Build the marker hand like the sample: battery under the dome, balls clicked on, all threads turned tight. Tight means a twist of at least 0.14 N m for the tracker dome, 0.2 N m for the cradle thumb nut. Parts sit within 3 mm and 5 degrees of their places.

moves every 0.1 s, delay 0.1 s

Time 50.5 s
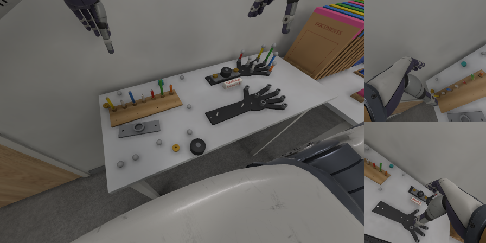C555 R554533354500600500460500591096t515488623i521606624m504606625r487607622l472604602e623528293 L442547357500600500540500408096t515512623i521394624m504394625r487393622l472396602e396529279 E477555

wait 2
Ri501500500r500489501l500498501
Ri502500500m501500500r500458494l502476507
Rm502500500r502436467l506446496
Rm502500500r503447447l507438468
Ri501500500r502475452l504460454
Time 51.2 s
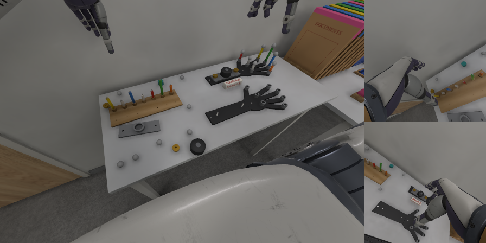C555 R554533354500600500460500591096t515488623i523605624m505606625r488552605l476565606e623528293 L442547357500600500540500408096t515512623i521394624m504394625r487393622l472396602e397529279 E477555

hold
Rl500500483
Rr500500498
R500499500 L500499500
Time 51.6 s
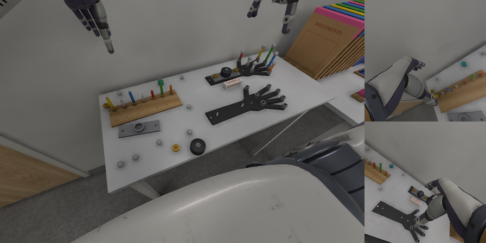C555 R554533354500600500460500591096t515488623i524605624m506606625r490540567l478539563e623528293 L442547357500600500540500408096t515512623i521394624m504394625r487393622l472396602e396529279 E477555

R500495500l501500498e500495500 L500495500e500495500
R500489500e500489500 L500489500e500489500
R500483500e500483500 L500483500e500483500
R500479500e500479500 L500479500e500479500
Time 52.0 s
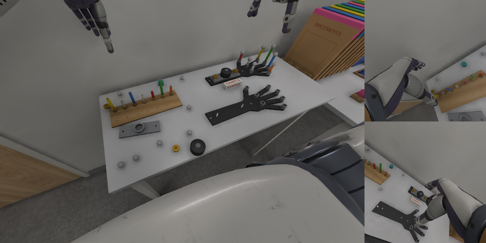C555 R554533354500600500460500591096t515488623i524605624m506606625r490540567l479539560e623527293 L442547357500600500540500408096t515512623i521394624m504394625r487393622l472396602e397528279 E477555

R500474500e500475499 L500474500e501476500
R500473500e499473499 L500473500e501475500
R500474500e499474499 L500474500e501476500
R500478500e500478500 L500478500e500478500
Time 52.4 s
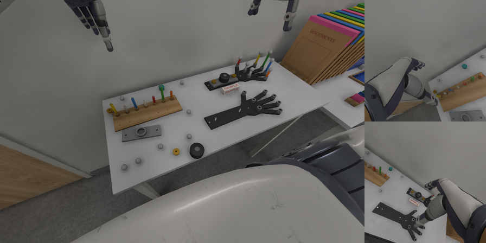C555 R554532354500600500460500591096t515488623i524605624m506606625r490540567l479539560e623527293 L442546357500600500540500408096t515512623i521394624m504394625r487393622l472396602e397528279 E477555

R500479500e500479500 L500479500e500479500
R500480500e500480500 L500480500e500479500
R500479500e500479500 L500479500e500479500
R500478500e500479500 L500478499e500479500
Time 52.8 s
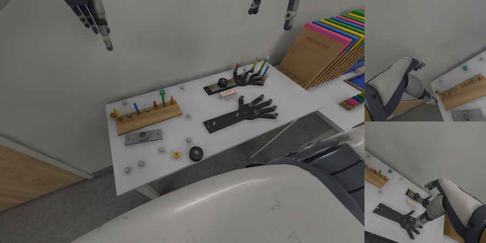C555 R554531354500600500460500591096t515488623i524605624m506606625r490540567l479539560e623526292 L442545357500600500540500408096t515512623i521394624m504394625r487393622l472396602e397528279 E477555

R500480500e500480500 L500480500e500480500
R500481500e500481500 L500481500e500480500
R500481500e500481500 L500481500e500481500
R500481500e500481500 L500481500e499481500
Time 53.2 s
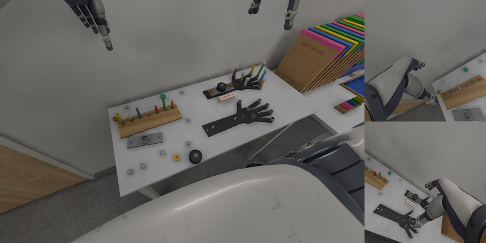C555 R554531354500600500460500591096t515488623i524605624m506606625r490540567l479539560e623525293 L442545357500600500540500408096t515512623i521394624m504394625r487393622l472396602e397527279 E477555

R500480500e500480500 L500480500e500480500
R500480500e500480500 L500480500e500480500
R500480500e500480500 L500480500e500480500
R500481500e500481500 L500481500e500481500
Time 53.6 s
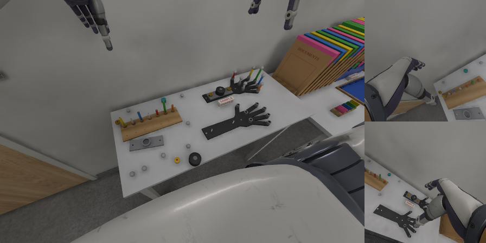C555 R554531354500600500460500591096t515488623i524605624m506606625r490540567l479539560e623526293 L442545357500600500540500408096t515512623i521394624m504394625r487393622l472396602e397528279 E477555

R500482500e500482500 L500482500e500481500
R500481500e500481500 L500481500e500481500
R500480500e500480500 L500481500e500480500
R500480500e500480500 L500480500e500480500
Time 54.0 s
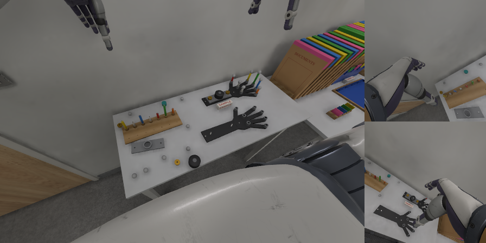C555 R554531354500600500460500591096t515488623i524605624m506606625r490540567l479539560e623526292 L442545357500600500540500408096t515512623i521394624m504394625r487393622l472396602e397528279 E477555

R500481500e500481500 L500481500e500481500
R500482500e500482500 L500481500e500482500
R500482500e500482500 L500482500e500482500
R500484500e501484501 L500484500e499483500
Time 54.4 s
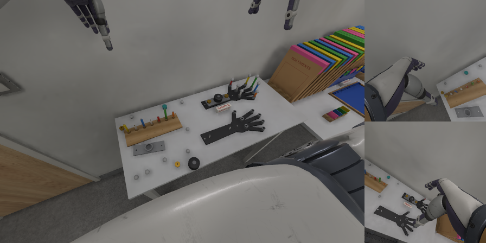C555 R554531354500600500460500591096t515488623i524605624m506606625r490540567l479539560e623526293 L442545357500600500540500408096t515512623i521394624m504394625r487393622l472396602e397528279 E477555

R500489500e502488502 L500489500e498486500
R500495500
hold
hold
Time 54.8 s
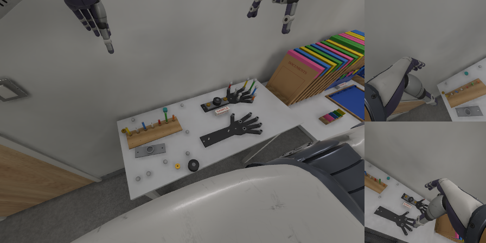C555 R554534354500600500460500591096t515488623i524605624m506606625r490540567l479539560e623528293 L442547357500600500540500408096t515512623i521394624m504394625r487393622l472396602e396529279 E477555

hold
hold
hold
B500502504
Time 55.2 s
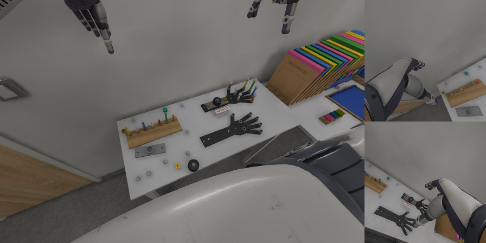C555 R554534354500600500460500591096t515488623i524605624m506606625r490540567l479539560e623528293 L442547357500600500540500408096t515512623i521394624m504394625r487393622l472396602e396529279 E477555

B500507517
B500514535
B500520551
B501524561
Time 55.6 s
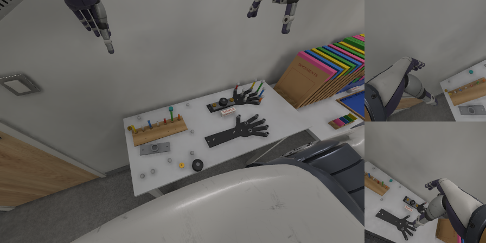C555 R554534354499600500460500591096t515488623i524605624m506606625r490540567l479539560e621528292 L442547357499600500540500408096t515512623i521394624m504394625r487393622l472396602e395529279 E477555

B503525563
B504523557
B503517543
B501509523
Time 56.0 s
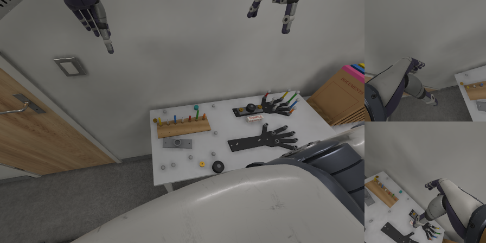C555 R554533354501600500460500591096t515488623i524605624m506606625r490540567l479539560e627528291 L443548357501600500540500409096t515512623i521394624m504394625r487393622l472396602e400529281 E477555

hold
hold
hold
hold
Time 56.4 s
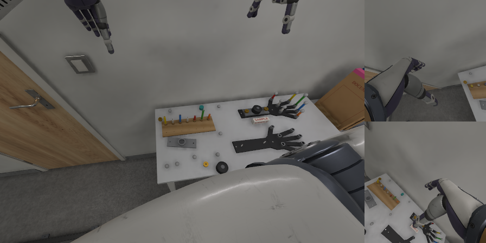C555 R554534354500600500460500591096t515488623i524605624m506606625r490540567l479539560e622528293 L442547357500600500540500408096t515512623i521394624m504394625r487393622l472396602e396529279 E477555

hold
hold
hold
hold
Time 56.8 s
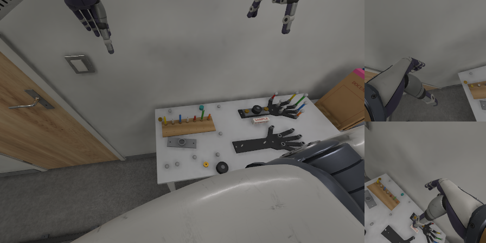C555 R554533354500600500460500591096t515488623i524605624m506606625r490540567l479539560e624528293 L442547357500600500540500408096t515512623i521394624m504394625r487393622l472396602e397529279 E477555

hold
hold
hold
E498490
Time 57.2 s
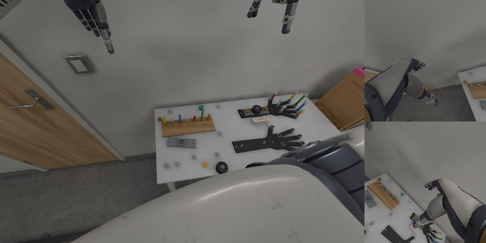C555 R554534354500600500460500591096t515488623i524605624m506606625r490540567l479539560e623528293 L442547357500600500540500408096t515512623i521394624m504394625r487393622l472396602e396529279 E477555

E492469
E486446
E483435
E486447
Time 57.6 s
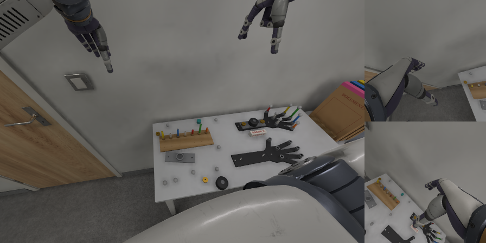C547 R550536354500600500457500590096t515488623i524605624m506606625r490540567l479539560e621531295 L438550353500600500543500410096t515512623i521394624m504394625r487393622l472396602e395532274 E475547

hold
hold
hold
hold
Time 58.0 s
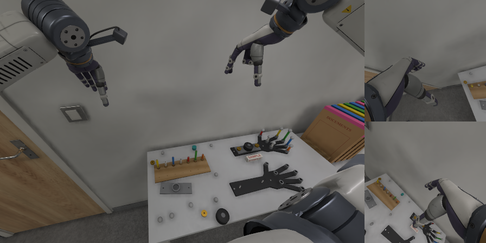C539 R545539354500600500453500588096t515488623i524605624m506606625r490540567l479539560e619534298 L434553349500600500547500411096t515512623i521394624m504394625r487393622l472396602e393535269 E472539

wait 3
R499500499
R497501498499500502500
R493503497497500505500
R488505495494500509500
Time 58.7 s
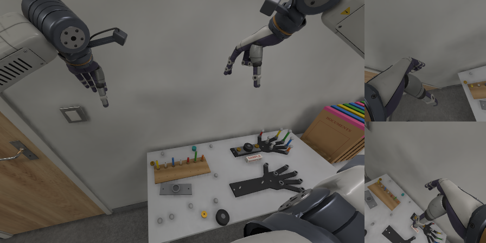C539 R544539354499600499453500588096t515488623i524605624m506606625r490540567l479539560e619534298 L434553349500600500547500412096t515512623i521394624m504394625r487393622l472396602e393535269 E472539

R482506492491500512500
R478506490489500515500 L500500500
R473505487486501518500
R470504484483502521500
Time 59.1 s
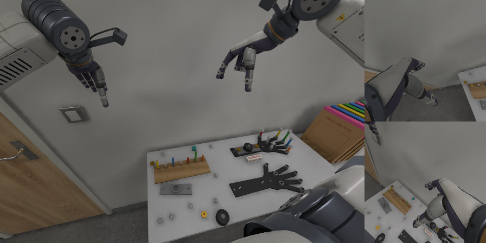C539 R536542350482597487453503588096t515488623i524605624m506606625r490540567l479539560e619536299 L434553349500600500547500412096t515512623i521394624m504394625r487393622l472396602e393535269 E472539

R467502480479503524500
R467498478475503526500
R467492477471504528500
R468486478466505529500
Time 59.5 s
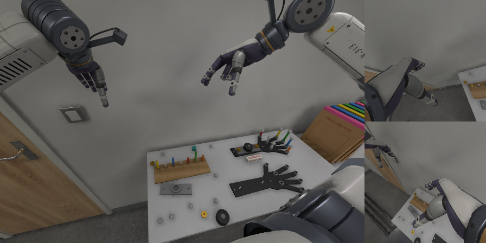C539 R521540340447574457454517587096t515488623i524605624m506606625r490540567l479539560e619543301 L434553349500600500547500412096t515512623i521394624m504394625r487393622l472396602e393535269 E472539

R470480479461506530500
R474474482455507531500
R479469487450507531500
R486465495445506530500
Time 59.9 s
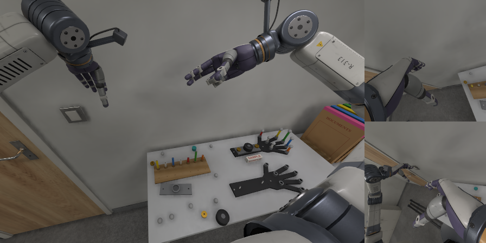C539 R510530332425524438450541576096t515488623i524605624m506606625r490540567l479539560e619548302 L434553349500600500547500412096t515512623i521394624m504394625r487393622l472396602e393535269 E472539

R493464504441505529500
R500466515437504528500
R506470525433502527500
R510472534436503527500e499521498
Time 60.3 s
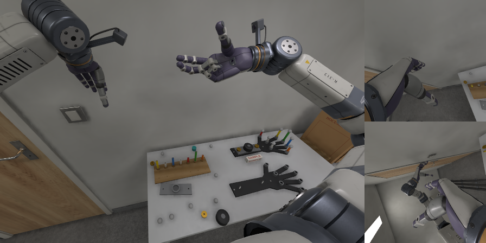C539 R508513336427446457432565534096t515488623i524605624m506606625r490540567l479539560e619558302 L434553349500600500547500412096t515512623i521394624m504394625r487393622l472396602e393535269 E472539

R512474539442505526500
R514480543446507525500
R516491544446506524500
R516505545444505523500
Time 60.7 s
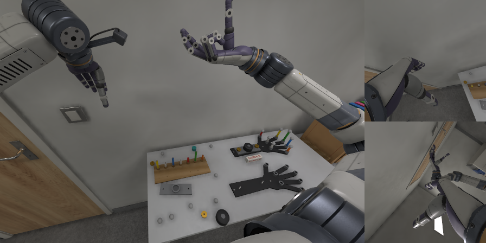C539 R515503356456415529410542488096t515488623i524605624m506606625r490540567l479539560e619567302 L434553349500600500547500412096t515512623i521394624m504394625r487393622l472396602e393535269 E472539

R515519542443504521500
R513533538443503520500
R510545531442503519500
R506554522443502517500e497514500
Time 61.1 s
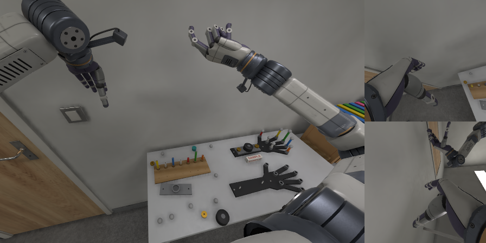C539 R520516374478453585403499475096t515488623i524605624m506606625r490540567l479539560e619572301 L434553349500600500547500412096t515512623i521394624m504394625r487393622l472396602e393535269 E472539

R502561512444502515500
R499565501446502513500
R500568493447504511500e497512499
R509567495450508510500e495517499
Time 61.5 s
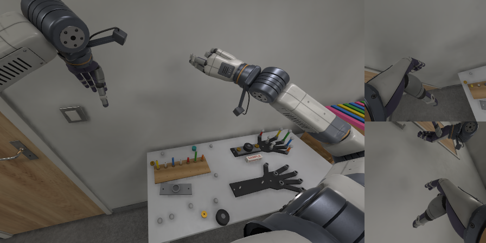C539 R521539377484512598405470488096t515488623i524605624m506606625r490540567l479539560e618575301 L434553349500600500547500412096t515512623i521394624m504394625r487393622l472396602e393535269 E472539

R519566500454514510500e495522497
R525564503457517510500e494523496
R525562499460519509500e494523495
R523556493462518508500e494521495
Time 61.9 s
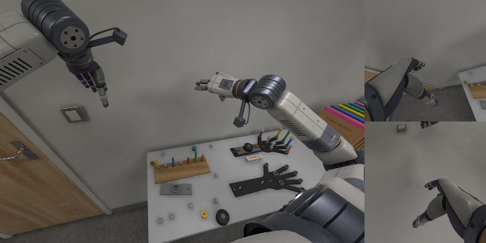C539 R528568375494566575412461527096t515488623i524605624m506606625r490540567l479539560e616584300 L434553349500600500547500412096t515512623i521394624m504394625r487393622l472396602e393535269 E472539

R520550487466517507500e493518495
R517545484469516506500e494517495
R515540483472515504500e494515496
R513534483475514503500e495512497
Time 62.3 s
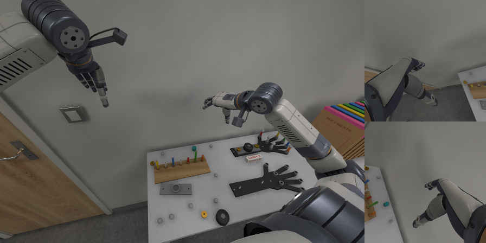C539 R537590368500594535427476564096t515488623i524605624m506606625r490540567l479539560e612594297 L434553349500600500547500412096t515512623i521394624m504394625r487393622l472396602e393535269 E472539

R511529484478512502500e495511497
R509524485481510502500e496510497
R508519487485509501500e496508497
R506514489488507500500e498505498
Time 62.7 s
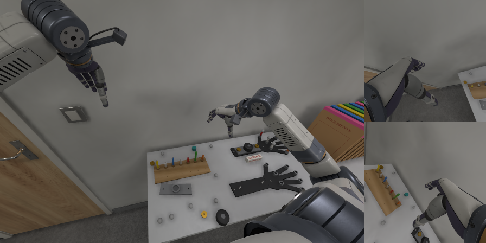C539 R541600361500599511437491577096t515488623i524605624m506606625r490540567l479539560e611597295 L434553349500600500547500412096t515512623i521394624m504394625r487393622l472396602e393535269 E472539

R504510491491505500500e498504499
R502506495495503500500
R501503498
R500501499499500500500
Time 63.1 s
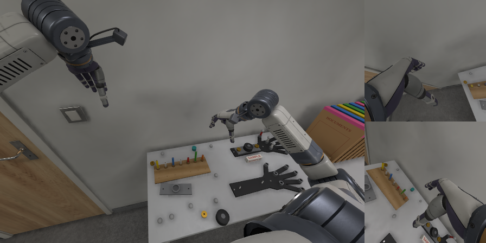C539 R542603358500600501443500582096t515488623i524605624m506606625r490540567l479539560e610600295 L434553349500600500547500412096t515512623i521394624m504394625r487393622l472396602e393535269 E472539

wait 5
R500500501
hold
hold
hold
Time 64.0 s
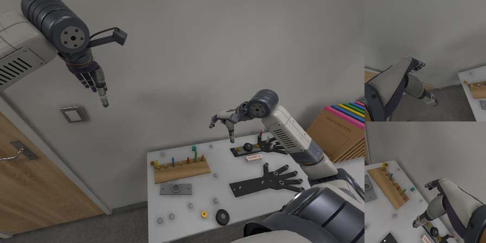C539 R542604358500600500442500582096t515488623i524605624m506606625r490540567l479539560e610599295 L434553349500600500547500412096t515512623i521394624m504394625r487393622l472396602e393535269 E472539

R496503505t500508501i500489501m500492500
R492509510t500512501i500485501m500488500
R488523515500499500500t500512501i500486500m500488500
R486537517t500512500i500489500m500488500
R485547518501498500500t500513500i500488500m500488500
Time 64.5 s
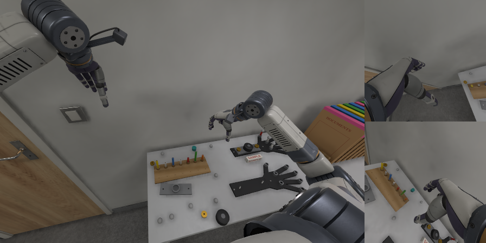C539 R539607361500600500442500582080t515499624i524591625m506596625r490540567l479539560e609599297 L434553349500600500547500412096t515512623i521394624m504394625r487393622l472396602e393535269 E472539

R486549517t500513500i500487500m500488500
R487550515501498500500t500512500i500488500m500488500
R488551513t500511500i500488500m500488500
R489552512t500510500i500495500m500488500
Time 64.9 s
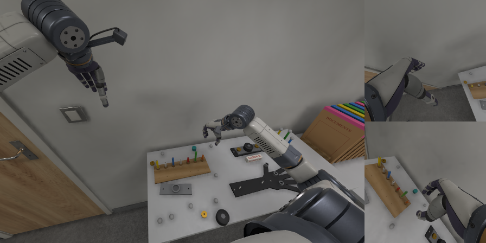C539 R534626368500600500440500580051t515513624i524577625m506581625r490540567l479539560e605606296 L434553349500600500547500412096t515512623i521394624m504394625r487393622l472396602e393535269 E472539

R491551511t500509500i500495500m500493500
R493550508t500502500i500497500m500495500
R495547505t500503500m500496500
R497538503t500502499m500498499
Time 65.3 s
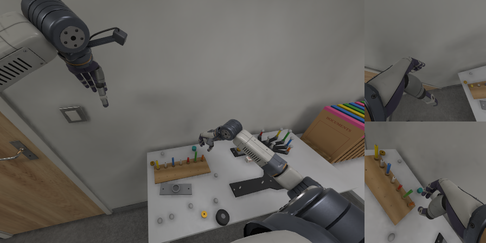C539 R530646372500600500440500580031t515523624i524569625m506570625r490540567l479539560e599613293 L434553349500600500547500412096t515512623i521394624m504394625r487393622l472396602e393535269 E472539

R499527501t501515496i499493498m500493497r500501498l500501498
R500515500t500504499i500497499m500498499r500500499l500501500
R500506500500499500500t501511497i499494498m500494498r500501498l500501498
Rt499493502i501503501m500503502r500500501l500500501
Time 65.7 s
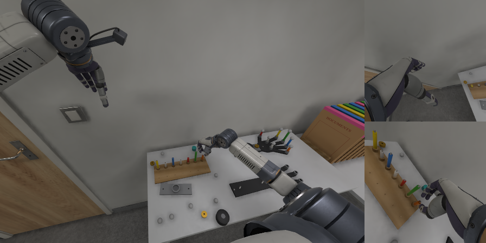C539 R529658373500600500440500580017t516532622i523564624m506564623r490540565l479539559e597617291 L434553349500600500547500412096t515512623i521394624m504394625r487393622l472396602e393535269 E472539

Rt499495502i501504501
hold
hold
hold
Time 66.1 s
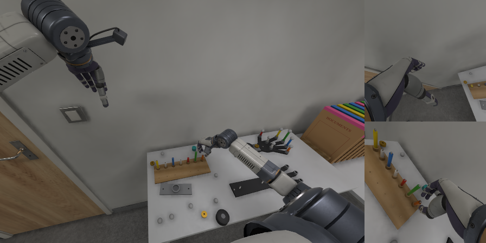C539 R529659373500600500439500579026t515527624i524567625m506567625r490540566l478539560e597617291 L434553349500600500547500412096t515512623i521394624m504394625r487393622l472396602e393535269 E472539

R500510499t500506500i500496500m500495500
R500520499
R500526499i500496500m500495500
R500521500t500505500i500496500m500495500
R500513500i500496500m500495500
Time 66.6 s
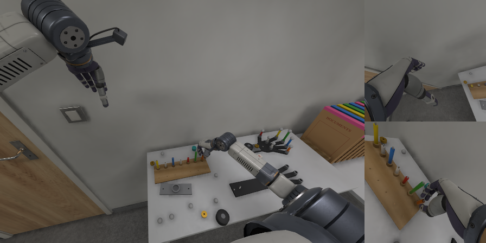C539 R529665373500600500439500579016t515532624i524563625m506563625r490540566l478539560e595618290 L434553349500600500547500412096t515512623i521394624m504394625r487393622l472396602e393535269 E472539

Rt500504500i500496500m500495500
Rt500504500i500495500m500495500
Rt500504500i500495500m500495500
Rt500503500i500495500m500499500
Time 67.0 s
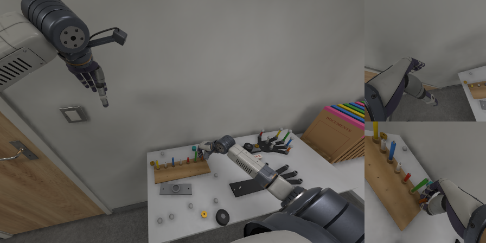C539 R529668373500600500439500579007t515536624i524559625m506557626r490540566l478539560e595619289 L434553349500600500547500412096t515512623i521394624m504394625r487393622l472396602e393535269 E472539

Rt500501499i499498500m500498499
Rt501507498i499498499m500496498r500500499l501500499
Rt501512496i498496498m500493497r500500497l501500497
Rm500494497
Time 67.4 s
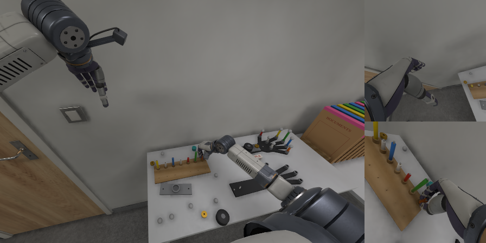C539 R529668373500600500439500579004t515537625i524557626m506555626r490540566l479539559e595619289 L434553349500600500547500412096t515512623i521394624m504394625r487393622l472396602e393535269 E472539

R500492500i499495498r500500497
R500479500r500500497l501500498e502497502
R510470497500501501500l501501498
R528471490r500500497l501501498
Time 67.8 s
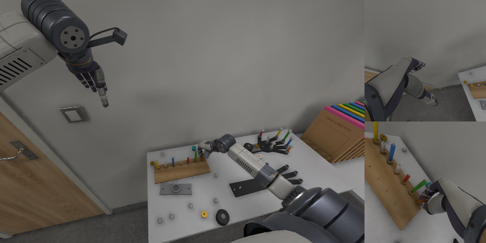C539 R529665373500600500439500579003t515538624i524557625m506555625r490540562l479539556e595619289 L434553349500600500547500412096t515512623i521394624m504394625r487393622l472396602e393535269 E472539

R545479483500502500500r500500497l500500498
R554486480500503500500
R556492479499504500500t501512496i498494498m500494498r500501497l500500498
R555494479499505500500t501513495i498493497m499494497l500501498e526481461
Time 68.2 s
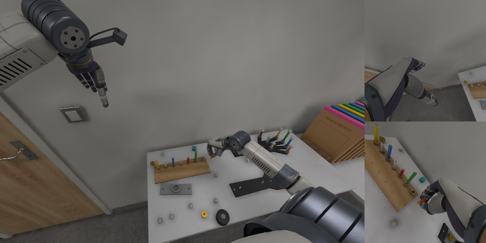C539 R544656368500600501441499581003t515538624i524557625m506555625r490540559l479540554e607611282 L434553349500600500547500412096t515512623i521394624m504394625r487393622l472396602e393535269 E472539

R555496479500505499500t501514495m499493497e520486459
R556497479500506499500r500501499l500501499
R557498479500506500500i499492497m500494497l500501499
R556498479500506500500
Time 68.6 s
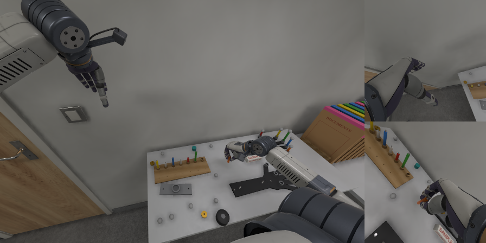C539 R566653359500600500447500585002t515539624i524557625m506554625r490541557l478541552e616604266 L434553349500600500547500412096t515512623i521394624m504394625r487393622l472396602e393535269 E472539

R556499479500506500500t501512496i499493498m500495498r499501499
R556499480499506499500
R556499480499507499500
R555499480500507500500t500509497i498494498m500496498r500501499e494502471
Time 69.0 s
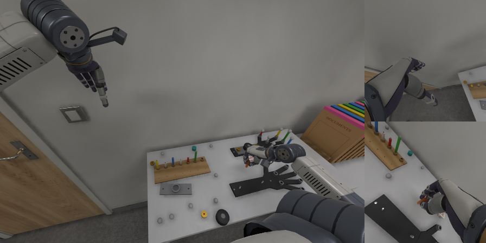C539 R588653351500600500455499589002t515539624i525557625m506554625r490542556l478542551e619600251 L434553349500600500547500412096t515512623i521394624m504394625r487393622l472396602e393535269 E472539

R555500479500507500500e489509474
R555501479500506500500m500497499e491506479
R556501479500505499500t501509497i498493497e494501484
R557502480500505499500e492507489
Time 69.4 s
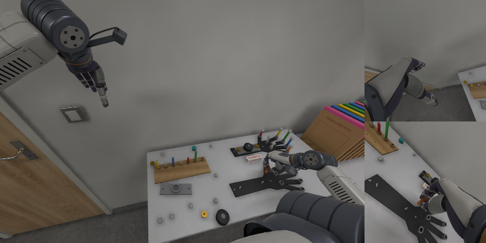C539 R610652343499600501463499593001t515539624i524557626m506553625r490543556l478542551e616602241 L434553349500600500547500412096t515512623i521394624m504394625r487393622l472396602e393535269 E472539

R556503479499505500500e492508494
R555504479499505500500
R554505480t501510497i498492498m500496498
R553509480500502499500t501508498i498493498m500497499
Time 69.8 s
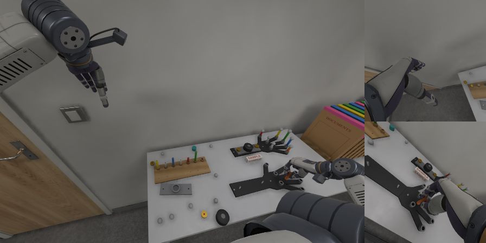C539 R632654335499600500469500595001t515539624i524557625m506554625r490543556l478542551e614604237 L434553349500600500547500412096t515512623i521394624m504394625r487393622l472396602e393535269 E472539

R544512484
R529516490t501508497
R514515496t501509496m500497498
R505509498
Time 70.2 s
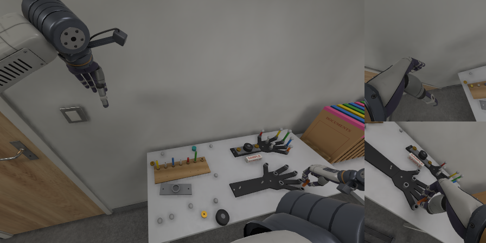C539 R650658329500600500471499596002t515539624i524557626m506553626r490543556l478542551e615603240 L434553349500600500547500412096t515512623i521394624m504394625r487393622l472396602e393535269 E472539

hold
hold
hold
hold
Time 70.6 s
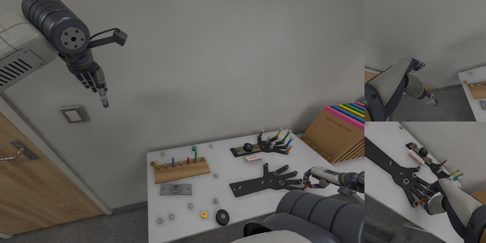C539 R651660328500600500471500596001t515539624i524557626m506553625r490543556l478542551e615604240 L434553349500600500547500412096t515512623i521394624m504394625r487393622l472396602e393535269 E472539

hold
R500501500500500501500
R501503500501500503500
R501504500502500505500
R502505500502500505500
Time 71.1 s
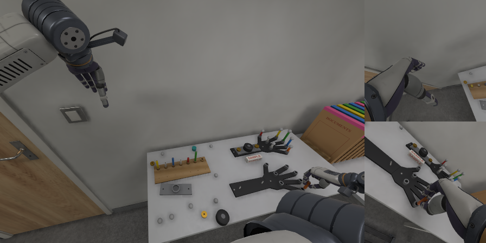C539 R651661328499600501471499596001t515539623i524557626m506553625r490543556l478542551e615604241 L434553349500600500547500412096t515512623i521394624m504394625r487393622l472396602e393535269 E472539

R501505501501500504500
R501505501t501509498i498492497m500498499
R500505500
R500505500
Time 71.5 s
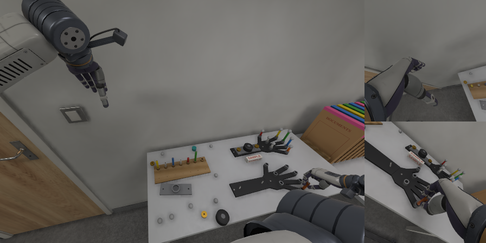C539 R651663328493600502471496596002t515539624i524557625m506553625r490543556l478542551e614605243 L434553349500600500547500412096t515512623i521394624m504394625r487393622l472396602e393535269 E472539

R500506500
R500506500
R500506500
R500506500
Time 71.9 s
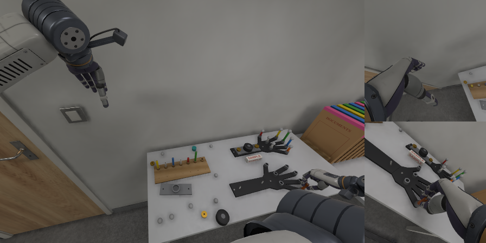C539 R652665328493600502471496596002t514539624i524557625m506553625r490543556l478542551e614606244 L434553349500600500547500412096t515512623i521394624m504394625r487393622l472396602e393535269 E472539

R500506500
R500506500
R500504500
R500502500
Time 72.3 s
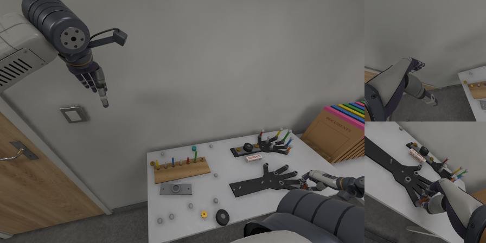C539 R652667328493600502471496596002t514539624i524557625m506553625r490543556l478542551e613607245 L434553349500600500547500412096t515512623i521394624m504394625r487393622l472396602e393535269 E472539

Rt501508497m500499500
hold
hold
Rt501504499i499496499
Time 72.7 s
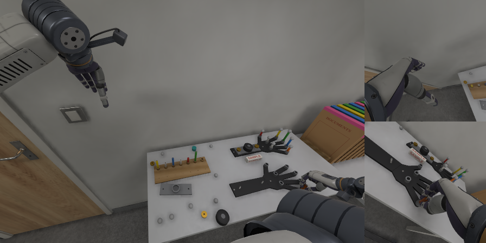C539 R652668328493600502471496596002t514539624i524557625m506554625r490543556l478542551e613607245 L434553349500600500547500412096t515512623i521394624m504394625r487393622l472396602e393535269 E472539

R500499500t500500501i500501500m500500499
Rt500498500i500502500m500502500
R500496500t500496500i500504500m500505500
R498486500t500489499i500510499m500513500r500499502l500499501
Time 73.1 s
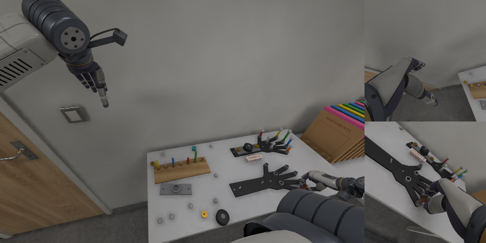C539 R652668328493600502471496596004t514537625i524559626m505554625r490543556l478542551e613607245 L434553349500600500547500412096t515512623i521394624m504394625r487393622l472396602e393535269 E472539

R494475501t501489500i500512499m500515500r500497503l501497503
R477471505i500506500m501509500r500498506l500499504
R459473509500499500500r500499504l500499503
R446480511500498500500t500499500r500500503l500500502
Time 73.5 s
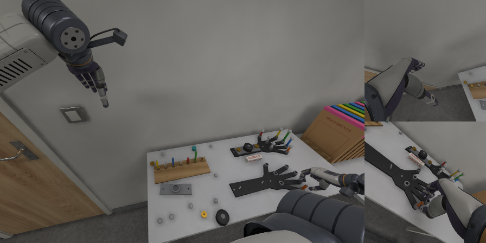C539 R648660329493600502471496596027t515527624i524570625m506568625r490540559l478539554e614605241 L434553349500600500547500412096t515512623i521394624m504394625r487393622l472396602e393535269 E472539

R442485512500497500500i500498500m500499500r500500502l500500503e495500485
R441490513500497500500i500499500r500500502e496501490
R440492513500496500500r500500502l500501503
R440493513500495500500r500500502l501500502
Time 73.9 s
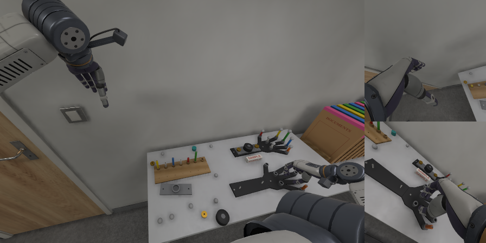C539 R624653334494600502467496594026t515526624i524567625m506567625r490540563l478540557e612605234 L434553349500600500547500412096t515512623i521394624m504394625r487393622l472396602e393535269 E472539

R441493513500495500500r500500502
R441494513500495500500r500500502
R440495513500494500500
R439495513500494499500r500500501l500499501
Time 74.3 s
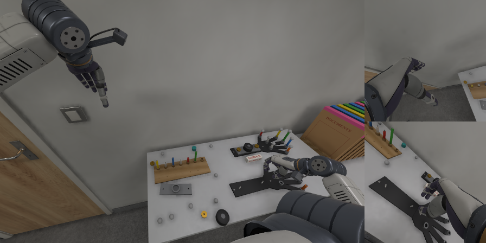C539 R603651339495600501462497592026t515526624i524567625m506567625r490540565l479540559e611607236 L434553349500600500547500412096t515512623i521394624m504394625r487393622l472396602e393535269 E472539

R441496513500494499500
R440496513500494499500
R441496513500494500500
R440496513500494500500
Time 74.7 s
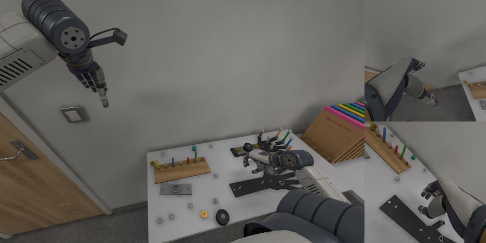C539 R579649343496600501454498589026t515526624i524567625m506567625r490540566l478539560e611610243 L434553349500600500547500412096t515512623i521394624m504394625r487393622l472396602e393535269 E472539

R441497513500494499500
R441497513500494499500
R440497513500494499500
R441498513500494500500
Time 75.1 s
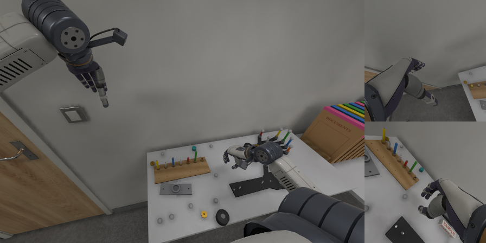C539 R556648348498600500447499585026t515526624i524567625m506567625r490540566l478539560e609614257 L434553349500600500547500412096t515512623i521394624m504394625r487393622l472396602e393535269 E472539

R440498513500494500500e477516544
R440499513500495500500e471518543
R439498513500495499500e465518542
R440499513500495499500e461517539
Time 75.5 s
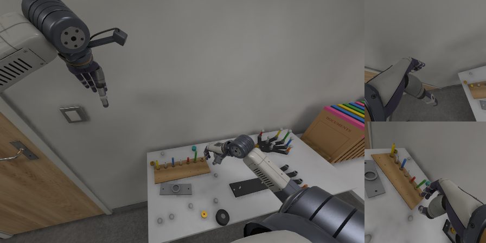C539 R529647354499600500440499580026t515526624i524567625m506567625r490540566l478539560e597622279 L434553349500600500547500412096t515512623i521394624m504394625r487393622l472396602e393535269 E472539

R440499513500496500500
R440501512500496500500
R440502512
R442505512500498500500
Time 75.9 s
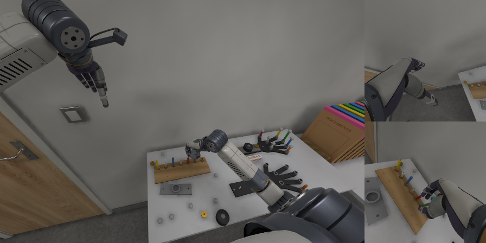C539 R509647358500600500436500577026t515526624i524567625m506567625r490540566l478539560e583626289 L434553349500600500547500412096t515512623i521394624m504394625r487393622l472396602e393535269 E472539

R446507512
R459512509
R475515505
R490512502
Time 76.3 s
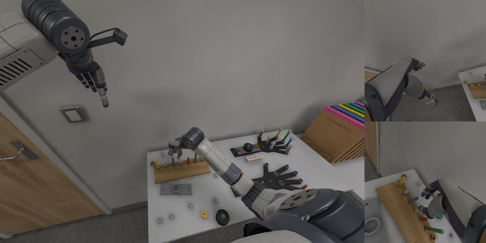C539 R488649363500600499435501576026t515526624i524567625m506567625r490540566l478539560e566629298 L434553349500600500547500412096t515512623i521394624m504394625r487393622l472396602e394535269 E472539

hold
hold
hold
hold
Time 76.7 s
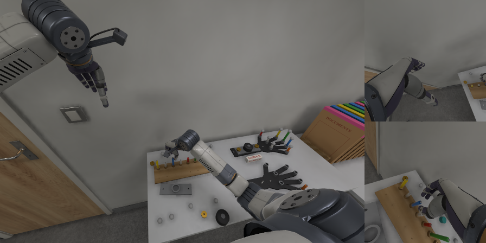C539 R485652363500600500435500576026t515526624i524567625m506567625r490540566l478539560e563630298 L434553349500600500547500412096t515512623i521394624m504394625r487393622l472396602e393535269 E472539

R501512500501500500500t500505500i500495500m500495500
R501523499
R501529499i500494500
R500524499500499500500t500504500i500494500m500495500
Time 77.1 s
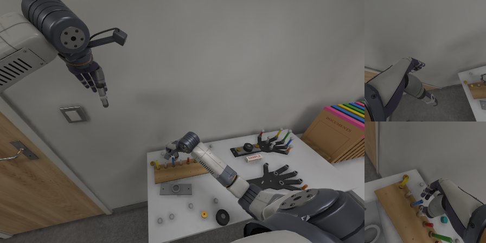C539 R486657363500600500435500576020t515529624i524564626m506564625r490540566l478539560e564631296 L434553349500600500547500412096t515512623i521394624m504394625r487393622l472396602e393535269 E472539

R500516500t500504500i500494500m500495500
R500507500t500504500i500494500m500495500
Rt500504500i500494500m500495500
Rt500504500i500494500m500495500
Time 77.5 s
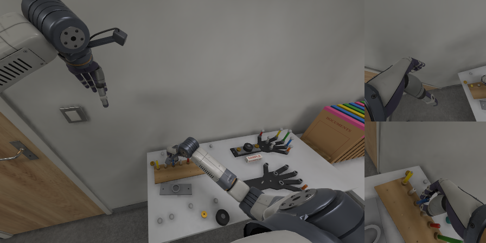C539 R486664363500600500434500575009t515534624i524557626m506558625r490540566l478539560e564631294 L434553349500600500547500412096t515512623i521394624m504394625r487393622l472396602e393535269 E472539

Rt500502500i500495499m500495500
Rt500504499i499497499m500499499
Rt501510497i498497498m500497498r500500498l501501498
Rt502516495i498495498m499495497r500500497
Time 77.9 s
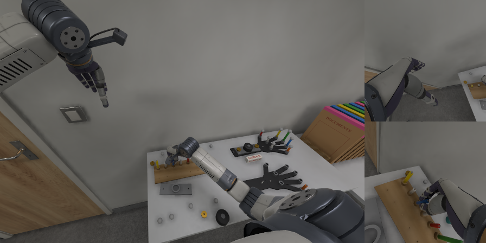C539 R486663363500600500434500575005t515534625i524553626m506555626r490540566l478539560e564631294 L434553349500600500547500412096t515512623i521394624m504394625r487393622l472396602e393535269 E472539

Rt502513496m499495497l501501497
Rt501509497i499495498m500496498r500500497l501500497
Rr500500497
R500492500m500495498l500500498
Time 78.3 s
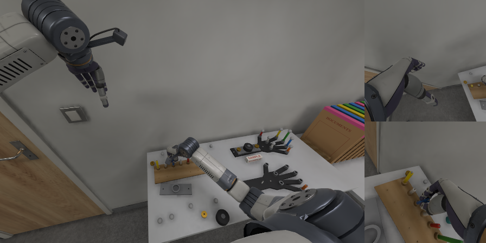C539 R486663363500600500434500575003t515537624i524553626m506556625r490540563l479540557e565631294 L434553349500600500547500412096t515512623i521394624m504394625r487393622l472396602e393535269 E472539

R500479500r500500497l500500498
R509468499
R525465497r500501497l500501498
R542471494500501500500
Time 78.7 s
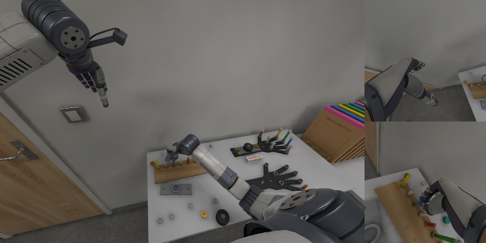C539 R487657363500600500434499575003t515537624i524553625m506556625r490540559l479540554e565630295 L434553349500600500547500412096t515512623i521394624m504394625r487393622l472396602e393535269 E472539

R552479493500502500500m500495497r500501498l500501498
R557487492499503500500t501510496i499495498m500494497l500501498
R558491492499503500500t501512496i499494498r499501499e544488478
R558494492500504500500m500493497
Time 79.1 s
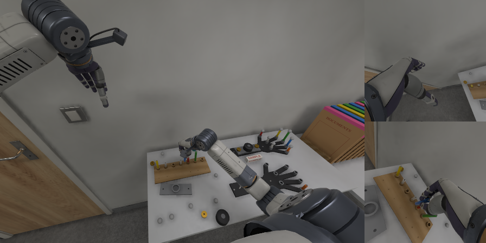C539 R505647360500600501436499577003t515537624i524553625m506556625r490541557l478541552e581626292 L434553349500600500547500412096t515512623i521394624m504394625r487393622l472396602e393535269 E472539

R557496491500504499500t501513496i498494498r500501499
R558497491500505499500r500501499
R558498492500505500500
R558499492500505500500
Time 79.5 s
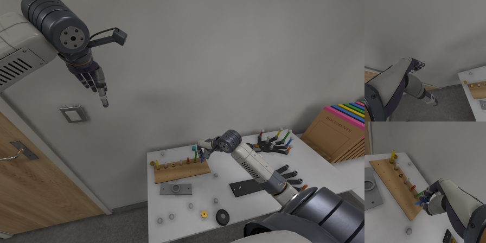C539 R528645357500600501441499580002t515537624i524553625m507556625r490542556l478542551e598620281 L434553349500600500547500412096t515512623i521394624m504394625r487393622l472396602e393535269 E472539

R559500492499505500500e524485464
R558500492499505499500
R558501492500505499500
R558501492500505499500
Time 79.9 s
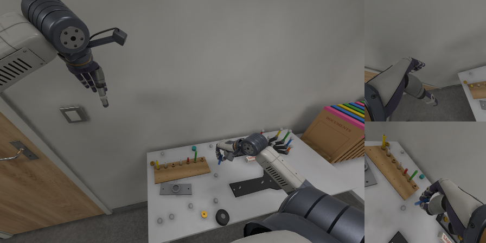C539 R551645354499600500446500584002t515537624i524553625m507556625r490542556l478542551e608614267 L434553349500600500547500412096t515512623i521394624m504394625r487393622l472396602e393535269 E472539

R558502492500506500500
R558501492500506500500
R559502491500506500500
R558502491500505499500t501512496m499492496r500501500
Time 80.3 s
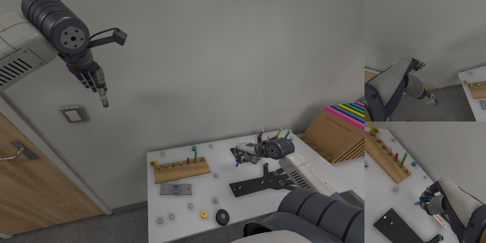C539 R577645351500600501453499589002t515537624i524553625m507556625r490542556l478542551e613609251 L434553349500600500547500412096t515512623i521394624m504394625r487393622l472396602e393535269 E472539

R559503492500505499500
R558502492500505500500
R558502492499505500500
R558503492499505500500
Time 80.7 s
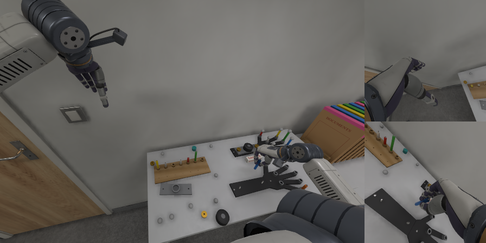C539 R597646348500600501459499591002t515537624i524553625m506556625r490543556l478542551e614607246 L434553349500600500547500412096t515512623i521394624m504394625r487393622l472396602e393535269 E472539

R558504492500505499500
R559504492500504499500
R559504491500504499500
R558504492500503500500
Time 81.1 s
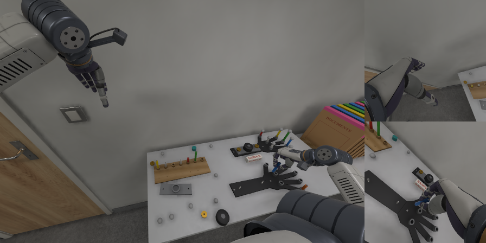C539 R623647344500600500465500594002t515537624i524553625m506556625r490543556l478542551e615604244 L434553349500600500547500412096t515512623i521394624m504394625r487393622l472396602e393535269 E472539

R558506492500503500500
R557507493
R555510492
R545513494500501499500
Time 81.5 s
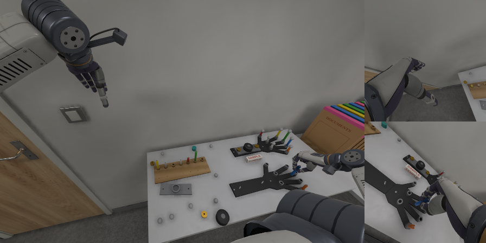C539 R643650342500600500468499595002t515537624i524553625m506556625r490543556l478542551e617602247 L434553349500600500547500412096t515512623i521394624m504394625r487393622l472396602e393535269 E472539

R531517496
R515515498
R505508499
hold
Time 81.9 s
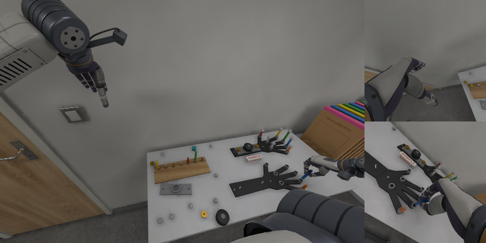C539 R657656340500600500469500595002t515537624i524553625m506556625r490543556l478542551e618601254 L434553349500600500547500412096t515512623i521394624m504394625r487393622l472396602e393535269 E472539

hold
hold
hold
R500501500
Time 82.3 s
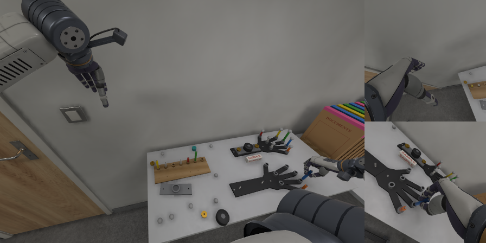C539 R657656340500600500469500595002t515537624i524553625m506556625r490543556l478542551e618601254 L434553349500600500547500412096t515512623i521394624m504394625r487393622l472396602e393535269 E472539

R499503501
R499504501500500499500
R499504501
R499505500500500499500
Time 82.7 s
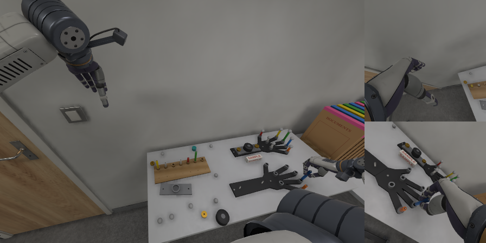C539 R657657340501600500469500595002t515537624i524553625m506556625r490543556l478542551e618602254 L434553349500600500547500412096t515512623i521394624m504394625r487393622l472396602e393535269 E472539

R499506500
R500506500
R500505500
R500505500
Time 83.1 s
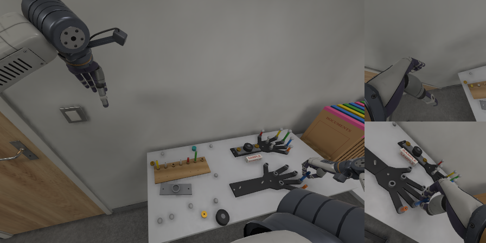C539 R656659340502600500469500595002t515537624i524553625m506556625r490543556l478542551e617603254 L434553349500600500547500412096t515512623i521394624m504394625r487393622l472396602e393535269 E472539

R500506500
R500506500
R500506500
R500506500
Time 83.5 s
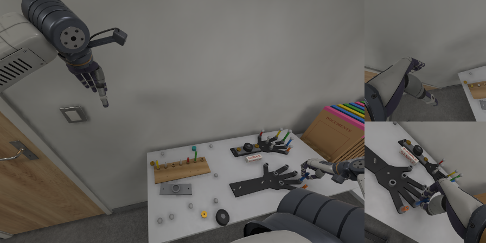C539 R656661340501600500469500595002t515537624i524553625m506556625r490543556l478542551e617603254 L434553349500600500547500412096t515512623i521394624m504394625r487393622l472396602e393535269 E472539

R500506500
R500504500
R500502500
hold
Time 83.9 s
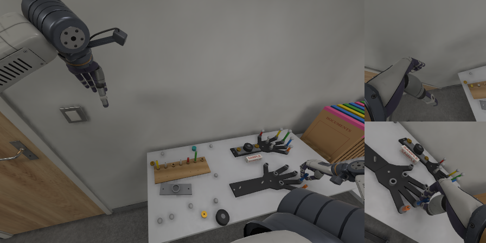C539 R656663340502600500469500595002t515537624i524553625m506556625r490543556l478542551e617604255 L434553349500600500547500412096t515512623i521394624m504394625r487393622l472396602e393535269 E472539

hold
Rt500506498i499497499m500496498
R500499500t500501500i500499500m500499500
Rt500498500i500502500m500502500
R500497500t500496500i500504500m500504500
R498487501t500490500i501514500m500511500r500499502l500499501
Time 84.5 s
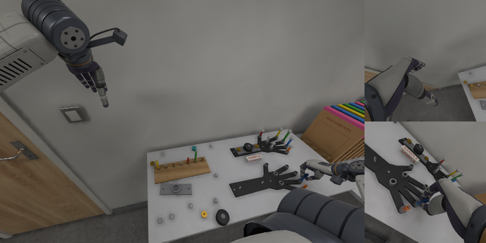C539 R656663340502600500469500595005t515536624i524554626m506557626r490543556l478542551e616604255 L434553349500600500547500412096t515512623i521394624m504394625r487393622l472396602e393535269 E472539

R494476502t500489500i501516499m500512500r500500504l500499504
R477472505500499500500t500494500i500511500m500508500r500499504l500499503
R459476509i499503500m500502500r500497504l501499505
R447483511500498500500r500497504l500500503
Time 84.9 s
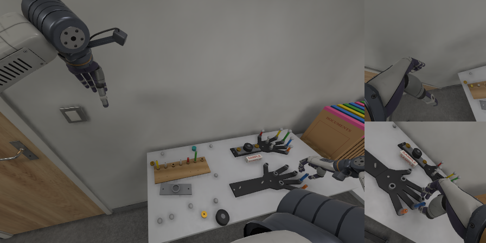C539 R653656341502600500469500595028t515526624i525568625m506568625r490542559l478541554e617603252 L434553349500600500547500412096t515512623i521394624m504394625r487393622l472396602e393535269 E472539

R444487513500497500500r500499505l500500503
R443490513500497500500l500500502
R443491514500497501500r500500502e499501497
R443493513500496501500r500500501
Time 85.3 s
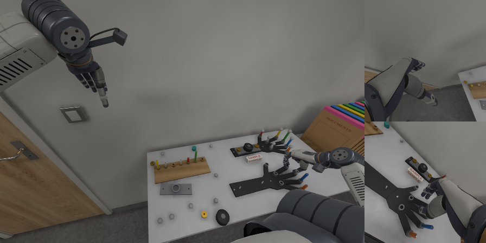C539 R632650346502600500466501594026t515526624i524567626m506568625r490540565l478540558e616604247 L434553349500600500547500412096t515512623i521394624m504394625r487393622l472396602e393535269 E472539

R443493513500496501500r500500501l501500501
R443493513500496501500
R442493513500495501500l500499501
R443495513500495501500l500499501
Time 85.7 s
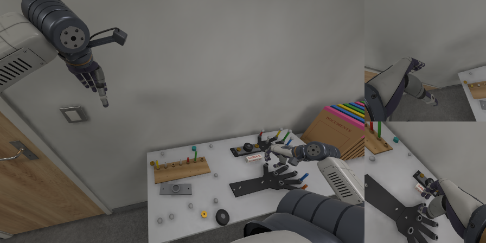C539 R609647351502600500461500592026t515526624i524567626m506568625r490540566l479540559e615605248 L434553349500600500547500412096t515512623i521394624m504394625r487393622l472396602e393535269 E472539

R443495513500495501500
R444495513500496501500
R443495513500495500500
R442495513500495500500
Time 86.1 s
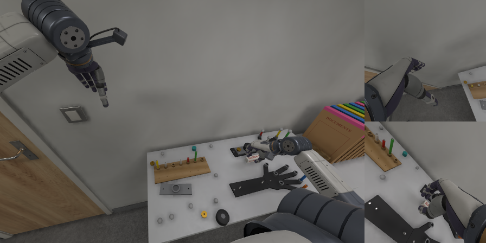C539 R586645355501600500455500589026t515526624i524567626m506568625r490540566l479539560e615606255 L434553349500600500547500412096t515512623i521394624m504394625r487393622l472396602e393535269 E472539

R442496513500495500500
R442496513500496501500
R442497513500496501500
R443497514500496501500
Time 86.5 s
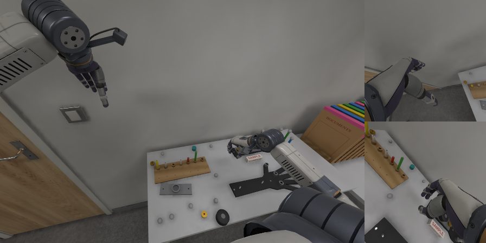C539 R561643361501600500449500586026t515526624i524567626m506568625r490540566l479539560e612608272 L434553349500600500547500412096t515512623i521394624m504394625r487393622l472396602e393535269 E472539

R443497513500496501500
R442498513500497501500
R443500513e468516536
R444503513500498500500e462520533
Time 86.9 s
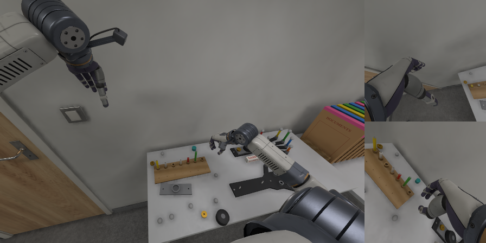C539 R541642365500600500445500584026t515526624i524567626m506568625r490540566l479539560e607610284 L434553349500600500547500412096t515512623i521394624m504394625r487393622l472396602e393535269 E472539

R447506511e461520527
R461511508e470516517
R476515505e481511506
R491512502
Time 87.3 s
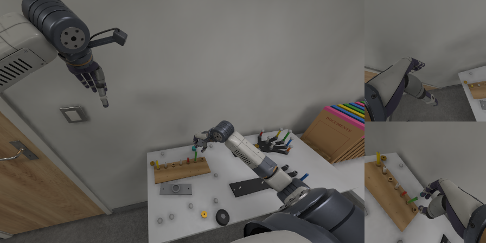C539 R521644370501600500444501583026t515526624i524567626m506568625r490540566l479539560e593617295 L434553349500600500547500412096t515512623i521394624m504394625r487393622l472396602e394535269 E472539

hold
hold
hold
hold
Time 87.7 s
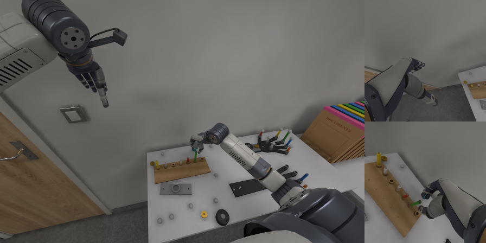C539 R518648370500600500444500583026t515526624i524567626m506568625r490540566l479539560e590619296 L434553349500600500547500412096t515512623i521394624m504394625r487393622l472396602e393535269 E472539

R500509500t500504500i500494500m500495500
R501518500
R501526500t500504500i500494500m500495500
R500527500t500504500i500494500m500495500
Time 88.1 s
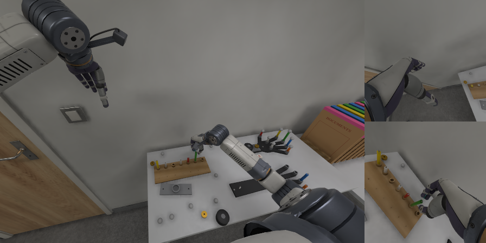C539 R519651370500600500444500583020t515529624i524563626m506564625r490540566l479539560e590620294 L434553349500600500547500412096t515512623i521394624m504394625r487393622l472396602e393535269 E472539

R500524500i500494500m500495500
R500519500t500503500i500494500m500495500
R500511500501501501500t500504501i500494500m500494500
Rt500504501i500494500m500495500
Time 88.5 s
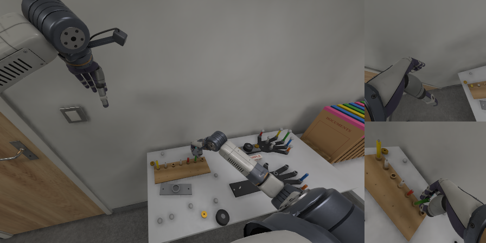C539 R519660370500600500444500583010t515533624i524557626m506558626r490540566l479539560e589622292 L434553349500600500547500412096t515512623i521394624m504394625r487393622l472396602e393535269 E472539

Rt500505500m500494500
Rt500504499i499497499m500498499
Rt501510496i499496497m500496497r500500498l500500498
Rt501515494i498494497m499494496r500500497l501500497
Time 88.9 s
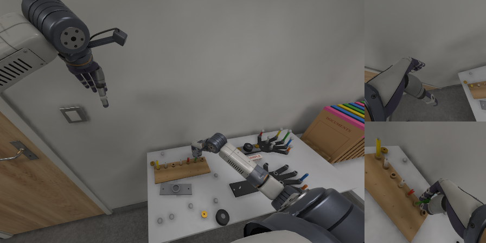C539 R519661370499600500445499583004t515534625i524552626m506555626r490540566l479539560e589622291 L434553349500600500547500412096t515512623i521394624m504394625r487393622l472396602e393535269 E472539

Rt501513495i499495498m499495497
Rt501509497i499496499r500500497l501501497
Rt500508497i499495498r500500497
R500492500l501500498
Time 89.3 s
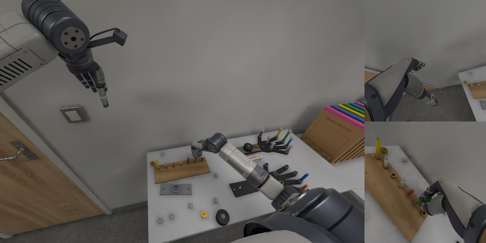C539 R519661370500600500445499583002t516537624i524552626m506555625r490540563l479539557e589622291 L434553349500600500547500412096t515512623i521394624m504394625r487393622l472396602e393535269 E472539

R500479500r500500497l500500498
R511470499
R530471496i499497499r500500497l500500498
R548480493
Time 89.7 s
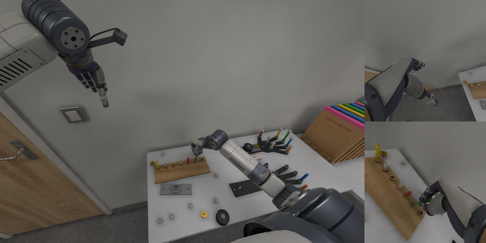C539 R520654370499600501445499583002t516536624i524551625m506555625r490540560l479540554e591620292 L434553349500600500547500412096t515512623i521394624m504394625r487393622l472396602e393535269 E472539

R556486492r500501498l500501498
R559492491e538475474
R558494491e532478471
R558496492t500509497r499501499l500501499e527481469
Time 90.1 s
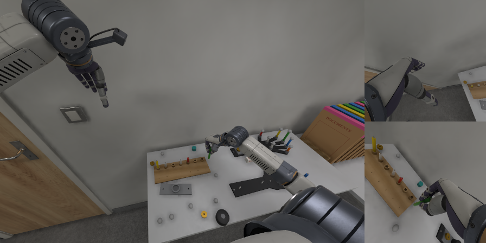C539 R543648367499600501445499583002t516536624i524551625m506555625r491541557l479541552e609609282 L434553349500600500547500412096t515512623i521394624m504394625r487393622l472396602e393535269 E472539

R558497492500501499500
R559498492
R559498491r500502499
R559498492499501500500t499508498
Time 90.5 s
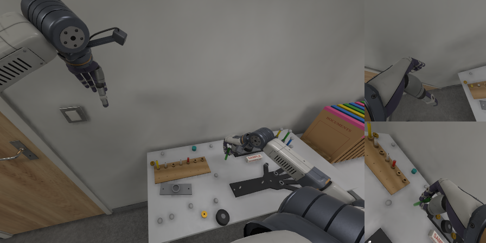C539 R563646364500600501445499584002t516537624i524551625m506555625r490541557l478541551e616604272 L434553349500600500547500412096t515512623i521394624m504394625r487393622l472396602e393535269 E472539

R559499492
R558500492
R559500491500501500500
R559500491
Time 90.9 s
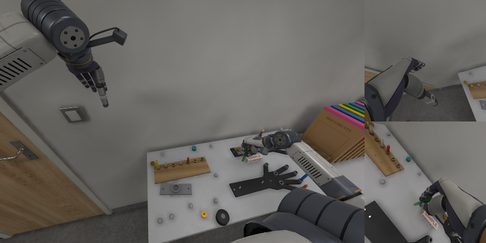C539 R586646361499600500446500584002t515536624i524551625m506555625r490543556l478541551e619601263 L434553349500600500547500412096t515512623i521394624m504394625r487393622l472396602e393535269 E472539

R559500492500501499500
R558500492500501499500
R558501492
R559501492t500510497i498496498m500494497
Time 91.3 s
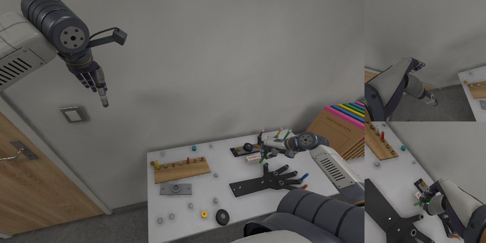C539 R609646358500600501447499585002t515536624i524551625m506555625r490543556l478541551e619600258 L434553349500600500547500412096t515512623i521394624m504394625r487393622l472396602e393535269 E472539

R559502492
R558502492500501500500
R559504492t499509497
R557505492t499508497i499497499
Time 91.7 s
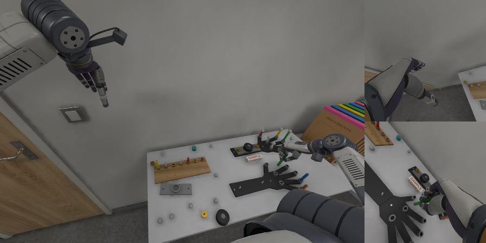C539 R635646354499600501448499585002t515537624i523552625m506555625r490543556l478541551e621597261 L434553349500600500547500412096t515512623i521394624m504394625r487393622l472396602e393535269 E472539

R555509492t499509497i499496499
R546512494t500510497
R531516496t500512496i499495498m500493496
R516515498i499495498m500492496
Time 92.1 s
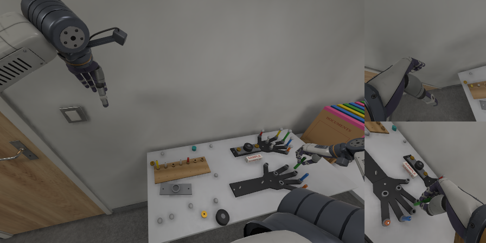C539 R654649352499600501448499585002t515537624i523552625m506555625r490543556l478541551e622595269 L434553349500600500547500412096t515512623i521394624m504394625r487393622l472396602e393535269 E472539

Rt500513496i499494498
Rt499509497i499497499m500493497
hold
R500500499
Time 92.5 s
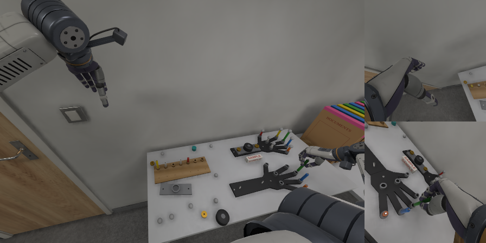C539 R658653352499600501448499585002t515537624i524551625m506555625r490543556l478541551e621594272 L434553349500600500547500412096t515512623i521394624m504394625r487393622l472396602e393535269 E472539

hold
hold
hold
R499501500500500499500
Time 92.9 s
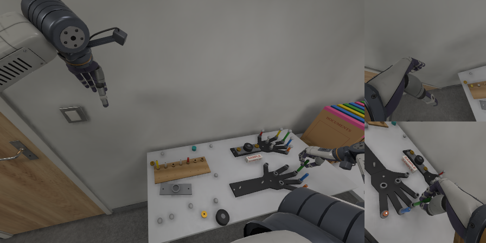C539 R658653351499600501448499586002t515537624i524551625m506555625r490543556l478541551e621594272 L434553349500600500547500412096t515512623i521394624m504394625r487393622l472396602e393535269 E472539

R499503500500500498500
R498505501500500497500
R498505501
R498505501500500498500
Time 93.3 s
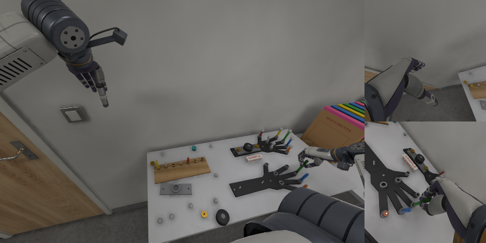C539 R657654352502600501448501586002t515537624i524551625m506555625r490543556l478541551e621595271 L434553349500600500547500412096t515512623i521394624m504394625r487393622l472396602e393535269 E472539

R499505500
R500506500
R500506500
R500506500
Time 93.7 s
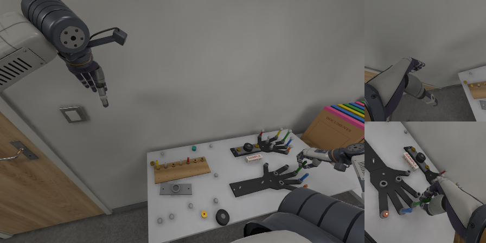C539 R657657352503600501448501586002t515537624i524551625m506555625r490543556l478541551e621596271 L434553349500600500547500412096t515512623i521394624m504394625r487393622l472396602e393535269 E472539

R500506500
R500506500
R500506500
R500506500
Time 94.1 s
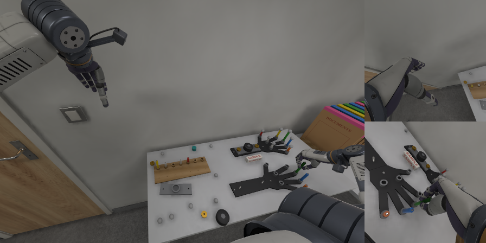C539 R657659352503600501448501586002t515537624i524551625m506555625r490543556l478541551e620597272 L434553349500600500547500412096t515512623i521394624m504394625r487393622l472396602e393535269 E472539

R500506500
R500504500
hold
hold
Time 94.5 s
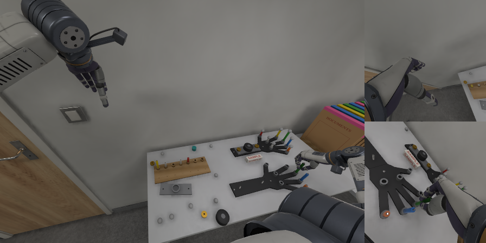C539 R657661352503600501448501586002t515537624i524551625m506555625r490543556l478541551e620597272 L434553349500600500547500412096t515512623i521394624m504394625r487393622l472396602e393535269 E472539

Rt500507498i499498499m500494497
Rt500502499i500499499m500498499
R500499500t500499500i500501500m500501500
R500496500t500497500i500503500m500503500
R498486500t500495500i500505500m500505500e505493493
R493476501t500488500i500517500m500512500r500498504l500500503
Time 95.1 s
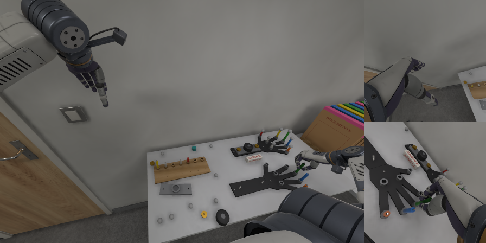C539 R657660352503600500448501586007t515534624i524554625m506558625r490543556l478541551e620597272 L434553349500600500547500412096t515512623i521394624m504394625r487393622l472396602e393535269 E472539

R479469502t500491500i500515500m500510500r500499503l500499503
R464469503t500496500i500510500m500506500r500498507l501498506
R451475504i500502500r500500504l500499504
R445484505500499501500r500500504l500500503
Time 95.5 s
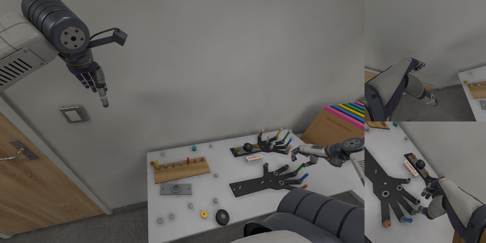C539 R645647353504600501448501586027t515526624i524568625m506568625r490541562l478540556e622596262 L434553349500600500547500412096t515512623i521394624m504394625r487393622l472396602e393535269 E472539

R442492505r500500502l500500502
R442495506500498501500r500500502e498504487
R441499505e498503491
R441500505500498501500r500500502l501500501e498503495
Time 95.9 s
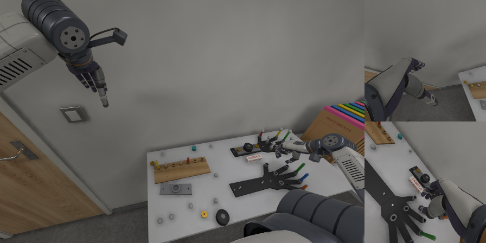C539 R625645354503600501447501585026t515526624i524567625m506568625r490541564l478540558e621597257 L434553349500600500547500412096t515512623i521394624m504394625r487393622l472396602e393535269 E472539

R442502505r500499501
R442503506500498501500r500499501
R442503506500498501500l500499501
R442503506500498501500
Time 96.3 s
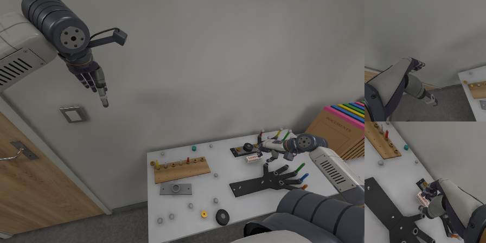C539 R602646356503600500445501584026t515526624i524567625m506568625r490540566l479540559e620599256 L434553349500600500547500412096t515512623i521394624m504394625r487393622l472396602e393535269 E472539

R442503506500498501500
R442503506
R442503505500498501500
R442504505500498501500
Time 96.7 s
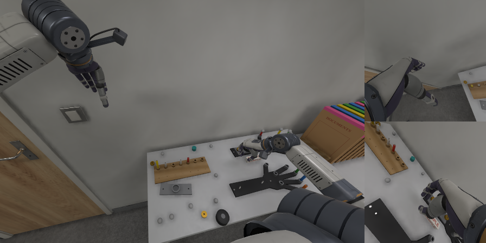C539 R579647359502600500443501582026t515526624i524567625m506568625r490540566l479539560e619601261 L434553349500600500547500412096t515512623i521394624m504394625r487393622l472396602e393535269 E472539

R442504505500498501500
R442504506500498501500
R443504505
R442505505500498501500
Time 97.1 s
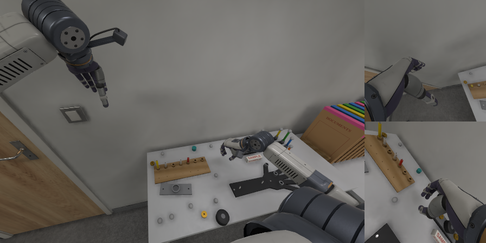C539 R553649361501600500441501581026t515526624i524567625m506568625r490540566l479539560e614605274 L434553349500600500547500412096t515512623i521394624m504394625r487393622l472396602e393535269 E472539

R442505505
R442505506
R442506505500499501500
R442506505500498501500
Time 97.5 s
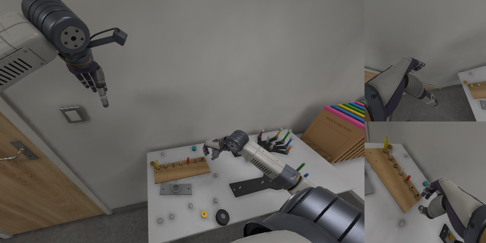C539 R530651363501600500440500580026t515526624i524567625m506568625r490540566l479539560e603613286 L434553349500600500547500412096t515512623i521394624m504394625r487393622l472396602e393535269 E472539

R442507505
R442509505
R445511505
R448514504
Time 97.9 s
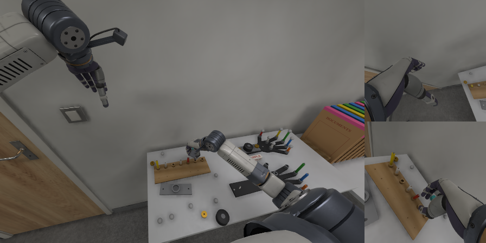C539 R510654364500600500438500579026t515526624i524567625m506568625r490540566l479539560e590620293 L434553349500600500547500412096t515512623i521394624m504394625r487393622l472396602e393535269 E472539

R463516503
R478517501
R492512501
hold
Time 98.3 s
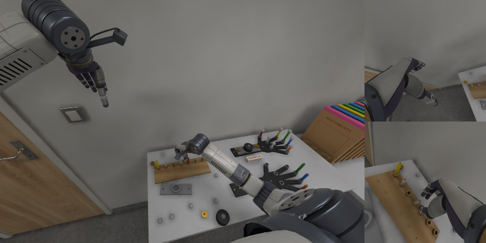C539 R497660365500600500438500579026t515526624i524567625m506568625r490540566l479539560e577626296 L434553349500600500547500412096t515512623i521394624m504394625r487393622l472396602e394535269 E472539

hold
hold
hold
R500509500500499500500t500504500i500496500m500495500
R500519500
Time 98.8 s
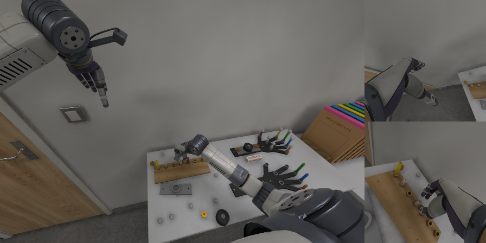C539 R497661365500600500438500579026t515526624i524567625m506568625r490540566l479539560e576627296 L434553349500600500547500412096t515512623i521394624m504394625r487393622l472396602e393535269 E472539

R500524500t500504500i500495500m500495500
R500519500t500504500i500495500m500495500
R500512500i500495500m500495500
Rt500503500i500495500m500495500
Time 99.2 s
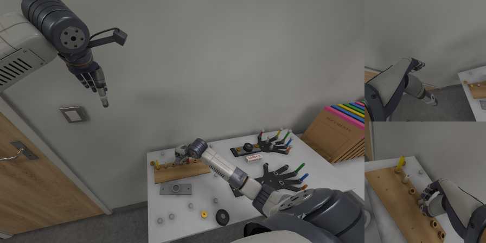C539 R497668366500600500438500578016t515531624i524562625m506562625r490540566l479539560e575628294 L434553349500600500547500412096t515512623i521394624m504394625r487393622l472396602e393535269 E472539

Rt500503500i500495500m500495500
Rt500504500i500495500m500495500
Rt500504500i500495500m500494500
Rt500504500i500500499m500500499
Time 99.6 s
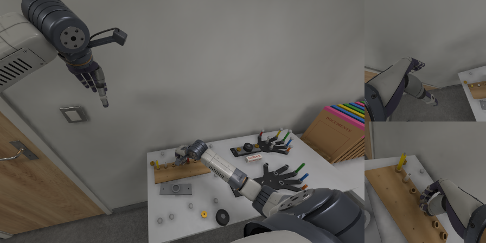C539 R497669366500600500438500578007t515535624i524557626m506556626r490540566l479539560e575628294 L434553349500600500547500412096t515512623i521394624m504394625r487393622l472396602e393535269 E472539

Rt500503499i499498499m500497498
Rt501509497i498496498m500495497r500500498l500501498
Rt501513495i498492497m499492496r500500497l501500497
Rm499492496l501501497
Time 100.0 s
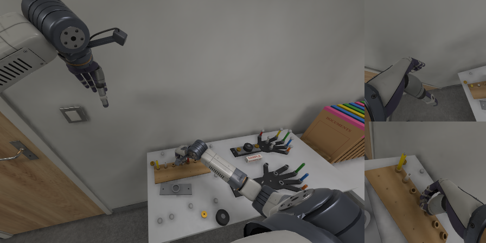C539 R497669366500600500438500578005t515536624i524556625m507556626r490540566l479539559e575628294 L434553349500600500547500412096t515512623i521394624m504394625r487393622l472396602e393535269 E472539

Rr500500497l501501497
R500492500t501509497i499493498m500494498r500500497
R500479500t501507498i499494499m500496499l500500498
R508468498i498494498r500500497l500500498
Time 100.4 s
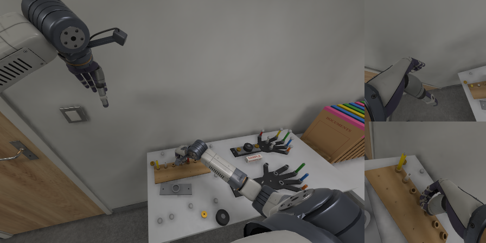C539 R497669365500600500438500578002t515538624i524556625m506554625r490540562l479540556e575628294 L434553349500600500547500412096t515512623i521394624m504394625r487393622l472396602e393535269 E472539

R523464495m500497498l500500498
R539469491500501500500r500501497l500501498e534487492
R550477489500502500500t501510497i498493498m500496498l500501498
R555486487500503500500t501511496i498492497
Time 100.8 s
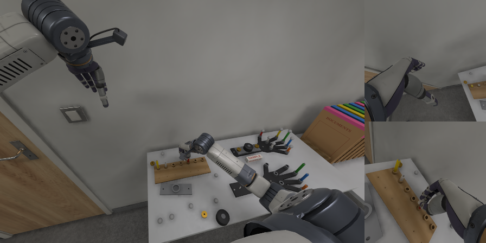C539 R504656364500600500438500579003t515537624i524556625m506554625r490540559l479540553e583624294 L434553349500600500547500412096t515512623i521394624m504394625r487393622l472396602e394535269 E472539

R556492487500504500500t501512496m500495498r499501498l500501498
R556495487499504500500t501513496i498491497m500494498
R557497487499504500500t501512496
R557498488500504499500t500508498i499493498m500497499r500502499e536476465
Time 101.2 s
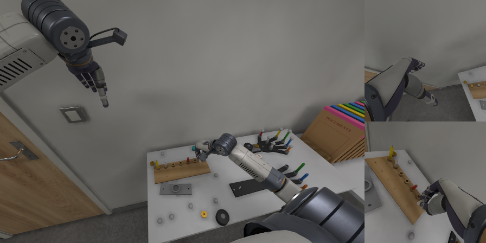C539 R526652359500600500442500581002t515538624i524556626m506553625r490542556l478542551e601616284 L434553349500600500547500412096t515512623i521394624m504394625r487393622l472396602e393535269 E472539

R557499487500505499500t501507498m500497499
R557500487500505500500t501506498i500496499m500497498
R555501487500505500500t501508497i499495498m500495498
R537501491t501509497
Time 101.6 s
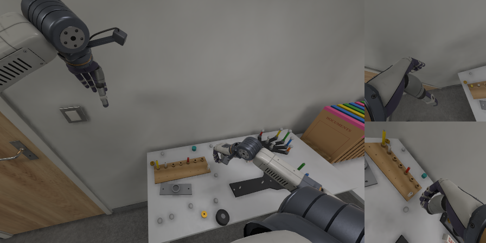C539 R549651354500600500447499585000t515542623i523551625m506550624r490543556l478542551e614606270 L434553349500600500547500412096t515512623i521394624m504394625r487393622l472396602e393535269 E472539

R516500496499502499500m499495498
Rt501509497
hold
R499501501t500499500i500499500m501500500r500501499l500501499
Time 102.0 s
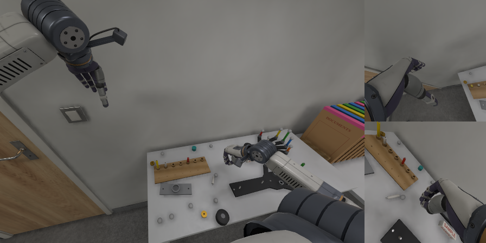C539 R558651352500600500450500587000t515543623i523551624m506549624r490543555l478542551e617603263 L434553349500600500547500412096t515512623i521394624m504394625r487393622l472396602e393535269 E472539

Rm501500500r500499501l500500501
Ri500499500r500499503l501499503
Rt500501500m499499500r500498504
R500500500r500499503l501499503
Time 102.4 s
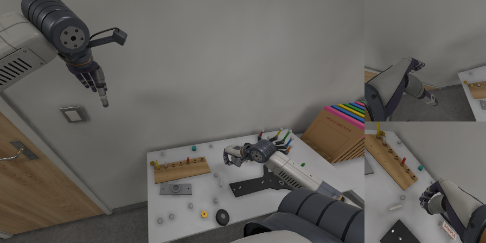C539 R558651352500600500450500587000t515541623i524551625m507550624r490543556l478542551e617603264 L434553349500600500547500412096t515512623i521394624m504394625r487393622l472396602e393535269 E472539

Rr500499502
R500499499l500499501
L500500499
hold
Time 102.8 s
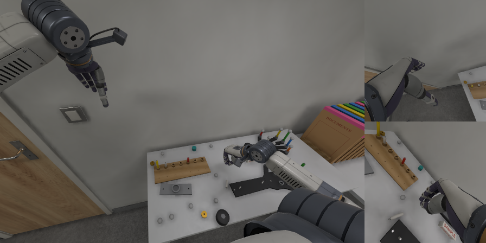C539 R558651352500600500450500587000t515541623i524551625m506550625r490541560l478540554e617603263 L434553349500600500547500412096t515512623i521394624m504394625r487393622l472396602e393535269 E472539

hold
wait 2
Rt500500501i500502501m500499499
Rt499489503i500515504m500494493r500500501
Rt500476504i498532504m499488475r500500502l501500501
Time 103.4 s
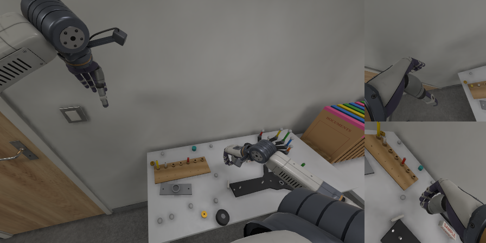C539 R558651352500600500450500587000t515541624i524551625m506550625r490541560l478540554e617603263 L434553349500600500547500412096t515512623i521394624m504394625r487393622l472396602e393535269 E472539

Rt499462501i496541500m499491460l500500502
Rt501462498i494535497m500499461r500500502
Rt500469496i495524495m501505475r500500502l500500502
Rt500481496i495514496m501504489r500500502
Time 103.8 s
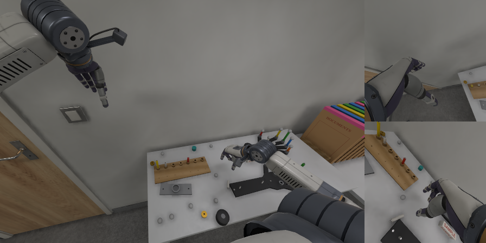C539 R558651352500600500450500587044t515506627i520592628m505539586r490541562l478540556e617603263 L434553349500600500547500412096t515512623i521394624m504394625r487393622l472396602e393535269 E472539

Rm501502496r500500502l500500502
Rt500497499r500500502
hold
Rr500499501l501500501
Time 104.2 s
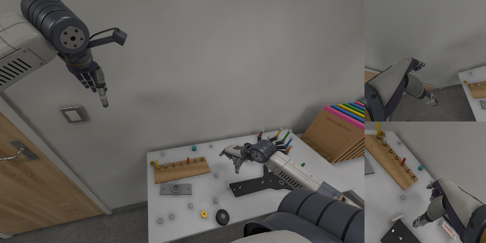C539 R558651352500600500450500587072t515488623i515606624m506543574r490541565l478540558e617603263 L434553349500600500547500412096t515512623i521394624m504394625r487393622l472396602e393535269 E472539

Rr500499501
R500498497501499499500t500510501i500496501l501499501
R500494493503496498500
R500494488506493495500t500509501i500496501
R499499486509489493500t500507501i500492501
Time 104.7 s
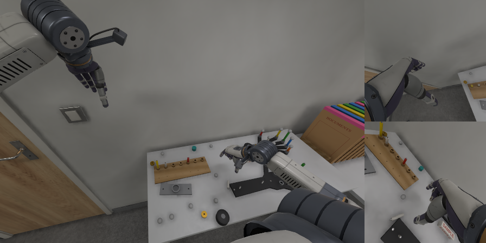C539 R558650350502600502447499585061t515497624i515602625m506543574r490540566l479539559e617603262 L434553349500600500547500412096t515512623i521394624m504394625r487393622l472396602e393535268 E472539

R499504487511488492500t500507500
R499506488511487492500
R499507489511487491500t500504500i500496500
R499507489511487491500t500505500i500496500
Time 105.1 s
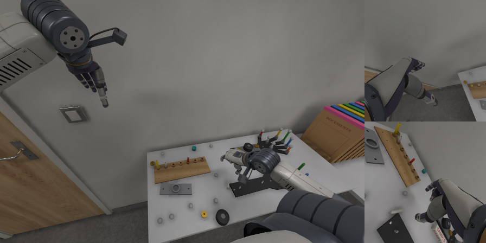C539 R558651346511598518434494575050t515504624i516594626m506543574r490540566l479539559e619601255 L434553349500600500547500412096t515512623i521394624m504394625r487393622l472396602e393535269 E472539

R500507489512487491500t500506500
R500507489512487492500i500496500
R500508489511487492500t500504500i500496500
R500508490511487491500t500504500
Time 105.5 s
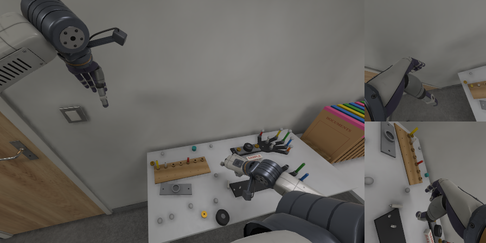C539 R558653342518592536421492560042t515510624i516589626m506543574r490540566l479539559e619599248 L434553349500600500547500412096t515512623i521394624m504394625r487393622l472396602e393535269 E472539

R500508490511486491500t500504500i500496500
R500509489511487491500i500496500
R500510488511487492500t500503500
R500512488511487492500t500503500i500496500
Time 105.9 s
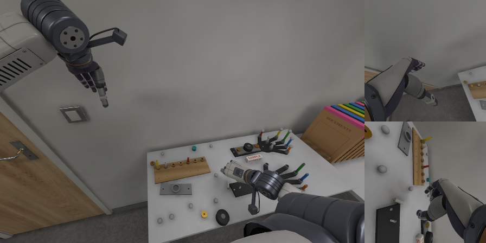C539 R559656338521583553410495544035t515513624i516584626m506543574r490540566l479539559e620595243 L434553349500600500547500412096t515512623i521394624m504394625r487393622l472396602e393535268 E472539

R501516487511487492500t500503500i499496500
R501523485510489492500t500498500i499496500
R501526486507492494500i500496500
R500526491i500495500
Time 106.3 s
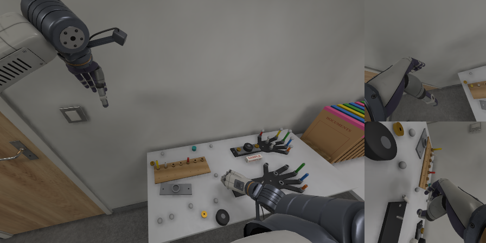C539 R559664333519571568404500527032t515514624i515580626m506543574r490540566l479539559e618595236 L434553349500600500547500412096t515512623i521394624m504394625r487393622l472396602e393535269 E472539

R500521496i500495500
Rt500499500i500494500
R500503500i500494500
Ri500494500
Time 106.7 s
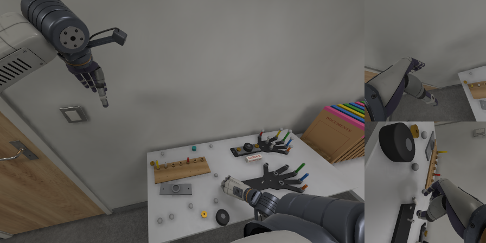C539 R559670332519570569403500526031t515513624i515574626m506543574r490540566l479539559e617598235 L434553349500600500547500412096t515512623i521394624m504394625r487393622l472396602e393535268 E472539

Ri500494500
R500500500i500493500
Ri500493500
Ri500493500
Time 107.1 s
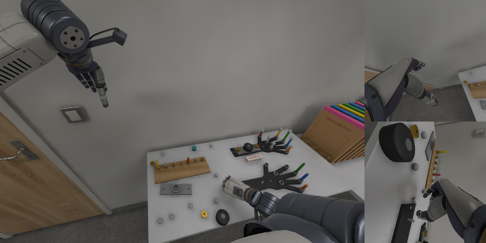C539 R559670332519571568404500526027t515512624i515567626m506543574r490540566l479539559e617598235 L434553349500600500547500412096t515512623i521394624m504394625r487393622l472396602e393535269 E472539

Ri500493500
Ri501493500
Ri501493499
Ri501493499
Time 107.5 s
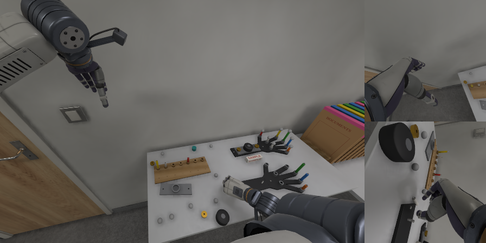C539 R559670332519571568404500526023t515512624i516558626m506543574r490540566l479539559e617598235 L434553349500600500547500412096t515512623i521394624m504394625r487393622l472396602e393535269 E472539

Ri501494500
hold
Rt500507500i500498499
Rt500513499i501493497m500500497r500501498l500500498
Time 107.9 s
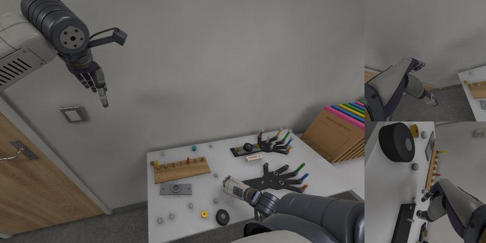C539 R559670332519571568404500526019t515513624i517551626m506543574r490540566l479539559e617598235 L434553349500600500547500412096t515512623i521394624m504394625r487393622l472396602e393535269 E472539

Rt500509500i500499500m500501500r499500500l500500501
Rt500507500l500500501
Rt500505500r500500501l500500501
Rt500506500m500500501
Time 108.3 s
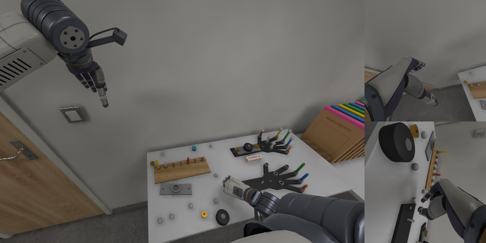C539 R559670332519571568404500526009t515523624i517551625m506544574r490540566l479539560e617598235 L434553349500600500547500412096t515512623i521394624m504394625r487393622l472396602e393535269 E472539

Rt500506500
Rt500506500
Rt500506500
Rt500505500
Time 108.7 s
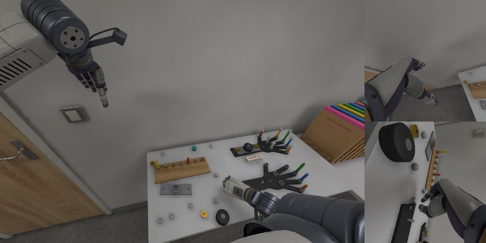C539 R559670332519571568404500526002t515530624i517551625m506544575r490540566l479539560e617598235 L434553349500600500547500412096t515512623i521394624m504394625r487393622l472396602e393535269 E472539

R500502500t500505500
R500505500t500505500
R500506500t500505500
R500506500t500505500
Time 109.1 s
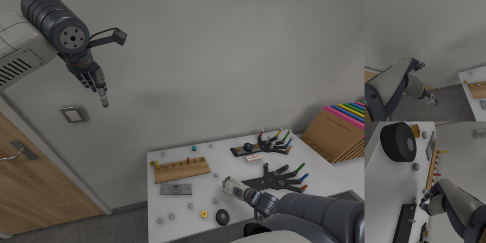C539 R559671332519571568404500526000t515536624i517551625m506544575r490540566l479539560e617598235 L434553349500600500547500412096t515512623i521394624m504394625r487393622l472396602e393535269 E472539

R500505500t500505500
R501505500t500505500
Rt500504499i501496499m500500499
R500501500t500505498i501494498m500500497r500500498l500500498
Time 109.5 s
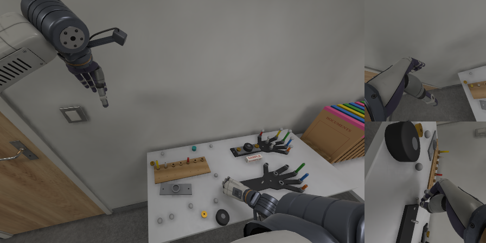C539 R559673332519571568404500526000t515540625i517552626m506544575r490540566l479539560e616599235 L434553349500600500547500412096t515512623i521394624m504394625r487393622l472396602e393535269 E472539

Rr500500497l501500497
Rm500500497
Rm500500497r500500497l501501498
Rm500500497r500501498l500501498
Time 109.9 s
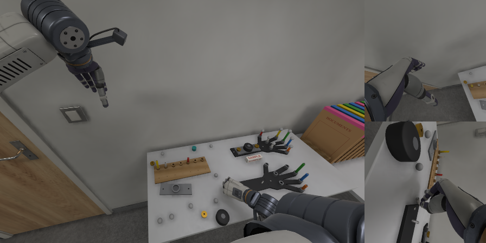C539 R559673332519571568404500526000t515540624i517551625m506544571r490540563l479539557e616599235 L434553349500600500547500412096t515512623i521394624m504394625r487393622l472396602e393535269 E472539

Rr500501498
R499501501501499500500i500496499
R497502501m500500499
R497504501t500504499
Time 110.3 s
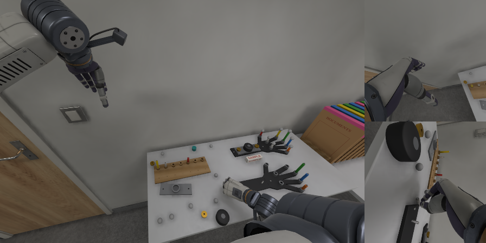C539 R559673332518570569403500526000t515540624i517551626m506544569r490541561l479540555e616600236 L434553349500600500547500412096t515512623i521394624m504394625r487393622l472396602e393535269 E472539

R499504500i501496499
R500504500
R500504500
R500504500
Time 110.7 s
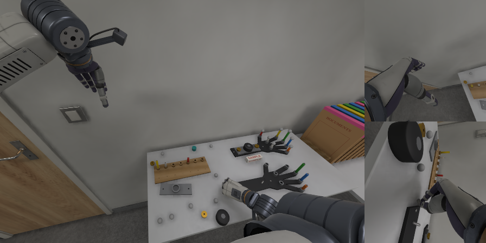C539 R558674332518570569403500525000t515539625i517550625m506544568r490541561l479540555e615601236 L434553349500600500547500412096t515512623i521394624m504394625r487393622l472396602e393535269 E472539

Rt501507497i501493497
R500500500i501492497
Rr500500499l500500499
Rt501507498m500500499
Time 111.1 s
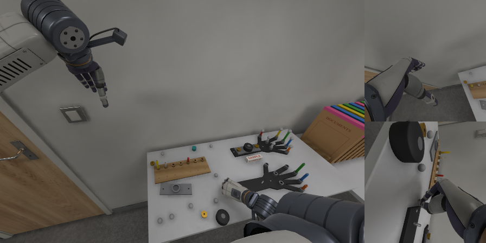C539 R558675333518570569403500525000t514540624i517550625m506544568r490541561l479540555e615601236 L434553349500600500547500412096t515512623i521394624m504394625r487393622l472396602e393535269 E472539

R501500500t501508498i501491497
hold
hold
R500500500t501509497i501492497r499501499
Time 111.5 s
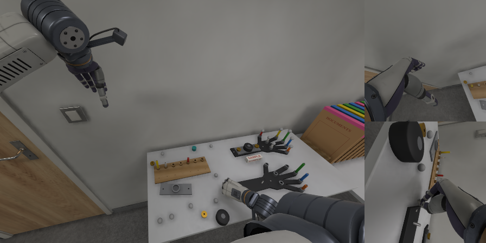C539 R558675332518570569403500525000t514539624i517550625m506544567r490541560l479540554e615601236 L434553349500600500547500412096t515512623i521394624m504394625r487393622l472396602e393535269 E472539

R499501499499501501500m500500499l500501499
R499501498i501493498
R498501497t502508498i501495498m500500501l501500500
R497501496t502509498i502492497m500500501
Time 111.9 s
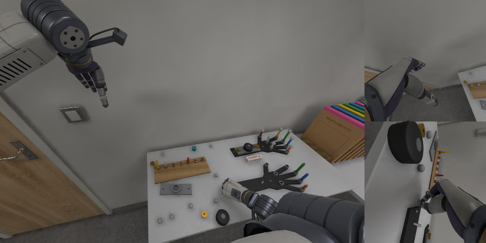C539 R558675332518571568404499526000t514539624i517549625m506544566r490542559l478541554e615601236 L434553349500600500547500412096t515512623i521394624m504394625r487393622l472396602e393535269 E472539

R496501494
R495501494r500500501
R495501493l500500501 L500500500
R495501493
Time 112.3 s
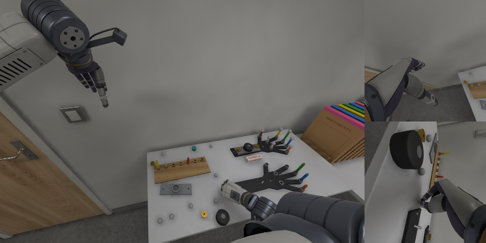C539 R556675330518571568404499526000t514540624i518550625m506544567r490542560l479540554e614602234 L434553349500600500547500412096t515512623i521394624m504394625r487393622l472396602e393535269 E472539

R496501493
R496501495
R497501496
R498501498m500500501
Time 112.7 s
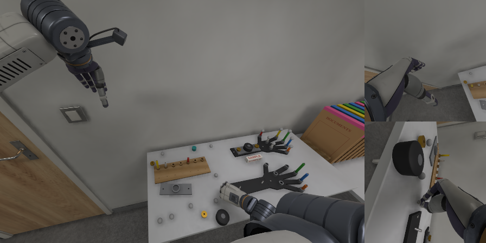C539 R554675327518571568404499526000t514540625i518550625m506544567r490542560l478540555e612603231 L434553349500600500547500412096t515512623i521394624m504394625r487393622l472396602e393535269 E472539

hold
hold
hold
R500499500500500499500
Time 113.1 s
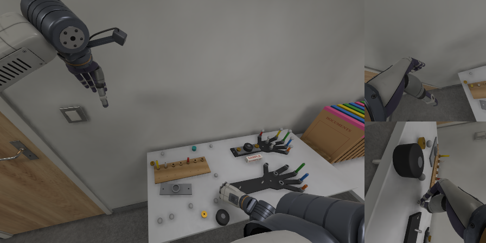C539 R554675327518571568404499526000t514540625i518550625m506544568r490542560l478540555e612603230 L434553349500600500547500412096t515512623i521394624m504394625r487393622l472396602e393535269 E472539

R500498500
R500496500t502509497i500492497
R500494500t502510497i500491497m500500499
Rt502511496i501490496m500500498r500500499l500500499
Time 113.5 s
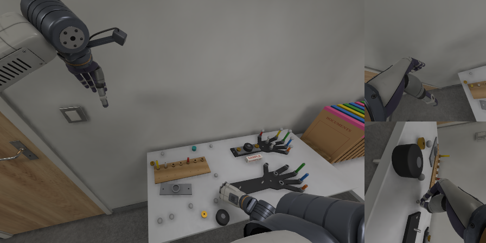C539 R554674327519571568404500526000t514541624i518550625m506544568r490542560l478540555e612602230 L434553349500600500547500412096t515512623i521394624m504394625r487393622l472396602e393535268 E472539

Rt502512496i501488496r500500498l500500498
Rt501502500i499500500m500500499r500500499l501500499
Ri499501500m500500503r500499502l501499502
Rt503513496i502490496
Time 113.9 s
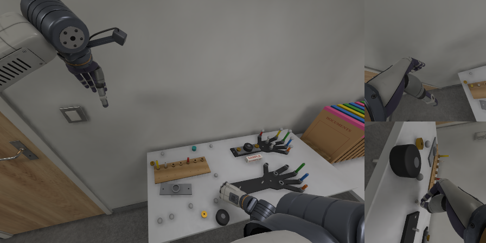C539 R554673327519570568404500526000t513540625i517551625m506544567r490542559l478540553e612602230 L434553349500600500547500412096t515512623i521394624m504394625r487393622l472396602e393535269 E472539

Rt502512496i502489496m500501498r500501498l500501499
R500499500t502508498i501493498m500500496r500500498l500500498
R500497501t502500499i500500499m500500499r500500499l500500499
R500495501t502490500i499511501m500499505r500500503l500500502
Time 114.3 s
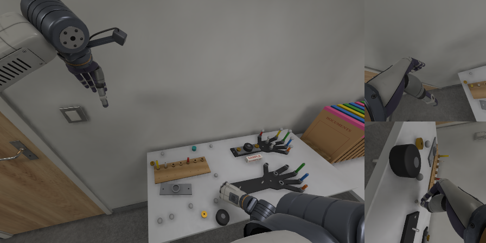C539 R554673327519570568404500526000t514541625i517551625m506544566r490541559l478540554e612602230 L434553349500600500547500412096t515512623i521394624m504394625r487393622l472396602e393535269 E472539

R500494500t501484499i498520501m500500506r500500504l501499506
R500494500i498521501m500500506r500500504
R500496500t500491500i499511499m500500504r500500503
R500498500i500503498m500500502r500500502
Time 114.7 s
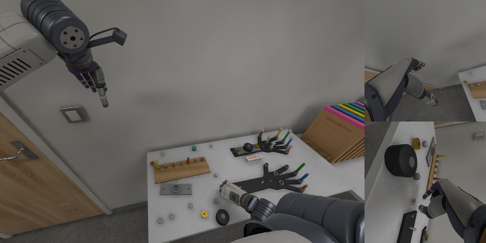C539 R554670327519570568404500526016t515526624i515569626m506544573r490541564l479539559e613601230 L434553349500600500547500412096t515512623i521394624m504394625r487393622l472396602e393535269 E472539

Ri500500499m500500501
Rr500499501
Rr500499501
hold
Rt500501500
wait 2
R504507499500493500500t500501500i500499500
R507514499500488500500t500505499i500496499
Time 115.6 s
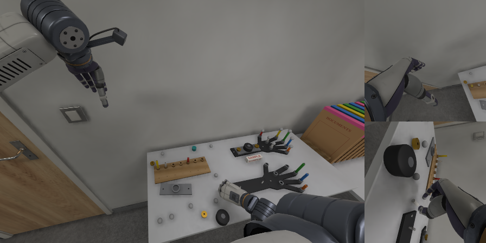C539 R554670327519570568404500526016t515525624i515569625m506544574r490540566l479539560e613601230 L434553349500600500547500412096t515512623i521394624m504394625r487393622l472396602e393535269 E472539

R508518499500489500500t500503500i500497500
R504516500t500504499i500496499
R501510500t500501500i500499500
Rt500504499i500497499
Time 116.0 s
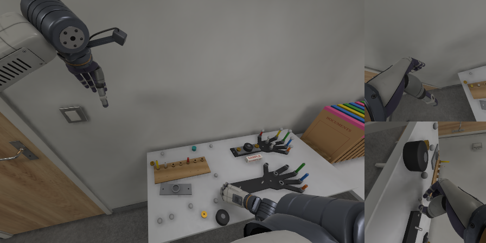C539 R556676327510570570401500514011t515529624i515566625m506544574r490540566l479539560e619596238 L434553349500600500547500412096t515512623i521394624m504394625r487393622l472396602e393535268 E472539

Rt501508498i501493498m500500497r500500497l500500498
Rt501506499i501494499l501500497
Rt500503500i500497500m500500497r500500497
Rt500494502i499506502m500500503r500500503l500500502
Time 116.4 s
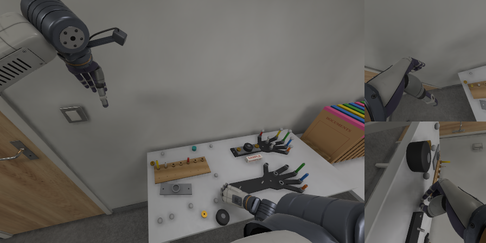C539 R556677327510570570401500514002t516535623i516560624m506544571r490540563l479539557e619597239 L434553349500600500547500412096t515512623i521394624m504394625r487393622l472396602e393535269 E472539

Rt500498501i500502501m500500502r500500502l500500502
Rt500502500i500498500m500500499r500501499l500501499
Rt500505499i500495499r500500497l501500497
Rt500506499i500494499m500500497r500500497l501500497
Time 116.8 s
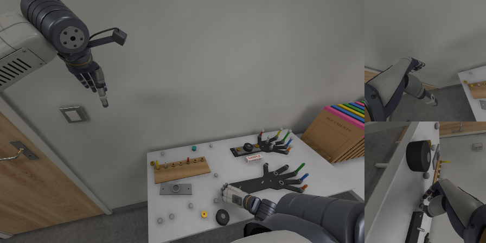C539 R556677327510570570401500515005t515533624i516562625m506544573r490540565l479539559e619597239 L434553349500600500547500412096t515512623i521394624m504394625r487393622l472396602e393535269 E472539

Rm500500497r500500497l500500498
Rm500500497l500500498
Ri501496499m500500497r500501498l500501498
Rt501504499m500500497r500501498
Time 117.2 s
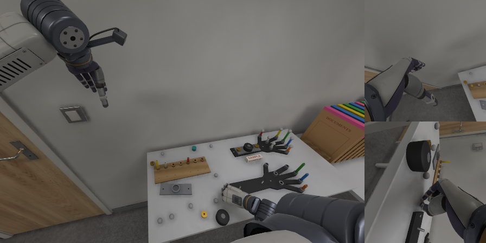C539 R556677327510570570401500515001t515536624i516559625m507544568r490540560l479539555e618597239 L434553349500600500547500412096t515512623i521394624m504394625r487393622l472396602e393535269 E472539

Rl500501499
Rt501505499i501496499m500501498r499501498l500501499
Ri500495499l500501499
Rm500501499l500501499
Rt501507498i501493498m500500499r500501498l500501499
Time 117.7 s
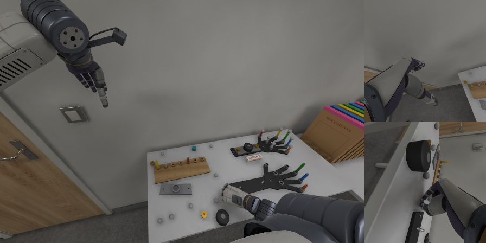C539 R556677327510570570401500515000t515536624i516559625m507545565r490542558l478541553e619597239 L434553349500600500547500412096t515512623i521394624m504394625r487393622l472396602e393535269 E472539

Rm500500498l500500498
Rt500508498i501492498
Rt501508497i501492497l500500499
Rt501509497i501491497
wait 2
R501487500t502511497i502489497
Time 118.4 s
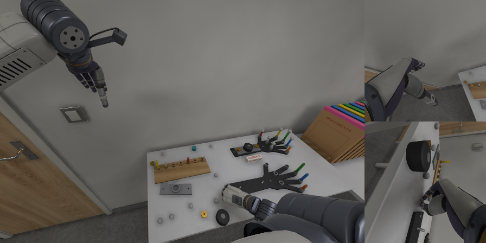C539 R556677327510570570401500515000t515537624i516558625m507545563r490543556l478542551e619597239 L434553349500600500547500412096t515512623i521394624m504394625r487393622l472396602e393535269 E472539

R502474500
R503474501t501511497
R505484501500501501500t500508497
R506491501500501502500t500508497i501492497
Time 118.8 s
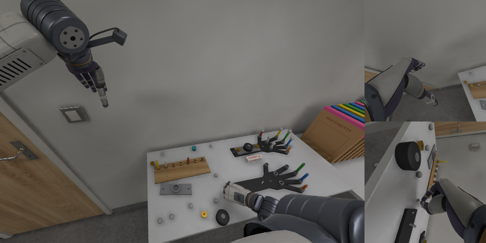C539 R557669327510570570401500515000t516542623i517553624m507545563r490543556l478542551e621591238 L434553349500600500547500412096t515512623i521394624m504394625r487393622l472396602e393535269 E472539

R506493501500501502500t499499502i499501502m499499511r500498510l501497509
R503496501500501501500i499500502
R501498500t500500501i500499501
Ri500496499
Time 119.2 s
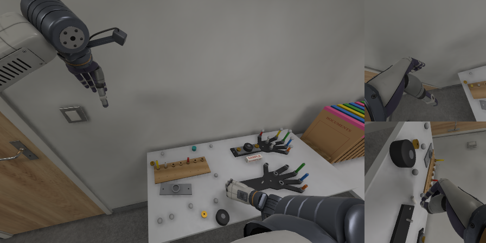C539 R558667327510571570401498516000t515541624i516555626m506543572r490540565l479539559e622589238 L434553349500600500547500412096t515512623i521394624m504394625r487393622l472396602e393535268 E472539

R500500500t501507498i502491497m501500500r500500499l500501499
R499504502t500505498i501495498r500500499
R497509504500499501500t500497500i500503500l500500499
R496512504t500490500i499510500m500500501r500500501l501500501
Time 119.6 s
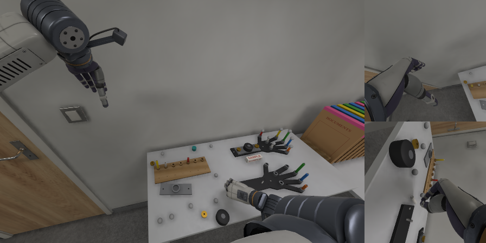C539 R558667327510571570401498516000t515541624i517552625m507543573r490541565l478539559e622589238 L434553349500600500547500412096t515512623i521394624m504394625r487393622l472396602e393535269 E472539

R496513504501499501500t500488500i498511500 L500500500
R497513504501499501500t500491500
R497513504
R497513503
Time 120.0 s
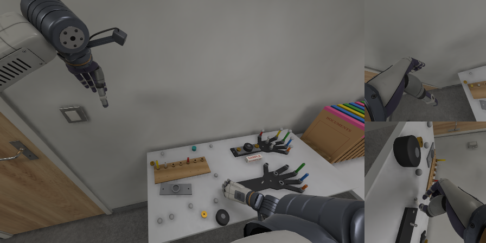C539 R557672329508570571401496515007t515531624i515562625m507544574r490541566l479539560e621593240 L434553349500600500547500412096t515512623i521394624m504394625r487393622l472396602e393535268 E472539

R497513502i500501500
R498510501
hold
hold
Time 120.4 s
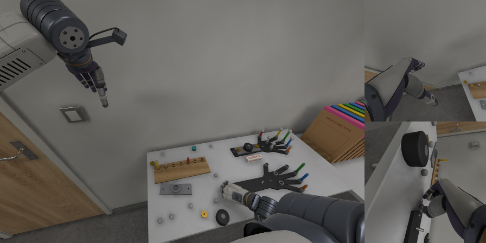C539 R556677330508570571401496514009t514529624i515564625m507544574r490541566l479539560e619597242 L434553349500600500547500412096t515512623i521394624m504394625r487393622l472396602e393535268 E472539

hold
hold
Rt502500501
hold
hold
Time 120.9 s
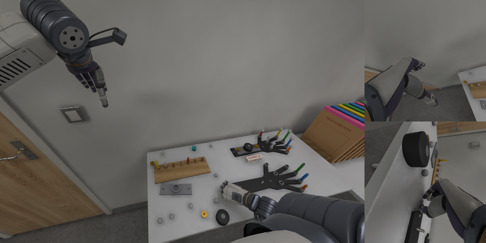C539 R556677330508570571401496514009t514529624i515564625m507544574r490541566l479539560e619597242 L434553349500600500547500412096t515512623i521394624m504394625r487393622l472396602e393535269 E472539

Rt503500500
Rt503499500
hold
hold
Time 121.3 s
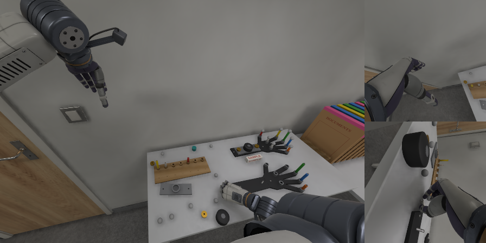C539 R556677330508570571401496514009t514530625i515564625m507544574r490541566l479539560e619597242 L434553349500600500547500412096t515512623i521394624m504394625r487393622l472396602e393535269 E472539

Rt504499500
Rt503504500i500497500
Rt501505500i500495500
hold
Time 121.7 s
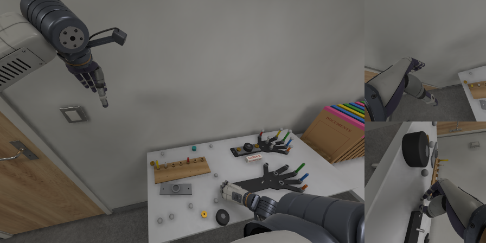C539 R556677330508570571401496514009t514529624i515564625m507544574r490541566l479539560e619597242 L434553349500600500547500412096t515512623i521394624m504394625r487393622l472396602e393535269 E472539

Rt501506500i501495500
Rt501505500i500495500
R500501500t501505500i500495500
Rt501503499i500498499
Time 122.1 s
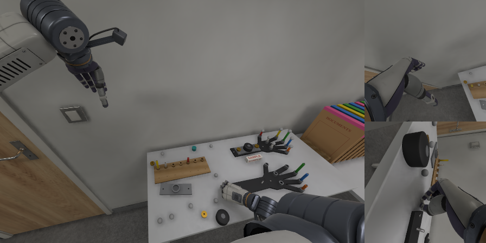C539 R556677330508570571401496514002t514534625i516559626m507544574r490541566l479539560e619597242 L434553349500600500547500412096t515512623i521394624m504394625r487393622l472396602e393535269 E472539

Rt502507498i501494498m500500498r500500499l500500499
Rt502510496i502491496m500500497r500500497l500500497
Rt502509497
Ri502490497m500500497r500500497
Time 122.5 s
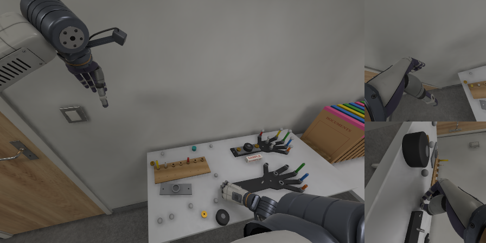C539 R556677330508570571401496514000t514536624i516558626m507544573r490541565l479539559e619597242 L434553349500600500547500412096t515512623i521394624m504394625r487393622l472396602e393535269 E472539

Rm500500497r500500497l501501498
Rm500500497l501501498
hold
Rt501509498m500500497r500500497l500500498
hold
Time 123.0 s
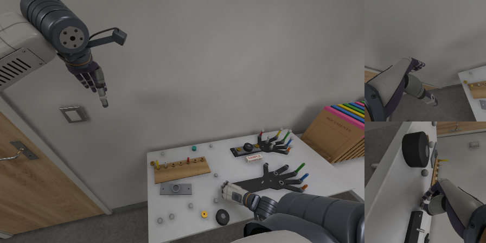C539 R556677330508570571401496514000t514536624i516557626m507544569r490541561l479540555e619597242 L434553349500600500547500412096t515512623i521394624m504394625r487393622l472396602e393535269 E472539

R501501500
R501499500m500500497r500501497l500501498
R501498500
R500495501t501507497i501491497m500500497l500501498
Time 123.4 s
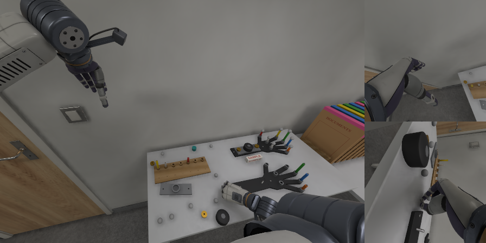C539 R556677330508570571401496515000t514536625i516558626m507544566r490541558l479540553e619597242 L434553349500600500547500412096t515512623i521394624m504394625r487393622l472396602e393535269 E472539

R500493501t501505498i500494498m500501499r499501500
R499491500i500495498m500500501r500501501l500500501
R500491499t501505499m500500503r500500502l500499502
R500490500r500500503
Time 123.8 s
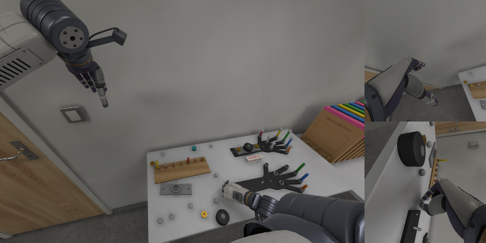C539 R556674330508570571401496514001t514535624i516557626m507544564r490542557l478541552e620595241 L434553349500600500547500412096t515512623i521394624m504394625r487393622l472396602e393535268 E472539

R500491500
hold
Rm500500501l501500501
hold
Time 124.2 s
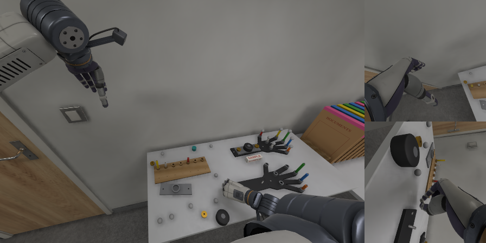C539 R556671330508570571401496514001t514535625i516557625m507544566r490542560l478540553e621593241 L434553349500600500547500412096t515512623i521394624m504394625r487393622l472396602e393535268 E472539

hold
R501486500
R502473501
R505473501500501501500
R507483500500502502500
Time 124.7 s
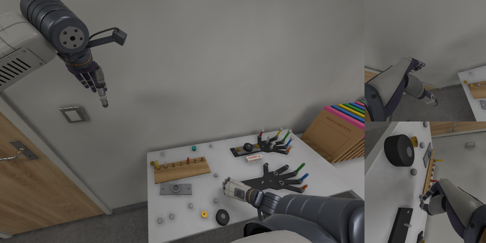C539 R556666330508570571401496514001t514535625i516557625m507544567r490542560l479540554e623590241 L434553349500600500547500412096t515512623i521394624m504394625r487393622l472396602e393535268 E472539

R509489500499502502500e503489495
R508490501499502502500e500494492
R510490502499503502500e496500485
R511491502499504501500e489509475
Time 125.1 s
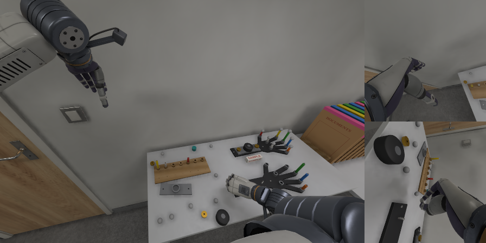C539 R559661330508571570402494517001t514535625i516557625m507544567r490542560l479540554e624585239 L434553349500600500547500412096t515512623i521394624m504394625r487393622l472396602e393535268 E472539

R510490500499503503500e485513471
R512488500499505507500e489506476
R517488501498509511500e491502479
R522490503496512514500e486507476
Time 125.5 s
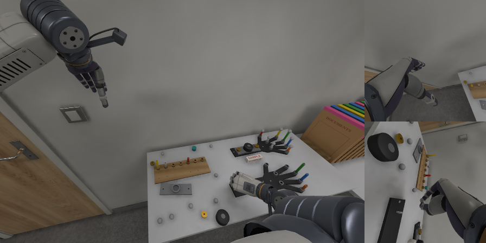C539 R563656330508573568403489522001t514535625i516557625m507544567r490542560l479540554e620588230 L434553349500600500547500412096t515512623i521394624m504394625r487393622l472396602e393535269 E472539

R522493502496513515500e477517472
R520494502496514515500e474522474
R518495501496514514500e474522478
R518496502495514514500e477520483
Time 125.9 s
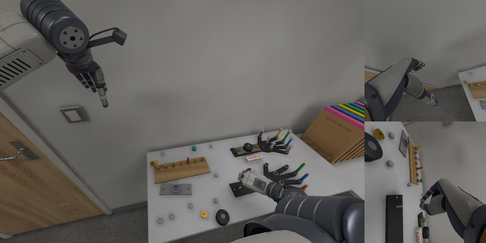C539 R571653331504577563412473539001t514535625i516557625m507544567r490542560l479540554e612593220 L434553349500600500547500412096t515512623i521394624m504394625r487393622l472396602e393535268 E472539

R518497502495513514500e478519487
R517498502495513514500e479518489
R517499502496514514500e479517491
R516499502496514514500e480516493
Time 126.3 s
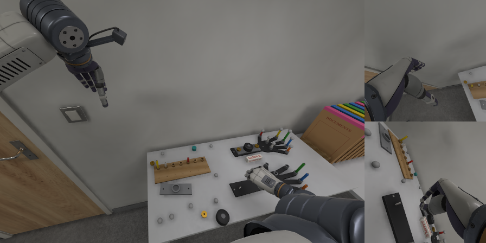C539 R578652332500582557427461556001t514535625i516557625m507544567r490542560l479540554e604600214 L434553349500600500547500412096t515512623i521394624m504394625r487393622l472396602e393535268 E472539

R516498502495514514500e482515495
R516499501495513513500
R516499501495513514500
R516500502496514514500
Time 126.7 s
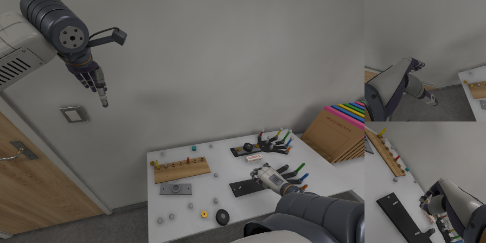C539 R584652332494585552447453571001t514535625i516557625m507544567r490542560l479540554e597606212 L434553349500600500547500412096t515512623i521394624m504394625r487393622l472396602e393535269 E472539

R516500502496514514500
R515500501496514514500
R515499501495513514500e500499499
R516500501495513514500e496503500
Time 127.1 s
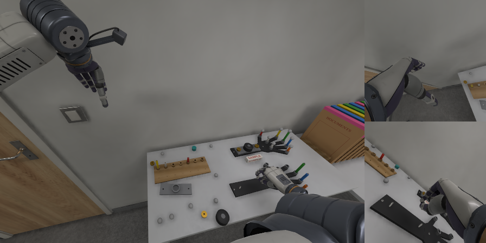C539 R590651333487586549471449581001t514535625i516557625m507544567r490542560l479540554e597605211 L434553349500600500547500412096t515512623i521394624m504394625r487393622l472396602e393535268 E472539

R516500501495513513500e497502500
R515501501496514513500e502498500
R515500501496514513500e501499500
R516501501496514514500e497504501
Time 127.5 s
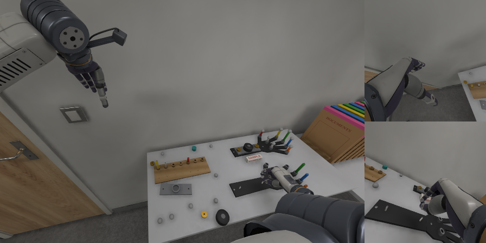C539 R596652333479586546496452588001t514535625i516557625m507544567r490542560l479540554e596606211 L434553349500600500547500412096t515512623i521394624m504394625r487393622l472396602e393535268 E472539

R517501501495514514500e497504501
R516501501495513514500e502500502
R516501501495513514500e505497502
R517501501496514514500e504497502
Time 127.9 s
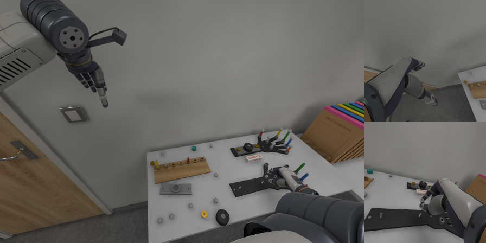C539 R602652333471584545521459589001t514535625i516557625m507544567r490542560l479540554e596607211 L434553349500600500547500412096t515512623i521394624m504394625r487393622l472396602e393535269 E472539

R518502501496514514500
R518501501496514514500
R518502501495513514500
R519502501495514514500t500506499i501495499m500500501
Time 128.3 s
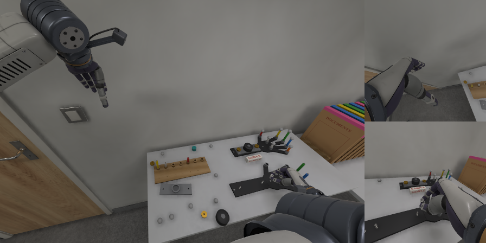C539 R609652334464581547544471585001t514535625i516557625m507544567r490542560l479540554e597606212 L434553349500600500547500412096t515512623i521394624m504394625r487393622l472396602e393535269 E472539

R521503501495514514500
R522503501495514514500
R524504501496513514500
R529507502496512512500
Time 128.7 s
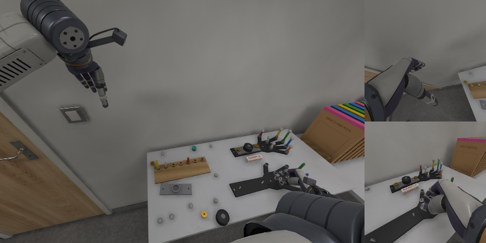C539 R617653334457576548564487576000t514536625i516558626m507544568r490542560l479540554e596609215 L434553349500600500547500412096t515512623i521394624m504394625r487393622l472396602e393535268 E472539

R534511502497510510500
R529516502498506506500
R519519501
R508515500
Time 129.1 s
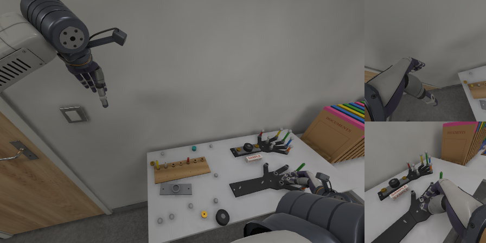C539 R628657335454572551574500567000t514536625i516558626m507544568r490542560l479540554e599610220 L434553349500600500547500412096t515512623i521394624m504394625r487393622l472396602e393535268 E472539

R503507500
hold
hold
hold
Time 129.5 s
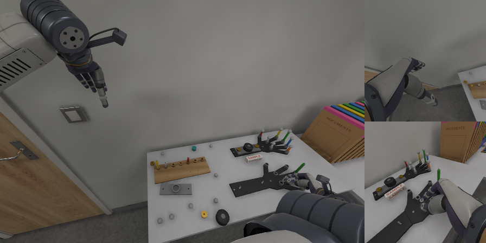C539 R630661335453572551574500567000t514536625i516558626m507544568r490542560l479540554e599612221 L434553349500600500547500412096t515512623i521394624m504394625r487393622l472396602e393535268 E472539

R500504500498499503500
R500507500497498505500
R500506501
R500503501499499501500
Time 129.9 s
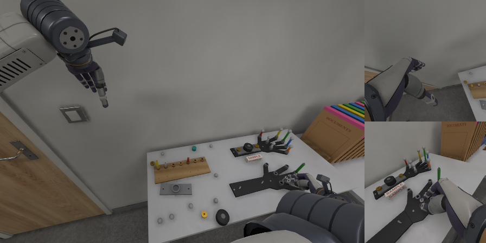C539 R630662335451572549573504568000t514536625i516558626m507544568r490542560l479540554e600611223 L434553349500600500547500412096t515512623i521394624m504394625r487393622l472396602e393535269 E472539

R500500500
hold
hold
hold
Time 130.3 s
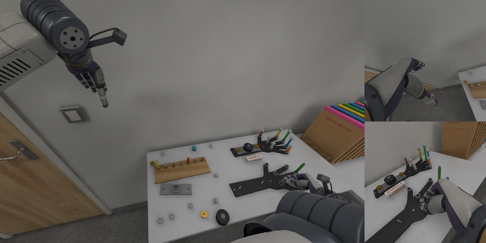C539 R630663335449572548573505568000t514536625i516558626m507544568r490542560l479540554e601611223 L434553349500600500547500412096t515512623i521394624m504394625r487393622l472396602e393535268 E472539

hold
R500501500500499501500
R500503500500498501500
R500504501
R500505501500499500500
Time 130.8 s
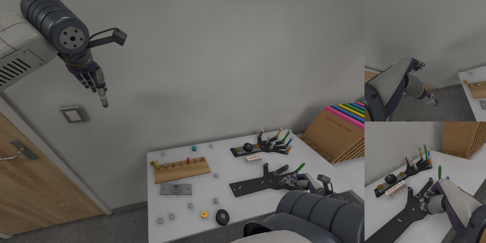C539 R630663335448571547572506570000t514536625i516558626m507544568r490542560l479540554e601611224 L434553349500600500547500412096t515512623i521394624m504394625r487393622l472396602e393535268 E472539

R500505500
R500506500
R500506500
R500506500
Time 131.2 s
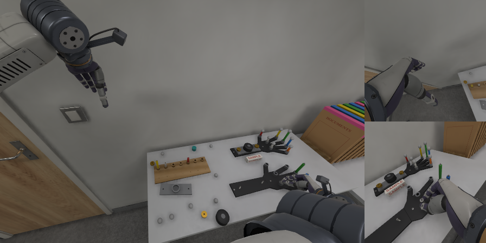C539 R630666336448571547571506570000t514536625i516558626m507544568r490542560l479540554e600612225 L434553349500600500547500412096t515512623i521394624m504394625r487393622l472396602e393535268 E472539

R500505500
R500505500
R500505500
R500505500
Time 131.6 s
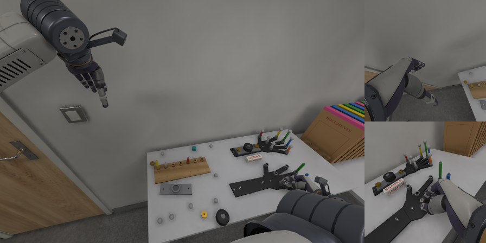C539 R630668336448571547571506570000t514536625i516558626m507544568r490542560l479540554e600613225 L434553349500600500547500412096t515512623i521394624m504394625r487393622l472396602e393535268 E472539

hold
hold
hold
Rt501503499i500497499
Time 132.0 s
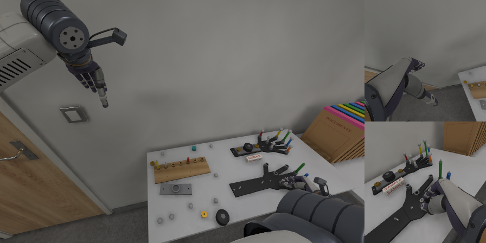C539 R630669336448571547571506570000t514536625i516558626m507544568r490542560l479540554e599614226 L434553349500600500547500412096t515512623i521394624m504394625r487393622l472396602e393535269 E472539

R500500500t501500500i500499500
R500499500t500498500i500502500
R500497500t500496500i500504500
R500488500t500490499i499510499m500500502r500499501l500500501
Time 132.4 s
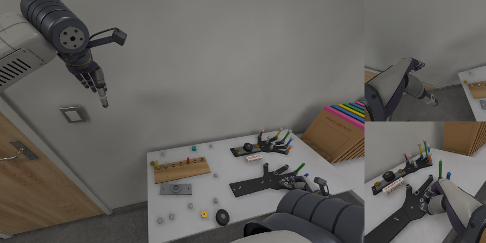C539 R630668336448571547571506570003t514534625i516559626m507544568r490542560l479540554e599614226 L434553349500600500547500412096t515512623i521394624m504394625r487393622l472396602e393535268 E472539

R500478500t501491499r500500502l500499502
R500470500t501494500i499506500r500500502l500498503
R500468500t501499500m499500502r500500502
R500470500m499500502r500500502l501499502e504491493
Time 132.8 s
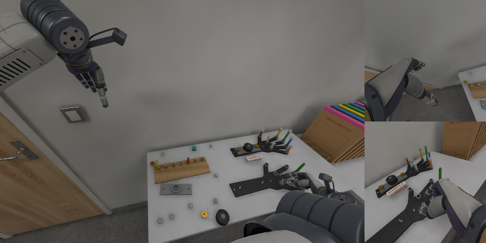C539 R630660336448571547571506570016t515525624i515568625m507544570r490542562l478539557e601611223 L434553349500600500547500412096t515512623i521394624m504394625r487393622l472396602e393535268 E472539

R499475500r500500502l501500502e499499496
R500485500m500500502r500500502e496504499
Rm500500502e498503500
Rr500499501l500501501
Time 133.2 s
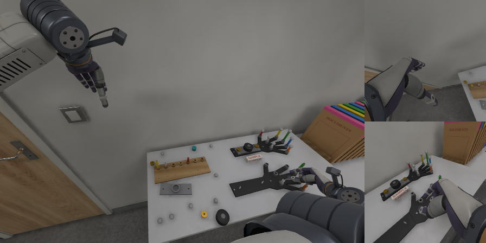C539 R630651335448571547571506570015t515526624i515568626m506544573r490541565l479538559e602609222 L434553349500600500547500412096t515512623i521394624m504394625r487393622l472396602e393535268 E472539

Rm500500502r500499501
Rm500500501
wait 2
Rt500499500i500501500m500500501
Rt500491502i501511502m499501512
Rt500478502i501523502m498512533
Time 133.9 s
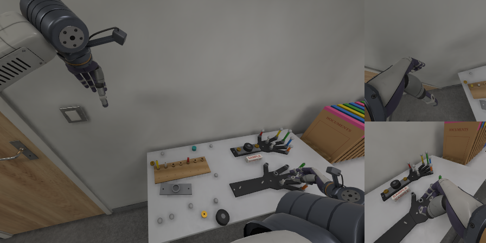C539 R630651336448571547571506570015t515526624i515569626m506543575r490540566l479539560e602609222 L434553349500600500547500412096t515512623i521394624m504394625r487393622l472396602e393535268 E472539

Rt500468499i504531499m498541547
Rt500470497i508525497m500555539
Ri507516496m502551518
Ri505508498m502529503
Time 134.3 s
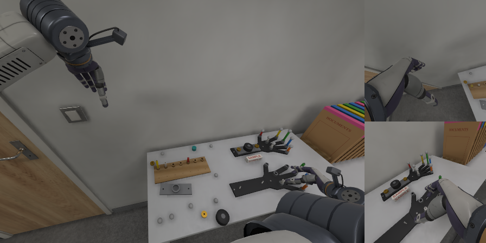C539 R630651336448571547571506570093t515490624i522602625m505594626r490540566l479539560e602609222 L434553349500600500547500412096t515512623i521394624m504394625r487393622l472396602e393535268 E472539

Rm501512499
hold
hold
R493491501t500516501i500489501m500488500
R484482502500499500500i500485501e494503496
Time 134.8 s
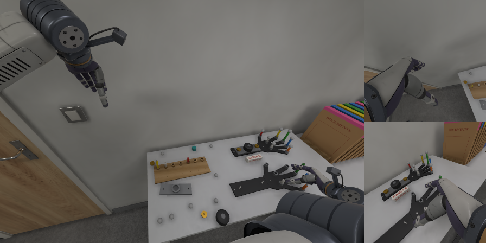C539 R630651336448571547571506570096t515488623i524606624m506606625r490540566l479539560e602609222 L434553349500600500547500412096t515512623i521394624m504394625r487393622l472396602e393535268 E472539

R468481505500497498500t500514501i500486501m500488500e487510496
R454487508500495497500t500511500i500489500m500488500e485512497
R444493510500492495500t500513500i500488500m500488500e488509498
R443496511499490493500t500513500i500490500m500488500
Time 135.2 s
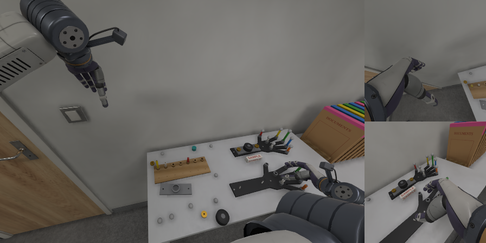C539 R619645337448572545569504572070t515505625i524589626m506592625r490540566l479539560e598611220 L434553349500600500547500412096t515512623i521394624m504394625r487393622l472396602e393535269 E472539

R443498511499488492500t500511500i500489500m500488500
R443498511499487491500t500509500i500488500m500488500
R443499510499485490500t500509500i500488500m500488500
R443500511499484490500t500502499i500498499m500498499
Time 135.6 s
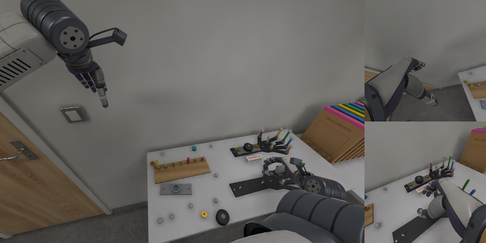C539 R597644341450578537557498582041t515519625i524575626m506576625r490540566l479539560e595615221 L434553349500600500547500412096t515512623i521394624m504394625r487393622l472396602e393535268 E472539

R444501511499484490500t501507498i499496499m500496499r500500498l500500498
R445501511499484490500t501500500i500498500m500499500r500500501l500499500
R447501510499484489500t500504500i500495500m500496500r500500499l500500499
R447501510499483489500t500505499i500495499m500496499r500500497l501500498
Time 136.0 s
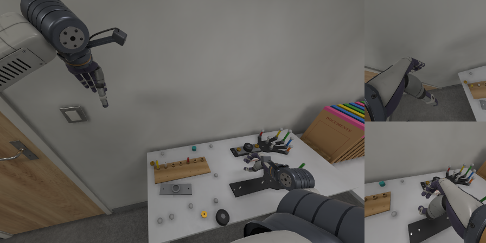C539 R575645345455586526538493592028t515526623i523569625m506570625r490540565l479539559e595619228 L434553349500600500547500412096t515512623i521394624m504394625r487393622l472396602e393535268 E472539

R448501509499484489500t500501500i500499500m501500500r500500501l500500501
R449501509499484490500t500504500i500498500m500498500r499500500l501500500
R448501510499484490500t500498501i500501501m500501501r500500502l500500502
R448502510499484489500t500498501i500502501m500500501r500500501
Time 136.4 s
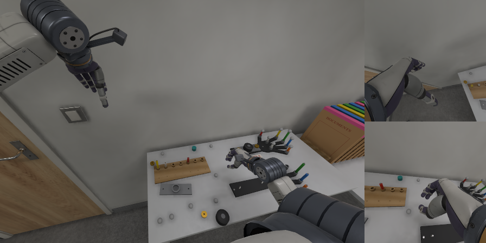C539 R552645348465593514513490599022t515529624i524565625m506567625r490540565l479539559e596624244 L434553349500600500547500412096t515512623i521394624m504394625r487393622l472396602e393535269 E472539

R447502510499484489500i500502500
R447503509498484489500
R445503510498484489500
R443504510499484490500
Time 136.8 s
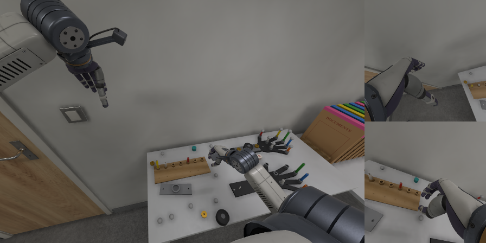C539 R534647351476597507493491599026t515527625i524567625m506568626r490540566l479539560e594627258 L434553349500600500547500412096t515512623i521394624m504394625r487393622l472396602e393535268 E472539

R442504510499484490500
R442505509499485491500
R442506510499487491500
R441507509499488492500
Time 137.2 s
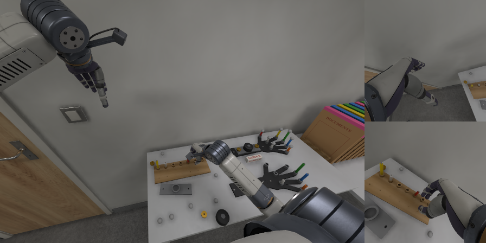C539 R512648355489599502471495595026t515527625i524567625m506568626r490540566l479539560e583630279 L434553349500600500547500412096t515512623i521394624m504394625r487393622l472396602e393535268 E472539

R442508509500490493500
R443510509500491495500
R447514509
R452517508
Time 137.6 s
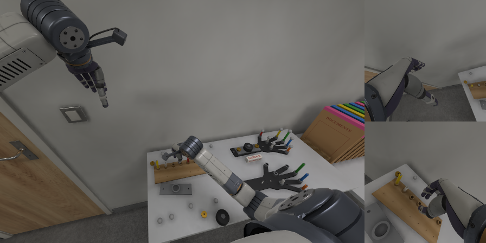C539 R490652358499600500457500590026t515527625i524567625m506568626r490540566l479539560e565632292 L434553349500600500547500412096t515512623i521394624m504394625r487393622l472396602e393535268 E472539

R466520505
R481520502
R494514501500500500500
R499506500
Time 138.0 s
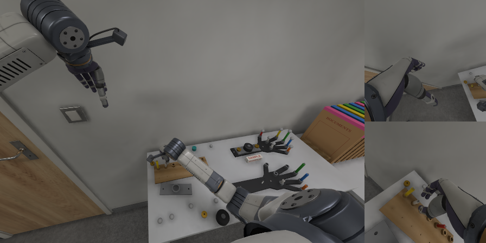C539 R475659360500600500455500589026t515527625i524567625m506568626r490540566l479539560e553633294 L434553349500600500547500412096t515512623i521394624m504394625r487393622l472396602e393535268 E472539

hold
hold
hold
R500510501t500506500i500496500m500494500
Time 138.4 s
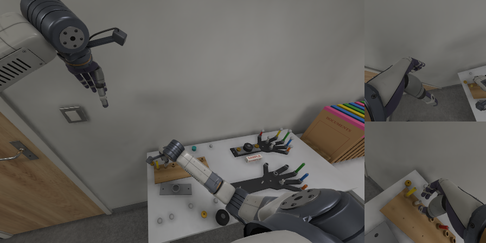C539 R475661360500600500455500589026t515527625i524567625m506568626r490540566l479539560e552633294 L434553349500600500547500412096t515512623i521394624m504394625r487393622l472396602e393535268 E472539

R500519501
R500524500t500506500i500496500m500494500
R500520500t500505500i500496500m500494500
R500513500t500505500i500496500m500494500
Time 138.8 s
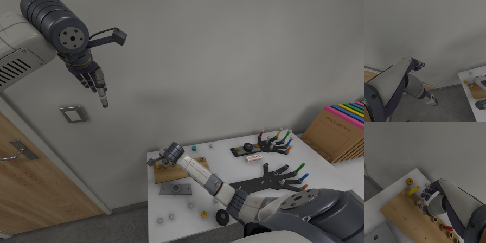C539 R475666361500600500455500589016t515532625i524563625m506562626r490540566l479539560e553634293 L434553349500600500547500412096t515512623i521394624m504394625r487393622l472396602e393535268 E472539

Rt500505500i500496500m500494500
Rt500505499i500495500m500494499
Rt500505499i500495500m500494499
Rt500503499i500499500m500498499
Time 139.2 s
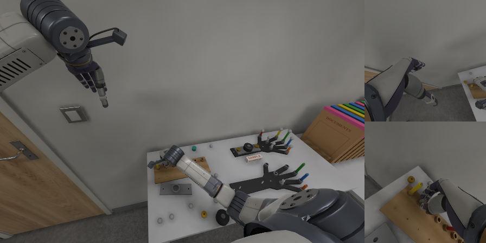C539 R475670361500600500455500589006t515537625i524559625m506556626r490540566l479539560e553634292 L434553349500600500547500412096t515512623i521394624m504394625r487393622l472396602e393535268 E472539

Rt500508497i499497498m500497498r500500499l500500499
Rt501514495i499495497m499495497r500500497l501500497
Rt501515495i499494498m499494497
Ri499493498r500500497
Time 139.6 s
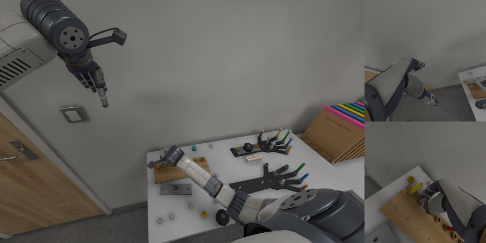C539 R475670361500600500455500589003t515538624i524558625m506554625r490540565l479539559e553634292 L434553349500600500547500412096t515512623i521394624m504394625r487393622l472396602e393535268 E472539

R500492500t502511496i498491497r500500497l501500497
R500479500i497489496
R511470499t502508498i497490497m500499500r500500497
R531472498t502506498i498491497m500500501r500500497l500500498
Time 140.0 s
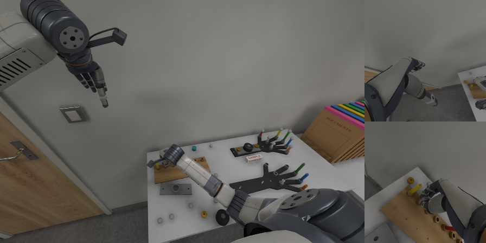C539 R475666361500600500455500589000t515541623i524559626m506551624r490540561l479539555e553634292 L434553349500600500547500412096t515512623i521394624m504394625r487393622l472396602e393535268 E472539

R550480496500500500500t502507498l500500498
R559487496t502509497i498490497r500501497l500501498
R561492495t502511496i498490496m500499499
R560495495t503512496i497489496l500501499
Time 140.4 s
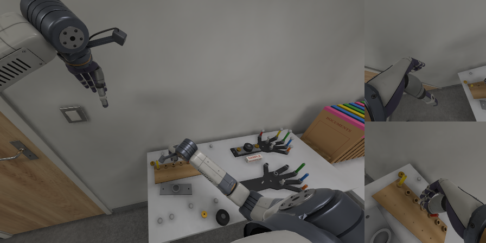C539 R491657360500600500455500589000t515540624i524559626m506551624r490540558l479539553e566632291 L434553349500600500547500412096t515512623i521394624m504394625r487393622l472396602e393535268 E472539

R559496495t502507498i498491497m501501500r499501499l500501499
R559497496
R560497496500499500500r499501499l500501499
R560498495m500501501r500502499
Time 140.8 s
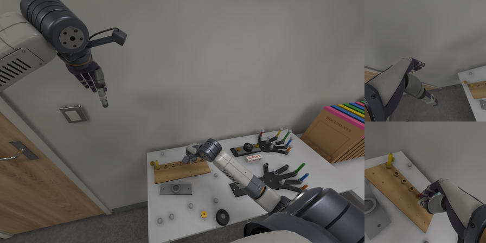C539 R514656358500600500455500589000t515540624i524559626m506551624r490541557l479541551e587626284 L434553349500600500547500412096t515512623i521394624m504394625r487393622l472396602e393535268 E472539

R560498495
R560498495
R560499496
R560500496
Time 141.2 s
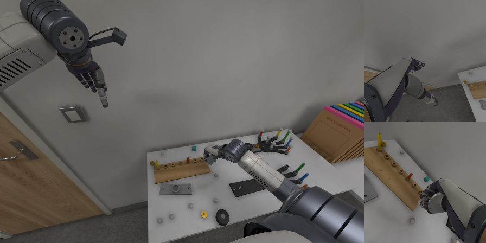C539 R541654356499600500454499589000t515540624i524559626m506551624r490543556l478541551e609612271 L434553349500600500547500412096t515512623i521394624m504394625r487393622l472396602e393535268 E472539

R561500496500499500500
R560499495
R560500495
R559500495t503508497i497490496m500502501
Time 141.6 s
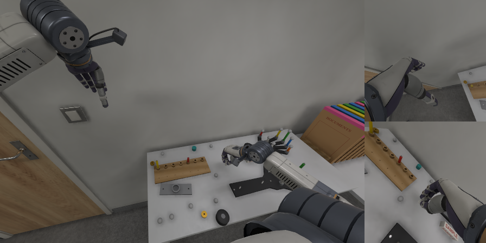C539 R561654354499600500453499588000t515540624i524559626m506551624r490543556l478541551e617603263 L434553349500600500547500412096t515512623i521394624m504394625r487393622l472396602e393535268 E472539

R560501495
R560501496499499499500
R560502496e501497483
R560502496e495508485
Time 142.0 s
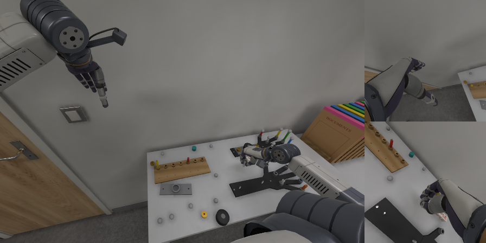C539 R585654353499600500453499588000t515540624i523559626m506551624r490543556l478541551e622595255 L434553349500600500547500412096t515512623i521394624m504394625r487393622l472396602e393535269 E472539

R559503495500500500500
R559504495
R558506495
R557509495
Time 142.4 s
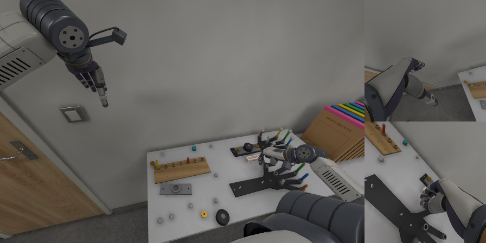C539 R609655351499600500453500588000t515540624i523559626m506551624r490543556l478541551e621597250 L434553349500600500547500412096t515512623i521394624m504394625r487393622l472396602e393535269 E472539

R547512497
R532516498
R516514499i498489496
R506508499t502507498i499490497
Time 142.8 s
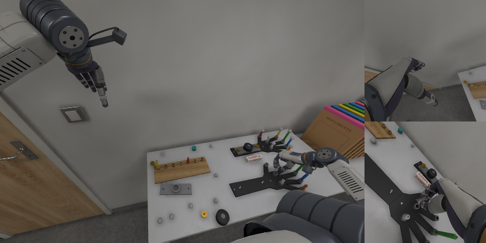C539 R628660350499600500453500588000t515540624i523559626m506551624r490543556l478541551e620599253 L434553349500600500547500412096t515512623i521394624m504394625r487393622l472396602e393535268 E472539

hold
R499500500
hold
hold
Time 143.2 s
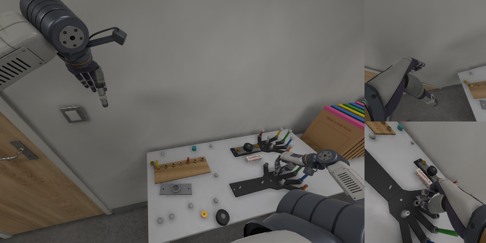C539 R629662350500600500452500588000t515540624i525559626m506551625r490543556l478541551e620599254 L434553349500600500547500412096t515512623i521394624m504394625r487393622l472396602e393535269 E472539

hold
R501501500500500501500
R501503500500500504500
R502504500500500506500
R502505500500500506500
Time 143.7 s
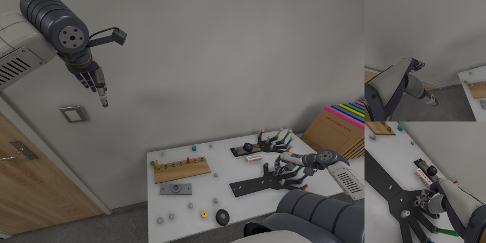C539 R629662349498600500452499588000t515540624i525559626m506551625r490543556l478541551e620599254 L434553349500600500547500412096t515512623i521394624m504394625r487393622l472396602e393535269 E472539

R502505501500500505500
R501505500
R500505500
R500506499
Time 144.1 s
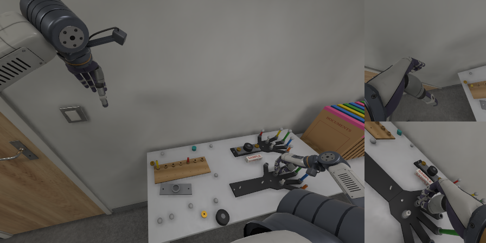C539 R629664350491600500453496588000t515540624i525559626m506551625r490543556l478541551e618601256 L434553349500600500547500412096t515512623i521394624m504394625r487393622l472396602e393535268 E472539

R500506500
R500506500
R500506500
R500506500
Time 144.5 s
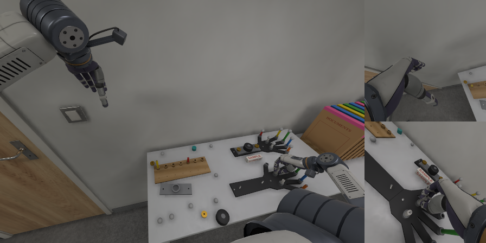C539 R629666350491600500453496588000t515540624i525559626m506551625r490543556l478541551e618602257 L434553349500600500547500412096t515512623i521394624m504394625r487393622l472396602e393535269 E472539

R500506500
R500506500t503507498
R500505500
hold
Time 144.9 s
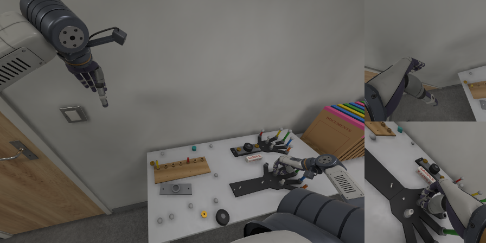C539 R629669349491600500453496588000t515540624i525559626m506551625r490543556l478541551e617603257 L434553349500600500547500412096t515512623i521394624m504394625r487393622l472396602e393535268 E472539

Rt504508497i497491496
Rt504510497i497490496
Rt504511496i497489495m500501500
Rt503509497i498491497
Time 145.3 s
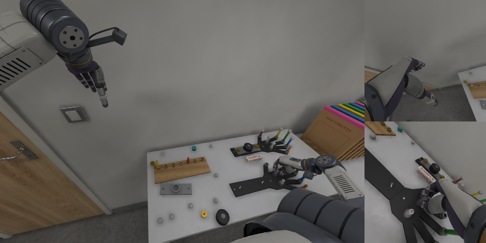C539 R629669350491600500453496588000t515540624i524559625m506551624r490543556l478541551e617604258 L434553349500600500547500412096t515512623i521394624m504394625r487393622l472396602e393535269 E472539

R500500500t501503499i499497499m500501500
Rt500499500i500501500
R500499501t500496500i500503500m500504501
R500497501t500494500i500505500m500506501
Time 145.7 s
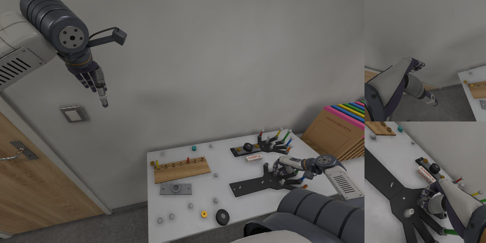C539 R629669349491600500453496588001t515540624i524560626m506551624r490543556l478541551e617603257 L434553349500600500547500412096t515512623i521394624m504394625r487393622l472396602e393535269 E472539

R499487501t500487500i500511499m500518501r500498504l500500503
R495477501i500509499r500499504l500499503e507488493
R480473503i500503500m500510500r500498507l501498506
R462477506t500497500i500498500l500499504
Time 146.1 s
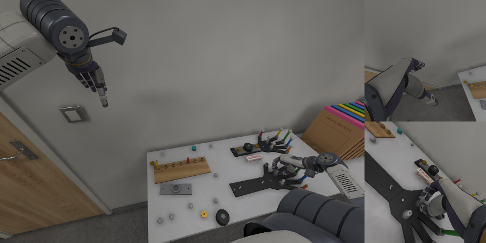C539 R628663350491600500453496588026t515528624i524570625m506567625r490542559l478541553e619600255 L434553349500600500547500412096t515512623i521394624m504394625r487393622l472396602e393535268 E472539

R449484507500499500500r500500504l500500503
R445488509500498499500m501499500r500500502l500500502
R444492509500498499500r500500502
R445493509501498499500
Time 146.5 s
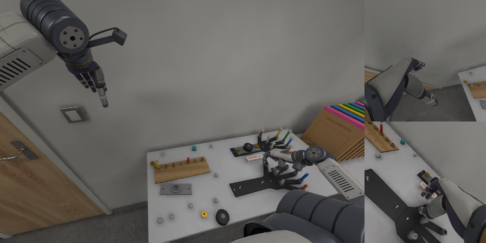C539 R611658352492600500452496587027t515526624i524568625m506568625r490541564l478540557e620599253 L434553349500600500547500412096t515512623i521394624m504394625r487393622l472396602e393535269 E472539

R444494509501498499500r500500502l500500501
R444494509500498499500e502498514
R444495509500498499500e502498519
R444496509500497499500r500499500l501500501e499501522
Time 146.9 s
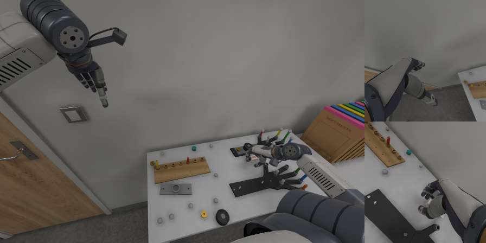C539 R589655356494600500449497586026t515526624i524568625m507567625r490541566l478540559e620599256 L434553349500600500547500412096t515512623i521394624m504394625r487393622l472396602e393535269 E472539

R444497509500497499500e496505525
R443496509500497499500
R444497509500498499500
R445497509501498499500
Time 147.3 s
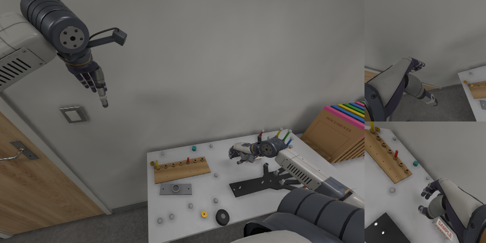C539 R567654359496600500446498584026t515526624i524568625m507567625r490540566l479540559e619600266 L434553349500600500547500412096t515512623i521394624m504394625r487393622l472396602e393535268 E472539

R444498509501498498500
R444498508500498498500
R444498509500498499500
R444499509500498499500
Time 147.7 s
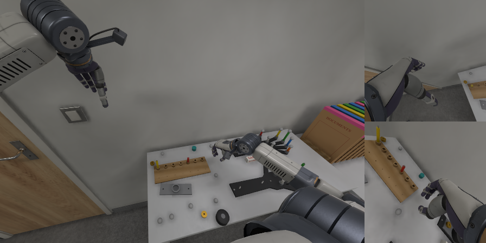C539 R545653362499600500444499583026t515526624i524568625m507567625r490540566l479540560e613605279 L434553349500600500547500412096t515512623i521394624m504394625r487393622l472396602e393535269 E472539

R443501509500498499500
R444502509
R446505508500499500500
R450508507
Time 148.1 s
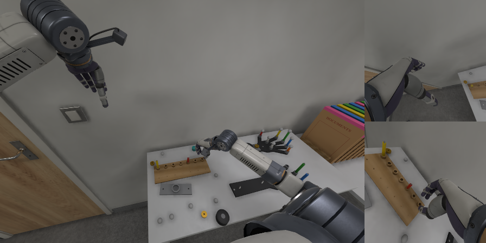C539 R521653366500600500442500581026t515526624i524568625m507567625r490540566l479540560e594617294 L434553349500600500547500412096t515512623i521394624m504394625r487393622l472396602e393535268 E472539

R465513505
R480515503
R492512501
hold
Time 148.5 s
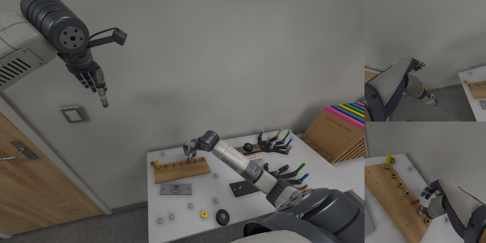C539 R509657368500600500441501581026t515526624i524568625m507567625r490540566l479540560e586621296 L434553349500600500547500412096t515512623i521394624m504394625r487393622l472396602e393535268 E472539

hold
hold
hold
R500510500t500504500i499496500m500496500
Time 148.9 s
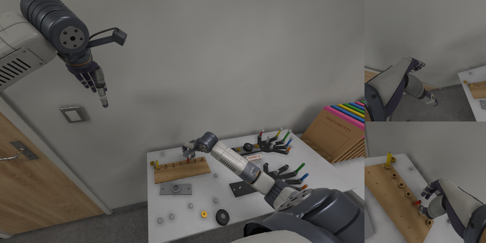C539 R508659368500600500441500581026t515526624i524568625m507567625r490540566l479540560e585622296 L434553349500600500547500412096t515512623i521394624m504394625r487393622l472396602e393535268 E472539

R501520500
R501525500m500496500
R500521501t500503500i500496500m500496500
R500514500t500503500m500496500
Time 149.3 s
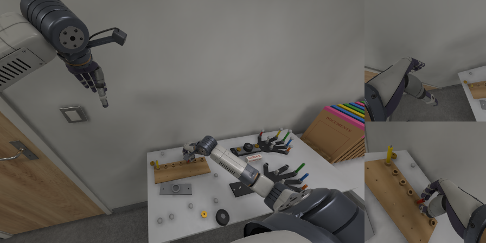C539 R508666368500600500441500581019t515530624i523564625m507563625r490540566l479540560e584623295 L434553349500600500547500412096t515512623i521394624m504394625r487393622l472396602e393535268 E472539

Ri500496500m500496500
Rt500503500i500496500m500495500
Rt500503500i500496500m500495500
Rt500503500i500496500m500495500
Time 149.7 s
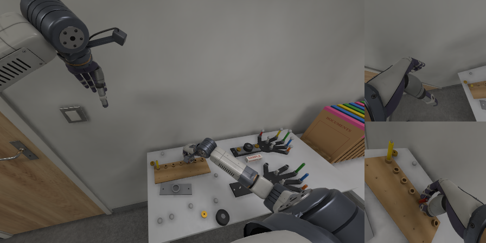C539 R508668368500600500441500581010t515533624i523559625m507558625r490540566l479540560e584624294 L434553349500600500547500412096t515512623i521394624m504394625r487393622l472396602e393535268 E472539

Rt500503500i500496500m500495500
Rt500504500i500501500m499500500
Rt500502499i500499499m499499499
Rt500508498i499496499m499497498r500501498l500500498
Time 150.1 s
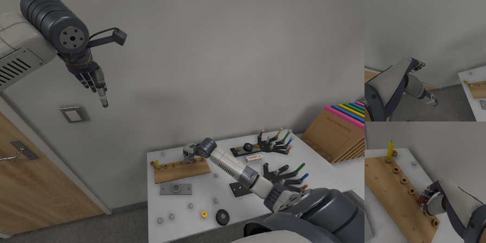C539 R508668368500600500441500581006t515535624i524558625m506555626r490540566l479540560e584624294 L434553349500600500547500412096t515512623i521394624m504394625r487393622l472396602e393535268 E472539

Rt501511496i499492498m500493497r500500497
Rt501509497i499493498m500495498l501500497
Rr500500497
R500500500500499500500r500500497l501500498
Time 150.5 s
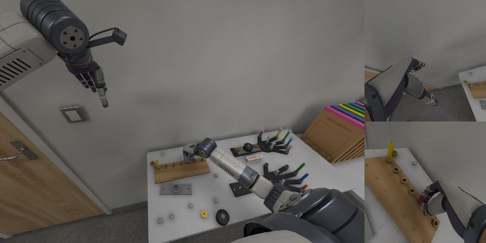C539 R508668368500600500441500581003t515537624i524556625m506553625r490540563l479540557e584624294 L434553349500600500547500412096t515512623i521394624m504394625r487393622l472396602e393535268 E472539

Rt501508498r500500497l500500498
R500500500r500500497l500500498
hold
Rm500497499r500501497l500501498
hold
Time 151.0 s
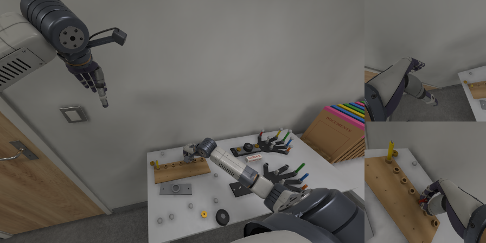C539 R508668368500600500441500580003t515537624i524556625m506553625r490540559l479540554e584624294 L434553349500600500547500412096t515512623i521394624m504394625r487393622l472396602e393535268 E472539

R500498500
R500486500r499501498l500501498
R503473500
R520469499500501500500e517490500
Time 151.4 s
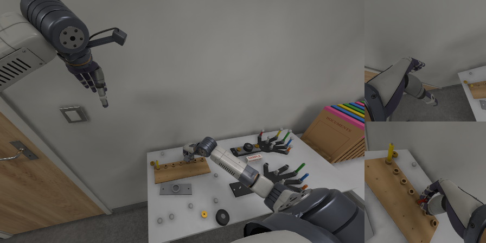C539 R508665368500600500441500581003t515537624i524556625m506553625r490541557l479541552e584623294 L434553349500600500547500412096t515512623i521394624m504394625r487393622l472396602e393535268 E472539

R538474498i498494498r500502499
R553483498500502500500
R558488498500503500500
R559493498500504500500
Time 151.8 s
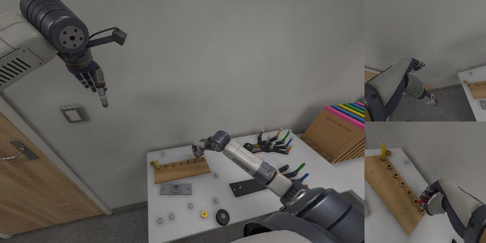C539 R523656368500600500442500582003t515537624i524557625m506553625r490543556l478542551e595617292 L434553349500600500547500412096t515512623i521394624m504394625r487393622l472396602e393535268 E472539

R558495498500505500500
R558497498500506500500
R558498497500506500500
R559498498500506499500
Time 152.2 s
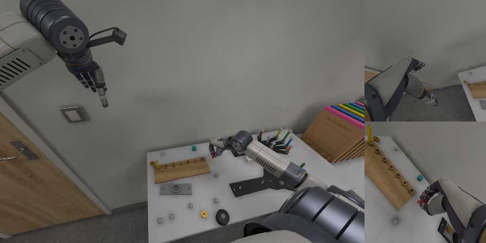C539 R549653367499600501449499586003t515537624i524557625m506553625r490543556l478542551e613604281 L434553349500600500547500412096t515512623i521394624m504394625r487393622l472396602e393535268 E472539

R559498498500506499500e518484473
R559499498500506500500e513488473
R559500497499506500500e511490474
R560500497499506500500
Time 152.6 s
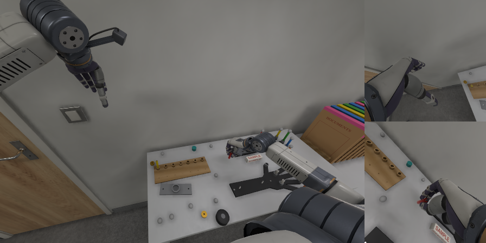C539 R569653366499600501455499589003t515537624i524557625m506553625r490543556l478542551e618600273 L434553349500600500547500412096t515512623i521394624m504394625r487393622l472396602e393535268 E472539

R559500498500506499500
R560501498500505499500
R558502498500505500500
R558503498500504500500
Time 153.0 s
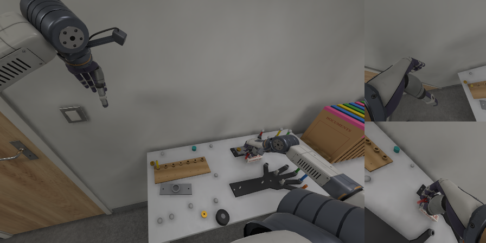C539 R595653365500600500463500593003t515537624i524557625m506553625r490543556l478542551e621596264 L434553349500600500547500412096t515512623i521394624m504394625r487393622l472396602e393535269 E472539

R559505498500504500500
R556507498
R553511497500502499500
R538515498t501510497i499492497
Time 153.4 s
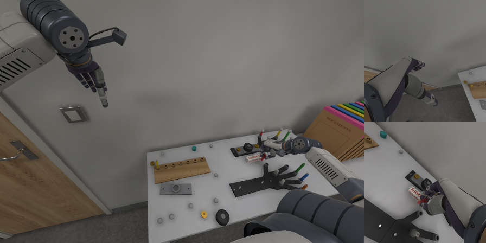C539 R618656364499600500466499594003t515537624i524557625m506553625r490543556l478542551e621596262 L434553349500600500547500412096t515512623i521394624m504394625r487393622l472396602e393535268 E472539

R522517499t501511496
R508512500t501508497i498493497m500498499
R502505500
Rm500497499
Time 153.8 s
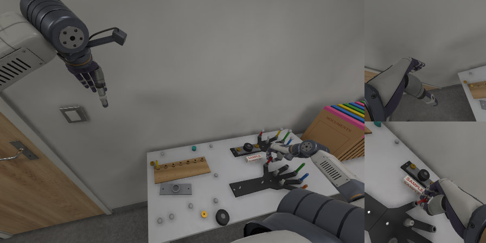C539 R624660364500600500467500594003t515537624i524556625m506553625r490543556l478542551e620598263 L434553349500600500547500412096t515512623i521394624m504394625r487393622l472396602e393535268 E472539

R500500500
hold
hold
R500501501499500500500
R499502501498500499500
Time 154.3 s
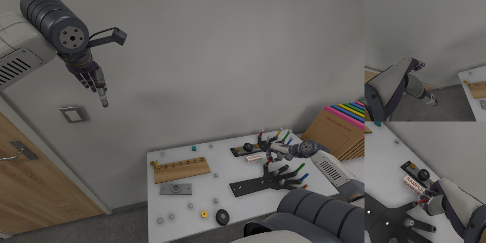C539 R624661364500600500467500594003t515536624i523556625m506553625r490543556l478542551e620598263 L434553349500600500547500412096t515512623i521394624m504394625r487393622l472396602e393535268 E472539

R499504502498500498500
R499505502498500497500
R500505501498500498500
R500505501
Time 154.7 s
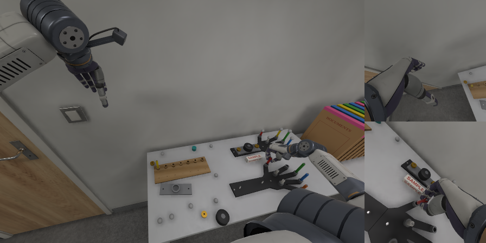C539 R623662365503600498467503594003t515536624i523556625m506553625r490543556l478542551e621597265 L434553349500600500547500412096t515512623i521394624m504394625r487393622l472396602e393535268 E472539

R500505500
R500506500
R500506500
R500506500
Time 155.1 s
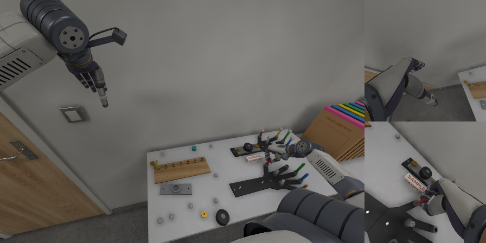C539 R624664365503600497467504594003t515536624i523556625m506553625r490543556l478542551e620598266 L434553349500600500547500412096t515512623i521394624m504394625r487393622l472396602e393535268 E472539

R500505500
R500506500
R500506500
R500506500
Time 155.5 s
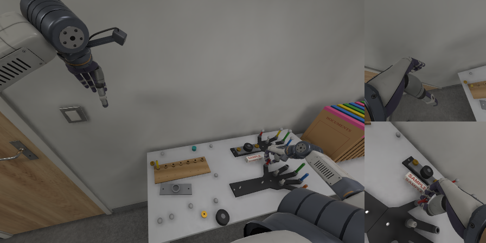C539 R624666365503600497467504594003t515536624i523556625m506553625r490543556l478542551e620599266 L434553349500600500547500412096t515512623i521394624m504394625r487393622l472396602e393535268 E472539

R500504500
hold
hold
hold
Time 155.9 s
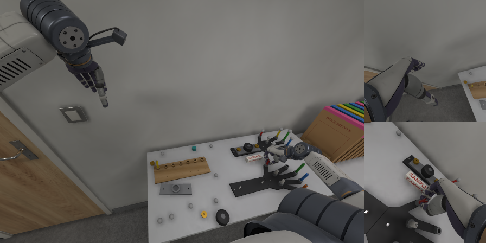C539 R624668365503600497467504594003t515536624i523556625m506553625r490543556l478542551e619599267 L434553349500600500547500412096t515512623i521394624m504394625r487393622l472396602e393535269 E472539

R500501500
hold
R500502500
Rt502510497
hold
Rt502512497i499493498m500497499
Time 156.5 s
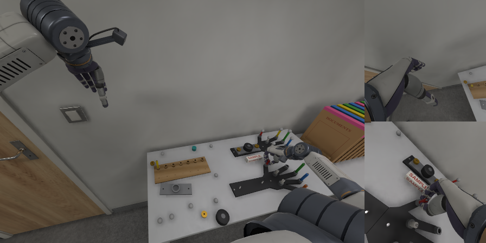C539 R624668365503600497467504594003t515536624i523556625m506552625r490543556l478542551e619599267 L434553349500600500547500412096t515512623i521394624m504394625r487393622l472396602e393535269 E472539

Rt502513496i499492497m500496498
Rt502510497i499494498m500497499
R500501500t501503499i499498499m500499499
Rt500498500i499501500m500501500
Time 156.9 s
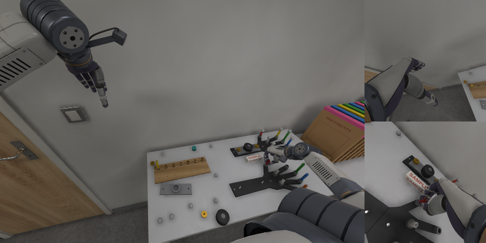C539 R624668365503600497467504594003t515537624i524556625m507552625r490543556l478542551e619599267 L434553349500600500547500412096t515512623i521394624m504394625r487393622l472396602e393535269 E472539

R500500500t500496500i500503500m500503500
R500498500t500495500i500505500m500505500
R499487500t500489500i500511500m500516500r500498504l500500503
R495476500t500493500i500509500m500514500r500499504l500499503e508487495
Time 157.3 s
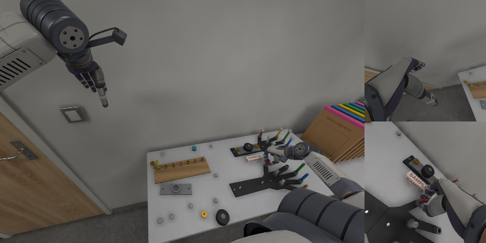C539 R623667365503600497467504594011t515532624i523560625m507556625r490543556l478542551e619599266 L434553349500600500547500412096t515512623i521394624m504394625r487393622l472396602e393535268 E472539

R480470499t500496500i500505500m500509500r500498507l501498506
R462473498500499500500
R449479498500498500500r500500504l500500503
R444485498500496500500r500500502l500500502
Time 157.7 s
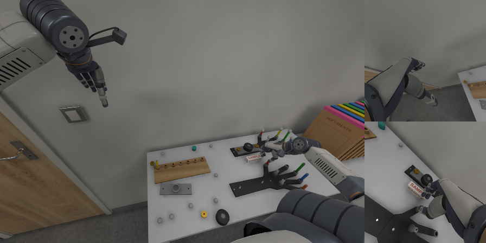C539 R611656364503600497466504594026t515526624i523567625m507568625r490541563l479540557e622594263 L434553349500600500547500412096t515512623i521394624m504394625r487393622l472396602e393535269 E472539

R443489498500496500500r500500502l500500502
R443491499500495501500
R442493499500495501500r500500502
R443494498500494501500
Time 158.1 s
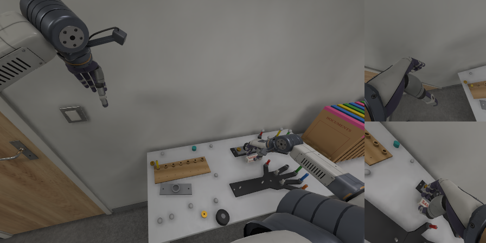C539 R591652363503600498461504592026t515526624i523567625m507568625r490541565l478540559e622594264 L434553349500600500547500412096t515512623i521394624m504394625r487393622l472396602e393535269 E472539

R443494498500494501500
R443494498500494501500
R442495498500494501500
R442496498500493501500
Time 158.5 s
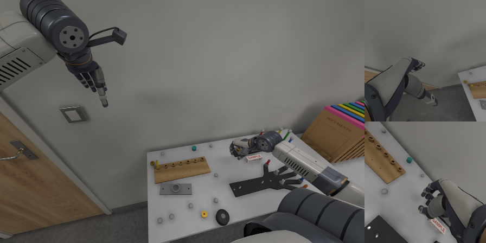C539 R569650363503600498454503589026t515526624i523567625m507568625r490541566l479540559e621595271 L434553349500600500547500412096t515512623i521394624m504394625r487393622l472396602e393535269 E472539

R442496498500493501500
R443496498501493501500
R443497498501493501500
R443497498500493502500
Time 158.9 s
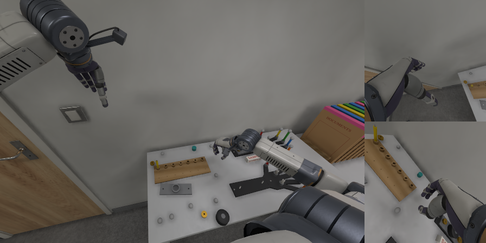C539 R546648362503600499445502584026t515526624i523567625m507568625r490541566l479540559e617598282 L434553349500600500547500412096t515512623i521394624m504394625r487393622l472396602e393535268 E472539

R442497498500493501500
R442497498500493501500
R441497498501493501500
R443498498500494501500
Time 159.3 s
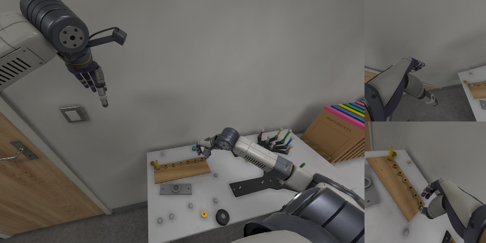C539 R523647361502600499438502578026t515526624i523567625m507568625r490541566l479540559e606606293 L434553349500600500547500412096t515512623i521394624m504394625r487393622l472396602e393535268 E472539

R443499498500494501500
R442499498500494501500
R442499498501495501500
R442499498501495501500
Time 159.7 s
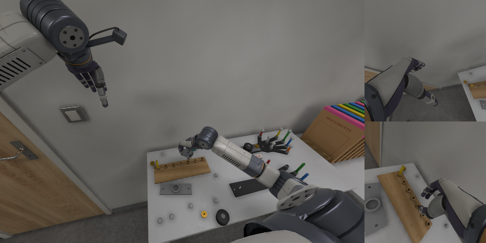C539 R500647360501600499431501573026t515526624i523567625m507568625r490541566l479540559e589616302 L434553349500600500547500412096t515512623i521394624m504394625r487393622l472396602e393535268 E472539

R442501497500496501500
R443502498500497501500
R444505498500498501500
R449507498
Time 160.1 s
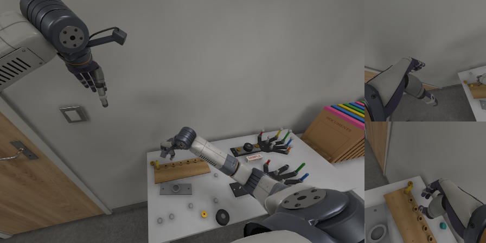C539 R475648359500600499428500569026t515526624i523567625m507568625r490541566l479540559e564622309 L434553349500600500547500412096t515512623i521394624m504394625r487393622l472396602e393535268 E472539

R463512498
R478515499
R491511500
R498505500
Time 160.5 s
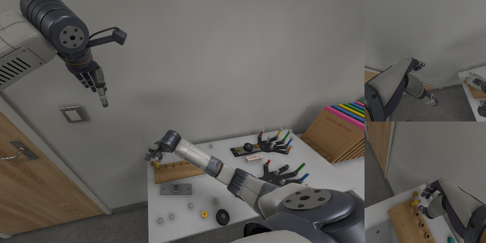C539 R464652358500600499427500569026t515526624i523567625m507568625r490541566l479540559e556624309 L434553349500600500547500412096t515512623i521394624m504394625r487393622l472396602e393535268 E472539

hold
hold
hold
hold
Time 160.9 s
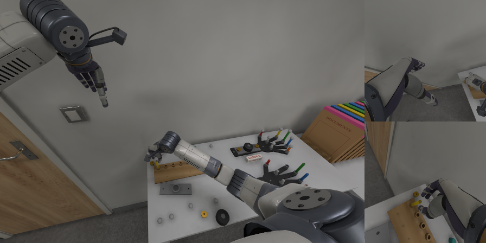C539 R464653358499600500428500569026t515526624i523567625m507568625r490541566l479540559e555624309 L434553349500600500547500412096t515512623i521394624m504394625r487393622l472396602e393535268 E472539

hold
R500499500
hold
R500499500
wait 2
R500512500500500499500t500504500i500496500m500496500
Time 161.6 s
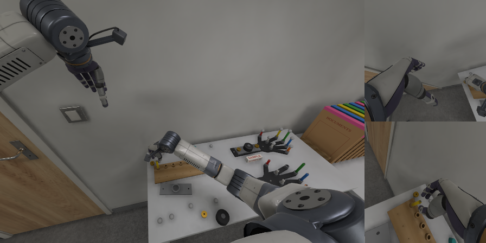C539 R464652358499600500428500569026t515526624i523567625m507568625r490541566l479540559e555624309 L434553349500600500547500412096t515512623i521394624m504394625r487393622l472396602e393535268 E472539

R499523500
R499529500i500496500m500496500
R500525500501500500500t500503500i500496500m500496500
R501515500t500503500i500496500m500496500
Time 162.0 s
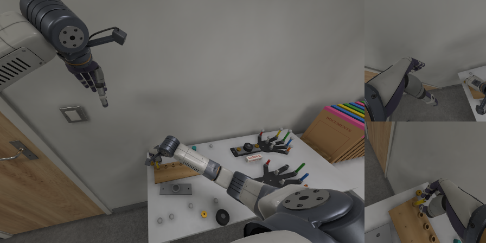C539 R464660358500600499428501569018t515530624i523563625m507564625r490541566l479540559e555626307 L434553349500600500547500412096t515512623i521394624m504394625r487393622l472396602e393535268 E472539

Rt500503500i500496500m500496500
Rt500503500i500496500m500496500
R500500500t500503500i500496500m500496500
Rt500503500i500495500m500496500
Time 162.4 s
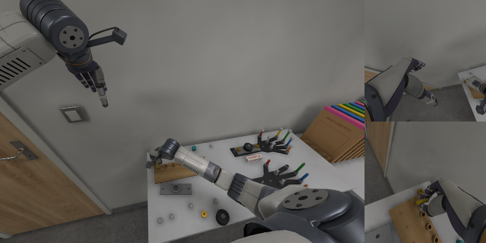C539 R464663358500600500428500569010t515533624i523558625m507559625r490541566l479540559e555626306 L434553349500600500547500412096t515512623i521394624m504394625r487393622l472396602e393535269 E472539

Rt499503500i500495500m500496500
Rt499499500m500495500
Rt500502499i500499499m500499499
Rt501509497i499497498m499498498r500500498l500500499
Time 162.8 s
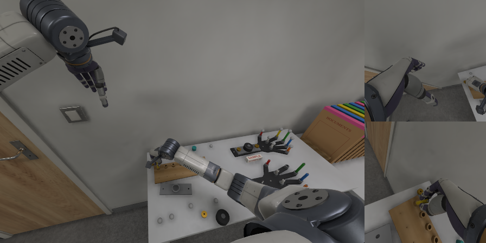C539 R464663358500600500428500569006t515533625i524554626m507555626r490541566l479540559e555626306 L434553349500600500547500412096t515512623i521394624m504394625r487393622l472396602e393535269 E472539

Rt502513496m499498498r500500497l501500497
Rt501511497
R500493500t501509498i499495499m500496499r500500497
R500479500t501508498i499494498m500496498r500500497l500500498
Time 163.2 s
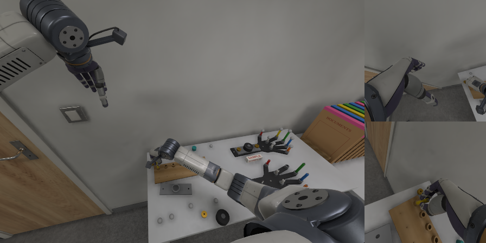C539 R464663358500600500428500569004t515537624i524555625m506556625r490541563l479540557e555626305 L434553349500600500547500412096t515512623i521394624m504394625r487393622l472396602e393535268 E472539

R510469501m500495498l500500498
R529469501t501510497i499493498m500494498r500500497l500500498
R547475501500502500500t501511497m500494498r500500497l500501498
R557483500499504500500t501512496i498493498m500494497l500501498
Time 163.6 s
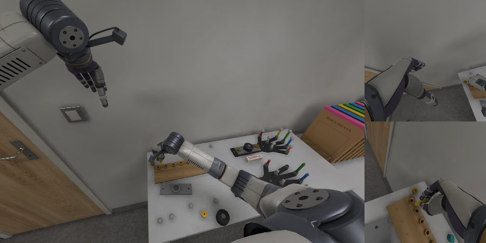C539 R471652359500600501428500569003t515536624i524554625m506555625r490540560l479540554e559625308 L434553349500600500547500412096t515512623i521394624m504394625r487393622l472396602e394535268 E472539

R559489500499505500500t501513495i498493497m499493496r500501497l500501498
R559492500499506500500l500501498
R559494501500507500500
R559495501500508499500m500494497r499501499l500501499
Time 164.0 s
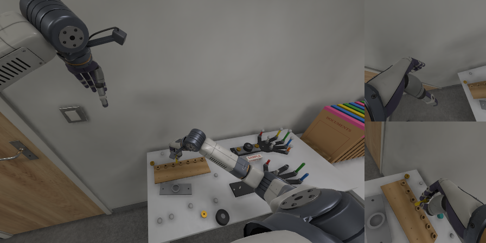C539 R493648359500600500433500574002t515537624i524553625m505555625r490541557l478541552e578621304 L434553349500600500547500412096t515512623i521394624m504394625r487393622l472396602e393535268 E472539

R559496501500509499500
R560497500500509500500
R560498500500509500500t501512496m500493497r500501499
R560498501500510500500
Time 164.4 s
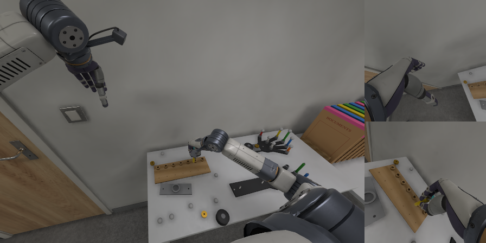C539 R517646359500600501442500582002t515537623i524553625m506555625r490542556l478542551e598613296 L434553349500600500547500412096t515512623i521394624m504394625r487393622l472396602e393535268 E472539

R560498501499511500500
R559498501499510499500e533473470
R559498500500510499500
R560499500500511499500
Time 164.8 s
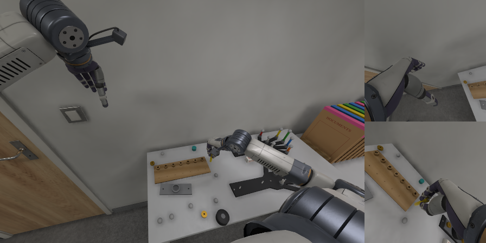C539 R540645360500600500454500589002t515537624i524553625m506555625r490543556l478542551e613601286 L434553349500600500547500412096t515512623i521394624m504394625r487393622l472396602e393535268 E472539

R561500500500511500500
R560500501500511500500
R561500501500511499500
R559500501500511499500
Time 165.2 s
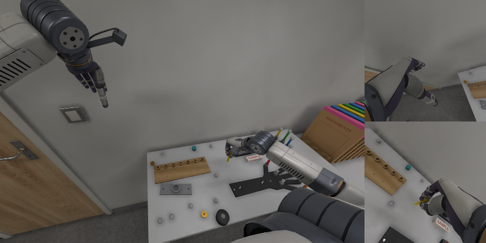C539 R564645360500600500468500595002t515537624i524553625m506555625r490543556l478542551e620596271 L434553349500600500547500412096t515512623i521394624m504394625r487393622l472396602e393535269 E472539

R560500501500511499500
R559501501500510500500
R560501500500510500500
R560501500500509499500
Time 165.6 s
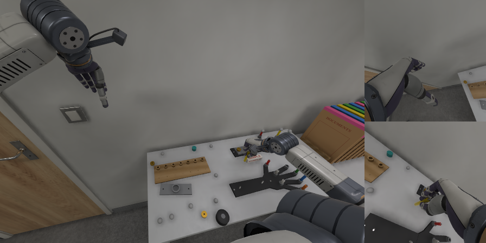C539 R588645360500600500481500598002t515537624i524553625m506555625r490543556l478542551e622596260 L434553349500600500547500412096t515512623i521394624m504394625r487393622l472396602e393535268 E472539

R560501500500509499500
R560502501500509499500
R560503501500508500500
R559504501500507500500
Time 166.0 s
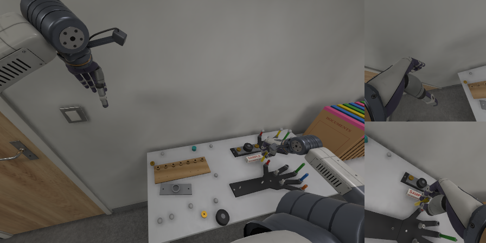C539 R614646361500600500495500600002t515537624i524553625m506555625r490543556l478542551e622595255 L434553349500600500547500412096t515512623i521394624m504394625r487393622l472396602e393535268 E472539

R560505500500506500500e503494502
R559506501500505499500e503494506
R558508501500504499500e503495510
R556512501
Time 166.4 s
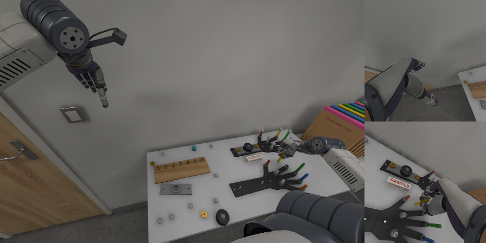C539 R635648361500600500501500600002t515537624i524553625m506555625r490543556l478542551e623593256 L434553349500600500547500412096t515512623i521394624m504394625r487393622l472396602e393535269 E472539

R546516500
R529519500
R514517500
hold
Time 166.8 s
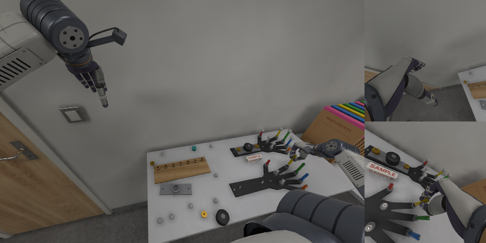C539 R651654361500600500503500600002t515537624i524553625m506555625r490543556l478542551e622594261 L434553349500600500547500412096t515512623i521394624m504394625r487393622l472396602e393535268 E472539

hold
hold
hold
hold
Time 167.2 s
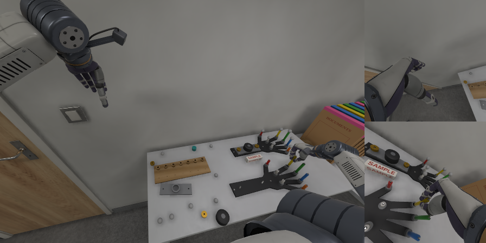C539 R651655361500600500503500600002t515537624i524553625m506555625r490543556l478542551e622595263 L434553349500600500547500412096t515512623i521394624m504394625r487393622l472396602e393535269 E472539

R500502500
R500503501501500500500
R500504501502500500500
R500504501502500500500
R500505500
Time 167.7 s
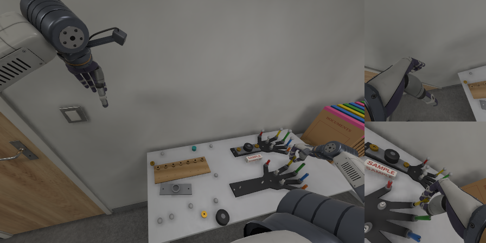C539 R651656361500600501503499600002t515537624i524553625m506555625r490543556l478542551e622595262 L434553349500600500547500412096t515512623i521394624m504394625r487393622l472396602e393535268 E472539

R500505500501500500500
R500506500
R500506500
R500506500
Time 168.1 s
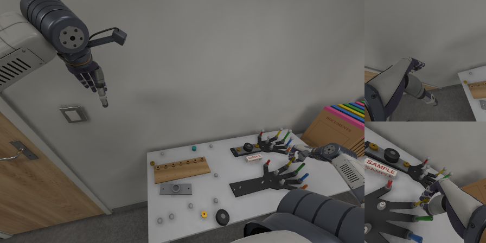C539 R651658362500600503503497600002t515537624i524553625m506555625r490543556l478542551e621597262 L434553349500600500547500412096t515512623i521394624m504394625r487393622l472396602e393535268 E472539

R500506500
R500506500m500492496
R500506500
R500506500
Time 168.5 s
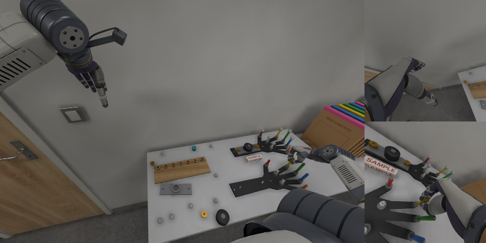C539 R651661362500600503503497600002t515537624i524553625m506555625r490543556l478542551e620598263 L434553349500600500547500412096t515512623i521394624m504394625r487393622l472396602e393535268 E472539

R500506500
R500504500
hold
hold
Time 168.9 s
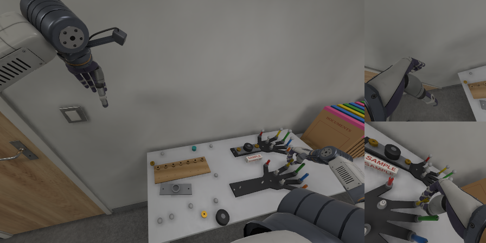C539 R651663362500600503503497600002t515537624i524553625m506555625r490543556l478542551e620599264 L434553349500600500547500412096t515512623i521394624m504394625r487393622l472396602e393535269 E472539

Rt501506498i499497499m500496498
R500500500t499500500i500499500m500499500
Rt500498500i500502500m500502500
R499498500t500496500i500504500m500504500
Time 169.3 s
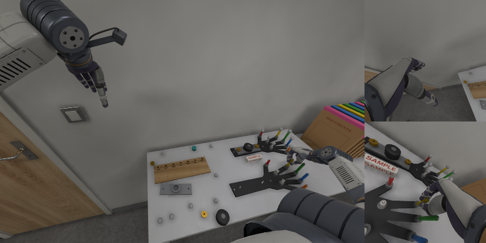C539 R651663362500600503503497600004t515536624i524553625m507556625r490543556l478542551e620599263 L434553349500600500547500412096t515512623i521394624m504394625r487393622l472396602e393535269 E472539

R494490500t500490500i500515500m500512500r500499502l500499501
R486482499t500483500i500521499m500519499r500497503l501498505
R469482496500499500500t500489500i500515500m500514500r500498506l500499503
R454487494500497500500m500506500r500499504l501499506
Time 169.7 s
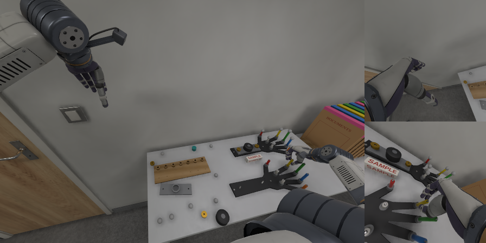C539 R649659361500600503503497600024t515527624i524566625m507566625r490541558l478541552e621597261 L434553349500600500547500412096t515512623i521394624m504394625r487393622l472396602e393535268 E472539

R444494493499496500500i500500501l500499504e500498479
R442497494499495501500r500500502
R442500494499494501500r500500502l500499502
R443501494500494501500r500500502
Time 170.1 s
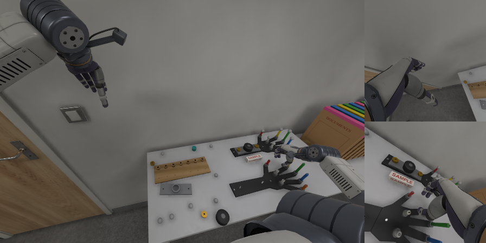C539 R629656359501600502498498600037t515521624i524573626m506573625r490540562l478539558e621597254 L434553349500600500547500412096t515512623i521394624m504394625r487393622l472396602e393535269 E472539

R442502493500493500500r500500502l501500501
R442503493499493500500r500500502
R443503494499493500500r500500502
R442504494499493501500
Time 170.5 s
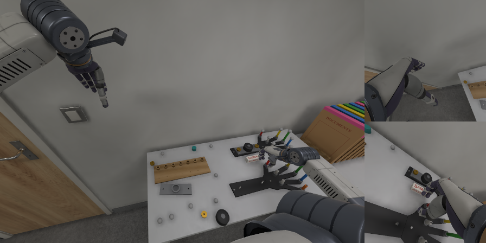C539 R607657356501600502489498599036t515521624i524572626m506572625r490540564l479539559e619600250 L434553349500600500547500412096t515512623i521394624m504394625r487393622l472396602e393535269 E472539

R443504494500493501500
R443505493499493501500
R443505494499494500500
R443506494499494500500
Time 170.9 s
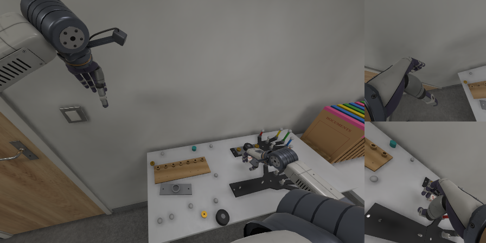C539 R584658353500600501480499598036t515521624i524572626m506572625r490540566l479539559e616605251 L434553349500600500547500412096t515512623i521394624m504394625r487393622l472396602e393535268 E472539

R443507494500494500500
R443509493500495501500
R445512494500497501500
R450515494
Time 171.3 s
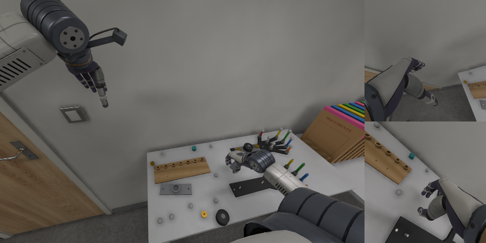C539 R562661351500600500473500596036t515521624i524572626m506572625r490540566l479539559e610612256 L434553349500600500547500412096t515512623i521394624m504394625r487393622l472396602e393535268 E472539

R464518496500499500500
R480518497
R492513499
hold
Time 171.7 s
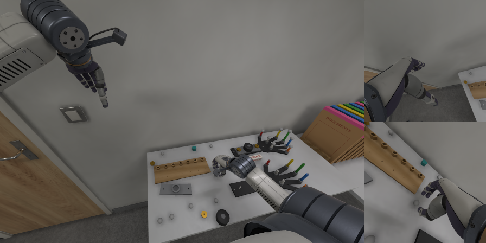C539 R547667349500600500471500596036t515521624i524572626m506572625r490540566l479539559e602621258 L434553349500600500547500412096t515512623i521394624m504394625r487393622l472396602e393535268 E472539

hold
hold
hold
R501508500t500504501i500494500m500496501
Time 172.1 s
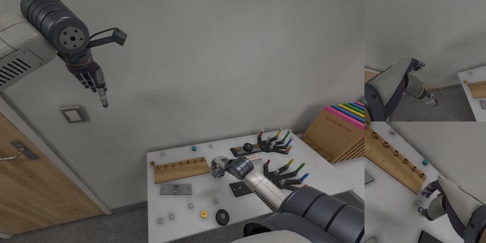C539 R546669349500600500471500596036t515521624i524572626m506572625r490540566l479539559e601621258 L434553349500600500547500412096t515512623i521394624m504394625r487393622l472396602e393535268 E472539

R501516500
R501520500i500493499m500495500
R500516500t500505500i500493500m500494500
R500510500t500505500m500494500
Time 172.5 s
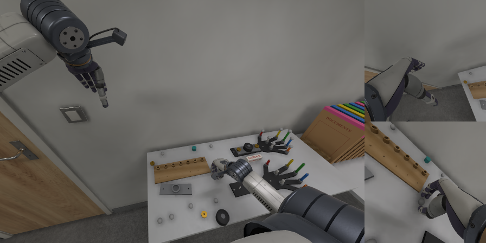C539 R546674349500600500471500596027t515525625i524565625m506568626r490540566l479539559e600622257 L434553349500600500547500412096t515512623i521394624m504394625r487393622l472396602e393535268 E472539

Rt500506500i500495500m500494500
Rt500505500i499494500m500494500
R500500500t500505500i499494500m500494500
Rt500501499i500499499m500494499
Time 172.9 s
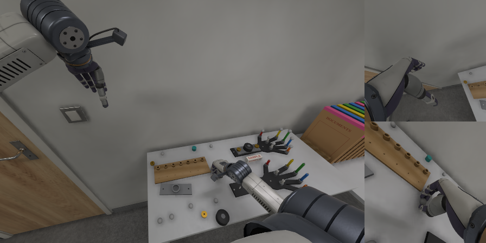C539 R546676349500600500471500596016t515530625i524560626m506561626r490540566l479539559e599623257 L434553349500600500547500412096t515512623i521394624m504394625r487393622l472396602e393535268 E472539

Rt500506498i499497498m500498498
Rt501513497i499495498m500497498r500501498l500500498
Rt501514497r500500497
Rm499496498l501500497
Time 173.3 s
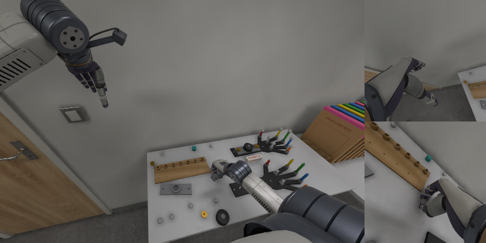C539 R546676349500600500471500596014t515531625i524559626m507560626r490540565l479539559e599623257 L434553349500600500547500412096t515512623i521394624m504394625r487393622l472396602e393535268 E472539

Rt501511497i499494498m499495498r500500497
Ri499493498r500500497l501501497
R501493500t501509497i499494498
R502479500t501508497m500496498r500500497l500500498
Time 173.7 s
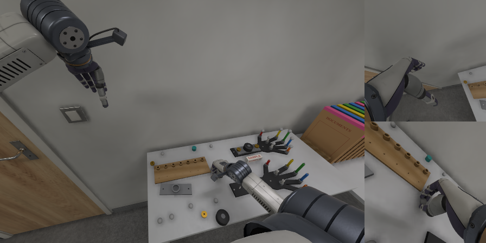C539 R546676349500600500471500596013t515531625i524559626m506560625r490540561l479540555e599623257 L434553349500600500547500412096t515512623i521394624m504394625r487393622l472396602e393535268 E472539

R513469501t501508498l500500498
R531468501t501508498i499495498r500501498
R548474500499500500500t501508498m500498499
R555479500t501508498i499496499l500501499
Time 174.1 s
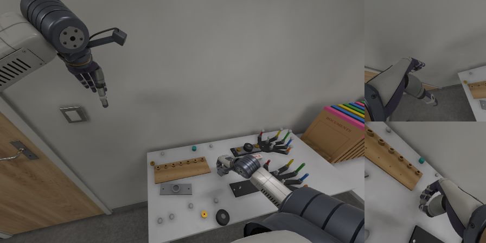C539 R554665349500600500471500596014t515531625i524559625m506559625r490541559l479540553e605618257 L434553349500600500547500412096t515512623i521394624m504394625r487393622l472396602e393535268 E472539

R558483500r499502499
R559486501
R559487501
R559489501
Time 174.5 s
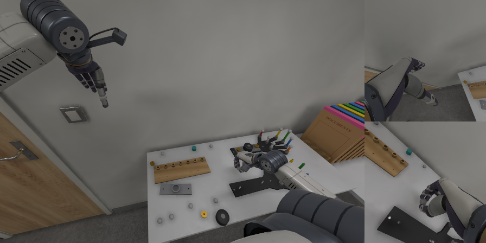C539 R576659349500600499471500596014t515531624i524559626m506560625r490542558l478541552e616604252 L434553349500600500547500412096t515512623i521394624m504394625r487393622l472396602e393535268 E472539

R560489501e505489486
R560491500e495506486
R559492499e494507490
R558494500e499500497
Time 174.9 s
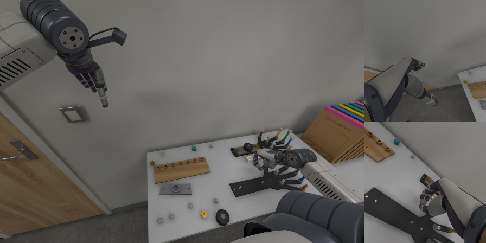C539 R600654350499600500471500596014t515531624i524559626m506560625r490542558l478541552e619598247 L434553349500600500547500412096t515512623i521394624m504394625r487393622l472396602e393535268 E472539

R559496501e497505503
R557501501e497507507
R548507500
R531514500
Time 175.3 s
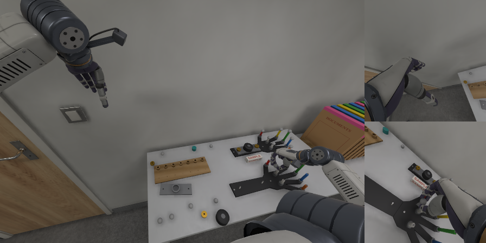C539 R623654350499600500471500596014t515531624i524559626m506560625r490542558l478541552e618601247 L434553349500600500547500412096t515512623i521394624m504394625r487393622l472396602e393535268 E472539

R515514500
R505508500
hold
hold
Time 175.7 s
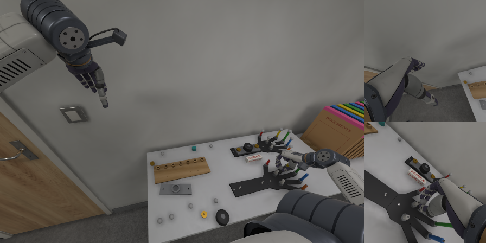C539 R629658350500600500471500596014t515531624i524559626m506560625r490542558l478541552e618601249 L434553349500600500547500412096t515512623i521394624m504394625r487393622l472396602e393535268 E472539

Rt501508498i499494498
hold
hold
R500501500t501512497i498493498m500496499
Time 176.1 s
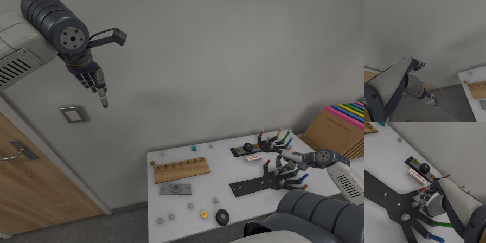C539 R629658350500600500471500596014t515531624i524559626m506560625r490542558l478541552e618601249 L434553349500600500547500412096t515512623i521394624m504394625r487393622l472396602e393535268 E472539

R499503500t502515496i498492497m500494498r500500499l500501499
R499505501i498491497
R499506501501500500500t502515495m500493497
R500506500r500501499
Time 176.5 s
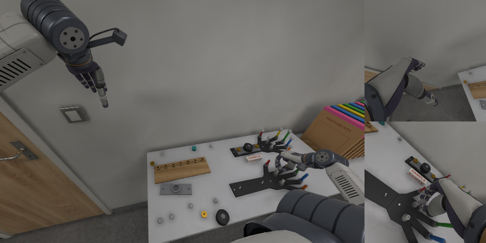C539 R628659350500600500471500596013t515531624i524559626m506559625r490542557l478542552e618602250 L434553349500600500547500412096t515512623i521394624m504394625r487393622l472396602e393535268 E472539

R500506499
R500505500
R499505501
R500505501
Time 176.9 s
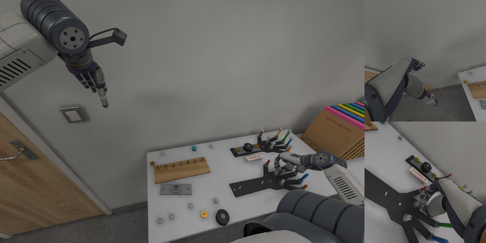C539 R628662350500600500471500596012t515532624i524559626m506559625r490543556l478542551e617603250 L434553349500600500547500412096t515512623i521394624m504394625r487393622l472396602e393535269 E472539

R500506500
hold
hold
R500501500
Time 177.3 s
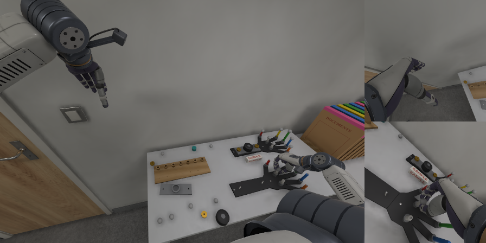C539 R628663350500600500471499596012t515532624i524559626m506559625r490543556l478542551e616604250 L434553349500600500547500412096t515512623i521394624m504394625r487393622l472396602e393535268 E472539

hold
hold
hold
Rt502511497i498493497m500495498
Rt501504499i499498499m500498499
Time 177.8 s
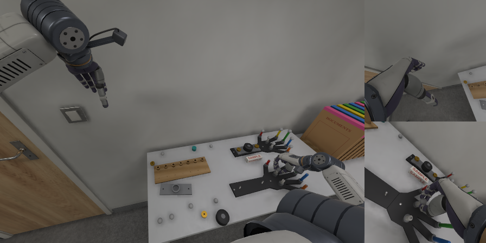C539 R628663350500600500471499596013t515531624i524559626m506559625r490543556l478542551e616604250 L434553349500600500547500412096t515512623i521394624m504394625r487393622l472396602e393535269 E472539

Rt500499500i500501500m500501500
Rt500497500i500503500m500503500
Rt500496500i500505500m500505500
hold
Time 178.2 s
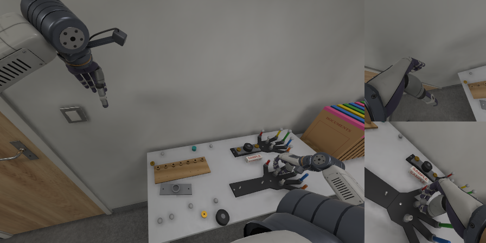C539 R628663350500600500471500596017t515529624i524561626m506561625r490543556l478542551e616604250 L434553349500600500547500412096t515512623i521394624m504394625r487393622l472396602e393535269 E472539

Ri500505500m500504500r500499501l500500501
Rt500501500i500503500r500498503l500498504
R500499499t500501500r500499503l501497505
R501493498r500498506l500499504
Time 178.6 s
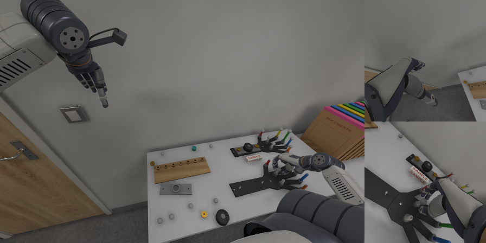C539 R628663350500600500471500596024t515527624i524566625m506566625r490542558l478541554e616604250 L434553349500600500547500412096t515512623i521394624m504394625r487393622l472396602e393535268 E472539

R502488497r500499505l500500503
R501489498i500499500r500500504l500500503
R500495499r500500502l501500502
Rr500500502
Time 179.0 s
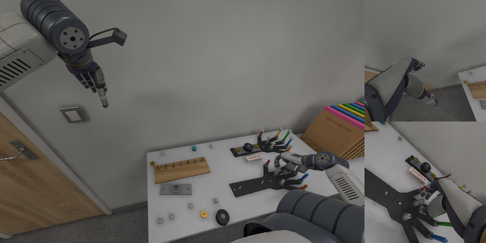C539 R629660349500600500471500596024t515528624i524566626m506566625r490541564l478540558e617603249 L434553349500600500547500412096t515512623i521394624m504394625r487393622l472396602e393535269 E472539

Rl501500501
Rr500500502
Rt500505500i500494500m500495500l500499501
R501499500
Rt500505500i500494500m500495500
Rt500504500i500495500m500495500
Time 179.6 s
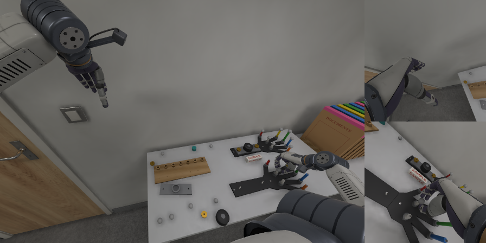C539 R629660349500600500471500596016t515531624i524561626m506563625r490540566l478539560e617603249 L434553349500600500547500412096t515512623i521394624m504394625r487393622l472396602e393535268 E472539

Rt500504500m500495500
Rt500504500
R500502500t501509497i499495498m500496498r500500499l501500499
R500503500t502518493i498491496m499492496r500500497l501500497
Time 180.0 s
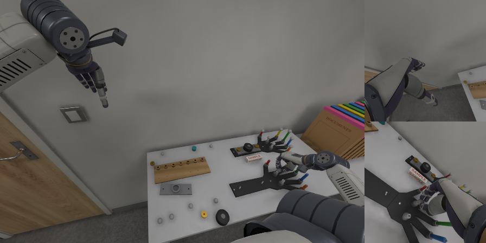C539 R629660349500600500471500596007t515535624i524557626m506557625r490540566l478539560e617603249 L434553349500600500547500412096t515512623i521394624m504394625r487393622l472396602e393535268 E472539

R500506500t499500500i499500500m500500501r500499500l501500500
R500510499t499499501i499499500m500500501
R500515499t500501500i499498499m500501500r500500499l500501500
R500519498m500501500l500501498
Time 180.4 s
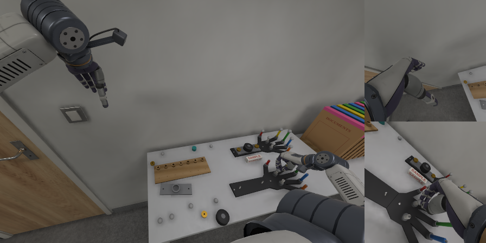C539 R629660350500600501471499596000t515541623i523556625m506553624r490540566l479539559e617603250 L434553349500600500547500412096t515512623i521394624m504394625r487393622l472396602e393535269 E472539

R501521498r500500497
R501520497t500501500r500501498l500500498
Rr500501498
hold
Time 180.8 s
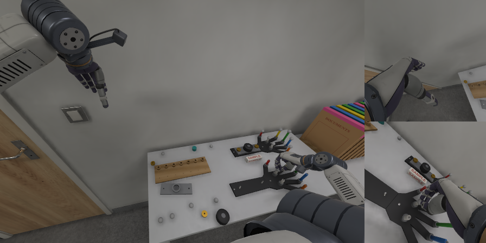C539 R630661351500600503471498596000t515541622i523556625m506553623r490541562l479540556e617604251 L434553349500600500547500412096t515512623i521394624m504394625r487393622l472396602e394535270 E472539

hold
R501506497
R497494496t500496501i500501500m501505502r500500501l500500501
R481486493t500487502i500510501m501513502r500500502l500500502
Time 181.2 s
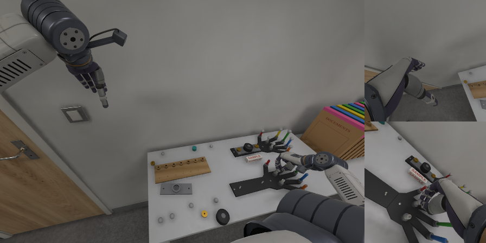C539 R629660350500600501471499596000t515542622i523556625m506553623r490541562l479540556e617603250 L434553349500600500547500412096t515512623i521394624m504394625r487393622l472396602e394535269 E472539

R462482488500498500500t500481502i500516501m501518502r500499503l501499503
R448486481500496500500t500484501r500499503
R444492480500495500500t500490500i500508500r500500502l500500502
R444498482500494500500l500500501
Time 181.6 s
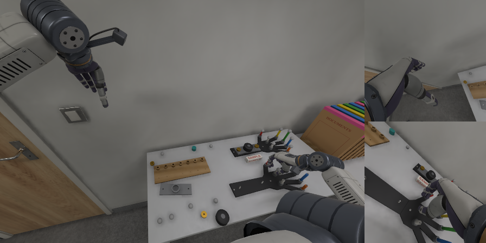C539 R614655344500600501468500595032t515524624i523571626m507571625r490540565l479539559e616602242 L434553349500600500547500412096t515512623i521394624m504394625r487393622l472396602e393535269 E472539

R445501484500493501500
R446502484499492501500e495502487
R445502483499492501500e495503490
R444502481500492500500e494504492
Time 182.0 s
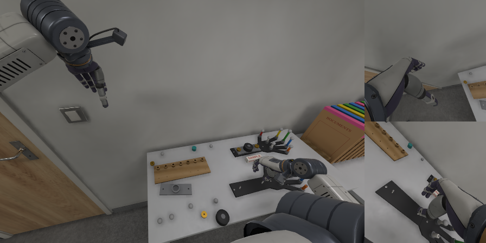C539 R592655337500600500459500591036t515521624i523572625m507572625r490541566l479539560e613604235 L434553349500600500547500412096t515512623i521394624m504394625r487393622l472396602e393535268 E472539

R444503481500492500500e492507494
R445504482500491500500e491509496
R445504483500491501500
R445505483500491501500
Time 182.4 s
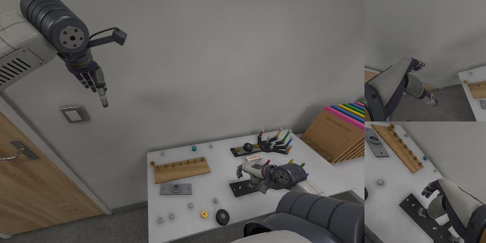C539 R570656330501600500449500586036t515521624i523572625m507572625r490541566l479539560e610606233 L434553349500600500547500412096t515512623i521394624m504394625r487393622l472396602e393535269 E472539

R445505483500491500500
R445505483499491500500
R445505482499492500500
R445505483500493501500
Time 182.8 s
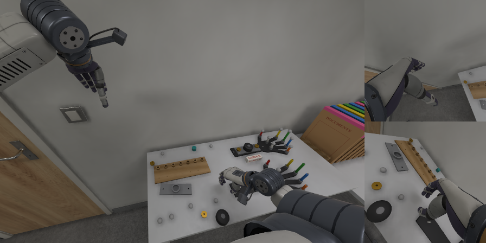C539 R549658323500600500439500579036t515521624i523572625m507572625r490541566l479539560e605612234 L434553349500600500547500412096t515512623i521394624m504394625r487393622l472396602e393535269 E472539

R445506483500493501500e473525503
R445508483500494501500e469526502
R446509482500495500500e466526501
R447512483500497500500e464523498
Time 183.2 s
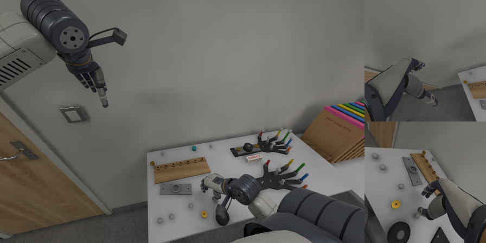C539 R527661316500600500432500574036t515521624i523572625m507572625r490541566l479539560e596621235 L434553349500600500547500412096t515512623i521394624m504394625r487393622l472396602e393535268 E472539

R452514485500498500500e463520495
R465517489
R480518493
R493513497
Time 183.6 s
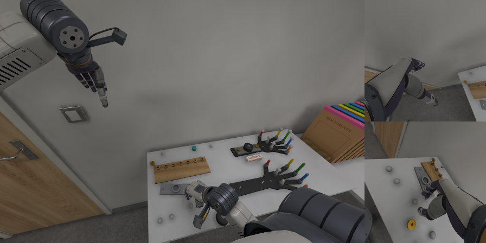C539 R510666310501600500431500572036t515521624i523572625m507572625r490541566l479539560e582629233 L434553349500600500547500412096t515512623i521394624m504394625r487393622l472396602e393535269 E472539

R498506499
hold
hold
hold
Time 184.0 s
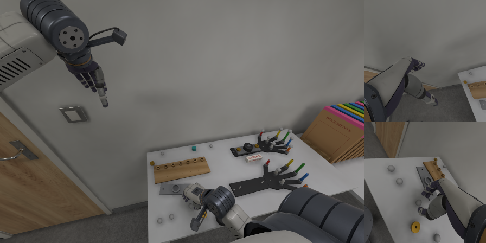C539 R509669310500600500431500572036t515521624i523572625m507572625r490541566l479539560e580629232 L434553349500600500547500412096t515512623i521394624m504394625r487393622l472396602e393535268 E472539

R500508500t500505500i500495500m500495500
R500516500
R500520500t500505500i500495500m500495500
R500517500t500504500i500495500m500494500
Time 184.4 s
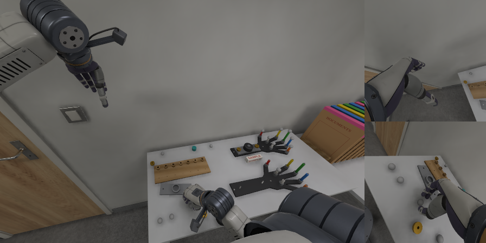C539 R509672310500600500431500572028t515525624i524568626m507568626r490541566l479539560e580629232 L434553349500600500547500412096t515512623i521394624m504394625r487393622l472396602e393535268 E472539

R500511500t500503500i500495500m500494500
Rt500503500i500495500m500494500
Rt500504500i500494500m500494500
Ri500494500m500494500
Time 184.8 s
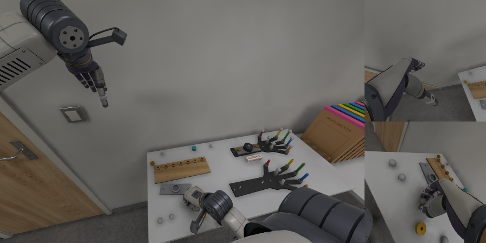C539 R509676310500600500431500572018t515529624i524562626m507561626r490541566l479539560e580629232 L434553349500600500547500412096t515512623i521394624m504394625r487393622l472396602e393535268 E472539

Rt500499500i500494500m500499500
Rt500504499i500498499m499498499
Rt501511497i499497498m499496497r500500498l500500498
Rt501515496i499496498m499494497r500500497l501500497
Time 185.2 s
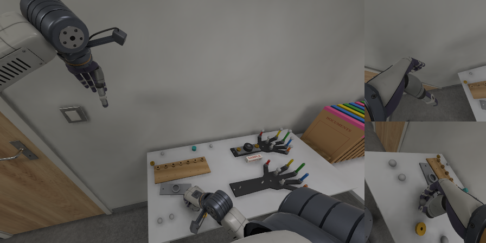C539 R509676310500600500431500572016t515528625i524559626m506559626r490541566l479539560e580629232 L434553349500600500547500412096t515512623i521394624m504394625r487393622l472396602e393535268 E472539

Rt501511497i499496498m500496498
R501493500t500509498r500500497l501501497
R502480500t500508499r500500497
R512472503t500507499l500500498
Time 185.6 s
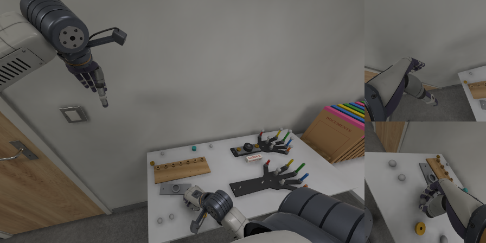C539 R509674310500600500431500572014t515530624i524560625m506559625r490540562l479539556e580629232 L434553349500600500547500412096t515512623i521394624m504394625r487393622l472396602e393535268 E472539

R529472507i499496499r500500497l500500498
R545478510500499500500l500500498
R552483511500498500500m500497499e546472507
R554487512499497500500t500508498r499501498l500501499e546468505
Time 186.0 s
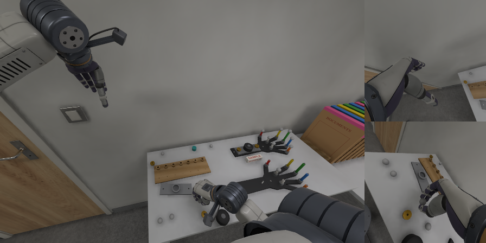C539 R522664313500600500430500572015t515529625i524560625m506559625r491540559l479540554e590625234 L434553349500600500547500412096t515512623i521394624m504394625r487393622l472396602e393535268 E472539

R554489512l500501499e544463504
R555490512500497500500e542459504
R554491512500497500500
R555492512500496500500e531461501
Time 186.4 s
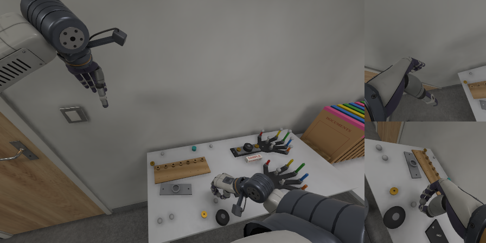C539 R543660318500600500427500569015t515530625i524560625m506559625r490541558l478541552e607611236 L434553349500600500547500412096t515512623i521394624m504394625r487393622l472396602e393535268 E472539

R555492512500497500500r500501499e515476494
R556493512500497500500e499495487
R555493512500497500500e489510488
R554494512500496500500e489513494
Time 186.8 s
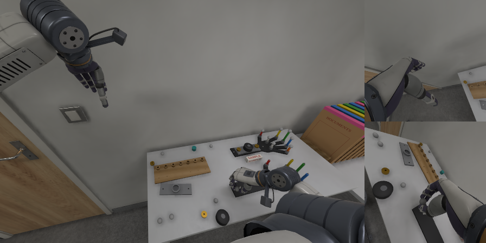C539 R565657322500600500424500566015t515530625i524560625m506559625r490542557l478541552e614601234 L434553349500600500547500412096t515512623i521394624m504394625r487393622l472396602e393535268 E472539

R554494512500496500500e493510502
R555495512500496499500e502501508
R555495512500496499500e509494512
R556495512500496499500
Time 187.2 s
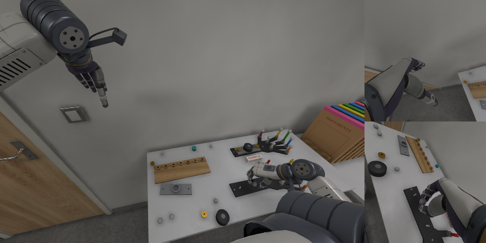C539 R586654327500600500421500561015t515530625i524560625m506559625r490542557l478541552e612604233 L434553349500600500547500412096t515512623i521394624m504394625r487393622l472396602e393535268 E472539

R555496512500497500500
R555497512500498500500
R555498512500498499500
R555500512500498499500
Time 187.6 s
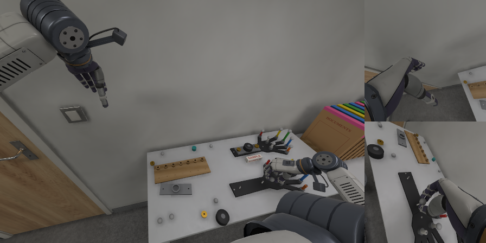C539 R608653332499600500419499558015t515530625i524560625m506559625r490542557l478541552e616601240 L434553349500600500547500412096t515512623i521394624m504394625r487393622l472396602e393535269 E472539

R553503512
R543508510
R528513506
R514514503
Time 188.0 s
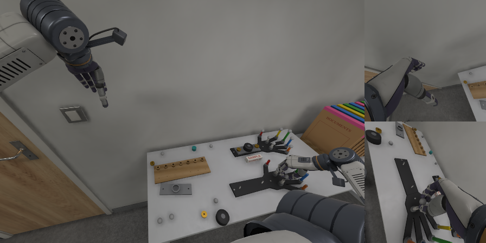C539 R627655336499600500418499557015t515530625i524560625m506559625r490542557l478541552e619599250 L434553349500600500547500412096t515512623i521394624m504394625r487393622l472396602e393535268 E472539

R505508500
R501502500
hold
hold
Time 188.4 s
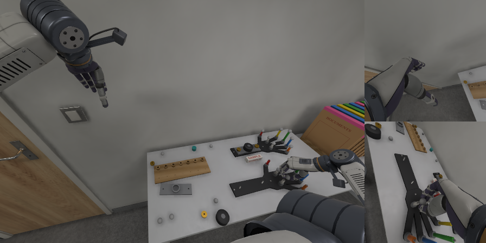C539 R629657337500600500418500557015t515530625i524560625m506559625r490542557l478541552e619599253 L434553349500600500547500412096t515512623i521394624m504394625r487393622l472396602e393535268 E472539

hold
R500501500t501512496i499494498m500495498
R499503500t501515495i499493498m499494498r500501500l500501499
R499505500t501515495r500501499
R499506500i499492498m499493498
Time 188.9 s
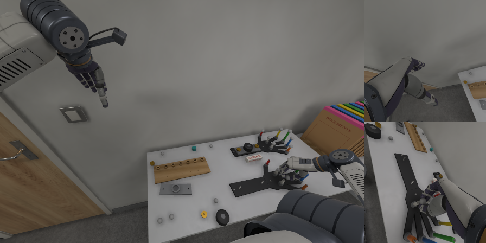C539 R629658337500600500418500557014t515531624i524560625m506559626r490542557l478541552e619600253 L434553349500600500547500412096t515512623i521394624m504394625r487393622l472396602e393535268 E472539

R499506500i499491497m500493497
R500505500
R500505501
R500506500
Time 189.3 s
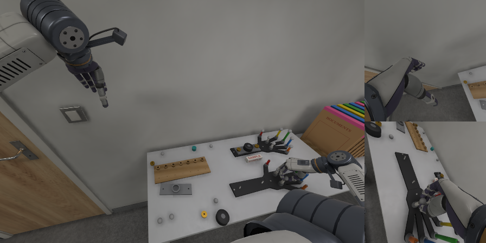C539 R629660337500600500418500557013t516531624i524560626m506558626r490543556l478542551e619601253 L434553349500600500547500412096t515512623i521394624m504394625r487393622l472396602e393535268 E472539

R500506500
R500506500
R500504500
hold
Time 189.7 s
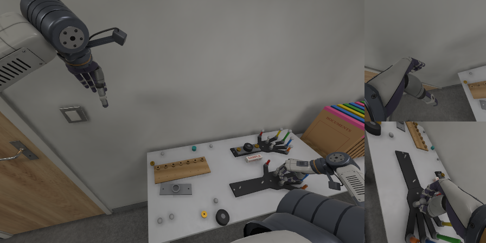C539 R629662337500600500418500557013t515531624i524560625m506558626r490543556l478542551e618601254 L434553349500600500547500412096t515512623i521394624m504394625r487393622l472396602e393535268 E472539

hold
Rt501511497i498494498m500495498
Rt500504499i499498499m500498499
Rt500499500i500501500m500501500
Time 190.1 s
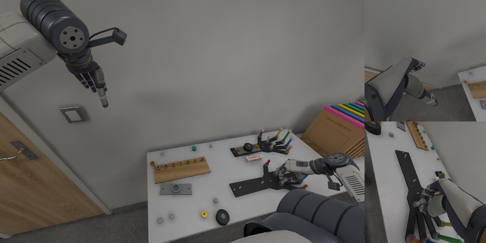C539 R629663337500600500418500557013t515531624i524560625m506558626r490543556l478542551e618602254 L434553349500600500547500412096t515512623i521394624m504394625r487393622l472396602e393535269 E472539

Rt500497500i501503500m500503500
Rt500496500i501504500m500504500
Ri500503500
Rt500499500i500503500m500505500r500499502l500499501
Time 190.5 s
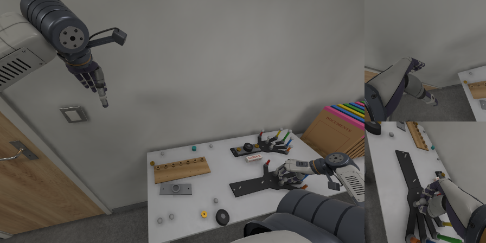C539 R629663337500600500418500557019t515528624i525563625m506561626r490543556l478542551e618602254 L434553349500600500547500412096t515512623i521394624m504394625r487393622l472396602e393535268 E472539

Rt500502500i499502500r500499504l500500503
R500499500t500502500l500499504
R502494499r500499506
R503488497r500499505l501497504
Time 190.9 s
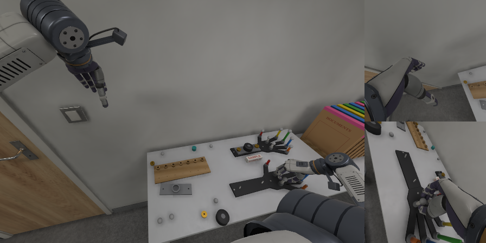C539 R629663337500600500418500557023t515528624i524566625m506566626r490542560l478541554e618602254 L434553349500600500547500412096t515512623i521394624m504394625r487393622l472396602e393535268 E472539

R503490497r500499505l501498503
Rr500500502l501499503
Rr500500502
R500500501l500500501
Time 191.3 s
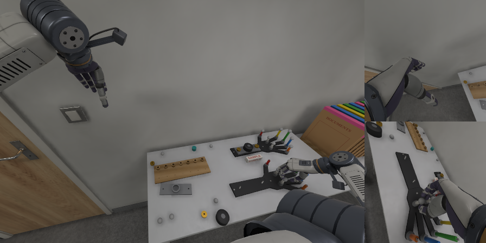C539 R630660336500600500418500557023t516528624i524566625m506566626r490540565l479539558e619600253 L434553349500600500547500412096t515512623i521394624m504394625r487393622l472396602e393535269 E472539

Rl500500501
hold
Rt499504500i500495500m500494500
R500499500
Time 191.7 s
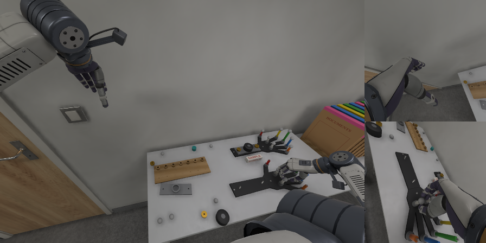C539 R630660336500600500418500557023t515528624i524566625m506566626r490541566l479539559e619600253 L434553349500600500547500412096t515512623i521394624m504394625r487393622l472396602e393535268 E472539

R500498500i500494500m500494500
Rt500504501i500494500m500494500
hold
R500501499t500504500
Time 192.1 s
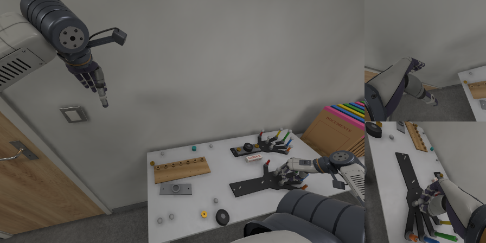C539 R630659336500600500418500557011t515533625i524559626m506558626r490541566l478539559e619600253 L434553349500600500547500412096t515512623i521394624m504394625r487393622l472396602e393535268 E472539

R500502499t500504499i500497499m500498499
R500503500i500499500m500500499
R500505500t500502500
R500508500
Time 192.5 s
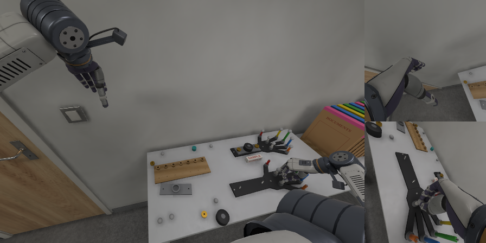C539 R630660336500600500418500557004t515537624i524556625m506556625r490541566l478539559e619600253 L434553349500600500547500412096t515512623i521394624m504394625r487393622l472396602e393535268 E472539

R501512499i500501500e500500502
R501516499
R502519498
R502519499t501501500
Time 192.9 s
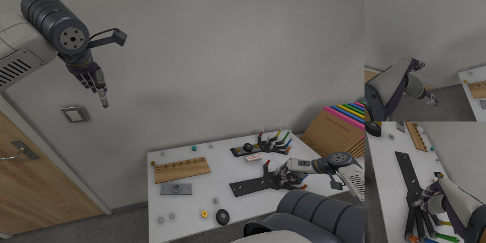C539 R630661337500600501418499557006t514537624i524557625m507558625r490541566l478539559e620600254 L434553349500600500547500412096t515512623i521394624m504394625r487393622l472396602e394535269 E472539

hold
Rt503504500i499498500m500496500
R503514497t504505499m500495499
Rt504506499
R503507497t504493499i500511500m499509499
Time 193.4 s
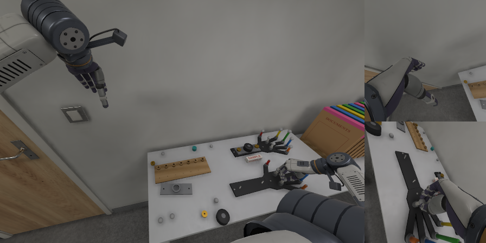C539 R630662338500600502418499557009t513534625i524558626m506559626r490541566l478539559e620601255 L434553349500600500547500412096t515512623i521394624m504394625r487393622l472396602e394535269 E472539

R503494497t505487499i500518499m499515499
R492484496t505484498i499519498m499516498
R471476495t500490499i499510499m500509499
R452481489500499500500t498497500i499501500m501502500
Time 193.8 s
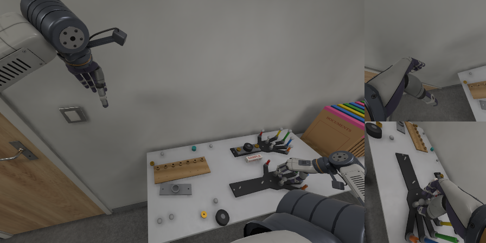C539 R627658335500600500418500557038t518522624i524575624m506573625r490541566l478539559e618600251 L434553348500600500547500412096t515512623i521394624m504394625r487393622l472396602e392535268 E472539

R443489487i500497501m501498501
R442497487500498500500t498502501i500496501
R443502488e493504480
R444504489
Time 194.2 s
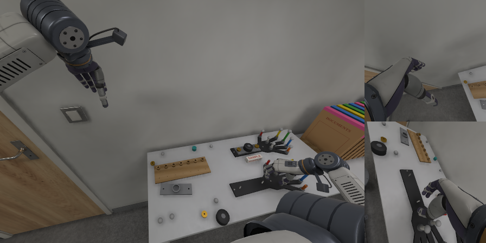C539 R606654331501600500417501555037t515521624i523573625m506572625r490541566l478539559e617601242 L434553349500600500547500412096t515512623i521394624m504394625r487393622l472396602e394535269 E472539

R443505488500498501500
R442505487
R442505487500498500500
R442506487500498500500
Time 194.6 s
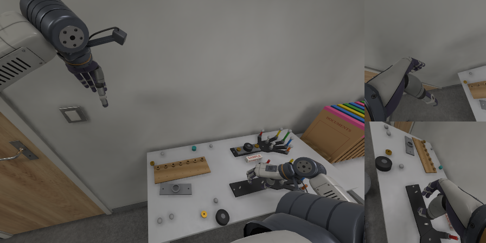C539 R583656326500600500416500554036t515522625i523572625m506572625r490541566l478539559e613603236 L434553349500600500547500412096t515512623i521394624m504394625r487393622l472396602e393535269 E472539

R443507488
R444509488500498501500
R444509488
R444512488
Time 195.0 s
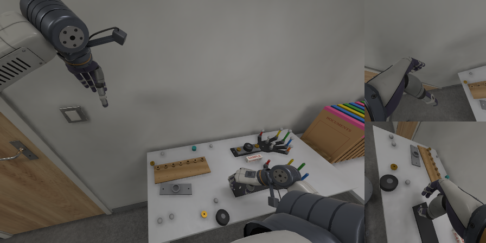C539 R561659321501600500414501552036t515522625i523572625m506572625r490541566l478539559e610607234 L434553349500600500547500412096t515512623i521394624m504394625r487393622l472396602e393535268 E472539

R446515488
R457518491e479521501
R472520494e482516499
R487517497e489509499
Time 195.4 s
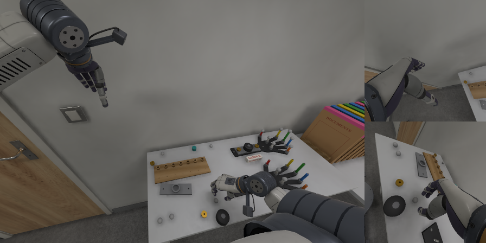C539 R542665317501600500414500551036t515522625i523572625m506572625r490541566l479539559e603615235 L434553349500600500547500412096t515512623i521394624m504394625r487393622l472396602e393535269 E472539

R496510498e495504499
R500503500500499500500e499501500
hold
hold
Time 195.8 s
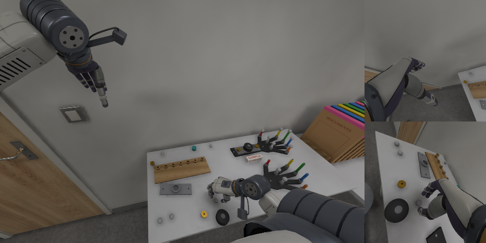C539 R540668316500600500414500551036t515522625i523572625m506572625r490541566l479539559e600618234 L434553349500600500547500412096t515512623i521394624m504394625r487393622l472396602e393535268 E472539

hold
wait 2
R501508500t500505500i500495500m500495500
R501516500500501500500
R500520500t500505500i500495500m500495500
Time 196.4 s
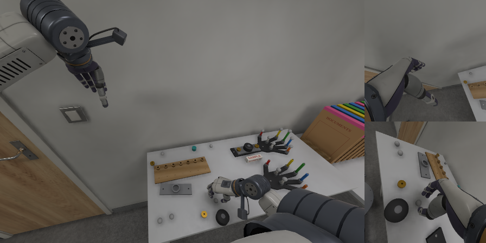C539 R540669316500600500414500551034t515522625i523571626m506571625r490541566l479539559e600618234 L434553349500600500547500412096t515512623i521394624m504394625r487393622l472396602e393535268 E472539

R500517500t500505500i500494500m500495500
R500510500t500505500i500495500m500495500
R500504500t500505500i500494500m500495500
Rt500505500i500494500m500495500
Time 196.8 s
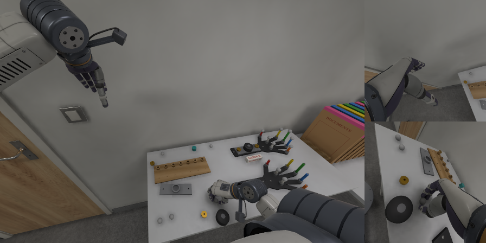C539 R540676316500600500414500551020t515529625i523564626m506564625r490541566l479539559e599619234 L434553349500600500547500412096t515512623i521394624m504394625r487393622l472396602e393535268 E472539

Rt500501500i500499500m500495500
Rm500495500
Rt501505499i500496499m500499499
Rt501511497i500493498m500498498r500500498l500500498
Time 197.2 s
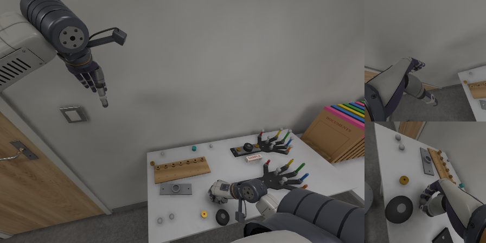C539 R540676316500600500414500551016t515530625i524562626m507560626r490541566l479539559e598619234 L434553349500600500547500412096t515512623i521394624m504394625r487393622l472396602e393535269 E472539

Rt501512497r500500497l501500497
Rt501512496i499494498m499496498
R500493500t501510497r500500497l501501497
R501481500r500500497
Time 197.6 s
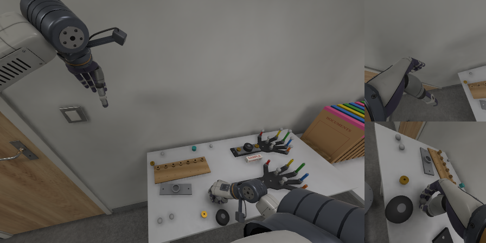C539 R540676316500600500414500551014t515532624i525560626m507560625r490540564l479539557e598619234 L434553349500600500547500412096t515512623i521394624m504394625r487393622l472396602e393535268 E472539

R512472501t501508498m500497499l500501498
R529471503500502500500r500500497l500500498e517482496
R545476505499504500500l500500498e519478492
R553481506500506501500r500500497l500501498e517477488
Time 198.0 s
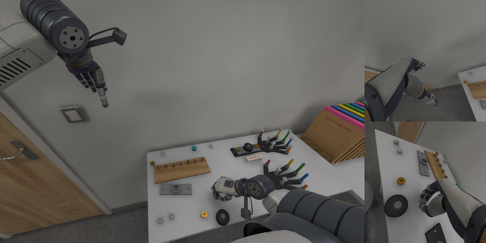C539 R545667316500600500415500552014t515532624i524561626m506560625r490540561l479540554e603615234 L434553349500600500547500412096t515512623i521394624m504394625r487393622l472396602e393535268 E472539

R555485506500508500500t501509498r500501498e514478487
R556487506500509500500l500501499e509481487
R556488506500511500500l500501499e499493487
R556490506500512500500r499501499e492502488
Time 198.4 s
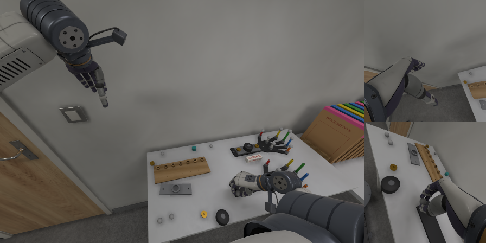C539 R566660319500600500420500560014t515531625i524561626m506560625r490541558l479541552e608606229 L434553349500600500547500412096t515512623i521394624m504394625r487393622l472396602e393535268 E472539

R555491505500512499500e494502492
R556491506500512499500e494504497
R556492506500513499500e494507501
R556492506500513500500e497506504
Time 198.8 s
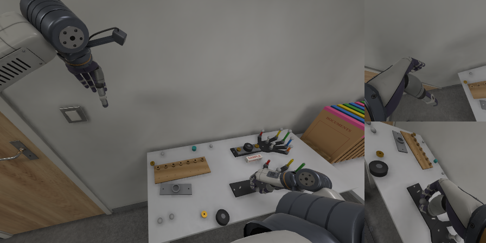C539 R588656321500600500431500572014t515531625i524561626m506560625r490542557l478542552e606606225 L434553349500600500547500412096t515512623i521394624m504394625r487393622l472396602e393535269 E472539

R556492506499513500500
R557493506500512499500
R557494507500512499500
R556494506500511499500
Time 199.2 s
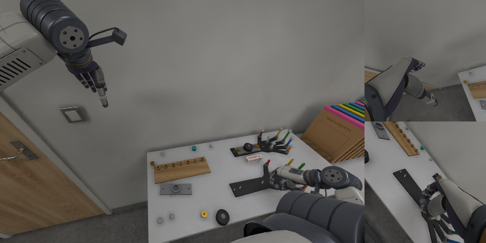C539 R610653324499600500445500583014t515531625i524561626m506560625r490542557l478542552e607607227 L434553349500600500547500412096t515512623i521394624m504394625r487393622l472396602e393535268 E472539

R556495506500510500500
R557496506500509500500
R556499506500507499500
R554501507500505499500
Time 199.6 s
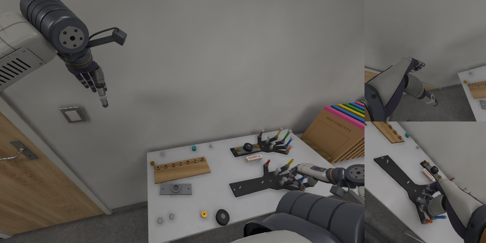C539 R632651326499600500457500590014t515531625i524561626m506560625r490542557l478542552e611605233 L434553349500600500547500412096t515512623i521394624m504394625r487393622l472396602e393535269 E472539

R544507505
R529513503
R514514501
Rt502508498m500498499
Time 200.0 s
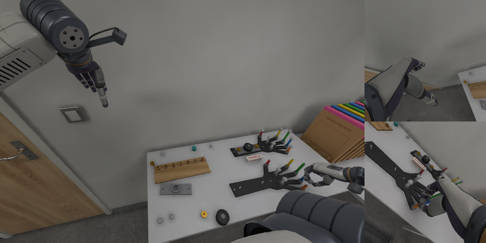C539 R650653328499600500461500592014t515531625i524561626m506560625r490542557l478542552e615603242 L434553349500600500547500412096t515512623i521394624m504394625r487393622l472396602e393535268 E472539

hold
hold
hold
hold
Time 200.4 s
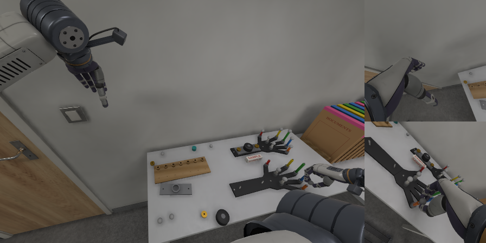C539 R651655329500600500461500592014t515531625i524561626m506560625r490542557l478542552e616603243 L434553349500600500547500412096t515512623i521394624m504394625r487393622l472396602e393535269 E472539

R500501500t502510497i498493498m500497499
R500502500t502515495i498490497m500495498
R500504500t502516495r500501499
R500505501
R500506501
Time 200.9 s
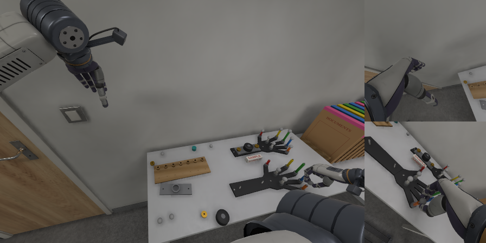C539 R651656329500600500461500592013t515532624i524561626m506560625r490542557l478542552e615603243 L434553349500600500547500412096t515512623i521394624m504394625r487393622l472396602e393535268 E472539

R500506501
R500506500
R500506500
R500505500
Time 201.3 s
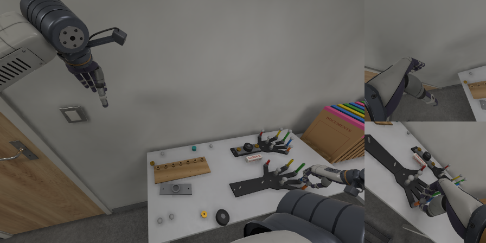C539 R651658329500600500461500592013t515532624i524561626m506560625r490543557l478542551e615604244 L434553349500600500547500412096t515512623i521394624m504394625r487393622l472396602e393535268 E472539

R500505500
R500505500
R500504500
hold
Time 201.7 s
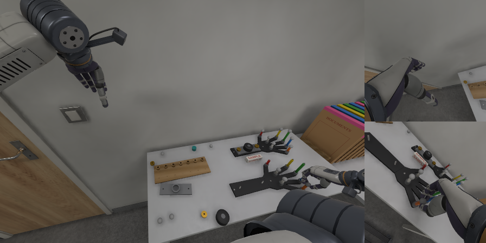C539 R651661329500600500461500592013t515532624i524561626m506560625r490543557l478542551e615605244 L434553349500600500547500412096t515512623i521394624m504394625r487393622l472396602e393535268 E472539

Ri498489496l500500499
hold
hold
Rt501507498i499495498m500497499
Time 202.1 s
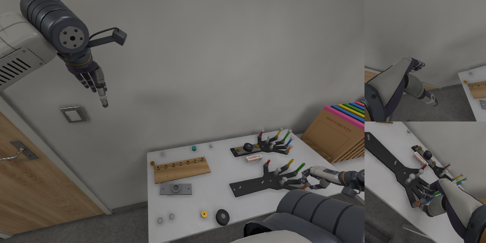C539 R651661329500600500461500592013t515532624i524560626m506560625r490543556l478542551e615605244 L434553349500600500547500412096t515512623i521394624m504394625r487393622l472396602e393535269 E472539

Rt501500500i500501500m500500501l500500501
Rt500498500i500503500m500502500
Rt500496500i500504500m500505500
Ri500504500
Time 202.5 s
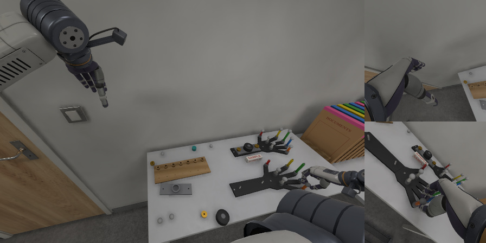C539 R651661329500600500461500592017t515530624i525563626m506561625r490543556l478542551e615605244 L434553349500600500547500412096t515512623i521394624m504394625r487393622l472396602e393535269 E472539

hold
Ri499502500r500498503l501498502
Rm500501500r500497504l501499503
R500496499r500498506l501498505
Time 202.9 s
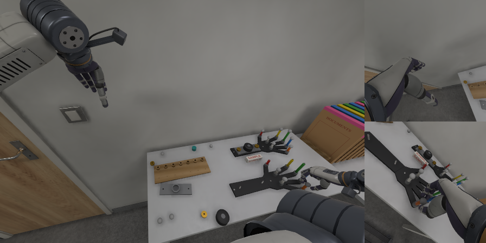C539 R651661329500600500461500592023t515528624i524566626m506565625r490542557l478541552e614605244 L434553349500600500547500412096t515512623i521394624m504394625r487393622l472396602e393535268 E472539

R501490497r500499505l500500504
R502488497
R501492498r500500502l500500502
Rr500500502
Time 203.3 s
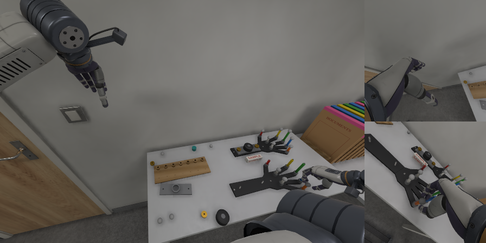C539 R651658328500600500461500592024t515527624i524566626m506566625r490540563l478540557e615604243 L434553349500600500547500412096t515512623i521394624m504394625r487393622l472396602e393535268 E472539

Rr500500502
Ri500499500l501500501
Rl501500501
hold
Rt500505500i500494500m500495500l500499501
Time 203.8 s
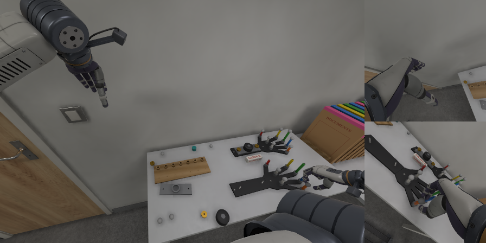C539 R651658328500600500461500592023t515527624i524566626m506566625r490540566l479540559e615604243 L434553349500600500547500412096t515512623i521394624m504394625r487393622l472396602e393535268 E472539

R500499500
Rt500505500i500494500m500495500
Rt500504500i500495500m500495500
Rt500504500m500495500
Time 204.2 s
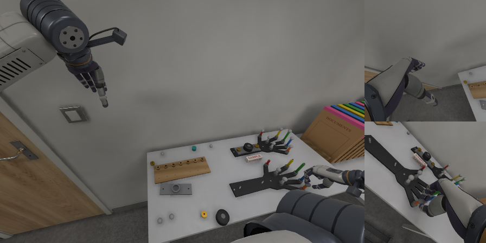C539 R651657328500600500461500592012t515533624i524559626m506560625r490540566l478539560e615604243 L434553349500600500547500412096t515512623i521394624m504394625r487393622l472396602e393535268 E472539

Rt500504500
R500502500t500504499i500497499m500498499
R500503500t501507498i499495498m500497498r500501498l501501498
R500506499t500501500i500500499m500499500r500500501l501500500
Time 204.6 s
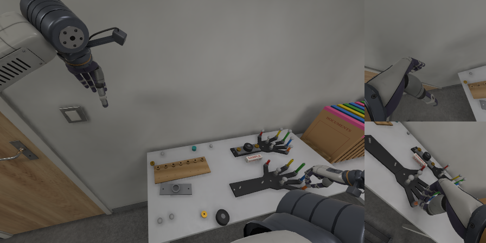C539 R651657328500600500461500592004t515537624i524556625m506557625r490540566l478539560e615604243 L434553349500600500547500412096t515512623i521394624m504394625r487393622l472396602e393535268 E472539

R501509499t500502500i500499500m500499500r500500501
R501514499t500505498i500497499m500497499r500500499l500500499
R501517499r500500497
R501519498i499497499l500500498
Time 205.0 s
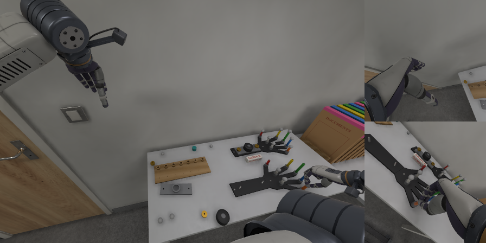C539 R652658329500600501461499592003t515537624i524555625m506557625r490540565l479539559e616605245 L434553349500600500547500412096t515512623i521394624m504394625r487393622l472396602e394535269 E472539

R501518497r500500497l500501498
Rr500501498
L505500503
hold
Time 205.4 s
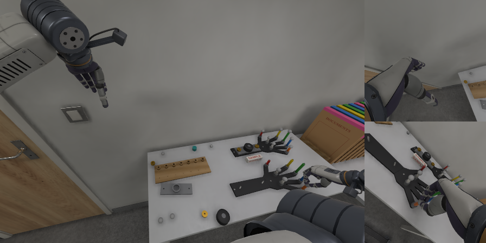C539 R652659330501600502461499592004t515537623i524555625m506557624r490541562l478540556e616605245 L434553349500600500547500412096t515512623i521394624m504394625r487393622l472396602e394535269 E472539

R502515496t501504500i500498500m500498500
R501503496t500501500i500499500m500499500
R497491495t500499500i500501500m500501500
R479484494t500496500i500503500m500503500
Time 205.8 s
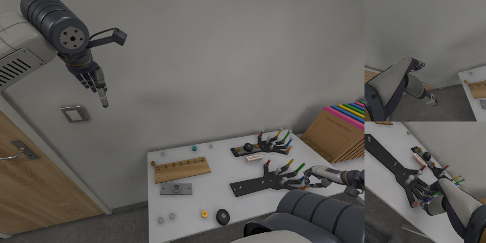C539 R651657328500600500461500592004t515537623i524555625m506557625r490541562l478540556e615604243 L434553349500600500547500412096t515512623i521394624m504394625r487393622l472396602e393535268 E472539

R458482492500499500500t500494500i500506500m500505500
R442486489500498500500t500487501i500516501m500513501r500500502l500500501
R438492489500496500500t500488501m500512501l500499502e484504469
R439497490500496501500i500511500r500500502l501499503e485503473
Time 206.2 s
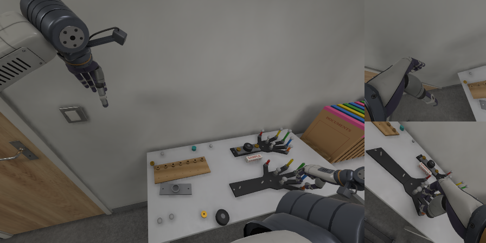C539 R632652324501600500459500591027t515526624i524568626m507568625r490541563l478540557e610606231 L434553349500600500547500412096t515512623i521394624m504394625r487393622l472396602e394535269 E472539

R442500491500495501500t500495500m500504500r500500502
R442501491500495501500r500500502
R441501490500494501500l500500501
R440500490500494501500
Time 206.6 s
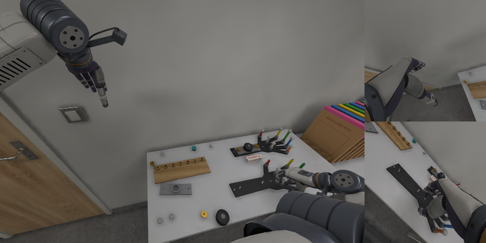C539 R608652320500600500452500588035t515522624i524572625m507572625r490541565l479539559e603607222 L434553349500600500547500412096t515512623i521394624m504394625r487393622l472396602e393535268 E472539

R440501490500493500500
R440502491500493500500
R441503490500493501500
R441502490500493501500
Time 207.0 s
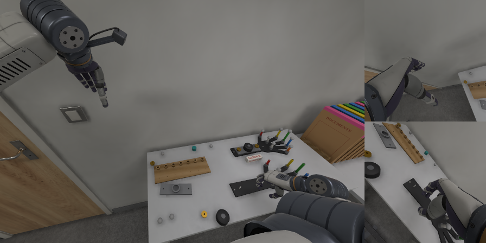C539 R588653317501600500446501584035t515522624i524572625m507572625r490541566l479539560e600609218 L434553349500600500547500412096t515512623i521394624m504394625r487393622l472396602e393535269 E472539

R442502490500493500500e483511495
R441503490500493500500
R441503490500493501500
R440503491500493501500e496506503
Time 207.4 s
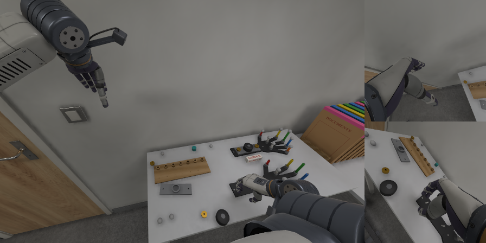C539 R562654312500600500437500578036t515522624i524572625m507572625r490541566l479539560e591614215 L434553349500600500547500412096t515512623i521394624m504394625r487393622l472396602e393535269 E472539

R441503491500494500500e499506507
R441504490500494500500e503507512
R440505489500494501500e492514513
R441505490500494501500e489517516
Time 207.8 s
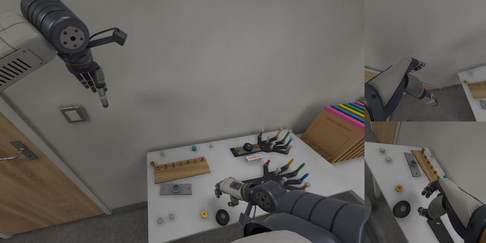C539 R538655308501600500431500572036t515522624i524572625m507572625r490541566l479539560e591617219 L434553349500600500547500412096t515512623i521394624m504394625r487393622l472396602e393535269 E472539

R440505490500494501500e486520519
R441506490500495500500e489520524
R441507490500495500500e482522523
R442509490500496500500e478522524
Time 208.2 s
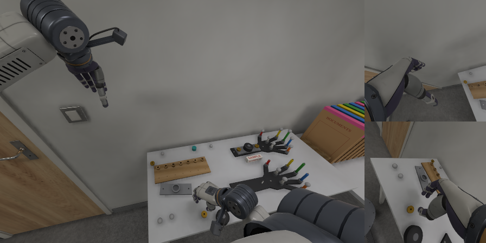C539 R518657305501600500426500568036t515522624i524572625m507572625r490541566l479539560e587623225 L434553349500600500547500412096t515512623i521394624m504394625r487393622l472396602e393535269 E472539

R441511490500496501500e476521525
R443514490e482518530
R448517491e486515533
R464520494e494509528
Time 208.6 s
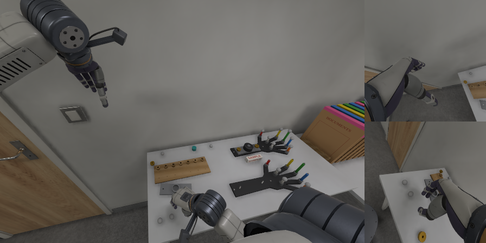C539 R493663300500600500424500564036t515522624i524572625m507572625r490541566l479539560e577633239 L434553349500600500547500412096t515512623i521394624m504394625r487393622l472396602e393535269 E472539

R480521496e497504515
R493515498
R498506499
hold
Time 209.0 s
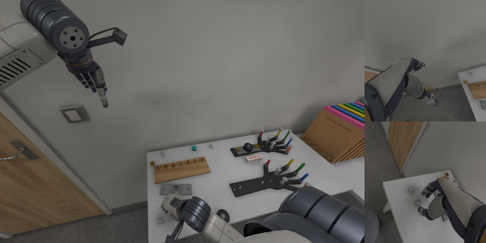C539 R487669299500600500424500564036t515522624i524572625m507572625r490541566l479539560e576634242 L434553349500600500547500412096t515512623i521394624m504394625r487393622l472396602e393535268 E472539

hold
hold
hold
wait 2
R500508500t500504500i500495500m500495500
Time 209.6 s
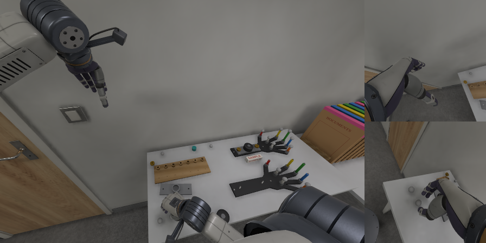C539 R487668299500600500423500564036t515522624i524572625m507572625r490541566l479539560e576634242 L434553349500600500547500412096t515512623i521394624m504394625r487393622l472396602e393535268 E472539

R500516500
R500520500t500504500m500495500
R500517500t500503500i500495500m500495500
R500511500t500503500i500495500m500495500
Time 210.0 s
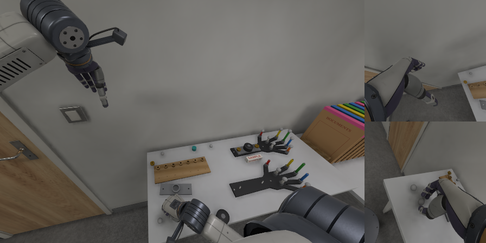C539 R487674299500600500423500564027t515526624i524567625m507567625r490541566l479539560e576634242 L434553349500600500547500412096t515512623i521394624m504394625r487393622l472396602e393535268 E472539

Rt500503500m500495500
Rt500503500i500495500m500495500
Rt500503500i500495500m500495500
Rt500504500i500495500m500495500
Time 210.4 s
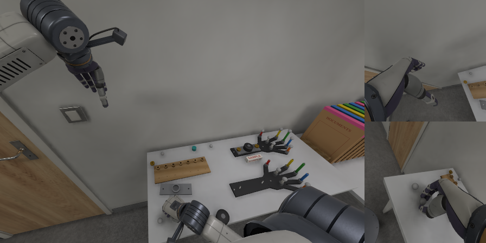C539 R487676299500600500423500564018t515529624i524562625m507561625r490541566l479539560e576634241 L434553349500600500547500412096t515512623i521394624m504394625r487393622l472396602e393535269 E472539

Rt500499500i500499500m500495500
Rt501505499i499498499m500498499
Rt501511497i499496498m499497497r500500498l500500498
Rt501514496i499495498m499497497r500500497l501500497
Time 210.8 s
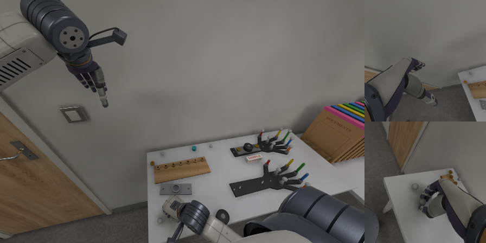C539 R487676299500600500423500564016t515528624i524560625m507558626r490541566l479539560e576634241 L434553349500600500547500412096t515512623i521394624m504394625r487393622l472396602e393535268 E472539

Rt500510497
Rt500509498m500496499r500500497l501501497
R501492500t500507499r500500497
R501479500i499495499m500497499l500500498
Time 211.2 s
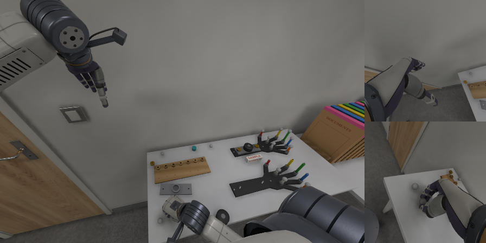C539 R487676299500600500423500564014t515530624i524560625m506559625r490541562l479540556e577634241 L434553349500600500547500412096t515512623i521394624m504394625r487393622l472396602e393535268 E472539

R511470505t500506499r500500497l500500498
R527469513500501500500i499496499m500498499l500500498
R543474520499502499500r500501498l500501498
R550480524499503500500
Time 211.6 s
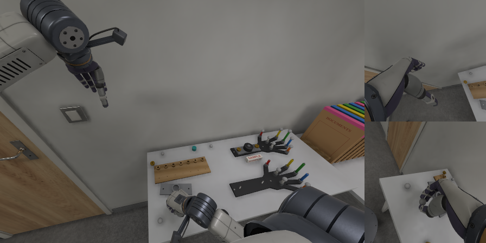C539 R497664304500600500424500565015t515530624i524560625m506559625r490541559l479540553e584631245 L434553349500600500547500412096t515512623i521394624m504394625r487393622l472396602e393535269 E472539

R552486525500503500500
R552488525500504500500
R552490525500505499500
R552491525500506499500t500507498r499501499
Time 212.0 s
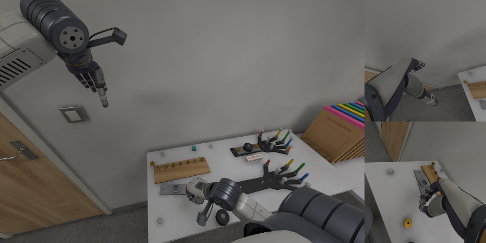C539 R514659312500600500427500569015t515530624i524560625m506559625r490541558l479541553e596624248 L434553349500600500547500412096t515512623i521394624m504394625r487393622l472396602e393535268 E472539

R553492525500506500500
R553493525500506500500e530468496
R553494525500506500500
R554494525500507499500
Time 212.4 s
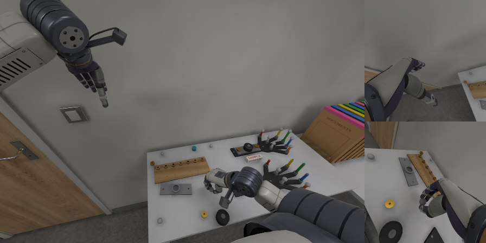C539 R535656322500600499433500574014t514530624i524560625m506559625r490542557l478541553e610611249 L434553349500600500547500412096t515512623i521394624m504394625r487393622l472396602e393535268 E472539

R553494525500507499500
R553494525500507500500
R554495525501507500500
R554495525501507500500e504491494
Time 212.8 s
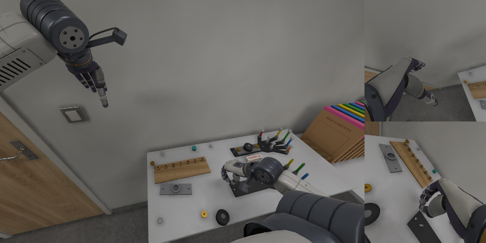C539 R556654332499600499440500580014t514530624i524560625m506559625r490542557l478541553e619600248 L434553349500600500547500412096t515512623i521394624m504394625r487393622l472396602e393535268 E472539

R553496525500507499500e498502495
R553496525500507499500e497504499
R553496526500506499500e495509503
R553497525500506500500e497508507
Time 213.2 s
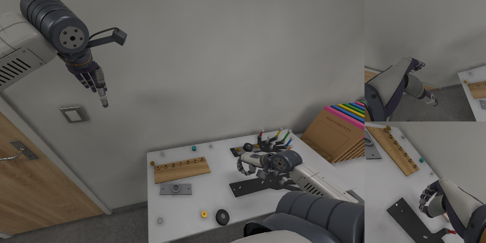C539 R577652342500600500448500585014t514530624i524560625m506559625r490542557l478541553e619598246 L434553349500600500547500412096t515512623i521394624m504394625r487393622l472396602e393535269 E472539

R553497525500506500500e500503511
R553497525500505499500
R553498525500504499500
R554500526500504500500
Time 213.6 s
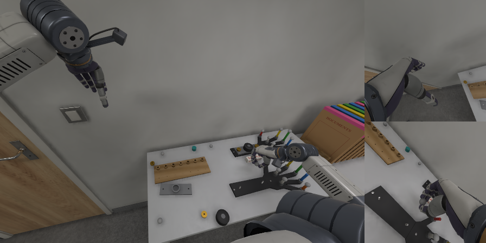C539 R600651353500600499455500589014t514530624i524560625m506559625r490542557l478541553e620599252 L434553349500600500547500412096t515512623i521394624m504394625r487393622l472396602e393535269 E472539

R553502525500503500500
R551504524
R542508520501501499500
R528513513
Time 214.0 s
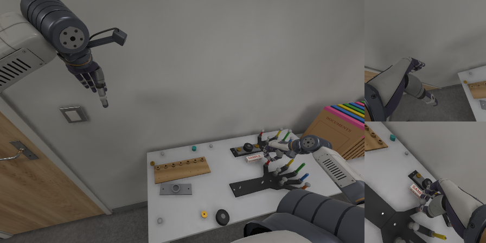C539 R618652362499600499457500590014t514530624i524560625m506559625r490542557l478541553e621598260 L434553349500600500547500412096t515512623i521394624m504394625r487393622l472396602e393535268 E472539

R515513507
hold
R501502500
hold
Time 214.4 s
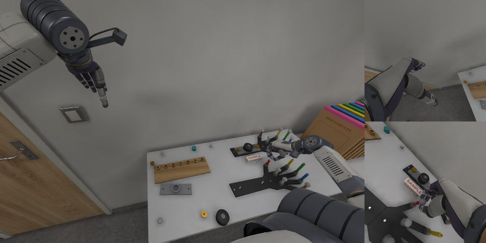C539 R624655365500600500457500590014t514530624i524560625m506559625r490542557l478541553e620598265 L434553349500600500547500412096t515512623i521394624m504394625r487393622l472396602e393535268 E472539

hold
hold
Rt501509498i499495499m500497499
R500502501t502514496i499493498m500495498l500501499
R499504501m500494498r500501499
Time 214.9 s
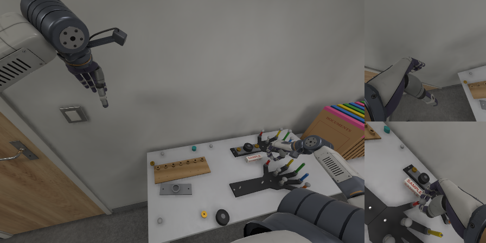C539 R624656364500600500457500591014t514530624i524560626m506559625r490542557l478541553e620599265 L434553349500600500547500412096t515512623i521394624m504394625r487393622l472396602e393535268 E472539

R499506501t502515496i499491497m500493498
R499506501r500501499l500500499
R500506501t501514496
R500505501
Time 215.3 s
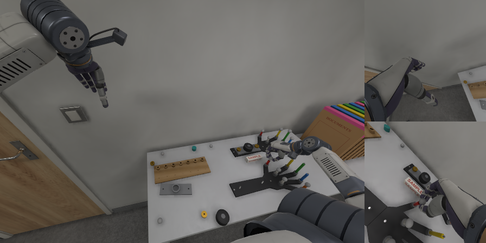C539 R623658365500600500457500591013t515531624i524559626m507558626r490543556l478542551e619599265 L434553349500600500547500412096t515512623i521394624m504394625r487393622l472396602e393535268 E472539

R500505500
R500506500
R500506499
R500506500
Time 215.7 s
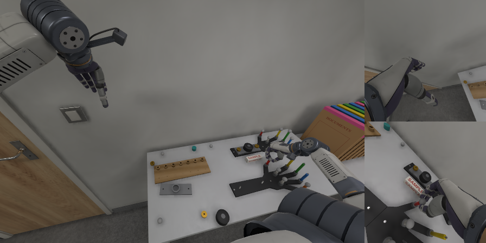C539 R623660365500600500458500591013t515531624i524559626m507558626r490543556l478542551e619600266 L434553349500600500547500412096t515512623i521394624m504394625r487393622l472396602e393535269 E472539

hold
hold
R500500500
hold
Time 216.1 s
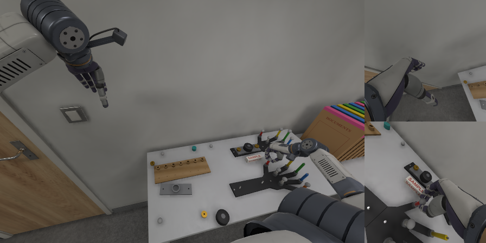C539 R623661365500600500457500591013t515531624i524559626m507558626r490543556l478542551e619601266 L434553349500600500547500412096t515512623i521394624m504394625r487393622l472396602e393535269 E472539

hold
hold
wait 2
Rt501510497i499495498m499496498
Rt500502500i500499500m500499500
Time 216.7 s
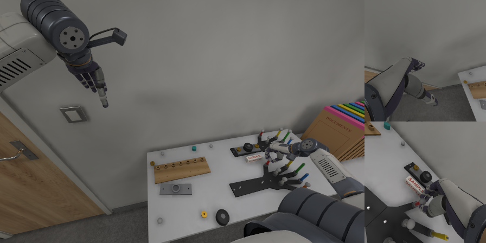C539 R623661365500600500457500591013t515531624i524559626m507558626r490543556l478542551e619601266 L434553349500600500547500412096t515512623i521394624m504394625r487393622l472396602e393535269 E472539

Rt500498500i500502500m500502500
Rt500497500i500504500m500504500
Rt500496500i500505500m500505500
hold
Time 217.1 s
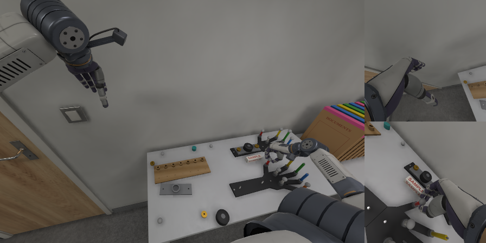C539 R623661365500600500457500591017t515528624i524561626m507560626r490543556l478542551e619601266 L434553349500600500547500412096t515512623i521394624m504394625r487393622l472396602e393535269 E472539

Rt501500500i500503500m500505500r500498503l501499503
R500500499t500502500r500499503
R500498499t500502500i499501500r500498506l501498506
R501492497m500500499
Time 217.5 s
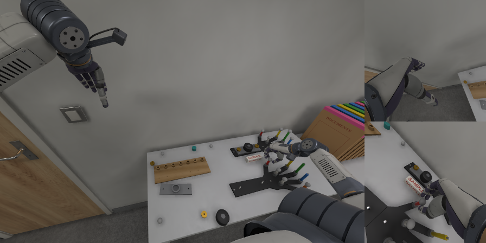C539 R623661365500600500457500591024t515527624i524566626m506566626r490542559l478541553e619601266 L434553349500600500547500412096t515512623i521394624m504394625r487393622l472396602e393535268 E472539

R502488495r500500504l500500503
R501491496r500500502l500500502
Rr500500502 L500500499
R500500500
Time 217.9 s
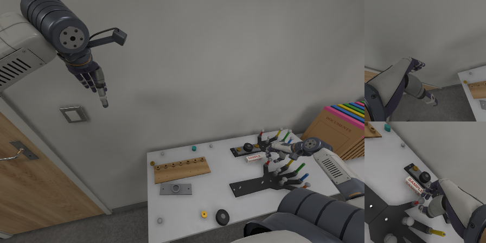C539 R624657364500600500458500591023t515528624i524566626m506566625r490541563l478540557e619600264 L434553349500600500547500412096t515512623i521394624m504394625r487393622l472396602e393535269 E472539

Rr500500502l501500501
Rt500503500i500496500m500498501r500499502l501500501
R500499500t500505500i500494500m500496501
R500498500t500505500i500493500m500495500
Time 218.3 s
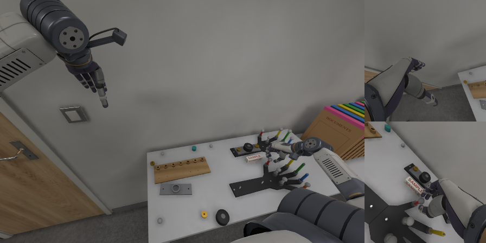C539 R624657364500600500457500591021t515529625i524564626m506565625r490541566l479539559e619599264 L434553348500600500547500412096t515512623i521394624m504394625r487393622l472396602e393535268 E472539

Rt500505500i500493500m500494500
Rt500505500m500494500
Rt500501499i500498499m500499499
R500501501t501511496i499494497m499494497r500500498l500500499
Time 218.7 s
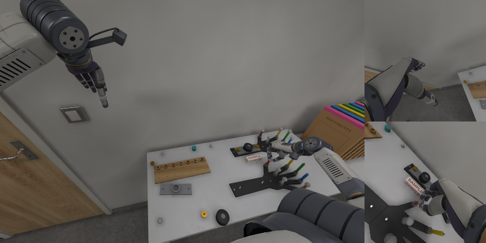C539 R624657364500600500457500591009t515534625i524557626m506559626r490540566l479539559e619599264 L434553348500600500547500412096t515512623i521394624m504394625r487393622l472396602e393535268 E472539

R500502500t500502499i500498499m500498499r500500499l500500501
R500503500t501511497i499495498m500494498r500500498l500500499
R500506500t501514495i499492498m500493497r500500497l500500497
R500511500t501509497i499495498m500496498l501500497
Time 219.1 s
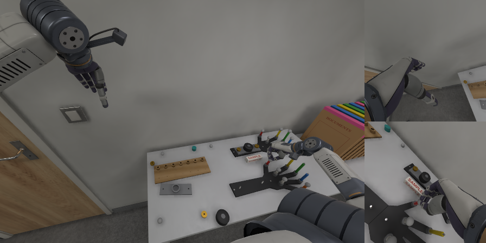C539 R624657364500600500457500591000t516540623i523554624m506555624r490540565l479539559e619600264 L434553348500600500547500412096t515512623i521394624m504394625r487393622l472396602e393535268 E472539

R501515499499500500500t500502500i499497500m500500501r500500497
R501519498t500499500i499497499r500501498l500501499
R502521498m500502501r500501499
R502519498m500504502
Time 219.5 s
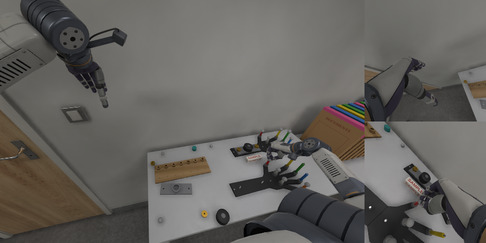C539 R624658366500600502457499590000t515542622i524555625m506550622r490540562l479539556e620600267 L434553349500600500547500412096t515512623i521394624m504394625r487393622l472396602e394535270 E472539

hold
Rl501500499
hold
R502513496t501501500i499497499l501500500
R502501496t500495501i500503500m501511504r500500501l500500501
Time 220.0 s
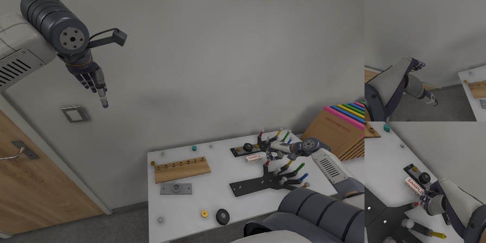C539 R624659366500600502458498591000t515540622i524555625m506549621r490541561l479540555e619601267 L434553349500600500547500412096t515512623i521394624m504394625r487393622l472396602e394535270 E472539

R496489494t500486502i500512500m501519504r500500502l500499503
R478483488t500481502i500516500m501522504l500499504
R458482481500499500500i500514500r500500502
R447488475500497500500r500500502
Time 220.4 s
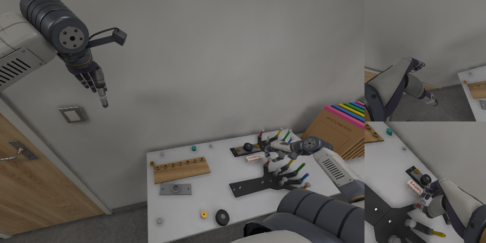C539 R618654361500600500457500591027t515526624i524568625m507569625r490541563l479539558e619599261 L434553348500600500547500412096t515512623i521394624m504394625r487393622l472396602e392535268 E472539

R445493475500496500500i500502500r500500502e499500475
R445498476499495500500e498500478
R446501476499494501500e497501481
R446501476500494501500r500499501
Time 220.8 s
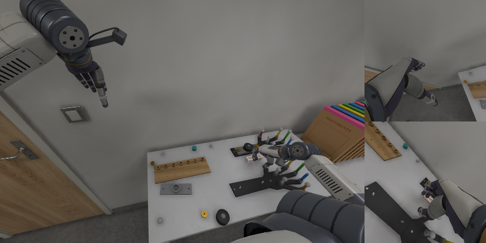C539 R597652352501600500453501588036t515521624i524572625m507572626r490541565l479539559e620600252 L434553348500600500547500412096t515512623i521394624m504394625r487393622l472396602e393535269 E472539

R446501475500494501500
R445500475500493500500
R446501476500493500500
R446502476500493501500
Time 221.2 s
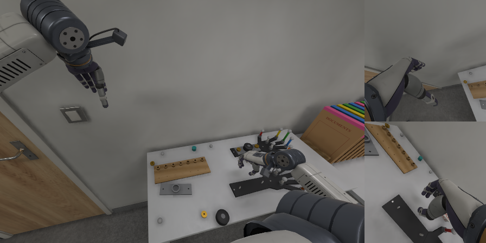C539 R576652342501600500445500583036t515521624i524572625m507572626r490540566l479539559e617602246 L434553348500600500547500412096t515512623i521394624m504394625r487393622l472396602e393535269 E472539

R446503476499493501500
R446503476499492500500
R446503476500492500500
R446503476500492501500
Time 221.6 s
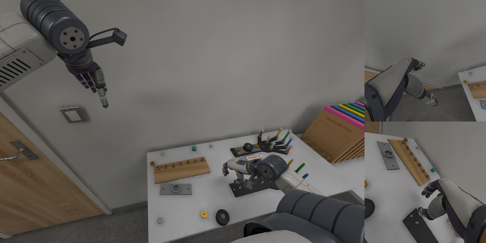C539 R554653332501600499437501578036t515521624i524572625m507572626r490540566l479539559e614605245 L434553348500600500547500412096t515512623i521394624m504394625r487393622l472396602e393535268 E472539

R446503475500493501500
R446503476500493500500
R446503476500493500500
R446504476500493500500e472528507
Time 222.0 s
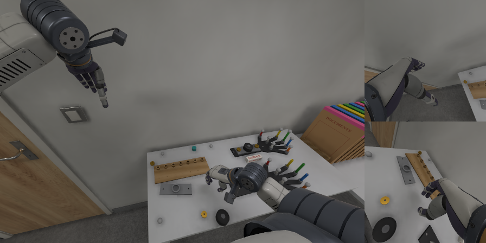C539 R533654322501600500430500571036t515521624i524572625m507572626r490540566l479539559e609613247 L434553348500600500547500412096t515512623i521394624m504394625r487393622l472396602e393535268 E472539

R446505475499493501500e468530505
R446505475499493501500e464530504
R446506475500494500500
R446506476500495500500
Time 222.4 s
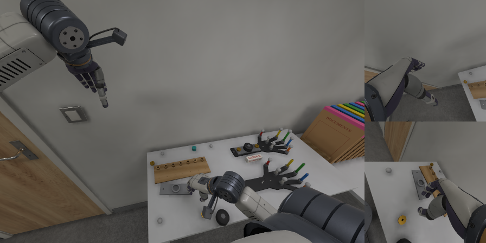C539 R512656312500600499423501564036t515521624i524572625m507572626r490540566l479539559e597624249 L434553348500600500547500412096t515512623i521394624m504394625r487393622l472396602e393535268 E472539

R446508476500495500500
R446509476500495501500
R447511476
R449514477e464512499
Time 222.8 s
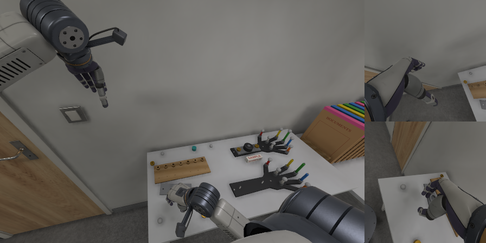C539 R491659303500600500419500559036t515521624i524572625m507572626r490540566l479539559e580634249 L434553348500600500547500412096t515512623i521394624m504394625r487393622l472396602e393535268 E472539

R456518480500499500500e474509506
R470521487e490504513
R484520493e500501513
R495513497e505499509
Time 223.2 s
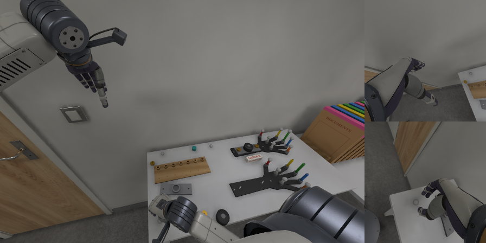C539 R475667296501600500419501558036t515521624i524572625m507572626r490540566l479539559e569638250 L434553348500600500547500412096t515512623i521394624m504394625r487393622l472396602e393535269 E472539

R500505499
hold
hold
hold
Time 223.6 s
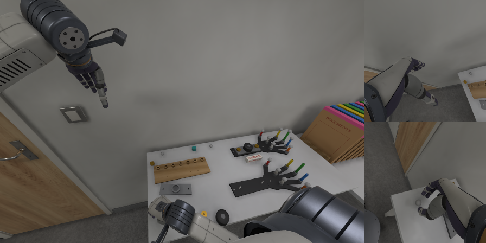C539 R475669295500600500419500558036t515521624i524572625m507572626r490540566l479539559e570638252 L434553348500600500547500412096t515512623i521394624m504394625r487393622l472396602e393535268 E472539

hold
hold
R500508500t500505500i500495500m500494500
R499516500
R500520500i500495500
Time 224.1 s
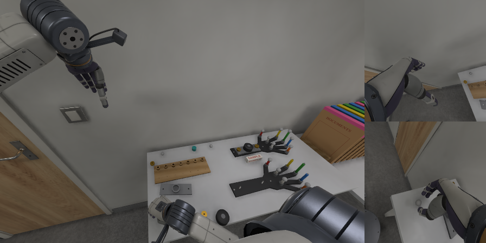C539 R474669295500600500419500558034t515522624i524571625m507572626r490540566l479539559e570638252 L434553348500600500547500412096t515512623i521394624m504394625r487393622l472396602e393535268 E472539

R500517500t500504500i500495500m500494500
R500511500t500503500i500495500m500494500
Rt500504500i500495500m500494500
Rt500504500i500495500m500494500
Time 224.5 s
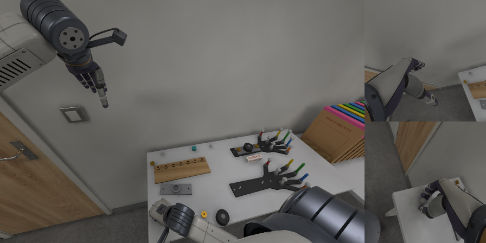C539 R475676295500600500419500558021t515528624i524564625m507563626r490540566l479539559e571637251 L434553348500600500547500412096t515512623i521394624m504394625r487393622l472396602e393535268 E472539

Rt500504500i500495500m500494500
Rt500499500i500495500m500499499
Rt500502500i500499500m499498499
Rt500509498i499498499m499496498r500501499l500500499
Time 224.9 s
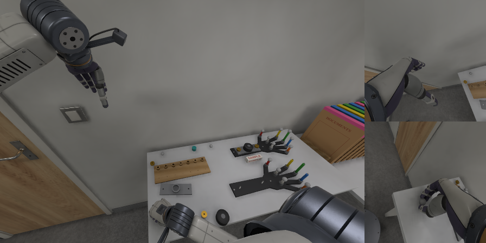C539 R474676295500600500419500558016t515528625i524560626m507559626r490540566l479539559e571637252 L434553348500600500547500412096t515512623i521394624m504394625r487393622l472396602e393535268 E472539

Rt501515496i499497498m499494498r500500497l500500497
Rt501512497l501500497
Rt501511497i499494498m500493497r500500497
Rr500500497l501501498
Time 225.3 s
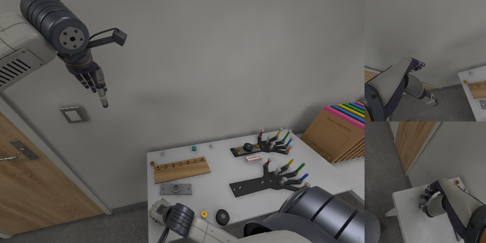C539 R474676295500600500419500558014t515531624i524560625m506559626r490540564l479539557e571637251 L434553348500600500547500412096t515512623i521394624m504394625r487393622l472396602e393535268 E472539

R501492500t500509498m500494498r500500497l501500498
R502479501i499495499r500500497l500500498
R512470504t500508498i499496499m500495498r500500497l500500498
R530470508i499497499l500500498
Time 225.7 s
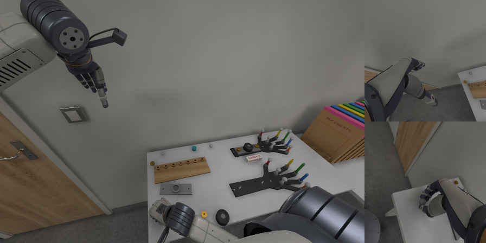C539 R475673295500600500419500558014t515530625i524559625m506559626r490540561l479540555e571637252 L434553348500600500547500412096t515512623i521394624m504394625r487393622l472396602e393535268 E472539

R547475511500501500500r500501498l500501498
R555480513
R557485513499501500500t501509498i499496499l500501499
R557488514r499501499
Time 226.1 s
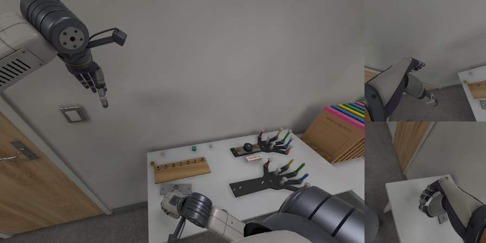C539 R490662299500600500419500559015t515530625i524560625m506559626r490541558l479540552e584632254 L434553348500600500547500412096t515512623i521394624m504394625r487393622l472396602e393535268 E472539

R556490513500501500500
R557490514t500509498r499502499
R558491513500502499500
R558491514500502499500
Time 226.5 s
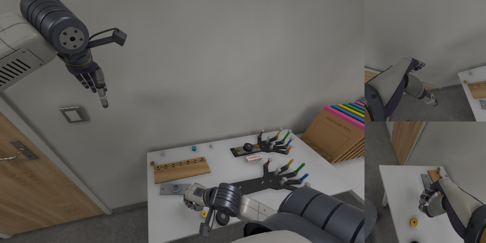C539 R512658305499600500420500560015t515530625i523560626m506559626r490542557l478541552e607615256 L434553348500600500547500412096t515512623i521394624m504394625r487393622l472396602e393535268 E472539

R558492514e541436495
R556492514500501500500e532438489
R557493514500502500500e521449476
R557493514e508468463
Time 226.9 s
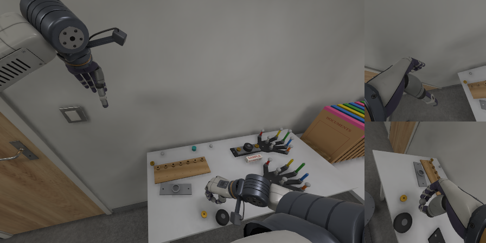C539 R535654310499600499421500561015t515530625i523560625m506559626r490543557l478541552e624590255 L434553348500600500547500412096t515512623i521394624m504394625r487393622l472396602e393535268 E472539

R558493514501502499500e495492450
R559493514501502499500e487507450
R558494514500502499500e485514458
R558494514500502500500e482520470
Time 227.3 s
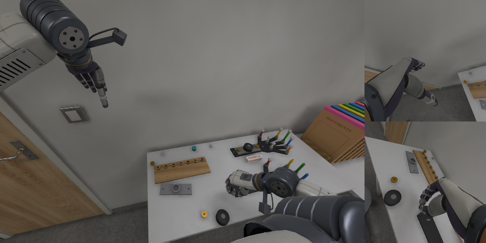C539 R557651316500600500423500563015t515530625i523560625m506559626r490543557l478541552e625583239 L434553348500600500547500412096t515512623i521394624m504394625r487393622l472396602e393535268 E472539

R557494515e481526479
R557495514500501500500e480532488
R557494514500501499500e480535498
R557495513500502499500e481536507
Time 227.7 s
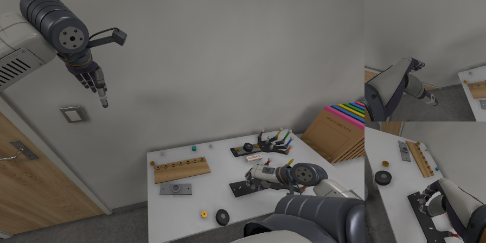C539 R580649322499600500424500565015t515530625i523560626m506559626r490543557l478541552e617593229 L434553348500600500547500412096t515512623i521394624m504394625r487393622l472396602e393535268 E472539

R558495514e485532516
R557496514499501500500e497517521
R558495515499501499500
R558496515
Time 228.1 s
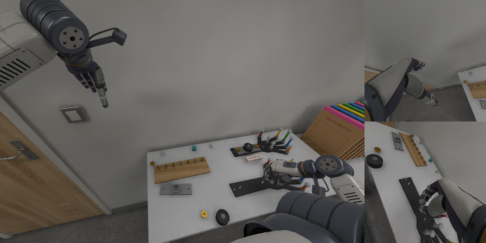C539 R603647327499600500425499567015t515530625i523560626m506559626r490543557l478541552e612605234 L434553348500600500547500412096t515512623i521394624m504394625r487393622l472396602e393535268 E472539

R558496514500502499500
R558497514m500496499
R557497514
R557498515
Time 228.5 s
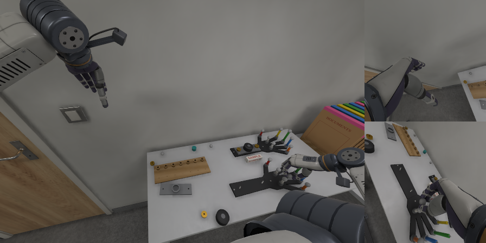C539 R626645333499600500427500568015t515530625i523560626m506559626r490543557l478541552e617601244 L434553348500600500547500412096t515512623i521394624m504394625r487393622l472396602e393535268 E472539

R557500514500501499500
R556503513
R547507511
R532512508
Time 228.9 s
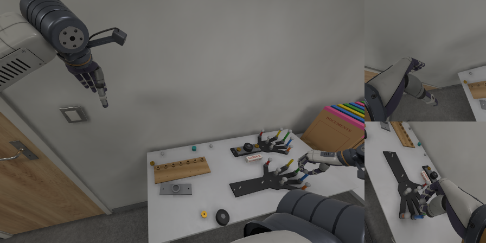C539 R648645338499600500427499569015t515530625i523560626m507559626r490543557l478541552e622595259 L434553348500600500547500412096t515512623i521394624m504394625r487393622l472396602e393535268 E472539

R517513504
hold
hold
hold
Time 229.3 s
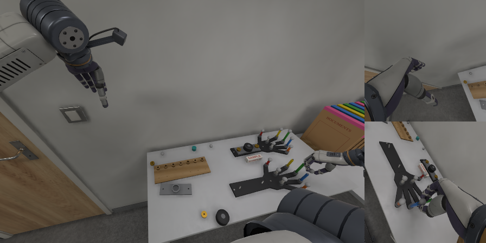C539 R657649340499600500427500569015t515530625i523560626m507559626r490543557l478541552e623592268 L434553348500600500547500412096t515512623i521394624m504394625r487393622l472396602e393535268 E472539

hold
hold
Rt500510497m499494497
R500502500t501515496i499493498m499492497
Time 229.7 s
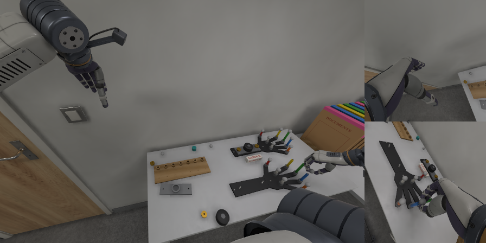C539 R657649340500600500427500569015t515530625i523560626m507559626r490543557l478541552e623592268 L434553348500600500547500412096t515512623i521394624m504394625r487393622l472396602e393535268 E472539

R500504501t501516495m499492496
R500506501l500501499
R500506501r500501499
R500506501
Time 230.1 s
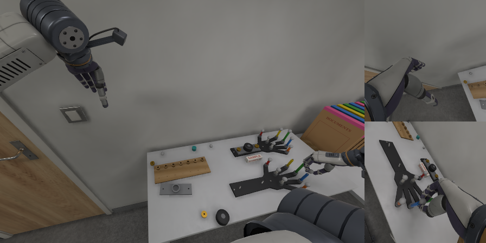C539 R657651341500600500427500569013t515531624i524560626m506559626r490543557l478542551e622593269 L434553348500600500547500412096t515512623i521394624m504394625r487393622l472396602e393535268 E472539

R500505501
R500505500
R500506500
R500506499
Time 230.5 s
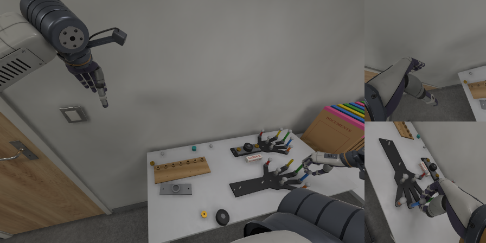C539 R657653341500600500427500569013t515531624i524560626m506559626r490543556l478542551e622593270 L434553348500600500547500412096t515512623i521394624m504394625r487393622l472396602e393535268 E472539

R500505500
R500503500
hold
Ri498492497m500493497
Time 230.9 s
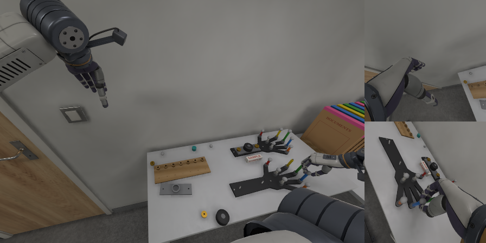C539 R657654341500600500427500569013t515531624i524560626m506558626r490543556l478542551e622594270 L434553348500600500547500412096t515512623i521394624m504394625r487393622l472396602e393535268 E472539

hold
hold
Rt500508498i500496499m500496499
R500501500t500501500i501500500m500499500
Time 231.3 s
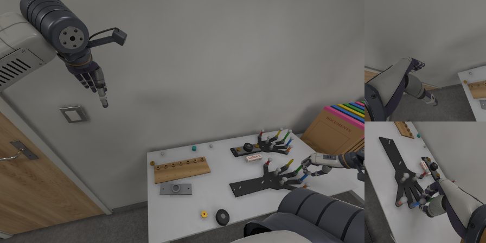C539 R657654341500600500427500569013t515531624i524559625m506558626r490543556l478542551e622594270 L434553348500600500547500412096t515512623i521394624m504394625r487393622l472396602e393535268 E472539

Rt500498500i500502500m500502500
Rt500496500i500505500m500504500
Rt500496500m500505500
Ri500504500
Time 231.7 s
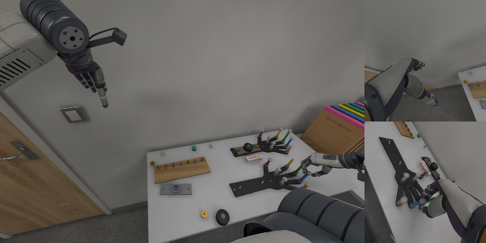C539 R657655341500600500427500569019t514528624i524563626m506561626r490543556l478542551e622594270 L434553348500600500547500412096t515512623i521394624m504394625r487393622l472396602e393535268 E472539

Rt500501500i500503500m500504500r500498503l501498502
Rr500499503l500499503
R501496499t501502500i500501500m500502499r500498506l501498506
R503490497l500500504
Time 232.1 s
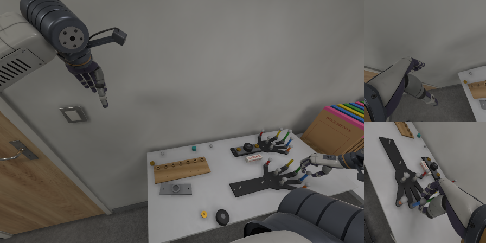C539 R657655341500600500427500569024t514527625i524566626m506566626r490542559l478541553e622594270 L434553348500600500547500412096t515512623i521394624m504394625r487393622l472396602e393535268 E472539

R503488496l500499502
Rm501500500r500500502l500500502
Rr500500502
R500500500r500500502
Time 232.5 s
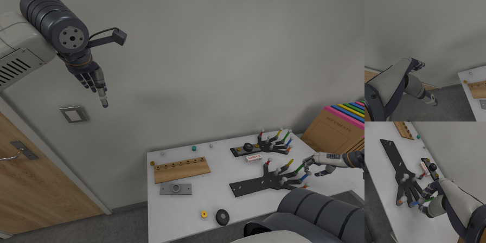C539 R658651340500600500427500569024t515528625i524566626m506566625r490541563l478540557e622593269 L434553348500600500547500412096t515512623i521394624m504394625r487393622l472396602e393535269 E472539

Rr500500502l501500501
Rl501500501
hold
R500499500t500506500i500494500m500495500r500499501l500499501
R500498500
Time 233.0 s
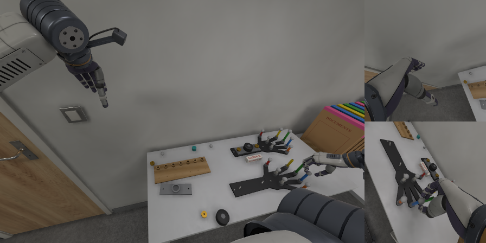C539 R658651339500600500427500569023t515528625i524566626m507566625r490541565l479540559e622593269 L434553348500600500547500412096t515512623i521394624m504394625r487393622l472396602e393535268 E472539

Ri500494500m500495500
R500499500t500505500i500494500m500495500
Rt500503500i500497500m500497500
R500501500t501512496i499493498m499494498r500500499l501501499
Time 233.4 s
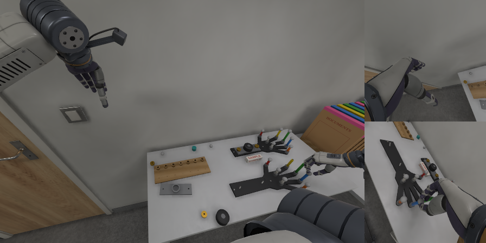C539 R658651340500600500427500569009t515535625i524559626m507559625r490540566l478539560e623593269 L434553348500600500547500412096t515512623i521394624m504394625r487393622l472396602e393535268 E472539

R500502500t500502499i499498499m500499499r500501500l501500500
R500503500t501511496i499494498m499495498r500500499l500500499
R500505500t501509497i499494498m500495498r500500497l500500497
R500509500t500504499i500497499m500498499r500500497
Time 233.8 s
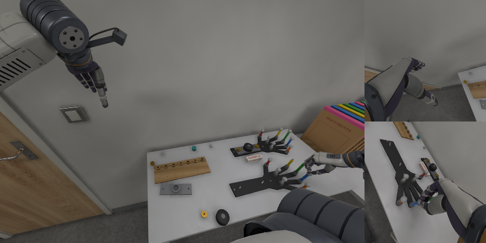C539 R658651340500600500427500569000t516542622i524554625m506555624r490540565l478539558e623593269 L434553348500600500547500412096t515512623i521394624m504394625r487393622l472396602e393535269 E472539

R500514499t500501500i499498500m500500501r500500497
R501518498m500501501r500501498l500501499
R502520498
hold
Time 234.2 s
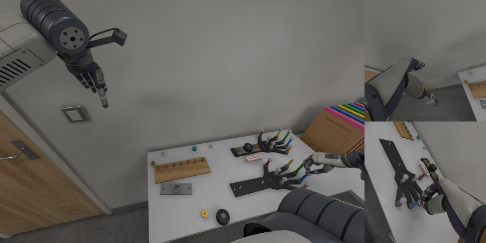C539 R658652341500600501427499568000t516541623i524555625m506555623r490541562l478540556e623594271 L434553349500600500547500412096t515512623i521394624m504394625r487393622l472396602e394535270 E472539

R504519497
Rl501500499
Rr500500499
hold
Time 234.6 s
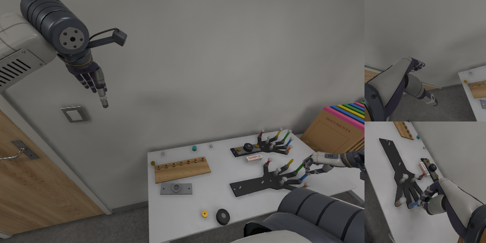C539 R658652342500600501427499568000t515541623i524555625m506556624r490541561l479540555e623593272 L434553349500600500547500412096t515512623i521394624m504394625r487393622l472396602e394535270 E472539

hold
R503505496e502498493
R499493498t500497501i500502500m500503501r500500501l500500501
R484487509499502500500t500488501i501511500m501511501r500500502l500499502
R465485521500504500500t499481501i500517500m500516501l500499504
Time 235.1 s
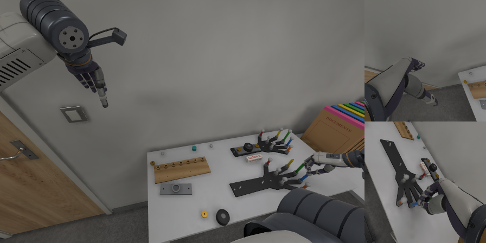C539 R656650340500600499427500569001t515540623i523555625m506557625r490541561l479540555e623592268 L434553348500600500547500412096t515512623i521394624m504394625r487393622l472396602e393535268 E472539

R452489526500507500500i500515500r500500502l500499504
R448495528500509500500r500500502l500500502
R448501529500512500500r500500502l500500501e494512492
R450506530500513500500r500500502e494511495
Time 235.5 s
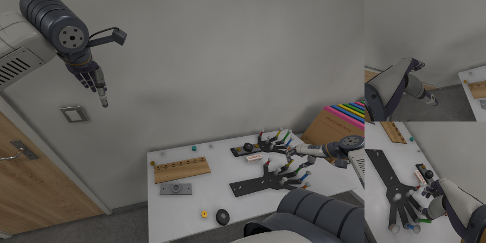C539 R639647351501600499434501576034t515522624i524572625m506572625r490541564l478539559e622597263 L434553348500600500547500412096t515512623i521394624m504394625r487393622l472396602e394535269 E472539

R451507530501515501500e494510498
R450506530501516501500r500499501
R449506528501516501500
R449506528500517500500
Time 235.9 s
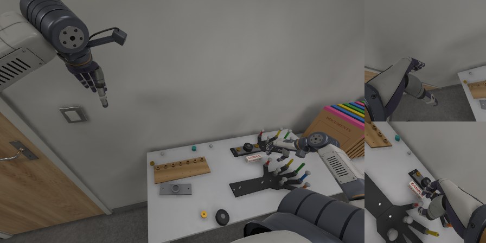C539 R618649362500600499451501587036t515522624i524572625m506572625r490540566l478539559e619601262 L434553348500600500547500412096t515512623i521394624m504394625r487393622l472396602e393535268 E472539

R449507529500517500500
R450507530500517500500
R450509529501517500500
R450508529501517500500
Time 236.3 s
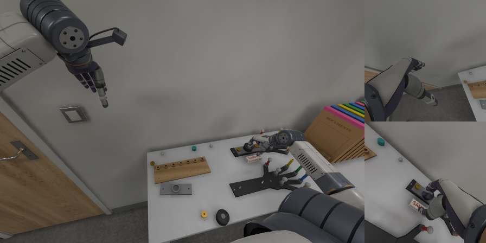C539 R599652373500600499472501596036t515522624i524572625m506572625r490540566l478539559e616603269 L434553348500600500547500412096t515512623i521394624m504394625r487393622l472396602e393535268 E472539

R449509529501517501500
R450509529500516501500
R450511528500515500500e464525533
R450511529500514500500e459526534
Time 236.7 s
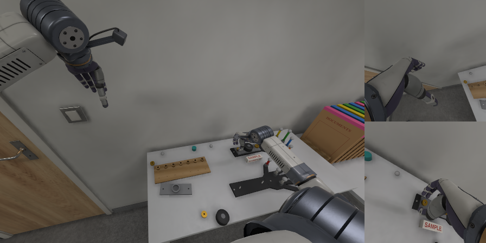C539 R579656385500600499494501600036t515522624i524572625m506572625r490540566l478539559e608610280 L434553348500600500547500412096t515512623i521394624m504394625r487393622l472396602e393535269 E472539

R451512529500512500500e456523533
R452512528500510500500
R452515527501506500500
R456518525501503500500
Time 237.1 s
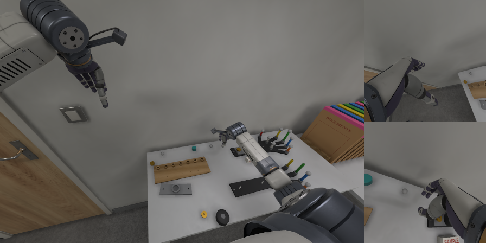C539 R559661396500600499510501600036t515522624i524572625m506572625r490540566l478539559e591619294 L434553348500600500547500412096t515512623i521394624m504394625r487393622l472396602e393535268 E472539

R468520518
R482519510
R493514503500500500500
hold
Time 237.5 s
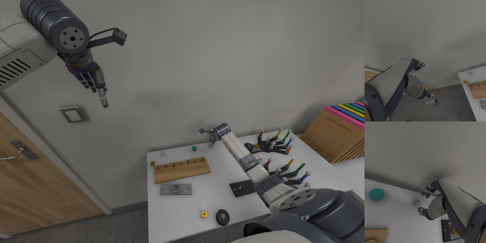C539 R548668402500600500511500599036t515522624i524572625m506572625r490540566l478539559e578623301 L434553348500600500547500412096t515512623i521394624m504394625r487393622l472396602e393535268 E472539

hold
hold
hold
hold
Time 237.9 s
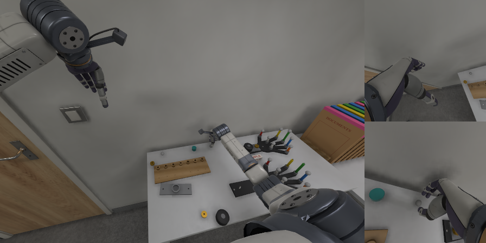C539 R548669402500600500511500599036t515522624i524572625m506572625r490540566l478539559e578623301 L434553348500600500547500412096t515512623i521394624m504394625r487393622l472396602e393535268 E472539

hold
hold
hold
hold
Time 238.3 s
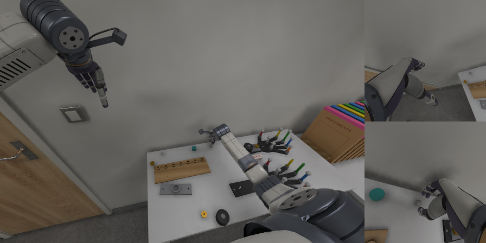C539 R548669402500600500511500599036t515522624i524572625m506572625r490540566l478539559e578623301 L434553348500600500547500412096t515512623i521394624m504394625r487393622l472396602e393535268 E472539

hold
hold
hold
hold
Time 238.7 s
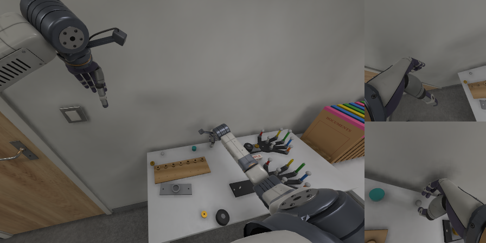C539 R548669402500600500511500599036t515522624i524572625m506572625r490540566l478539559e578623301 L434553348500600500547500412096t515512623i521394624m504394625r487393622l472396602e393535268 E472539

hold
R500501500i500499500m500498500
R500508500t500504500i500496500m500495500
R500516500m500495500
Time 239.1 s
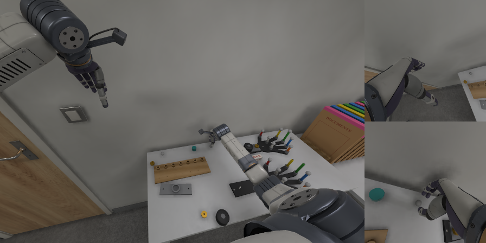C539 R548669402500600500511500599035t515522624i524572625m506571625r490540566l478539559e578623301 L434553348500600500547500412096t515512623i521394624m504394625r487393622l472396602e393535268 E472539

R500520500i500496500m500495500
R500517501t500503500i500496500m500495500
R500510500t500503500i500496500m500495500
R500504500t500503500i500496500m500495500
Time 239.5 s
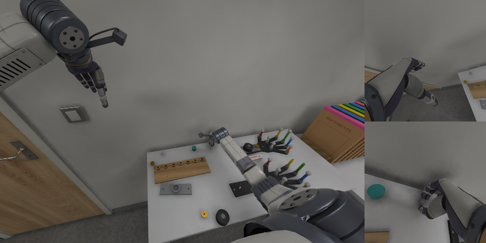C539 R548676402500600500511500599025t515526624i524566625m506565626r490540566l478539559e576624301 L434553348500600500547500412096t515512623i521394624m504394625r487393622l472396602e393535268 E472539

Rt500503500i500495500m500494499
Rt500503500i500495500m500495500
Rt500504500i500495500m500495500
Rt500499500i500495500m500495500
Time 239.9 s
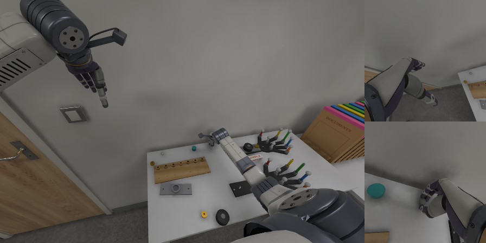C539 R548676402500600500511500599016t515529624i524561625m506559625r490540566l478539559e576624301 L434553348500600500547500412096t515512623i521394624m504394625r487393622l472396602e393535268 E472539

Rt500502499i500499499m500499499
Rt501508498i499497499m500498498r500501499l501500499
Rt502515496i499496498m500497497r500500497l501500497
Rt502516496i499494498m500495497
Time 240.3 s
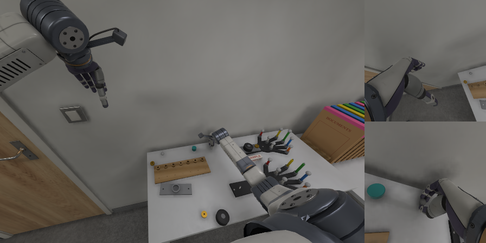C539 R548676402500600500511500599014t515529624i524560625m506557625r490540565l479539559e576624300 L434553348500600500547500412096t515512623i521394624m504394625r487393622l472396602e393535268 E472539

Rt501514496i499493497m500493497r500500497
R500493500t501511497i499493498m500494498r500500497l501501498
R501481499t501509498i499494498m500495498l501501498
R511471496t501508498i499495499m500496499r500500497l501501498
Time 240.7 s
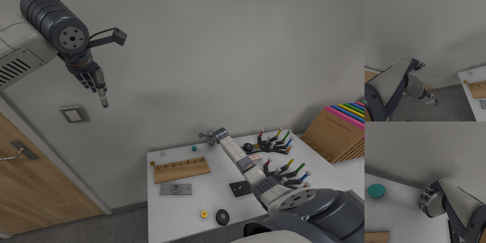C539 R548674402500600500511500599013t515531624i524560625m506557625r490540561l479540556e576624300 L434553348500600500547500412096t515512623i521394624m504394625r487393622l472396602e393535268 E472539

R527469490r500500497l500500498
R542473484t500508498l500500498
R549478481t500507498r500501498l500500498
R551482480500499500500i499496498l500501498
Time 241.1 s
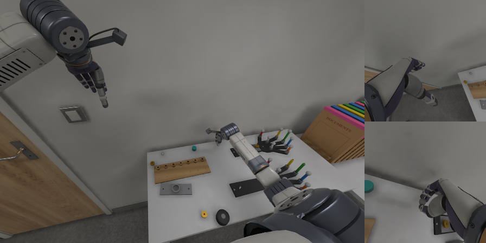C539 R559663398500600500511500599013t515530624i524560626m507557625r491540559l479540553e585621297 L434553348500600500547500412096t515512623i521394624m504394625r487393622l472396602e393535268 E472539

R551484480m500497498
R552485480500498500500i499496499r499501499
R552486479r499501499l500501500
R553487479500498500500i499496499r499502499
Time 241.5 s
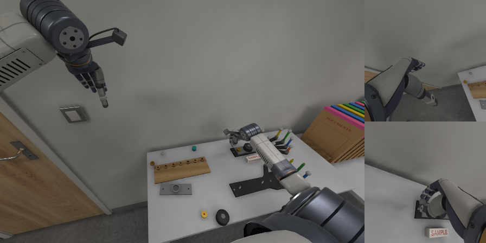C539 R579657390500600500509500600014t515530624i524560625m507557625r490541557l479541551e600615288 L434553348500600500547500412096t515512623i521394624m504394625r487393622l472396602e393535268 E472539

R553488479t501507499
R552489480500498500500
R552489480
R552489479499498500500
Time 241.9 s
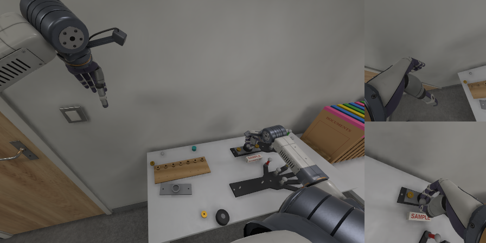C539 R600652382500600501507499600014t515530624i524560625m507557625r490543557l478542552e610609277 L434553348500600500547500412096t515512623i521394624m504394625r487393622l472396602e393535268 E472539

R552489479
R553490479
R553491479500499499500
R553492479500498499500
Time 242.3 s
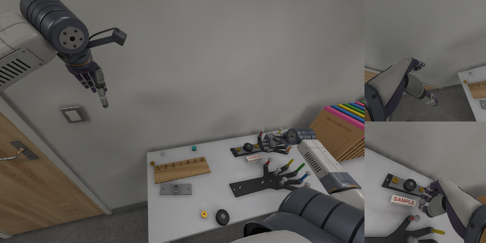C539 R621648374499600500505500600014t515530624i524560625m507557625r490543557l478542552e616604269 L434553348500600500547500412096t515512623i521394624m504394625r487393622l472396602e393535268 E472539

R553493480
R552496480
R551499480
R541505483
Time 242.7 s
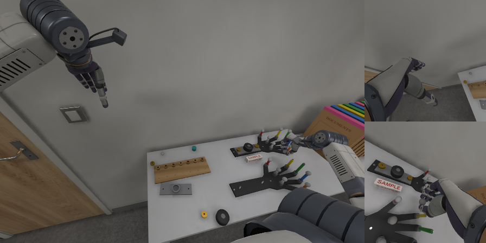C539 R641645366500600500503500600014t515530624i524560625m507557625r490543557l478542552e619601264 L434553348500600500547500412096t515512623i521394624m504394625r487393622l472396602e393535268 E472539

R528511489
R513512495
R505508499
hold
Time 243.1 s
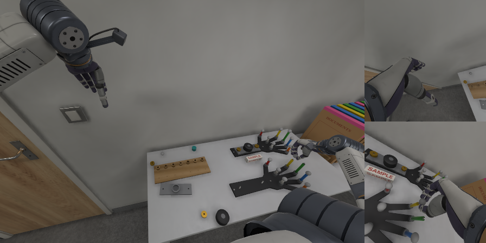C539 R651649362500600500503500600014t515530624i524560625m507557625r490543557l478542552e619600264 L434553348500600500547500412096t515512623i521394624m504394625r487393622l472396602e393535268 E472539

Rm499498500
hold
hold
R500501500t501511497i499494498m500495498
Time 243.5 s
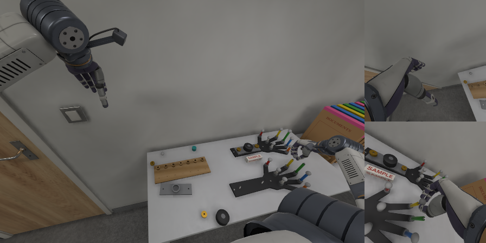C539 R652649362500600500503500600014t515530624i524560625m506558626r490543557l478542552e619601264 L434553348500600500547500412096t515512623i521394624m504394625r487393622l472396602e393535268 E472539

R500503500t501514496i499493498m500494497
R500505500
R500505500500500501500t501515496i499492498m500493498
R500505500r500500499l500500499
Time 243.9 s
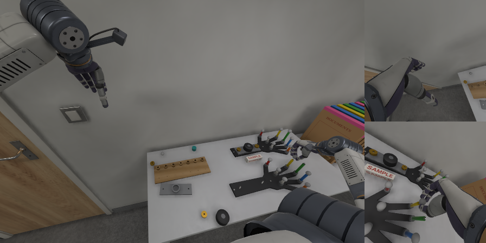C539 R652651362500600500503500600013t515531624i524560625m506557625r490543557l478542552e619601264 L434553348500600500547500412096t515512623i521394624m504394625r487393622l472396602e393535268 E472539

R500505501m500493497
R500505501
R500505500
R500506500
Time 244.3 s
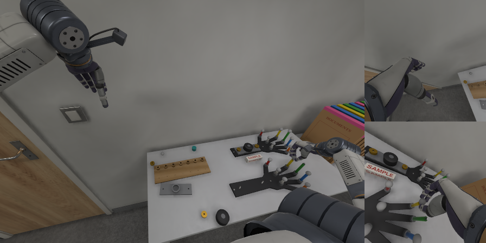C539 R652653362499600500503500600012t515531624i525560626m506557626r490543556l478542551e618602265 L434553348500600500547500412096t515512623i521394624m504394625r487393622l472396602e393535268 E472539

R500506500
R500504500
hold
R500501500
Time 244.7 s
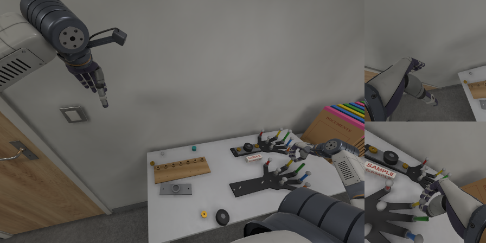C539 R652654362499600500503500600012t515531624i525560626m506557625r490543556l478542551e618602265 L434553348500600500547500412096t515512623i521394624m504394625r487393622l472396602e393535268 E472539

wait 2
Rt500507498i499496499m500497499
Rt500501500i500499500m500499500
Rt500498500i500502500m500502500
Rt500496500i500504500m500504500
Rt500495500i500507500m500510500r500499502l500499501
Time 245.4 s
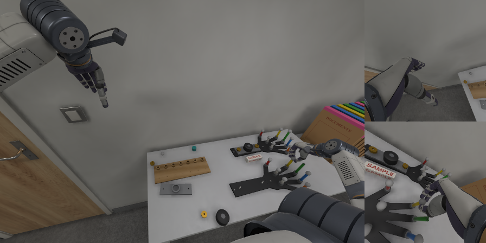C539 R652654362499600500503500600016t515529625i525561626m506558626r490543556l478542551e618602265 L434553348500600500547500412096t515512623i521394624m504394625r487393622l472396602e393535268 E472539

Ri499506500m500509500r500497503l501498505
Rt500501500i499503500m500505500r500498506l500499504
Ri499500500r500499504l501498504
R500496498l501499505
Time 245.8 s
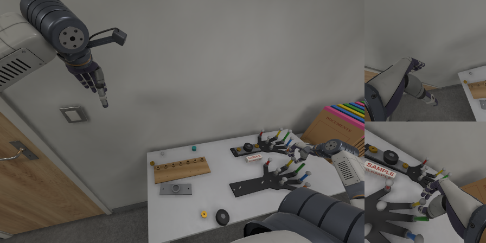C539 R652655362499600500503500600026t515526625i524567626m507567626r490540560l478540555e617602265 L434553348500600500547500412096t515512623i521394624m504394625r487393622l472396602e393535268 E472539

R499490496r500500502l501499504
R499488495r500500502
Rr500500502
Rr500500502l500500501
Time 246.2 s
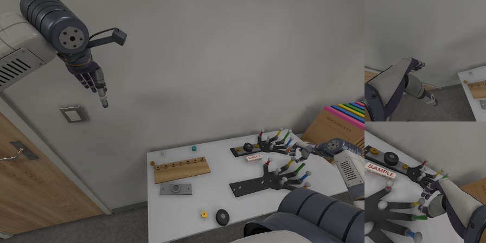C539 R651652361499600500503500600024t515528625i524566626m507566626r490540563l479539559e618602263 L434553348500600500547500412096t515512623i521394624m504394625r487393622l472396602e393535268 E472539

R500500500r500500502
Rr500500502
hold
Rt500502500i500497500m500498500
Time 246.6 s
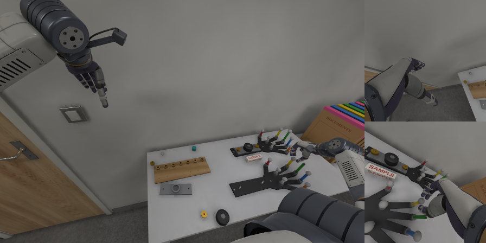C539 R651651361499600500503500600024t515528625i524566626m507566626r490540565l478539560e618602263 L434553348500600500547500412096t515512623i521394624m504394625r487393622l472396602e393535268 E472539

Rt500506500i500493500m500494500
R500499500
Rt500505500i500493500m500494500
R500499501t500505500m500495500
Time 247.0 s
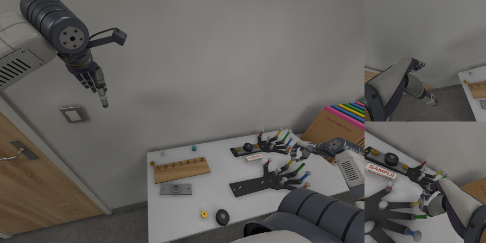C539 R651651361499600500503500600014t515532625i524561626m507562626r490540566l478539560e618602263 L434553348500600500547500412096t515512623i521394624m504394625r487393622l472396602e393535268 E472539

Rt500506498i500495498m500496498
R500501500t501517494i498490496m499491496r500500498l501501498
R500502500t500501500i500500499m500499500r500500501l501500500
R500503500i500503501r500500501
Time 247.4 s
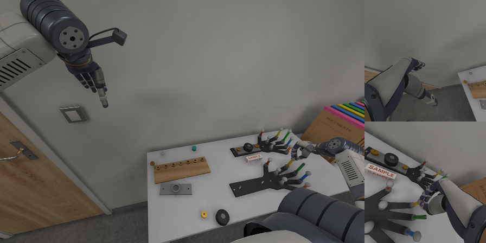C539 R651651361499600500503500600000t516540623i523554624m506556624r490540565l479539559e618601263 L434553348500600500547500412096t515512623i521394624m504394625r487393622l472396602e393535268 E472539

R500506500t500495501i501502501m500502501r500500501l500500501
R500511499t500502499i500498500m500498499r500500499l500500499
R500516499t500496501i500500501m500501500r500501500l499500500
R500518499t499496502
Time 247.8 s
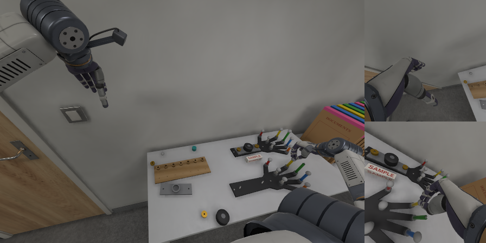C539 R652652361500600500503500600000t516540623i524555625m506556625r490540566l479539559e618602264 L434553348500600500547500412096t515512623i521394624m504394625r487393622l472396602e393535269 E472539

R501519498t499495503r500500501l500500501
Rt499495503i500501500
Rt499494503i500501500m500499501
R502519498t499492502m500498500
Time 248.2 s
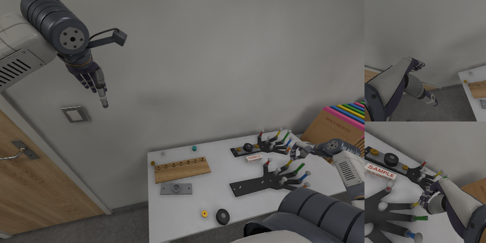C539 R652652363500600502503498600001t516541623i523556626m506558625r490540566l478539560e619603265 L434553349500600500547500412096t515512623i521394624m504394625r487393622l472396602e394535270 E472539

hold
Rt499491502i501501500m500497500
R502516497t499483502i501508499m501505500
R501504497t499474502i501517499m501514500e503496496
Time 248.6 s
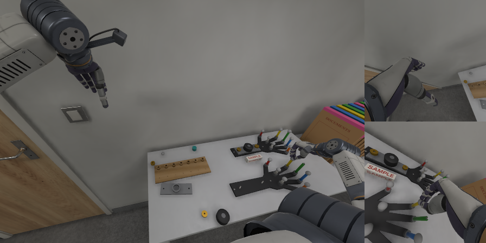C539 R652652363500600502503498600002t515540624i523556625m506557625r490540566l478539560e619603265 L434553349500600500547500412096t515512623i521394624m504394625r487393622l472396602e394535270 E472539

R496492498t499471501i500514500m501517500
R477479505t500487499m500514499
R456480506t500503499i499501501m499503500
R442489506500501500500t501509499m499498500
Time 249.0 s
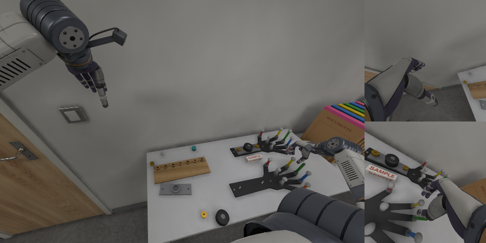C539 R648650361499600500504500600043t514514625i524571625m507573625r490540566l478539560e618601261 L434553348500600500547500412096t515512623i521394624m504394625r487393622l472396602e392535268 E472539

R440495507500502500500i500498500m500496500
R440500509500503500500t500504500
R442502510500503500500
R442502509500503501500
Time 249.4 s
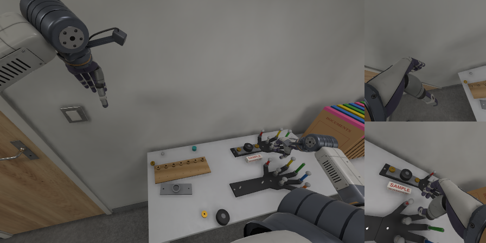C539 R626647364500600500506500600033t515523624i524570626m507571625r490540566l478539560e617604259 L434553348500600500547500412096t515512623i521394624m504394625r487393622l472396602e393535269 E472539

R441501508500503501500t500501500
R441502507500503500500
R441503508500504500500
R442504509500504500500
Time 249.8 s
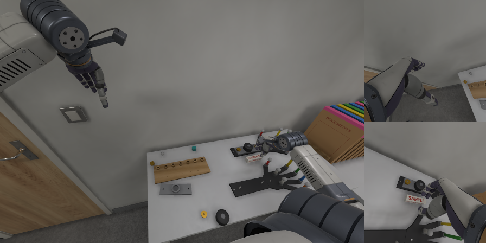C539 R602647367500600500510500599031t515524624i524570625m507570625r490540566l478539560e613609262 L434553348500600500547500412096t515512623i521394624m504394625r487393622l472396602e393535269 E472539

R442504509500504501500
R441504508500504501500
R441504508500504500500
R441504508500504500500
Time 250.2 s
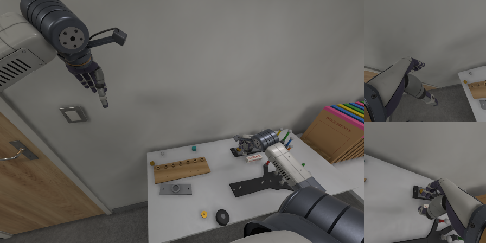C539 R579649370500600500516500599031t515524624i524570625m507570625r490540566l478539560e607615270 L434553348500600500547500412096t515512623i521394624m504394625r487393622l472396602e393535268 E472539

R442504508500504500500
R441505508500504500500
R441505509500504500500e464516530
R441505509500504500500
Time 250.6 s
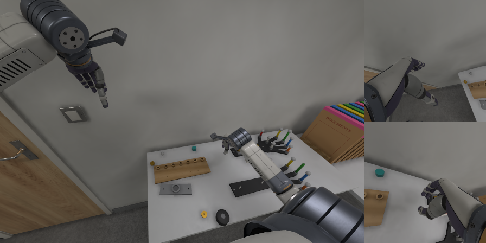C539 R553651374500600500522500597031t515524624i524570625m507570625r490540566l478539560e591624284 L434553348500600500547500412096t515512623i521394624m504394625r487393622l472396602e393535268 E472539

R442505508500504500500
R441505508500504501500
R441506508500504501500
R442506508500504500500
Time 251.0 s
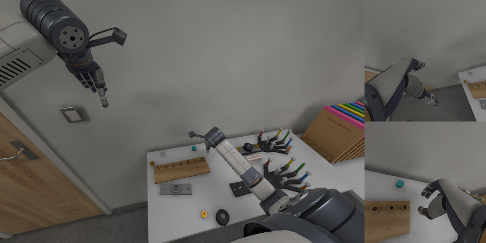C539 R533652377500600500527500596031t515524624i524570625m507570625r490540566l478539560e578628291 L434553348500600500547500412096t515512623i521394624m504394625r487393622l472396602e393535268 E472539

R442507508500503500500
R441507508500503500500
R441508508500503500500
R442508508500503500500e452495515
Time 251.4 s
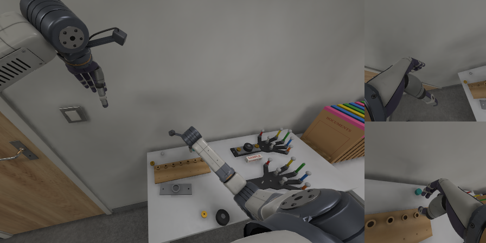C539 R510655380500600500532500595031t515524624i524570625m507570625r490540566l478539560e558630299 L434553348500600500547500412096t515512623i521394624m504394625r487393622l472396602e393535268 E472539

R443509508500502500500e456490516
R442510508500502500500e462484522
R443512508e465480525
R446515508e463480519
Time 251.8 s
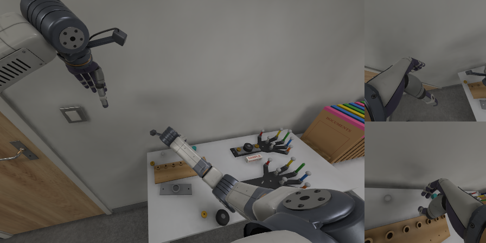C539 R484659383500600500535500594031t515524624i524570625m507570625r490540566l478539560e537625308 L434553348500600500547500412096t515512623i521394624m504394625r487393622l472396602e393535269 E472539

R451518507e460483510
R466521504e469490502
R481520502e481495499
R494513500e493499499
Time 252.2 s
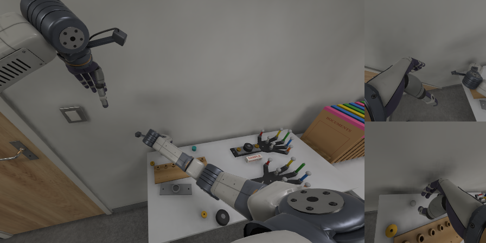C539 R468665385500600500536500593031t515524624i524570625m507570625r490540566l478539560e525620311 L434553348500600500547500412096t515512623i521394624m504394625r487393622l472396602e393535268 E472539

R498505500
hold
hold
hold
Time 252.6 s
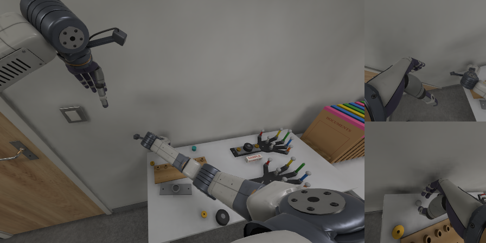C539 R466669386500600500536500593031t515524624i524570625m507570625r490540566l478539560e523619311 L434553348500600500547500412096t515512623i521394624m504394625r487393622l472396602e393535268 E472539

R500501500t500501500i500499500
R500508500500501500500t500505500i500495500m500496500
R501516500
R500519500t500504500i500495500m500496500
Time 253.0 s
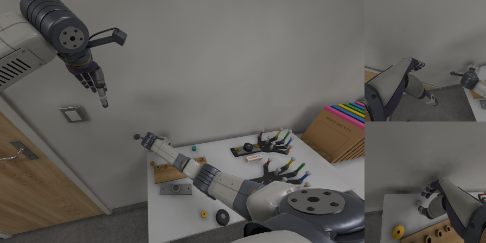C539 R466670386500600500536500593029t515525624i524568625m507570625r490540566l478539560e523619311 L434553348500600500547500412096t515512623i521394624m504394625r487393622l472396602e393535268 E472539

R500517500t500504500i500495500m500496500
R500510499t500504500i500495500m500496500
R500504499t500504500i500494500m500496500
Rt500499500i500499500m500496500
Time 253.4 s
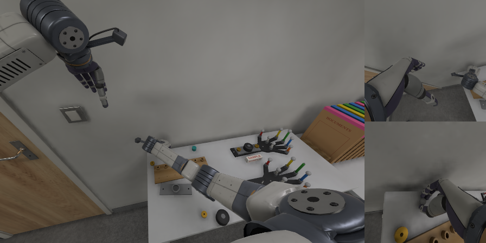C539 R466676386500600500536500593018t515530624i524562626m507564625r490540566l478539560e522620310 L434553348500600500547500412096t515512623i521394624m504394625r487393622l472396602e393535268 E472539

Rm500496501
Rm500495500
Rm500495500
Rt500505499i499497499m500499499r500500499
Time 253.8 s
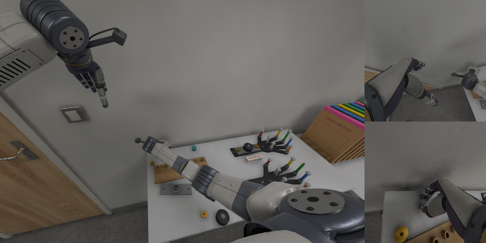C539 R466676385500600500536500593017t515529625i524561626m507560626r490540566l478539560e522620310 L434553348500600500547500412096t515512623i521394624m504394625r487393622l472396602e393535268 E472539

Rt501511498i499495499m499499499r500500497l501500498
Rt500509498l501500497
Rt500509498m500497499r500500497
R500500501t501509498i499494498m500496498r500500497l501500497
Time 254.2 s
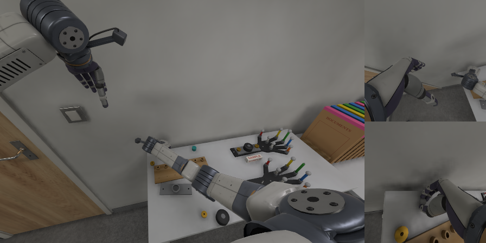C539 R466676385500600500536500593014t515531624i524561626m506560625r490540564l479539558e522620310 L434553348500600500547500412096t515512623i521394624m504394625r487393622l472396602e393535268 E472539

Rr500500497
Rt501510497r500500497l501500498
Rr500500497l500500498
Rl500500498
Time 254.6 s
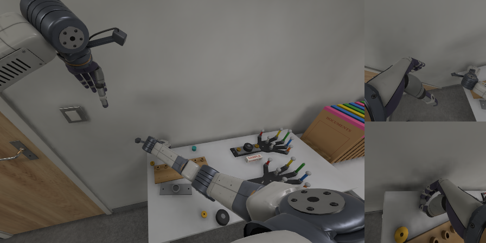C539 R466676386500600500536500593014t515531624i524560626m506559625r490540561l479539555e522620310 L434553348500600500547500412096t515512623i521394624m504394625r487393622l472396602e393535268 E472539

Rr500501497l500500498
R500498500t501509498l500501498
R501487500t501507498m500497499
R505475499i499495498m500498499r499501499l500501499
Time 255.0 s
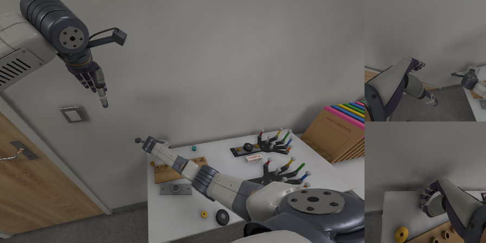C539 R466676386500600500536500593014t515531624i524560626m506559625r491541558l479539553e522620310 L434553348500600500547500412096t515512623i521394624m504394625r487393622l472396602e393535268 E472539

R520469497t501506498r499502500l500501500
R538471493500499500500i499496499
R552477491500497500500
R555482490500495501500t501507498e558512493
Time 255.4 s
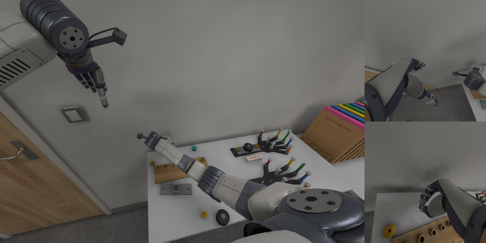C539 R474665384500600500536500593014t515530624i524560625m506559625r490542557l478541552e531622309 L434553348500600500547500412096t515512623i521394624m504394625r487393622l472396602e393535268 E472539

R557486490500494500500t501508498e560508492
R556487490500493500500e559504491
R556488490499493500500e558501488
R556489490499492500500t500507499e558496487
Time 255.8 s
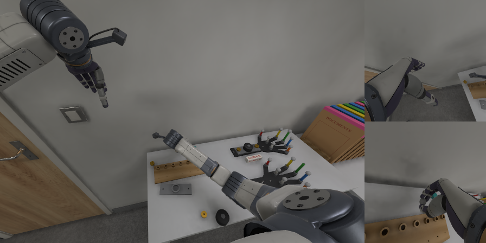C539 R495659380500600501529499596014t515531624i524560626m506559625r490543557l478541552e553626306 L434553348500600500547500412096t515512623i521394624m504394625r487393622l472396602e393535268 E472539

R556490490500492500500t500506499e559492485
R557491489500491500500t500504500m500499500
R557491490500490500500t501505499r500499501l500500501
R557491490499490500500i500497499
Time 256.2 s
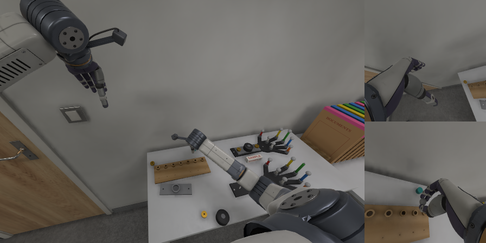C539 R520654376499600501516500599015t514530625i524560626m506560625r490543557l478541552e583622298 L434553348500600500547500412096t515512623i521394624m504394625r487393622l472396602e393535268 E472539

R557491490500490500500r500499502
R557492489500490500500
R558492489500489499500
R558492490499489499500
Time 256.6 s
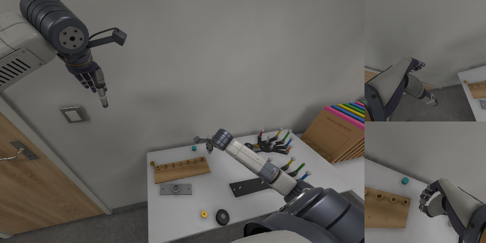C539 R540651373499600501504500600015t514530624i524560626m506560625r490541559l478541553e600613291 L434553348500600500547500412096t515512623i521394624m504394625r487393622l472396602e393535268 E472539

R556492490499489500500
R556493490500489500500
R556494489500489500500i499496499m500498499
R558493489500490500500t501506499i499495499r500501499
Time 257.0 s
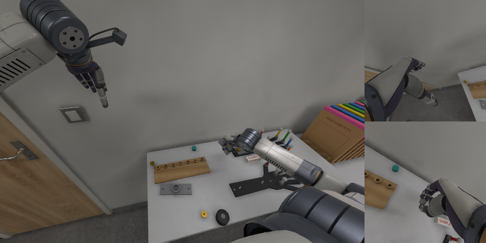C539 R562648369499600500488500599015t515530624i524560626m506560625r490541559l478541553e618597280 L434553348500600500547500412096t515512623i521394624m504394625r487393622l472396602e393535268 E472539

R558493490500490500500t501508498i499494498m500496498
R559493490500490500500l501500499
R558493490500490499500m500497499r500500499e503499470
R558493490500490499500e495514473
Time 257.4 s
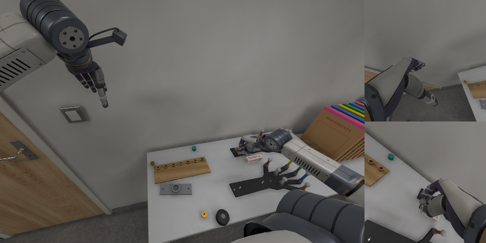C539 R584645365499600500475500597014t514530625i524560625m507559625r490542559l478541553e625588267 L434553348500600500547500412096t515512623i521394624m504394625r487393622l472396602e393535268 E472539

R557494489500490500500e492518479
R556495489500490500500e496509487
R556496489500491500500
R557496490500491499500
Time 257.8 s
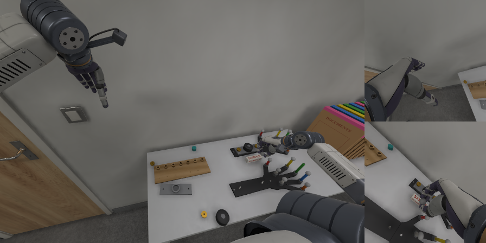C539 R607643361499600500462499593014t514530624i524560625m507559625r490542558l479541552e623593258 L434553348500600500547500412096t515512623i521394624m504394625r487393622l472396602e393535268 E472539

R557495490499492499500t501507498
R557496490499493499500t501506499i499495499m500498500
R558496490500494499500i499496499l500500501
R557498490500495500500r500500501
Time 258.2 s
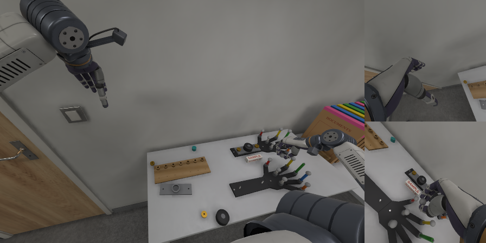C539 R630641357499600500452500588014t514530624i524560625m507559625r490542558l479541552e624592259 L434553348500600500547500412096t515512623i521394624m504394625r487393622l472396602e393535268 E472539

R556500490
R551503491
R539509493
R524513496
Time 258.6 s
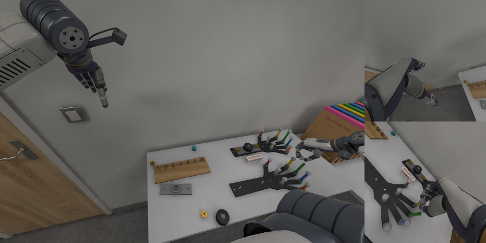C539 R651641353499600500449499586014t514530625i524560626m507559626r490542559l478541553e624589266 L434553348500600500547500412096t515512623i521394624m504394625r487393622l472396602e393535268 E472539

R510510498t502508498i499495499m500497499
R503504499t502506499m500498499
R500501500500500499500
Rt501506498
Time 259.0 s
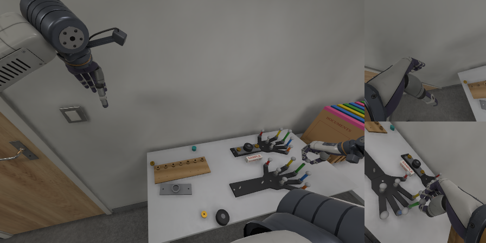C539 R658644352499600500449500586014t515530625i524560626m507559626r490542559l478541553e624589269 L434553348500600500547500412096t515512623i521394624m504394625r487393622l472396602e393535268 E472539

R500500500i499496498l500500501
hold
hold
hold
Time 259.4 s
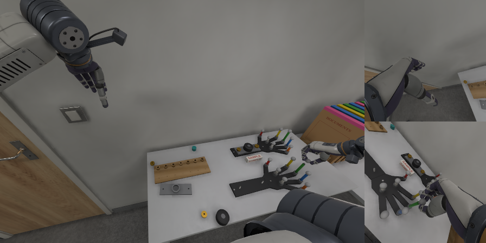C539 R658644352500600500449500586014t515530624i524560626m507559626r490542559l478541554e624589269 L434553348500600500547500412096t515512623i521394624m504394625r487393622l472396602e393535268 E472539

Rt501508498i499495498
R500502501t501511497i498493498m499497498r500500499l501500499
R500504501r500501498l501500498
R500505502t501511497l500501498
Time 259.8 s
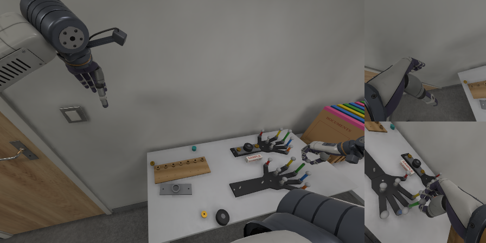C539 R658645352500600500449500586014t515530624i524560625m507559625r490542559l478541554e624589269 L434553348500600500547500412096t515512623i521394624m504394625r487393622l472396602e393535268 E472539

R500505501i499493498m500497499r500501498l500501498
R500505501
R500505500e501498501
R500505500
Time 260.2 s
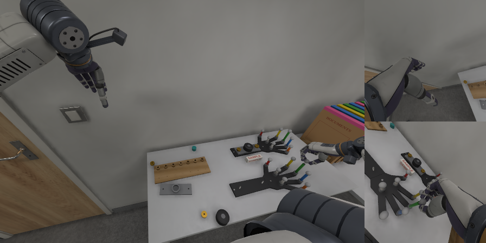C539 R658647352500600500449500586014t515531624i524560626m506559625r490543557l478542552e624590270 L434553348500600500547500412096t515512623i521394624m504394625r487393622l472396602e393535268 E472539

R500505500
R500506500
R500506500
hold
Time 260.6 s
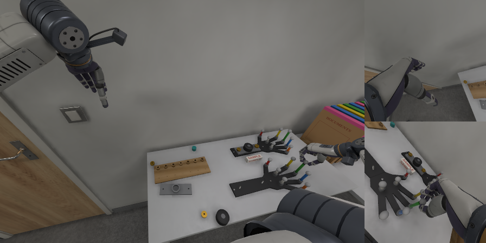C539 R658649352500600500449500586014t515531624i524560626m506559625r490543556l478542551e624590271 L434553348500600500547500412096t515512623i521394624m504394625r487393622l472396602e393535268 E472539

hold
hold
Rt500505499i499496499m500498499
Rt500499500i500499500m500499500
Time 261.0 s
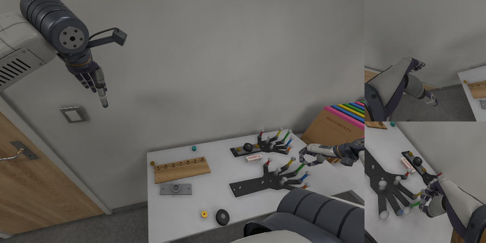C539 R658649352500600500449500586014t515531624i524560626m506559625r490543556l478542551e624590271 L434553348500600500547500412096t515512623i521394624m504394625r487393622l472396602e393535268 E472539

Rt500498500i500502500m500502500
Rt500496500i500504500m500505500
Ri500504500
Ri500504500m500504500
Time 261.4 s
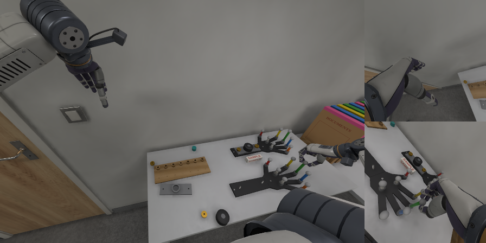C539 R658649352500600500449500586020t515527624i524562626m506562625r490543556l478542551e624590271 L434553348500600500547500412096t515512623i521394624m504394625r487393622l472396602e393535268 E472539

Rt500501500i500503500m500503500r500498504l500500503
Rr500499504l501498505
R500497498r500497504l500499503
R502491496r500499505l501498505
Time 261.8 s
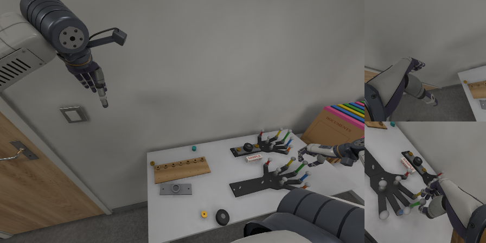C539 R658650352500600500449500586024t515527624i524566626m506565625r490541559l478541554e623590271 L434553348500600500547500412096t515512623i521394624m504394625r487393622l472396602e393535268 E472539

R502489495r500499505
R502492497
Rl500500502
Rr500500501
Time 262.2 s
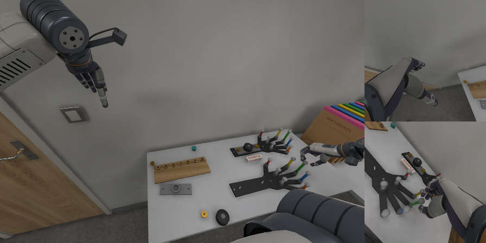C539 R658646351500600500449500586023t515528624i524566626m506566625r490540565l479539559e624589269 L434553348500600500547500412096t515512623i521394624m504394625r487393622l472396602e393535269 E472539

hold
Rt500505500i500494500m500495500
hold
R500499500t500505500i500493499
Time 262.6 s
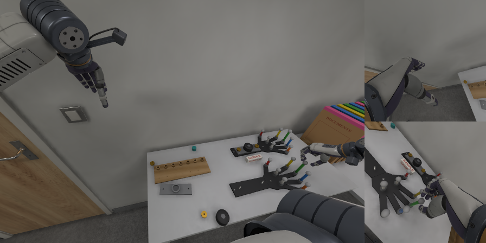C539 R658646351500600500449500586022t515528624i524565626m506565625r490540566l479539560e624589269 L434553348500600500547500412096t515512623i521394624m504394625r487393622l472396602e393535268 E472539

Rt500504500i500494499m500495500
Rt500504500m500495500
Rt500504500i500498500m500496500
R500501500t501510497i499496499m500496498r500500499l500500499
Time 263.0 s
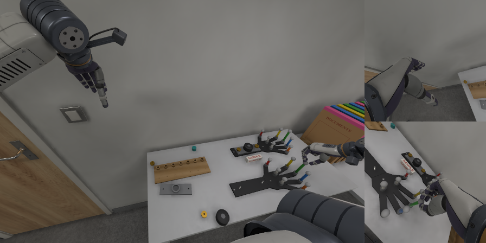C539 R658646351500600500449500586008t515534624i524557625m506558625r490540566l479539560e624589269 L434553348500600500547500412096t515512623i521394624m504394625r487393622l472396602e393535268 E472539

R500503500t500502500i500500501m500499500r500500501l501500500
R500504500t501508497i499496499m500496498r500500499l500500499
R500508500t500503499i500499499m500498499r500500498l500500498
R500512500t500504499i500498499m500497499r500500497
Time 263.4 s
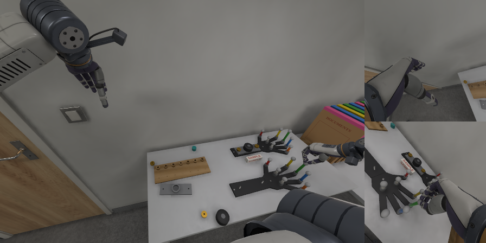C539 R658646351500600500449500586001t515539623i523555625m506555625r490540566l479539559e624589270 L434553348500600500547500412096t515512623i521394624m504394625r487393622l472396602e393535269 E472539

R501516499r500500497l500500497
R502519498
Rr500501498l500501498
R503519497
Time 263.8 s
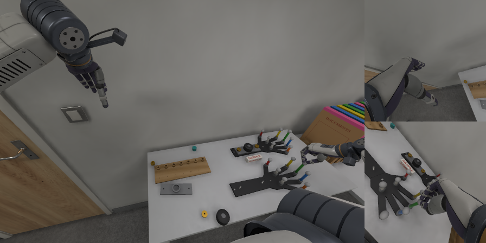C539 R659647353500600502448499586000t515540623i524555625m506556624r490540562l478539556e625590272 L434553349500600500547500412096t515512623i521394624m504394625r487393622l472396602e394535269 E472539

hold
Rr500501499
hold
R503512496t500502500i499499500m500498500
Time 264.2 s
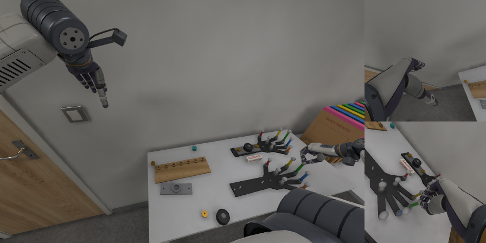C539 R659647353500600502448498586000t515540623i524555625m506556625r490541561l478540555e625590272 L434553349500600500547500412096t515512623i521394624m504394625r487393622l472396602e394535270 E472539

R503499496t500501500i500500501m500499500r500499501
R492490496t500498500i500502500m500502500
R471486495t500495500i500504500m500504500
R451487493500499500500t500488500i500512499m500512500r500500501l500500501e500505461
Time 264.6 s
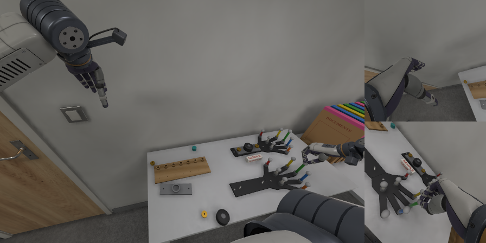C539 R657646351500600500449500586000t515540623i524555625m506556625r490541561l478540555e624589268 L434553348500600500547500412096t515512623i521394624m504394625r487393622l472396602e393535268 E472539

R442492491500498500500t500476501i500523500m500522500r500500502l500499502e494513464
R441497492500497500500t500478501i500522500m500521500l501499503e490518472
R442502494t500484501r500500502l501499503e488520477
R443504495500497501500t500492500r500500502e491513479
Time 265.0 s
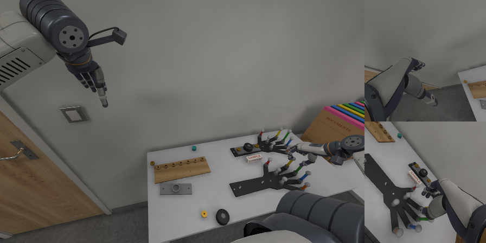C539 R637642349500600500447500585040t515520624i524575625m506576625r490541563l478539557e623594255 L434553348500600500547500412096t515512623i521394624m504394625r487393622l472396602e394535269 E472539

R443505494500496501500r500500502
R444504493500496501500l500500501
R442504492500496500500
R443505493500497500500
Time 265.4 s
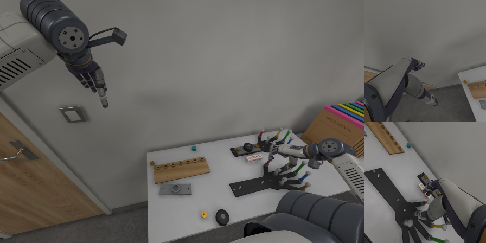C539 R614644346500600500443500582054t515513624i524581625m506581625r490541565l479539559e619598247 L434553348500600500547500412096t515512623i521394624m504394625r487393622l472396602e393535268 E472539

R443506493500496500500
R444506493500496501500
R443506493500496501500
R443506493500496501500
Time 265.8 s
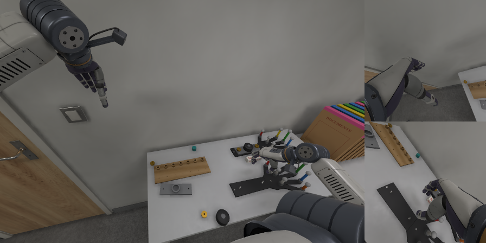C539 R592646342501600500439501579054t515512624i524581625m506581625r490541565l479539560e617601244 L434553348500600500547500412096t515512623i521394624m504394625r487393622l472396602e393535268 E472539

R443506493500496500500
R443506493500496500500
R443506494501496500500
R444507494500496501500
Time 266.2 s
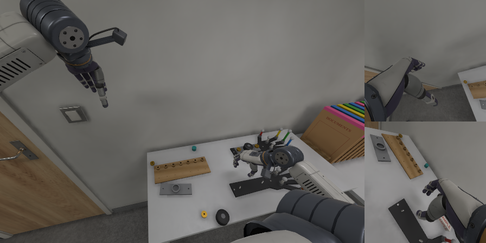C539 R569648340501600500435501576054t515512624i524581625m506581625r490541565l479539560e615605247 L434553348500600500547500412096t515512623i521394624m504394625r487393622l472396602e393535269 E472539

R443507494500496501500
R443508493500496501500
R443508493500496500500
R444508493500496500500
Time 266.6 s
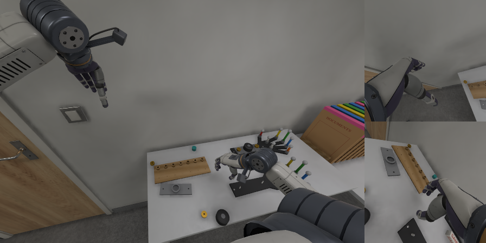C539 R547651337500600500431500572054t515512624i524581625m506581625r490541565l479539560e611611254 L434553348500600500547500412096t515512623i521394624m504394625r487393622l472396602e393535268 E472539

R444508493500496500500
R444510493500497501500e466529518
R443511493500497501500e461531515
R444512493
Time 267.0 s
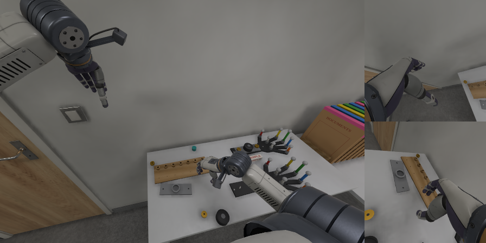C539 R525654334501600500428500569054t515512624i524581625m506581625r490541565l479539560e601621263 L434553348500600500547500412096t515512623i521394624m504394625r487393622l472396602e393535268 E472539

R444513493500498500500
R446515493
R449518494
R459521495
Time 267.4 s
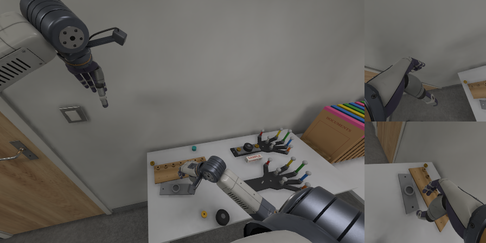C539 R503660331500600500426500567054t515512624i524581625m506581625r490541565l479539560e584632268 L434553348500600500547500412096t515512623i521394624m504394625r487393622l472396602e393535268 E472539

R474522497
R489518498
R497510499
hold
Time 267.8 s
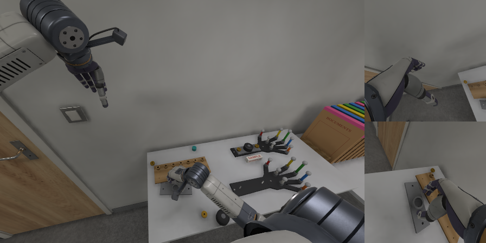C539 R491668330501600500426500567054t515512624i524581625m506581625r490541565l479539560e574636267 L434553348500600500547500412096t515512623i521394624m504394625r487393622l472396602e393535268 E472539

hold
hold
hold
hold
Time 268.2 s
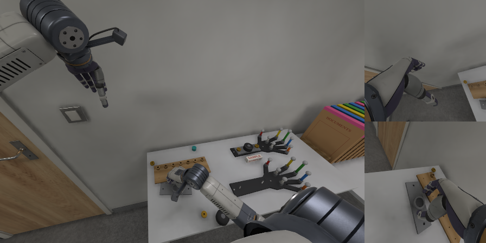C539 R491668330500600500426500567054t515512624i524581625m506581625r490541565l479539560e574636267 L434553348500600500547500412096t515512623i521394624m504394625r487393622l472396602e393535268 E472539

hold
hold
hold
hold
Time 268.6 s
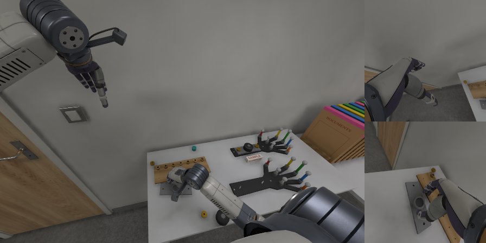C539 R491668330500600500426500567054t515512624i524581625m506581625r490541565l479539560e574636267 L434553348500600500547500412096t515512623i521394624m504394625r487393622l472396602e393535268 E472539

hold
hold
hold
hold
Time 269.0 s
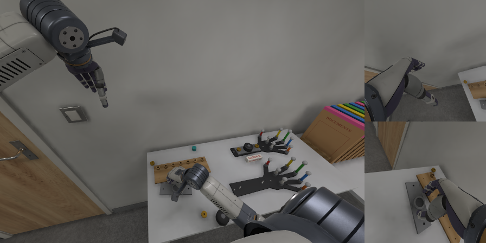C539 R491668330500600500426500567054t515512624i524581625m506581625r490541565l479539560e574636267 L434553348500600500547500412096t515512623i521394624m504394625r487393622l472396602e393535268 E472539

hold
hold
hold
hold
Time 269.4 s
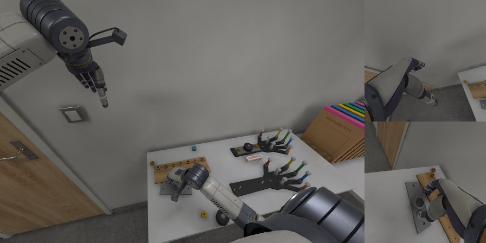C539 R491668330500600500426500567054t515512624i524581625m506581625r490541565l479539560e574636267 L434553348500600500547500412096t515512623i521394624m504394625r487393622l472396602e393535268 E472539

hold
hold
R499507500t500506500i500495500m500495500
R499514500
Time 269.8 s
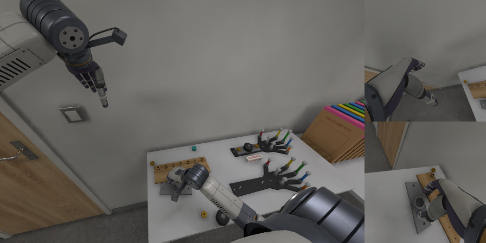C539 R491668330500600500426500567054t515512624i524581625m506581625r490541565l479539560e574636267 L434553348500600500547500412096t515512623i521394624m504394625r487393622l472396602e393535268 E472539

R500518500i500495500
R500515500t500504500i500496500m500496500
R500509500t500503500i500496500m500496500
Rt500503500i500496500m500496500
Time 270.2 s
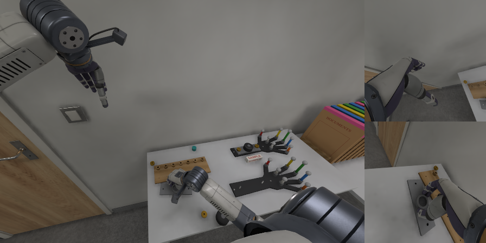C539 R491674330500600500426500567043t515518624i524576625m506576625r490541565l479539560e574636266 L434553348500600500547500412096t515512623i521394624m504394625r487393622l472396602e393535268 E472539

Rt500504500i500496500m500496500
Ri500501500m500501500
Rt500505500m500501500
Rt500502500i500499500m500499500
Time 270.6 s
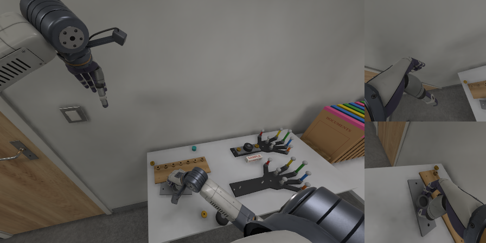C539 R490674330500600500426500567039t515519624i524573625m506573625r490541565l479539560e574636266 L434553348500600500547500412096t515512623i521394624m504394625r487393622l472396602e393535269 E472539

Rt500507499i499495500m500495499r500500499l500500499
Rt501512497i499492499m500492498r500500497l501500497
Rt501514497m500492498
Rt501515497i499492499m500492498r500500497
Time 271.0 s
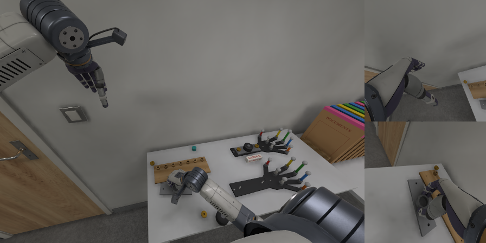C539 R490674330500600500426500567037t515521624i524572625m506573625r490541564l479539559e574636266 L434553348500600500547500412096t515512623i521394624m504394625r487393622l472396602e393535269 E472539

Rr499500497l501500497
hold
Rr500500497
R501495500r500501497l500500498
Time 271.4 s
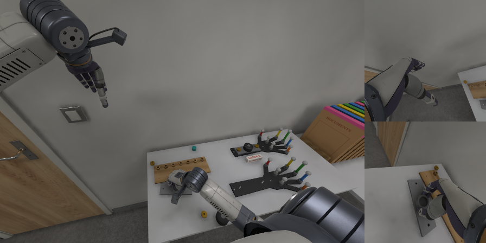C539 R490674330500600500426500567036t515521624i524572626m506572625r490540561l479539555e574636266 L434553348500600500547500412096t515512623i521394624m504394625r487393622l472396602e393535269 E472539

R502483500
R511473501
R529471502500499500500r500501498l500501498
R545477502500498500500
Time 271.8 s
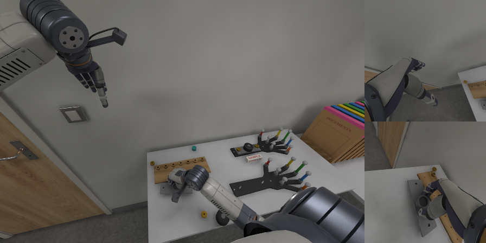C539 R492669330500600500426500567036t515521624i524572626m506572625r490541558l479539553e576636266 L434553348500600500547500412096t515512623i521394624m504394625r487393622l472396602e393535268 E472539

R553484502500497500500e547476494
R555489502500497500500r499501499l500501499
R555492502500497500500
R555493502500496500500
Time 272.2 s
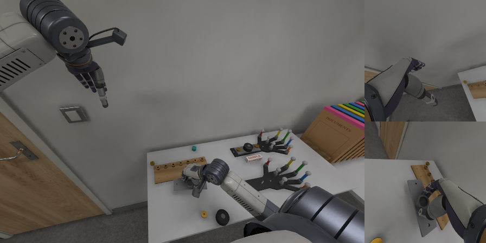C539 R511662331500600500424500565036t515521624i524572626m506572625r490542556l479540551e593627265 L434553348500600500547500412096t515512623i521394624m504394625r487393622l472396602e393535268 E472539

R556494502500496500500
R556495502500495500500
R556496502500495499500e535459487
R556497503500495499500e529461485
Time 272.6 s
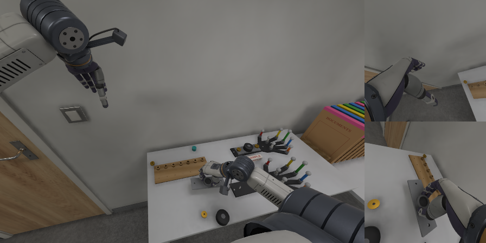C539 R533659332499600500420499560036t515521624i524572626m506572625r490542556l478541551e612611261 L434553348500600500547500412096t515512623i521394624m504394625r487393622l472396602e393535268 E472539

R556497503500496500500e522465484
R556497503500496500500e518468484
R556498502499496499500e508484480
R556499502500496499500e498499477
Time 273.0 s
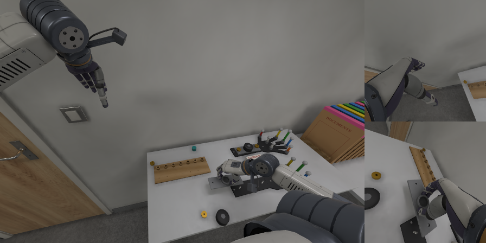C539 R555658333500600501417499555036t515521624i524572626m506572625r490542556l478541551e621596255 L434553348500600500547500412096t515512623i521394624m504394625r487393622l472396602e393535268 E472539

R555501502500497500500e490512477
R554504502500497500500e492511484
R552507502
R543511501
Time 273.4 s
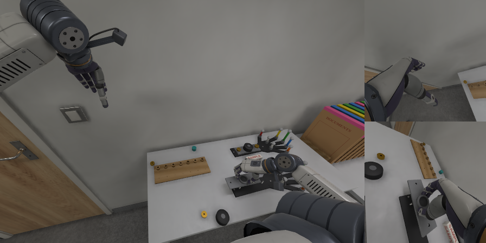C539 R576658334500600501414499551036t515521624i524572626m506572625r490542556l478541551e619598247 L434553348500600500547500412096t515512623i521394624m504394625r487393622l472396602e393535268 E472539

R527516501
R513515500
R504508500
hold
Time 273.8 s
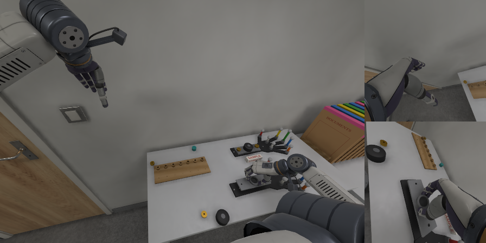C539 R589663334500600500414500551036t515521624i524572626m506572625r490542556l478541551e618599246 L434553348500600500547500412096t515512623i521394624m504394625r487393622l472396602e393535268 E472539

hold
hold
hold
R500501500
R499502501499500501500
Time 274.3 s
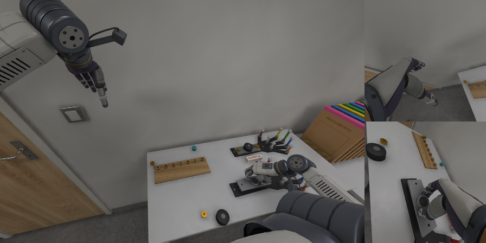C539 R589664334500600500414500551036t515521624i524572626m506572625r490542556l478541551e619599246 L434553348500600500547500412096t515512623i521394624m504394625r487393622l472396602e393535268 E472539

R499503501
R499503501499500502500
R500504500
R500505500499500501500
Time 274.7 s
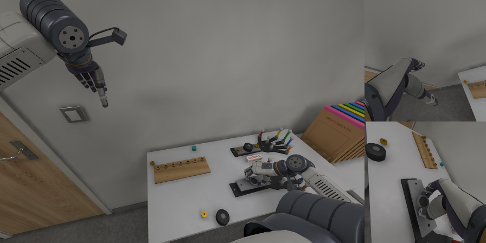C539 R589665335499600499414499551036t515521624i524572626m506572625r490542556l478541551e618600247 L434553348500600500547500412096t515512623i521394624m504394625r487393622l472396602e393535268 E472539

R500505500
R500505500
R500505500
R500505500
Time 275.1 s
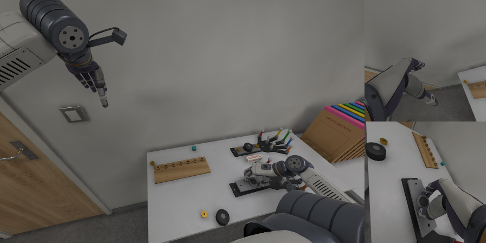C539 R589667335498600498414499550036t515521624i524572626m506572625r490542556l478541551e618601248 L434553348500600500547500412096t515512623i521394624m504394625r487393622l472396602e393535268 E472539

R500505500
R500505500
R500505500
R500505500
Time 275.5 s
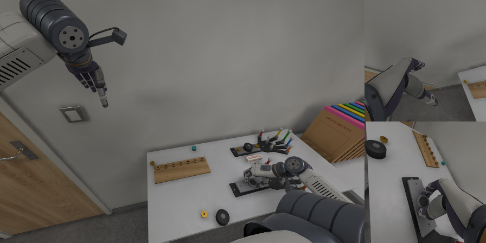C539 R589669335498600498414499550036t515521624i524572626m506572625r490542556l478541551e617602248 L434553348500600500547500412096t515512623i521394624m504394625r487393622l472396602e393535268 E472539

R500505500
R500506500
R500504500
R500502500
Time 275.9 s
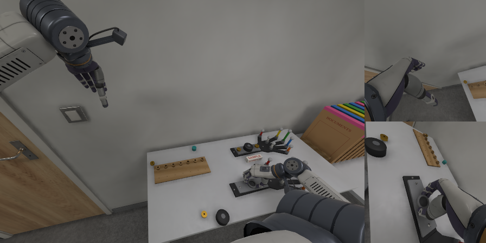C539 R589672335498600498414499551036t515521624i524572626m506572625r490542556l478541551e617603248 L434553348500600500547500412096t515512623i521394624m504394625r487393622l472396602e393535268 E472539

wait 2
R500500500t500507499i500496499m500497499
Rt499500500i500499500m500499500
R500499500t500498500i500502500m500502500
R500496500t500496500i500505500m500504500
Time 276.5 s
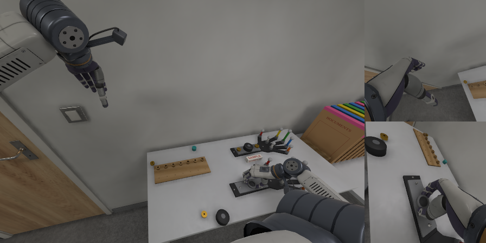C539 R589672335498600498414499551037t515520624i524572626m506572625r490542556l478541551e617603248 L434553348500600500547500412096t515512623i521394624m504394625r487393622l472396602e393535268 E472539

R499486499t500495500i500508500m500506500r500499502l500499501
R494475497i500506500r501497503l500498505
R478473489t500498500i500502500r500498506
R461478480500501500500r500499504
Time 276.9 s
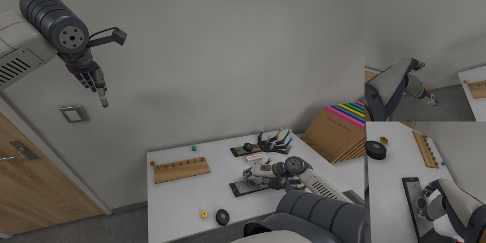C539 R588667334498600499414499551048t515515624i524579626m506578625r490541558l478540552e618601247 L434553348500600500547500412096t515512623i521394624m504394625r487393622l472396602e393535268 E472539

R449486474500503500500r500500503l501500502e488509473
R446492473500504500500r500500502l501500502e482515473
R445497473500505500500r500500502e481516476
R446499473500505499500r500500502l501500502e483512479
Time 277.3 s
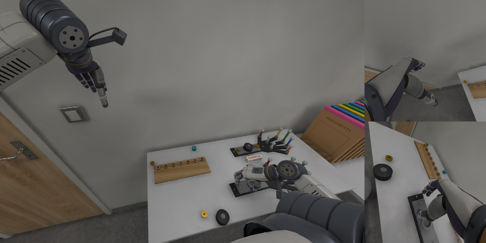C539 R568660324499600499416499554049t515515624i524578626m506579625r490540563l478539557e613604236 L434553348500600500547500412096t515512623i521394624m504394625r487393622l472396602e393535269 E472539

R445501472500505499500r500500502e480516479
R445502473501505500500r500500502l500500502e475519480
R445504472501505500500r500500502e469523479
R446505473501504500500e464524479
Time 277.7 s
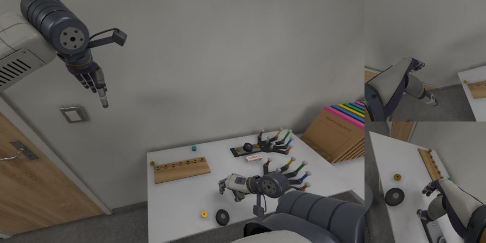C539 R549661314500600499419500559049t515515624i524578626m506579625r490540565l479539559e606609230 L434553348500600500547500412096t515512623i521394624m504394625r487393622l472396602e393535268 E472539

R447509474500503500500e460523479
R452513477500502500500e461519481
R466518483e476510489
R480520489e489505495
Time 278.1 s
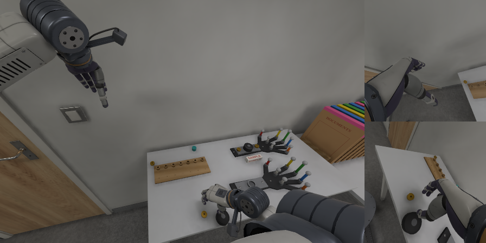C539 R529664304500600500422500563049t515515624i524578626m506579625r490540566l478539560e592618221 L434553348500600500547500412096t515512623i521394624m504394625r487393622l472396602e393535268 E472539

R493514496
R499506499
R501501500
hold
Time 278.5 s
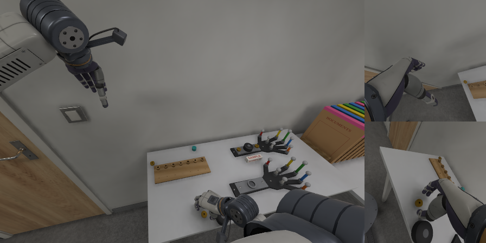C539 R524669301500600500422500563049t515515624i524578626m506579625r490540566l478539560e589619220 L434553348500600500547500412096t515512623i521394624m504394625r487393622l472396602e393535268 E472539

hold
hold
hold
R500508500t500505500i500494500m500495500
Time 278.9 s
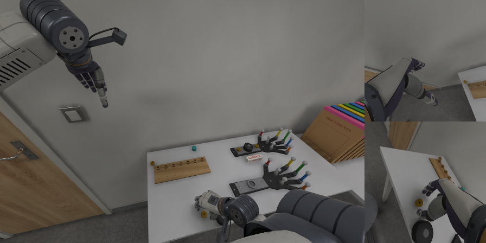C539 R524669301500600500422500563049t515515624i524578626m506579625r490540566l478539560e589619220 L434553348500600500547500412096t515512623i521394624m504394625r487393622l472396602e393535268 E472539

R500515500
R500518500t500505500i500494500m500495500
R500515501t500504500i500494500m500495500
R500509500t500504500i500494500m500495500
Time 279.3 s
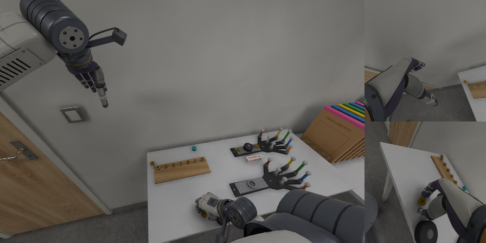C539 R524675301500600500422500563037t515520624i524571626m506573625r490540566l478539560e589619220 L434553348500600500547500412096t515512623i521394624m504394625r487393622l472396602e393535268 E472539

R500504500t500504500i500493500m500495500
Rt500504500i500493500m500495500
Rt500504500i500493500m500495500
Rt500504500i500493500m500495500
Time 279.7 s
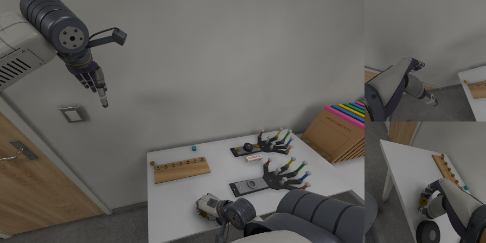C539 R524676301500600500422500563027t515524624i524564626m506567625r490540566l478539560e588619220 L434553348500600500547500412096t515512623i521394624m504394625r487393622l472396602e393535268 E472539

Rt500505500i500493499m500495500
Rt499500500i500498499m500495500
Rm500495500
Rt501504499i499497499m500499499
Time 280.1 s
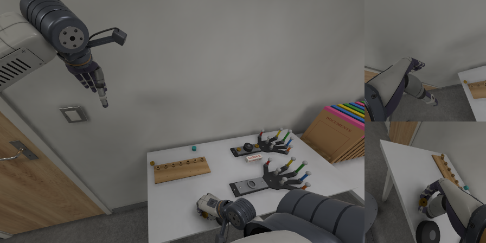C539 R524676301500600500422500563021t515525625i524560626m506562626r490540566l478539560e588619220 L434553348500600500547500412096t515512623i521394624m504394625r487393622l472396602e393535268 E472539

Rt501511498i499495499m500499499r500500499l501500499
Rt501514497i499494499m500498498r500500497l501500497
Rt501512497m500496498
Rt501510498i499493498r500500497
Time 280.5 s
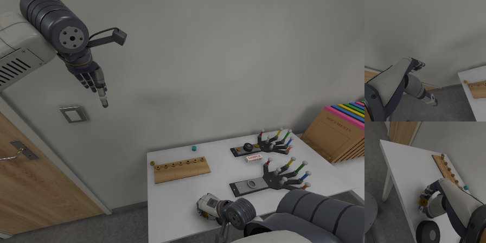C539 R524676301500600500422500563019t514527624i524560626m506562625r490540564l479539558e588619220 L434553348500600500547500412096t515512623i521394624m504394625r487393622l472396602e393535268 E472539

Rr500500497l501501497
Ri498493498
Rr500500497
Rr500500497l500500498
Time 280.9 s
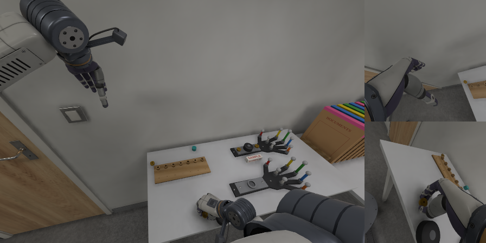C539 R524676301500600500422500563019t514527625i524559626m507562625r490540561l479540555e588619220 L434553348500600500547500412096t515512623i521394624m504394625r487393622l472396602e393535268 E472539

hold
R500498500t502510498i499494498r500501497l500500498
R500487500
R504476502l500501499
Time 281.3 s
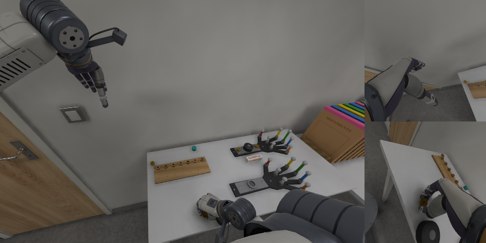C539 R524675301500600500422500563019t515527625i524559626m507562625r490541557l479540552e589619220 L434553348500600500547500412096t515512623i521394624m504394625r487393622l472396602e393535268 E472539

R518471508r499502499
R535474515t501509498m499497499e530484513
R547481520500499499500t501510498l500501499e538478517
R551486523500498500500e539474519
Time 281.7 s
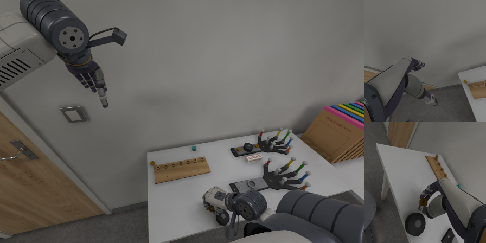C539 R533665305500600500422500563019t515527625i524559626m506562625r490542557l478541552e595616223 L434553348500600500547500412096t515512623i521394624m504394625r487393622l472396602e393535269 E472539

R552491523500497500500t502511498m500496499r500501499e538471519
R552492523500497500500e533470518
R552494523500496499500e526475516
R551494523500496500500e512489510
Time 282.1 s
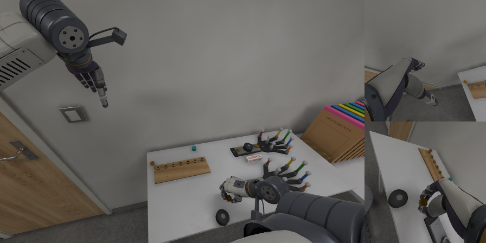C539 R553661314500600500420500560019t515527625i524559626m506562625r490543556l478541551e610605230 L434553348500600500547500412096t515512623i521394624m504394625r487393622l472396602e393535268 E472539

R552495524500496500500e501503507
R552496523500497500500e497508508
R552497523500497500500e503503514
R552498522500497500500e509496519
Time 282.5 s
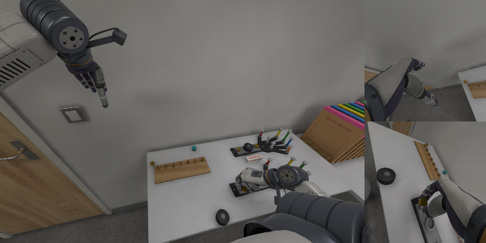C539 R573660324500600500417500555019t515527625i524559626m506562625r490543556l478541551e613603233 L434553348500600500547500412096t515512623i521394624m504394625r487393622l472396602e393535268 E472539

R552499523500497499500e511495523
R552501523500497499500t500510497
R550505522
R546508520500499500500
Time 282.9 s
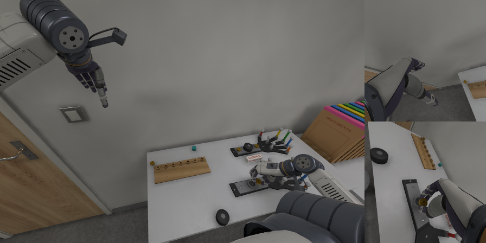C539 R594659333500600500414500552019t515527625i524559626m506562625r490543556l478541551e616602242 L434553348500600500547500412096t515512623i521394624m504394625r487393622l472396602e393535268 E472539

R533513514
R519516509t502509498i499495498m500497498
R507513503t502508499m500497499r500500501l500500501
Rt502507499
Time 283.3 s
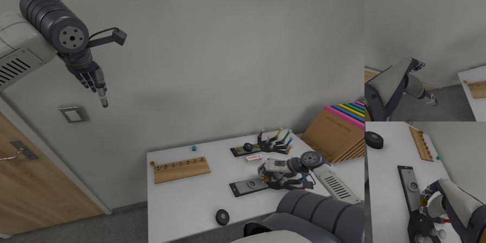C539 R605665338499600500414500551019t515527624i524559626m506562625r490543556l478541551e617603250 L434553348500600500547500412096t515512623i521394624m504394625r487393622l472396602e393535268 E472539

Ri499495499r500499502
Rt501508498m500498499l501499501
hold
hold
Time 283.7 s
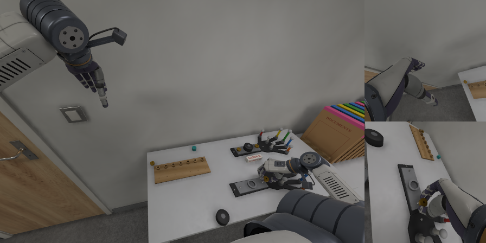C539 R606665338500600500414500551019t515526625i524559626m506562625r490542558l478541552e617603250 L434553348500600500547500412096t515512623i521394624m504394625r487393622l472396602e393535268 E472539

R499501500t501510498i499494498m500496499
R498503500r500501499l500501499
R497504500
R497504501i498494498m500496498r500501498
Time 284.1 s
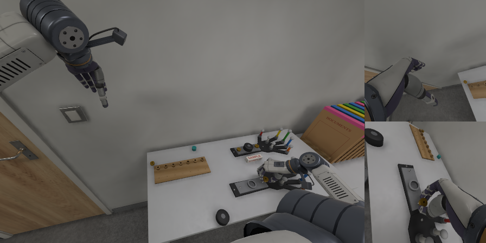C539 R605666338500600500414500551019t515527625i525559626m506562626r490543557l478541552e617603250 L434553348500600500547500412096t515512623i521394624m504394625r487393622l472396602e393535268 E472539

R498504501
R499505501
R500505500
R500505500
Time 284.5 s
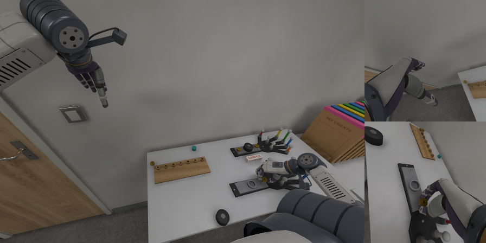C539 R604668338500600500414500552019t515527625i524559626m506562625r490543556l478542551e616604250 L434553348500600500547500412096t515512623i521394624m504394625r487393622l472396602e393535268 E472539

R500504499
R499504500
R500505500
R500505500
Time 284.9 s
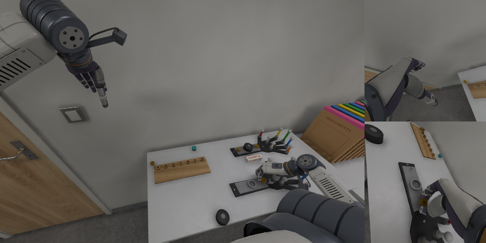C539 R604670338500600500414500551019t515527625i524559626m506562625r490543556l478542551e616605251 L434553348500600500547500412096t515512623i521394624m504394625r487393622l472396602e393535268 E472539

R500504500
hold
Rt501511497l500500499
Rt501513497i499494498
hold
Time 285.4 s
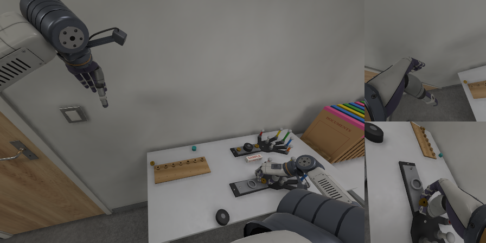C539 R604671338500600500414500551019t515526625i524559626m506562625r490543556l478542551e615605251 L434553348500600500547500412096t515512623i521394624m504394625r487393622l472396602e393535269 E472539

R500501500500503500500t501514497i499493498m500496499
R500501500500520500500t501515496m500495498
R500501500500539500500
R499501500500551500500
R499501500500554500500
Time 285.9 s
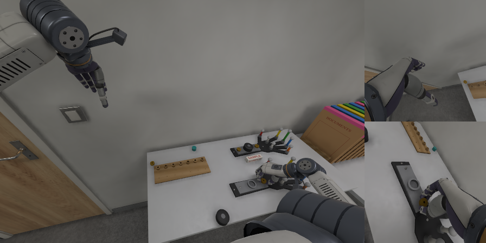C539 R604671338500600499429500571018t513527624i524558626m506562625r490543556l478542551e613607245 L434553348500600500547500412096t515512623i521394624m504394625r487393622l472396602e393535268 E472539

R499501501500555500500e464527471
R499501501500551500500t505514497m499493498
R499500501501535499500
hold
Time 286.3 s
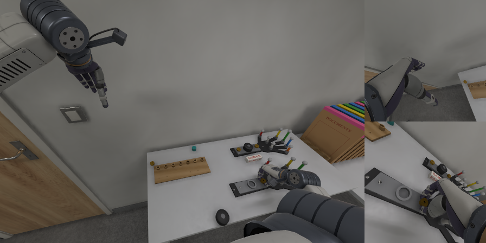C539 R604671339499600499493501600018t512527624i524558626m506563625r490543556l478542551e601616234 L434553348500600500547500412096t515512623i521394624m504394625r487393622l472396602e393535268 E472539

hold
Rt506514496m500493497
hold
Rt503507499i499496499m500497499
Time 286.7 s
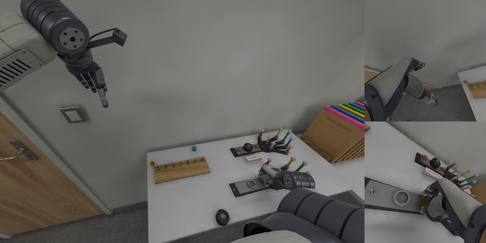C539 R604671339500600500506500600018t513527624i524558626m506562626r490543556l478542551e596620233 L434553348500600500547500412096t515512623i521394624m504394625r487393622l472396602e393535268 E472539

Rt499500500i500499500m500500501
Rt499498500i500502500m500502500
Rt499496500i500504500m500504500
Rt501491500i501516499m500510499r500499502l500499501
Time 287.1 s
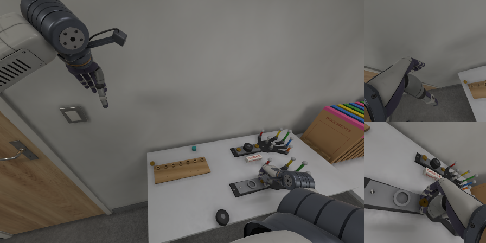C539 R604671339500600500506500600021t512526625i524559626m506563626r490543556l478542551e596620233 L434553348500600500547500412096t515512623i521394624m504394625r487393622l472396602e393535268 E472539

Rt502481499i500525499m500522499r500497503l501498505
Rt502486500m500518500r500498506l501499504
Ri499512500r500499504l501498504
Rr500500503l501499504
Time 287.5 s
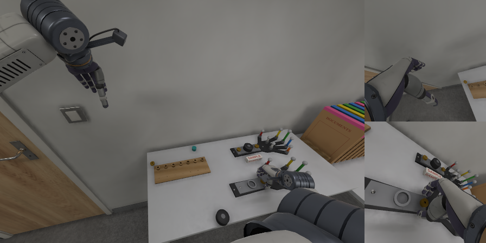C539 R604671339500600500506500600056t514511624i525581625m506582625r490540559l478540554e596620233 L434553348500600500547500412096t515512623i521394624m504394625r487393622l472396602e393535268 E472539

Rt501500500r500500502l500499504
R502501506r500500502l500501503
R504503517r500500502l500500502
R502503522r500500502
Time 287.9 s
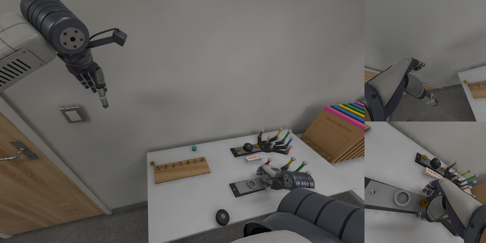C539 R604671339500600500506500600061t515509624i524585626m506585626r490540563l478539558e597620233 L434553348500600500547500412096t515512623i521394624m504394625r487393622l472396602e393535268 E472539

R495502517r500500502
R490500514r500500502
R491500517t501507501
R499500520t502510501
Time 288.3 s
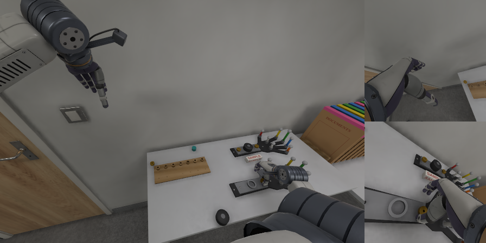C539 R603672346500600500506500600068t514501624i524585626m506585626r490540565l478539559e597622240 L434553348500600500547500412096t515512623i521394624m504394625r487393622l472396602e393535269 E472539

R510500519t500513501
R519500511500500500500t497512500
R524500499t494509499
R518500487t495503499
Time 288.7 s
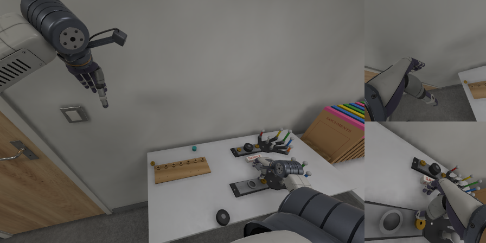C539 R605672352500600500507500600057t519512625i524585626m506585626r490540566l479539559e599622246 L434553348500600500547500412096t515512623i521394624m504394625r487393622l472396602e393535268 E472539

R508500480t496499499
R496500481t498496500
R489501485t500492501
R484501493t503490501
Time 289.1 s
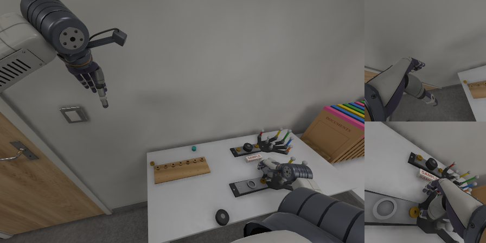C539 R609672347500600500506500600051t511519623i524585626m506585626r490540566l479539559e599620241 L434553348500600500547500412096t515512623i521394624m504394625r487393622l472396602e393535269 E472539

R482500500t506491501
R482500507t510495501
R485499515t513500501
R493499520t512506501
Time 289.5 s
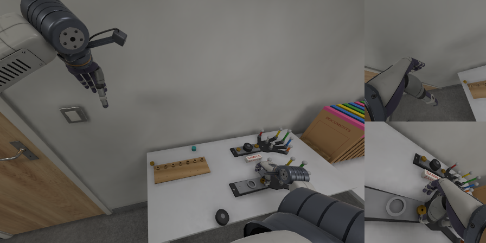C539 R604672345500600500506500600068t508502624i524585626m506585626r490540566l479539559e597621240 L434553348500600500547500412096t515512623i521394624m504394625r487393622l472396602e392535269 E472539

R506499522t507510501
R516500514t502511500
R522500502t498508500
R519500489t495505500
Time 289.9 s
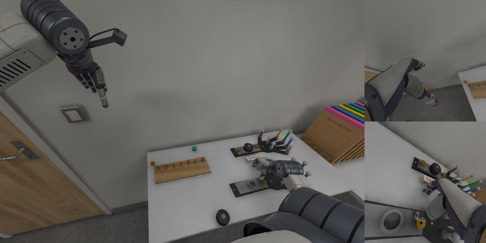C539 R605672352500600500507500600061t523508625i524585626m506585626r490540566l479539559e599622246 L434553348500600500547500412096t515512623i521394624m504394625r487393622l472396602e393535268 E472539

R511500481t493500500
R500501479t492495500
R491502482t494489500
R484502488t498486500
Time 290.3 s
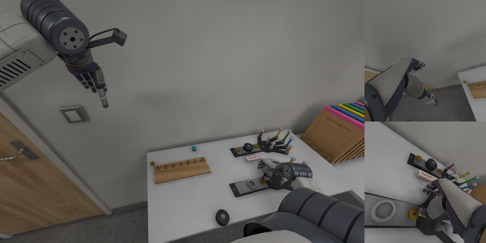C539 R610671348500600500507500600048t515522624i524585626m506585626r490540566l479539559e600620242 L434553348500600500547500412096t515512623i521394624m504394625r487393622l472396602e393535268 E472539

R481502495t502485501
R481501504t508488501
R484500513t512495501
R491499519t512501501
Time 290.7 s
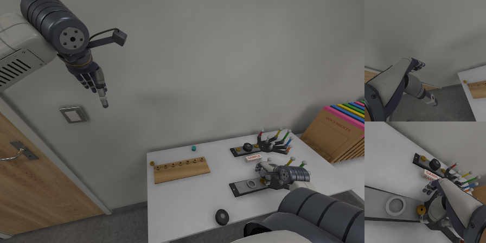C539 R604672345500600500506500600067t507503623i524585626m506585626r490540566l479539559e597621240 L434553348500600500547500412096t515512623i521394624m504394625r487393622l472396602e392535269 E472539

R502499522t510507501
R513500517t503509500
R521500506t499511500
R521500493t495509500
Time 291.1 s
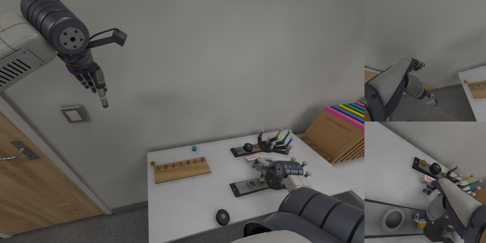C539 R604672352500600500507500600068t524502624i524585626m506585626r490540566l479539559e599622246 L434553348500600500547500412096t515512623i521394624m504394625r487393622l472396602e393535268 E472539

R515500483t492505500
R504502479t490498500
R494502480t490491501
R486503485t493485501
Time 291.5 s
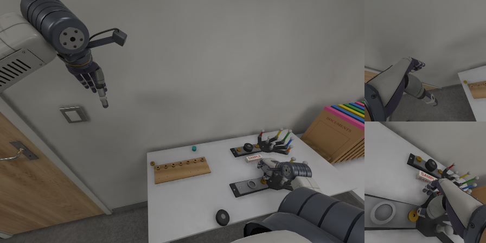C539 R610671348500600500507500600047t518523623i524585626m506585626r490540566l479539559e600620242 L434553348500600500547500412096t515512623i521394624m504394625r487393622l472396602e393535268 E472539

R482503492t498482501
R481502501t504483501
R482500510t510489501
R489499517t513497501
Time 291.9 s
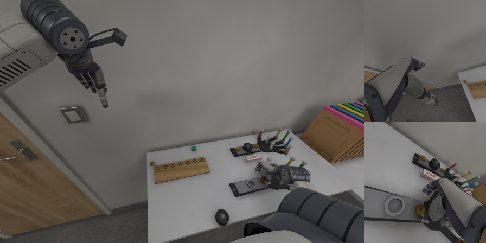C539 R605672345500600500506500600065t504505623i524585626m506585626r490540566l479539559e597621240 L434553348500600500547500412096t515512623i521394624m504394625r487393622l472396602e392535269 E472539

R498499521t513504501
R510499519t508509501
R520500510t501511500
R522500498t495511500
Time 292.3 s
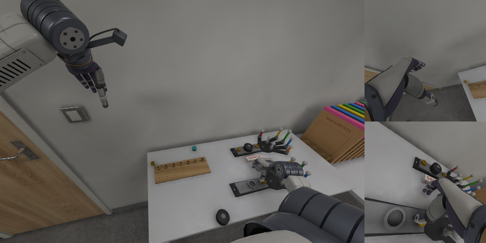C539 R604672351500600500507500600070t523499624i524585626m506585626r490540566l479539559e598622245 L434553348500600500547500412096t515512623i521394624m504394625r487393622l472396602e393535269 E472539

R518500486t489511501e503496488
R509501480t485504501
R498503479t488495501
R489503484t489488500
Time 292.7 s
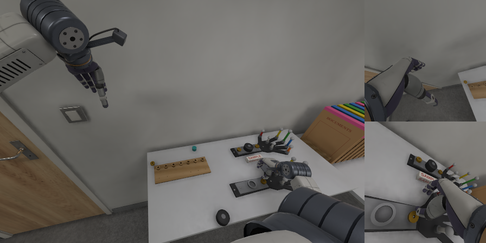C539 R610671349500600500507500600047t521522624i524585626m506585626r490540566l479539559e599621243 L434553348500600500547500412096t515512623i521394624m504394625r487393622l472396602e393535268 E472539

R483503490t495482501
R481502493t500481501
R483501491t508483501
R491500490t513491501
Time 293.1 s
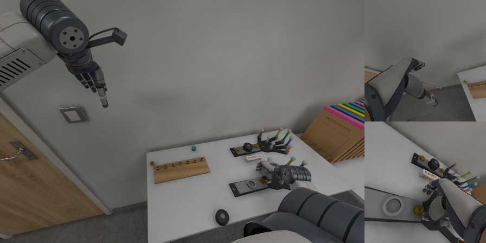C539 R604672344500600500506500600063t503506623i524585626m506585626r490540566l479539559e596622238 L434553348500600500547500412096t515512623i521394624m504394625r487393622l472396602e393535268 E472539

R503500492t510498500
R509500496t504505501
Rt501507501
R502500500
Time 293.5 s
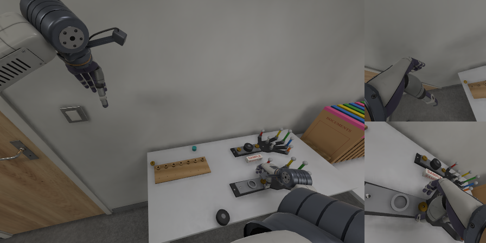C539 R605672342500600500507500600067t515503624i524585626m506585626r490540566l479539559e597621236 L434553348500600500547500412096t515512623i521394624m504394625r487393622l472396602e393535268 E472539

hold
hold
hold
hold
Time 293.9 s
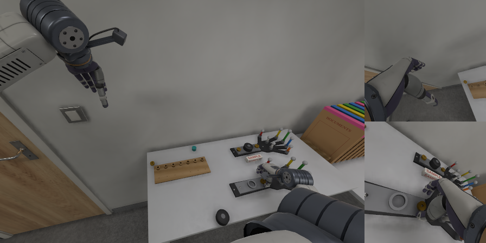C539 R606672342500600500506500600061t515509625i524585626m506585626r490540566l479539559e597621236 L434553348500600500547500412096t515512623i521394624m504394625r487393622l472396602e393535268 E472539

hold
R499500493t500509500i500489500m501488500
R499499488
R499499488t500509500i500490500m500493500
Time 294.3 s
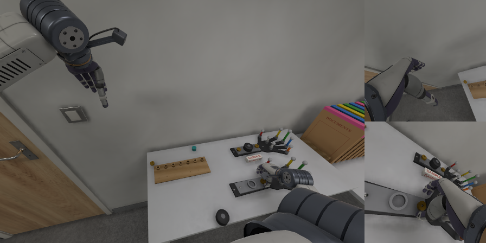C539 R605672341500600500506500600058t515510625i524583626m506583626r490540566l479539559e597621235 L434553348500600500547500412096t515512623i521394624m504394625r487393622l472396602e393535268 E472539

Rt500499499i500498499m500498499
Rt500503499i499496499m500496499r500500499l500501499
Rt500504500i500499500m500498500r499500500l500501500
Rt500504500i500498500m500499500
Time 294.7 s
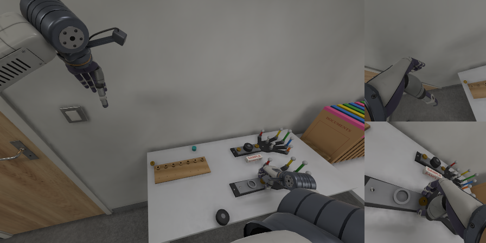C539 R605671338500600500506500600042t515516624i524573625m506574625r490540566l478539559e596620233 L434553348500600500547500412096t515512623i521394624m504394625r487393622l472396602e393535269 E472539

Rt500509499i500496500m500497499r500500498l501500498
Rt500501500i500501500m500501500r501500500l501500500
Ri500501500m500501500
R500500501500489500500m500502501
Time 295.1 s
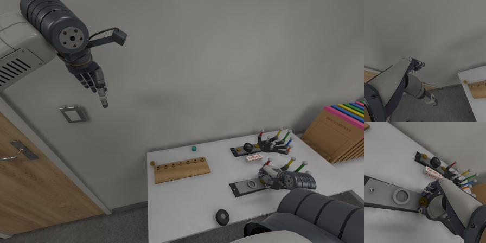C539 R605671338500600500506500600031t515524624i524570625m506571624r490540565l479539558e596620232 L434553348500600500547500412096t515512623i521394624m504394625r487393622l472396602e393535268 E472539

R500501501500470500500e535471508
R501501500499455500500e547461517
R501501499500449501500
R500500500500447501500e530476534
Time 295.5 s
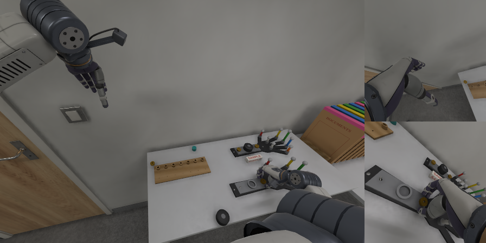C539 R605672338501600499465501594036t515521625i524572625m506573625r491540566l479539559e611608238 L434553348500600500547500412096t515512623i521394624m504394625r487393622l472396602e393535269 E472539

R500500501500446501500
R499499501500446500500
R500499501500446500500
R500500500500447500500
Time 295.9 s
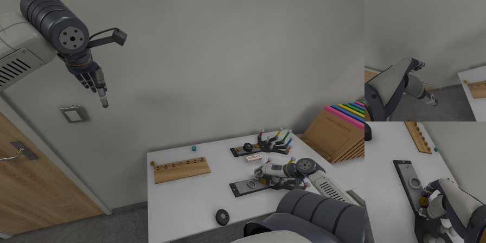C539 R605672338501600499416501555036t515521625i524572625m506572625r491540566l479539559e617604250 L434553348500600500547500412096t515512623i521394624m504394625r487393622l472396602e393535268 E472539

R500500500500447500500
R500500500500458500500
R501499501500477500500
hold
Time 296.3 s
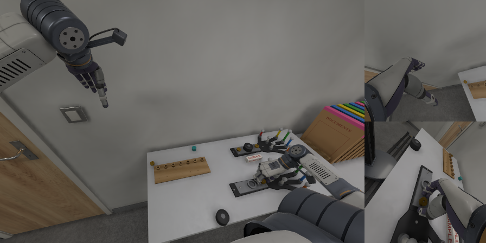C539 R605672338501600500401501490036t515521625i524572625m506572625r491540566l479539559e619599269 L434553348500600500547500412096t515512623i521394624m504394625r487393622l472396602e393535268 E472539

R500500499500499500500
hold
Rt500506500i500496500m500495500
hold
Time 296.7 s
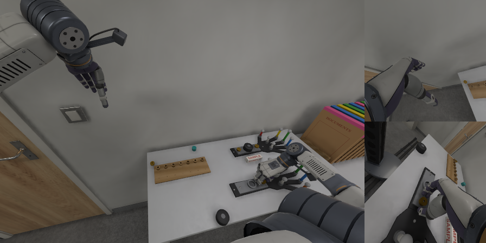C539 R605672338500600500401500484036t515521625i524572625m506572625r491540566l479539559e619599271 L434553348500600500547500412096t515512623i521394624m504394625r487393622l472396602e393535269 E472539

Rt500506500i500496500m500495500
Rt500505500i500496500m500495500
Rt500505500i500496500m500495500
Rt499500500i500496500m500495500
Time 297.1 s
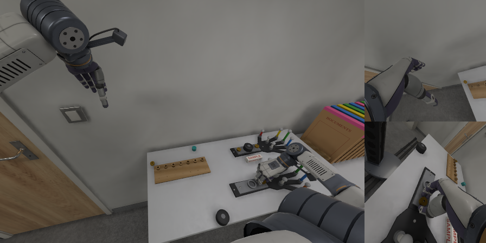C539 R605672338500600500401501484025t515527625i524567625m506567625r491540566l479539559e619599270 L434553348500600500547500412096t515512623i521394624m504394625r487393622l472396602e393535268 E472539

Ri500496500m500494499
Ri500496500m500499499
Ri500498500
Rt501514497i499496499m499494498r499500499l500500499
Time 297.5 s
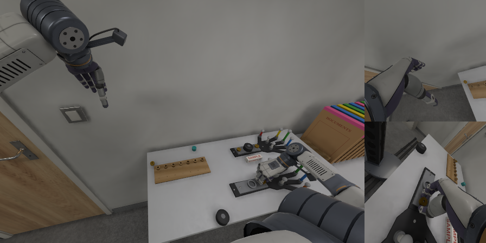C539 R605672338500600500401500484022t515526625i524563625m507563626r491540566l479539559e619599270 L434553348500600500547500412096t515512623i521394624m504394625r487393622l472396602e393535268 E472539

Rt502525492i498492497m499488496r499500497l500500497
Rt502525492i498491497
R500500501500503500500i498490496m500488495r500500497
R500500501500519500500r500500497l501501498
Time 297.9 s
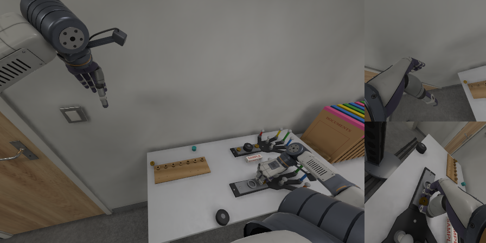C539 R605672338500600500401500484018t515529624i523563625m506563626r490540563l479540557e619599270 L434553348500600500547500412096t515512623i521394624m504394625r487393622l472396602e393535268 E472539

R499500501500537500500l501501498
R500500500500548500500t501524492i499489497m499487495r500500497l501501498e496511454
R500500500500550500500t502527490i499488496m499486494r500501497l500500498
R500500501501551500500t502525491i499489497l500500498
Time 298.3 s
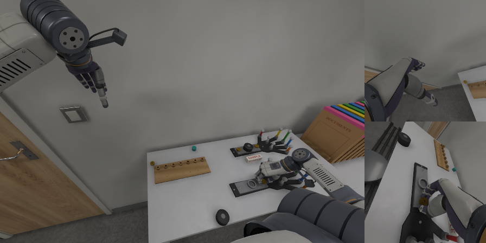C539 R605672338500600499403501524018t515529624i523562625m506563625r490540560l479541555e618602260 L434553348500600500547500412096t515512623i521394624m504394625r487393622l472396602e393535269 E472539

R500500501501552500500t502522492i498491497m499488495r500501497l500500498
R500500501501552500500l500501498
R500500501500551500500r500501498
R500500501501551500500e473520470
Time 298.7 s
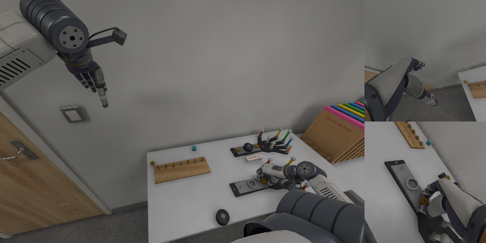C539 R605672338500600500440501580018t515529624i524562625m506563626r490541557l479541552e614605242 L434553348500600500547500412096t515512623i521394624m504394625r487393622l472396602e393535269 E472539

R500500501501549500500
R501500501501539500500m500488495r499502499
R501500501500529500500t502525491i498489496m500486494
R501500501500522500500t503528489i498488495m500485493
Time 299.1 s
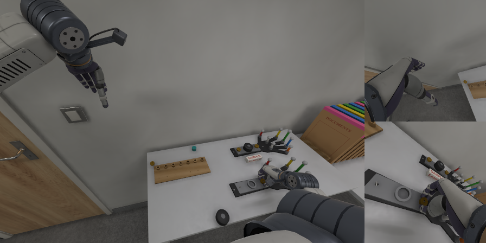C539 R605672338500600501499499600018t515529624i524562625m505563625r490542556l478542551e601615232 L434553348500600500547500412096t515512623i521394624m504394625r487393622l472396602e393535269 E472539

R501500501500520500500t503531488i498486495m500484493
R501500500500519500500i498487495
R501500500499519500500
R501500500499520500500t505532487
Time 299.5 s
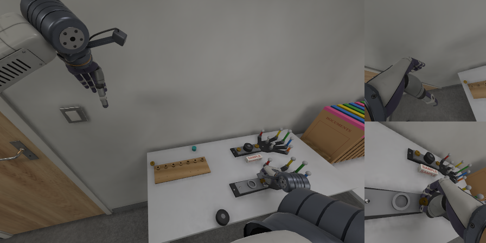C539 R605672338500600501528499596017t513529624i524561625m507563626r489543556l478542551e590624232 L434553348500600500547500412096t515512623i521394624m504394625r487393622l472396602e393535268 E472539

R501500500499520500500e479514508
R501500500500520500500e487509506
R501500500500520500500t508531487i498489496m498482492e495505506
R501500499500520500500e497504507
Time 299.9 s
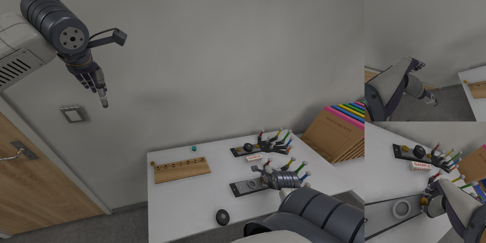C539 R605672338500600501552499585017t512530624i524560624m508563626r489543556l478542551e582630235 L434553348500600500547500412096t515512623i521394624m504394625r487393622l472396602e393535268 E472539

R501500499499520500500e498503509
R501500500499520500500e499503510
R501500500500520500500e500503511
R501500499500520500500t509531487m497482491e500504512
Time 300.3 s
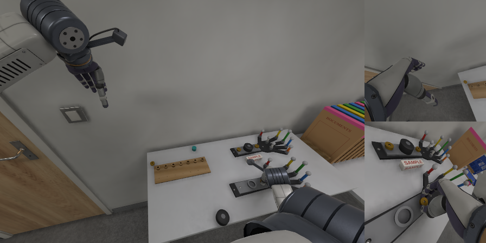C539 R605672338500600501573500568017t512530624i524560624m508563626r489543556l478542551e581631238 L434553348500600500547500412096t515512623i521394624m504394625r487393622l472396602e393535268 E472539

R501500499500519500500
R501500499499515500500t511531487m498481491
R500500500500510500500
R501500500500507500500e496503507
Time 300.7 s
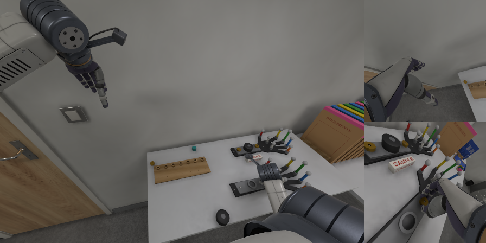C539 R605672338500600501587499549016t511531624i525560624m505562625r489543556l478542551e578633242 L434553348500600500547500412096t515512623i521394624m504394625r487393622l472396602e393535268 E472539

R501500500500507500500
R501500500499507500500t512531488i496488496e501500506
R500500500499507500500e503500506
R500500500500507500500
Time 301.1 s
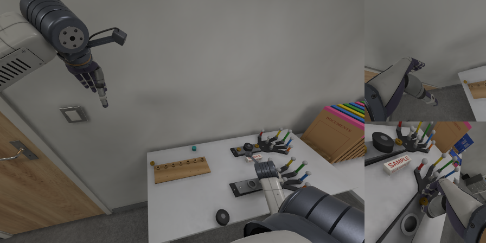C539 R605672338501600501591499540016t511530624i525560625m507563625r489543556l478542551e577634245 L434553348500600500547500412096t515512623i521394624m504394625r487393622l472396602e393535268 E472539

R500500500500507501500t513531487i497487495e501501505
R500500500500507501500
R500500500500507500500e501500506
R500500500500508500500t514531487
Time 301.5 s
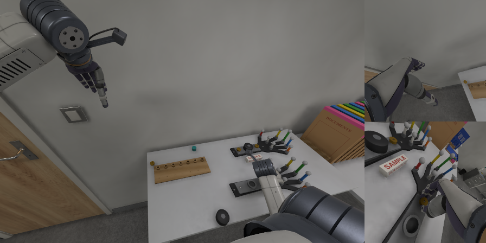C539 R605672338500600501595500533016t512530624i525560625m507563626r489543556l478542551e578634246 L434553348500600500547500412096t515512623i521394624m504394625r487393622l472396602e393535268 E472539

R500500500500508500500
R500500500500512500500
R500500500500515500500
R499500501500512500500
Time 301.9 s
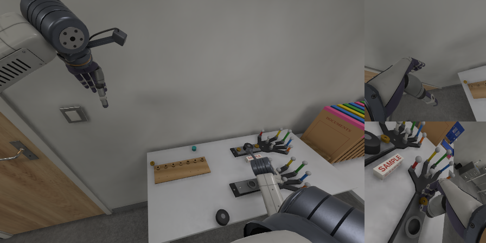C539 R605672338501600501598499522016t517530624i525561625m506561625r489543556l478542551e576635249 L434553348500600500547500412096t515512623i521394624m504394625r487393622l472396602e393535269 E472539

Rt507531487i496486494m499485492
hold
hold
hold
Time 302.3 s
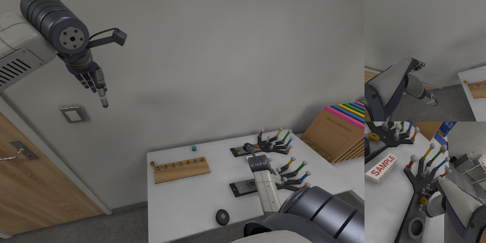C539 R605672338501600501599499511016t518530624i524561625m506561625r489543556l478542551e573636252 L434553348500600500547500412096t515512623i521394624m504394625r487393622l472396602e393535268 E472539

Rt503516495i498492498m500492497
Rt500499500i500499500m500499500
Rt500498500i500502500m500502500
R500500501t501496500i500504500m500504500
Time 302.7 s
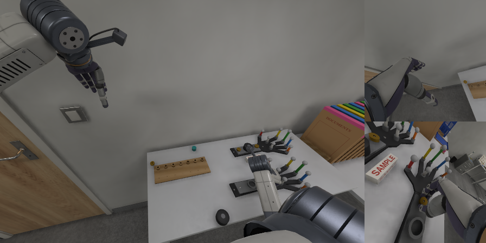C539 R605672338501600501599499511020t518528625i525563625m506563626r489543556l478542551e573636252 L434553348500600500547500412096t515512623i521394624m504394625r487393622l472396602e393535268 E472539

Rt500492500i500509500m500508499r500499502l500499502
Rt498493500i499510500m501508499r501496503l500499504
Rt497496500i499505500r500499505l500499503
Rt498500500i499500500m501502500r500499503l501499505
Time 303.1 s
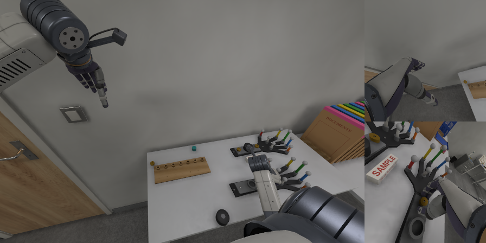C539 R605672338501600501599499511035t517522624i524572625m506571625r490541558l478541554e573636252 L434553348500600500547500412096t515512623i521394624m504394625r487393622l472396602e393535268 E472539

Rr500501505
Ri500499500m500499501r500499505l501499504
Rt499501500r500499505
Rr500500502
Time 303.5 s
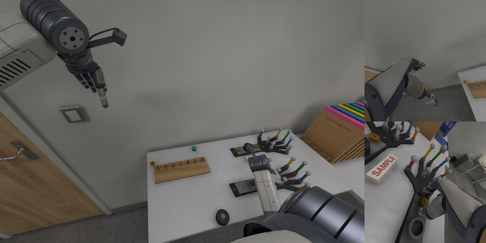C539 R605672338501600501599499511034t516522625i524571625m507571625r490540564l479539558e573637252 L434553348500600500547500412096t515512623i521394624m504394625r487393622l472396602e393535268 E472539

Rr500500501l500500501
hold
hold
hold
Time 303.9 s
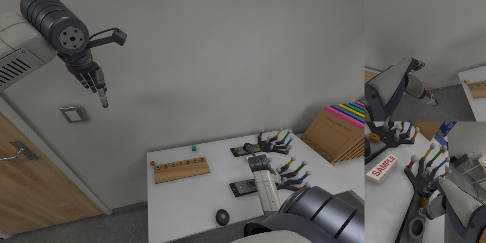C539 R605672338501600501599499511033t515523624i524571625m507571626r490540566l478539560e573636252 L434553348500600500547500412096t515512623i521394624m504394625r487393622l472396602e393535268 E472539

R500499500
R500499500500489500500
R500499500500472500500
R501500499500458500500e539478462
R501500499500453500500
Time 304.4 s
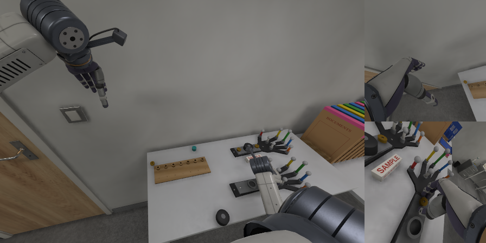C539 R605672338501600501596499526033t515523624i524571625m507571626r490540566l478539560e577635248 L434553348500600500547500412096t515512623i521394624m504394625r487393622l472396602e393535268 E472539

R501499500500452500500
R500499500500452500500e552456473
R499499500500451500500
R500500500500452500500
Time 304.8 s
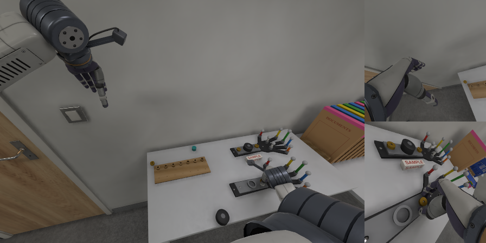C539 R605672338501600500555499583033t515523624i524571625m507571626r490540566l478539560e601616234 L434553348500600500547500412096t515512623i521394624m504394625r487393622l472396602e393535268 E472539

R500500500500463500500
R501499500501481501500
R500500500
hold
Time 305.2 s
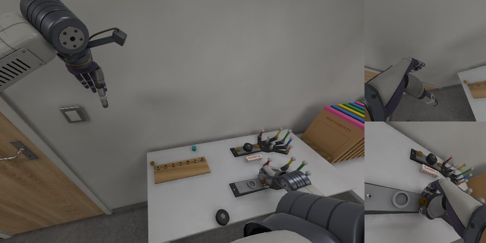C539 R605672338501600500517499599033t515523624i524571625m507571626r490540566l478539560e612603234 L434553348500600500547500412096t515512623i521394624m504394625r487393622l472396602e393535268 E472539

hold
Rt500505500i500496500m500494500
hold
Rt500505500i500496500m500494500
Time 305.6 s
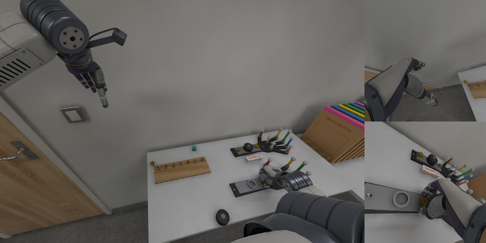C539 R605672338500600501517499599031t515524624i524570625m507570626r490540566l478539560e613604234 L434553348500600500547500412096t515512623i521394624m504394625r487393622l472396602e393535268 E472539

Rt500505500i500495500m500494499
Rt500505500m500494500
Rt500499500i500495500m500499500
Rt500503499i500499500m500498499
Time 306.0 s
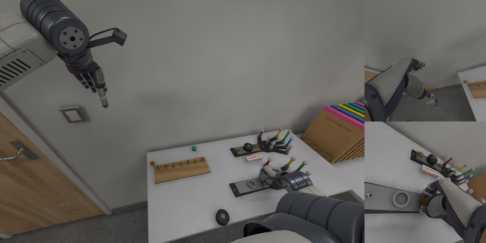C539 R605672338500600501517499599021t515528625i524564625m507563626r490540566l478539560e613604234 L434553348500600500547500412096t515512623i521394624m504394625r487393622l472396602e393535268 E472539

Rt501515495i499494498m499493496r500500499l501500498
Rt503527490i498490496m499488494r500500497
Rt504532487i498486495m499485493l501500497
R500499501500501499500r500500497
R500499501500505500500i498486495r500500497l501500497
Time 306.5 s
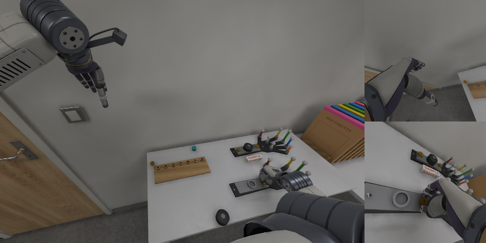C539 R605672338500600501517499599017t514530624i524563625m506562625r490540563l479539558e612604234 L434553348500600500547500412096t515512623i521394624m504394625r487393622l472396602e393535268 E472539

R499499501500510500500t504526491i498488496m500488495
R500499501500512500500t504528489i498487495m499487494r500500497l500500498
R500499501500513500500t505530488i498486495m499486493r500500497l500500498
R500499500500513500500t507530488l500500498
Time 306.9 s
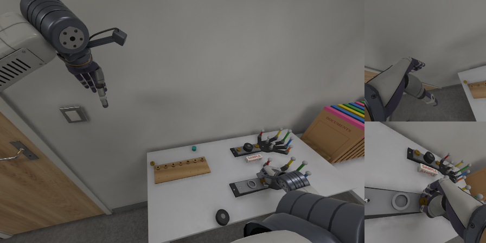C539 R605672338501600501527499596017t513530624i524562625m506562625r490540560l479539555e608608233 L434553348500600500547500412096t515512623i521394624m504394625r487393622l472396602e393535268 E472539

R500499500500513500500i497487496r500501498l500501498
R500499501500513500500
R500499501500513500500
R500499500500513500500t510530488m500485493r500501499l500501499
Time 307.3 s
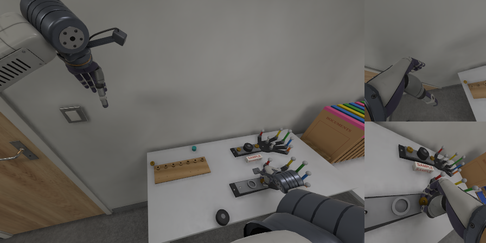C539 R605672338500600500543499590017t511530624i524562625m506562625r490540558l479540552e602615233 L434553348500600500547500412096t515512623i521394624m504394625r487393622l472396602e393535268 E472539

R501499500500513500500e488512504
R501499500500510499500
R500499500500507499500t512531488r499501499l500501499
R500499500500505500500
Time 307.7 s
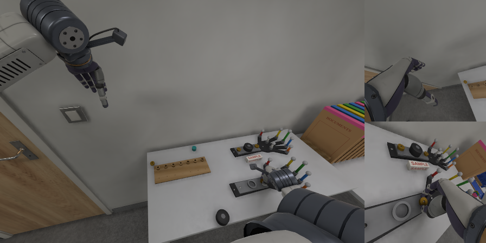C539 R605672338500600501557499582017t510530624i524561625m507562625r490541557l478541552e597620234 L434553348500600500547500412096t515512623i521394624m504394625r487393622l472396602e393535268 E472539

R500499500500505500500
R500499500500505500500
R500500500500505500500t513531487r500501499
R500500500500504500500
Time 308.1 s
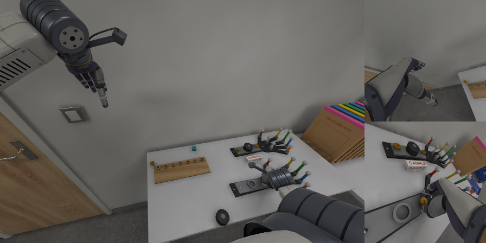C539 R605672338501600501562499578017t511530624i524562625m507563625r490542556l478542551e595622235 L434553348500600500547500412096t515512623i521394624m504394625r487393622l472396602e393535268 E472539

R500499500500504500500
R500499500500505500500
R500500500500505500500t514531487i498487495m498484493
R500499500500505500500
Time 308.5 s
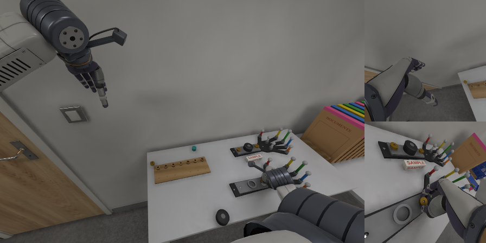C539 R605672338501600501566499576017t511530624i524562625m507563625r490543555l478542551e593623235 L434553348500600500547500412096t515512623i521394624m504394625r487393622l472396602e393535268 E472539

R500499500500505500500
R500500501500505500500
R500500501500505500500
R500499501500505500500t515531487
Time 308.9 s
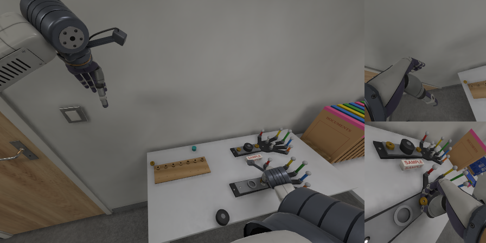C539 R605672338501600501570499572017t511530624i525561625m506562625r490543555l478542551e591625236 L434553348500600500547500412096t515512623i521394624m504394625r487393622l472396602e393535268 E472539

R500499501500505500500
R500499501500505500500
R500499501500505500500
R500500501500505500500t516532487i496486495
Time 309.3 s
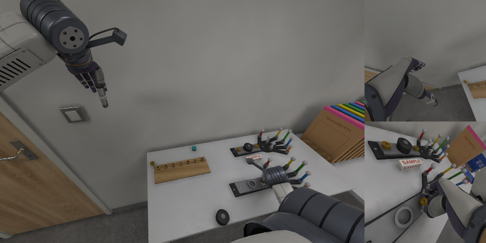C539 R605672338501600501574499567017t512530624i525561625m506562625r490543555l478542551e589626237 L434553348500600500547500412096t515512623i521394624m504394625r487393622l472396602e393535268 E472539

R500500501500505500500
R500499501500506500500
R500500500500499500500
Rt517532486
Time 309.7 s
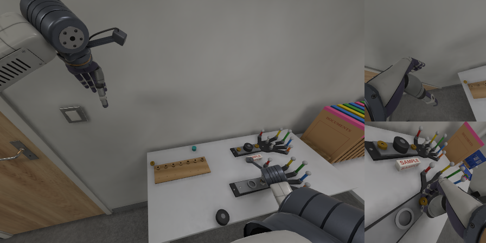C539 R605672338501600501577499563017t512530624i523562625m506562625r490543555l478542551e588628238 L434553348500600500547500412096t515512623i521394624m504394625r487393622l472396602e393535269 E472539

hold
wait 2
Rt510520494i499491497m500491497
Rt502503499i500498499m500498499 L500500500
Rt500498500i500502500m500502500
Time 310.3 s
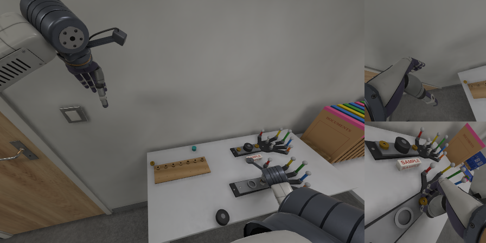C539 R605672338501600501575499566018t513530624i523562625m506562625r490543555l478542551e589627237 L434553348500600500547500412096t515512623i521394624m504394625r487393622l472396602e393535268 E472539

Rt500496500i499504500m500504500
Rt502493500i499508500m500508500r500499502l500499501
Rt503493500i500508500m500508500
Rt502496500i501504500m500505500r500500505l501498505
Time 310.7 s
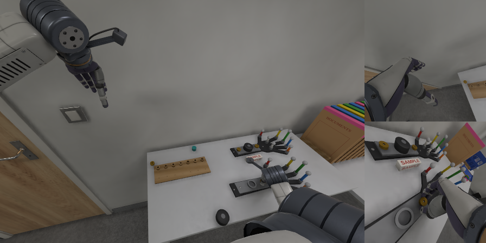C539 R605672338501600501576499566026t513525624i523567625m506566625r490542556l478542551e589627238 L434553348500600500547500412096t515512623i521394624m504394625r487393622l472396602e393535268 E472539

Rt501500500r500499504l501499503
Rr500499507l501498506
hold
Rr500499505l500499504
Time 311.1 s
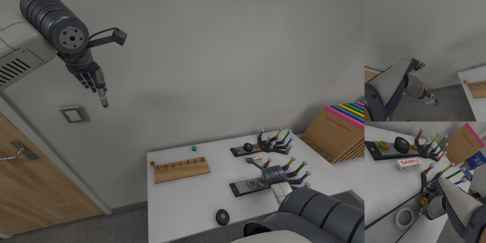C539 R605672338501600501576499565034t515522624i524571625m506571625r490541561l478540555e588627238 L434553348500600500547500412096t515512623i521394624m504394625r487393622l472396602e393535268 E472539

Rr500500502
hold
R500499500t500496500i500504500m500504500
R499489500
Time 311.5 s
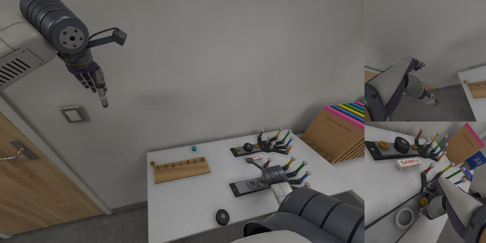C539 R605672338501600501576499565034t515523624i524571625m506571625r490540566l478539559e588627238 L434553348500600500547500412096t515512623i521394624m504394625r487393622l472396602e393535268 E472539

R497476500i500504500
R482470503500498500500
R463474507500495500500
R449482511500489500500e499504513
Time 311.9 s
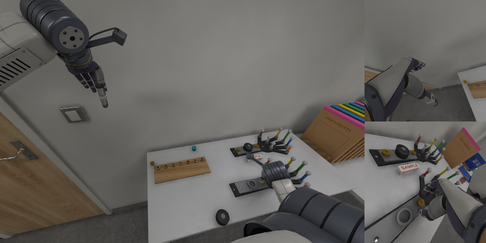C539 R601663339501600501575499566041t515519624i524575625m506575625r490541566l478539559e589627239 L434553348500600500547500412096t515512623i521394624m504394625r487393622l472396602e393535268 E472539

R446489511499484500500
R448494510499480500500
R453496509500480500500
R458498509500480501500
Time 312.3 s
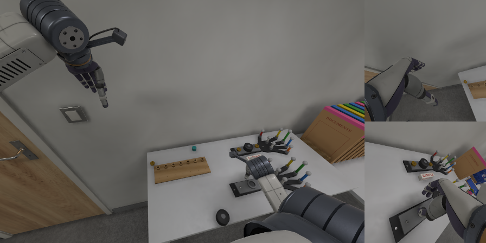C539 R578659343501600501556499583041t515519624i524575625m506575625r490541566l478539559e589628244 L434553348500600500547500412096t515512623i521394624m504394625r487393622l472396602e393535268 E472539

R460498508500480501500
R462499508500480501500
R463500507500480500500e509496514
R465500507500480500500
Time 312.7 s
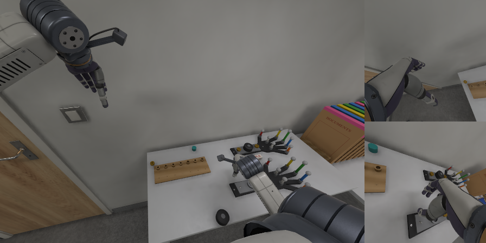C539 R565658346501600501535499594041t515519624i524575625m506575625r490541566l478539559e591628248 L434553348500600500547500412096t515512623i521394624m504394625r487393622l472396602e393535268 E472539

R465500507500480500500
R467500507500480501500
R468500507500480501500
R468500507500480501500
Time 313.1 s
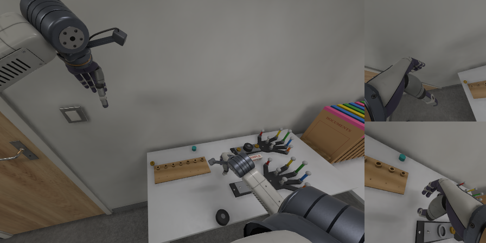C539 R549658349501600501504499600041t515519624i524575625m506575625r490541566l478539559e594626256 L434553348500600500547500412096t515512623i521394624m504394625r487393622l472396602e393535268 E472539

R468500506500480500500
R468500506500480500500
R469501506500480500500
R469501507500480501500
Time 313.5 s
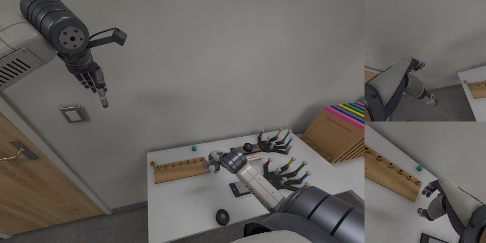C539 R538658351501600501480499598041t515519624i524575625m506575625r490541566l478539559e595625263 L434553348500600500547500412096t515512623i521394624m504394625r487393622l472396602e393535268 E472539

R469501506500480501500
R469500506500480501500
R469500506500480500500
R468501507500480500500
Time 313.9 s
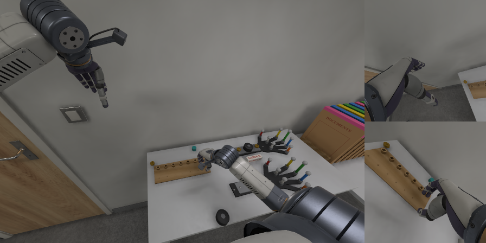C539 R526659353500600501455499589041t515519624i524575625m506575625r490541566l478539559e596624273 L434553348500600500547500412096t515512623i521394624m504394625r487393622l472396602e393535268 E472539

R468501507500480500500
R468501506499480501500
R468501506500480501500
R467501507500480501500
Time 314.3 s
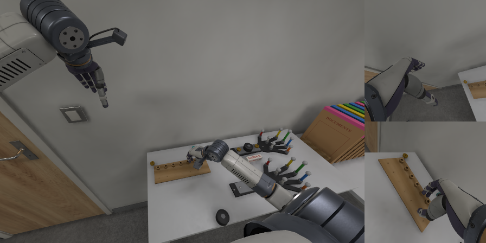C539 R512659356500600500430500571041t515519624i524575625m506575625r490541566l478539559e592622287 L434553348500600500547500412096t515512623i521394624m504394625r487393622l472396602e393535268 E472539

R465502507500480500500
R464502507500480500500
R463502507500481500500
R462502508500480501500
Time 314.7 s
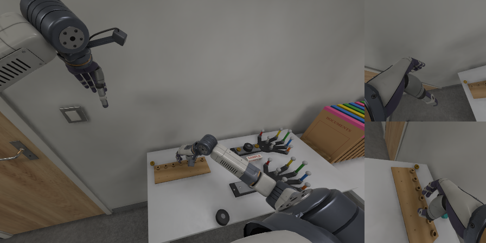C539 R500660358500600500415500552041t515519624i524575625m506575625r490541566l478539559e586622295 L434553348500600500547500412096t515512623i521394624m504394625r487393622l472396602e393535268 E472539

R461502508500480501500
R458503508500480500500
R455503509500481500500
R450505510500481500500
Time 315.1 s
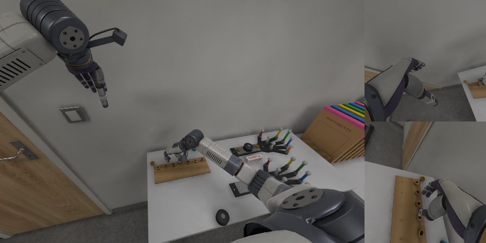C539 R484661361500600500404500527042t515519624i524575625m506575625r490541566l478539559e573621306 L434553348500600500547500412096t515512623i521394624m504394625r487393622l472396602e393535268 E472539

R447506511500482500500
R445508510500487500500
R447511510500493500500
R458515507
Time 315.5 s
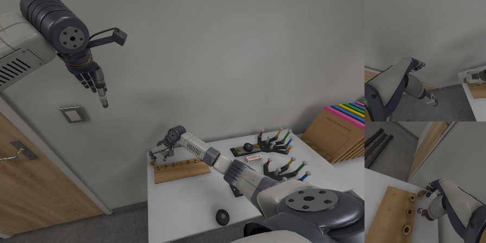C539 R463664365500600500400500506042t515519624i524575625m506575625r490541566l478539559e553619315 L434553348500600500547500412096t515512623i521394624m504394625r487393622l472396602e393535268 E472539

R474517505
R490513503
R498506501
hold
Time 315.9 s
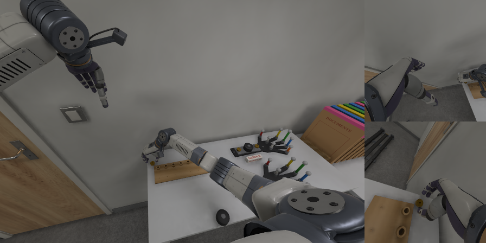C539 R454669367501600500400501505042t515519624i524575625m506575625r490541566l478539559e540618317 L434553348500600500547500412096t515512623i521394624m504394625r487393622l472396602e393535268 E472539

hold
R500500500
hold
hold
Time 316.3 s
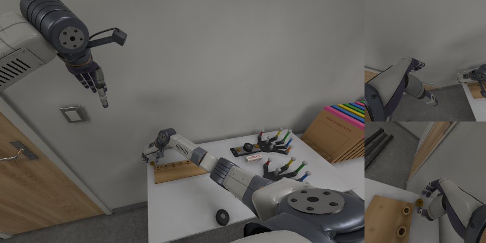C539 R454669367500600500400500505042t515519624i524575625m506575625r490541566l478539559e540618317 L434553348500600500547500412096t515512623i521394624m504394625r487393622l472396602e393535268 E472539

hold
R500508500500499501500t500504500i500497500m500496500
R499515501t500506500i500495500m500495500
R499519500m500495500
R499515500t500504500i500495500m500495500
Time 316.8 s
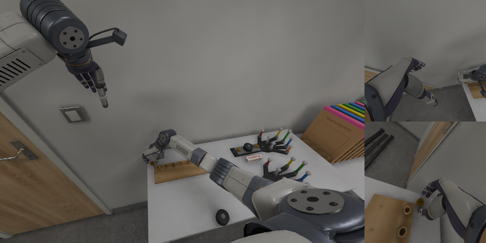C539 R453672367500600500400500505036t515522624i524573625m506572625r490541566l478539559e539618316 L434553348500600500547500412096t515512623i521394624m504394625r487393622l472396602e393535268 E472539

R501510500t500504500i500495500m500495500
Ri500495500m500495500
Rt500504500i500495500m500495500
Rt500504500i500495500m500495500
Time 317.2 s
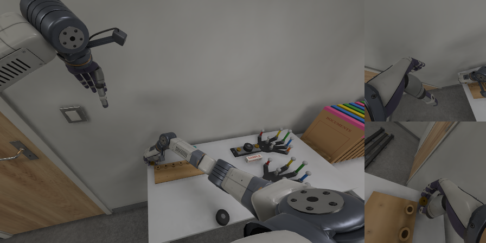C539 R454676367499600500400499504025t515527624i524567625m506566626r490541566l478539559e538619315 L434553348500600500547500412096t515512623i521394624m504394625r487393622l472396602e393535268 E472539

Rt500504500i500495500m500495500
Rt500502499i500499499m500499499
Rt501507498i499498499m500498498r500500499l501500499
Rt501512496i499496498m500496497r500500497l501501497
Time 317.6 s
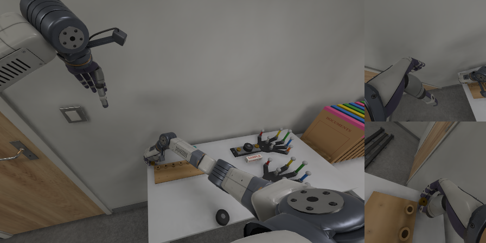C539 R453676367499600500400499505021t515527625i524563626m506563626r490541566l478539559e538619315 L434553348500600500547500412096t515512623i521394624m504394625r487393622l472396602e393535268 E472539

Rt501513497i499494499m500494498
R500493500t501511497m500495498r500500497
R501480499t501509498i499495499r500500497l501500498
R512472496l500500498
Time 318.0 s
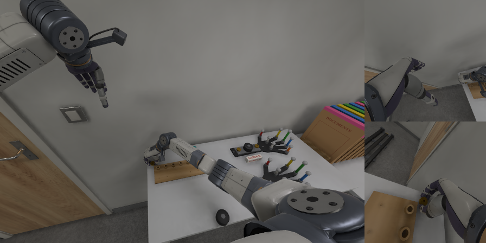C539 R454676367500600500400500505019t515530624i524564625m506563625r490541563l479540556e538619315 L434553348500600500547500412096t515512623i521394624m504394625r487393622l472396602e393535268 E472539

R530473491500501500500t500508498r500500497l500500498
R546481486500502500500m500496499r500500497l500500498
R553486484500503500500l500501498
R555490483499504500500i499496499r500501497l500501498
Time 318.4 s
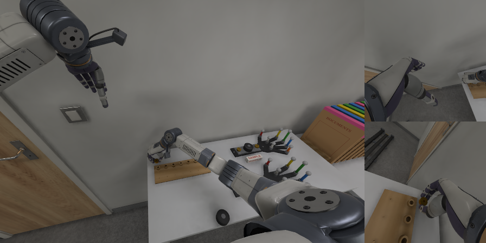C539 R463666364499600501400499506019t515529624i524564625m506563625r490540559l479540554e551620314 L434553348500600500547500412096t515512623i521394624m504394625r487393622l472396602e393535268 E472539

R554492483499505500500t501508498l500501498
R554494483499506500500
R555495483499506500500t501507498r499501499l500501499
R555496483500506500500
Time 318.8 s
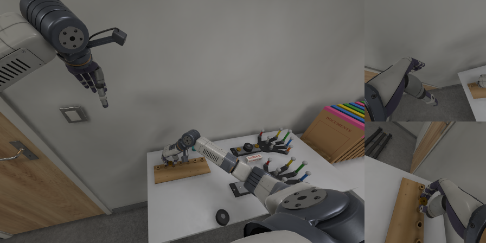C539 R487662357499600500401499513019t515529624i524564626m506563625r490541557l478541551e579620305 L434553348500600500547500412096t515512623i521394624m504394625r487393622l472396602e393535268 E472539

R556496483500507499500e551487473
R554496483499507499500
R555497483499507500500
R555497483500507500500
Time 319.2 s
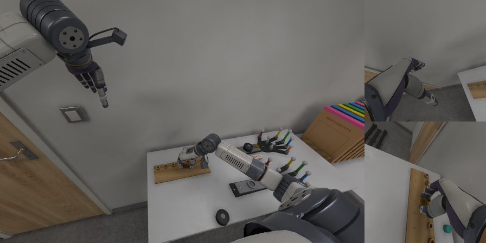C539 R506661351500600500402500521020t515529624i524564626m506563625r490542556l478542551e594615297 L434553348500600500547500412096t515512623i521394624m504394625r487393622l472396602e393535268 E472539

R555498483500506500500
R555498483500506499500e542465469
R555498483499506500500e536466467
R555499483499506500500e531469463
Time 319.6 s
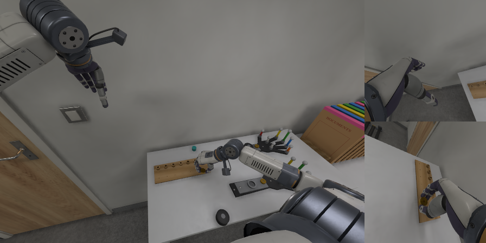C539 R528659345499600501405499530020t515529624i524564626m506563625r490542556l478542551e612602285 L434553348500600500547500412096t515512623i521394624m504394625r487393622l472396602e393535268 E472539

R555500483500506500500e524474459
R555501482500505499500e517482454
R555502482500505499500
R555504483e502501451
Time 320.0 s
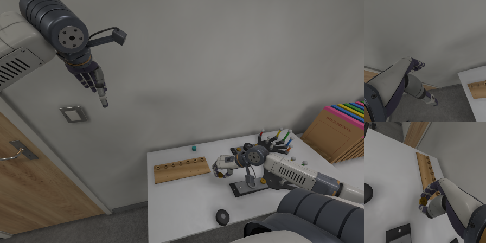C539 R550659338499600501407499537020t515529624i524564626m506563625r490542556l478542551e623592269 L434553348500600500547500412096t515512623i521394624m504394625r487393622l472396602e393535268 E472539

R553507484499502499500e494512453
R543511487e488520461
R528516491e488519476
R513515496500500500500
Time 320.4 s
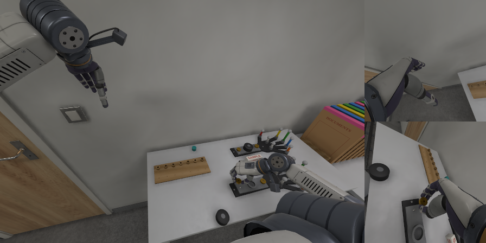C539 R571662332499600500409499541020t515529624i524564626m506563625r490542556l478542551e620597249 L434553348500600500547500412096t515512623i521394624m504394625r487393622l472396602e393535269 E472539

R504509499
hold
hold
hold
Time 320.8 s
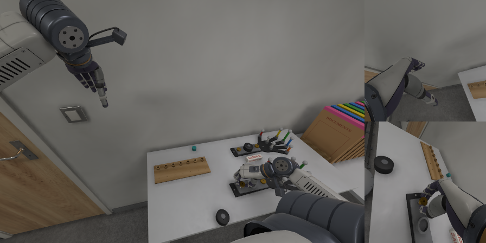C539 R573665331499600500409499541020t515529624i524564626m506563625r490542556l478542551e619599248 L434553348500600500547500412096t515512623i521394624m504394625r487393622l472396602e393535268 E472539

hold
R500501500t500511497i499494498m500495498r500501500
R499503500
R499504500t500512497i499493498m500494498
R499504500
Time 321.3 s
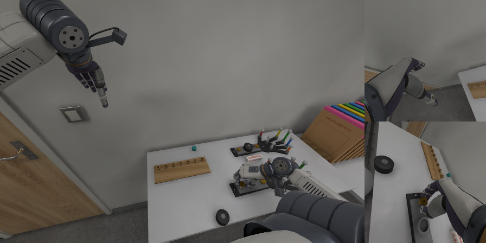C539 R573666331499600500409499541019t514529624i524563625m506563625r490543556l478542551e619599248 L434553348500600500547500412096t515512623i521394624m504394625r487393622l472396602e393535268 E472539

R499505500
R500505500
R500505500
R500504500
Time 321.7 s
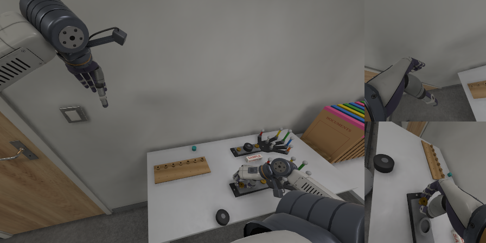C539 R573668331500600500409499541019t514529624i524563625m506563625r490543556l478542551e619600249 L434553348500600500547500412096t515512623i521394624m504394625r487393622l472396602e393535268 E472539

R500505500
R500505500
R500505500
R500504500
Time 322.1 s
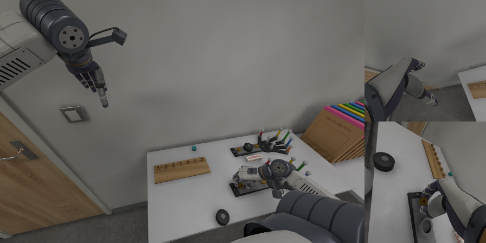C539 R573670331499600500409499541019t514529624i524563625m506563625r490543556l478542551e618600249 L434553348500600500547500412096t515512623i521394624m504394625r487393622l472396602e393535268 E472539

R500503500
R500502500
hold
hold
R500500500500520499500
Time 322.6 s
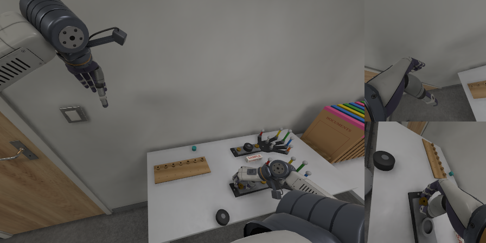C539 R573671331499600500409499541019t514529624i524563625m506563625r490543556l478542551e618601249 L434553348500600500547500412096t515512623i521394624m504394625r487393622l472396602e393535268 E472539

R500500500500539499500
R500500500500551500500t502512497e471524455
R500500500500548500500
R500500500500533500500
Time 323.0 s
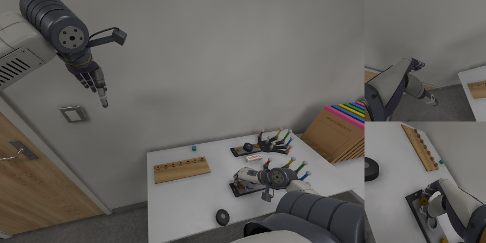C539 R573671331500600500439500579019t514529624i524563625m506563625r490543556l478542551e609609235 L434553348500600500547500412096t515512623i521394624m504394625r487393622l472396602e393535269 E472539

hold
R501500501500503500500
hold
R500500500
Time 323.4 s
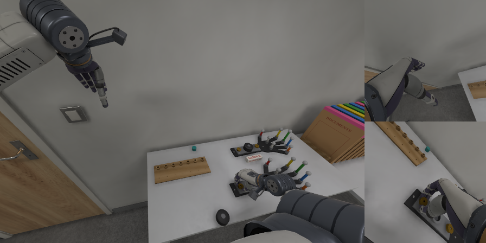C539 R573671331500600500457500590019t514529624i524563625m506562625r490543556l478542551e605612231 L434553348500600500547500412096t515512623i521394624m504394625r487393622l472396602e393535268 E472539

Rt501506499i499497499m500497499
Rt499500500i500499500m499500500
Rt500498500i500502500m500502500
Rt500496500i500504500m500504500
Rt500490500i500511500m501513500r500499502l500499501
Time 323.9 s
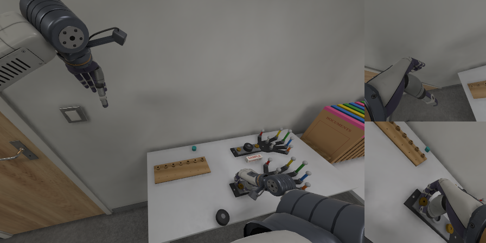C539 R573671331500600500457500590022t514527624i524564625m506564625r490543556l478542551e605612231 L434553348500600500547500412096t515512623i521394624m504394625r487393622l472396602e393535268 E472539

Rt501481500i500521500m500522500r500499504l500500503
Rt501485500i500517500m500517500l500499503
Ri500510500r501497504l501498506
Rr500499505
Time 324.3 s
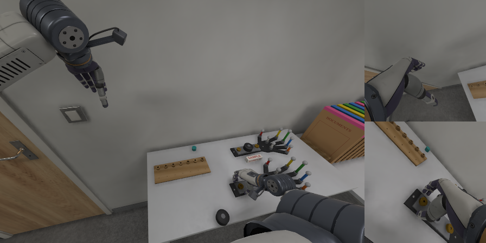C539 R573671331500600500457500590058t515511624i524584625m506584626r490542560l478541554e604612231 L434553348500600500547500412096t515512623i521394624m504394625r487393622l472396602e393535268 E472539

Rr500499505l500500503
Rl500500502
Rr500500502
R498501506
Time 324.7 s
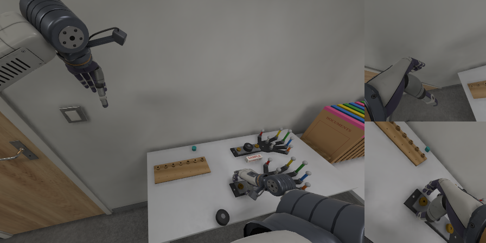C539 R573671331500600500457500590060t515509624i524584626m506584626r490540565l478540558e604612231 L434553348500600500547500412096t515512623i521394624m504394625r487393622l472396602e393535268 E472539

R493502517l501500501
R487502520
R484502512
R483501507
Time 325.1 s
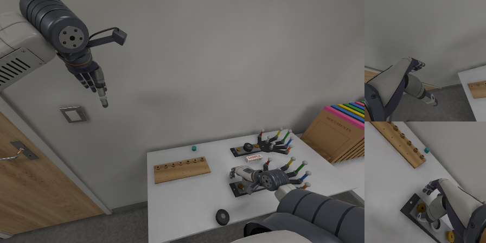C539 R570671336500600500457500590065t514505624i524584626m506584626r490540566l479539559e604615236 L434553348500600500547500412096t515512623i521394624m504394625r487393622l472396602e393535268 E472539

R484500510t502508501
R489499517t502510501
R500499522t500512501
R512500519t497512500
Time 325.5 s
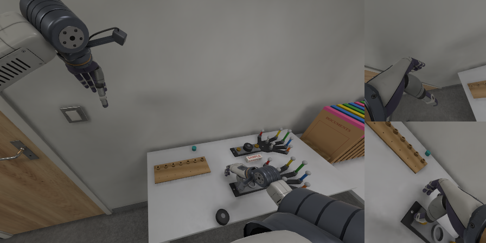C539 R565671341500600500457500590062t520508625i524584626m506584626r490540566l479539559e602619243 L434553348500600500547500412096t515512623i521394624m504394625r487393622l472396602e393535269 E472539

R522501510
R522501496t494503499
R515500485t498497500e503492485
R504499481t499494500
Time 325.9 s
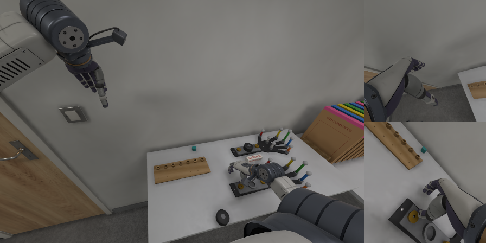C539 R571672342500600500457500590052t514517624i524584626m506584626r490540566l479539559e604617243 L434553348500600500547500412096t515512623i521394624m504394625r487393622l472396602e393535268 E472539

R495500482t501491500
R488500486t503490500
R483500492500500500500t507493501
R481500499500500500500t510497501
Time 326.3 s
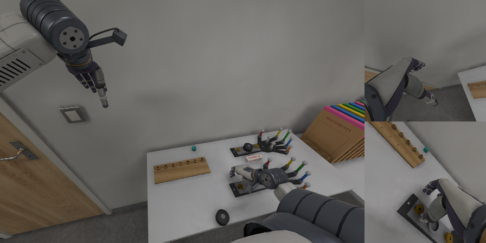C539 R570672337500600500456500590063t507506623i524584626m506584626r490540566l479539559e603615238 L434553348500600500547500412096t515512623i521394624m504394625r487393622l472396602e393535268 E472539

R481500508t511503501
R488499517t509507501
R498499523t504510501
R510500519t500511500
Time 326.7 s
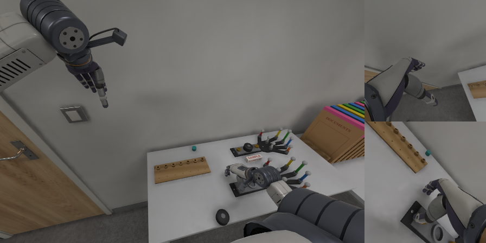C539 R565672340500600500456500590067t521503624i524584626m506584626r490540566l479539559e601619241 L434553348500600500547500412096t515512623i521394624m504394625r487393622l472396602e393535269 E472539

R520500510t495508500
R522500498t493505500
R517501487t491499500
R507502481t492494500
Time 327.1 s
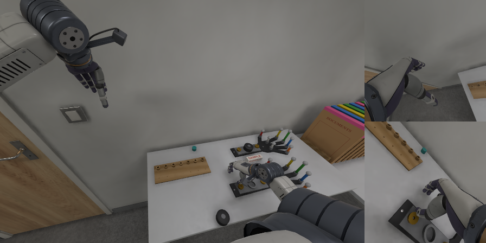C539 R572671342500600500457500590049t518521624i524584626m506584626r490540566l479539559e604616242 L434553348500600500547500412096t515512623i521394624m504394625r487393622l472396602e393535268 E472539

R498502480t495489500
R490501484t499486500
R484501489t505486501
R480500498t509491501
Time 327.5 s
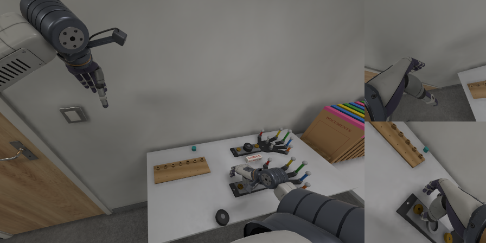C539 R570672337501600500456500590060t505510623i524584626m506584626r490540566l479539559e603615238 L434553348500600500547500412096t515512623i521394624m504394625r487393622l472396602e392535268 E472539

R480499507t512497501
R487499516t511504501
R497499523t507509501
R509500520t502510500 L500501502
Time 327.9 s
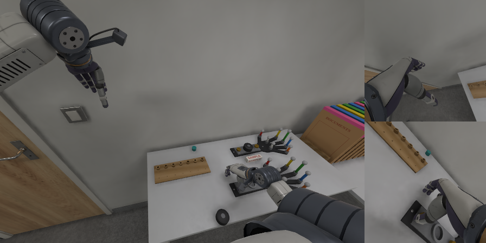C539 R565672340500600500456500590070t520499624i524584626m506584626r490540566l479539559e601618240 L434553348500600500547500412096t515512623i521394624m504394625r487393622l472396602e393535269 E472539

R519500512t496511500e506497508
R523500499t493508500
R519501488t491501500
R509502481t490495500
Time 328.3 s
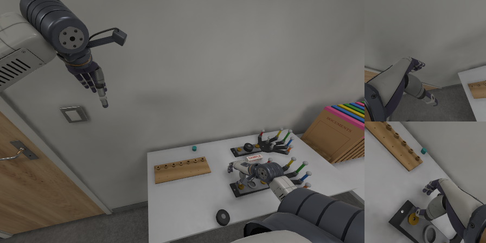C539 R571671343500600500457500590050t522519624i524584626m506584626r490540566l479539559e603618243 L434553348500600500547500412096t515512623i521394624m504394625r487393622l472396602e393535268 E472539

R499502480t492489501
R490502483t496484501
R485502488t502482501
R480501495t508485501
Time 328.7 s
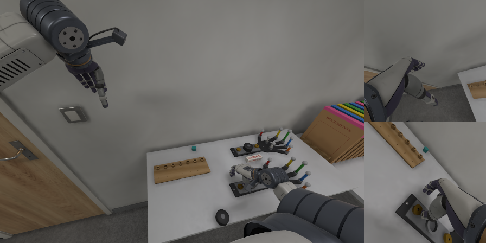C539 R570671338501600500456500590056t503513623i524584626m506584626r490540566l479539559e603616238 L434553348500600500547500412096t515512623i521394624m504394625r487393622l472396602e392535268 E472539

R480500505t513493501
R485499515t513501501
R496499523t510506501
R508500521t503509500
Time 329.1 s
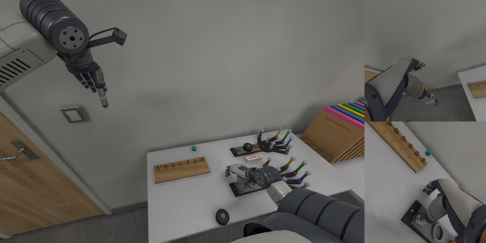C539 R565672340500600500456500590071t519498624i524584626m506584626r490540566l479539559e601619240 L434553348500600500547500412096t515512623i521394624m504394625r487393622l472396602e393535269 E472539

R519500513t498510500
R523500501t491511501
R520501490t486507501
R512502483t484498501
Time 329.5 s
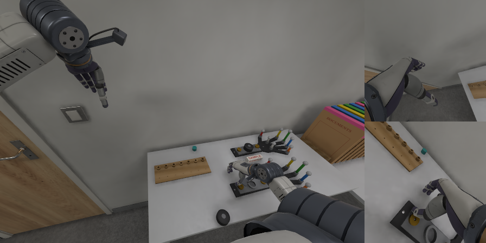C539 R571671343500600500457500590051t528518624i524584626m506584626r490540566l479539559e603618243 L434553348500600500547500412096t515512623i521394624m504394625r487393622l472396602e394535268 E472539

R501503480t486490500
R493503482t489481501
R487503485t495476501
R485502487t502473502
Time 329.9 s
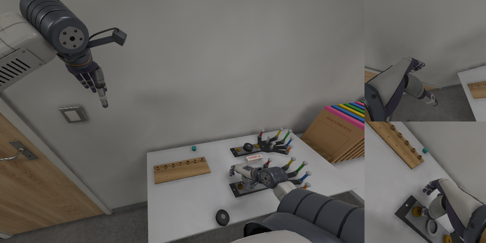C539 R570671338501600501456499590044t503526621i524584626m506584626r490540566l479539559e603616237 L434553348500600500547500412096t515512623i521394624m504394625r487393622l472396602e393535268 E472539

R487502485t508471502
R493502483t513471502
R501503484t520473502
R507502492t525488501
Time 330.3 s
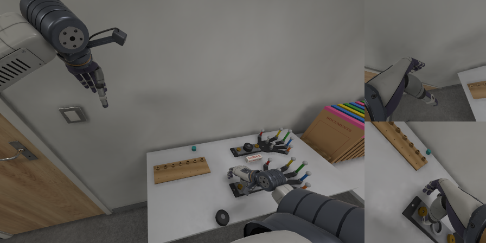C539 R567671334501600500456500590073t509497623i524584626m506584626r490540566l479539559e602616235 L434553348500600500547500412096t515512623i521394624m504394625r487393622l472396602e393535268 E472539

R513500501t508508501
R511501504t502515501
R507501503t497515501
hold
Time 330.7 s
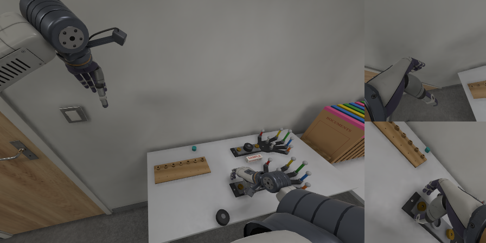C539 R571672334500600500456500590063t516506624i524584626m506584626r490540566l479539559e603614234 L434553348500600500547500412096t515512623i521394624m504394625r487393622l472396602e393535268 E472539

hold
Rt499501500
hold
hold
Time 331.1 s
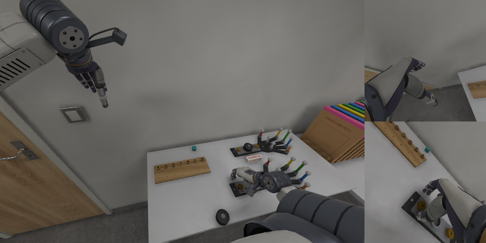C539 R572671334500600500456500590061t515509624i524584626m506584626r490540566l479539559e604614235 L434553348500600500547500412096t515512623i521394624m504394625r487393622l472396602e393535269 E472539

hold
hold
R503499494t500506500i500495500m500494500e498499493
R505499489t500512500i500489500m500488500
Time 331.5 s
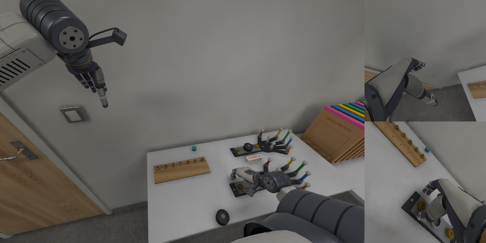C539 R572672334500600500456500590060t515509624i524584626m506584626r490540566l479539559e604614234 L434553348500600500547500412096t515512623i521394624m504394625r487393622l472396602e393535268 E472539

R505500489i500489500
Rt500504500i500498500m500498500
Rt500502500i500497500m500498500
Ri500497499m500498499
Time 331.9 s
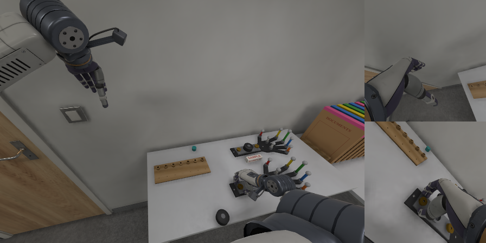C539 R573671331500600500456500590041t515519624i524575626m506575626r490540566l479539559e603613231 L434553348500600500547500412096t515512623i521394624m504394625r487393622l472396602e393535269 E472539

Rt500507499i499493499m500494499r500500498l500500498
Rt500503500i500498500m500498500r500501500l500499500
Rt500507499i500497500m500497500r500500499l500500499
R500500501500490500500t500498500i500502500m500502500r500500501l500500501
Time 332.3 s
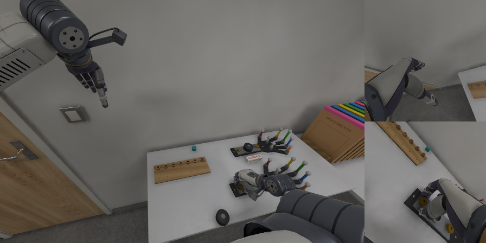C539 R573671331500600500456500590032t515523624i524571625m506571625r490540565l479539559e603613231 L434553348500600500547500412096t515512623i521394624m504394625r487393622l472396602e393535268 E472539

R500500501500471500500i500502500e536472527
R501501501500455500500e545462542
R501501500499449500500
R500500500499448501500
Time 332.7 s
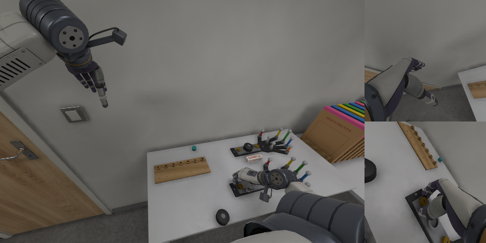C539 R573672331501600500424500565035t515522624i524572625m506572625r490540566l478539559e614605240 L434553348500600500547500412096t515512623i521394624m504394625r487393622l472396602e393535268 E472539

R499499501500449501500
R499499500500449501500
R500499500500449500500
R501500500500458500500
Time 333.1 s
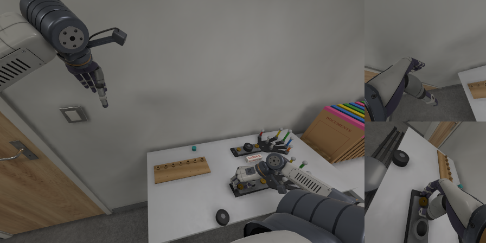C539 R573672331500600500400500501036t515522624i524572625m506572625r490540566l478539559e621597259 L434553348500600500547500412096t515512623i521394624m504394625r487393622l472396602e393535268 E472539

R501500501500477500500
hold
hold
hold
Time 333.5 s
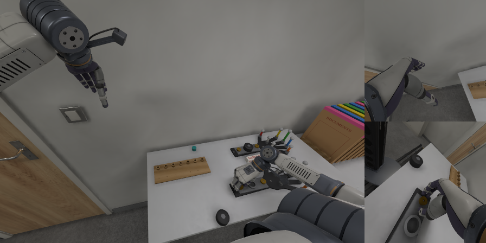C539 R573671331500600500404500472036t515522624i524572625m506572625r490540566l478539559e621595270 L434553348500600500547500412096t515512623i521394624m504394625r487393622l472396602e393535268 E472539

hold
hold
hold
R499501500
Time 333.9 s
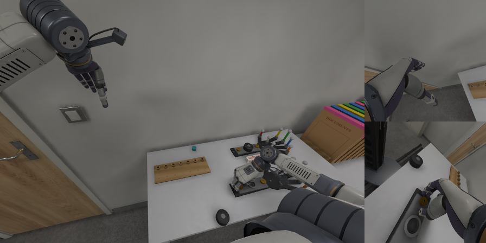C539 R573671331500600500404500472036t515522624i524572625m506572625r490540566l478539559e621595270 L434553348500600500547500412096t515512623i521394624m504394625r487393622l472396602e393535268 E472539

hold
hold
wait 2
Rt500504500i500496500m500496500
hold
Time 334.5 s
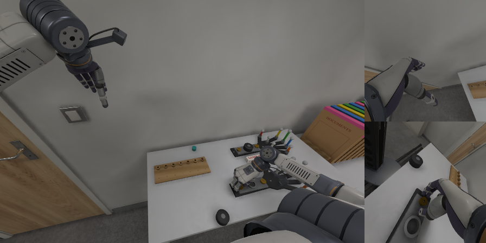C539 R573672331500600500404500472036t515522624i524572625m506572625r490540566l478539559e621595270 L434553348500600500547500412096t515512623i521394624m504394625r487393622l472396602e393535268 E472539

Rt500504500i500495500m500496500
Rt500503500i500495500m500496500
Rt500503500i500496500m500496500
Rt500503500i500495500m500496500
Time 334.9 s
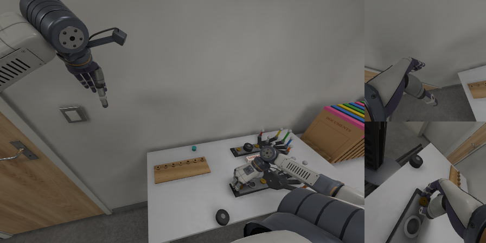C539 R573672331500600500404500472027t515526624i524567625m506568625r490540566l478539559e621595271 L434553348500600500547500412096t515512623i521394624m504394625r487393622l472396602e393535268 E472539

Rt500503500i500499500m500496500
Rt500503500m500496500
Rt500499500i500501500m501496500
Rt500505499i499496499m500498499
Rt501516495i499490497m500494497r500500498l500500498
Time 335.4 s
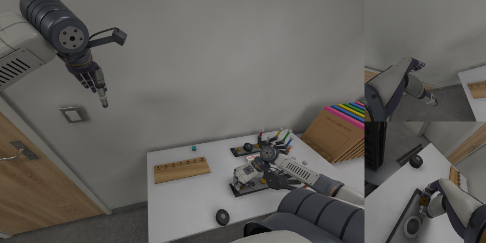C539 R573672331500600500404500472021t515528624i524565626m506563626r490540566l478539559e621595270 L434553348500600500547500412096t515512623i521394624m504394625r487393622l472396602e393535268 E472539

Rt501518494m499493496r500500497l501500497
R500500500500509500500t502519494i499490497m500492496
R500500500500524500500t502520494i498489497m500491496r500500497l501501497
R500500500500537500500t502519494m500492497r500500497
R500500499500542500500t503520494l500500498
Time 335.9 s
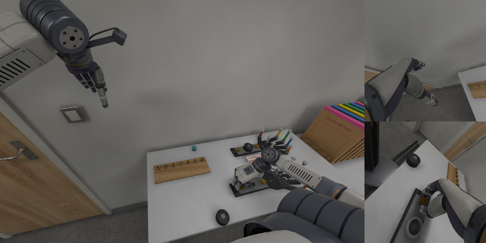C539 R573672331500600500401500485018t515530624i524564625m506562624r490540563l479539556e621596266 L434553348500600500547500412096t515512623i521394624m504394625r487393622l472396602e393535268 E472539

R500500500500543500500t504522492i498488496m499491496r500500497l500500498
R500500500501542500500t504524492i498487496m499490496l500500498
R500500500501542500500t505526490i497486495m500488495r500501497l500501498
R499500500501543500500t505527489l500501498
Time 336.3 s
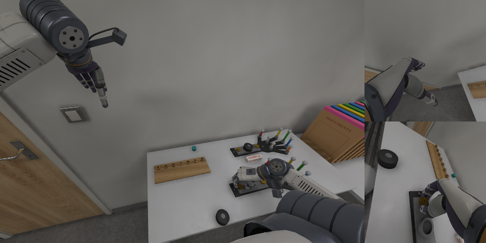C539 R573672331500600499409500541017t514530624i524563625m506562624r490540559l479540553e619599251 L434553348500600500547500412096t515512623i521394624m504394625r487393622l472396602e393535268 E472539

R499500501500538500500i497485495
R499500500500530500500t505528489r500501499l500501499
R499500501500523500500l500501499
R499500501500520500500t506528489r499501499
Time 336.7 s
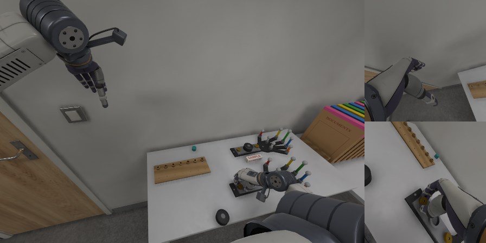C539 R573672331500600500444500583017t514531624i524563625m507562624r490541557l478541551e611607235 L434553348500600500547500412096t515512623i521394624m504394625r487393622l472396602e393535269 E472539

R499500501500520500500
R499500500500520500500
R499500501500520500500r500501499
R498500501500520500500
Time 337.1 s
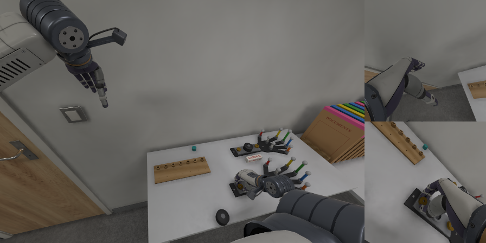C539 R573672331500600500465500594017t515530624i524563625m507561624r490542556l478542551e603613230 L434553348500600500547500412096t515512623i521394624m504394625r487393622l472396602e393535268 E472539

R498500501500520500500
R498500501500520500500
R498500501499520500500e472516496
R498500501499520500500e480511499
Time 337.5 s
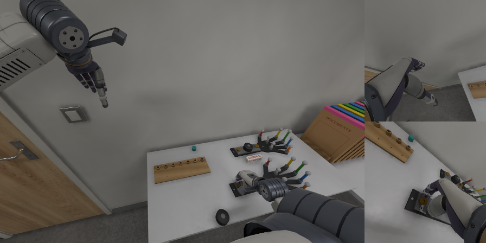C539 R573672331500600501495499600017t515530624i524563625m507561624r490543556l478542551e586623225 L434553348500600500547500412096t515512623i521394624m504394625r487393622l472396602e393535269 E472539

R498500501500519500500e485509501
R498500501500519500500e485509501
R498500501500520500500e486509504
R498500501500520500500e487508505
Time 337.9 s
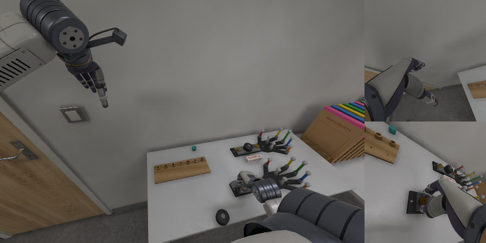C539 R573672331500600501518499598017t514530624i524563625m507561624r490543556l478542551e582625225 L434553348500600500547500412096t515512623i521394624m504394625r487393622l472396602e393535269 E472539

R498500502500520500500e488509507
R499500502499519500500e489509509
R499500502499520500500t507529488e491508511
R499500502500520500500e492508512
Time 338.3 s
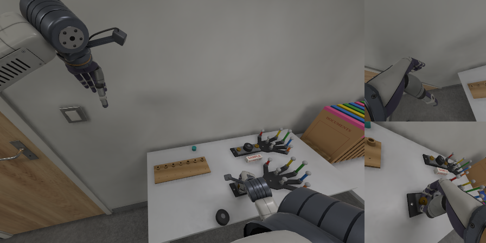C539 R573672331500600501544499590017t514530624i524563625m507561625r490543556l478542551e577629227 L434553348500600500547500412096t515512623i521394624m504394625r487393622l472396602e393535269 E472539

R499500502500520500500e494508513
R499500502500520500500e495508514
R499500502499520500500e497507517
R499500502499520500500t510529488m499488494e498506518
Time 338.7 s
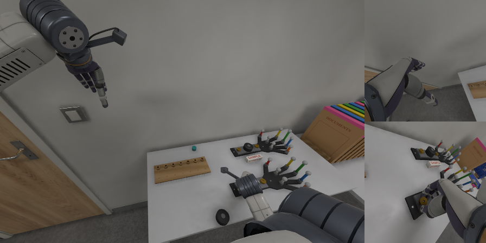C539 R573672331500600501569499572017t513530624i524563625m507562625r490543556l478542551e574632232 L434553348500600500547500412096t515512623i521394624m504394625r487393622l472396602e393535269 E472539

R499500502499520500500e499506519
R499500501500520500500e499506519
R500500502499520500500e499507520
R500500502499520500500e499506522
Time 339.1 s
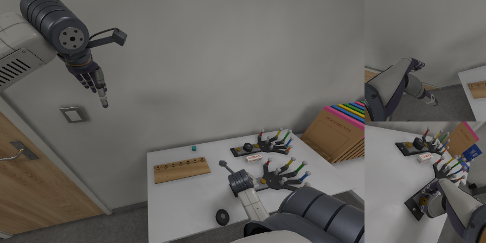C539 R573672331500600501586499551017t512531624i524562625m507562625r490543556l478542551e573634238 L434553348500600500547500412096t515512623i521394624m504394625r487393622l472396602e393535269 E472539

R500500502499518500500t512529488e500505520
R500500501499513500500
R500500501499509500500t515529488m499486494e500502511
R500500501499507500500
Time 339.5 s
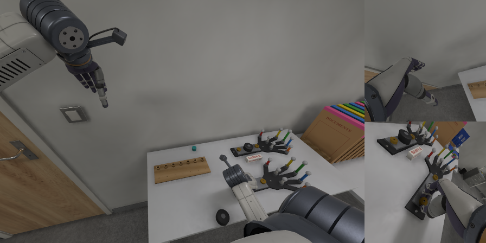C539 R573672331500600501594499533017t511531623i524562625m507563625r490543556l478542551e573635243 L434553348500600500547500412096t515512623i521394624m504394625r487393622l472396602e393535268 E472539

R500500501499507500500
R500500501500507500500
R500500501500506500500t516529488
hold
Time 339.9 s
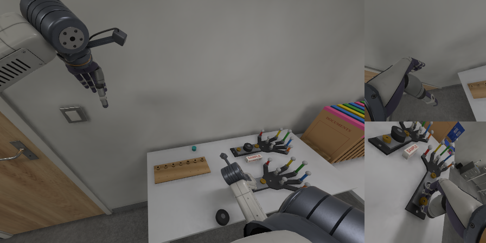C539 R573672331500600501597499525017t511531624i524562625m507563625r490543556l478542551e571636245 L434553348500600500547500412096t515512623i521394624m504394625r487393622l472396602e393535268 E472539

hold
Rt513523491i498490496m499489495
Rt505508498i499496499m499496499
Rt500499500i500501500m500501500
Rt500497500i500503500m500503500
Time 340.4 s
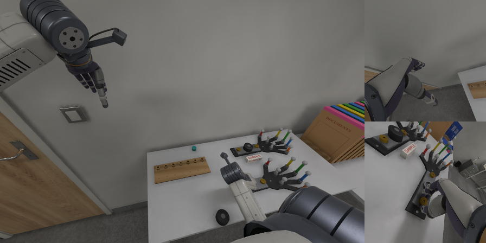C539 R573672331501600501598499522018t510530624i524562625m506563625r490543556l478542551e571636245 L434553348500600500547500412096t515512623i521394624m504394625r487393622l472396602e393535268 E472539

Rt501495500i500505500m501505500
Rt504493500i500509500m500508500r500500503l500498504
Rt505494500i500506500m500506500r500499504l500499503
Rt504497500r500498507l501498506
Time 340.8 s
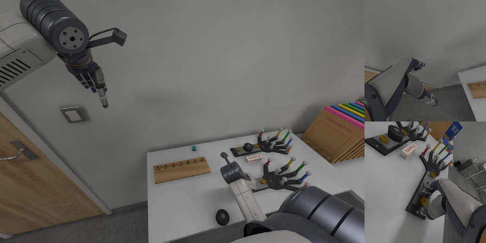C539 R573672331500600501598499522031t512524624i524569625m507569625r490542557l478541552e571637245 L434553348500600500547500412096t515512623i521394624m504394625r487393622l472396602e393535268 E472539

Rr500499504
Rt501501500i499500500r500500504l500500503
Rm500499500r500500502l500500502
Rt500501501r500500502l500500502
Rr500500502
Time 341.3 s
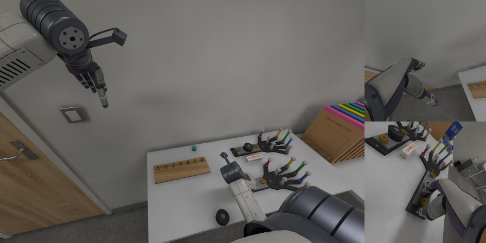C539 R573672331500600501598499522033t515522624i524571625m507571625r490541564l478540558e571637246 L434553348500600500547500412096t515512623i521394624m504394625r487393622l472396602e393535268 E472539

Rr500500502
Rr500499501
Rr500499501l501499501
R501500500
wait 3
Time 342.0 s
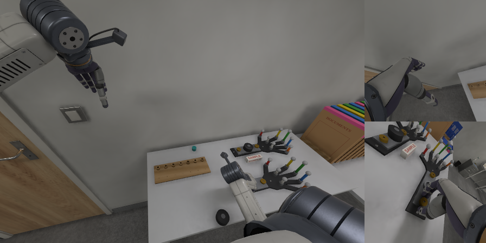C539 R573672331500600501598499522033t515523625i523571625m507570625r490540566l479539560e571637245 L434553348500600500547500412096t515512623i521394624m504394625r487393622l472396602e393535268 E472539

R500487501t500493500i500507500m500507500
R497474504e504501512
R487470516500498500500e501503527
R475477529499494500500t500498500
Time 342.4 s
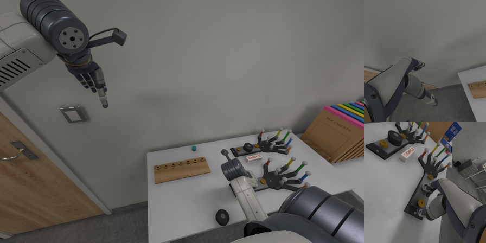C539 R572665332500600501598499522044t515517625i523577625m507576625r490540566l479539560e571637247 L434553348500600500547500412096t515512623i521394624m504394625r487393622l472396602e393535268 E472539

R467484540499489500500
R464490544500486500500
R464495543500483500500e492500540
R465496541500481500500e494498536
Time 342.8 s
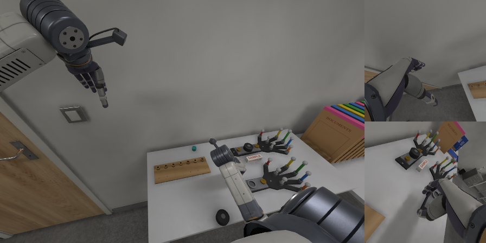C539 R560660347500600500593499536046t515516625i523578625m507577625r490540566l479539560e568638263 L434553348500600500547500412096t515512623i521394624m504394625r487393622l472396602e393535268 E472539

R467497539500481500500e495496533
R468498538500481501500
R469500537500481501500
R469500537500481501500
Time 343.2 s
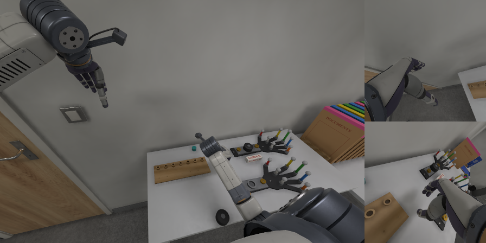C539 R546659363500600500581500559046t515516625i523578625m507577625r490540566l479539560e565637277 L434553348500600500547500412096t515512623i521394624m504394625r487393622l472396602e393535268 E472539

R467501539501481500500
R465501541501481500500
R464503542500482500500e487490532
R464504542500484501500e484488533
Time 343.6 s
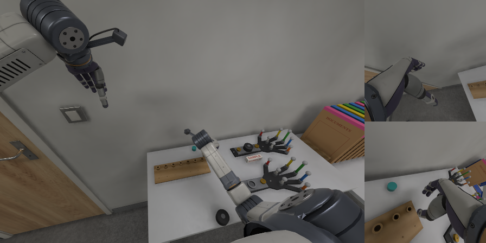C539 R533659378501600500563500578046t515516625i523578625m507577625r490540566l479539560e561634289 L434553348500600500547500412096t515512623i521394624m504394625r487393622l472396602e393535268 E472539

R466508541500488501500e479488531
R468512538501493501500e475488527
R477517526501497500500
R486518515
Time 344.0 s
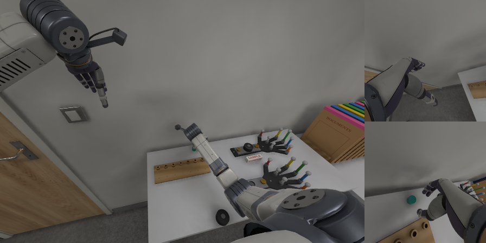C539 R520663393500600499551500586046t515516625i523578625m507577625r490540566l479539560e553629301 L434553348500600500547500412096t515512623i521394624m504394625r487393622l472396602e393535268 E472539

R495513505
R499505501
hold
hold
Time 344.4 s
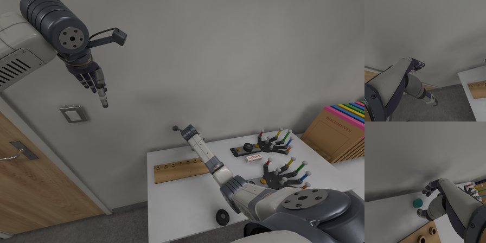C539 R518667396501600500551500586046t515516625i523578625m507577625r490540566l479539560e549628303 L434553348500600500547500412096t515512623i521394624m504394625r487393622l472396602e393535268 E472539

hold
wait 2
R500508500500499501500t500506500i500496500m500495500
R500516500
R500520500t500506499i500496500
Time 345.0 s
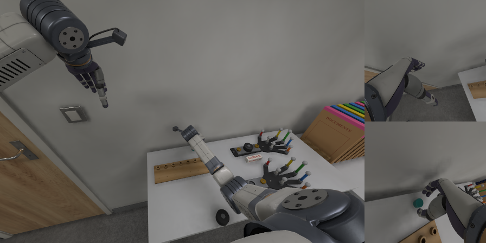C539 R518669396500600500550500587042t515519625i523576625m507575625r490540566l479539560e549628303 L434553348500600500547500412096t515512623i521394624m504394625r487393622l472396602e393535268 E472539

R500516501t500505499i500496500m500495500
R500510500t500504500i500496500
Ri500496500m500496500
Rt500502500i500496500m500495500
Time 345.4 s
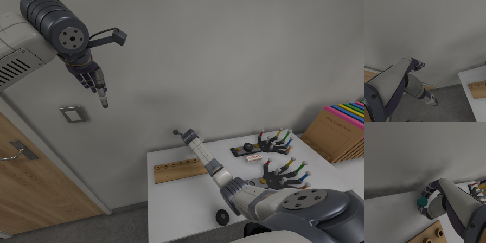C539 R518674396500600500550500587030t515525624i523571625m507569625r490540566l479539560e549629302 L434553348500600500547500412096t515512623i521394624m504394625r487393622l472396602e393535268 E472539

Rt500504500i500496500
Rt500504500i500496500m500495500
Rt500499500i500496500m500501500
Rt500501500i501500500m500499500
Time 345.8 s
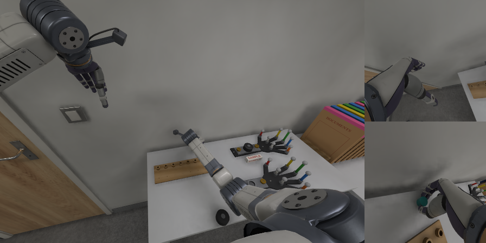C539 R518674396500600500550500587026t515526625i524567625m507566626r490540566l479539560e549629302 L434553348500600500547500412096t515512623i521394624m504394625r487393622l472396602e393535268 E472539

Rt500507498i500499499m499497498r500500499l500501499
Rt501513497i499497499m499494498r500500497l500500497
Rt501510497m500495498l501500497
Rt501509498r500500497l501500497
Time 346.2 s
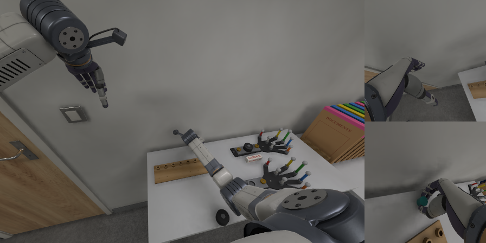C539 R518674396500600500550500587024t515528624i523567625m506566625r490540564l479539558e549629302 L434553348500600500547500412096t515512623i521394624m504394625r487393622l472396602e393535268 E472539

R500493500t500507498m500496499r500500497l501501497
R501480499t500507499r500500497
R510470492500499500500r500500497l500500498
R524471479500497500500r500500497l500500498
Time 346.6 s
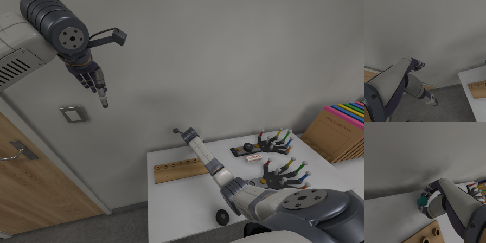C539 R518670395500600500550500587024t515527624i523567625m506566625r490540561l479540555e549629302 L434553348500600500547500412096t515512623i521394624m504394625r487393622l472396602e393535268 E472539

R537479468500494500500l500500498
R544485463499490500500t500508498r500501498l500501498e553506468
R545489461499487500500r500501498e559501464
R545492461499485500500l500501499
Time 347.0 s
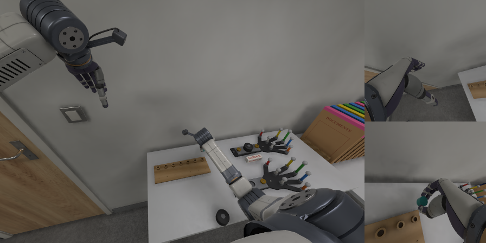C539 R533661383500600500541500591024t515527624i523567625m506566625r490540558l479540552e563632294 L434553348500600500547500412096t515512623i521394624m504394625r487393622l472396602e393535268 E472539

R544494461500484500500r499501499l500501499
R544494462500483500500
R544495461500482500500
R545496461499482500500r500501499
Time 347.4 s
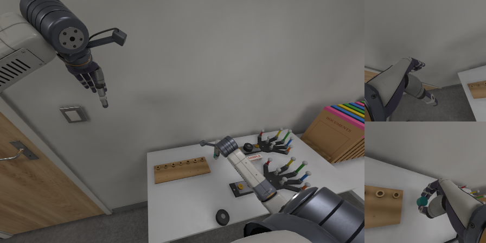C539 R550659368500600500520500598024t515528624i523567625m506566625r490541557l478541551e587629277 L434553348500600500547500412096t515512623i521394624m504394625r487393622l472396602e393535268 E472539

R545497461499483500500
R545497461500483500500
R545498461500484500500
R545500461500486500500
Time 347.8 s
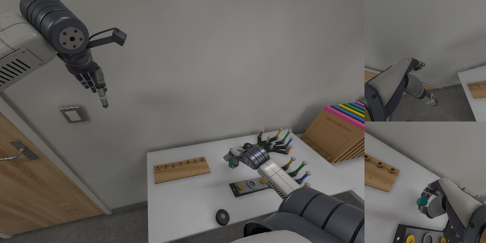C539 R568657353500600500496500600024t515528624i523567625m506566625r490542556l478541551e606616258 L434553348500600500547500412096t515512623i521394624m504394625r487393622l472396602e393535268 E472539

R544503461499489500500
R543507462499493500500e510471453
R536511469500496500500e495490459
R524517480e484508470
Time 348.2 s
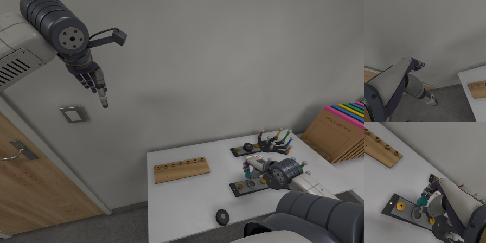C539 R586659337500600500482500598024t515528624i523567625m506566625r490542556l478541551e615601235 L434553348500600500547500412096t515512623i521394624m504394625r487393622l472396602e393535268 E472539

R511516490e484513485
Rt499507498r500501499e491509495
R500503499
hold
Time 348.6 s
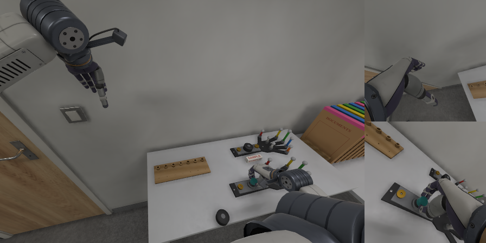C539 R589663334500600500482500598024t515527624i523567625m506566625r490542556l478541551e611604231 L434553348500600500547500412096t515512623i521394624m504394625r487393622l472396602e393535268 E472539

hold
hold
R500501500t500511497i500495498m500494498
R500503500t500512497i500494498
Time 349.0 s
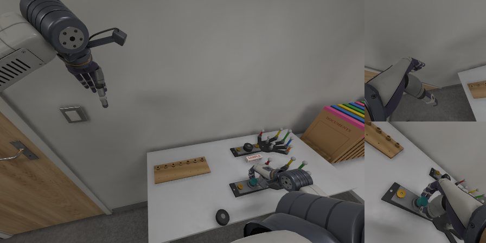C539 R589663334500600500482500598024t514527624i523567625m506566625r490543556l478541551e611604231 L434553348500600500547500412096t515512623i521394624m504394625r487393622l472396602e393535268 E472539

R500504501t501512497
R500505500499500500500
R500505500
R500505500
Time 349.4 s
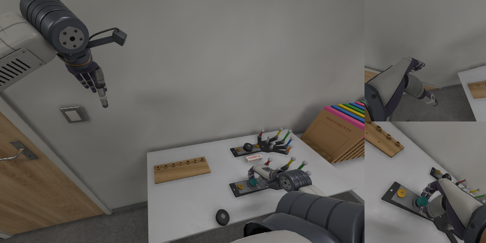C539 R589665334500600499482501598023t514528624i524566625m506566625r490543556l478541551e611605231 L434553348500600500547500412096t515512623i521394624m504394625r487393622l472396602e393535268 E472539

R500505500
R500506500
R500506500
R500506500
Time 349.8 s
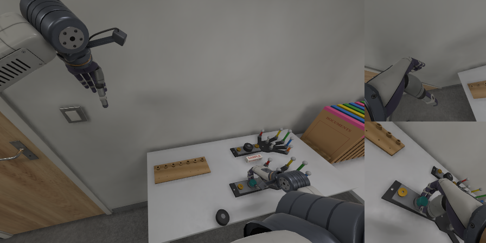C539 R589667334500600499482501598023t514528624i524566625m506566625r490543556l478541551e610605232 L434553348500600500547500412096t515512623i521394624m504394625r487393622l472396602e393535268 E472539

R500506500
R500506500
R500504500
hold
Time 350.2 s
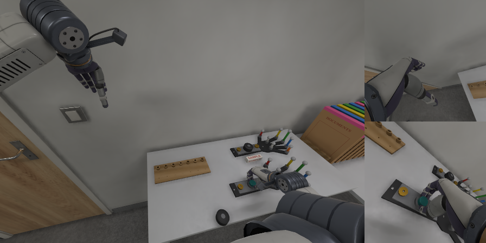C539 R589669335500600499482501598023t514528624i524566625m506565625r490543556l478541551e610606232 L434553348500600500547500412096t515512623i521394624m504394625r487393622l472396602e393535268 E472539

R500500500
hold
hold
hold
Rt502512497i498494499
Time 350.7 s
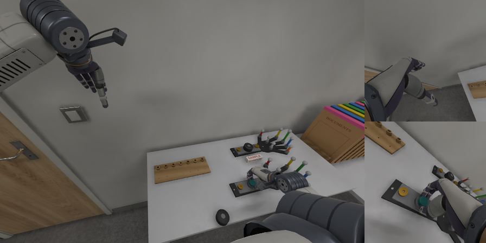C539 R589669334500600499482501598023t514528624i524566625m506565625r490543556l478541551e610606232 L434553348500600500547500412096t515512623i521394624m504394625r487393622l472396602e393535268 E472539

hold
Rt501508498i499496499m500496499
R500500499t500502500i501499500m500499500
R500499499t499499500i501501500m500502500
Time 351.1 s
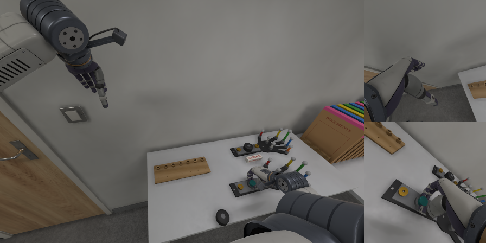C539 R589669334500600499482501598024t515527624i523566625m506565625r490543556l478541551e610606232 L434553348500600500547500412096t515512623i521394624m504394625r487393622l472396602e393535268 E472539

R500499500t499497500i501504500m500504500
R500495500t500493500i500507500m500508500r500500501l500500501
R498485499t500480500i500520500m500520500r500499504l500500503
R494475495500498500500t500479500i499520500m500521500l500499503
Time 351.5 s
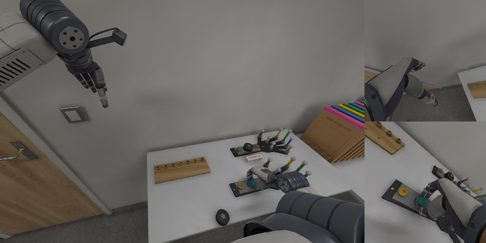C539 R589668334500600499482501598034t514522624i524572625m506572625r490543556l478541552e610606232 L434553348500600500547500412096t515512623i521394624m504394625r487393622l472396602e393535268 E472539

R484470488500494500500t500484500r500498507l501498505e497496487 L500500499
R475472481500490500500r500500504l500499503e486506482
R471480478500486500500i500502500r500500504l500500503e485507481
R473487478500482500500r500500502l500500502e490504486
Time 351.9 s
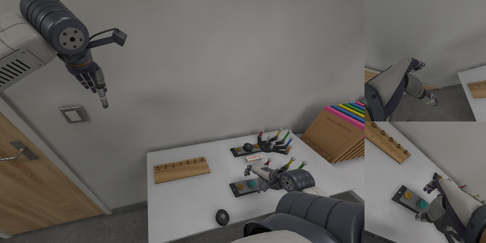C539 R582657329500600499473501596072t514503624i523590625m506590625r490541563l478540556e608605227 L434553348500600500547500412096t515512623i521394624m504394625r487393622l472396602e393535268 E472539

R475493480500481501500r500500502e493502489
R477497482500481501500e492504492
R479498484500481500500r500499501l501500501e494502495
R479499484500481500500r500499501e498499497
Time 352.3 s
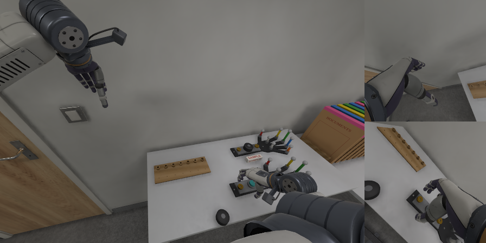C539 R572654320500600500446500584072t515503624i524590625m506590625r490541565l478540558e604607222 L434553348500600500547500412096t515512623i521394624m504394625r487393622l472396602e393535268 E472539

R480500484500481501500e498500498
R479501484500481501500l500499501e497502499
R479500485500482500500e500500501
R479501484500482500500e506495503
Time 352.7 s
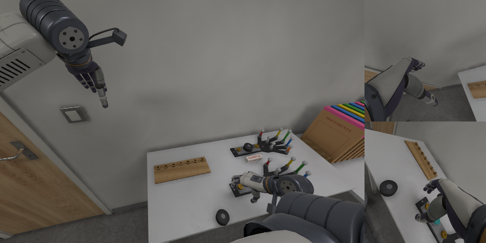C539 R564654315500600500429500570072t515503624i524590625m506590625r490540566l479539559e603607221 L434553348500600500547500412096t515512623i521394624m504394625r487393622l472396602e393535268 E472539

R479502483500481500500e509493504
R477503482500481501500
R475505480499481500500
R473509479499483500500
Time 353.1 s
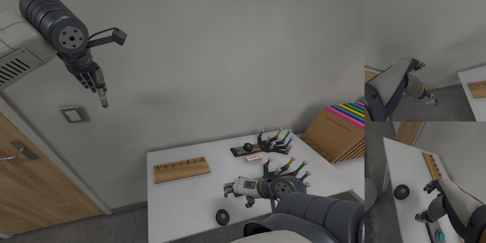C539 R556655308500600500413500550072t515503624i524590625m506590625r490540566l479539560e606605222 L434553348500600500547500412096t515512623i521394624m504394625r487393622l472396602e393535268 E472539

R470515477500487500500
R471521478500491501500
R480524485
R491521493
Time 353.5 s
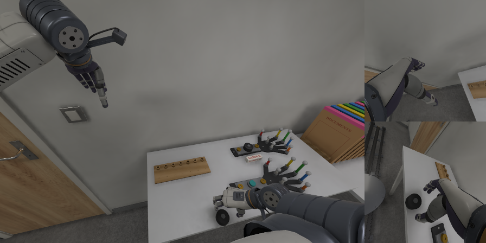C539 R544663299500600500406500534072t515503624i524590625m506590625r490540566l479539560e605606222 L434553348500600500547500412096t515512623i521394624m504394625r487393622l472396602e393535268 E472539

R498513498500500500500
hold
hold
hold
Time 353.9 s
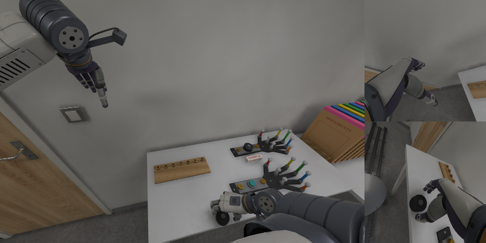C539 R543666298500600500406500534072t515503624i524590625m506590625r490540566l479539560e604607221 L434553348500600500547500412096t515512623i521394624m504394625r487393622l472396602e393535268 E472539

hold
R500509501t500505500i500494500m500495500e495504499
R500518501e493506499
R500522501i500494500m500495500e493507500
R501518500t500504500i500494500m500495500
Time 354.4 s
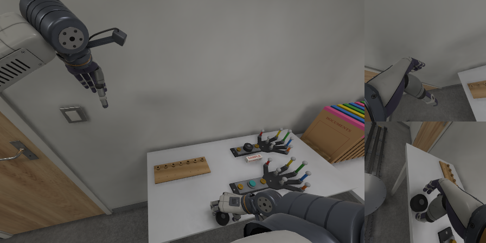C539 R543670299500600500406500534065t515506624i524586625m506587625r490540566l479539560e602608221 L434553348500600500547500412096t515512623i521394624m504394625r487393622l472396602e393535268 E472539

R500511500t500504500i500495500m500495500
Rt500504500i500495500m500495500
R500501500t500504500i500495500m500495500
Rt500504500i500495500m500495500
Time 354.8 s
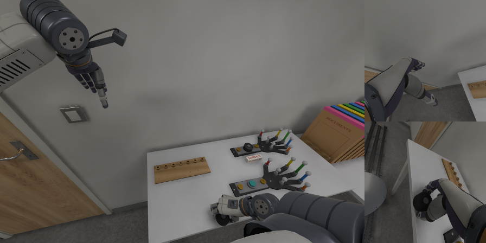C539 R543675299500600500406500534055t515511624i524580625m506581625r490540566l479539560e601610222 L434553348500600500547500412096t515512623i521394624m504394625r487393622l472396602e393535268 E472539

Rt500504500i500499500m500495500
Rt500499500i500501500m500498500
Rt501505500i500498500
Rt501510499i500495500m500497499r500500498l501501498
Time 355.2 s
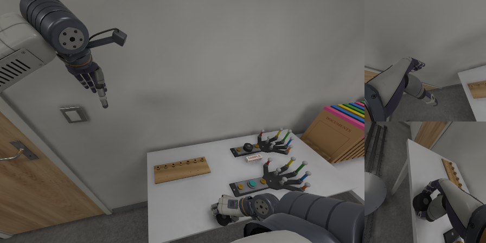C539 R544675299500600500406500534052t515511625i524578625m506578625r490540566l479539560e601609222 L434553348500600500547500412096t515512623i521394624m504394625r487393622l472396602e393535268 E472539

Rt501515498i499493499m500495498r500500497
Rm500494498l501500497
Rt500514498i499492499m500492498r500500497l501500497
R500492501t500512499m500493499r500500497
R501479501i500493499l500500498
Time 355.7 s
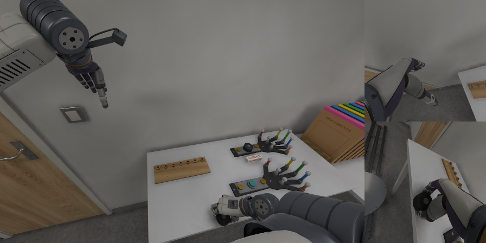C539 R544675299500600500406500534049t515514624i524577625m506578625r490540563l479539557e601609221 L434553348500600500547500412096t515512623i521394624m504394625r487393622l472396602e393535268 E472539

R509469507500497500500r500500497l500500498
R522469516500492500500t501512499m500494499l500500498e525486521
R531475524500486500500i499495500r500501497l500501498e530486533
R532483525500483500500
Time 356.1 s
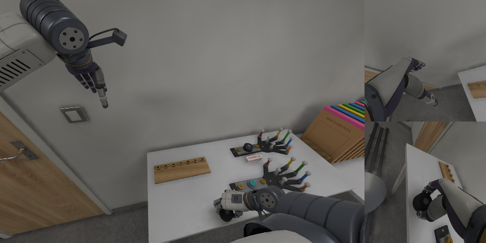C539 R547665301500600500405500530049t515513624i524576625m506577625r491540559l479539554e607606225 L434553348500600500547500412096t515512623i521394624m504394625r487393622l472396602e393535269 E472539

R529489523500481500500l500501498
R525493520500480500500t500511499i499494499r499501499
R523494519500480500500r499501499l500501499
R523495518500480500500l500501499
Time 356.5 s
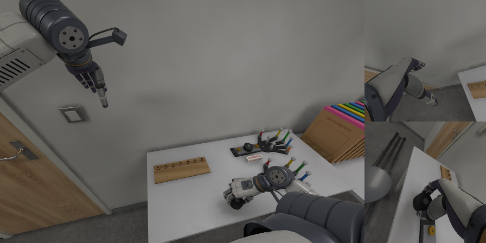C539 R560659311500600500400500502049t515513624i524577626m506577625r490541557l479541552e618600243 L434553348500600500547500412096t515512623i521394624m504394625r487393622l472396602e393535268 E472539

R523495518500480500500
R523496518500480500500m500495499r500501499
R523496518500480499500
R523497518500480499500
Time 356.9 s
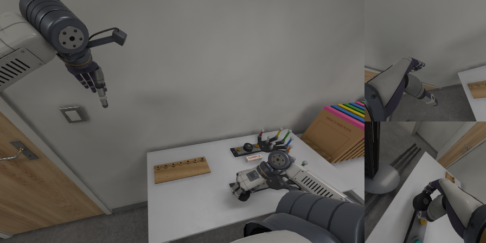C539 R568657318499600500402499478049t515513624i524577625m506577625r490542557l478542551e621597253 L434553348500600500547500412096t515512623i521394624m504394625r487393622l472396602e393535268 E472539

R524497519500480499500
R526497520500480500500
R530500523500481500500
R534504527500484500500
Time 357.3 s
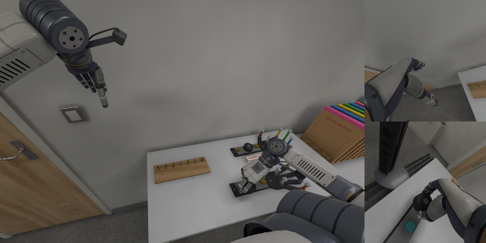C539 R577656325500600500412500452049t515513624i524577625m506577625r490542556l478542551e623593266 L434553348500600500547500412096t515512623i521394624m504394625r487393622l472396602e393535268 E472539

R531510524500488499500
R521515516
R510516508
hold
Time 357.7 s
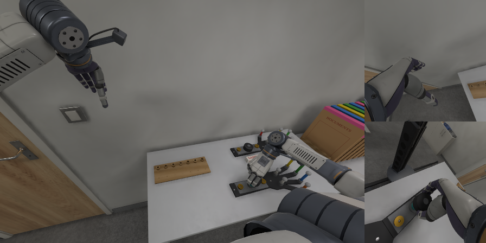C539 R589660334500600500421500438049t515513624i524577625m506577625r490542556l478542551e622590277 L434553348500600500547500412096t515512623i521394624m504394625r487393622l472396602e393535268 E472539

R501502500500500500500
R500500499
R500500500
hold
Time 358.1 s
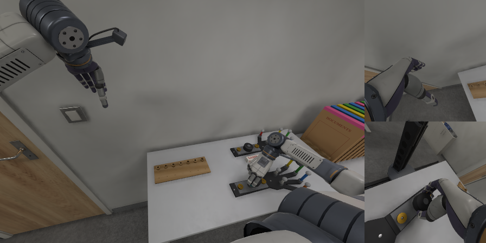C539 R590662335500600500422500438049t515513624i524577625m506577625r490542556l478542551e622590278 L434553348500600500547500412096t515512623i521394624m504394625r487393622l472396602e393535268 E472539

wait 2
R499501499t501514498i499493499m500494498r500501500
R499503499m500493498
R499504499
R499505500
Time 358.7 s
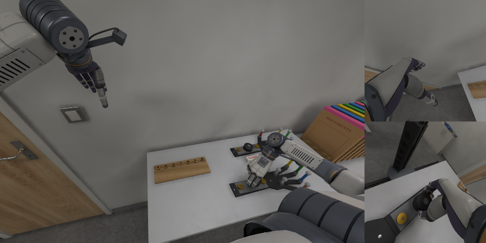C539 R589662335500600500421500438049t515513624i524577625m506577625r490543556l478542551e622591278 L434553348500600500547500412096t515512623i521394624m504394625r487393622l472396602e393535268 E472539

R499505500e500498502
R499505499
R499504500
R499505500
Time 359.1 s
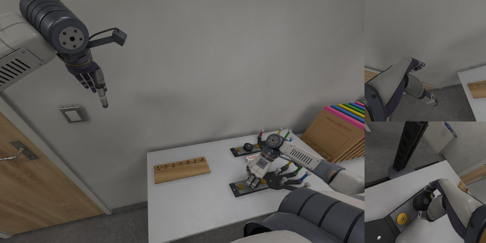C539 R589664334500600500422500438049t515513624i524577625m506577625r490543556l478542551e621591279 L434553348500600500547500412096t515512623i521394624m504394625r487393622l472396602e393535268 E472539

R500505500
R500506500
R500505500
R500505500
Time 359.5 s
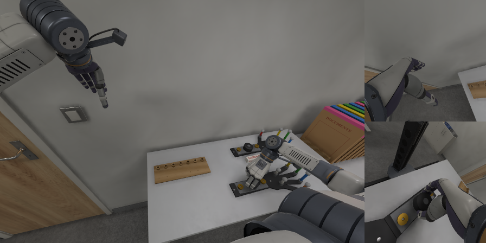C539 R589667334500600500421500438049t515513624i524577625m506577625r490543556l478542551e621592279 L434553348500600500547500412096t515512623i521394624m504394625r487393622l472396602e393535268 E472539

R500505499
R500506500
R500504500
hold
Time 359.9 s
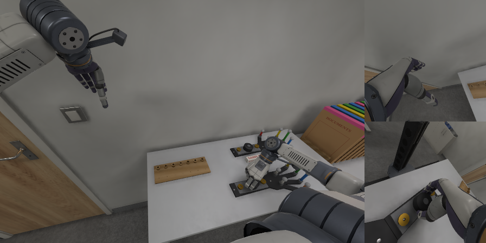C539 R589669334500600500422500438049t515513624i524577625m506577625r490543556l478542551e620593279 L434553348500600500547500412096t515512623i521394624m504394625r487393622l472396602e393535268 E472539

hold
R500501500500522499500t501523496i499489498m500489497l500500501
R499501500500545499500t502534492i499483496m500484495
R500501500500559500500
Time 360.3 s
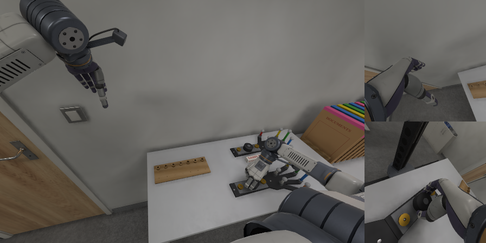C539 R589669334500600500417500444049t515513624i524576625m506577625r490543556l478542551e621593278 L434553348500600500547500412096t515512623i521394624m504394625r487393622l472396602e393535268 E472539

R500501500500559500500t502535492m499484496
R501501500500560500500t503533492i498485497m499485496l500500499e494512442
R501501500500560500500t504531493i498486497m499486496
R501501500500560500500t504527495i498488498m500487497
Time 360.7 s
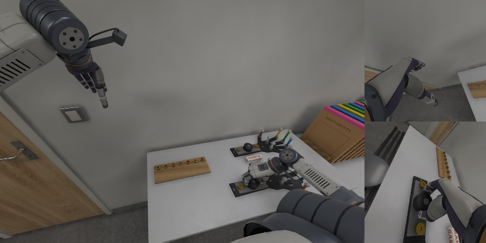C539 R588669335500600499402501520047t513514624i525575625m506576625r490543556l478542551e620599257 L434553348500600500547500412096t515512623i521394624m504394625r487393622l472396602e393535268 E472539

R500501499500559500500t503524496i498489499m500488498e476520448
R500501499500558500500t503522497i498490499m500490498e461534451
R500501499500558500500t503518498i498490499m500490498e446546458
R500501499500558499500t503516498i499491499m500491498
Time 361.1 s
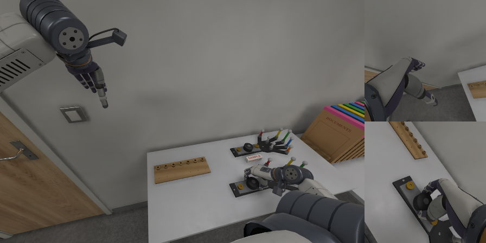C539 R589669335500600499445501584048t514514624i524577626m506577625r490543556l478542551e611606236 L434553348500600500547500412096t515512623i521394624m504394625r487393622l472396602e393535268 E472539

R499502499500559499500t503515498e427552482
R499502498499560499500t502516498i499490498e438542495
R499502498499560500500t502518497i499489498m499489497e459528508
R499502499499560500500t503520497i498487498m499487497e479519520
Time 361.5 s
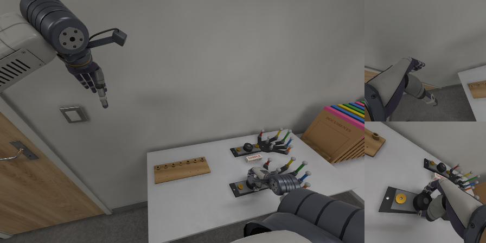C539 R589669335499600500521500598048t514514624i524577626m506578625r490543556l478542551e587625228 L434553348500600500547500412096t515512623i521394624m504394625r487393622l472396602e393535268 E472539

R498502499499557500500t503523496i498486498m499486497e492515530
R498501499499540499500t503524495i498485497m500485496e498509525
hold
R499501499499504500500
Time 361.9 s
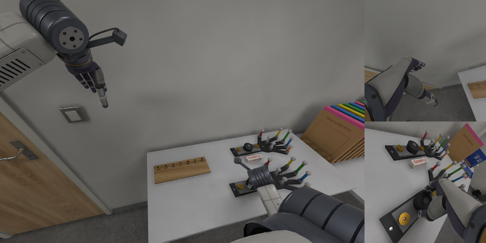C539 R589669335499600501580500560048t515515624i524577626m506578625r490543556l478542551e581630237 L434553348500600500547500412096t515512623i521394624m504394625r487393622l472396602e393535268 E472539

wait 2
R498501499t501514498i499492499m500492498
Rt500501500i500499500m500499500
Rt500498500i500502500m500502500
Rt500496500i500504500m500504500
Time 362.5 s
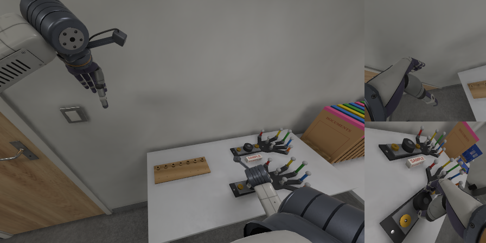C539 R589670334500600500582500557049t515514624i524578625m506578625r490543556l478542551e581631238 L434553348500600500547500412096t515512623i521394624m504394625r487393622l472396602e393535268 E472539

Rt500493500i500507500m500507500r500499502l500499501
Rt500494500i499507500m500507500r500498503l501499504
Rt500497500m500504500r500498507l501499503
Ri500501500m500501500r500500504l501499506
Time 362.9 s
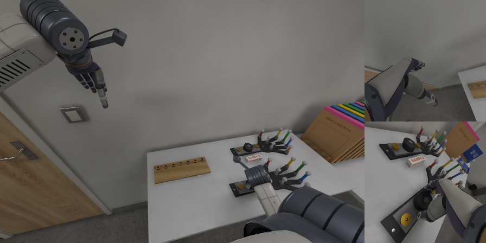C539 R589670334499600500582501557062t515508624i524585625m506585625r490542558l478541552e581631238 L434553348500600500547500412096t515512623i521394624m504394625r487393622l472396602e393535268 E472539

Ri500499500m500499500r500499503l500499503
R501500501r500500502l500500503
R502500502500490500500t500501500l500500502
R502500501500469500500r500500502
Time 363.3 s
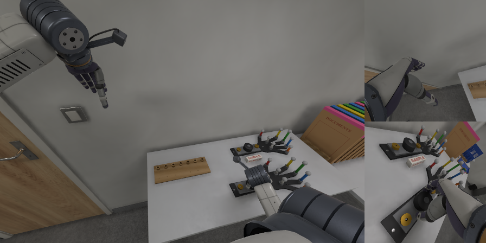C539 R589670334499600500582501557063t515508624i524586625m506586625r490541563l478540557e581631238 L434553348500600500547500412096t515512623i521394624m504394625r487393622l472396602e393535268 E472539

R501500500500451500500r500500502e561454478
R501499499500443500500l501500501
R501499499501442501500r500499501
R500499500501443501500r500499501
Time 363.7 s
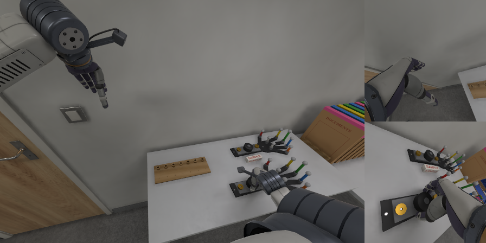C539 R589670335500600499531501595063t515508624i524586625m506586625r490541565l479540559e607609233 L434553348500600500547500412096t515512623i521394624m504394625r487393622l472396602e393535269 E472539

R499500500501448501500l500499501e564416536
R500500501500458501500e546429543
R500500501500468501500e525456533
R501499501500472500500e511479521
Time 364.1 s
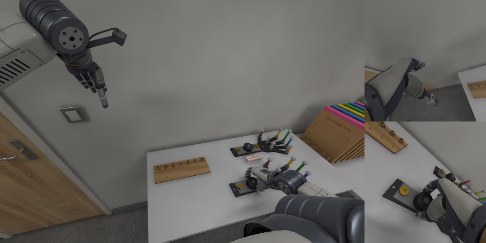C539 R589670334500600499472501596062t515508624i524586625m506586625r490540566l479539560e624586243 L434553348500600500547500412096t515512623i521394624m504394625r487393622l472396602e393535268 E472539

R501500500500473500500e504494514
R501500499500471500500e499505508
R500500500500468501500e493521504
R499499501501466501500e488532502
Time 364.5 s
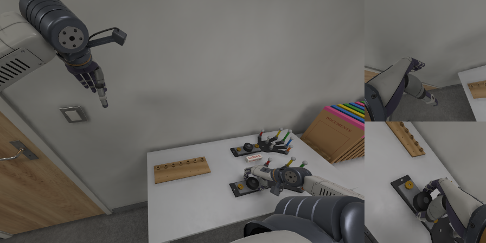C539 R590670335501600499435501576062t515508624i524586625m506586625r490540566l479539560e626584250 L434553348500600500547500412096t515512623i521394624m504394625r487393622l472396602e393535268 E472539

R498499501501461501500e485538509
R499500500500452500500e490527527
R499501500500444500500
R500500500500440500500 L500500501
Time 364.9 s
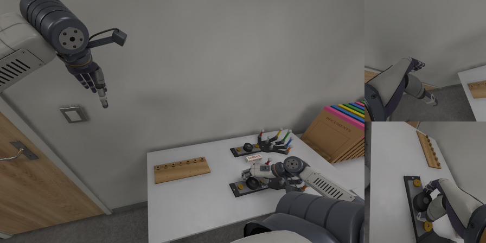C539 R589670335500600500407500538062t515508624i524586625m506586625r490540566l479539560e622594254 L434553348500600500547500412096t515512623i521394624m504394625r487393622l472396602e393535268 E472539

R500500500500440500500
R501500500499441500500
R502500500499451499500
R502499500500472499500
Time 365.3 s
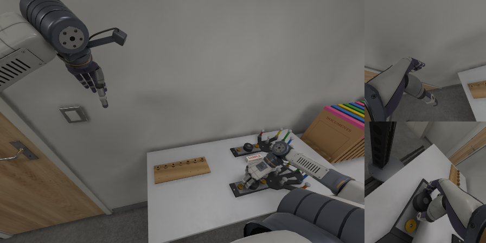C539 R589670334499600500409500459062t515508624i524586625m506586625r490540566l479539560e622591275 L434553348500600500547500412096t515512623i521394624m504394625r487393622l472396602e393535268 E472539

hold
hold
hold
Rt500505500i500495500m500495500
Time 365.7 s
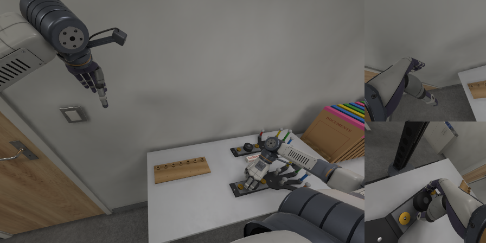C539 R589669335500600500421500438062t515508624i524586625m506586625r490540566l479539560e621590281 L434553348500600500547500412096t515512623i521394624m504394625r487393622l472396602e393535268 E472539

Rt500504500i500498500m500498500
Rt501521497i499490499m500490498r500501498l500501498
Rt499504500i500495500m500495500r500501500l501500500
Rt499498500i500495500m500495500
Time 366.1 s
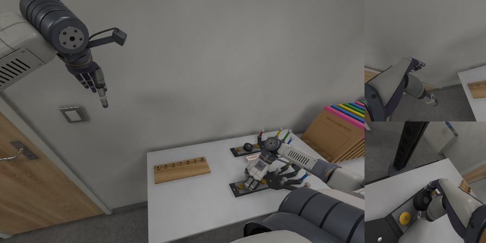C539 R589669335500600500421500438053t516514624i523582625m506582625r490540566l478539560e621590281 L434553348500600500547500412096t515512623i521394624m504394625r487393622l472396602e393535268 E472539

Rt500516498i500492499m500493499r500499500l501500500
Rt503539489i499482497m500484495r500500497l500500498
Rt506555476i498474493m499476491
R500500500500502500500t505551479i498476494m499477492r500500497l500500497e501497500
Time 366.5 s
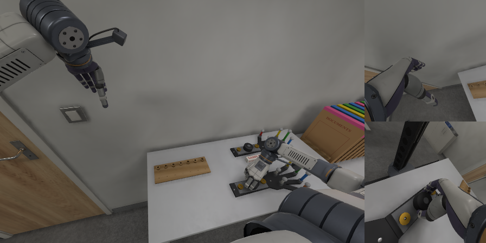C539 R589669335500600500421500438048t515515624i524578625m506578625r490540565l479539559e621590281 L434553348500600500547500412096t515512623i521394624m504394625r487393622l472396602e393535268 E472539

R499500500500520500500t505547482r500500497e504500485
R499501500500541500500t504541486i497478496m500479494l501501497
R499501499500555501500t502534490i498483497m501484496r500500497
R499501499500559501500t501526494i498487498m501488497r500500497l501501498
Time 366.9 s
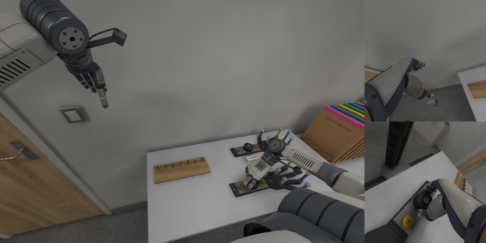C539 R589670335501600500408501460047t516517624i524578625m505578625r490540561l479539556e622590275 L434553348500600500547500412096t515512623i521394624m504394625r487393622l472396602e393535268 E472539

R499501500500560500500t500518497i499492499m500492499l500500498e498510441
R499501500500560500500t501514498i499494499m500494499r500501497l500500498e492513441
R500501500500560500500t501511499i499496500m500496500l500500498e484518442
R500501500501559501500e471531442
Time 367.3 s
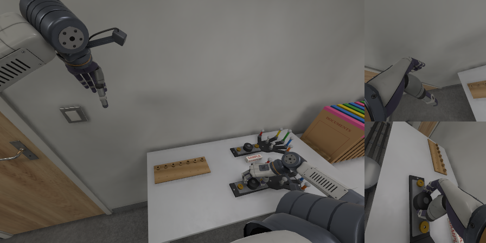C539 R589670335500600499407501537048t515515624i524578625m506578625r491540558l479540553e622595253 L434553348500600500547500412096t515512623i521394624m504394625r487393622l472396602e393535268 E472539

R500501500501558500500t502519497i499492499m500493498r499502499l500501499e462537448
R500501501501558500500t503528494i498487498m500488497e450546456
R500501501500558500500t504534491i498484497m500484496l500501500
R500501501500559500500l500501500
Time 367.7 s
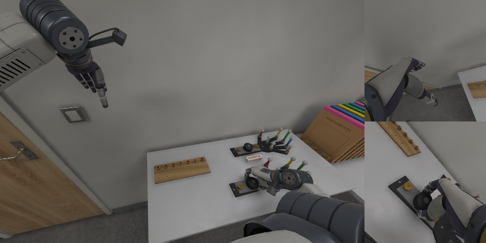C539 R589670335499600500460500592048t515516624i524578625m506579625r490542556l479541551e609608234 L434553348500600500547500412096t515512623i521394624m504394625r487393622l472396602e393535269 E472539

R499501501500560499500t504533491i498484497e434547493
R499501501500561499500t503531492i498485497m499486496e454533507
R500501501500560499500t503529493i498486498m499486497e476521519
R500501501500559500500t503526494i498487498m500488497e483519529
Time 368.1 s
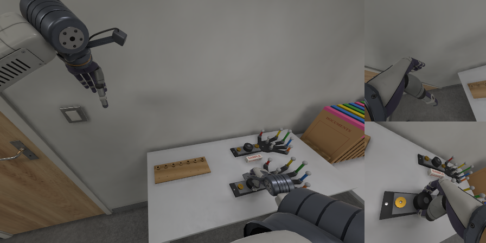C539 R589670335499600500538500593047t515516624i524578625m506579625r490543556l478542551e586626229 L434553348500600500547500412096t515512623i521394624m504394625r487393622l472396602e393535269 E472539

R500501501500542499500t503523495i498488498m500489497e488514526
R500500501500521499500t503522496i499489499m500490498
Rt503521496i499490499
hold
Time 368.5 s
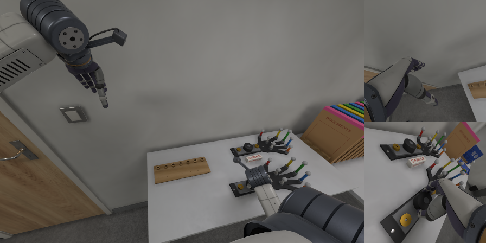C539 R589670334500600501582500557048t516516624i523578625m506579625r490543556l478542551e580631237 L434553348500600500547500412096t515512623i521394624m504394625r487393622l472396602e393535268 E472539

Rt502521496
Rt502523495i499488498
Rt502521496i499490499
Rt501509499i499496499m500496499
Rt500499500i500501500m500501500
Rt500497500i500503500m500503500
Rt500496500i500505500m500505500
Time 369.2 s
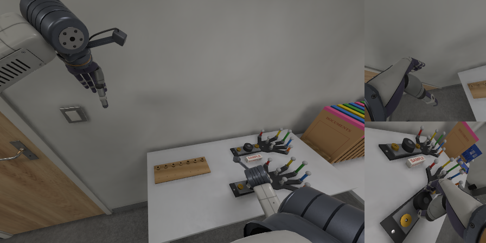C539 R589670335500600501582500557050t516515624i524579625m505579625r490543556l478542551e580631237 L434553348500600500547500412096t515512623i521394624m504394625r487393622l472396602e393535268 E472539

Rt500493500i500507500m500507500r500499502l500498502
Ri500504500m501504500r500498506l501498503
Rt499497500r500499505l501498506
Rr500499503
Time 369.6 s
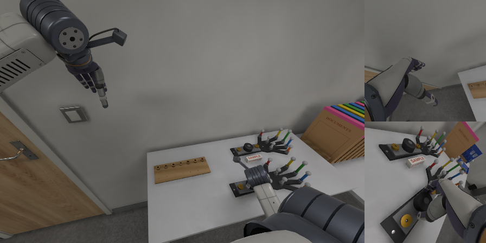C539 R589670335500600501582500557063t516508624i524586625m506586625r490542558l478540553e580631237 L434553348500600500547500412096t515512623i521394624m504394625r487393622l472396602e393535268 E472539

Rt499501500r500500502
R501501500500498500500r500500502l500500502
R501501500500482500500r500500502l500500502
R501500500500461500500r500500502
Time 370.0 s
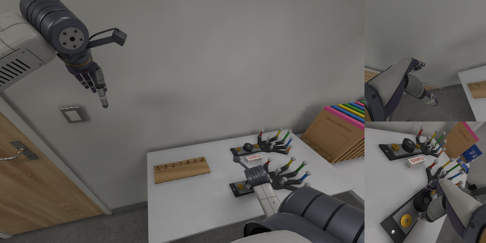C539 R589670335500600501582500557063t515508624i524586626m506586625r490541563l479539558e580631237 L434553348500600500547500412096t515512623i521394624m504394625r487393622l472396602e393535268 E472539

R501499499500446500500r500500502e570446478
R501499499500442500500
R501500499500442500500
R499500500500444501500r500499501e571416527
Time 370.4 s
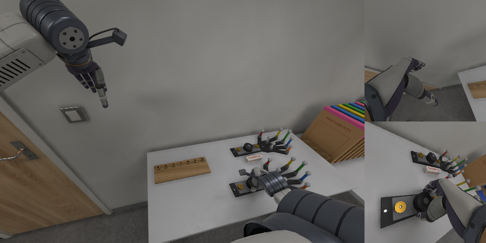C539 R589670335501600500524500597063t515508624i524586626m506586625r490541565l478539559e610606233 L434553348500600500547500412096t515512623i521394624m504394625r487393622l472396602e393535269 E472539

R499500500500451501500e554426536
R500499500500461501500e536442537
R501500500500469501500e521462530
R501500500500471501500e511480523
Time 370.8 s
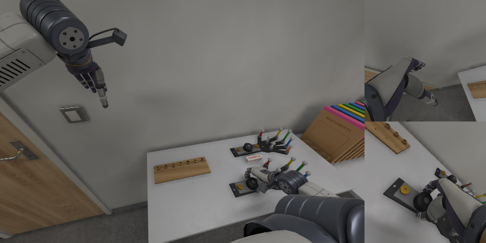C539 R589670334500600500468500595063t515508624i524586626m506586625r490540566l478539559e624586243 L434553348500600500547500412096t515512623i521394624m504394625r487393622l472396602e393535268 E472539

R501500500500471500500e503497514
R500500500500468500500e496515506
R499499501500466500500e490529503
R499499501501463501500e485538506
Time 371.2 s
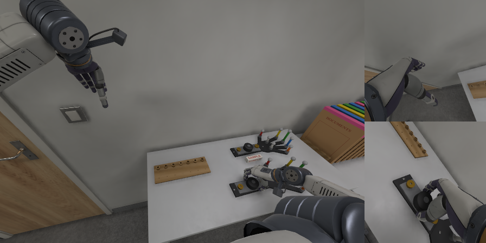C539 R590670334501600499433501575063t515508624i524586626m506586625r490540566l478539559e627583250 L434553348500600500547500412096t515512623i521394624m504394625r487393622l472396602e393535268 E472539

R499500500500454501500e487532520
R499501499500446500500
R499500500500441500500
R500500501500441499500
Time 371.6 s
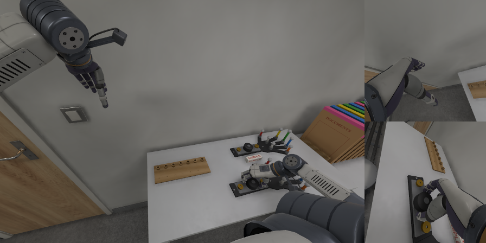C539 R589670335500600500401500515063t515508624i524586626m506586625r490540566l478539559e622594262 L434553348500600500547500412096t515512623i521394624m504394625r487393622l472396602e393535269 E472539

R501500501500441499500
R501500500500446499500
R502499500499465500500
R501500499499486500500
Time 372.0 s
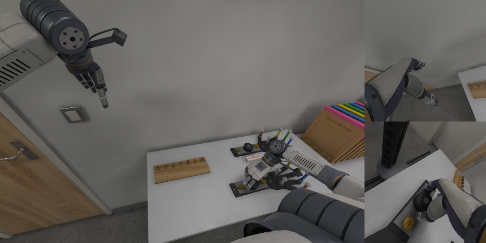C539 R589670335500600501418500443063t515508624i524586626m506586625r490540566l478539559e621590280 L434553348500600500547500412096t515512623i521394624m504394625r487393622l472396602e393535268 E472539

R501500499
hold
Rt500501500i500499500m500499500
Rt500505500i500494500m500493500
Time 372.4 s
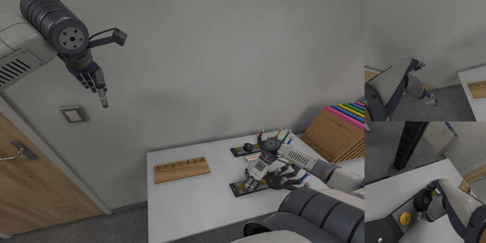C539 R589670335500600500421500438063t515508624i524586626m506586625r490540566l478539559e621590281 L434553348500600500547500412096t515512623i521394624m504394625r487393622l472396602e393535268 E472539

Rt501515499i500493500m500493499r500500499l501500499
Rt500505500i500495500m500495500r500500501l501500500
Rt500499500i500495500r500500501
Rt500514498i499493499m500493499r500500499
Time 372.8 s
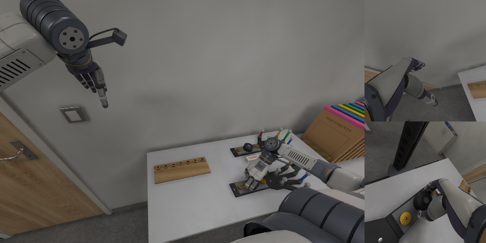C539 R589670335500600500421500439052t515513624i524580626m506580625r490540566l479539559e621590281 L434553348500600500547500412096t515512623i521394624m504394625r487393622l472396602e393535268 E472539

Rt503536491i498483497m499483496r500500497l500500498
Rt505553478i498474493m499474491
Rt505551479m499475491r500500497l500500497
R499500500500512500500t505548481r500500497e503499492
R499500500500531499500t503542485i497478495m500478493l501501498
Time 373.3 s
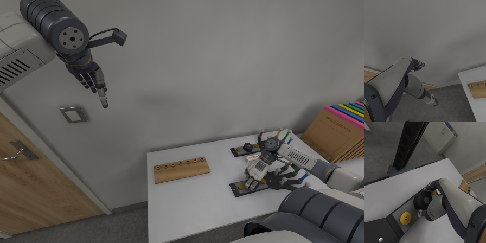C539 R589670335500600500421500439047t516517624i524578625m506579625r490540563l479539557e621590281 L434553348500600500547500412096t515512623i521394624m504394625r487393622l472396602e393535268 E472539

R499500500500546500500t502534490i498482497m500482495r500500497l501501498
R499500500500552500500t501526494i498486498m500486497l501501498
R499501500500553500500t500519497i499490499m500490498r500500497l500500498
R499501500500553500500t500514498i499493499m500492499r500501497l500500498e498507448
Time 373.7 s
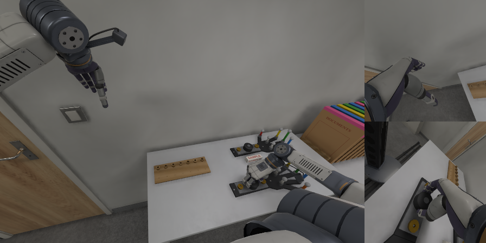C539 R589670335500600499400500496048t515516624i524578625m507578625r490540560l479540554e622594263 L434553348500600500547500412096t515512623i521394624m504394625r487393622l472396602e393535269 E472539

R500501500500552500500t500511498i499495499m500494499l500500498
R500501501500552500500t501510499i499496500m499495499l500501498e487515450
R501501500500552500500t502515498i499494499m499493498r500501499e482519452
R500500500500552500500t502524496i498489499m499489498r499502499l500501500e469532453
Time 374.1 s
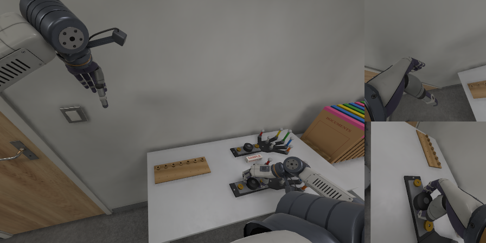C539 R589670334500600499416501554049t515514624i524578625m507579625r490541557l479541552e621596249 L434553348500600500547500412096t515512623i521394624m504394625r487393622l472396602e393535268 E472539

R500501500500553499500t503534491i498484497m500484496e457541457
R500501501500553500500t503535490i498482496m500482495
R500501501500553499500t502534491i498483497m500483495l500500499
R500501501500552499500t502532492i498484497r500501499e433550488
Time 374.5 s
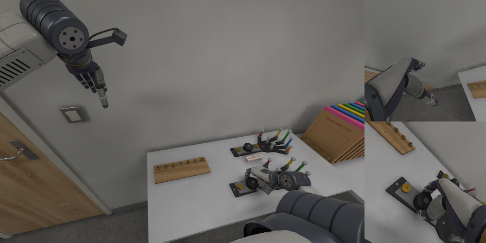C539 R589670335499600499472500596047t516516624i524578625m506578625r490542557l478541552e606611232 L434553348500600500547500412096t515512623i521394624m504394625r487393622l472396602e393535268 E472539

R500501501499547499500t502530493i498485498m499485496e447537498
R501500500499539500500t502526494i498488498m500487497e469522505
R501500500499530500500t502522496i498490499m500489498e486511507
R501501500500524500500t502519497i499491499m500490498e493507508
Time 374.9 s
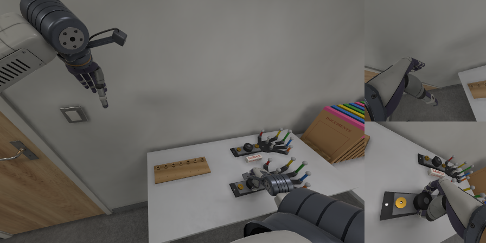C539 R589670334499600500534501594047t515515624i524578625m506578625r490543556l478541551e586626229 L434553348500600500547500412096t515512623i521394624m504394625r487393622l472396602e393535268 E472539

R501500500500519499500t502517497i499492499m500491498e499504508
R501500500499516499500t503516497i499493499m500492498e503502508
R501501500499513500500e507500508
R501501500500512500500t504521496i498491498m499489497e503501507
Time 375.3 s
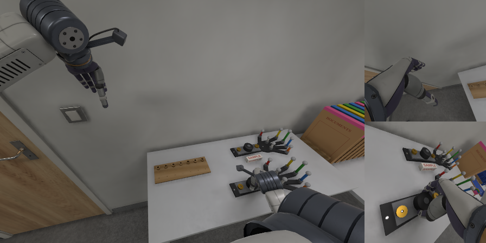C539 R589670335499600500559500581048t514515624i525578626m507579625r490543556l478541551e584628232 L434553348500600500547500412096t515512623i521394624m504394625r487393622l472396602e393535268 E472539

R501500499500510500500t505526495i498489498m499487497
R501500499499508500500t506530494i498487498m499486497
R501500499499505500500t506532493i497486498m499485496
R501500499500504500500
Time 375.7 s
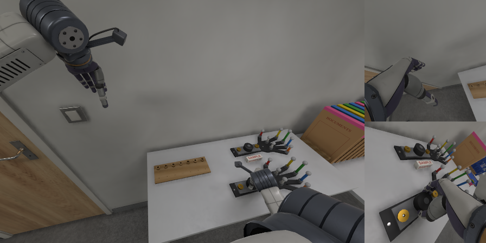C539 R589670335499600500569500572048t513515624i525577625m507578625r490543556l478541551e584628234 L434553348500600500547500412096t515512623i521394624m504394625r487393622l472396602e393535268 E472539

R501500499500504500500t506529493i497487498
R501500499500505500500t506527494i498488498m499487497
R501500500499505500500t506524495i498489498m499488497
R501500500499505500500t506523495i498490498e500501504
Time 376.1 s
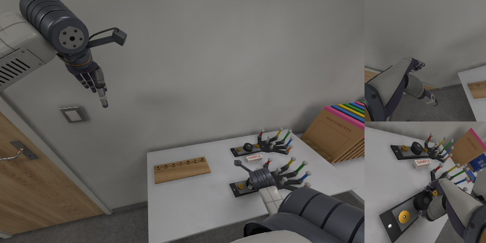C539 R589670335499600500573500568048t514515624i524577625m507578625r490543556l478541551e581630235 L434553348500600500547500412096t515512623i521394624m504394625r487393622l472396602e393535268 E472539

R501500500500504500500t506522496m499489497
R501500499500504500500t506521496e504499503
R500500500500500500500i498491499e500500500
Re499500500
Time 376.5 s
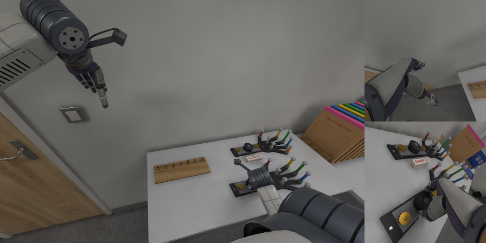C539 R589670335499600500576500565048t514515624i524577625m506578625r490543556l478541551e582630236 L434553348500600500547500412096t515512623i521394624m504394625r487393622l472396602e393535268 E472539

hold
R501500499t507522496 L500500499
hold
Rt506517498i498493499m500492499
Rt502506500i499498500m500497500
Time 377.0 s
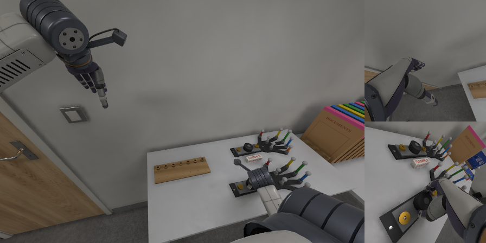C539 R589670335499600500575500566048t514515624i524577625m506578625r490543556l478541551e582630235 L434553348500600500547500412096t515512623i521394624m504394625r487393622l472396602e393535268 E472539

Rt500499500i500501500m500501500
Rt500497500i500503500m500503500
Rt500495500i500505500m500505500
Rt500493500i500507500m500507500r500498503l500499504
Rt501495500m500504500r500497504l500499503
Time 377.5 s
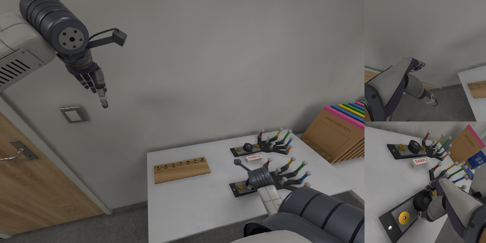C539 R589671334499600500575501566056t514511625i524582626m507582625r490543556l478541551e582630235 L434553348500600500547500412096t515512623i521394624m504394625r487393622l472396602e393535268 E472539

Rt501498500i500503500r500498507l501498506
Rt501501500r500500504l501500503
Rr500500503l500500503
Rr500500502l500500502
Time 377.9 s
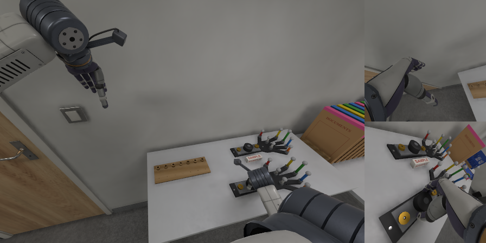C539 R589671335499600500576501565063t515508625i524586626m507586625r490541562l478540556e582630235 L434553348500600500547500412096t515512623i521394624m504394625r487393622l472396602e393535268 E472539

Rr500500502
Rr500500502
Rr500500502l501500501
R500492500
R500479500l501500501
R500467500500497500500
R500461500500493500500
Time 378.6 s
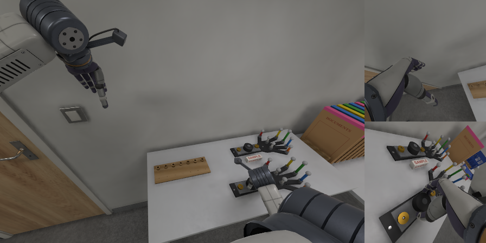C539 R589667335499600500576500565063t515508625i524586626m507586625r490541566l479540559e582630236 L434553348500600500547500412096t515512623i521394624m504394625r487393622l472396602e393535268 E472539

R501461500500489500500
R502465499500484500500
R504469498500481500500
R505471498500480500500e530477493
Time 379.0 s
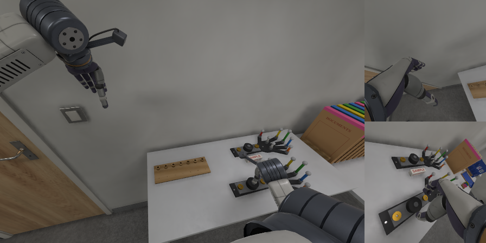C539 R590651334500600500563500578063t515508625i524586626m507586625r490541566l479539559e592624236 L434553348500600500547500412096t515512623i521394624m504394625r487393622l472396602e393535268 E472539

R507472497500480500500
R509472496500480500500
R511473495500480500500
R512474494500481500500
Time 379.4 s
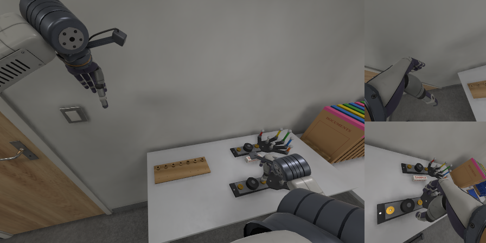C539 R592641333500600500543500590063t515508625i524586626m507586625r490541566l479540559e600617234 L434553348500600500547500412096t515512623i521394624m504394625r487393622l472396602e393535268 E472539

R514476493500481500500
R517477493500480500500e514479489
R519478492500480500500e507488492
R520480491500480501500e500497496
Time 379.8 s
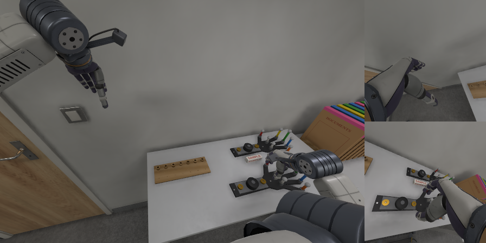C539 R597631331500600500517500599063t515508625i524586626m507586625r490541566l479540559e608607229 L434553348500600500547500412096t515512623i521394624m504394625r487393622l472396602e393535268 E472539

R521482490500480501500e498501499
R522484490500480500500e501499500
R522485490500481500500e503497502
R521487491500483500500e502500506
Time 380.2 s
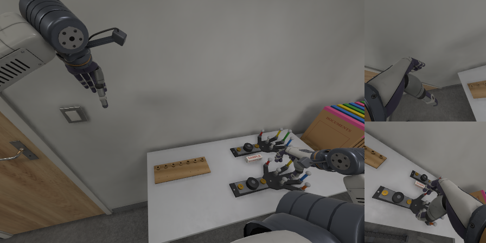C539 R607623327500600500487500599063t515508625i524586626m507586625r490541566l479540559e608606228 L434553348500600500547500412096t515512623i521394624m504394625r487393622l472396602e393535268 E472539

R516491493500487500500e500504508
R508496497
hold
hold
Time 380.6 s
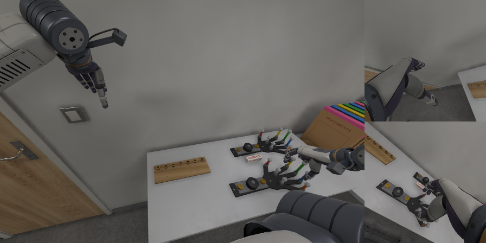C539 R612620324500600500472500596063t515508625i524586626m507586625r490541566l479539559e608607230 L434553348500600500547500412096t515512623i521394624m504394625r487393622l472396602e393535268 E472539

hold
R500500499500499500500
hold
R500500500500500500500
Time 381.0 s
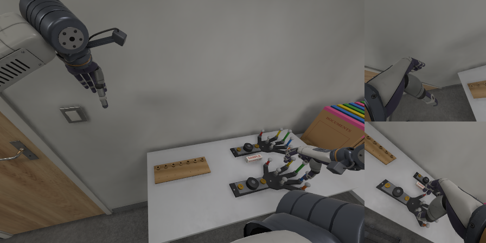C539 R612620324500600500472500596063t515508625i524586626m507586625r490541566l479540559e609607230 L434553348500600500547500412096t515512623i521394624m504394625r487393622l472396602e393535268 E472539

hold
hold
hold
hold
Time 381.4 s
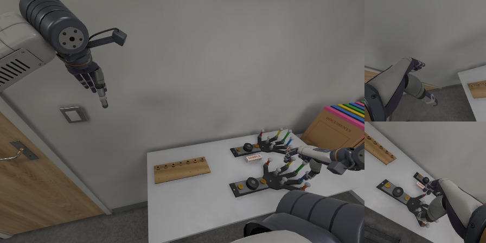C539 R612620324500600500472500596063t515508625i524586626m507586625r490541566l479540559e609607230 L434553348500600500547500412096t515512623i521394624m504394625r487393622l472396602e393535268 E472539

hold
hold
hold
hold
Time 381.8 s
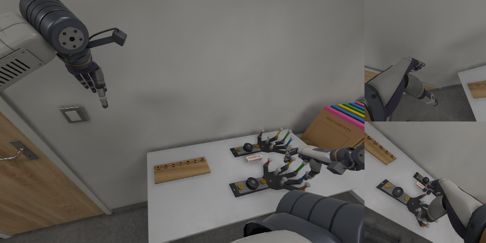C539 R612620324500600500472500596063t515508625i524586626m507586625r490541566l479540559e608607230 L434553348500600500547500412096t515512623i521394624m504394625r487393622l472396602e393535268 E472539

done
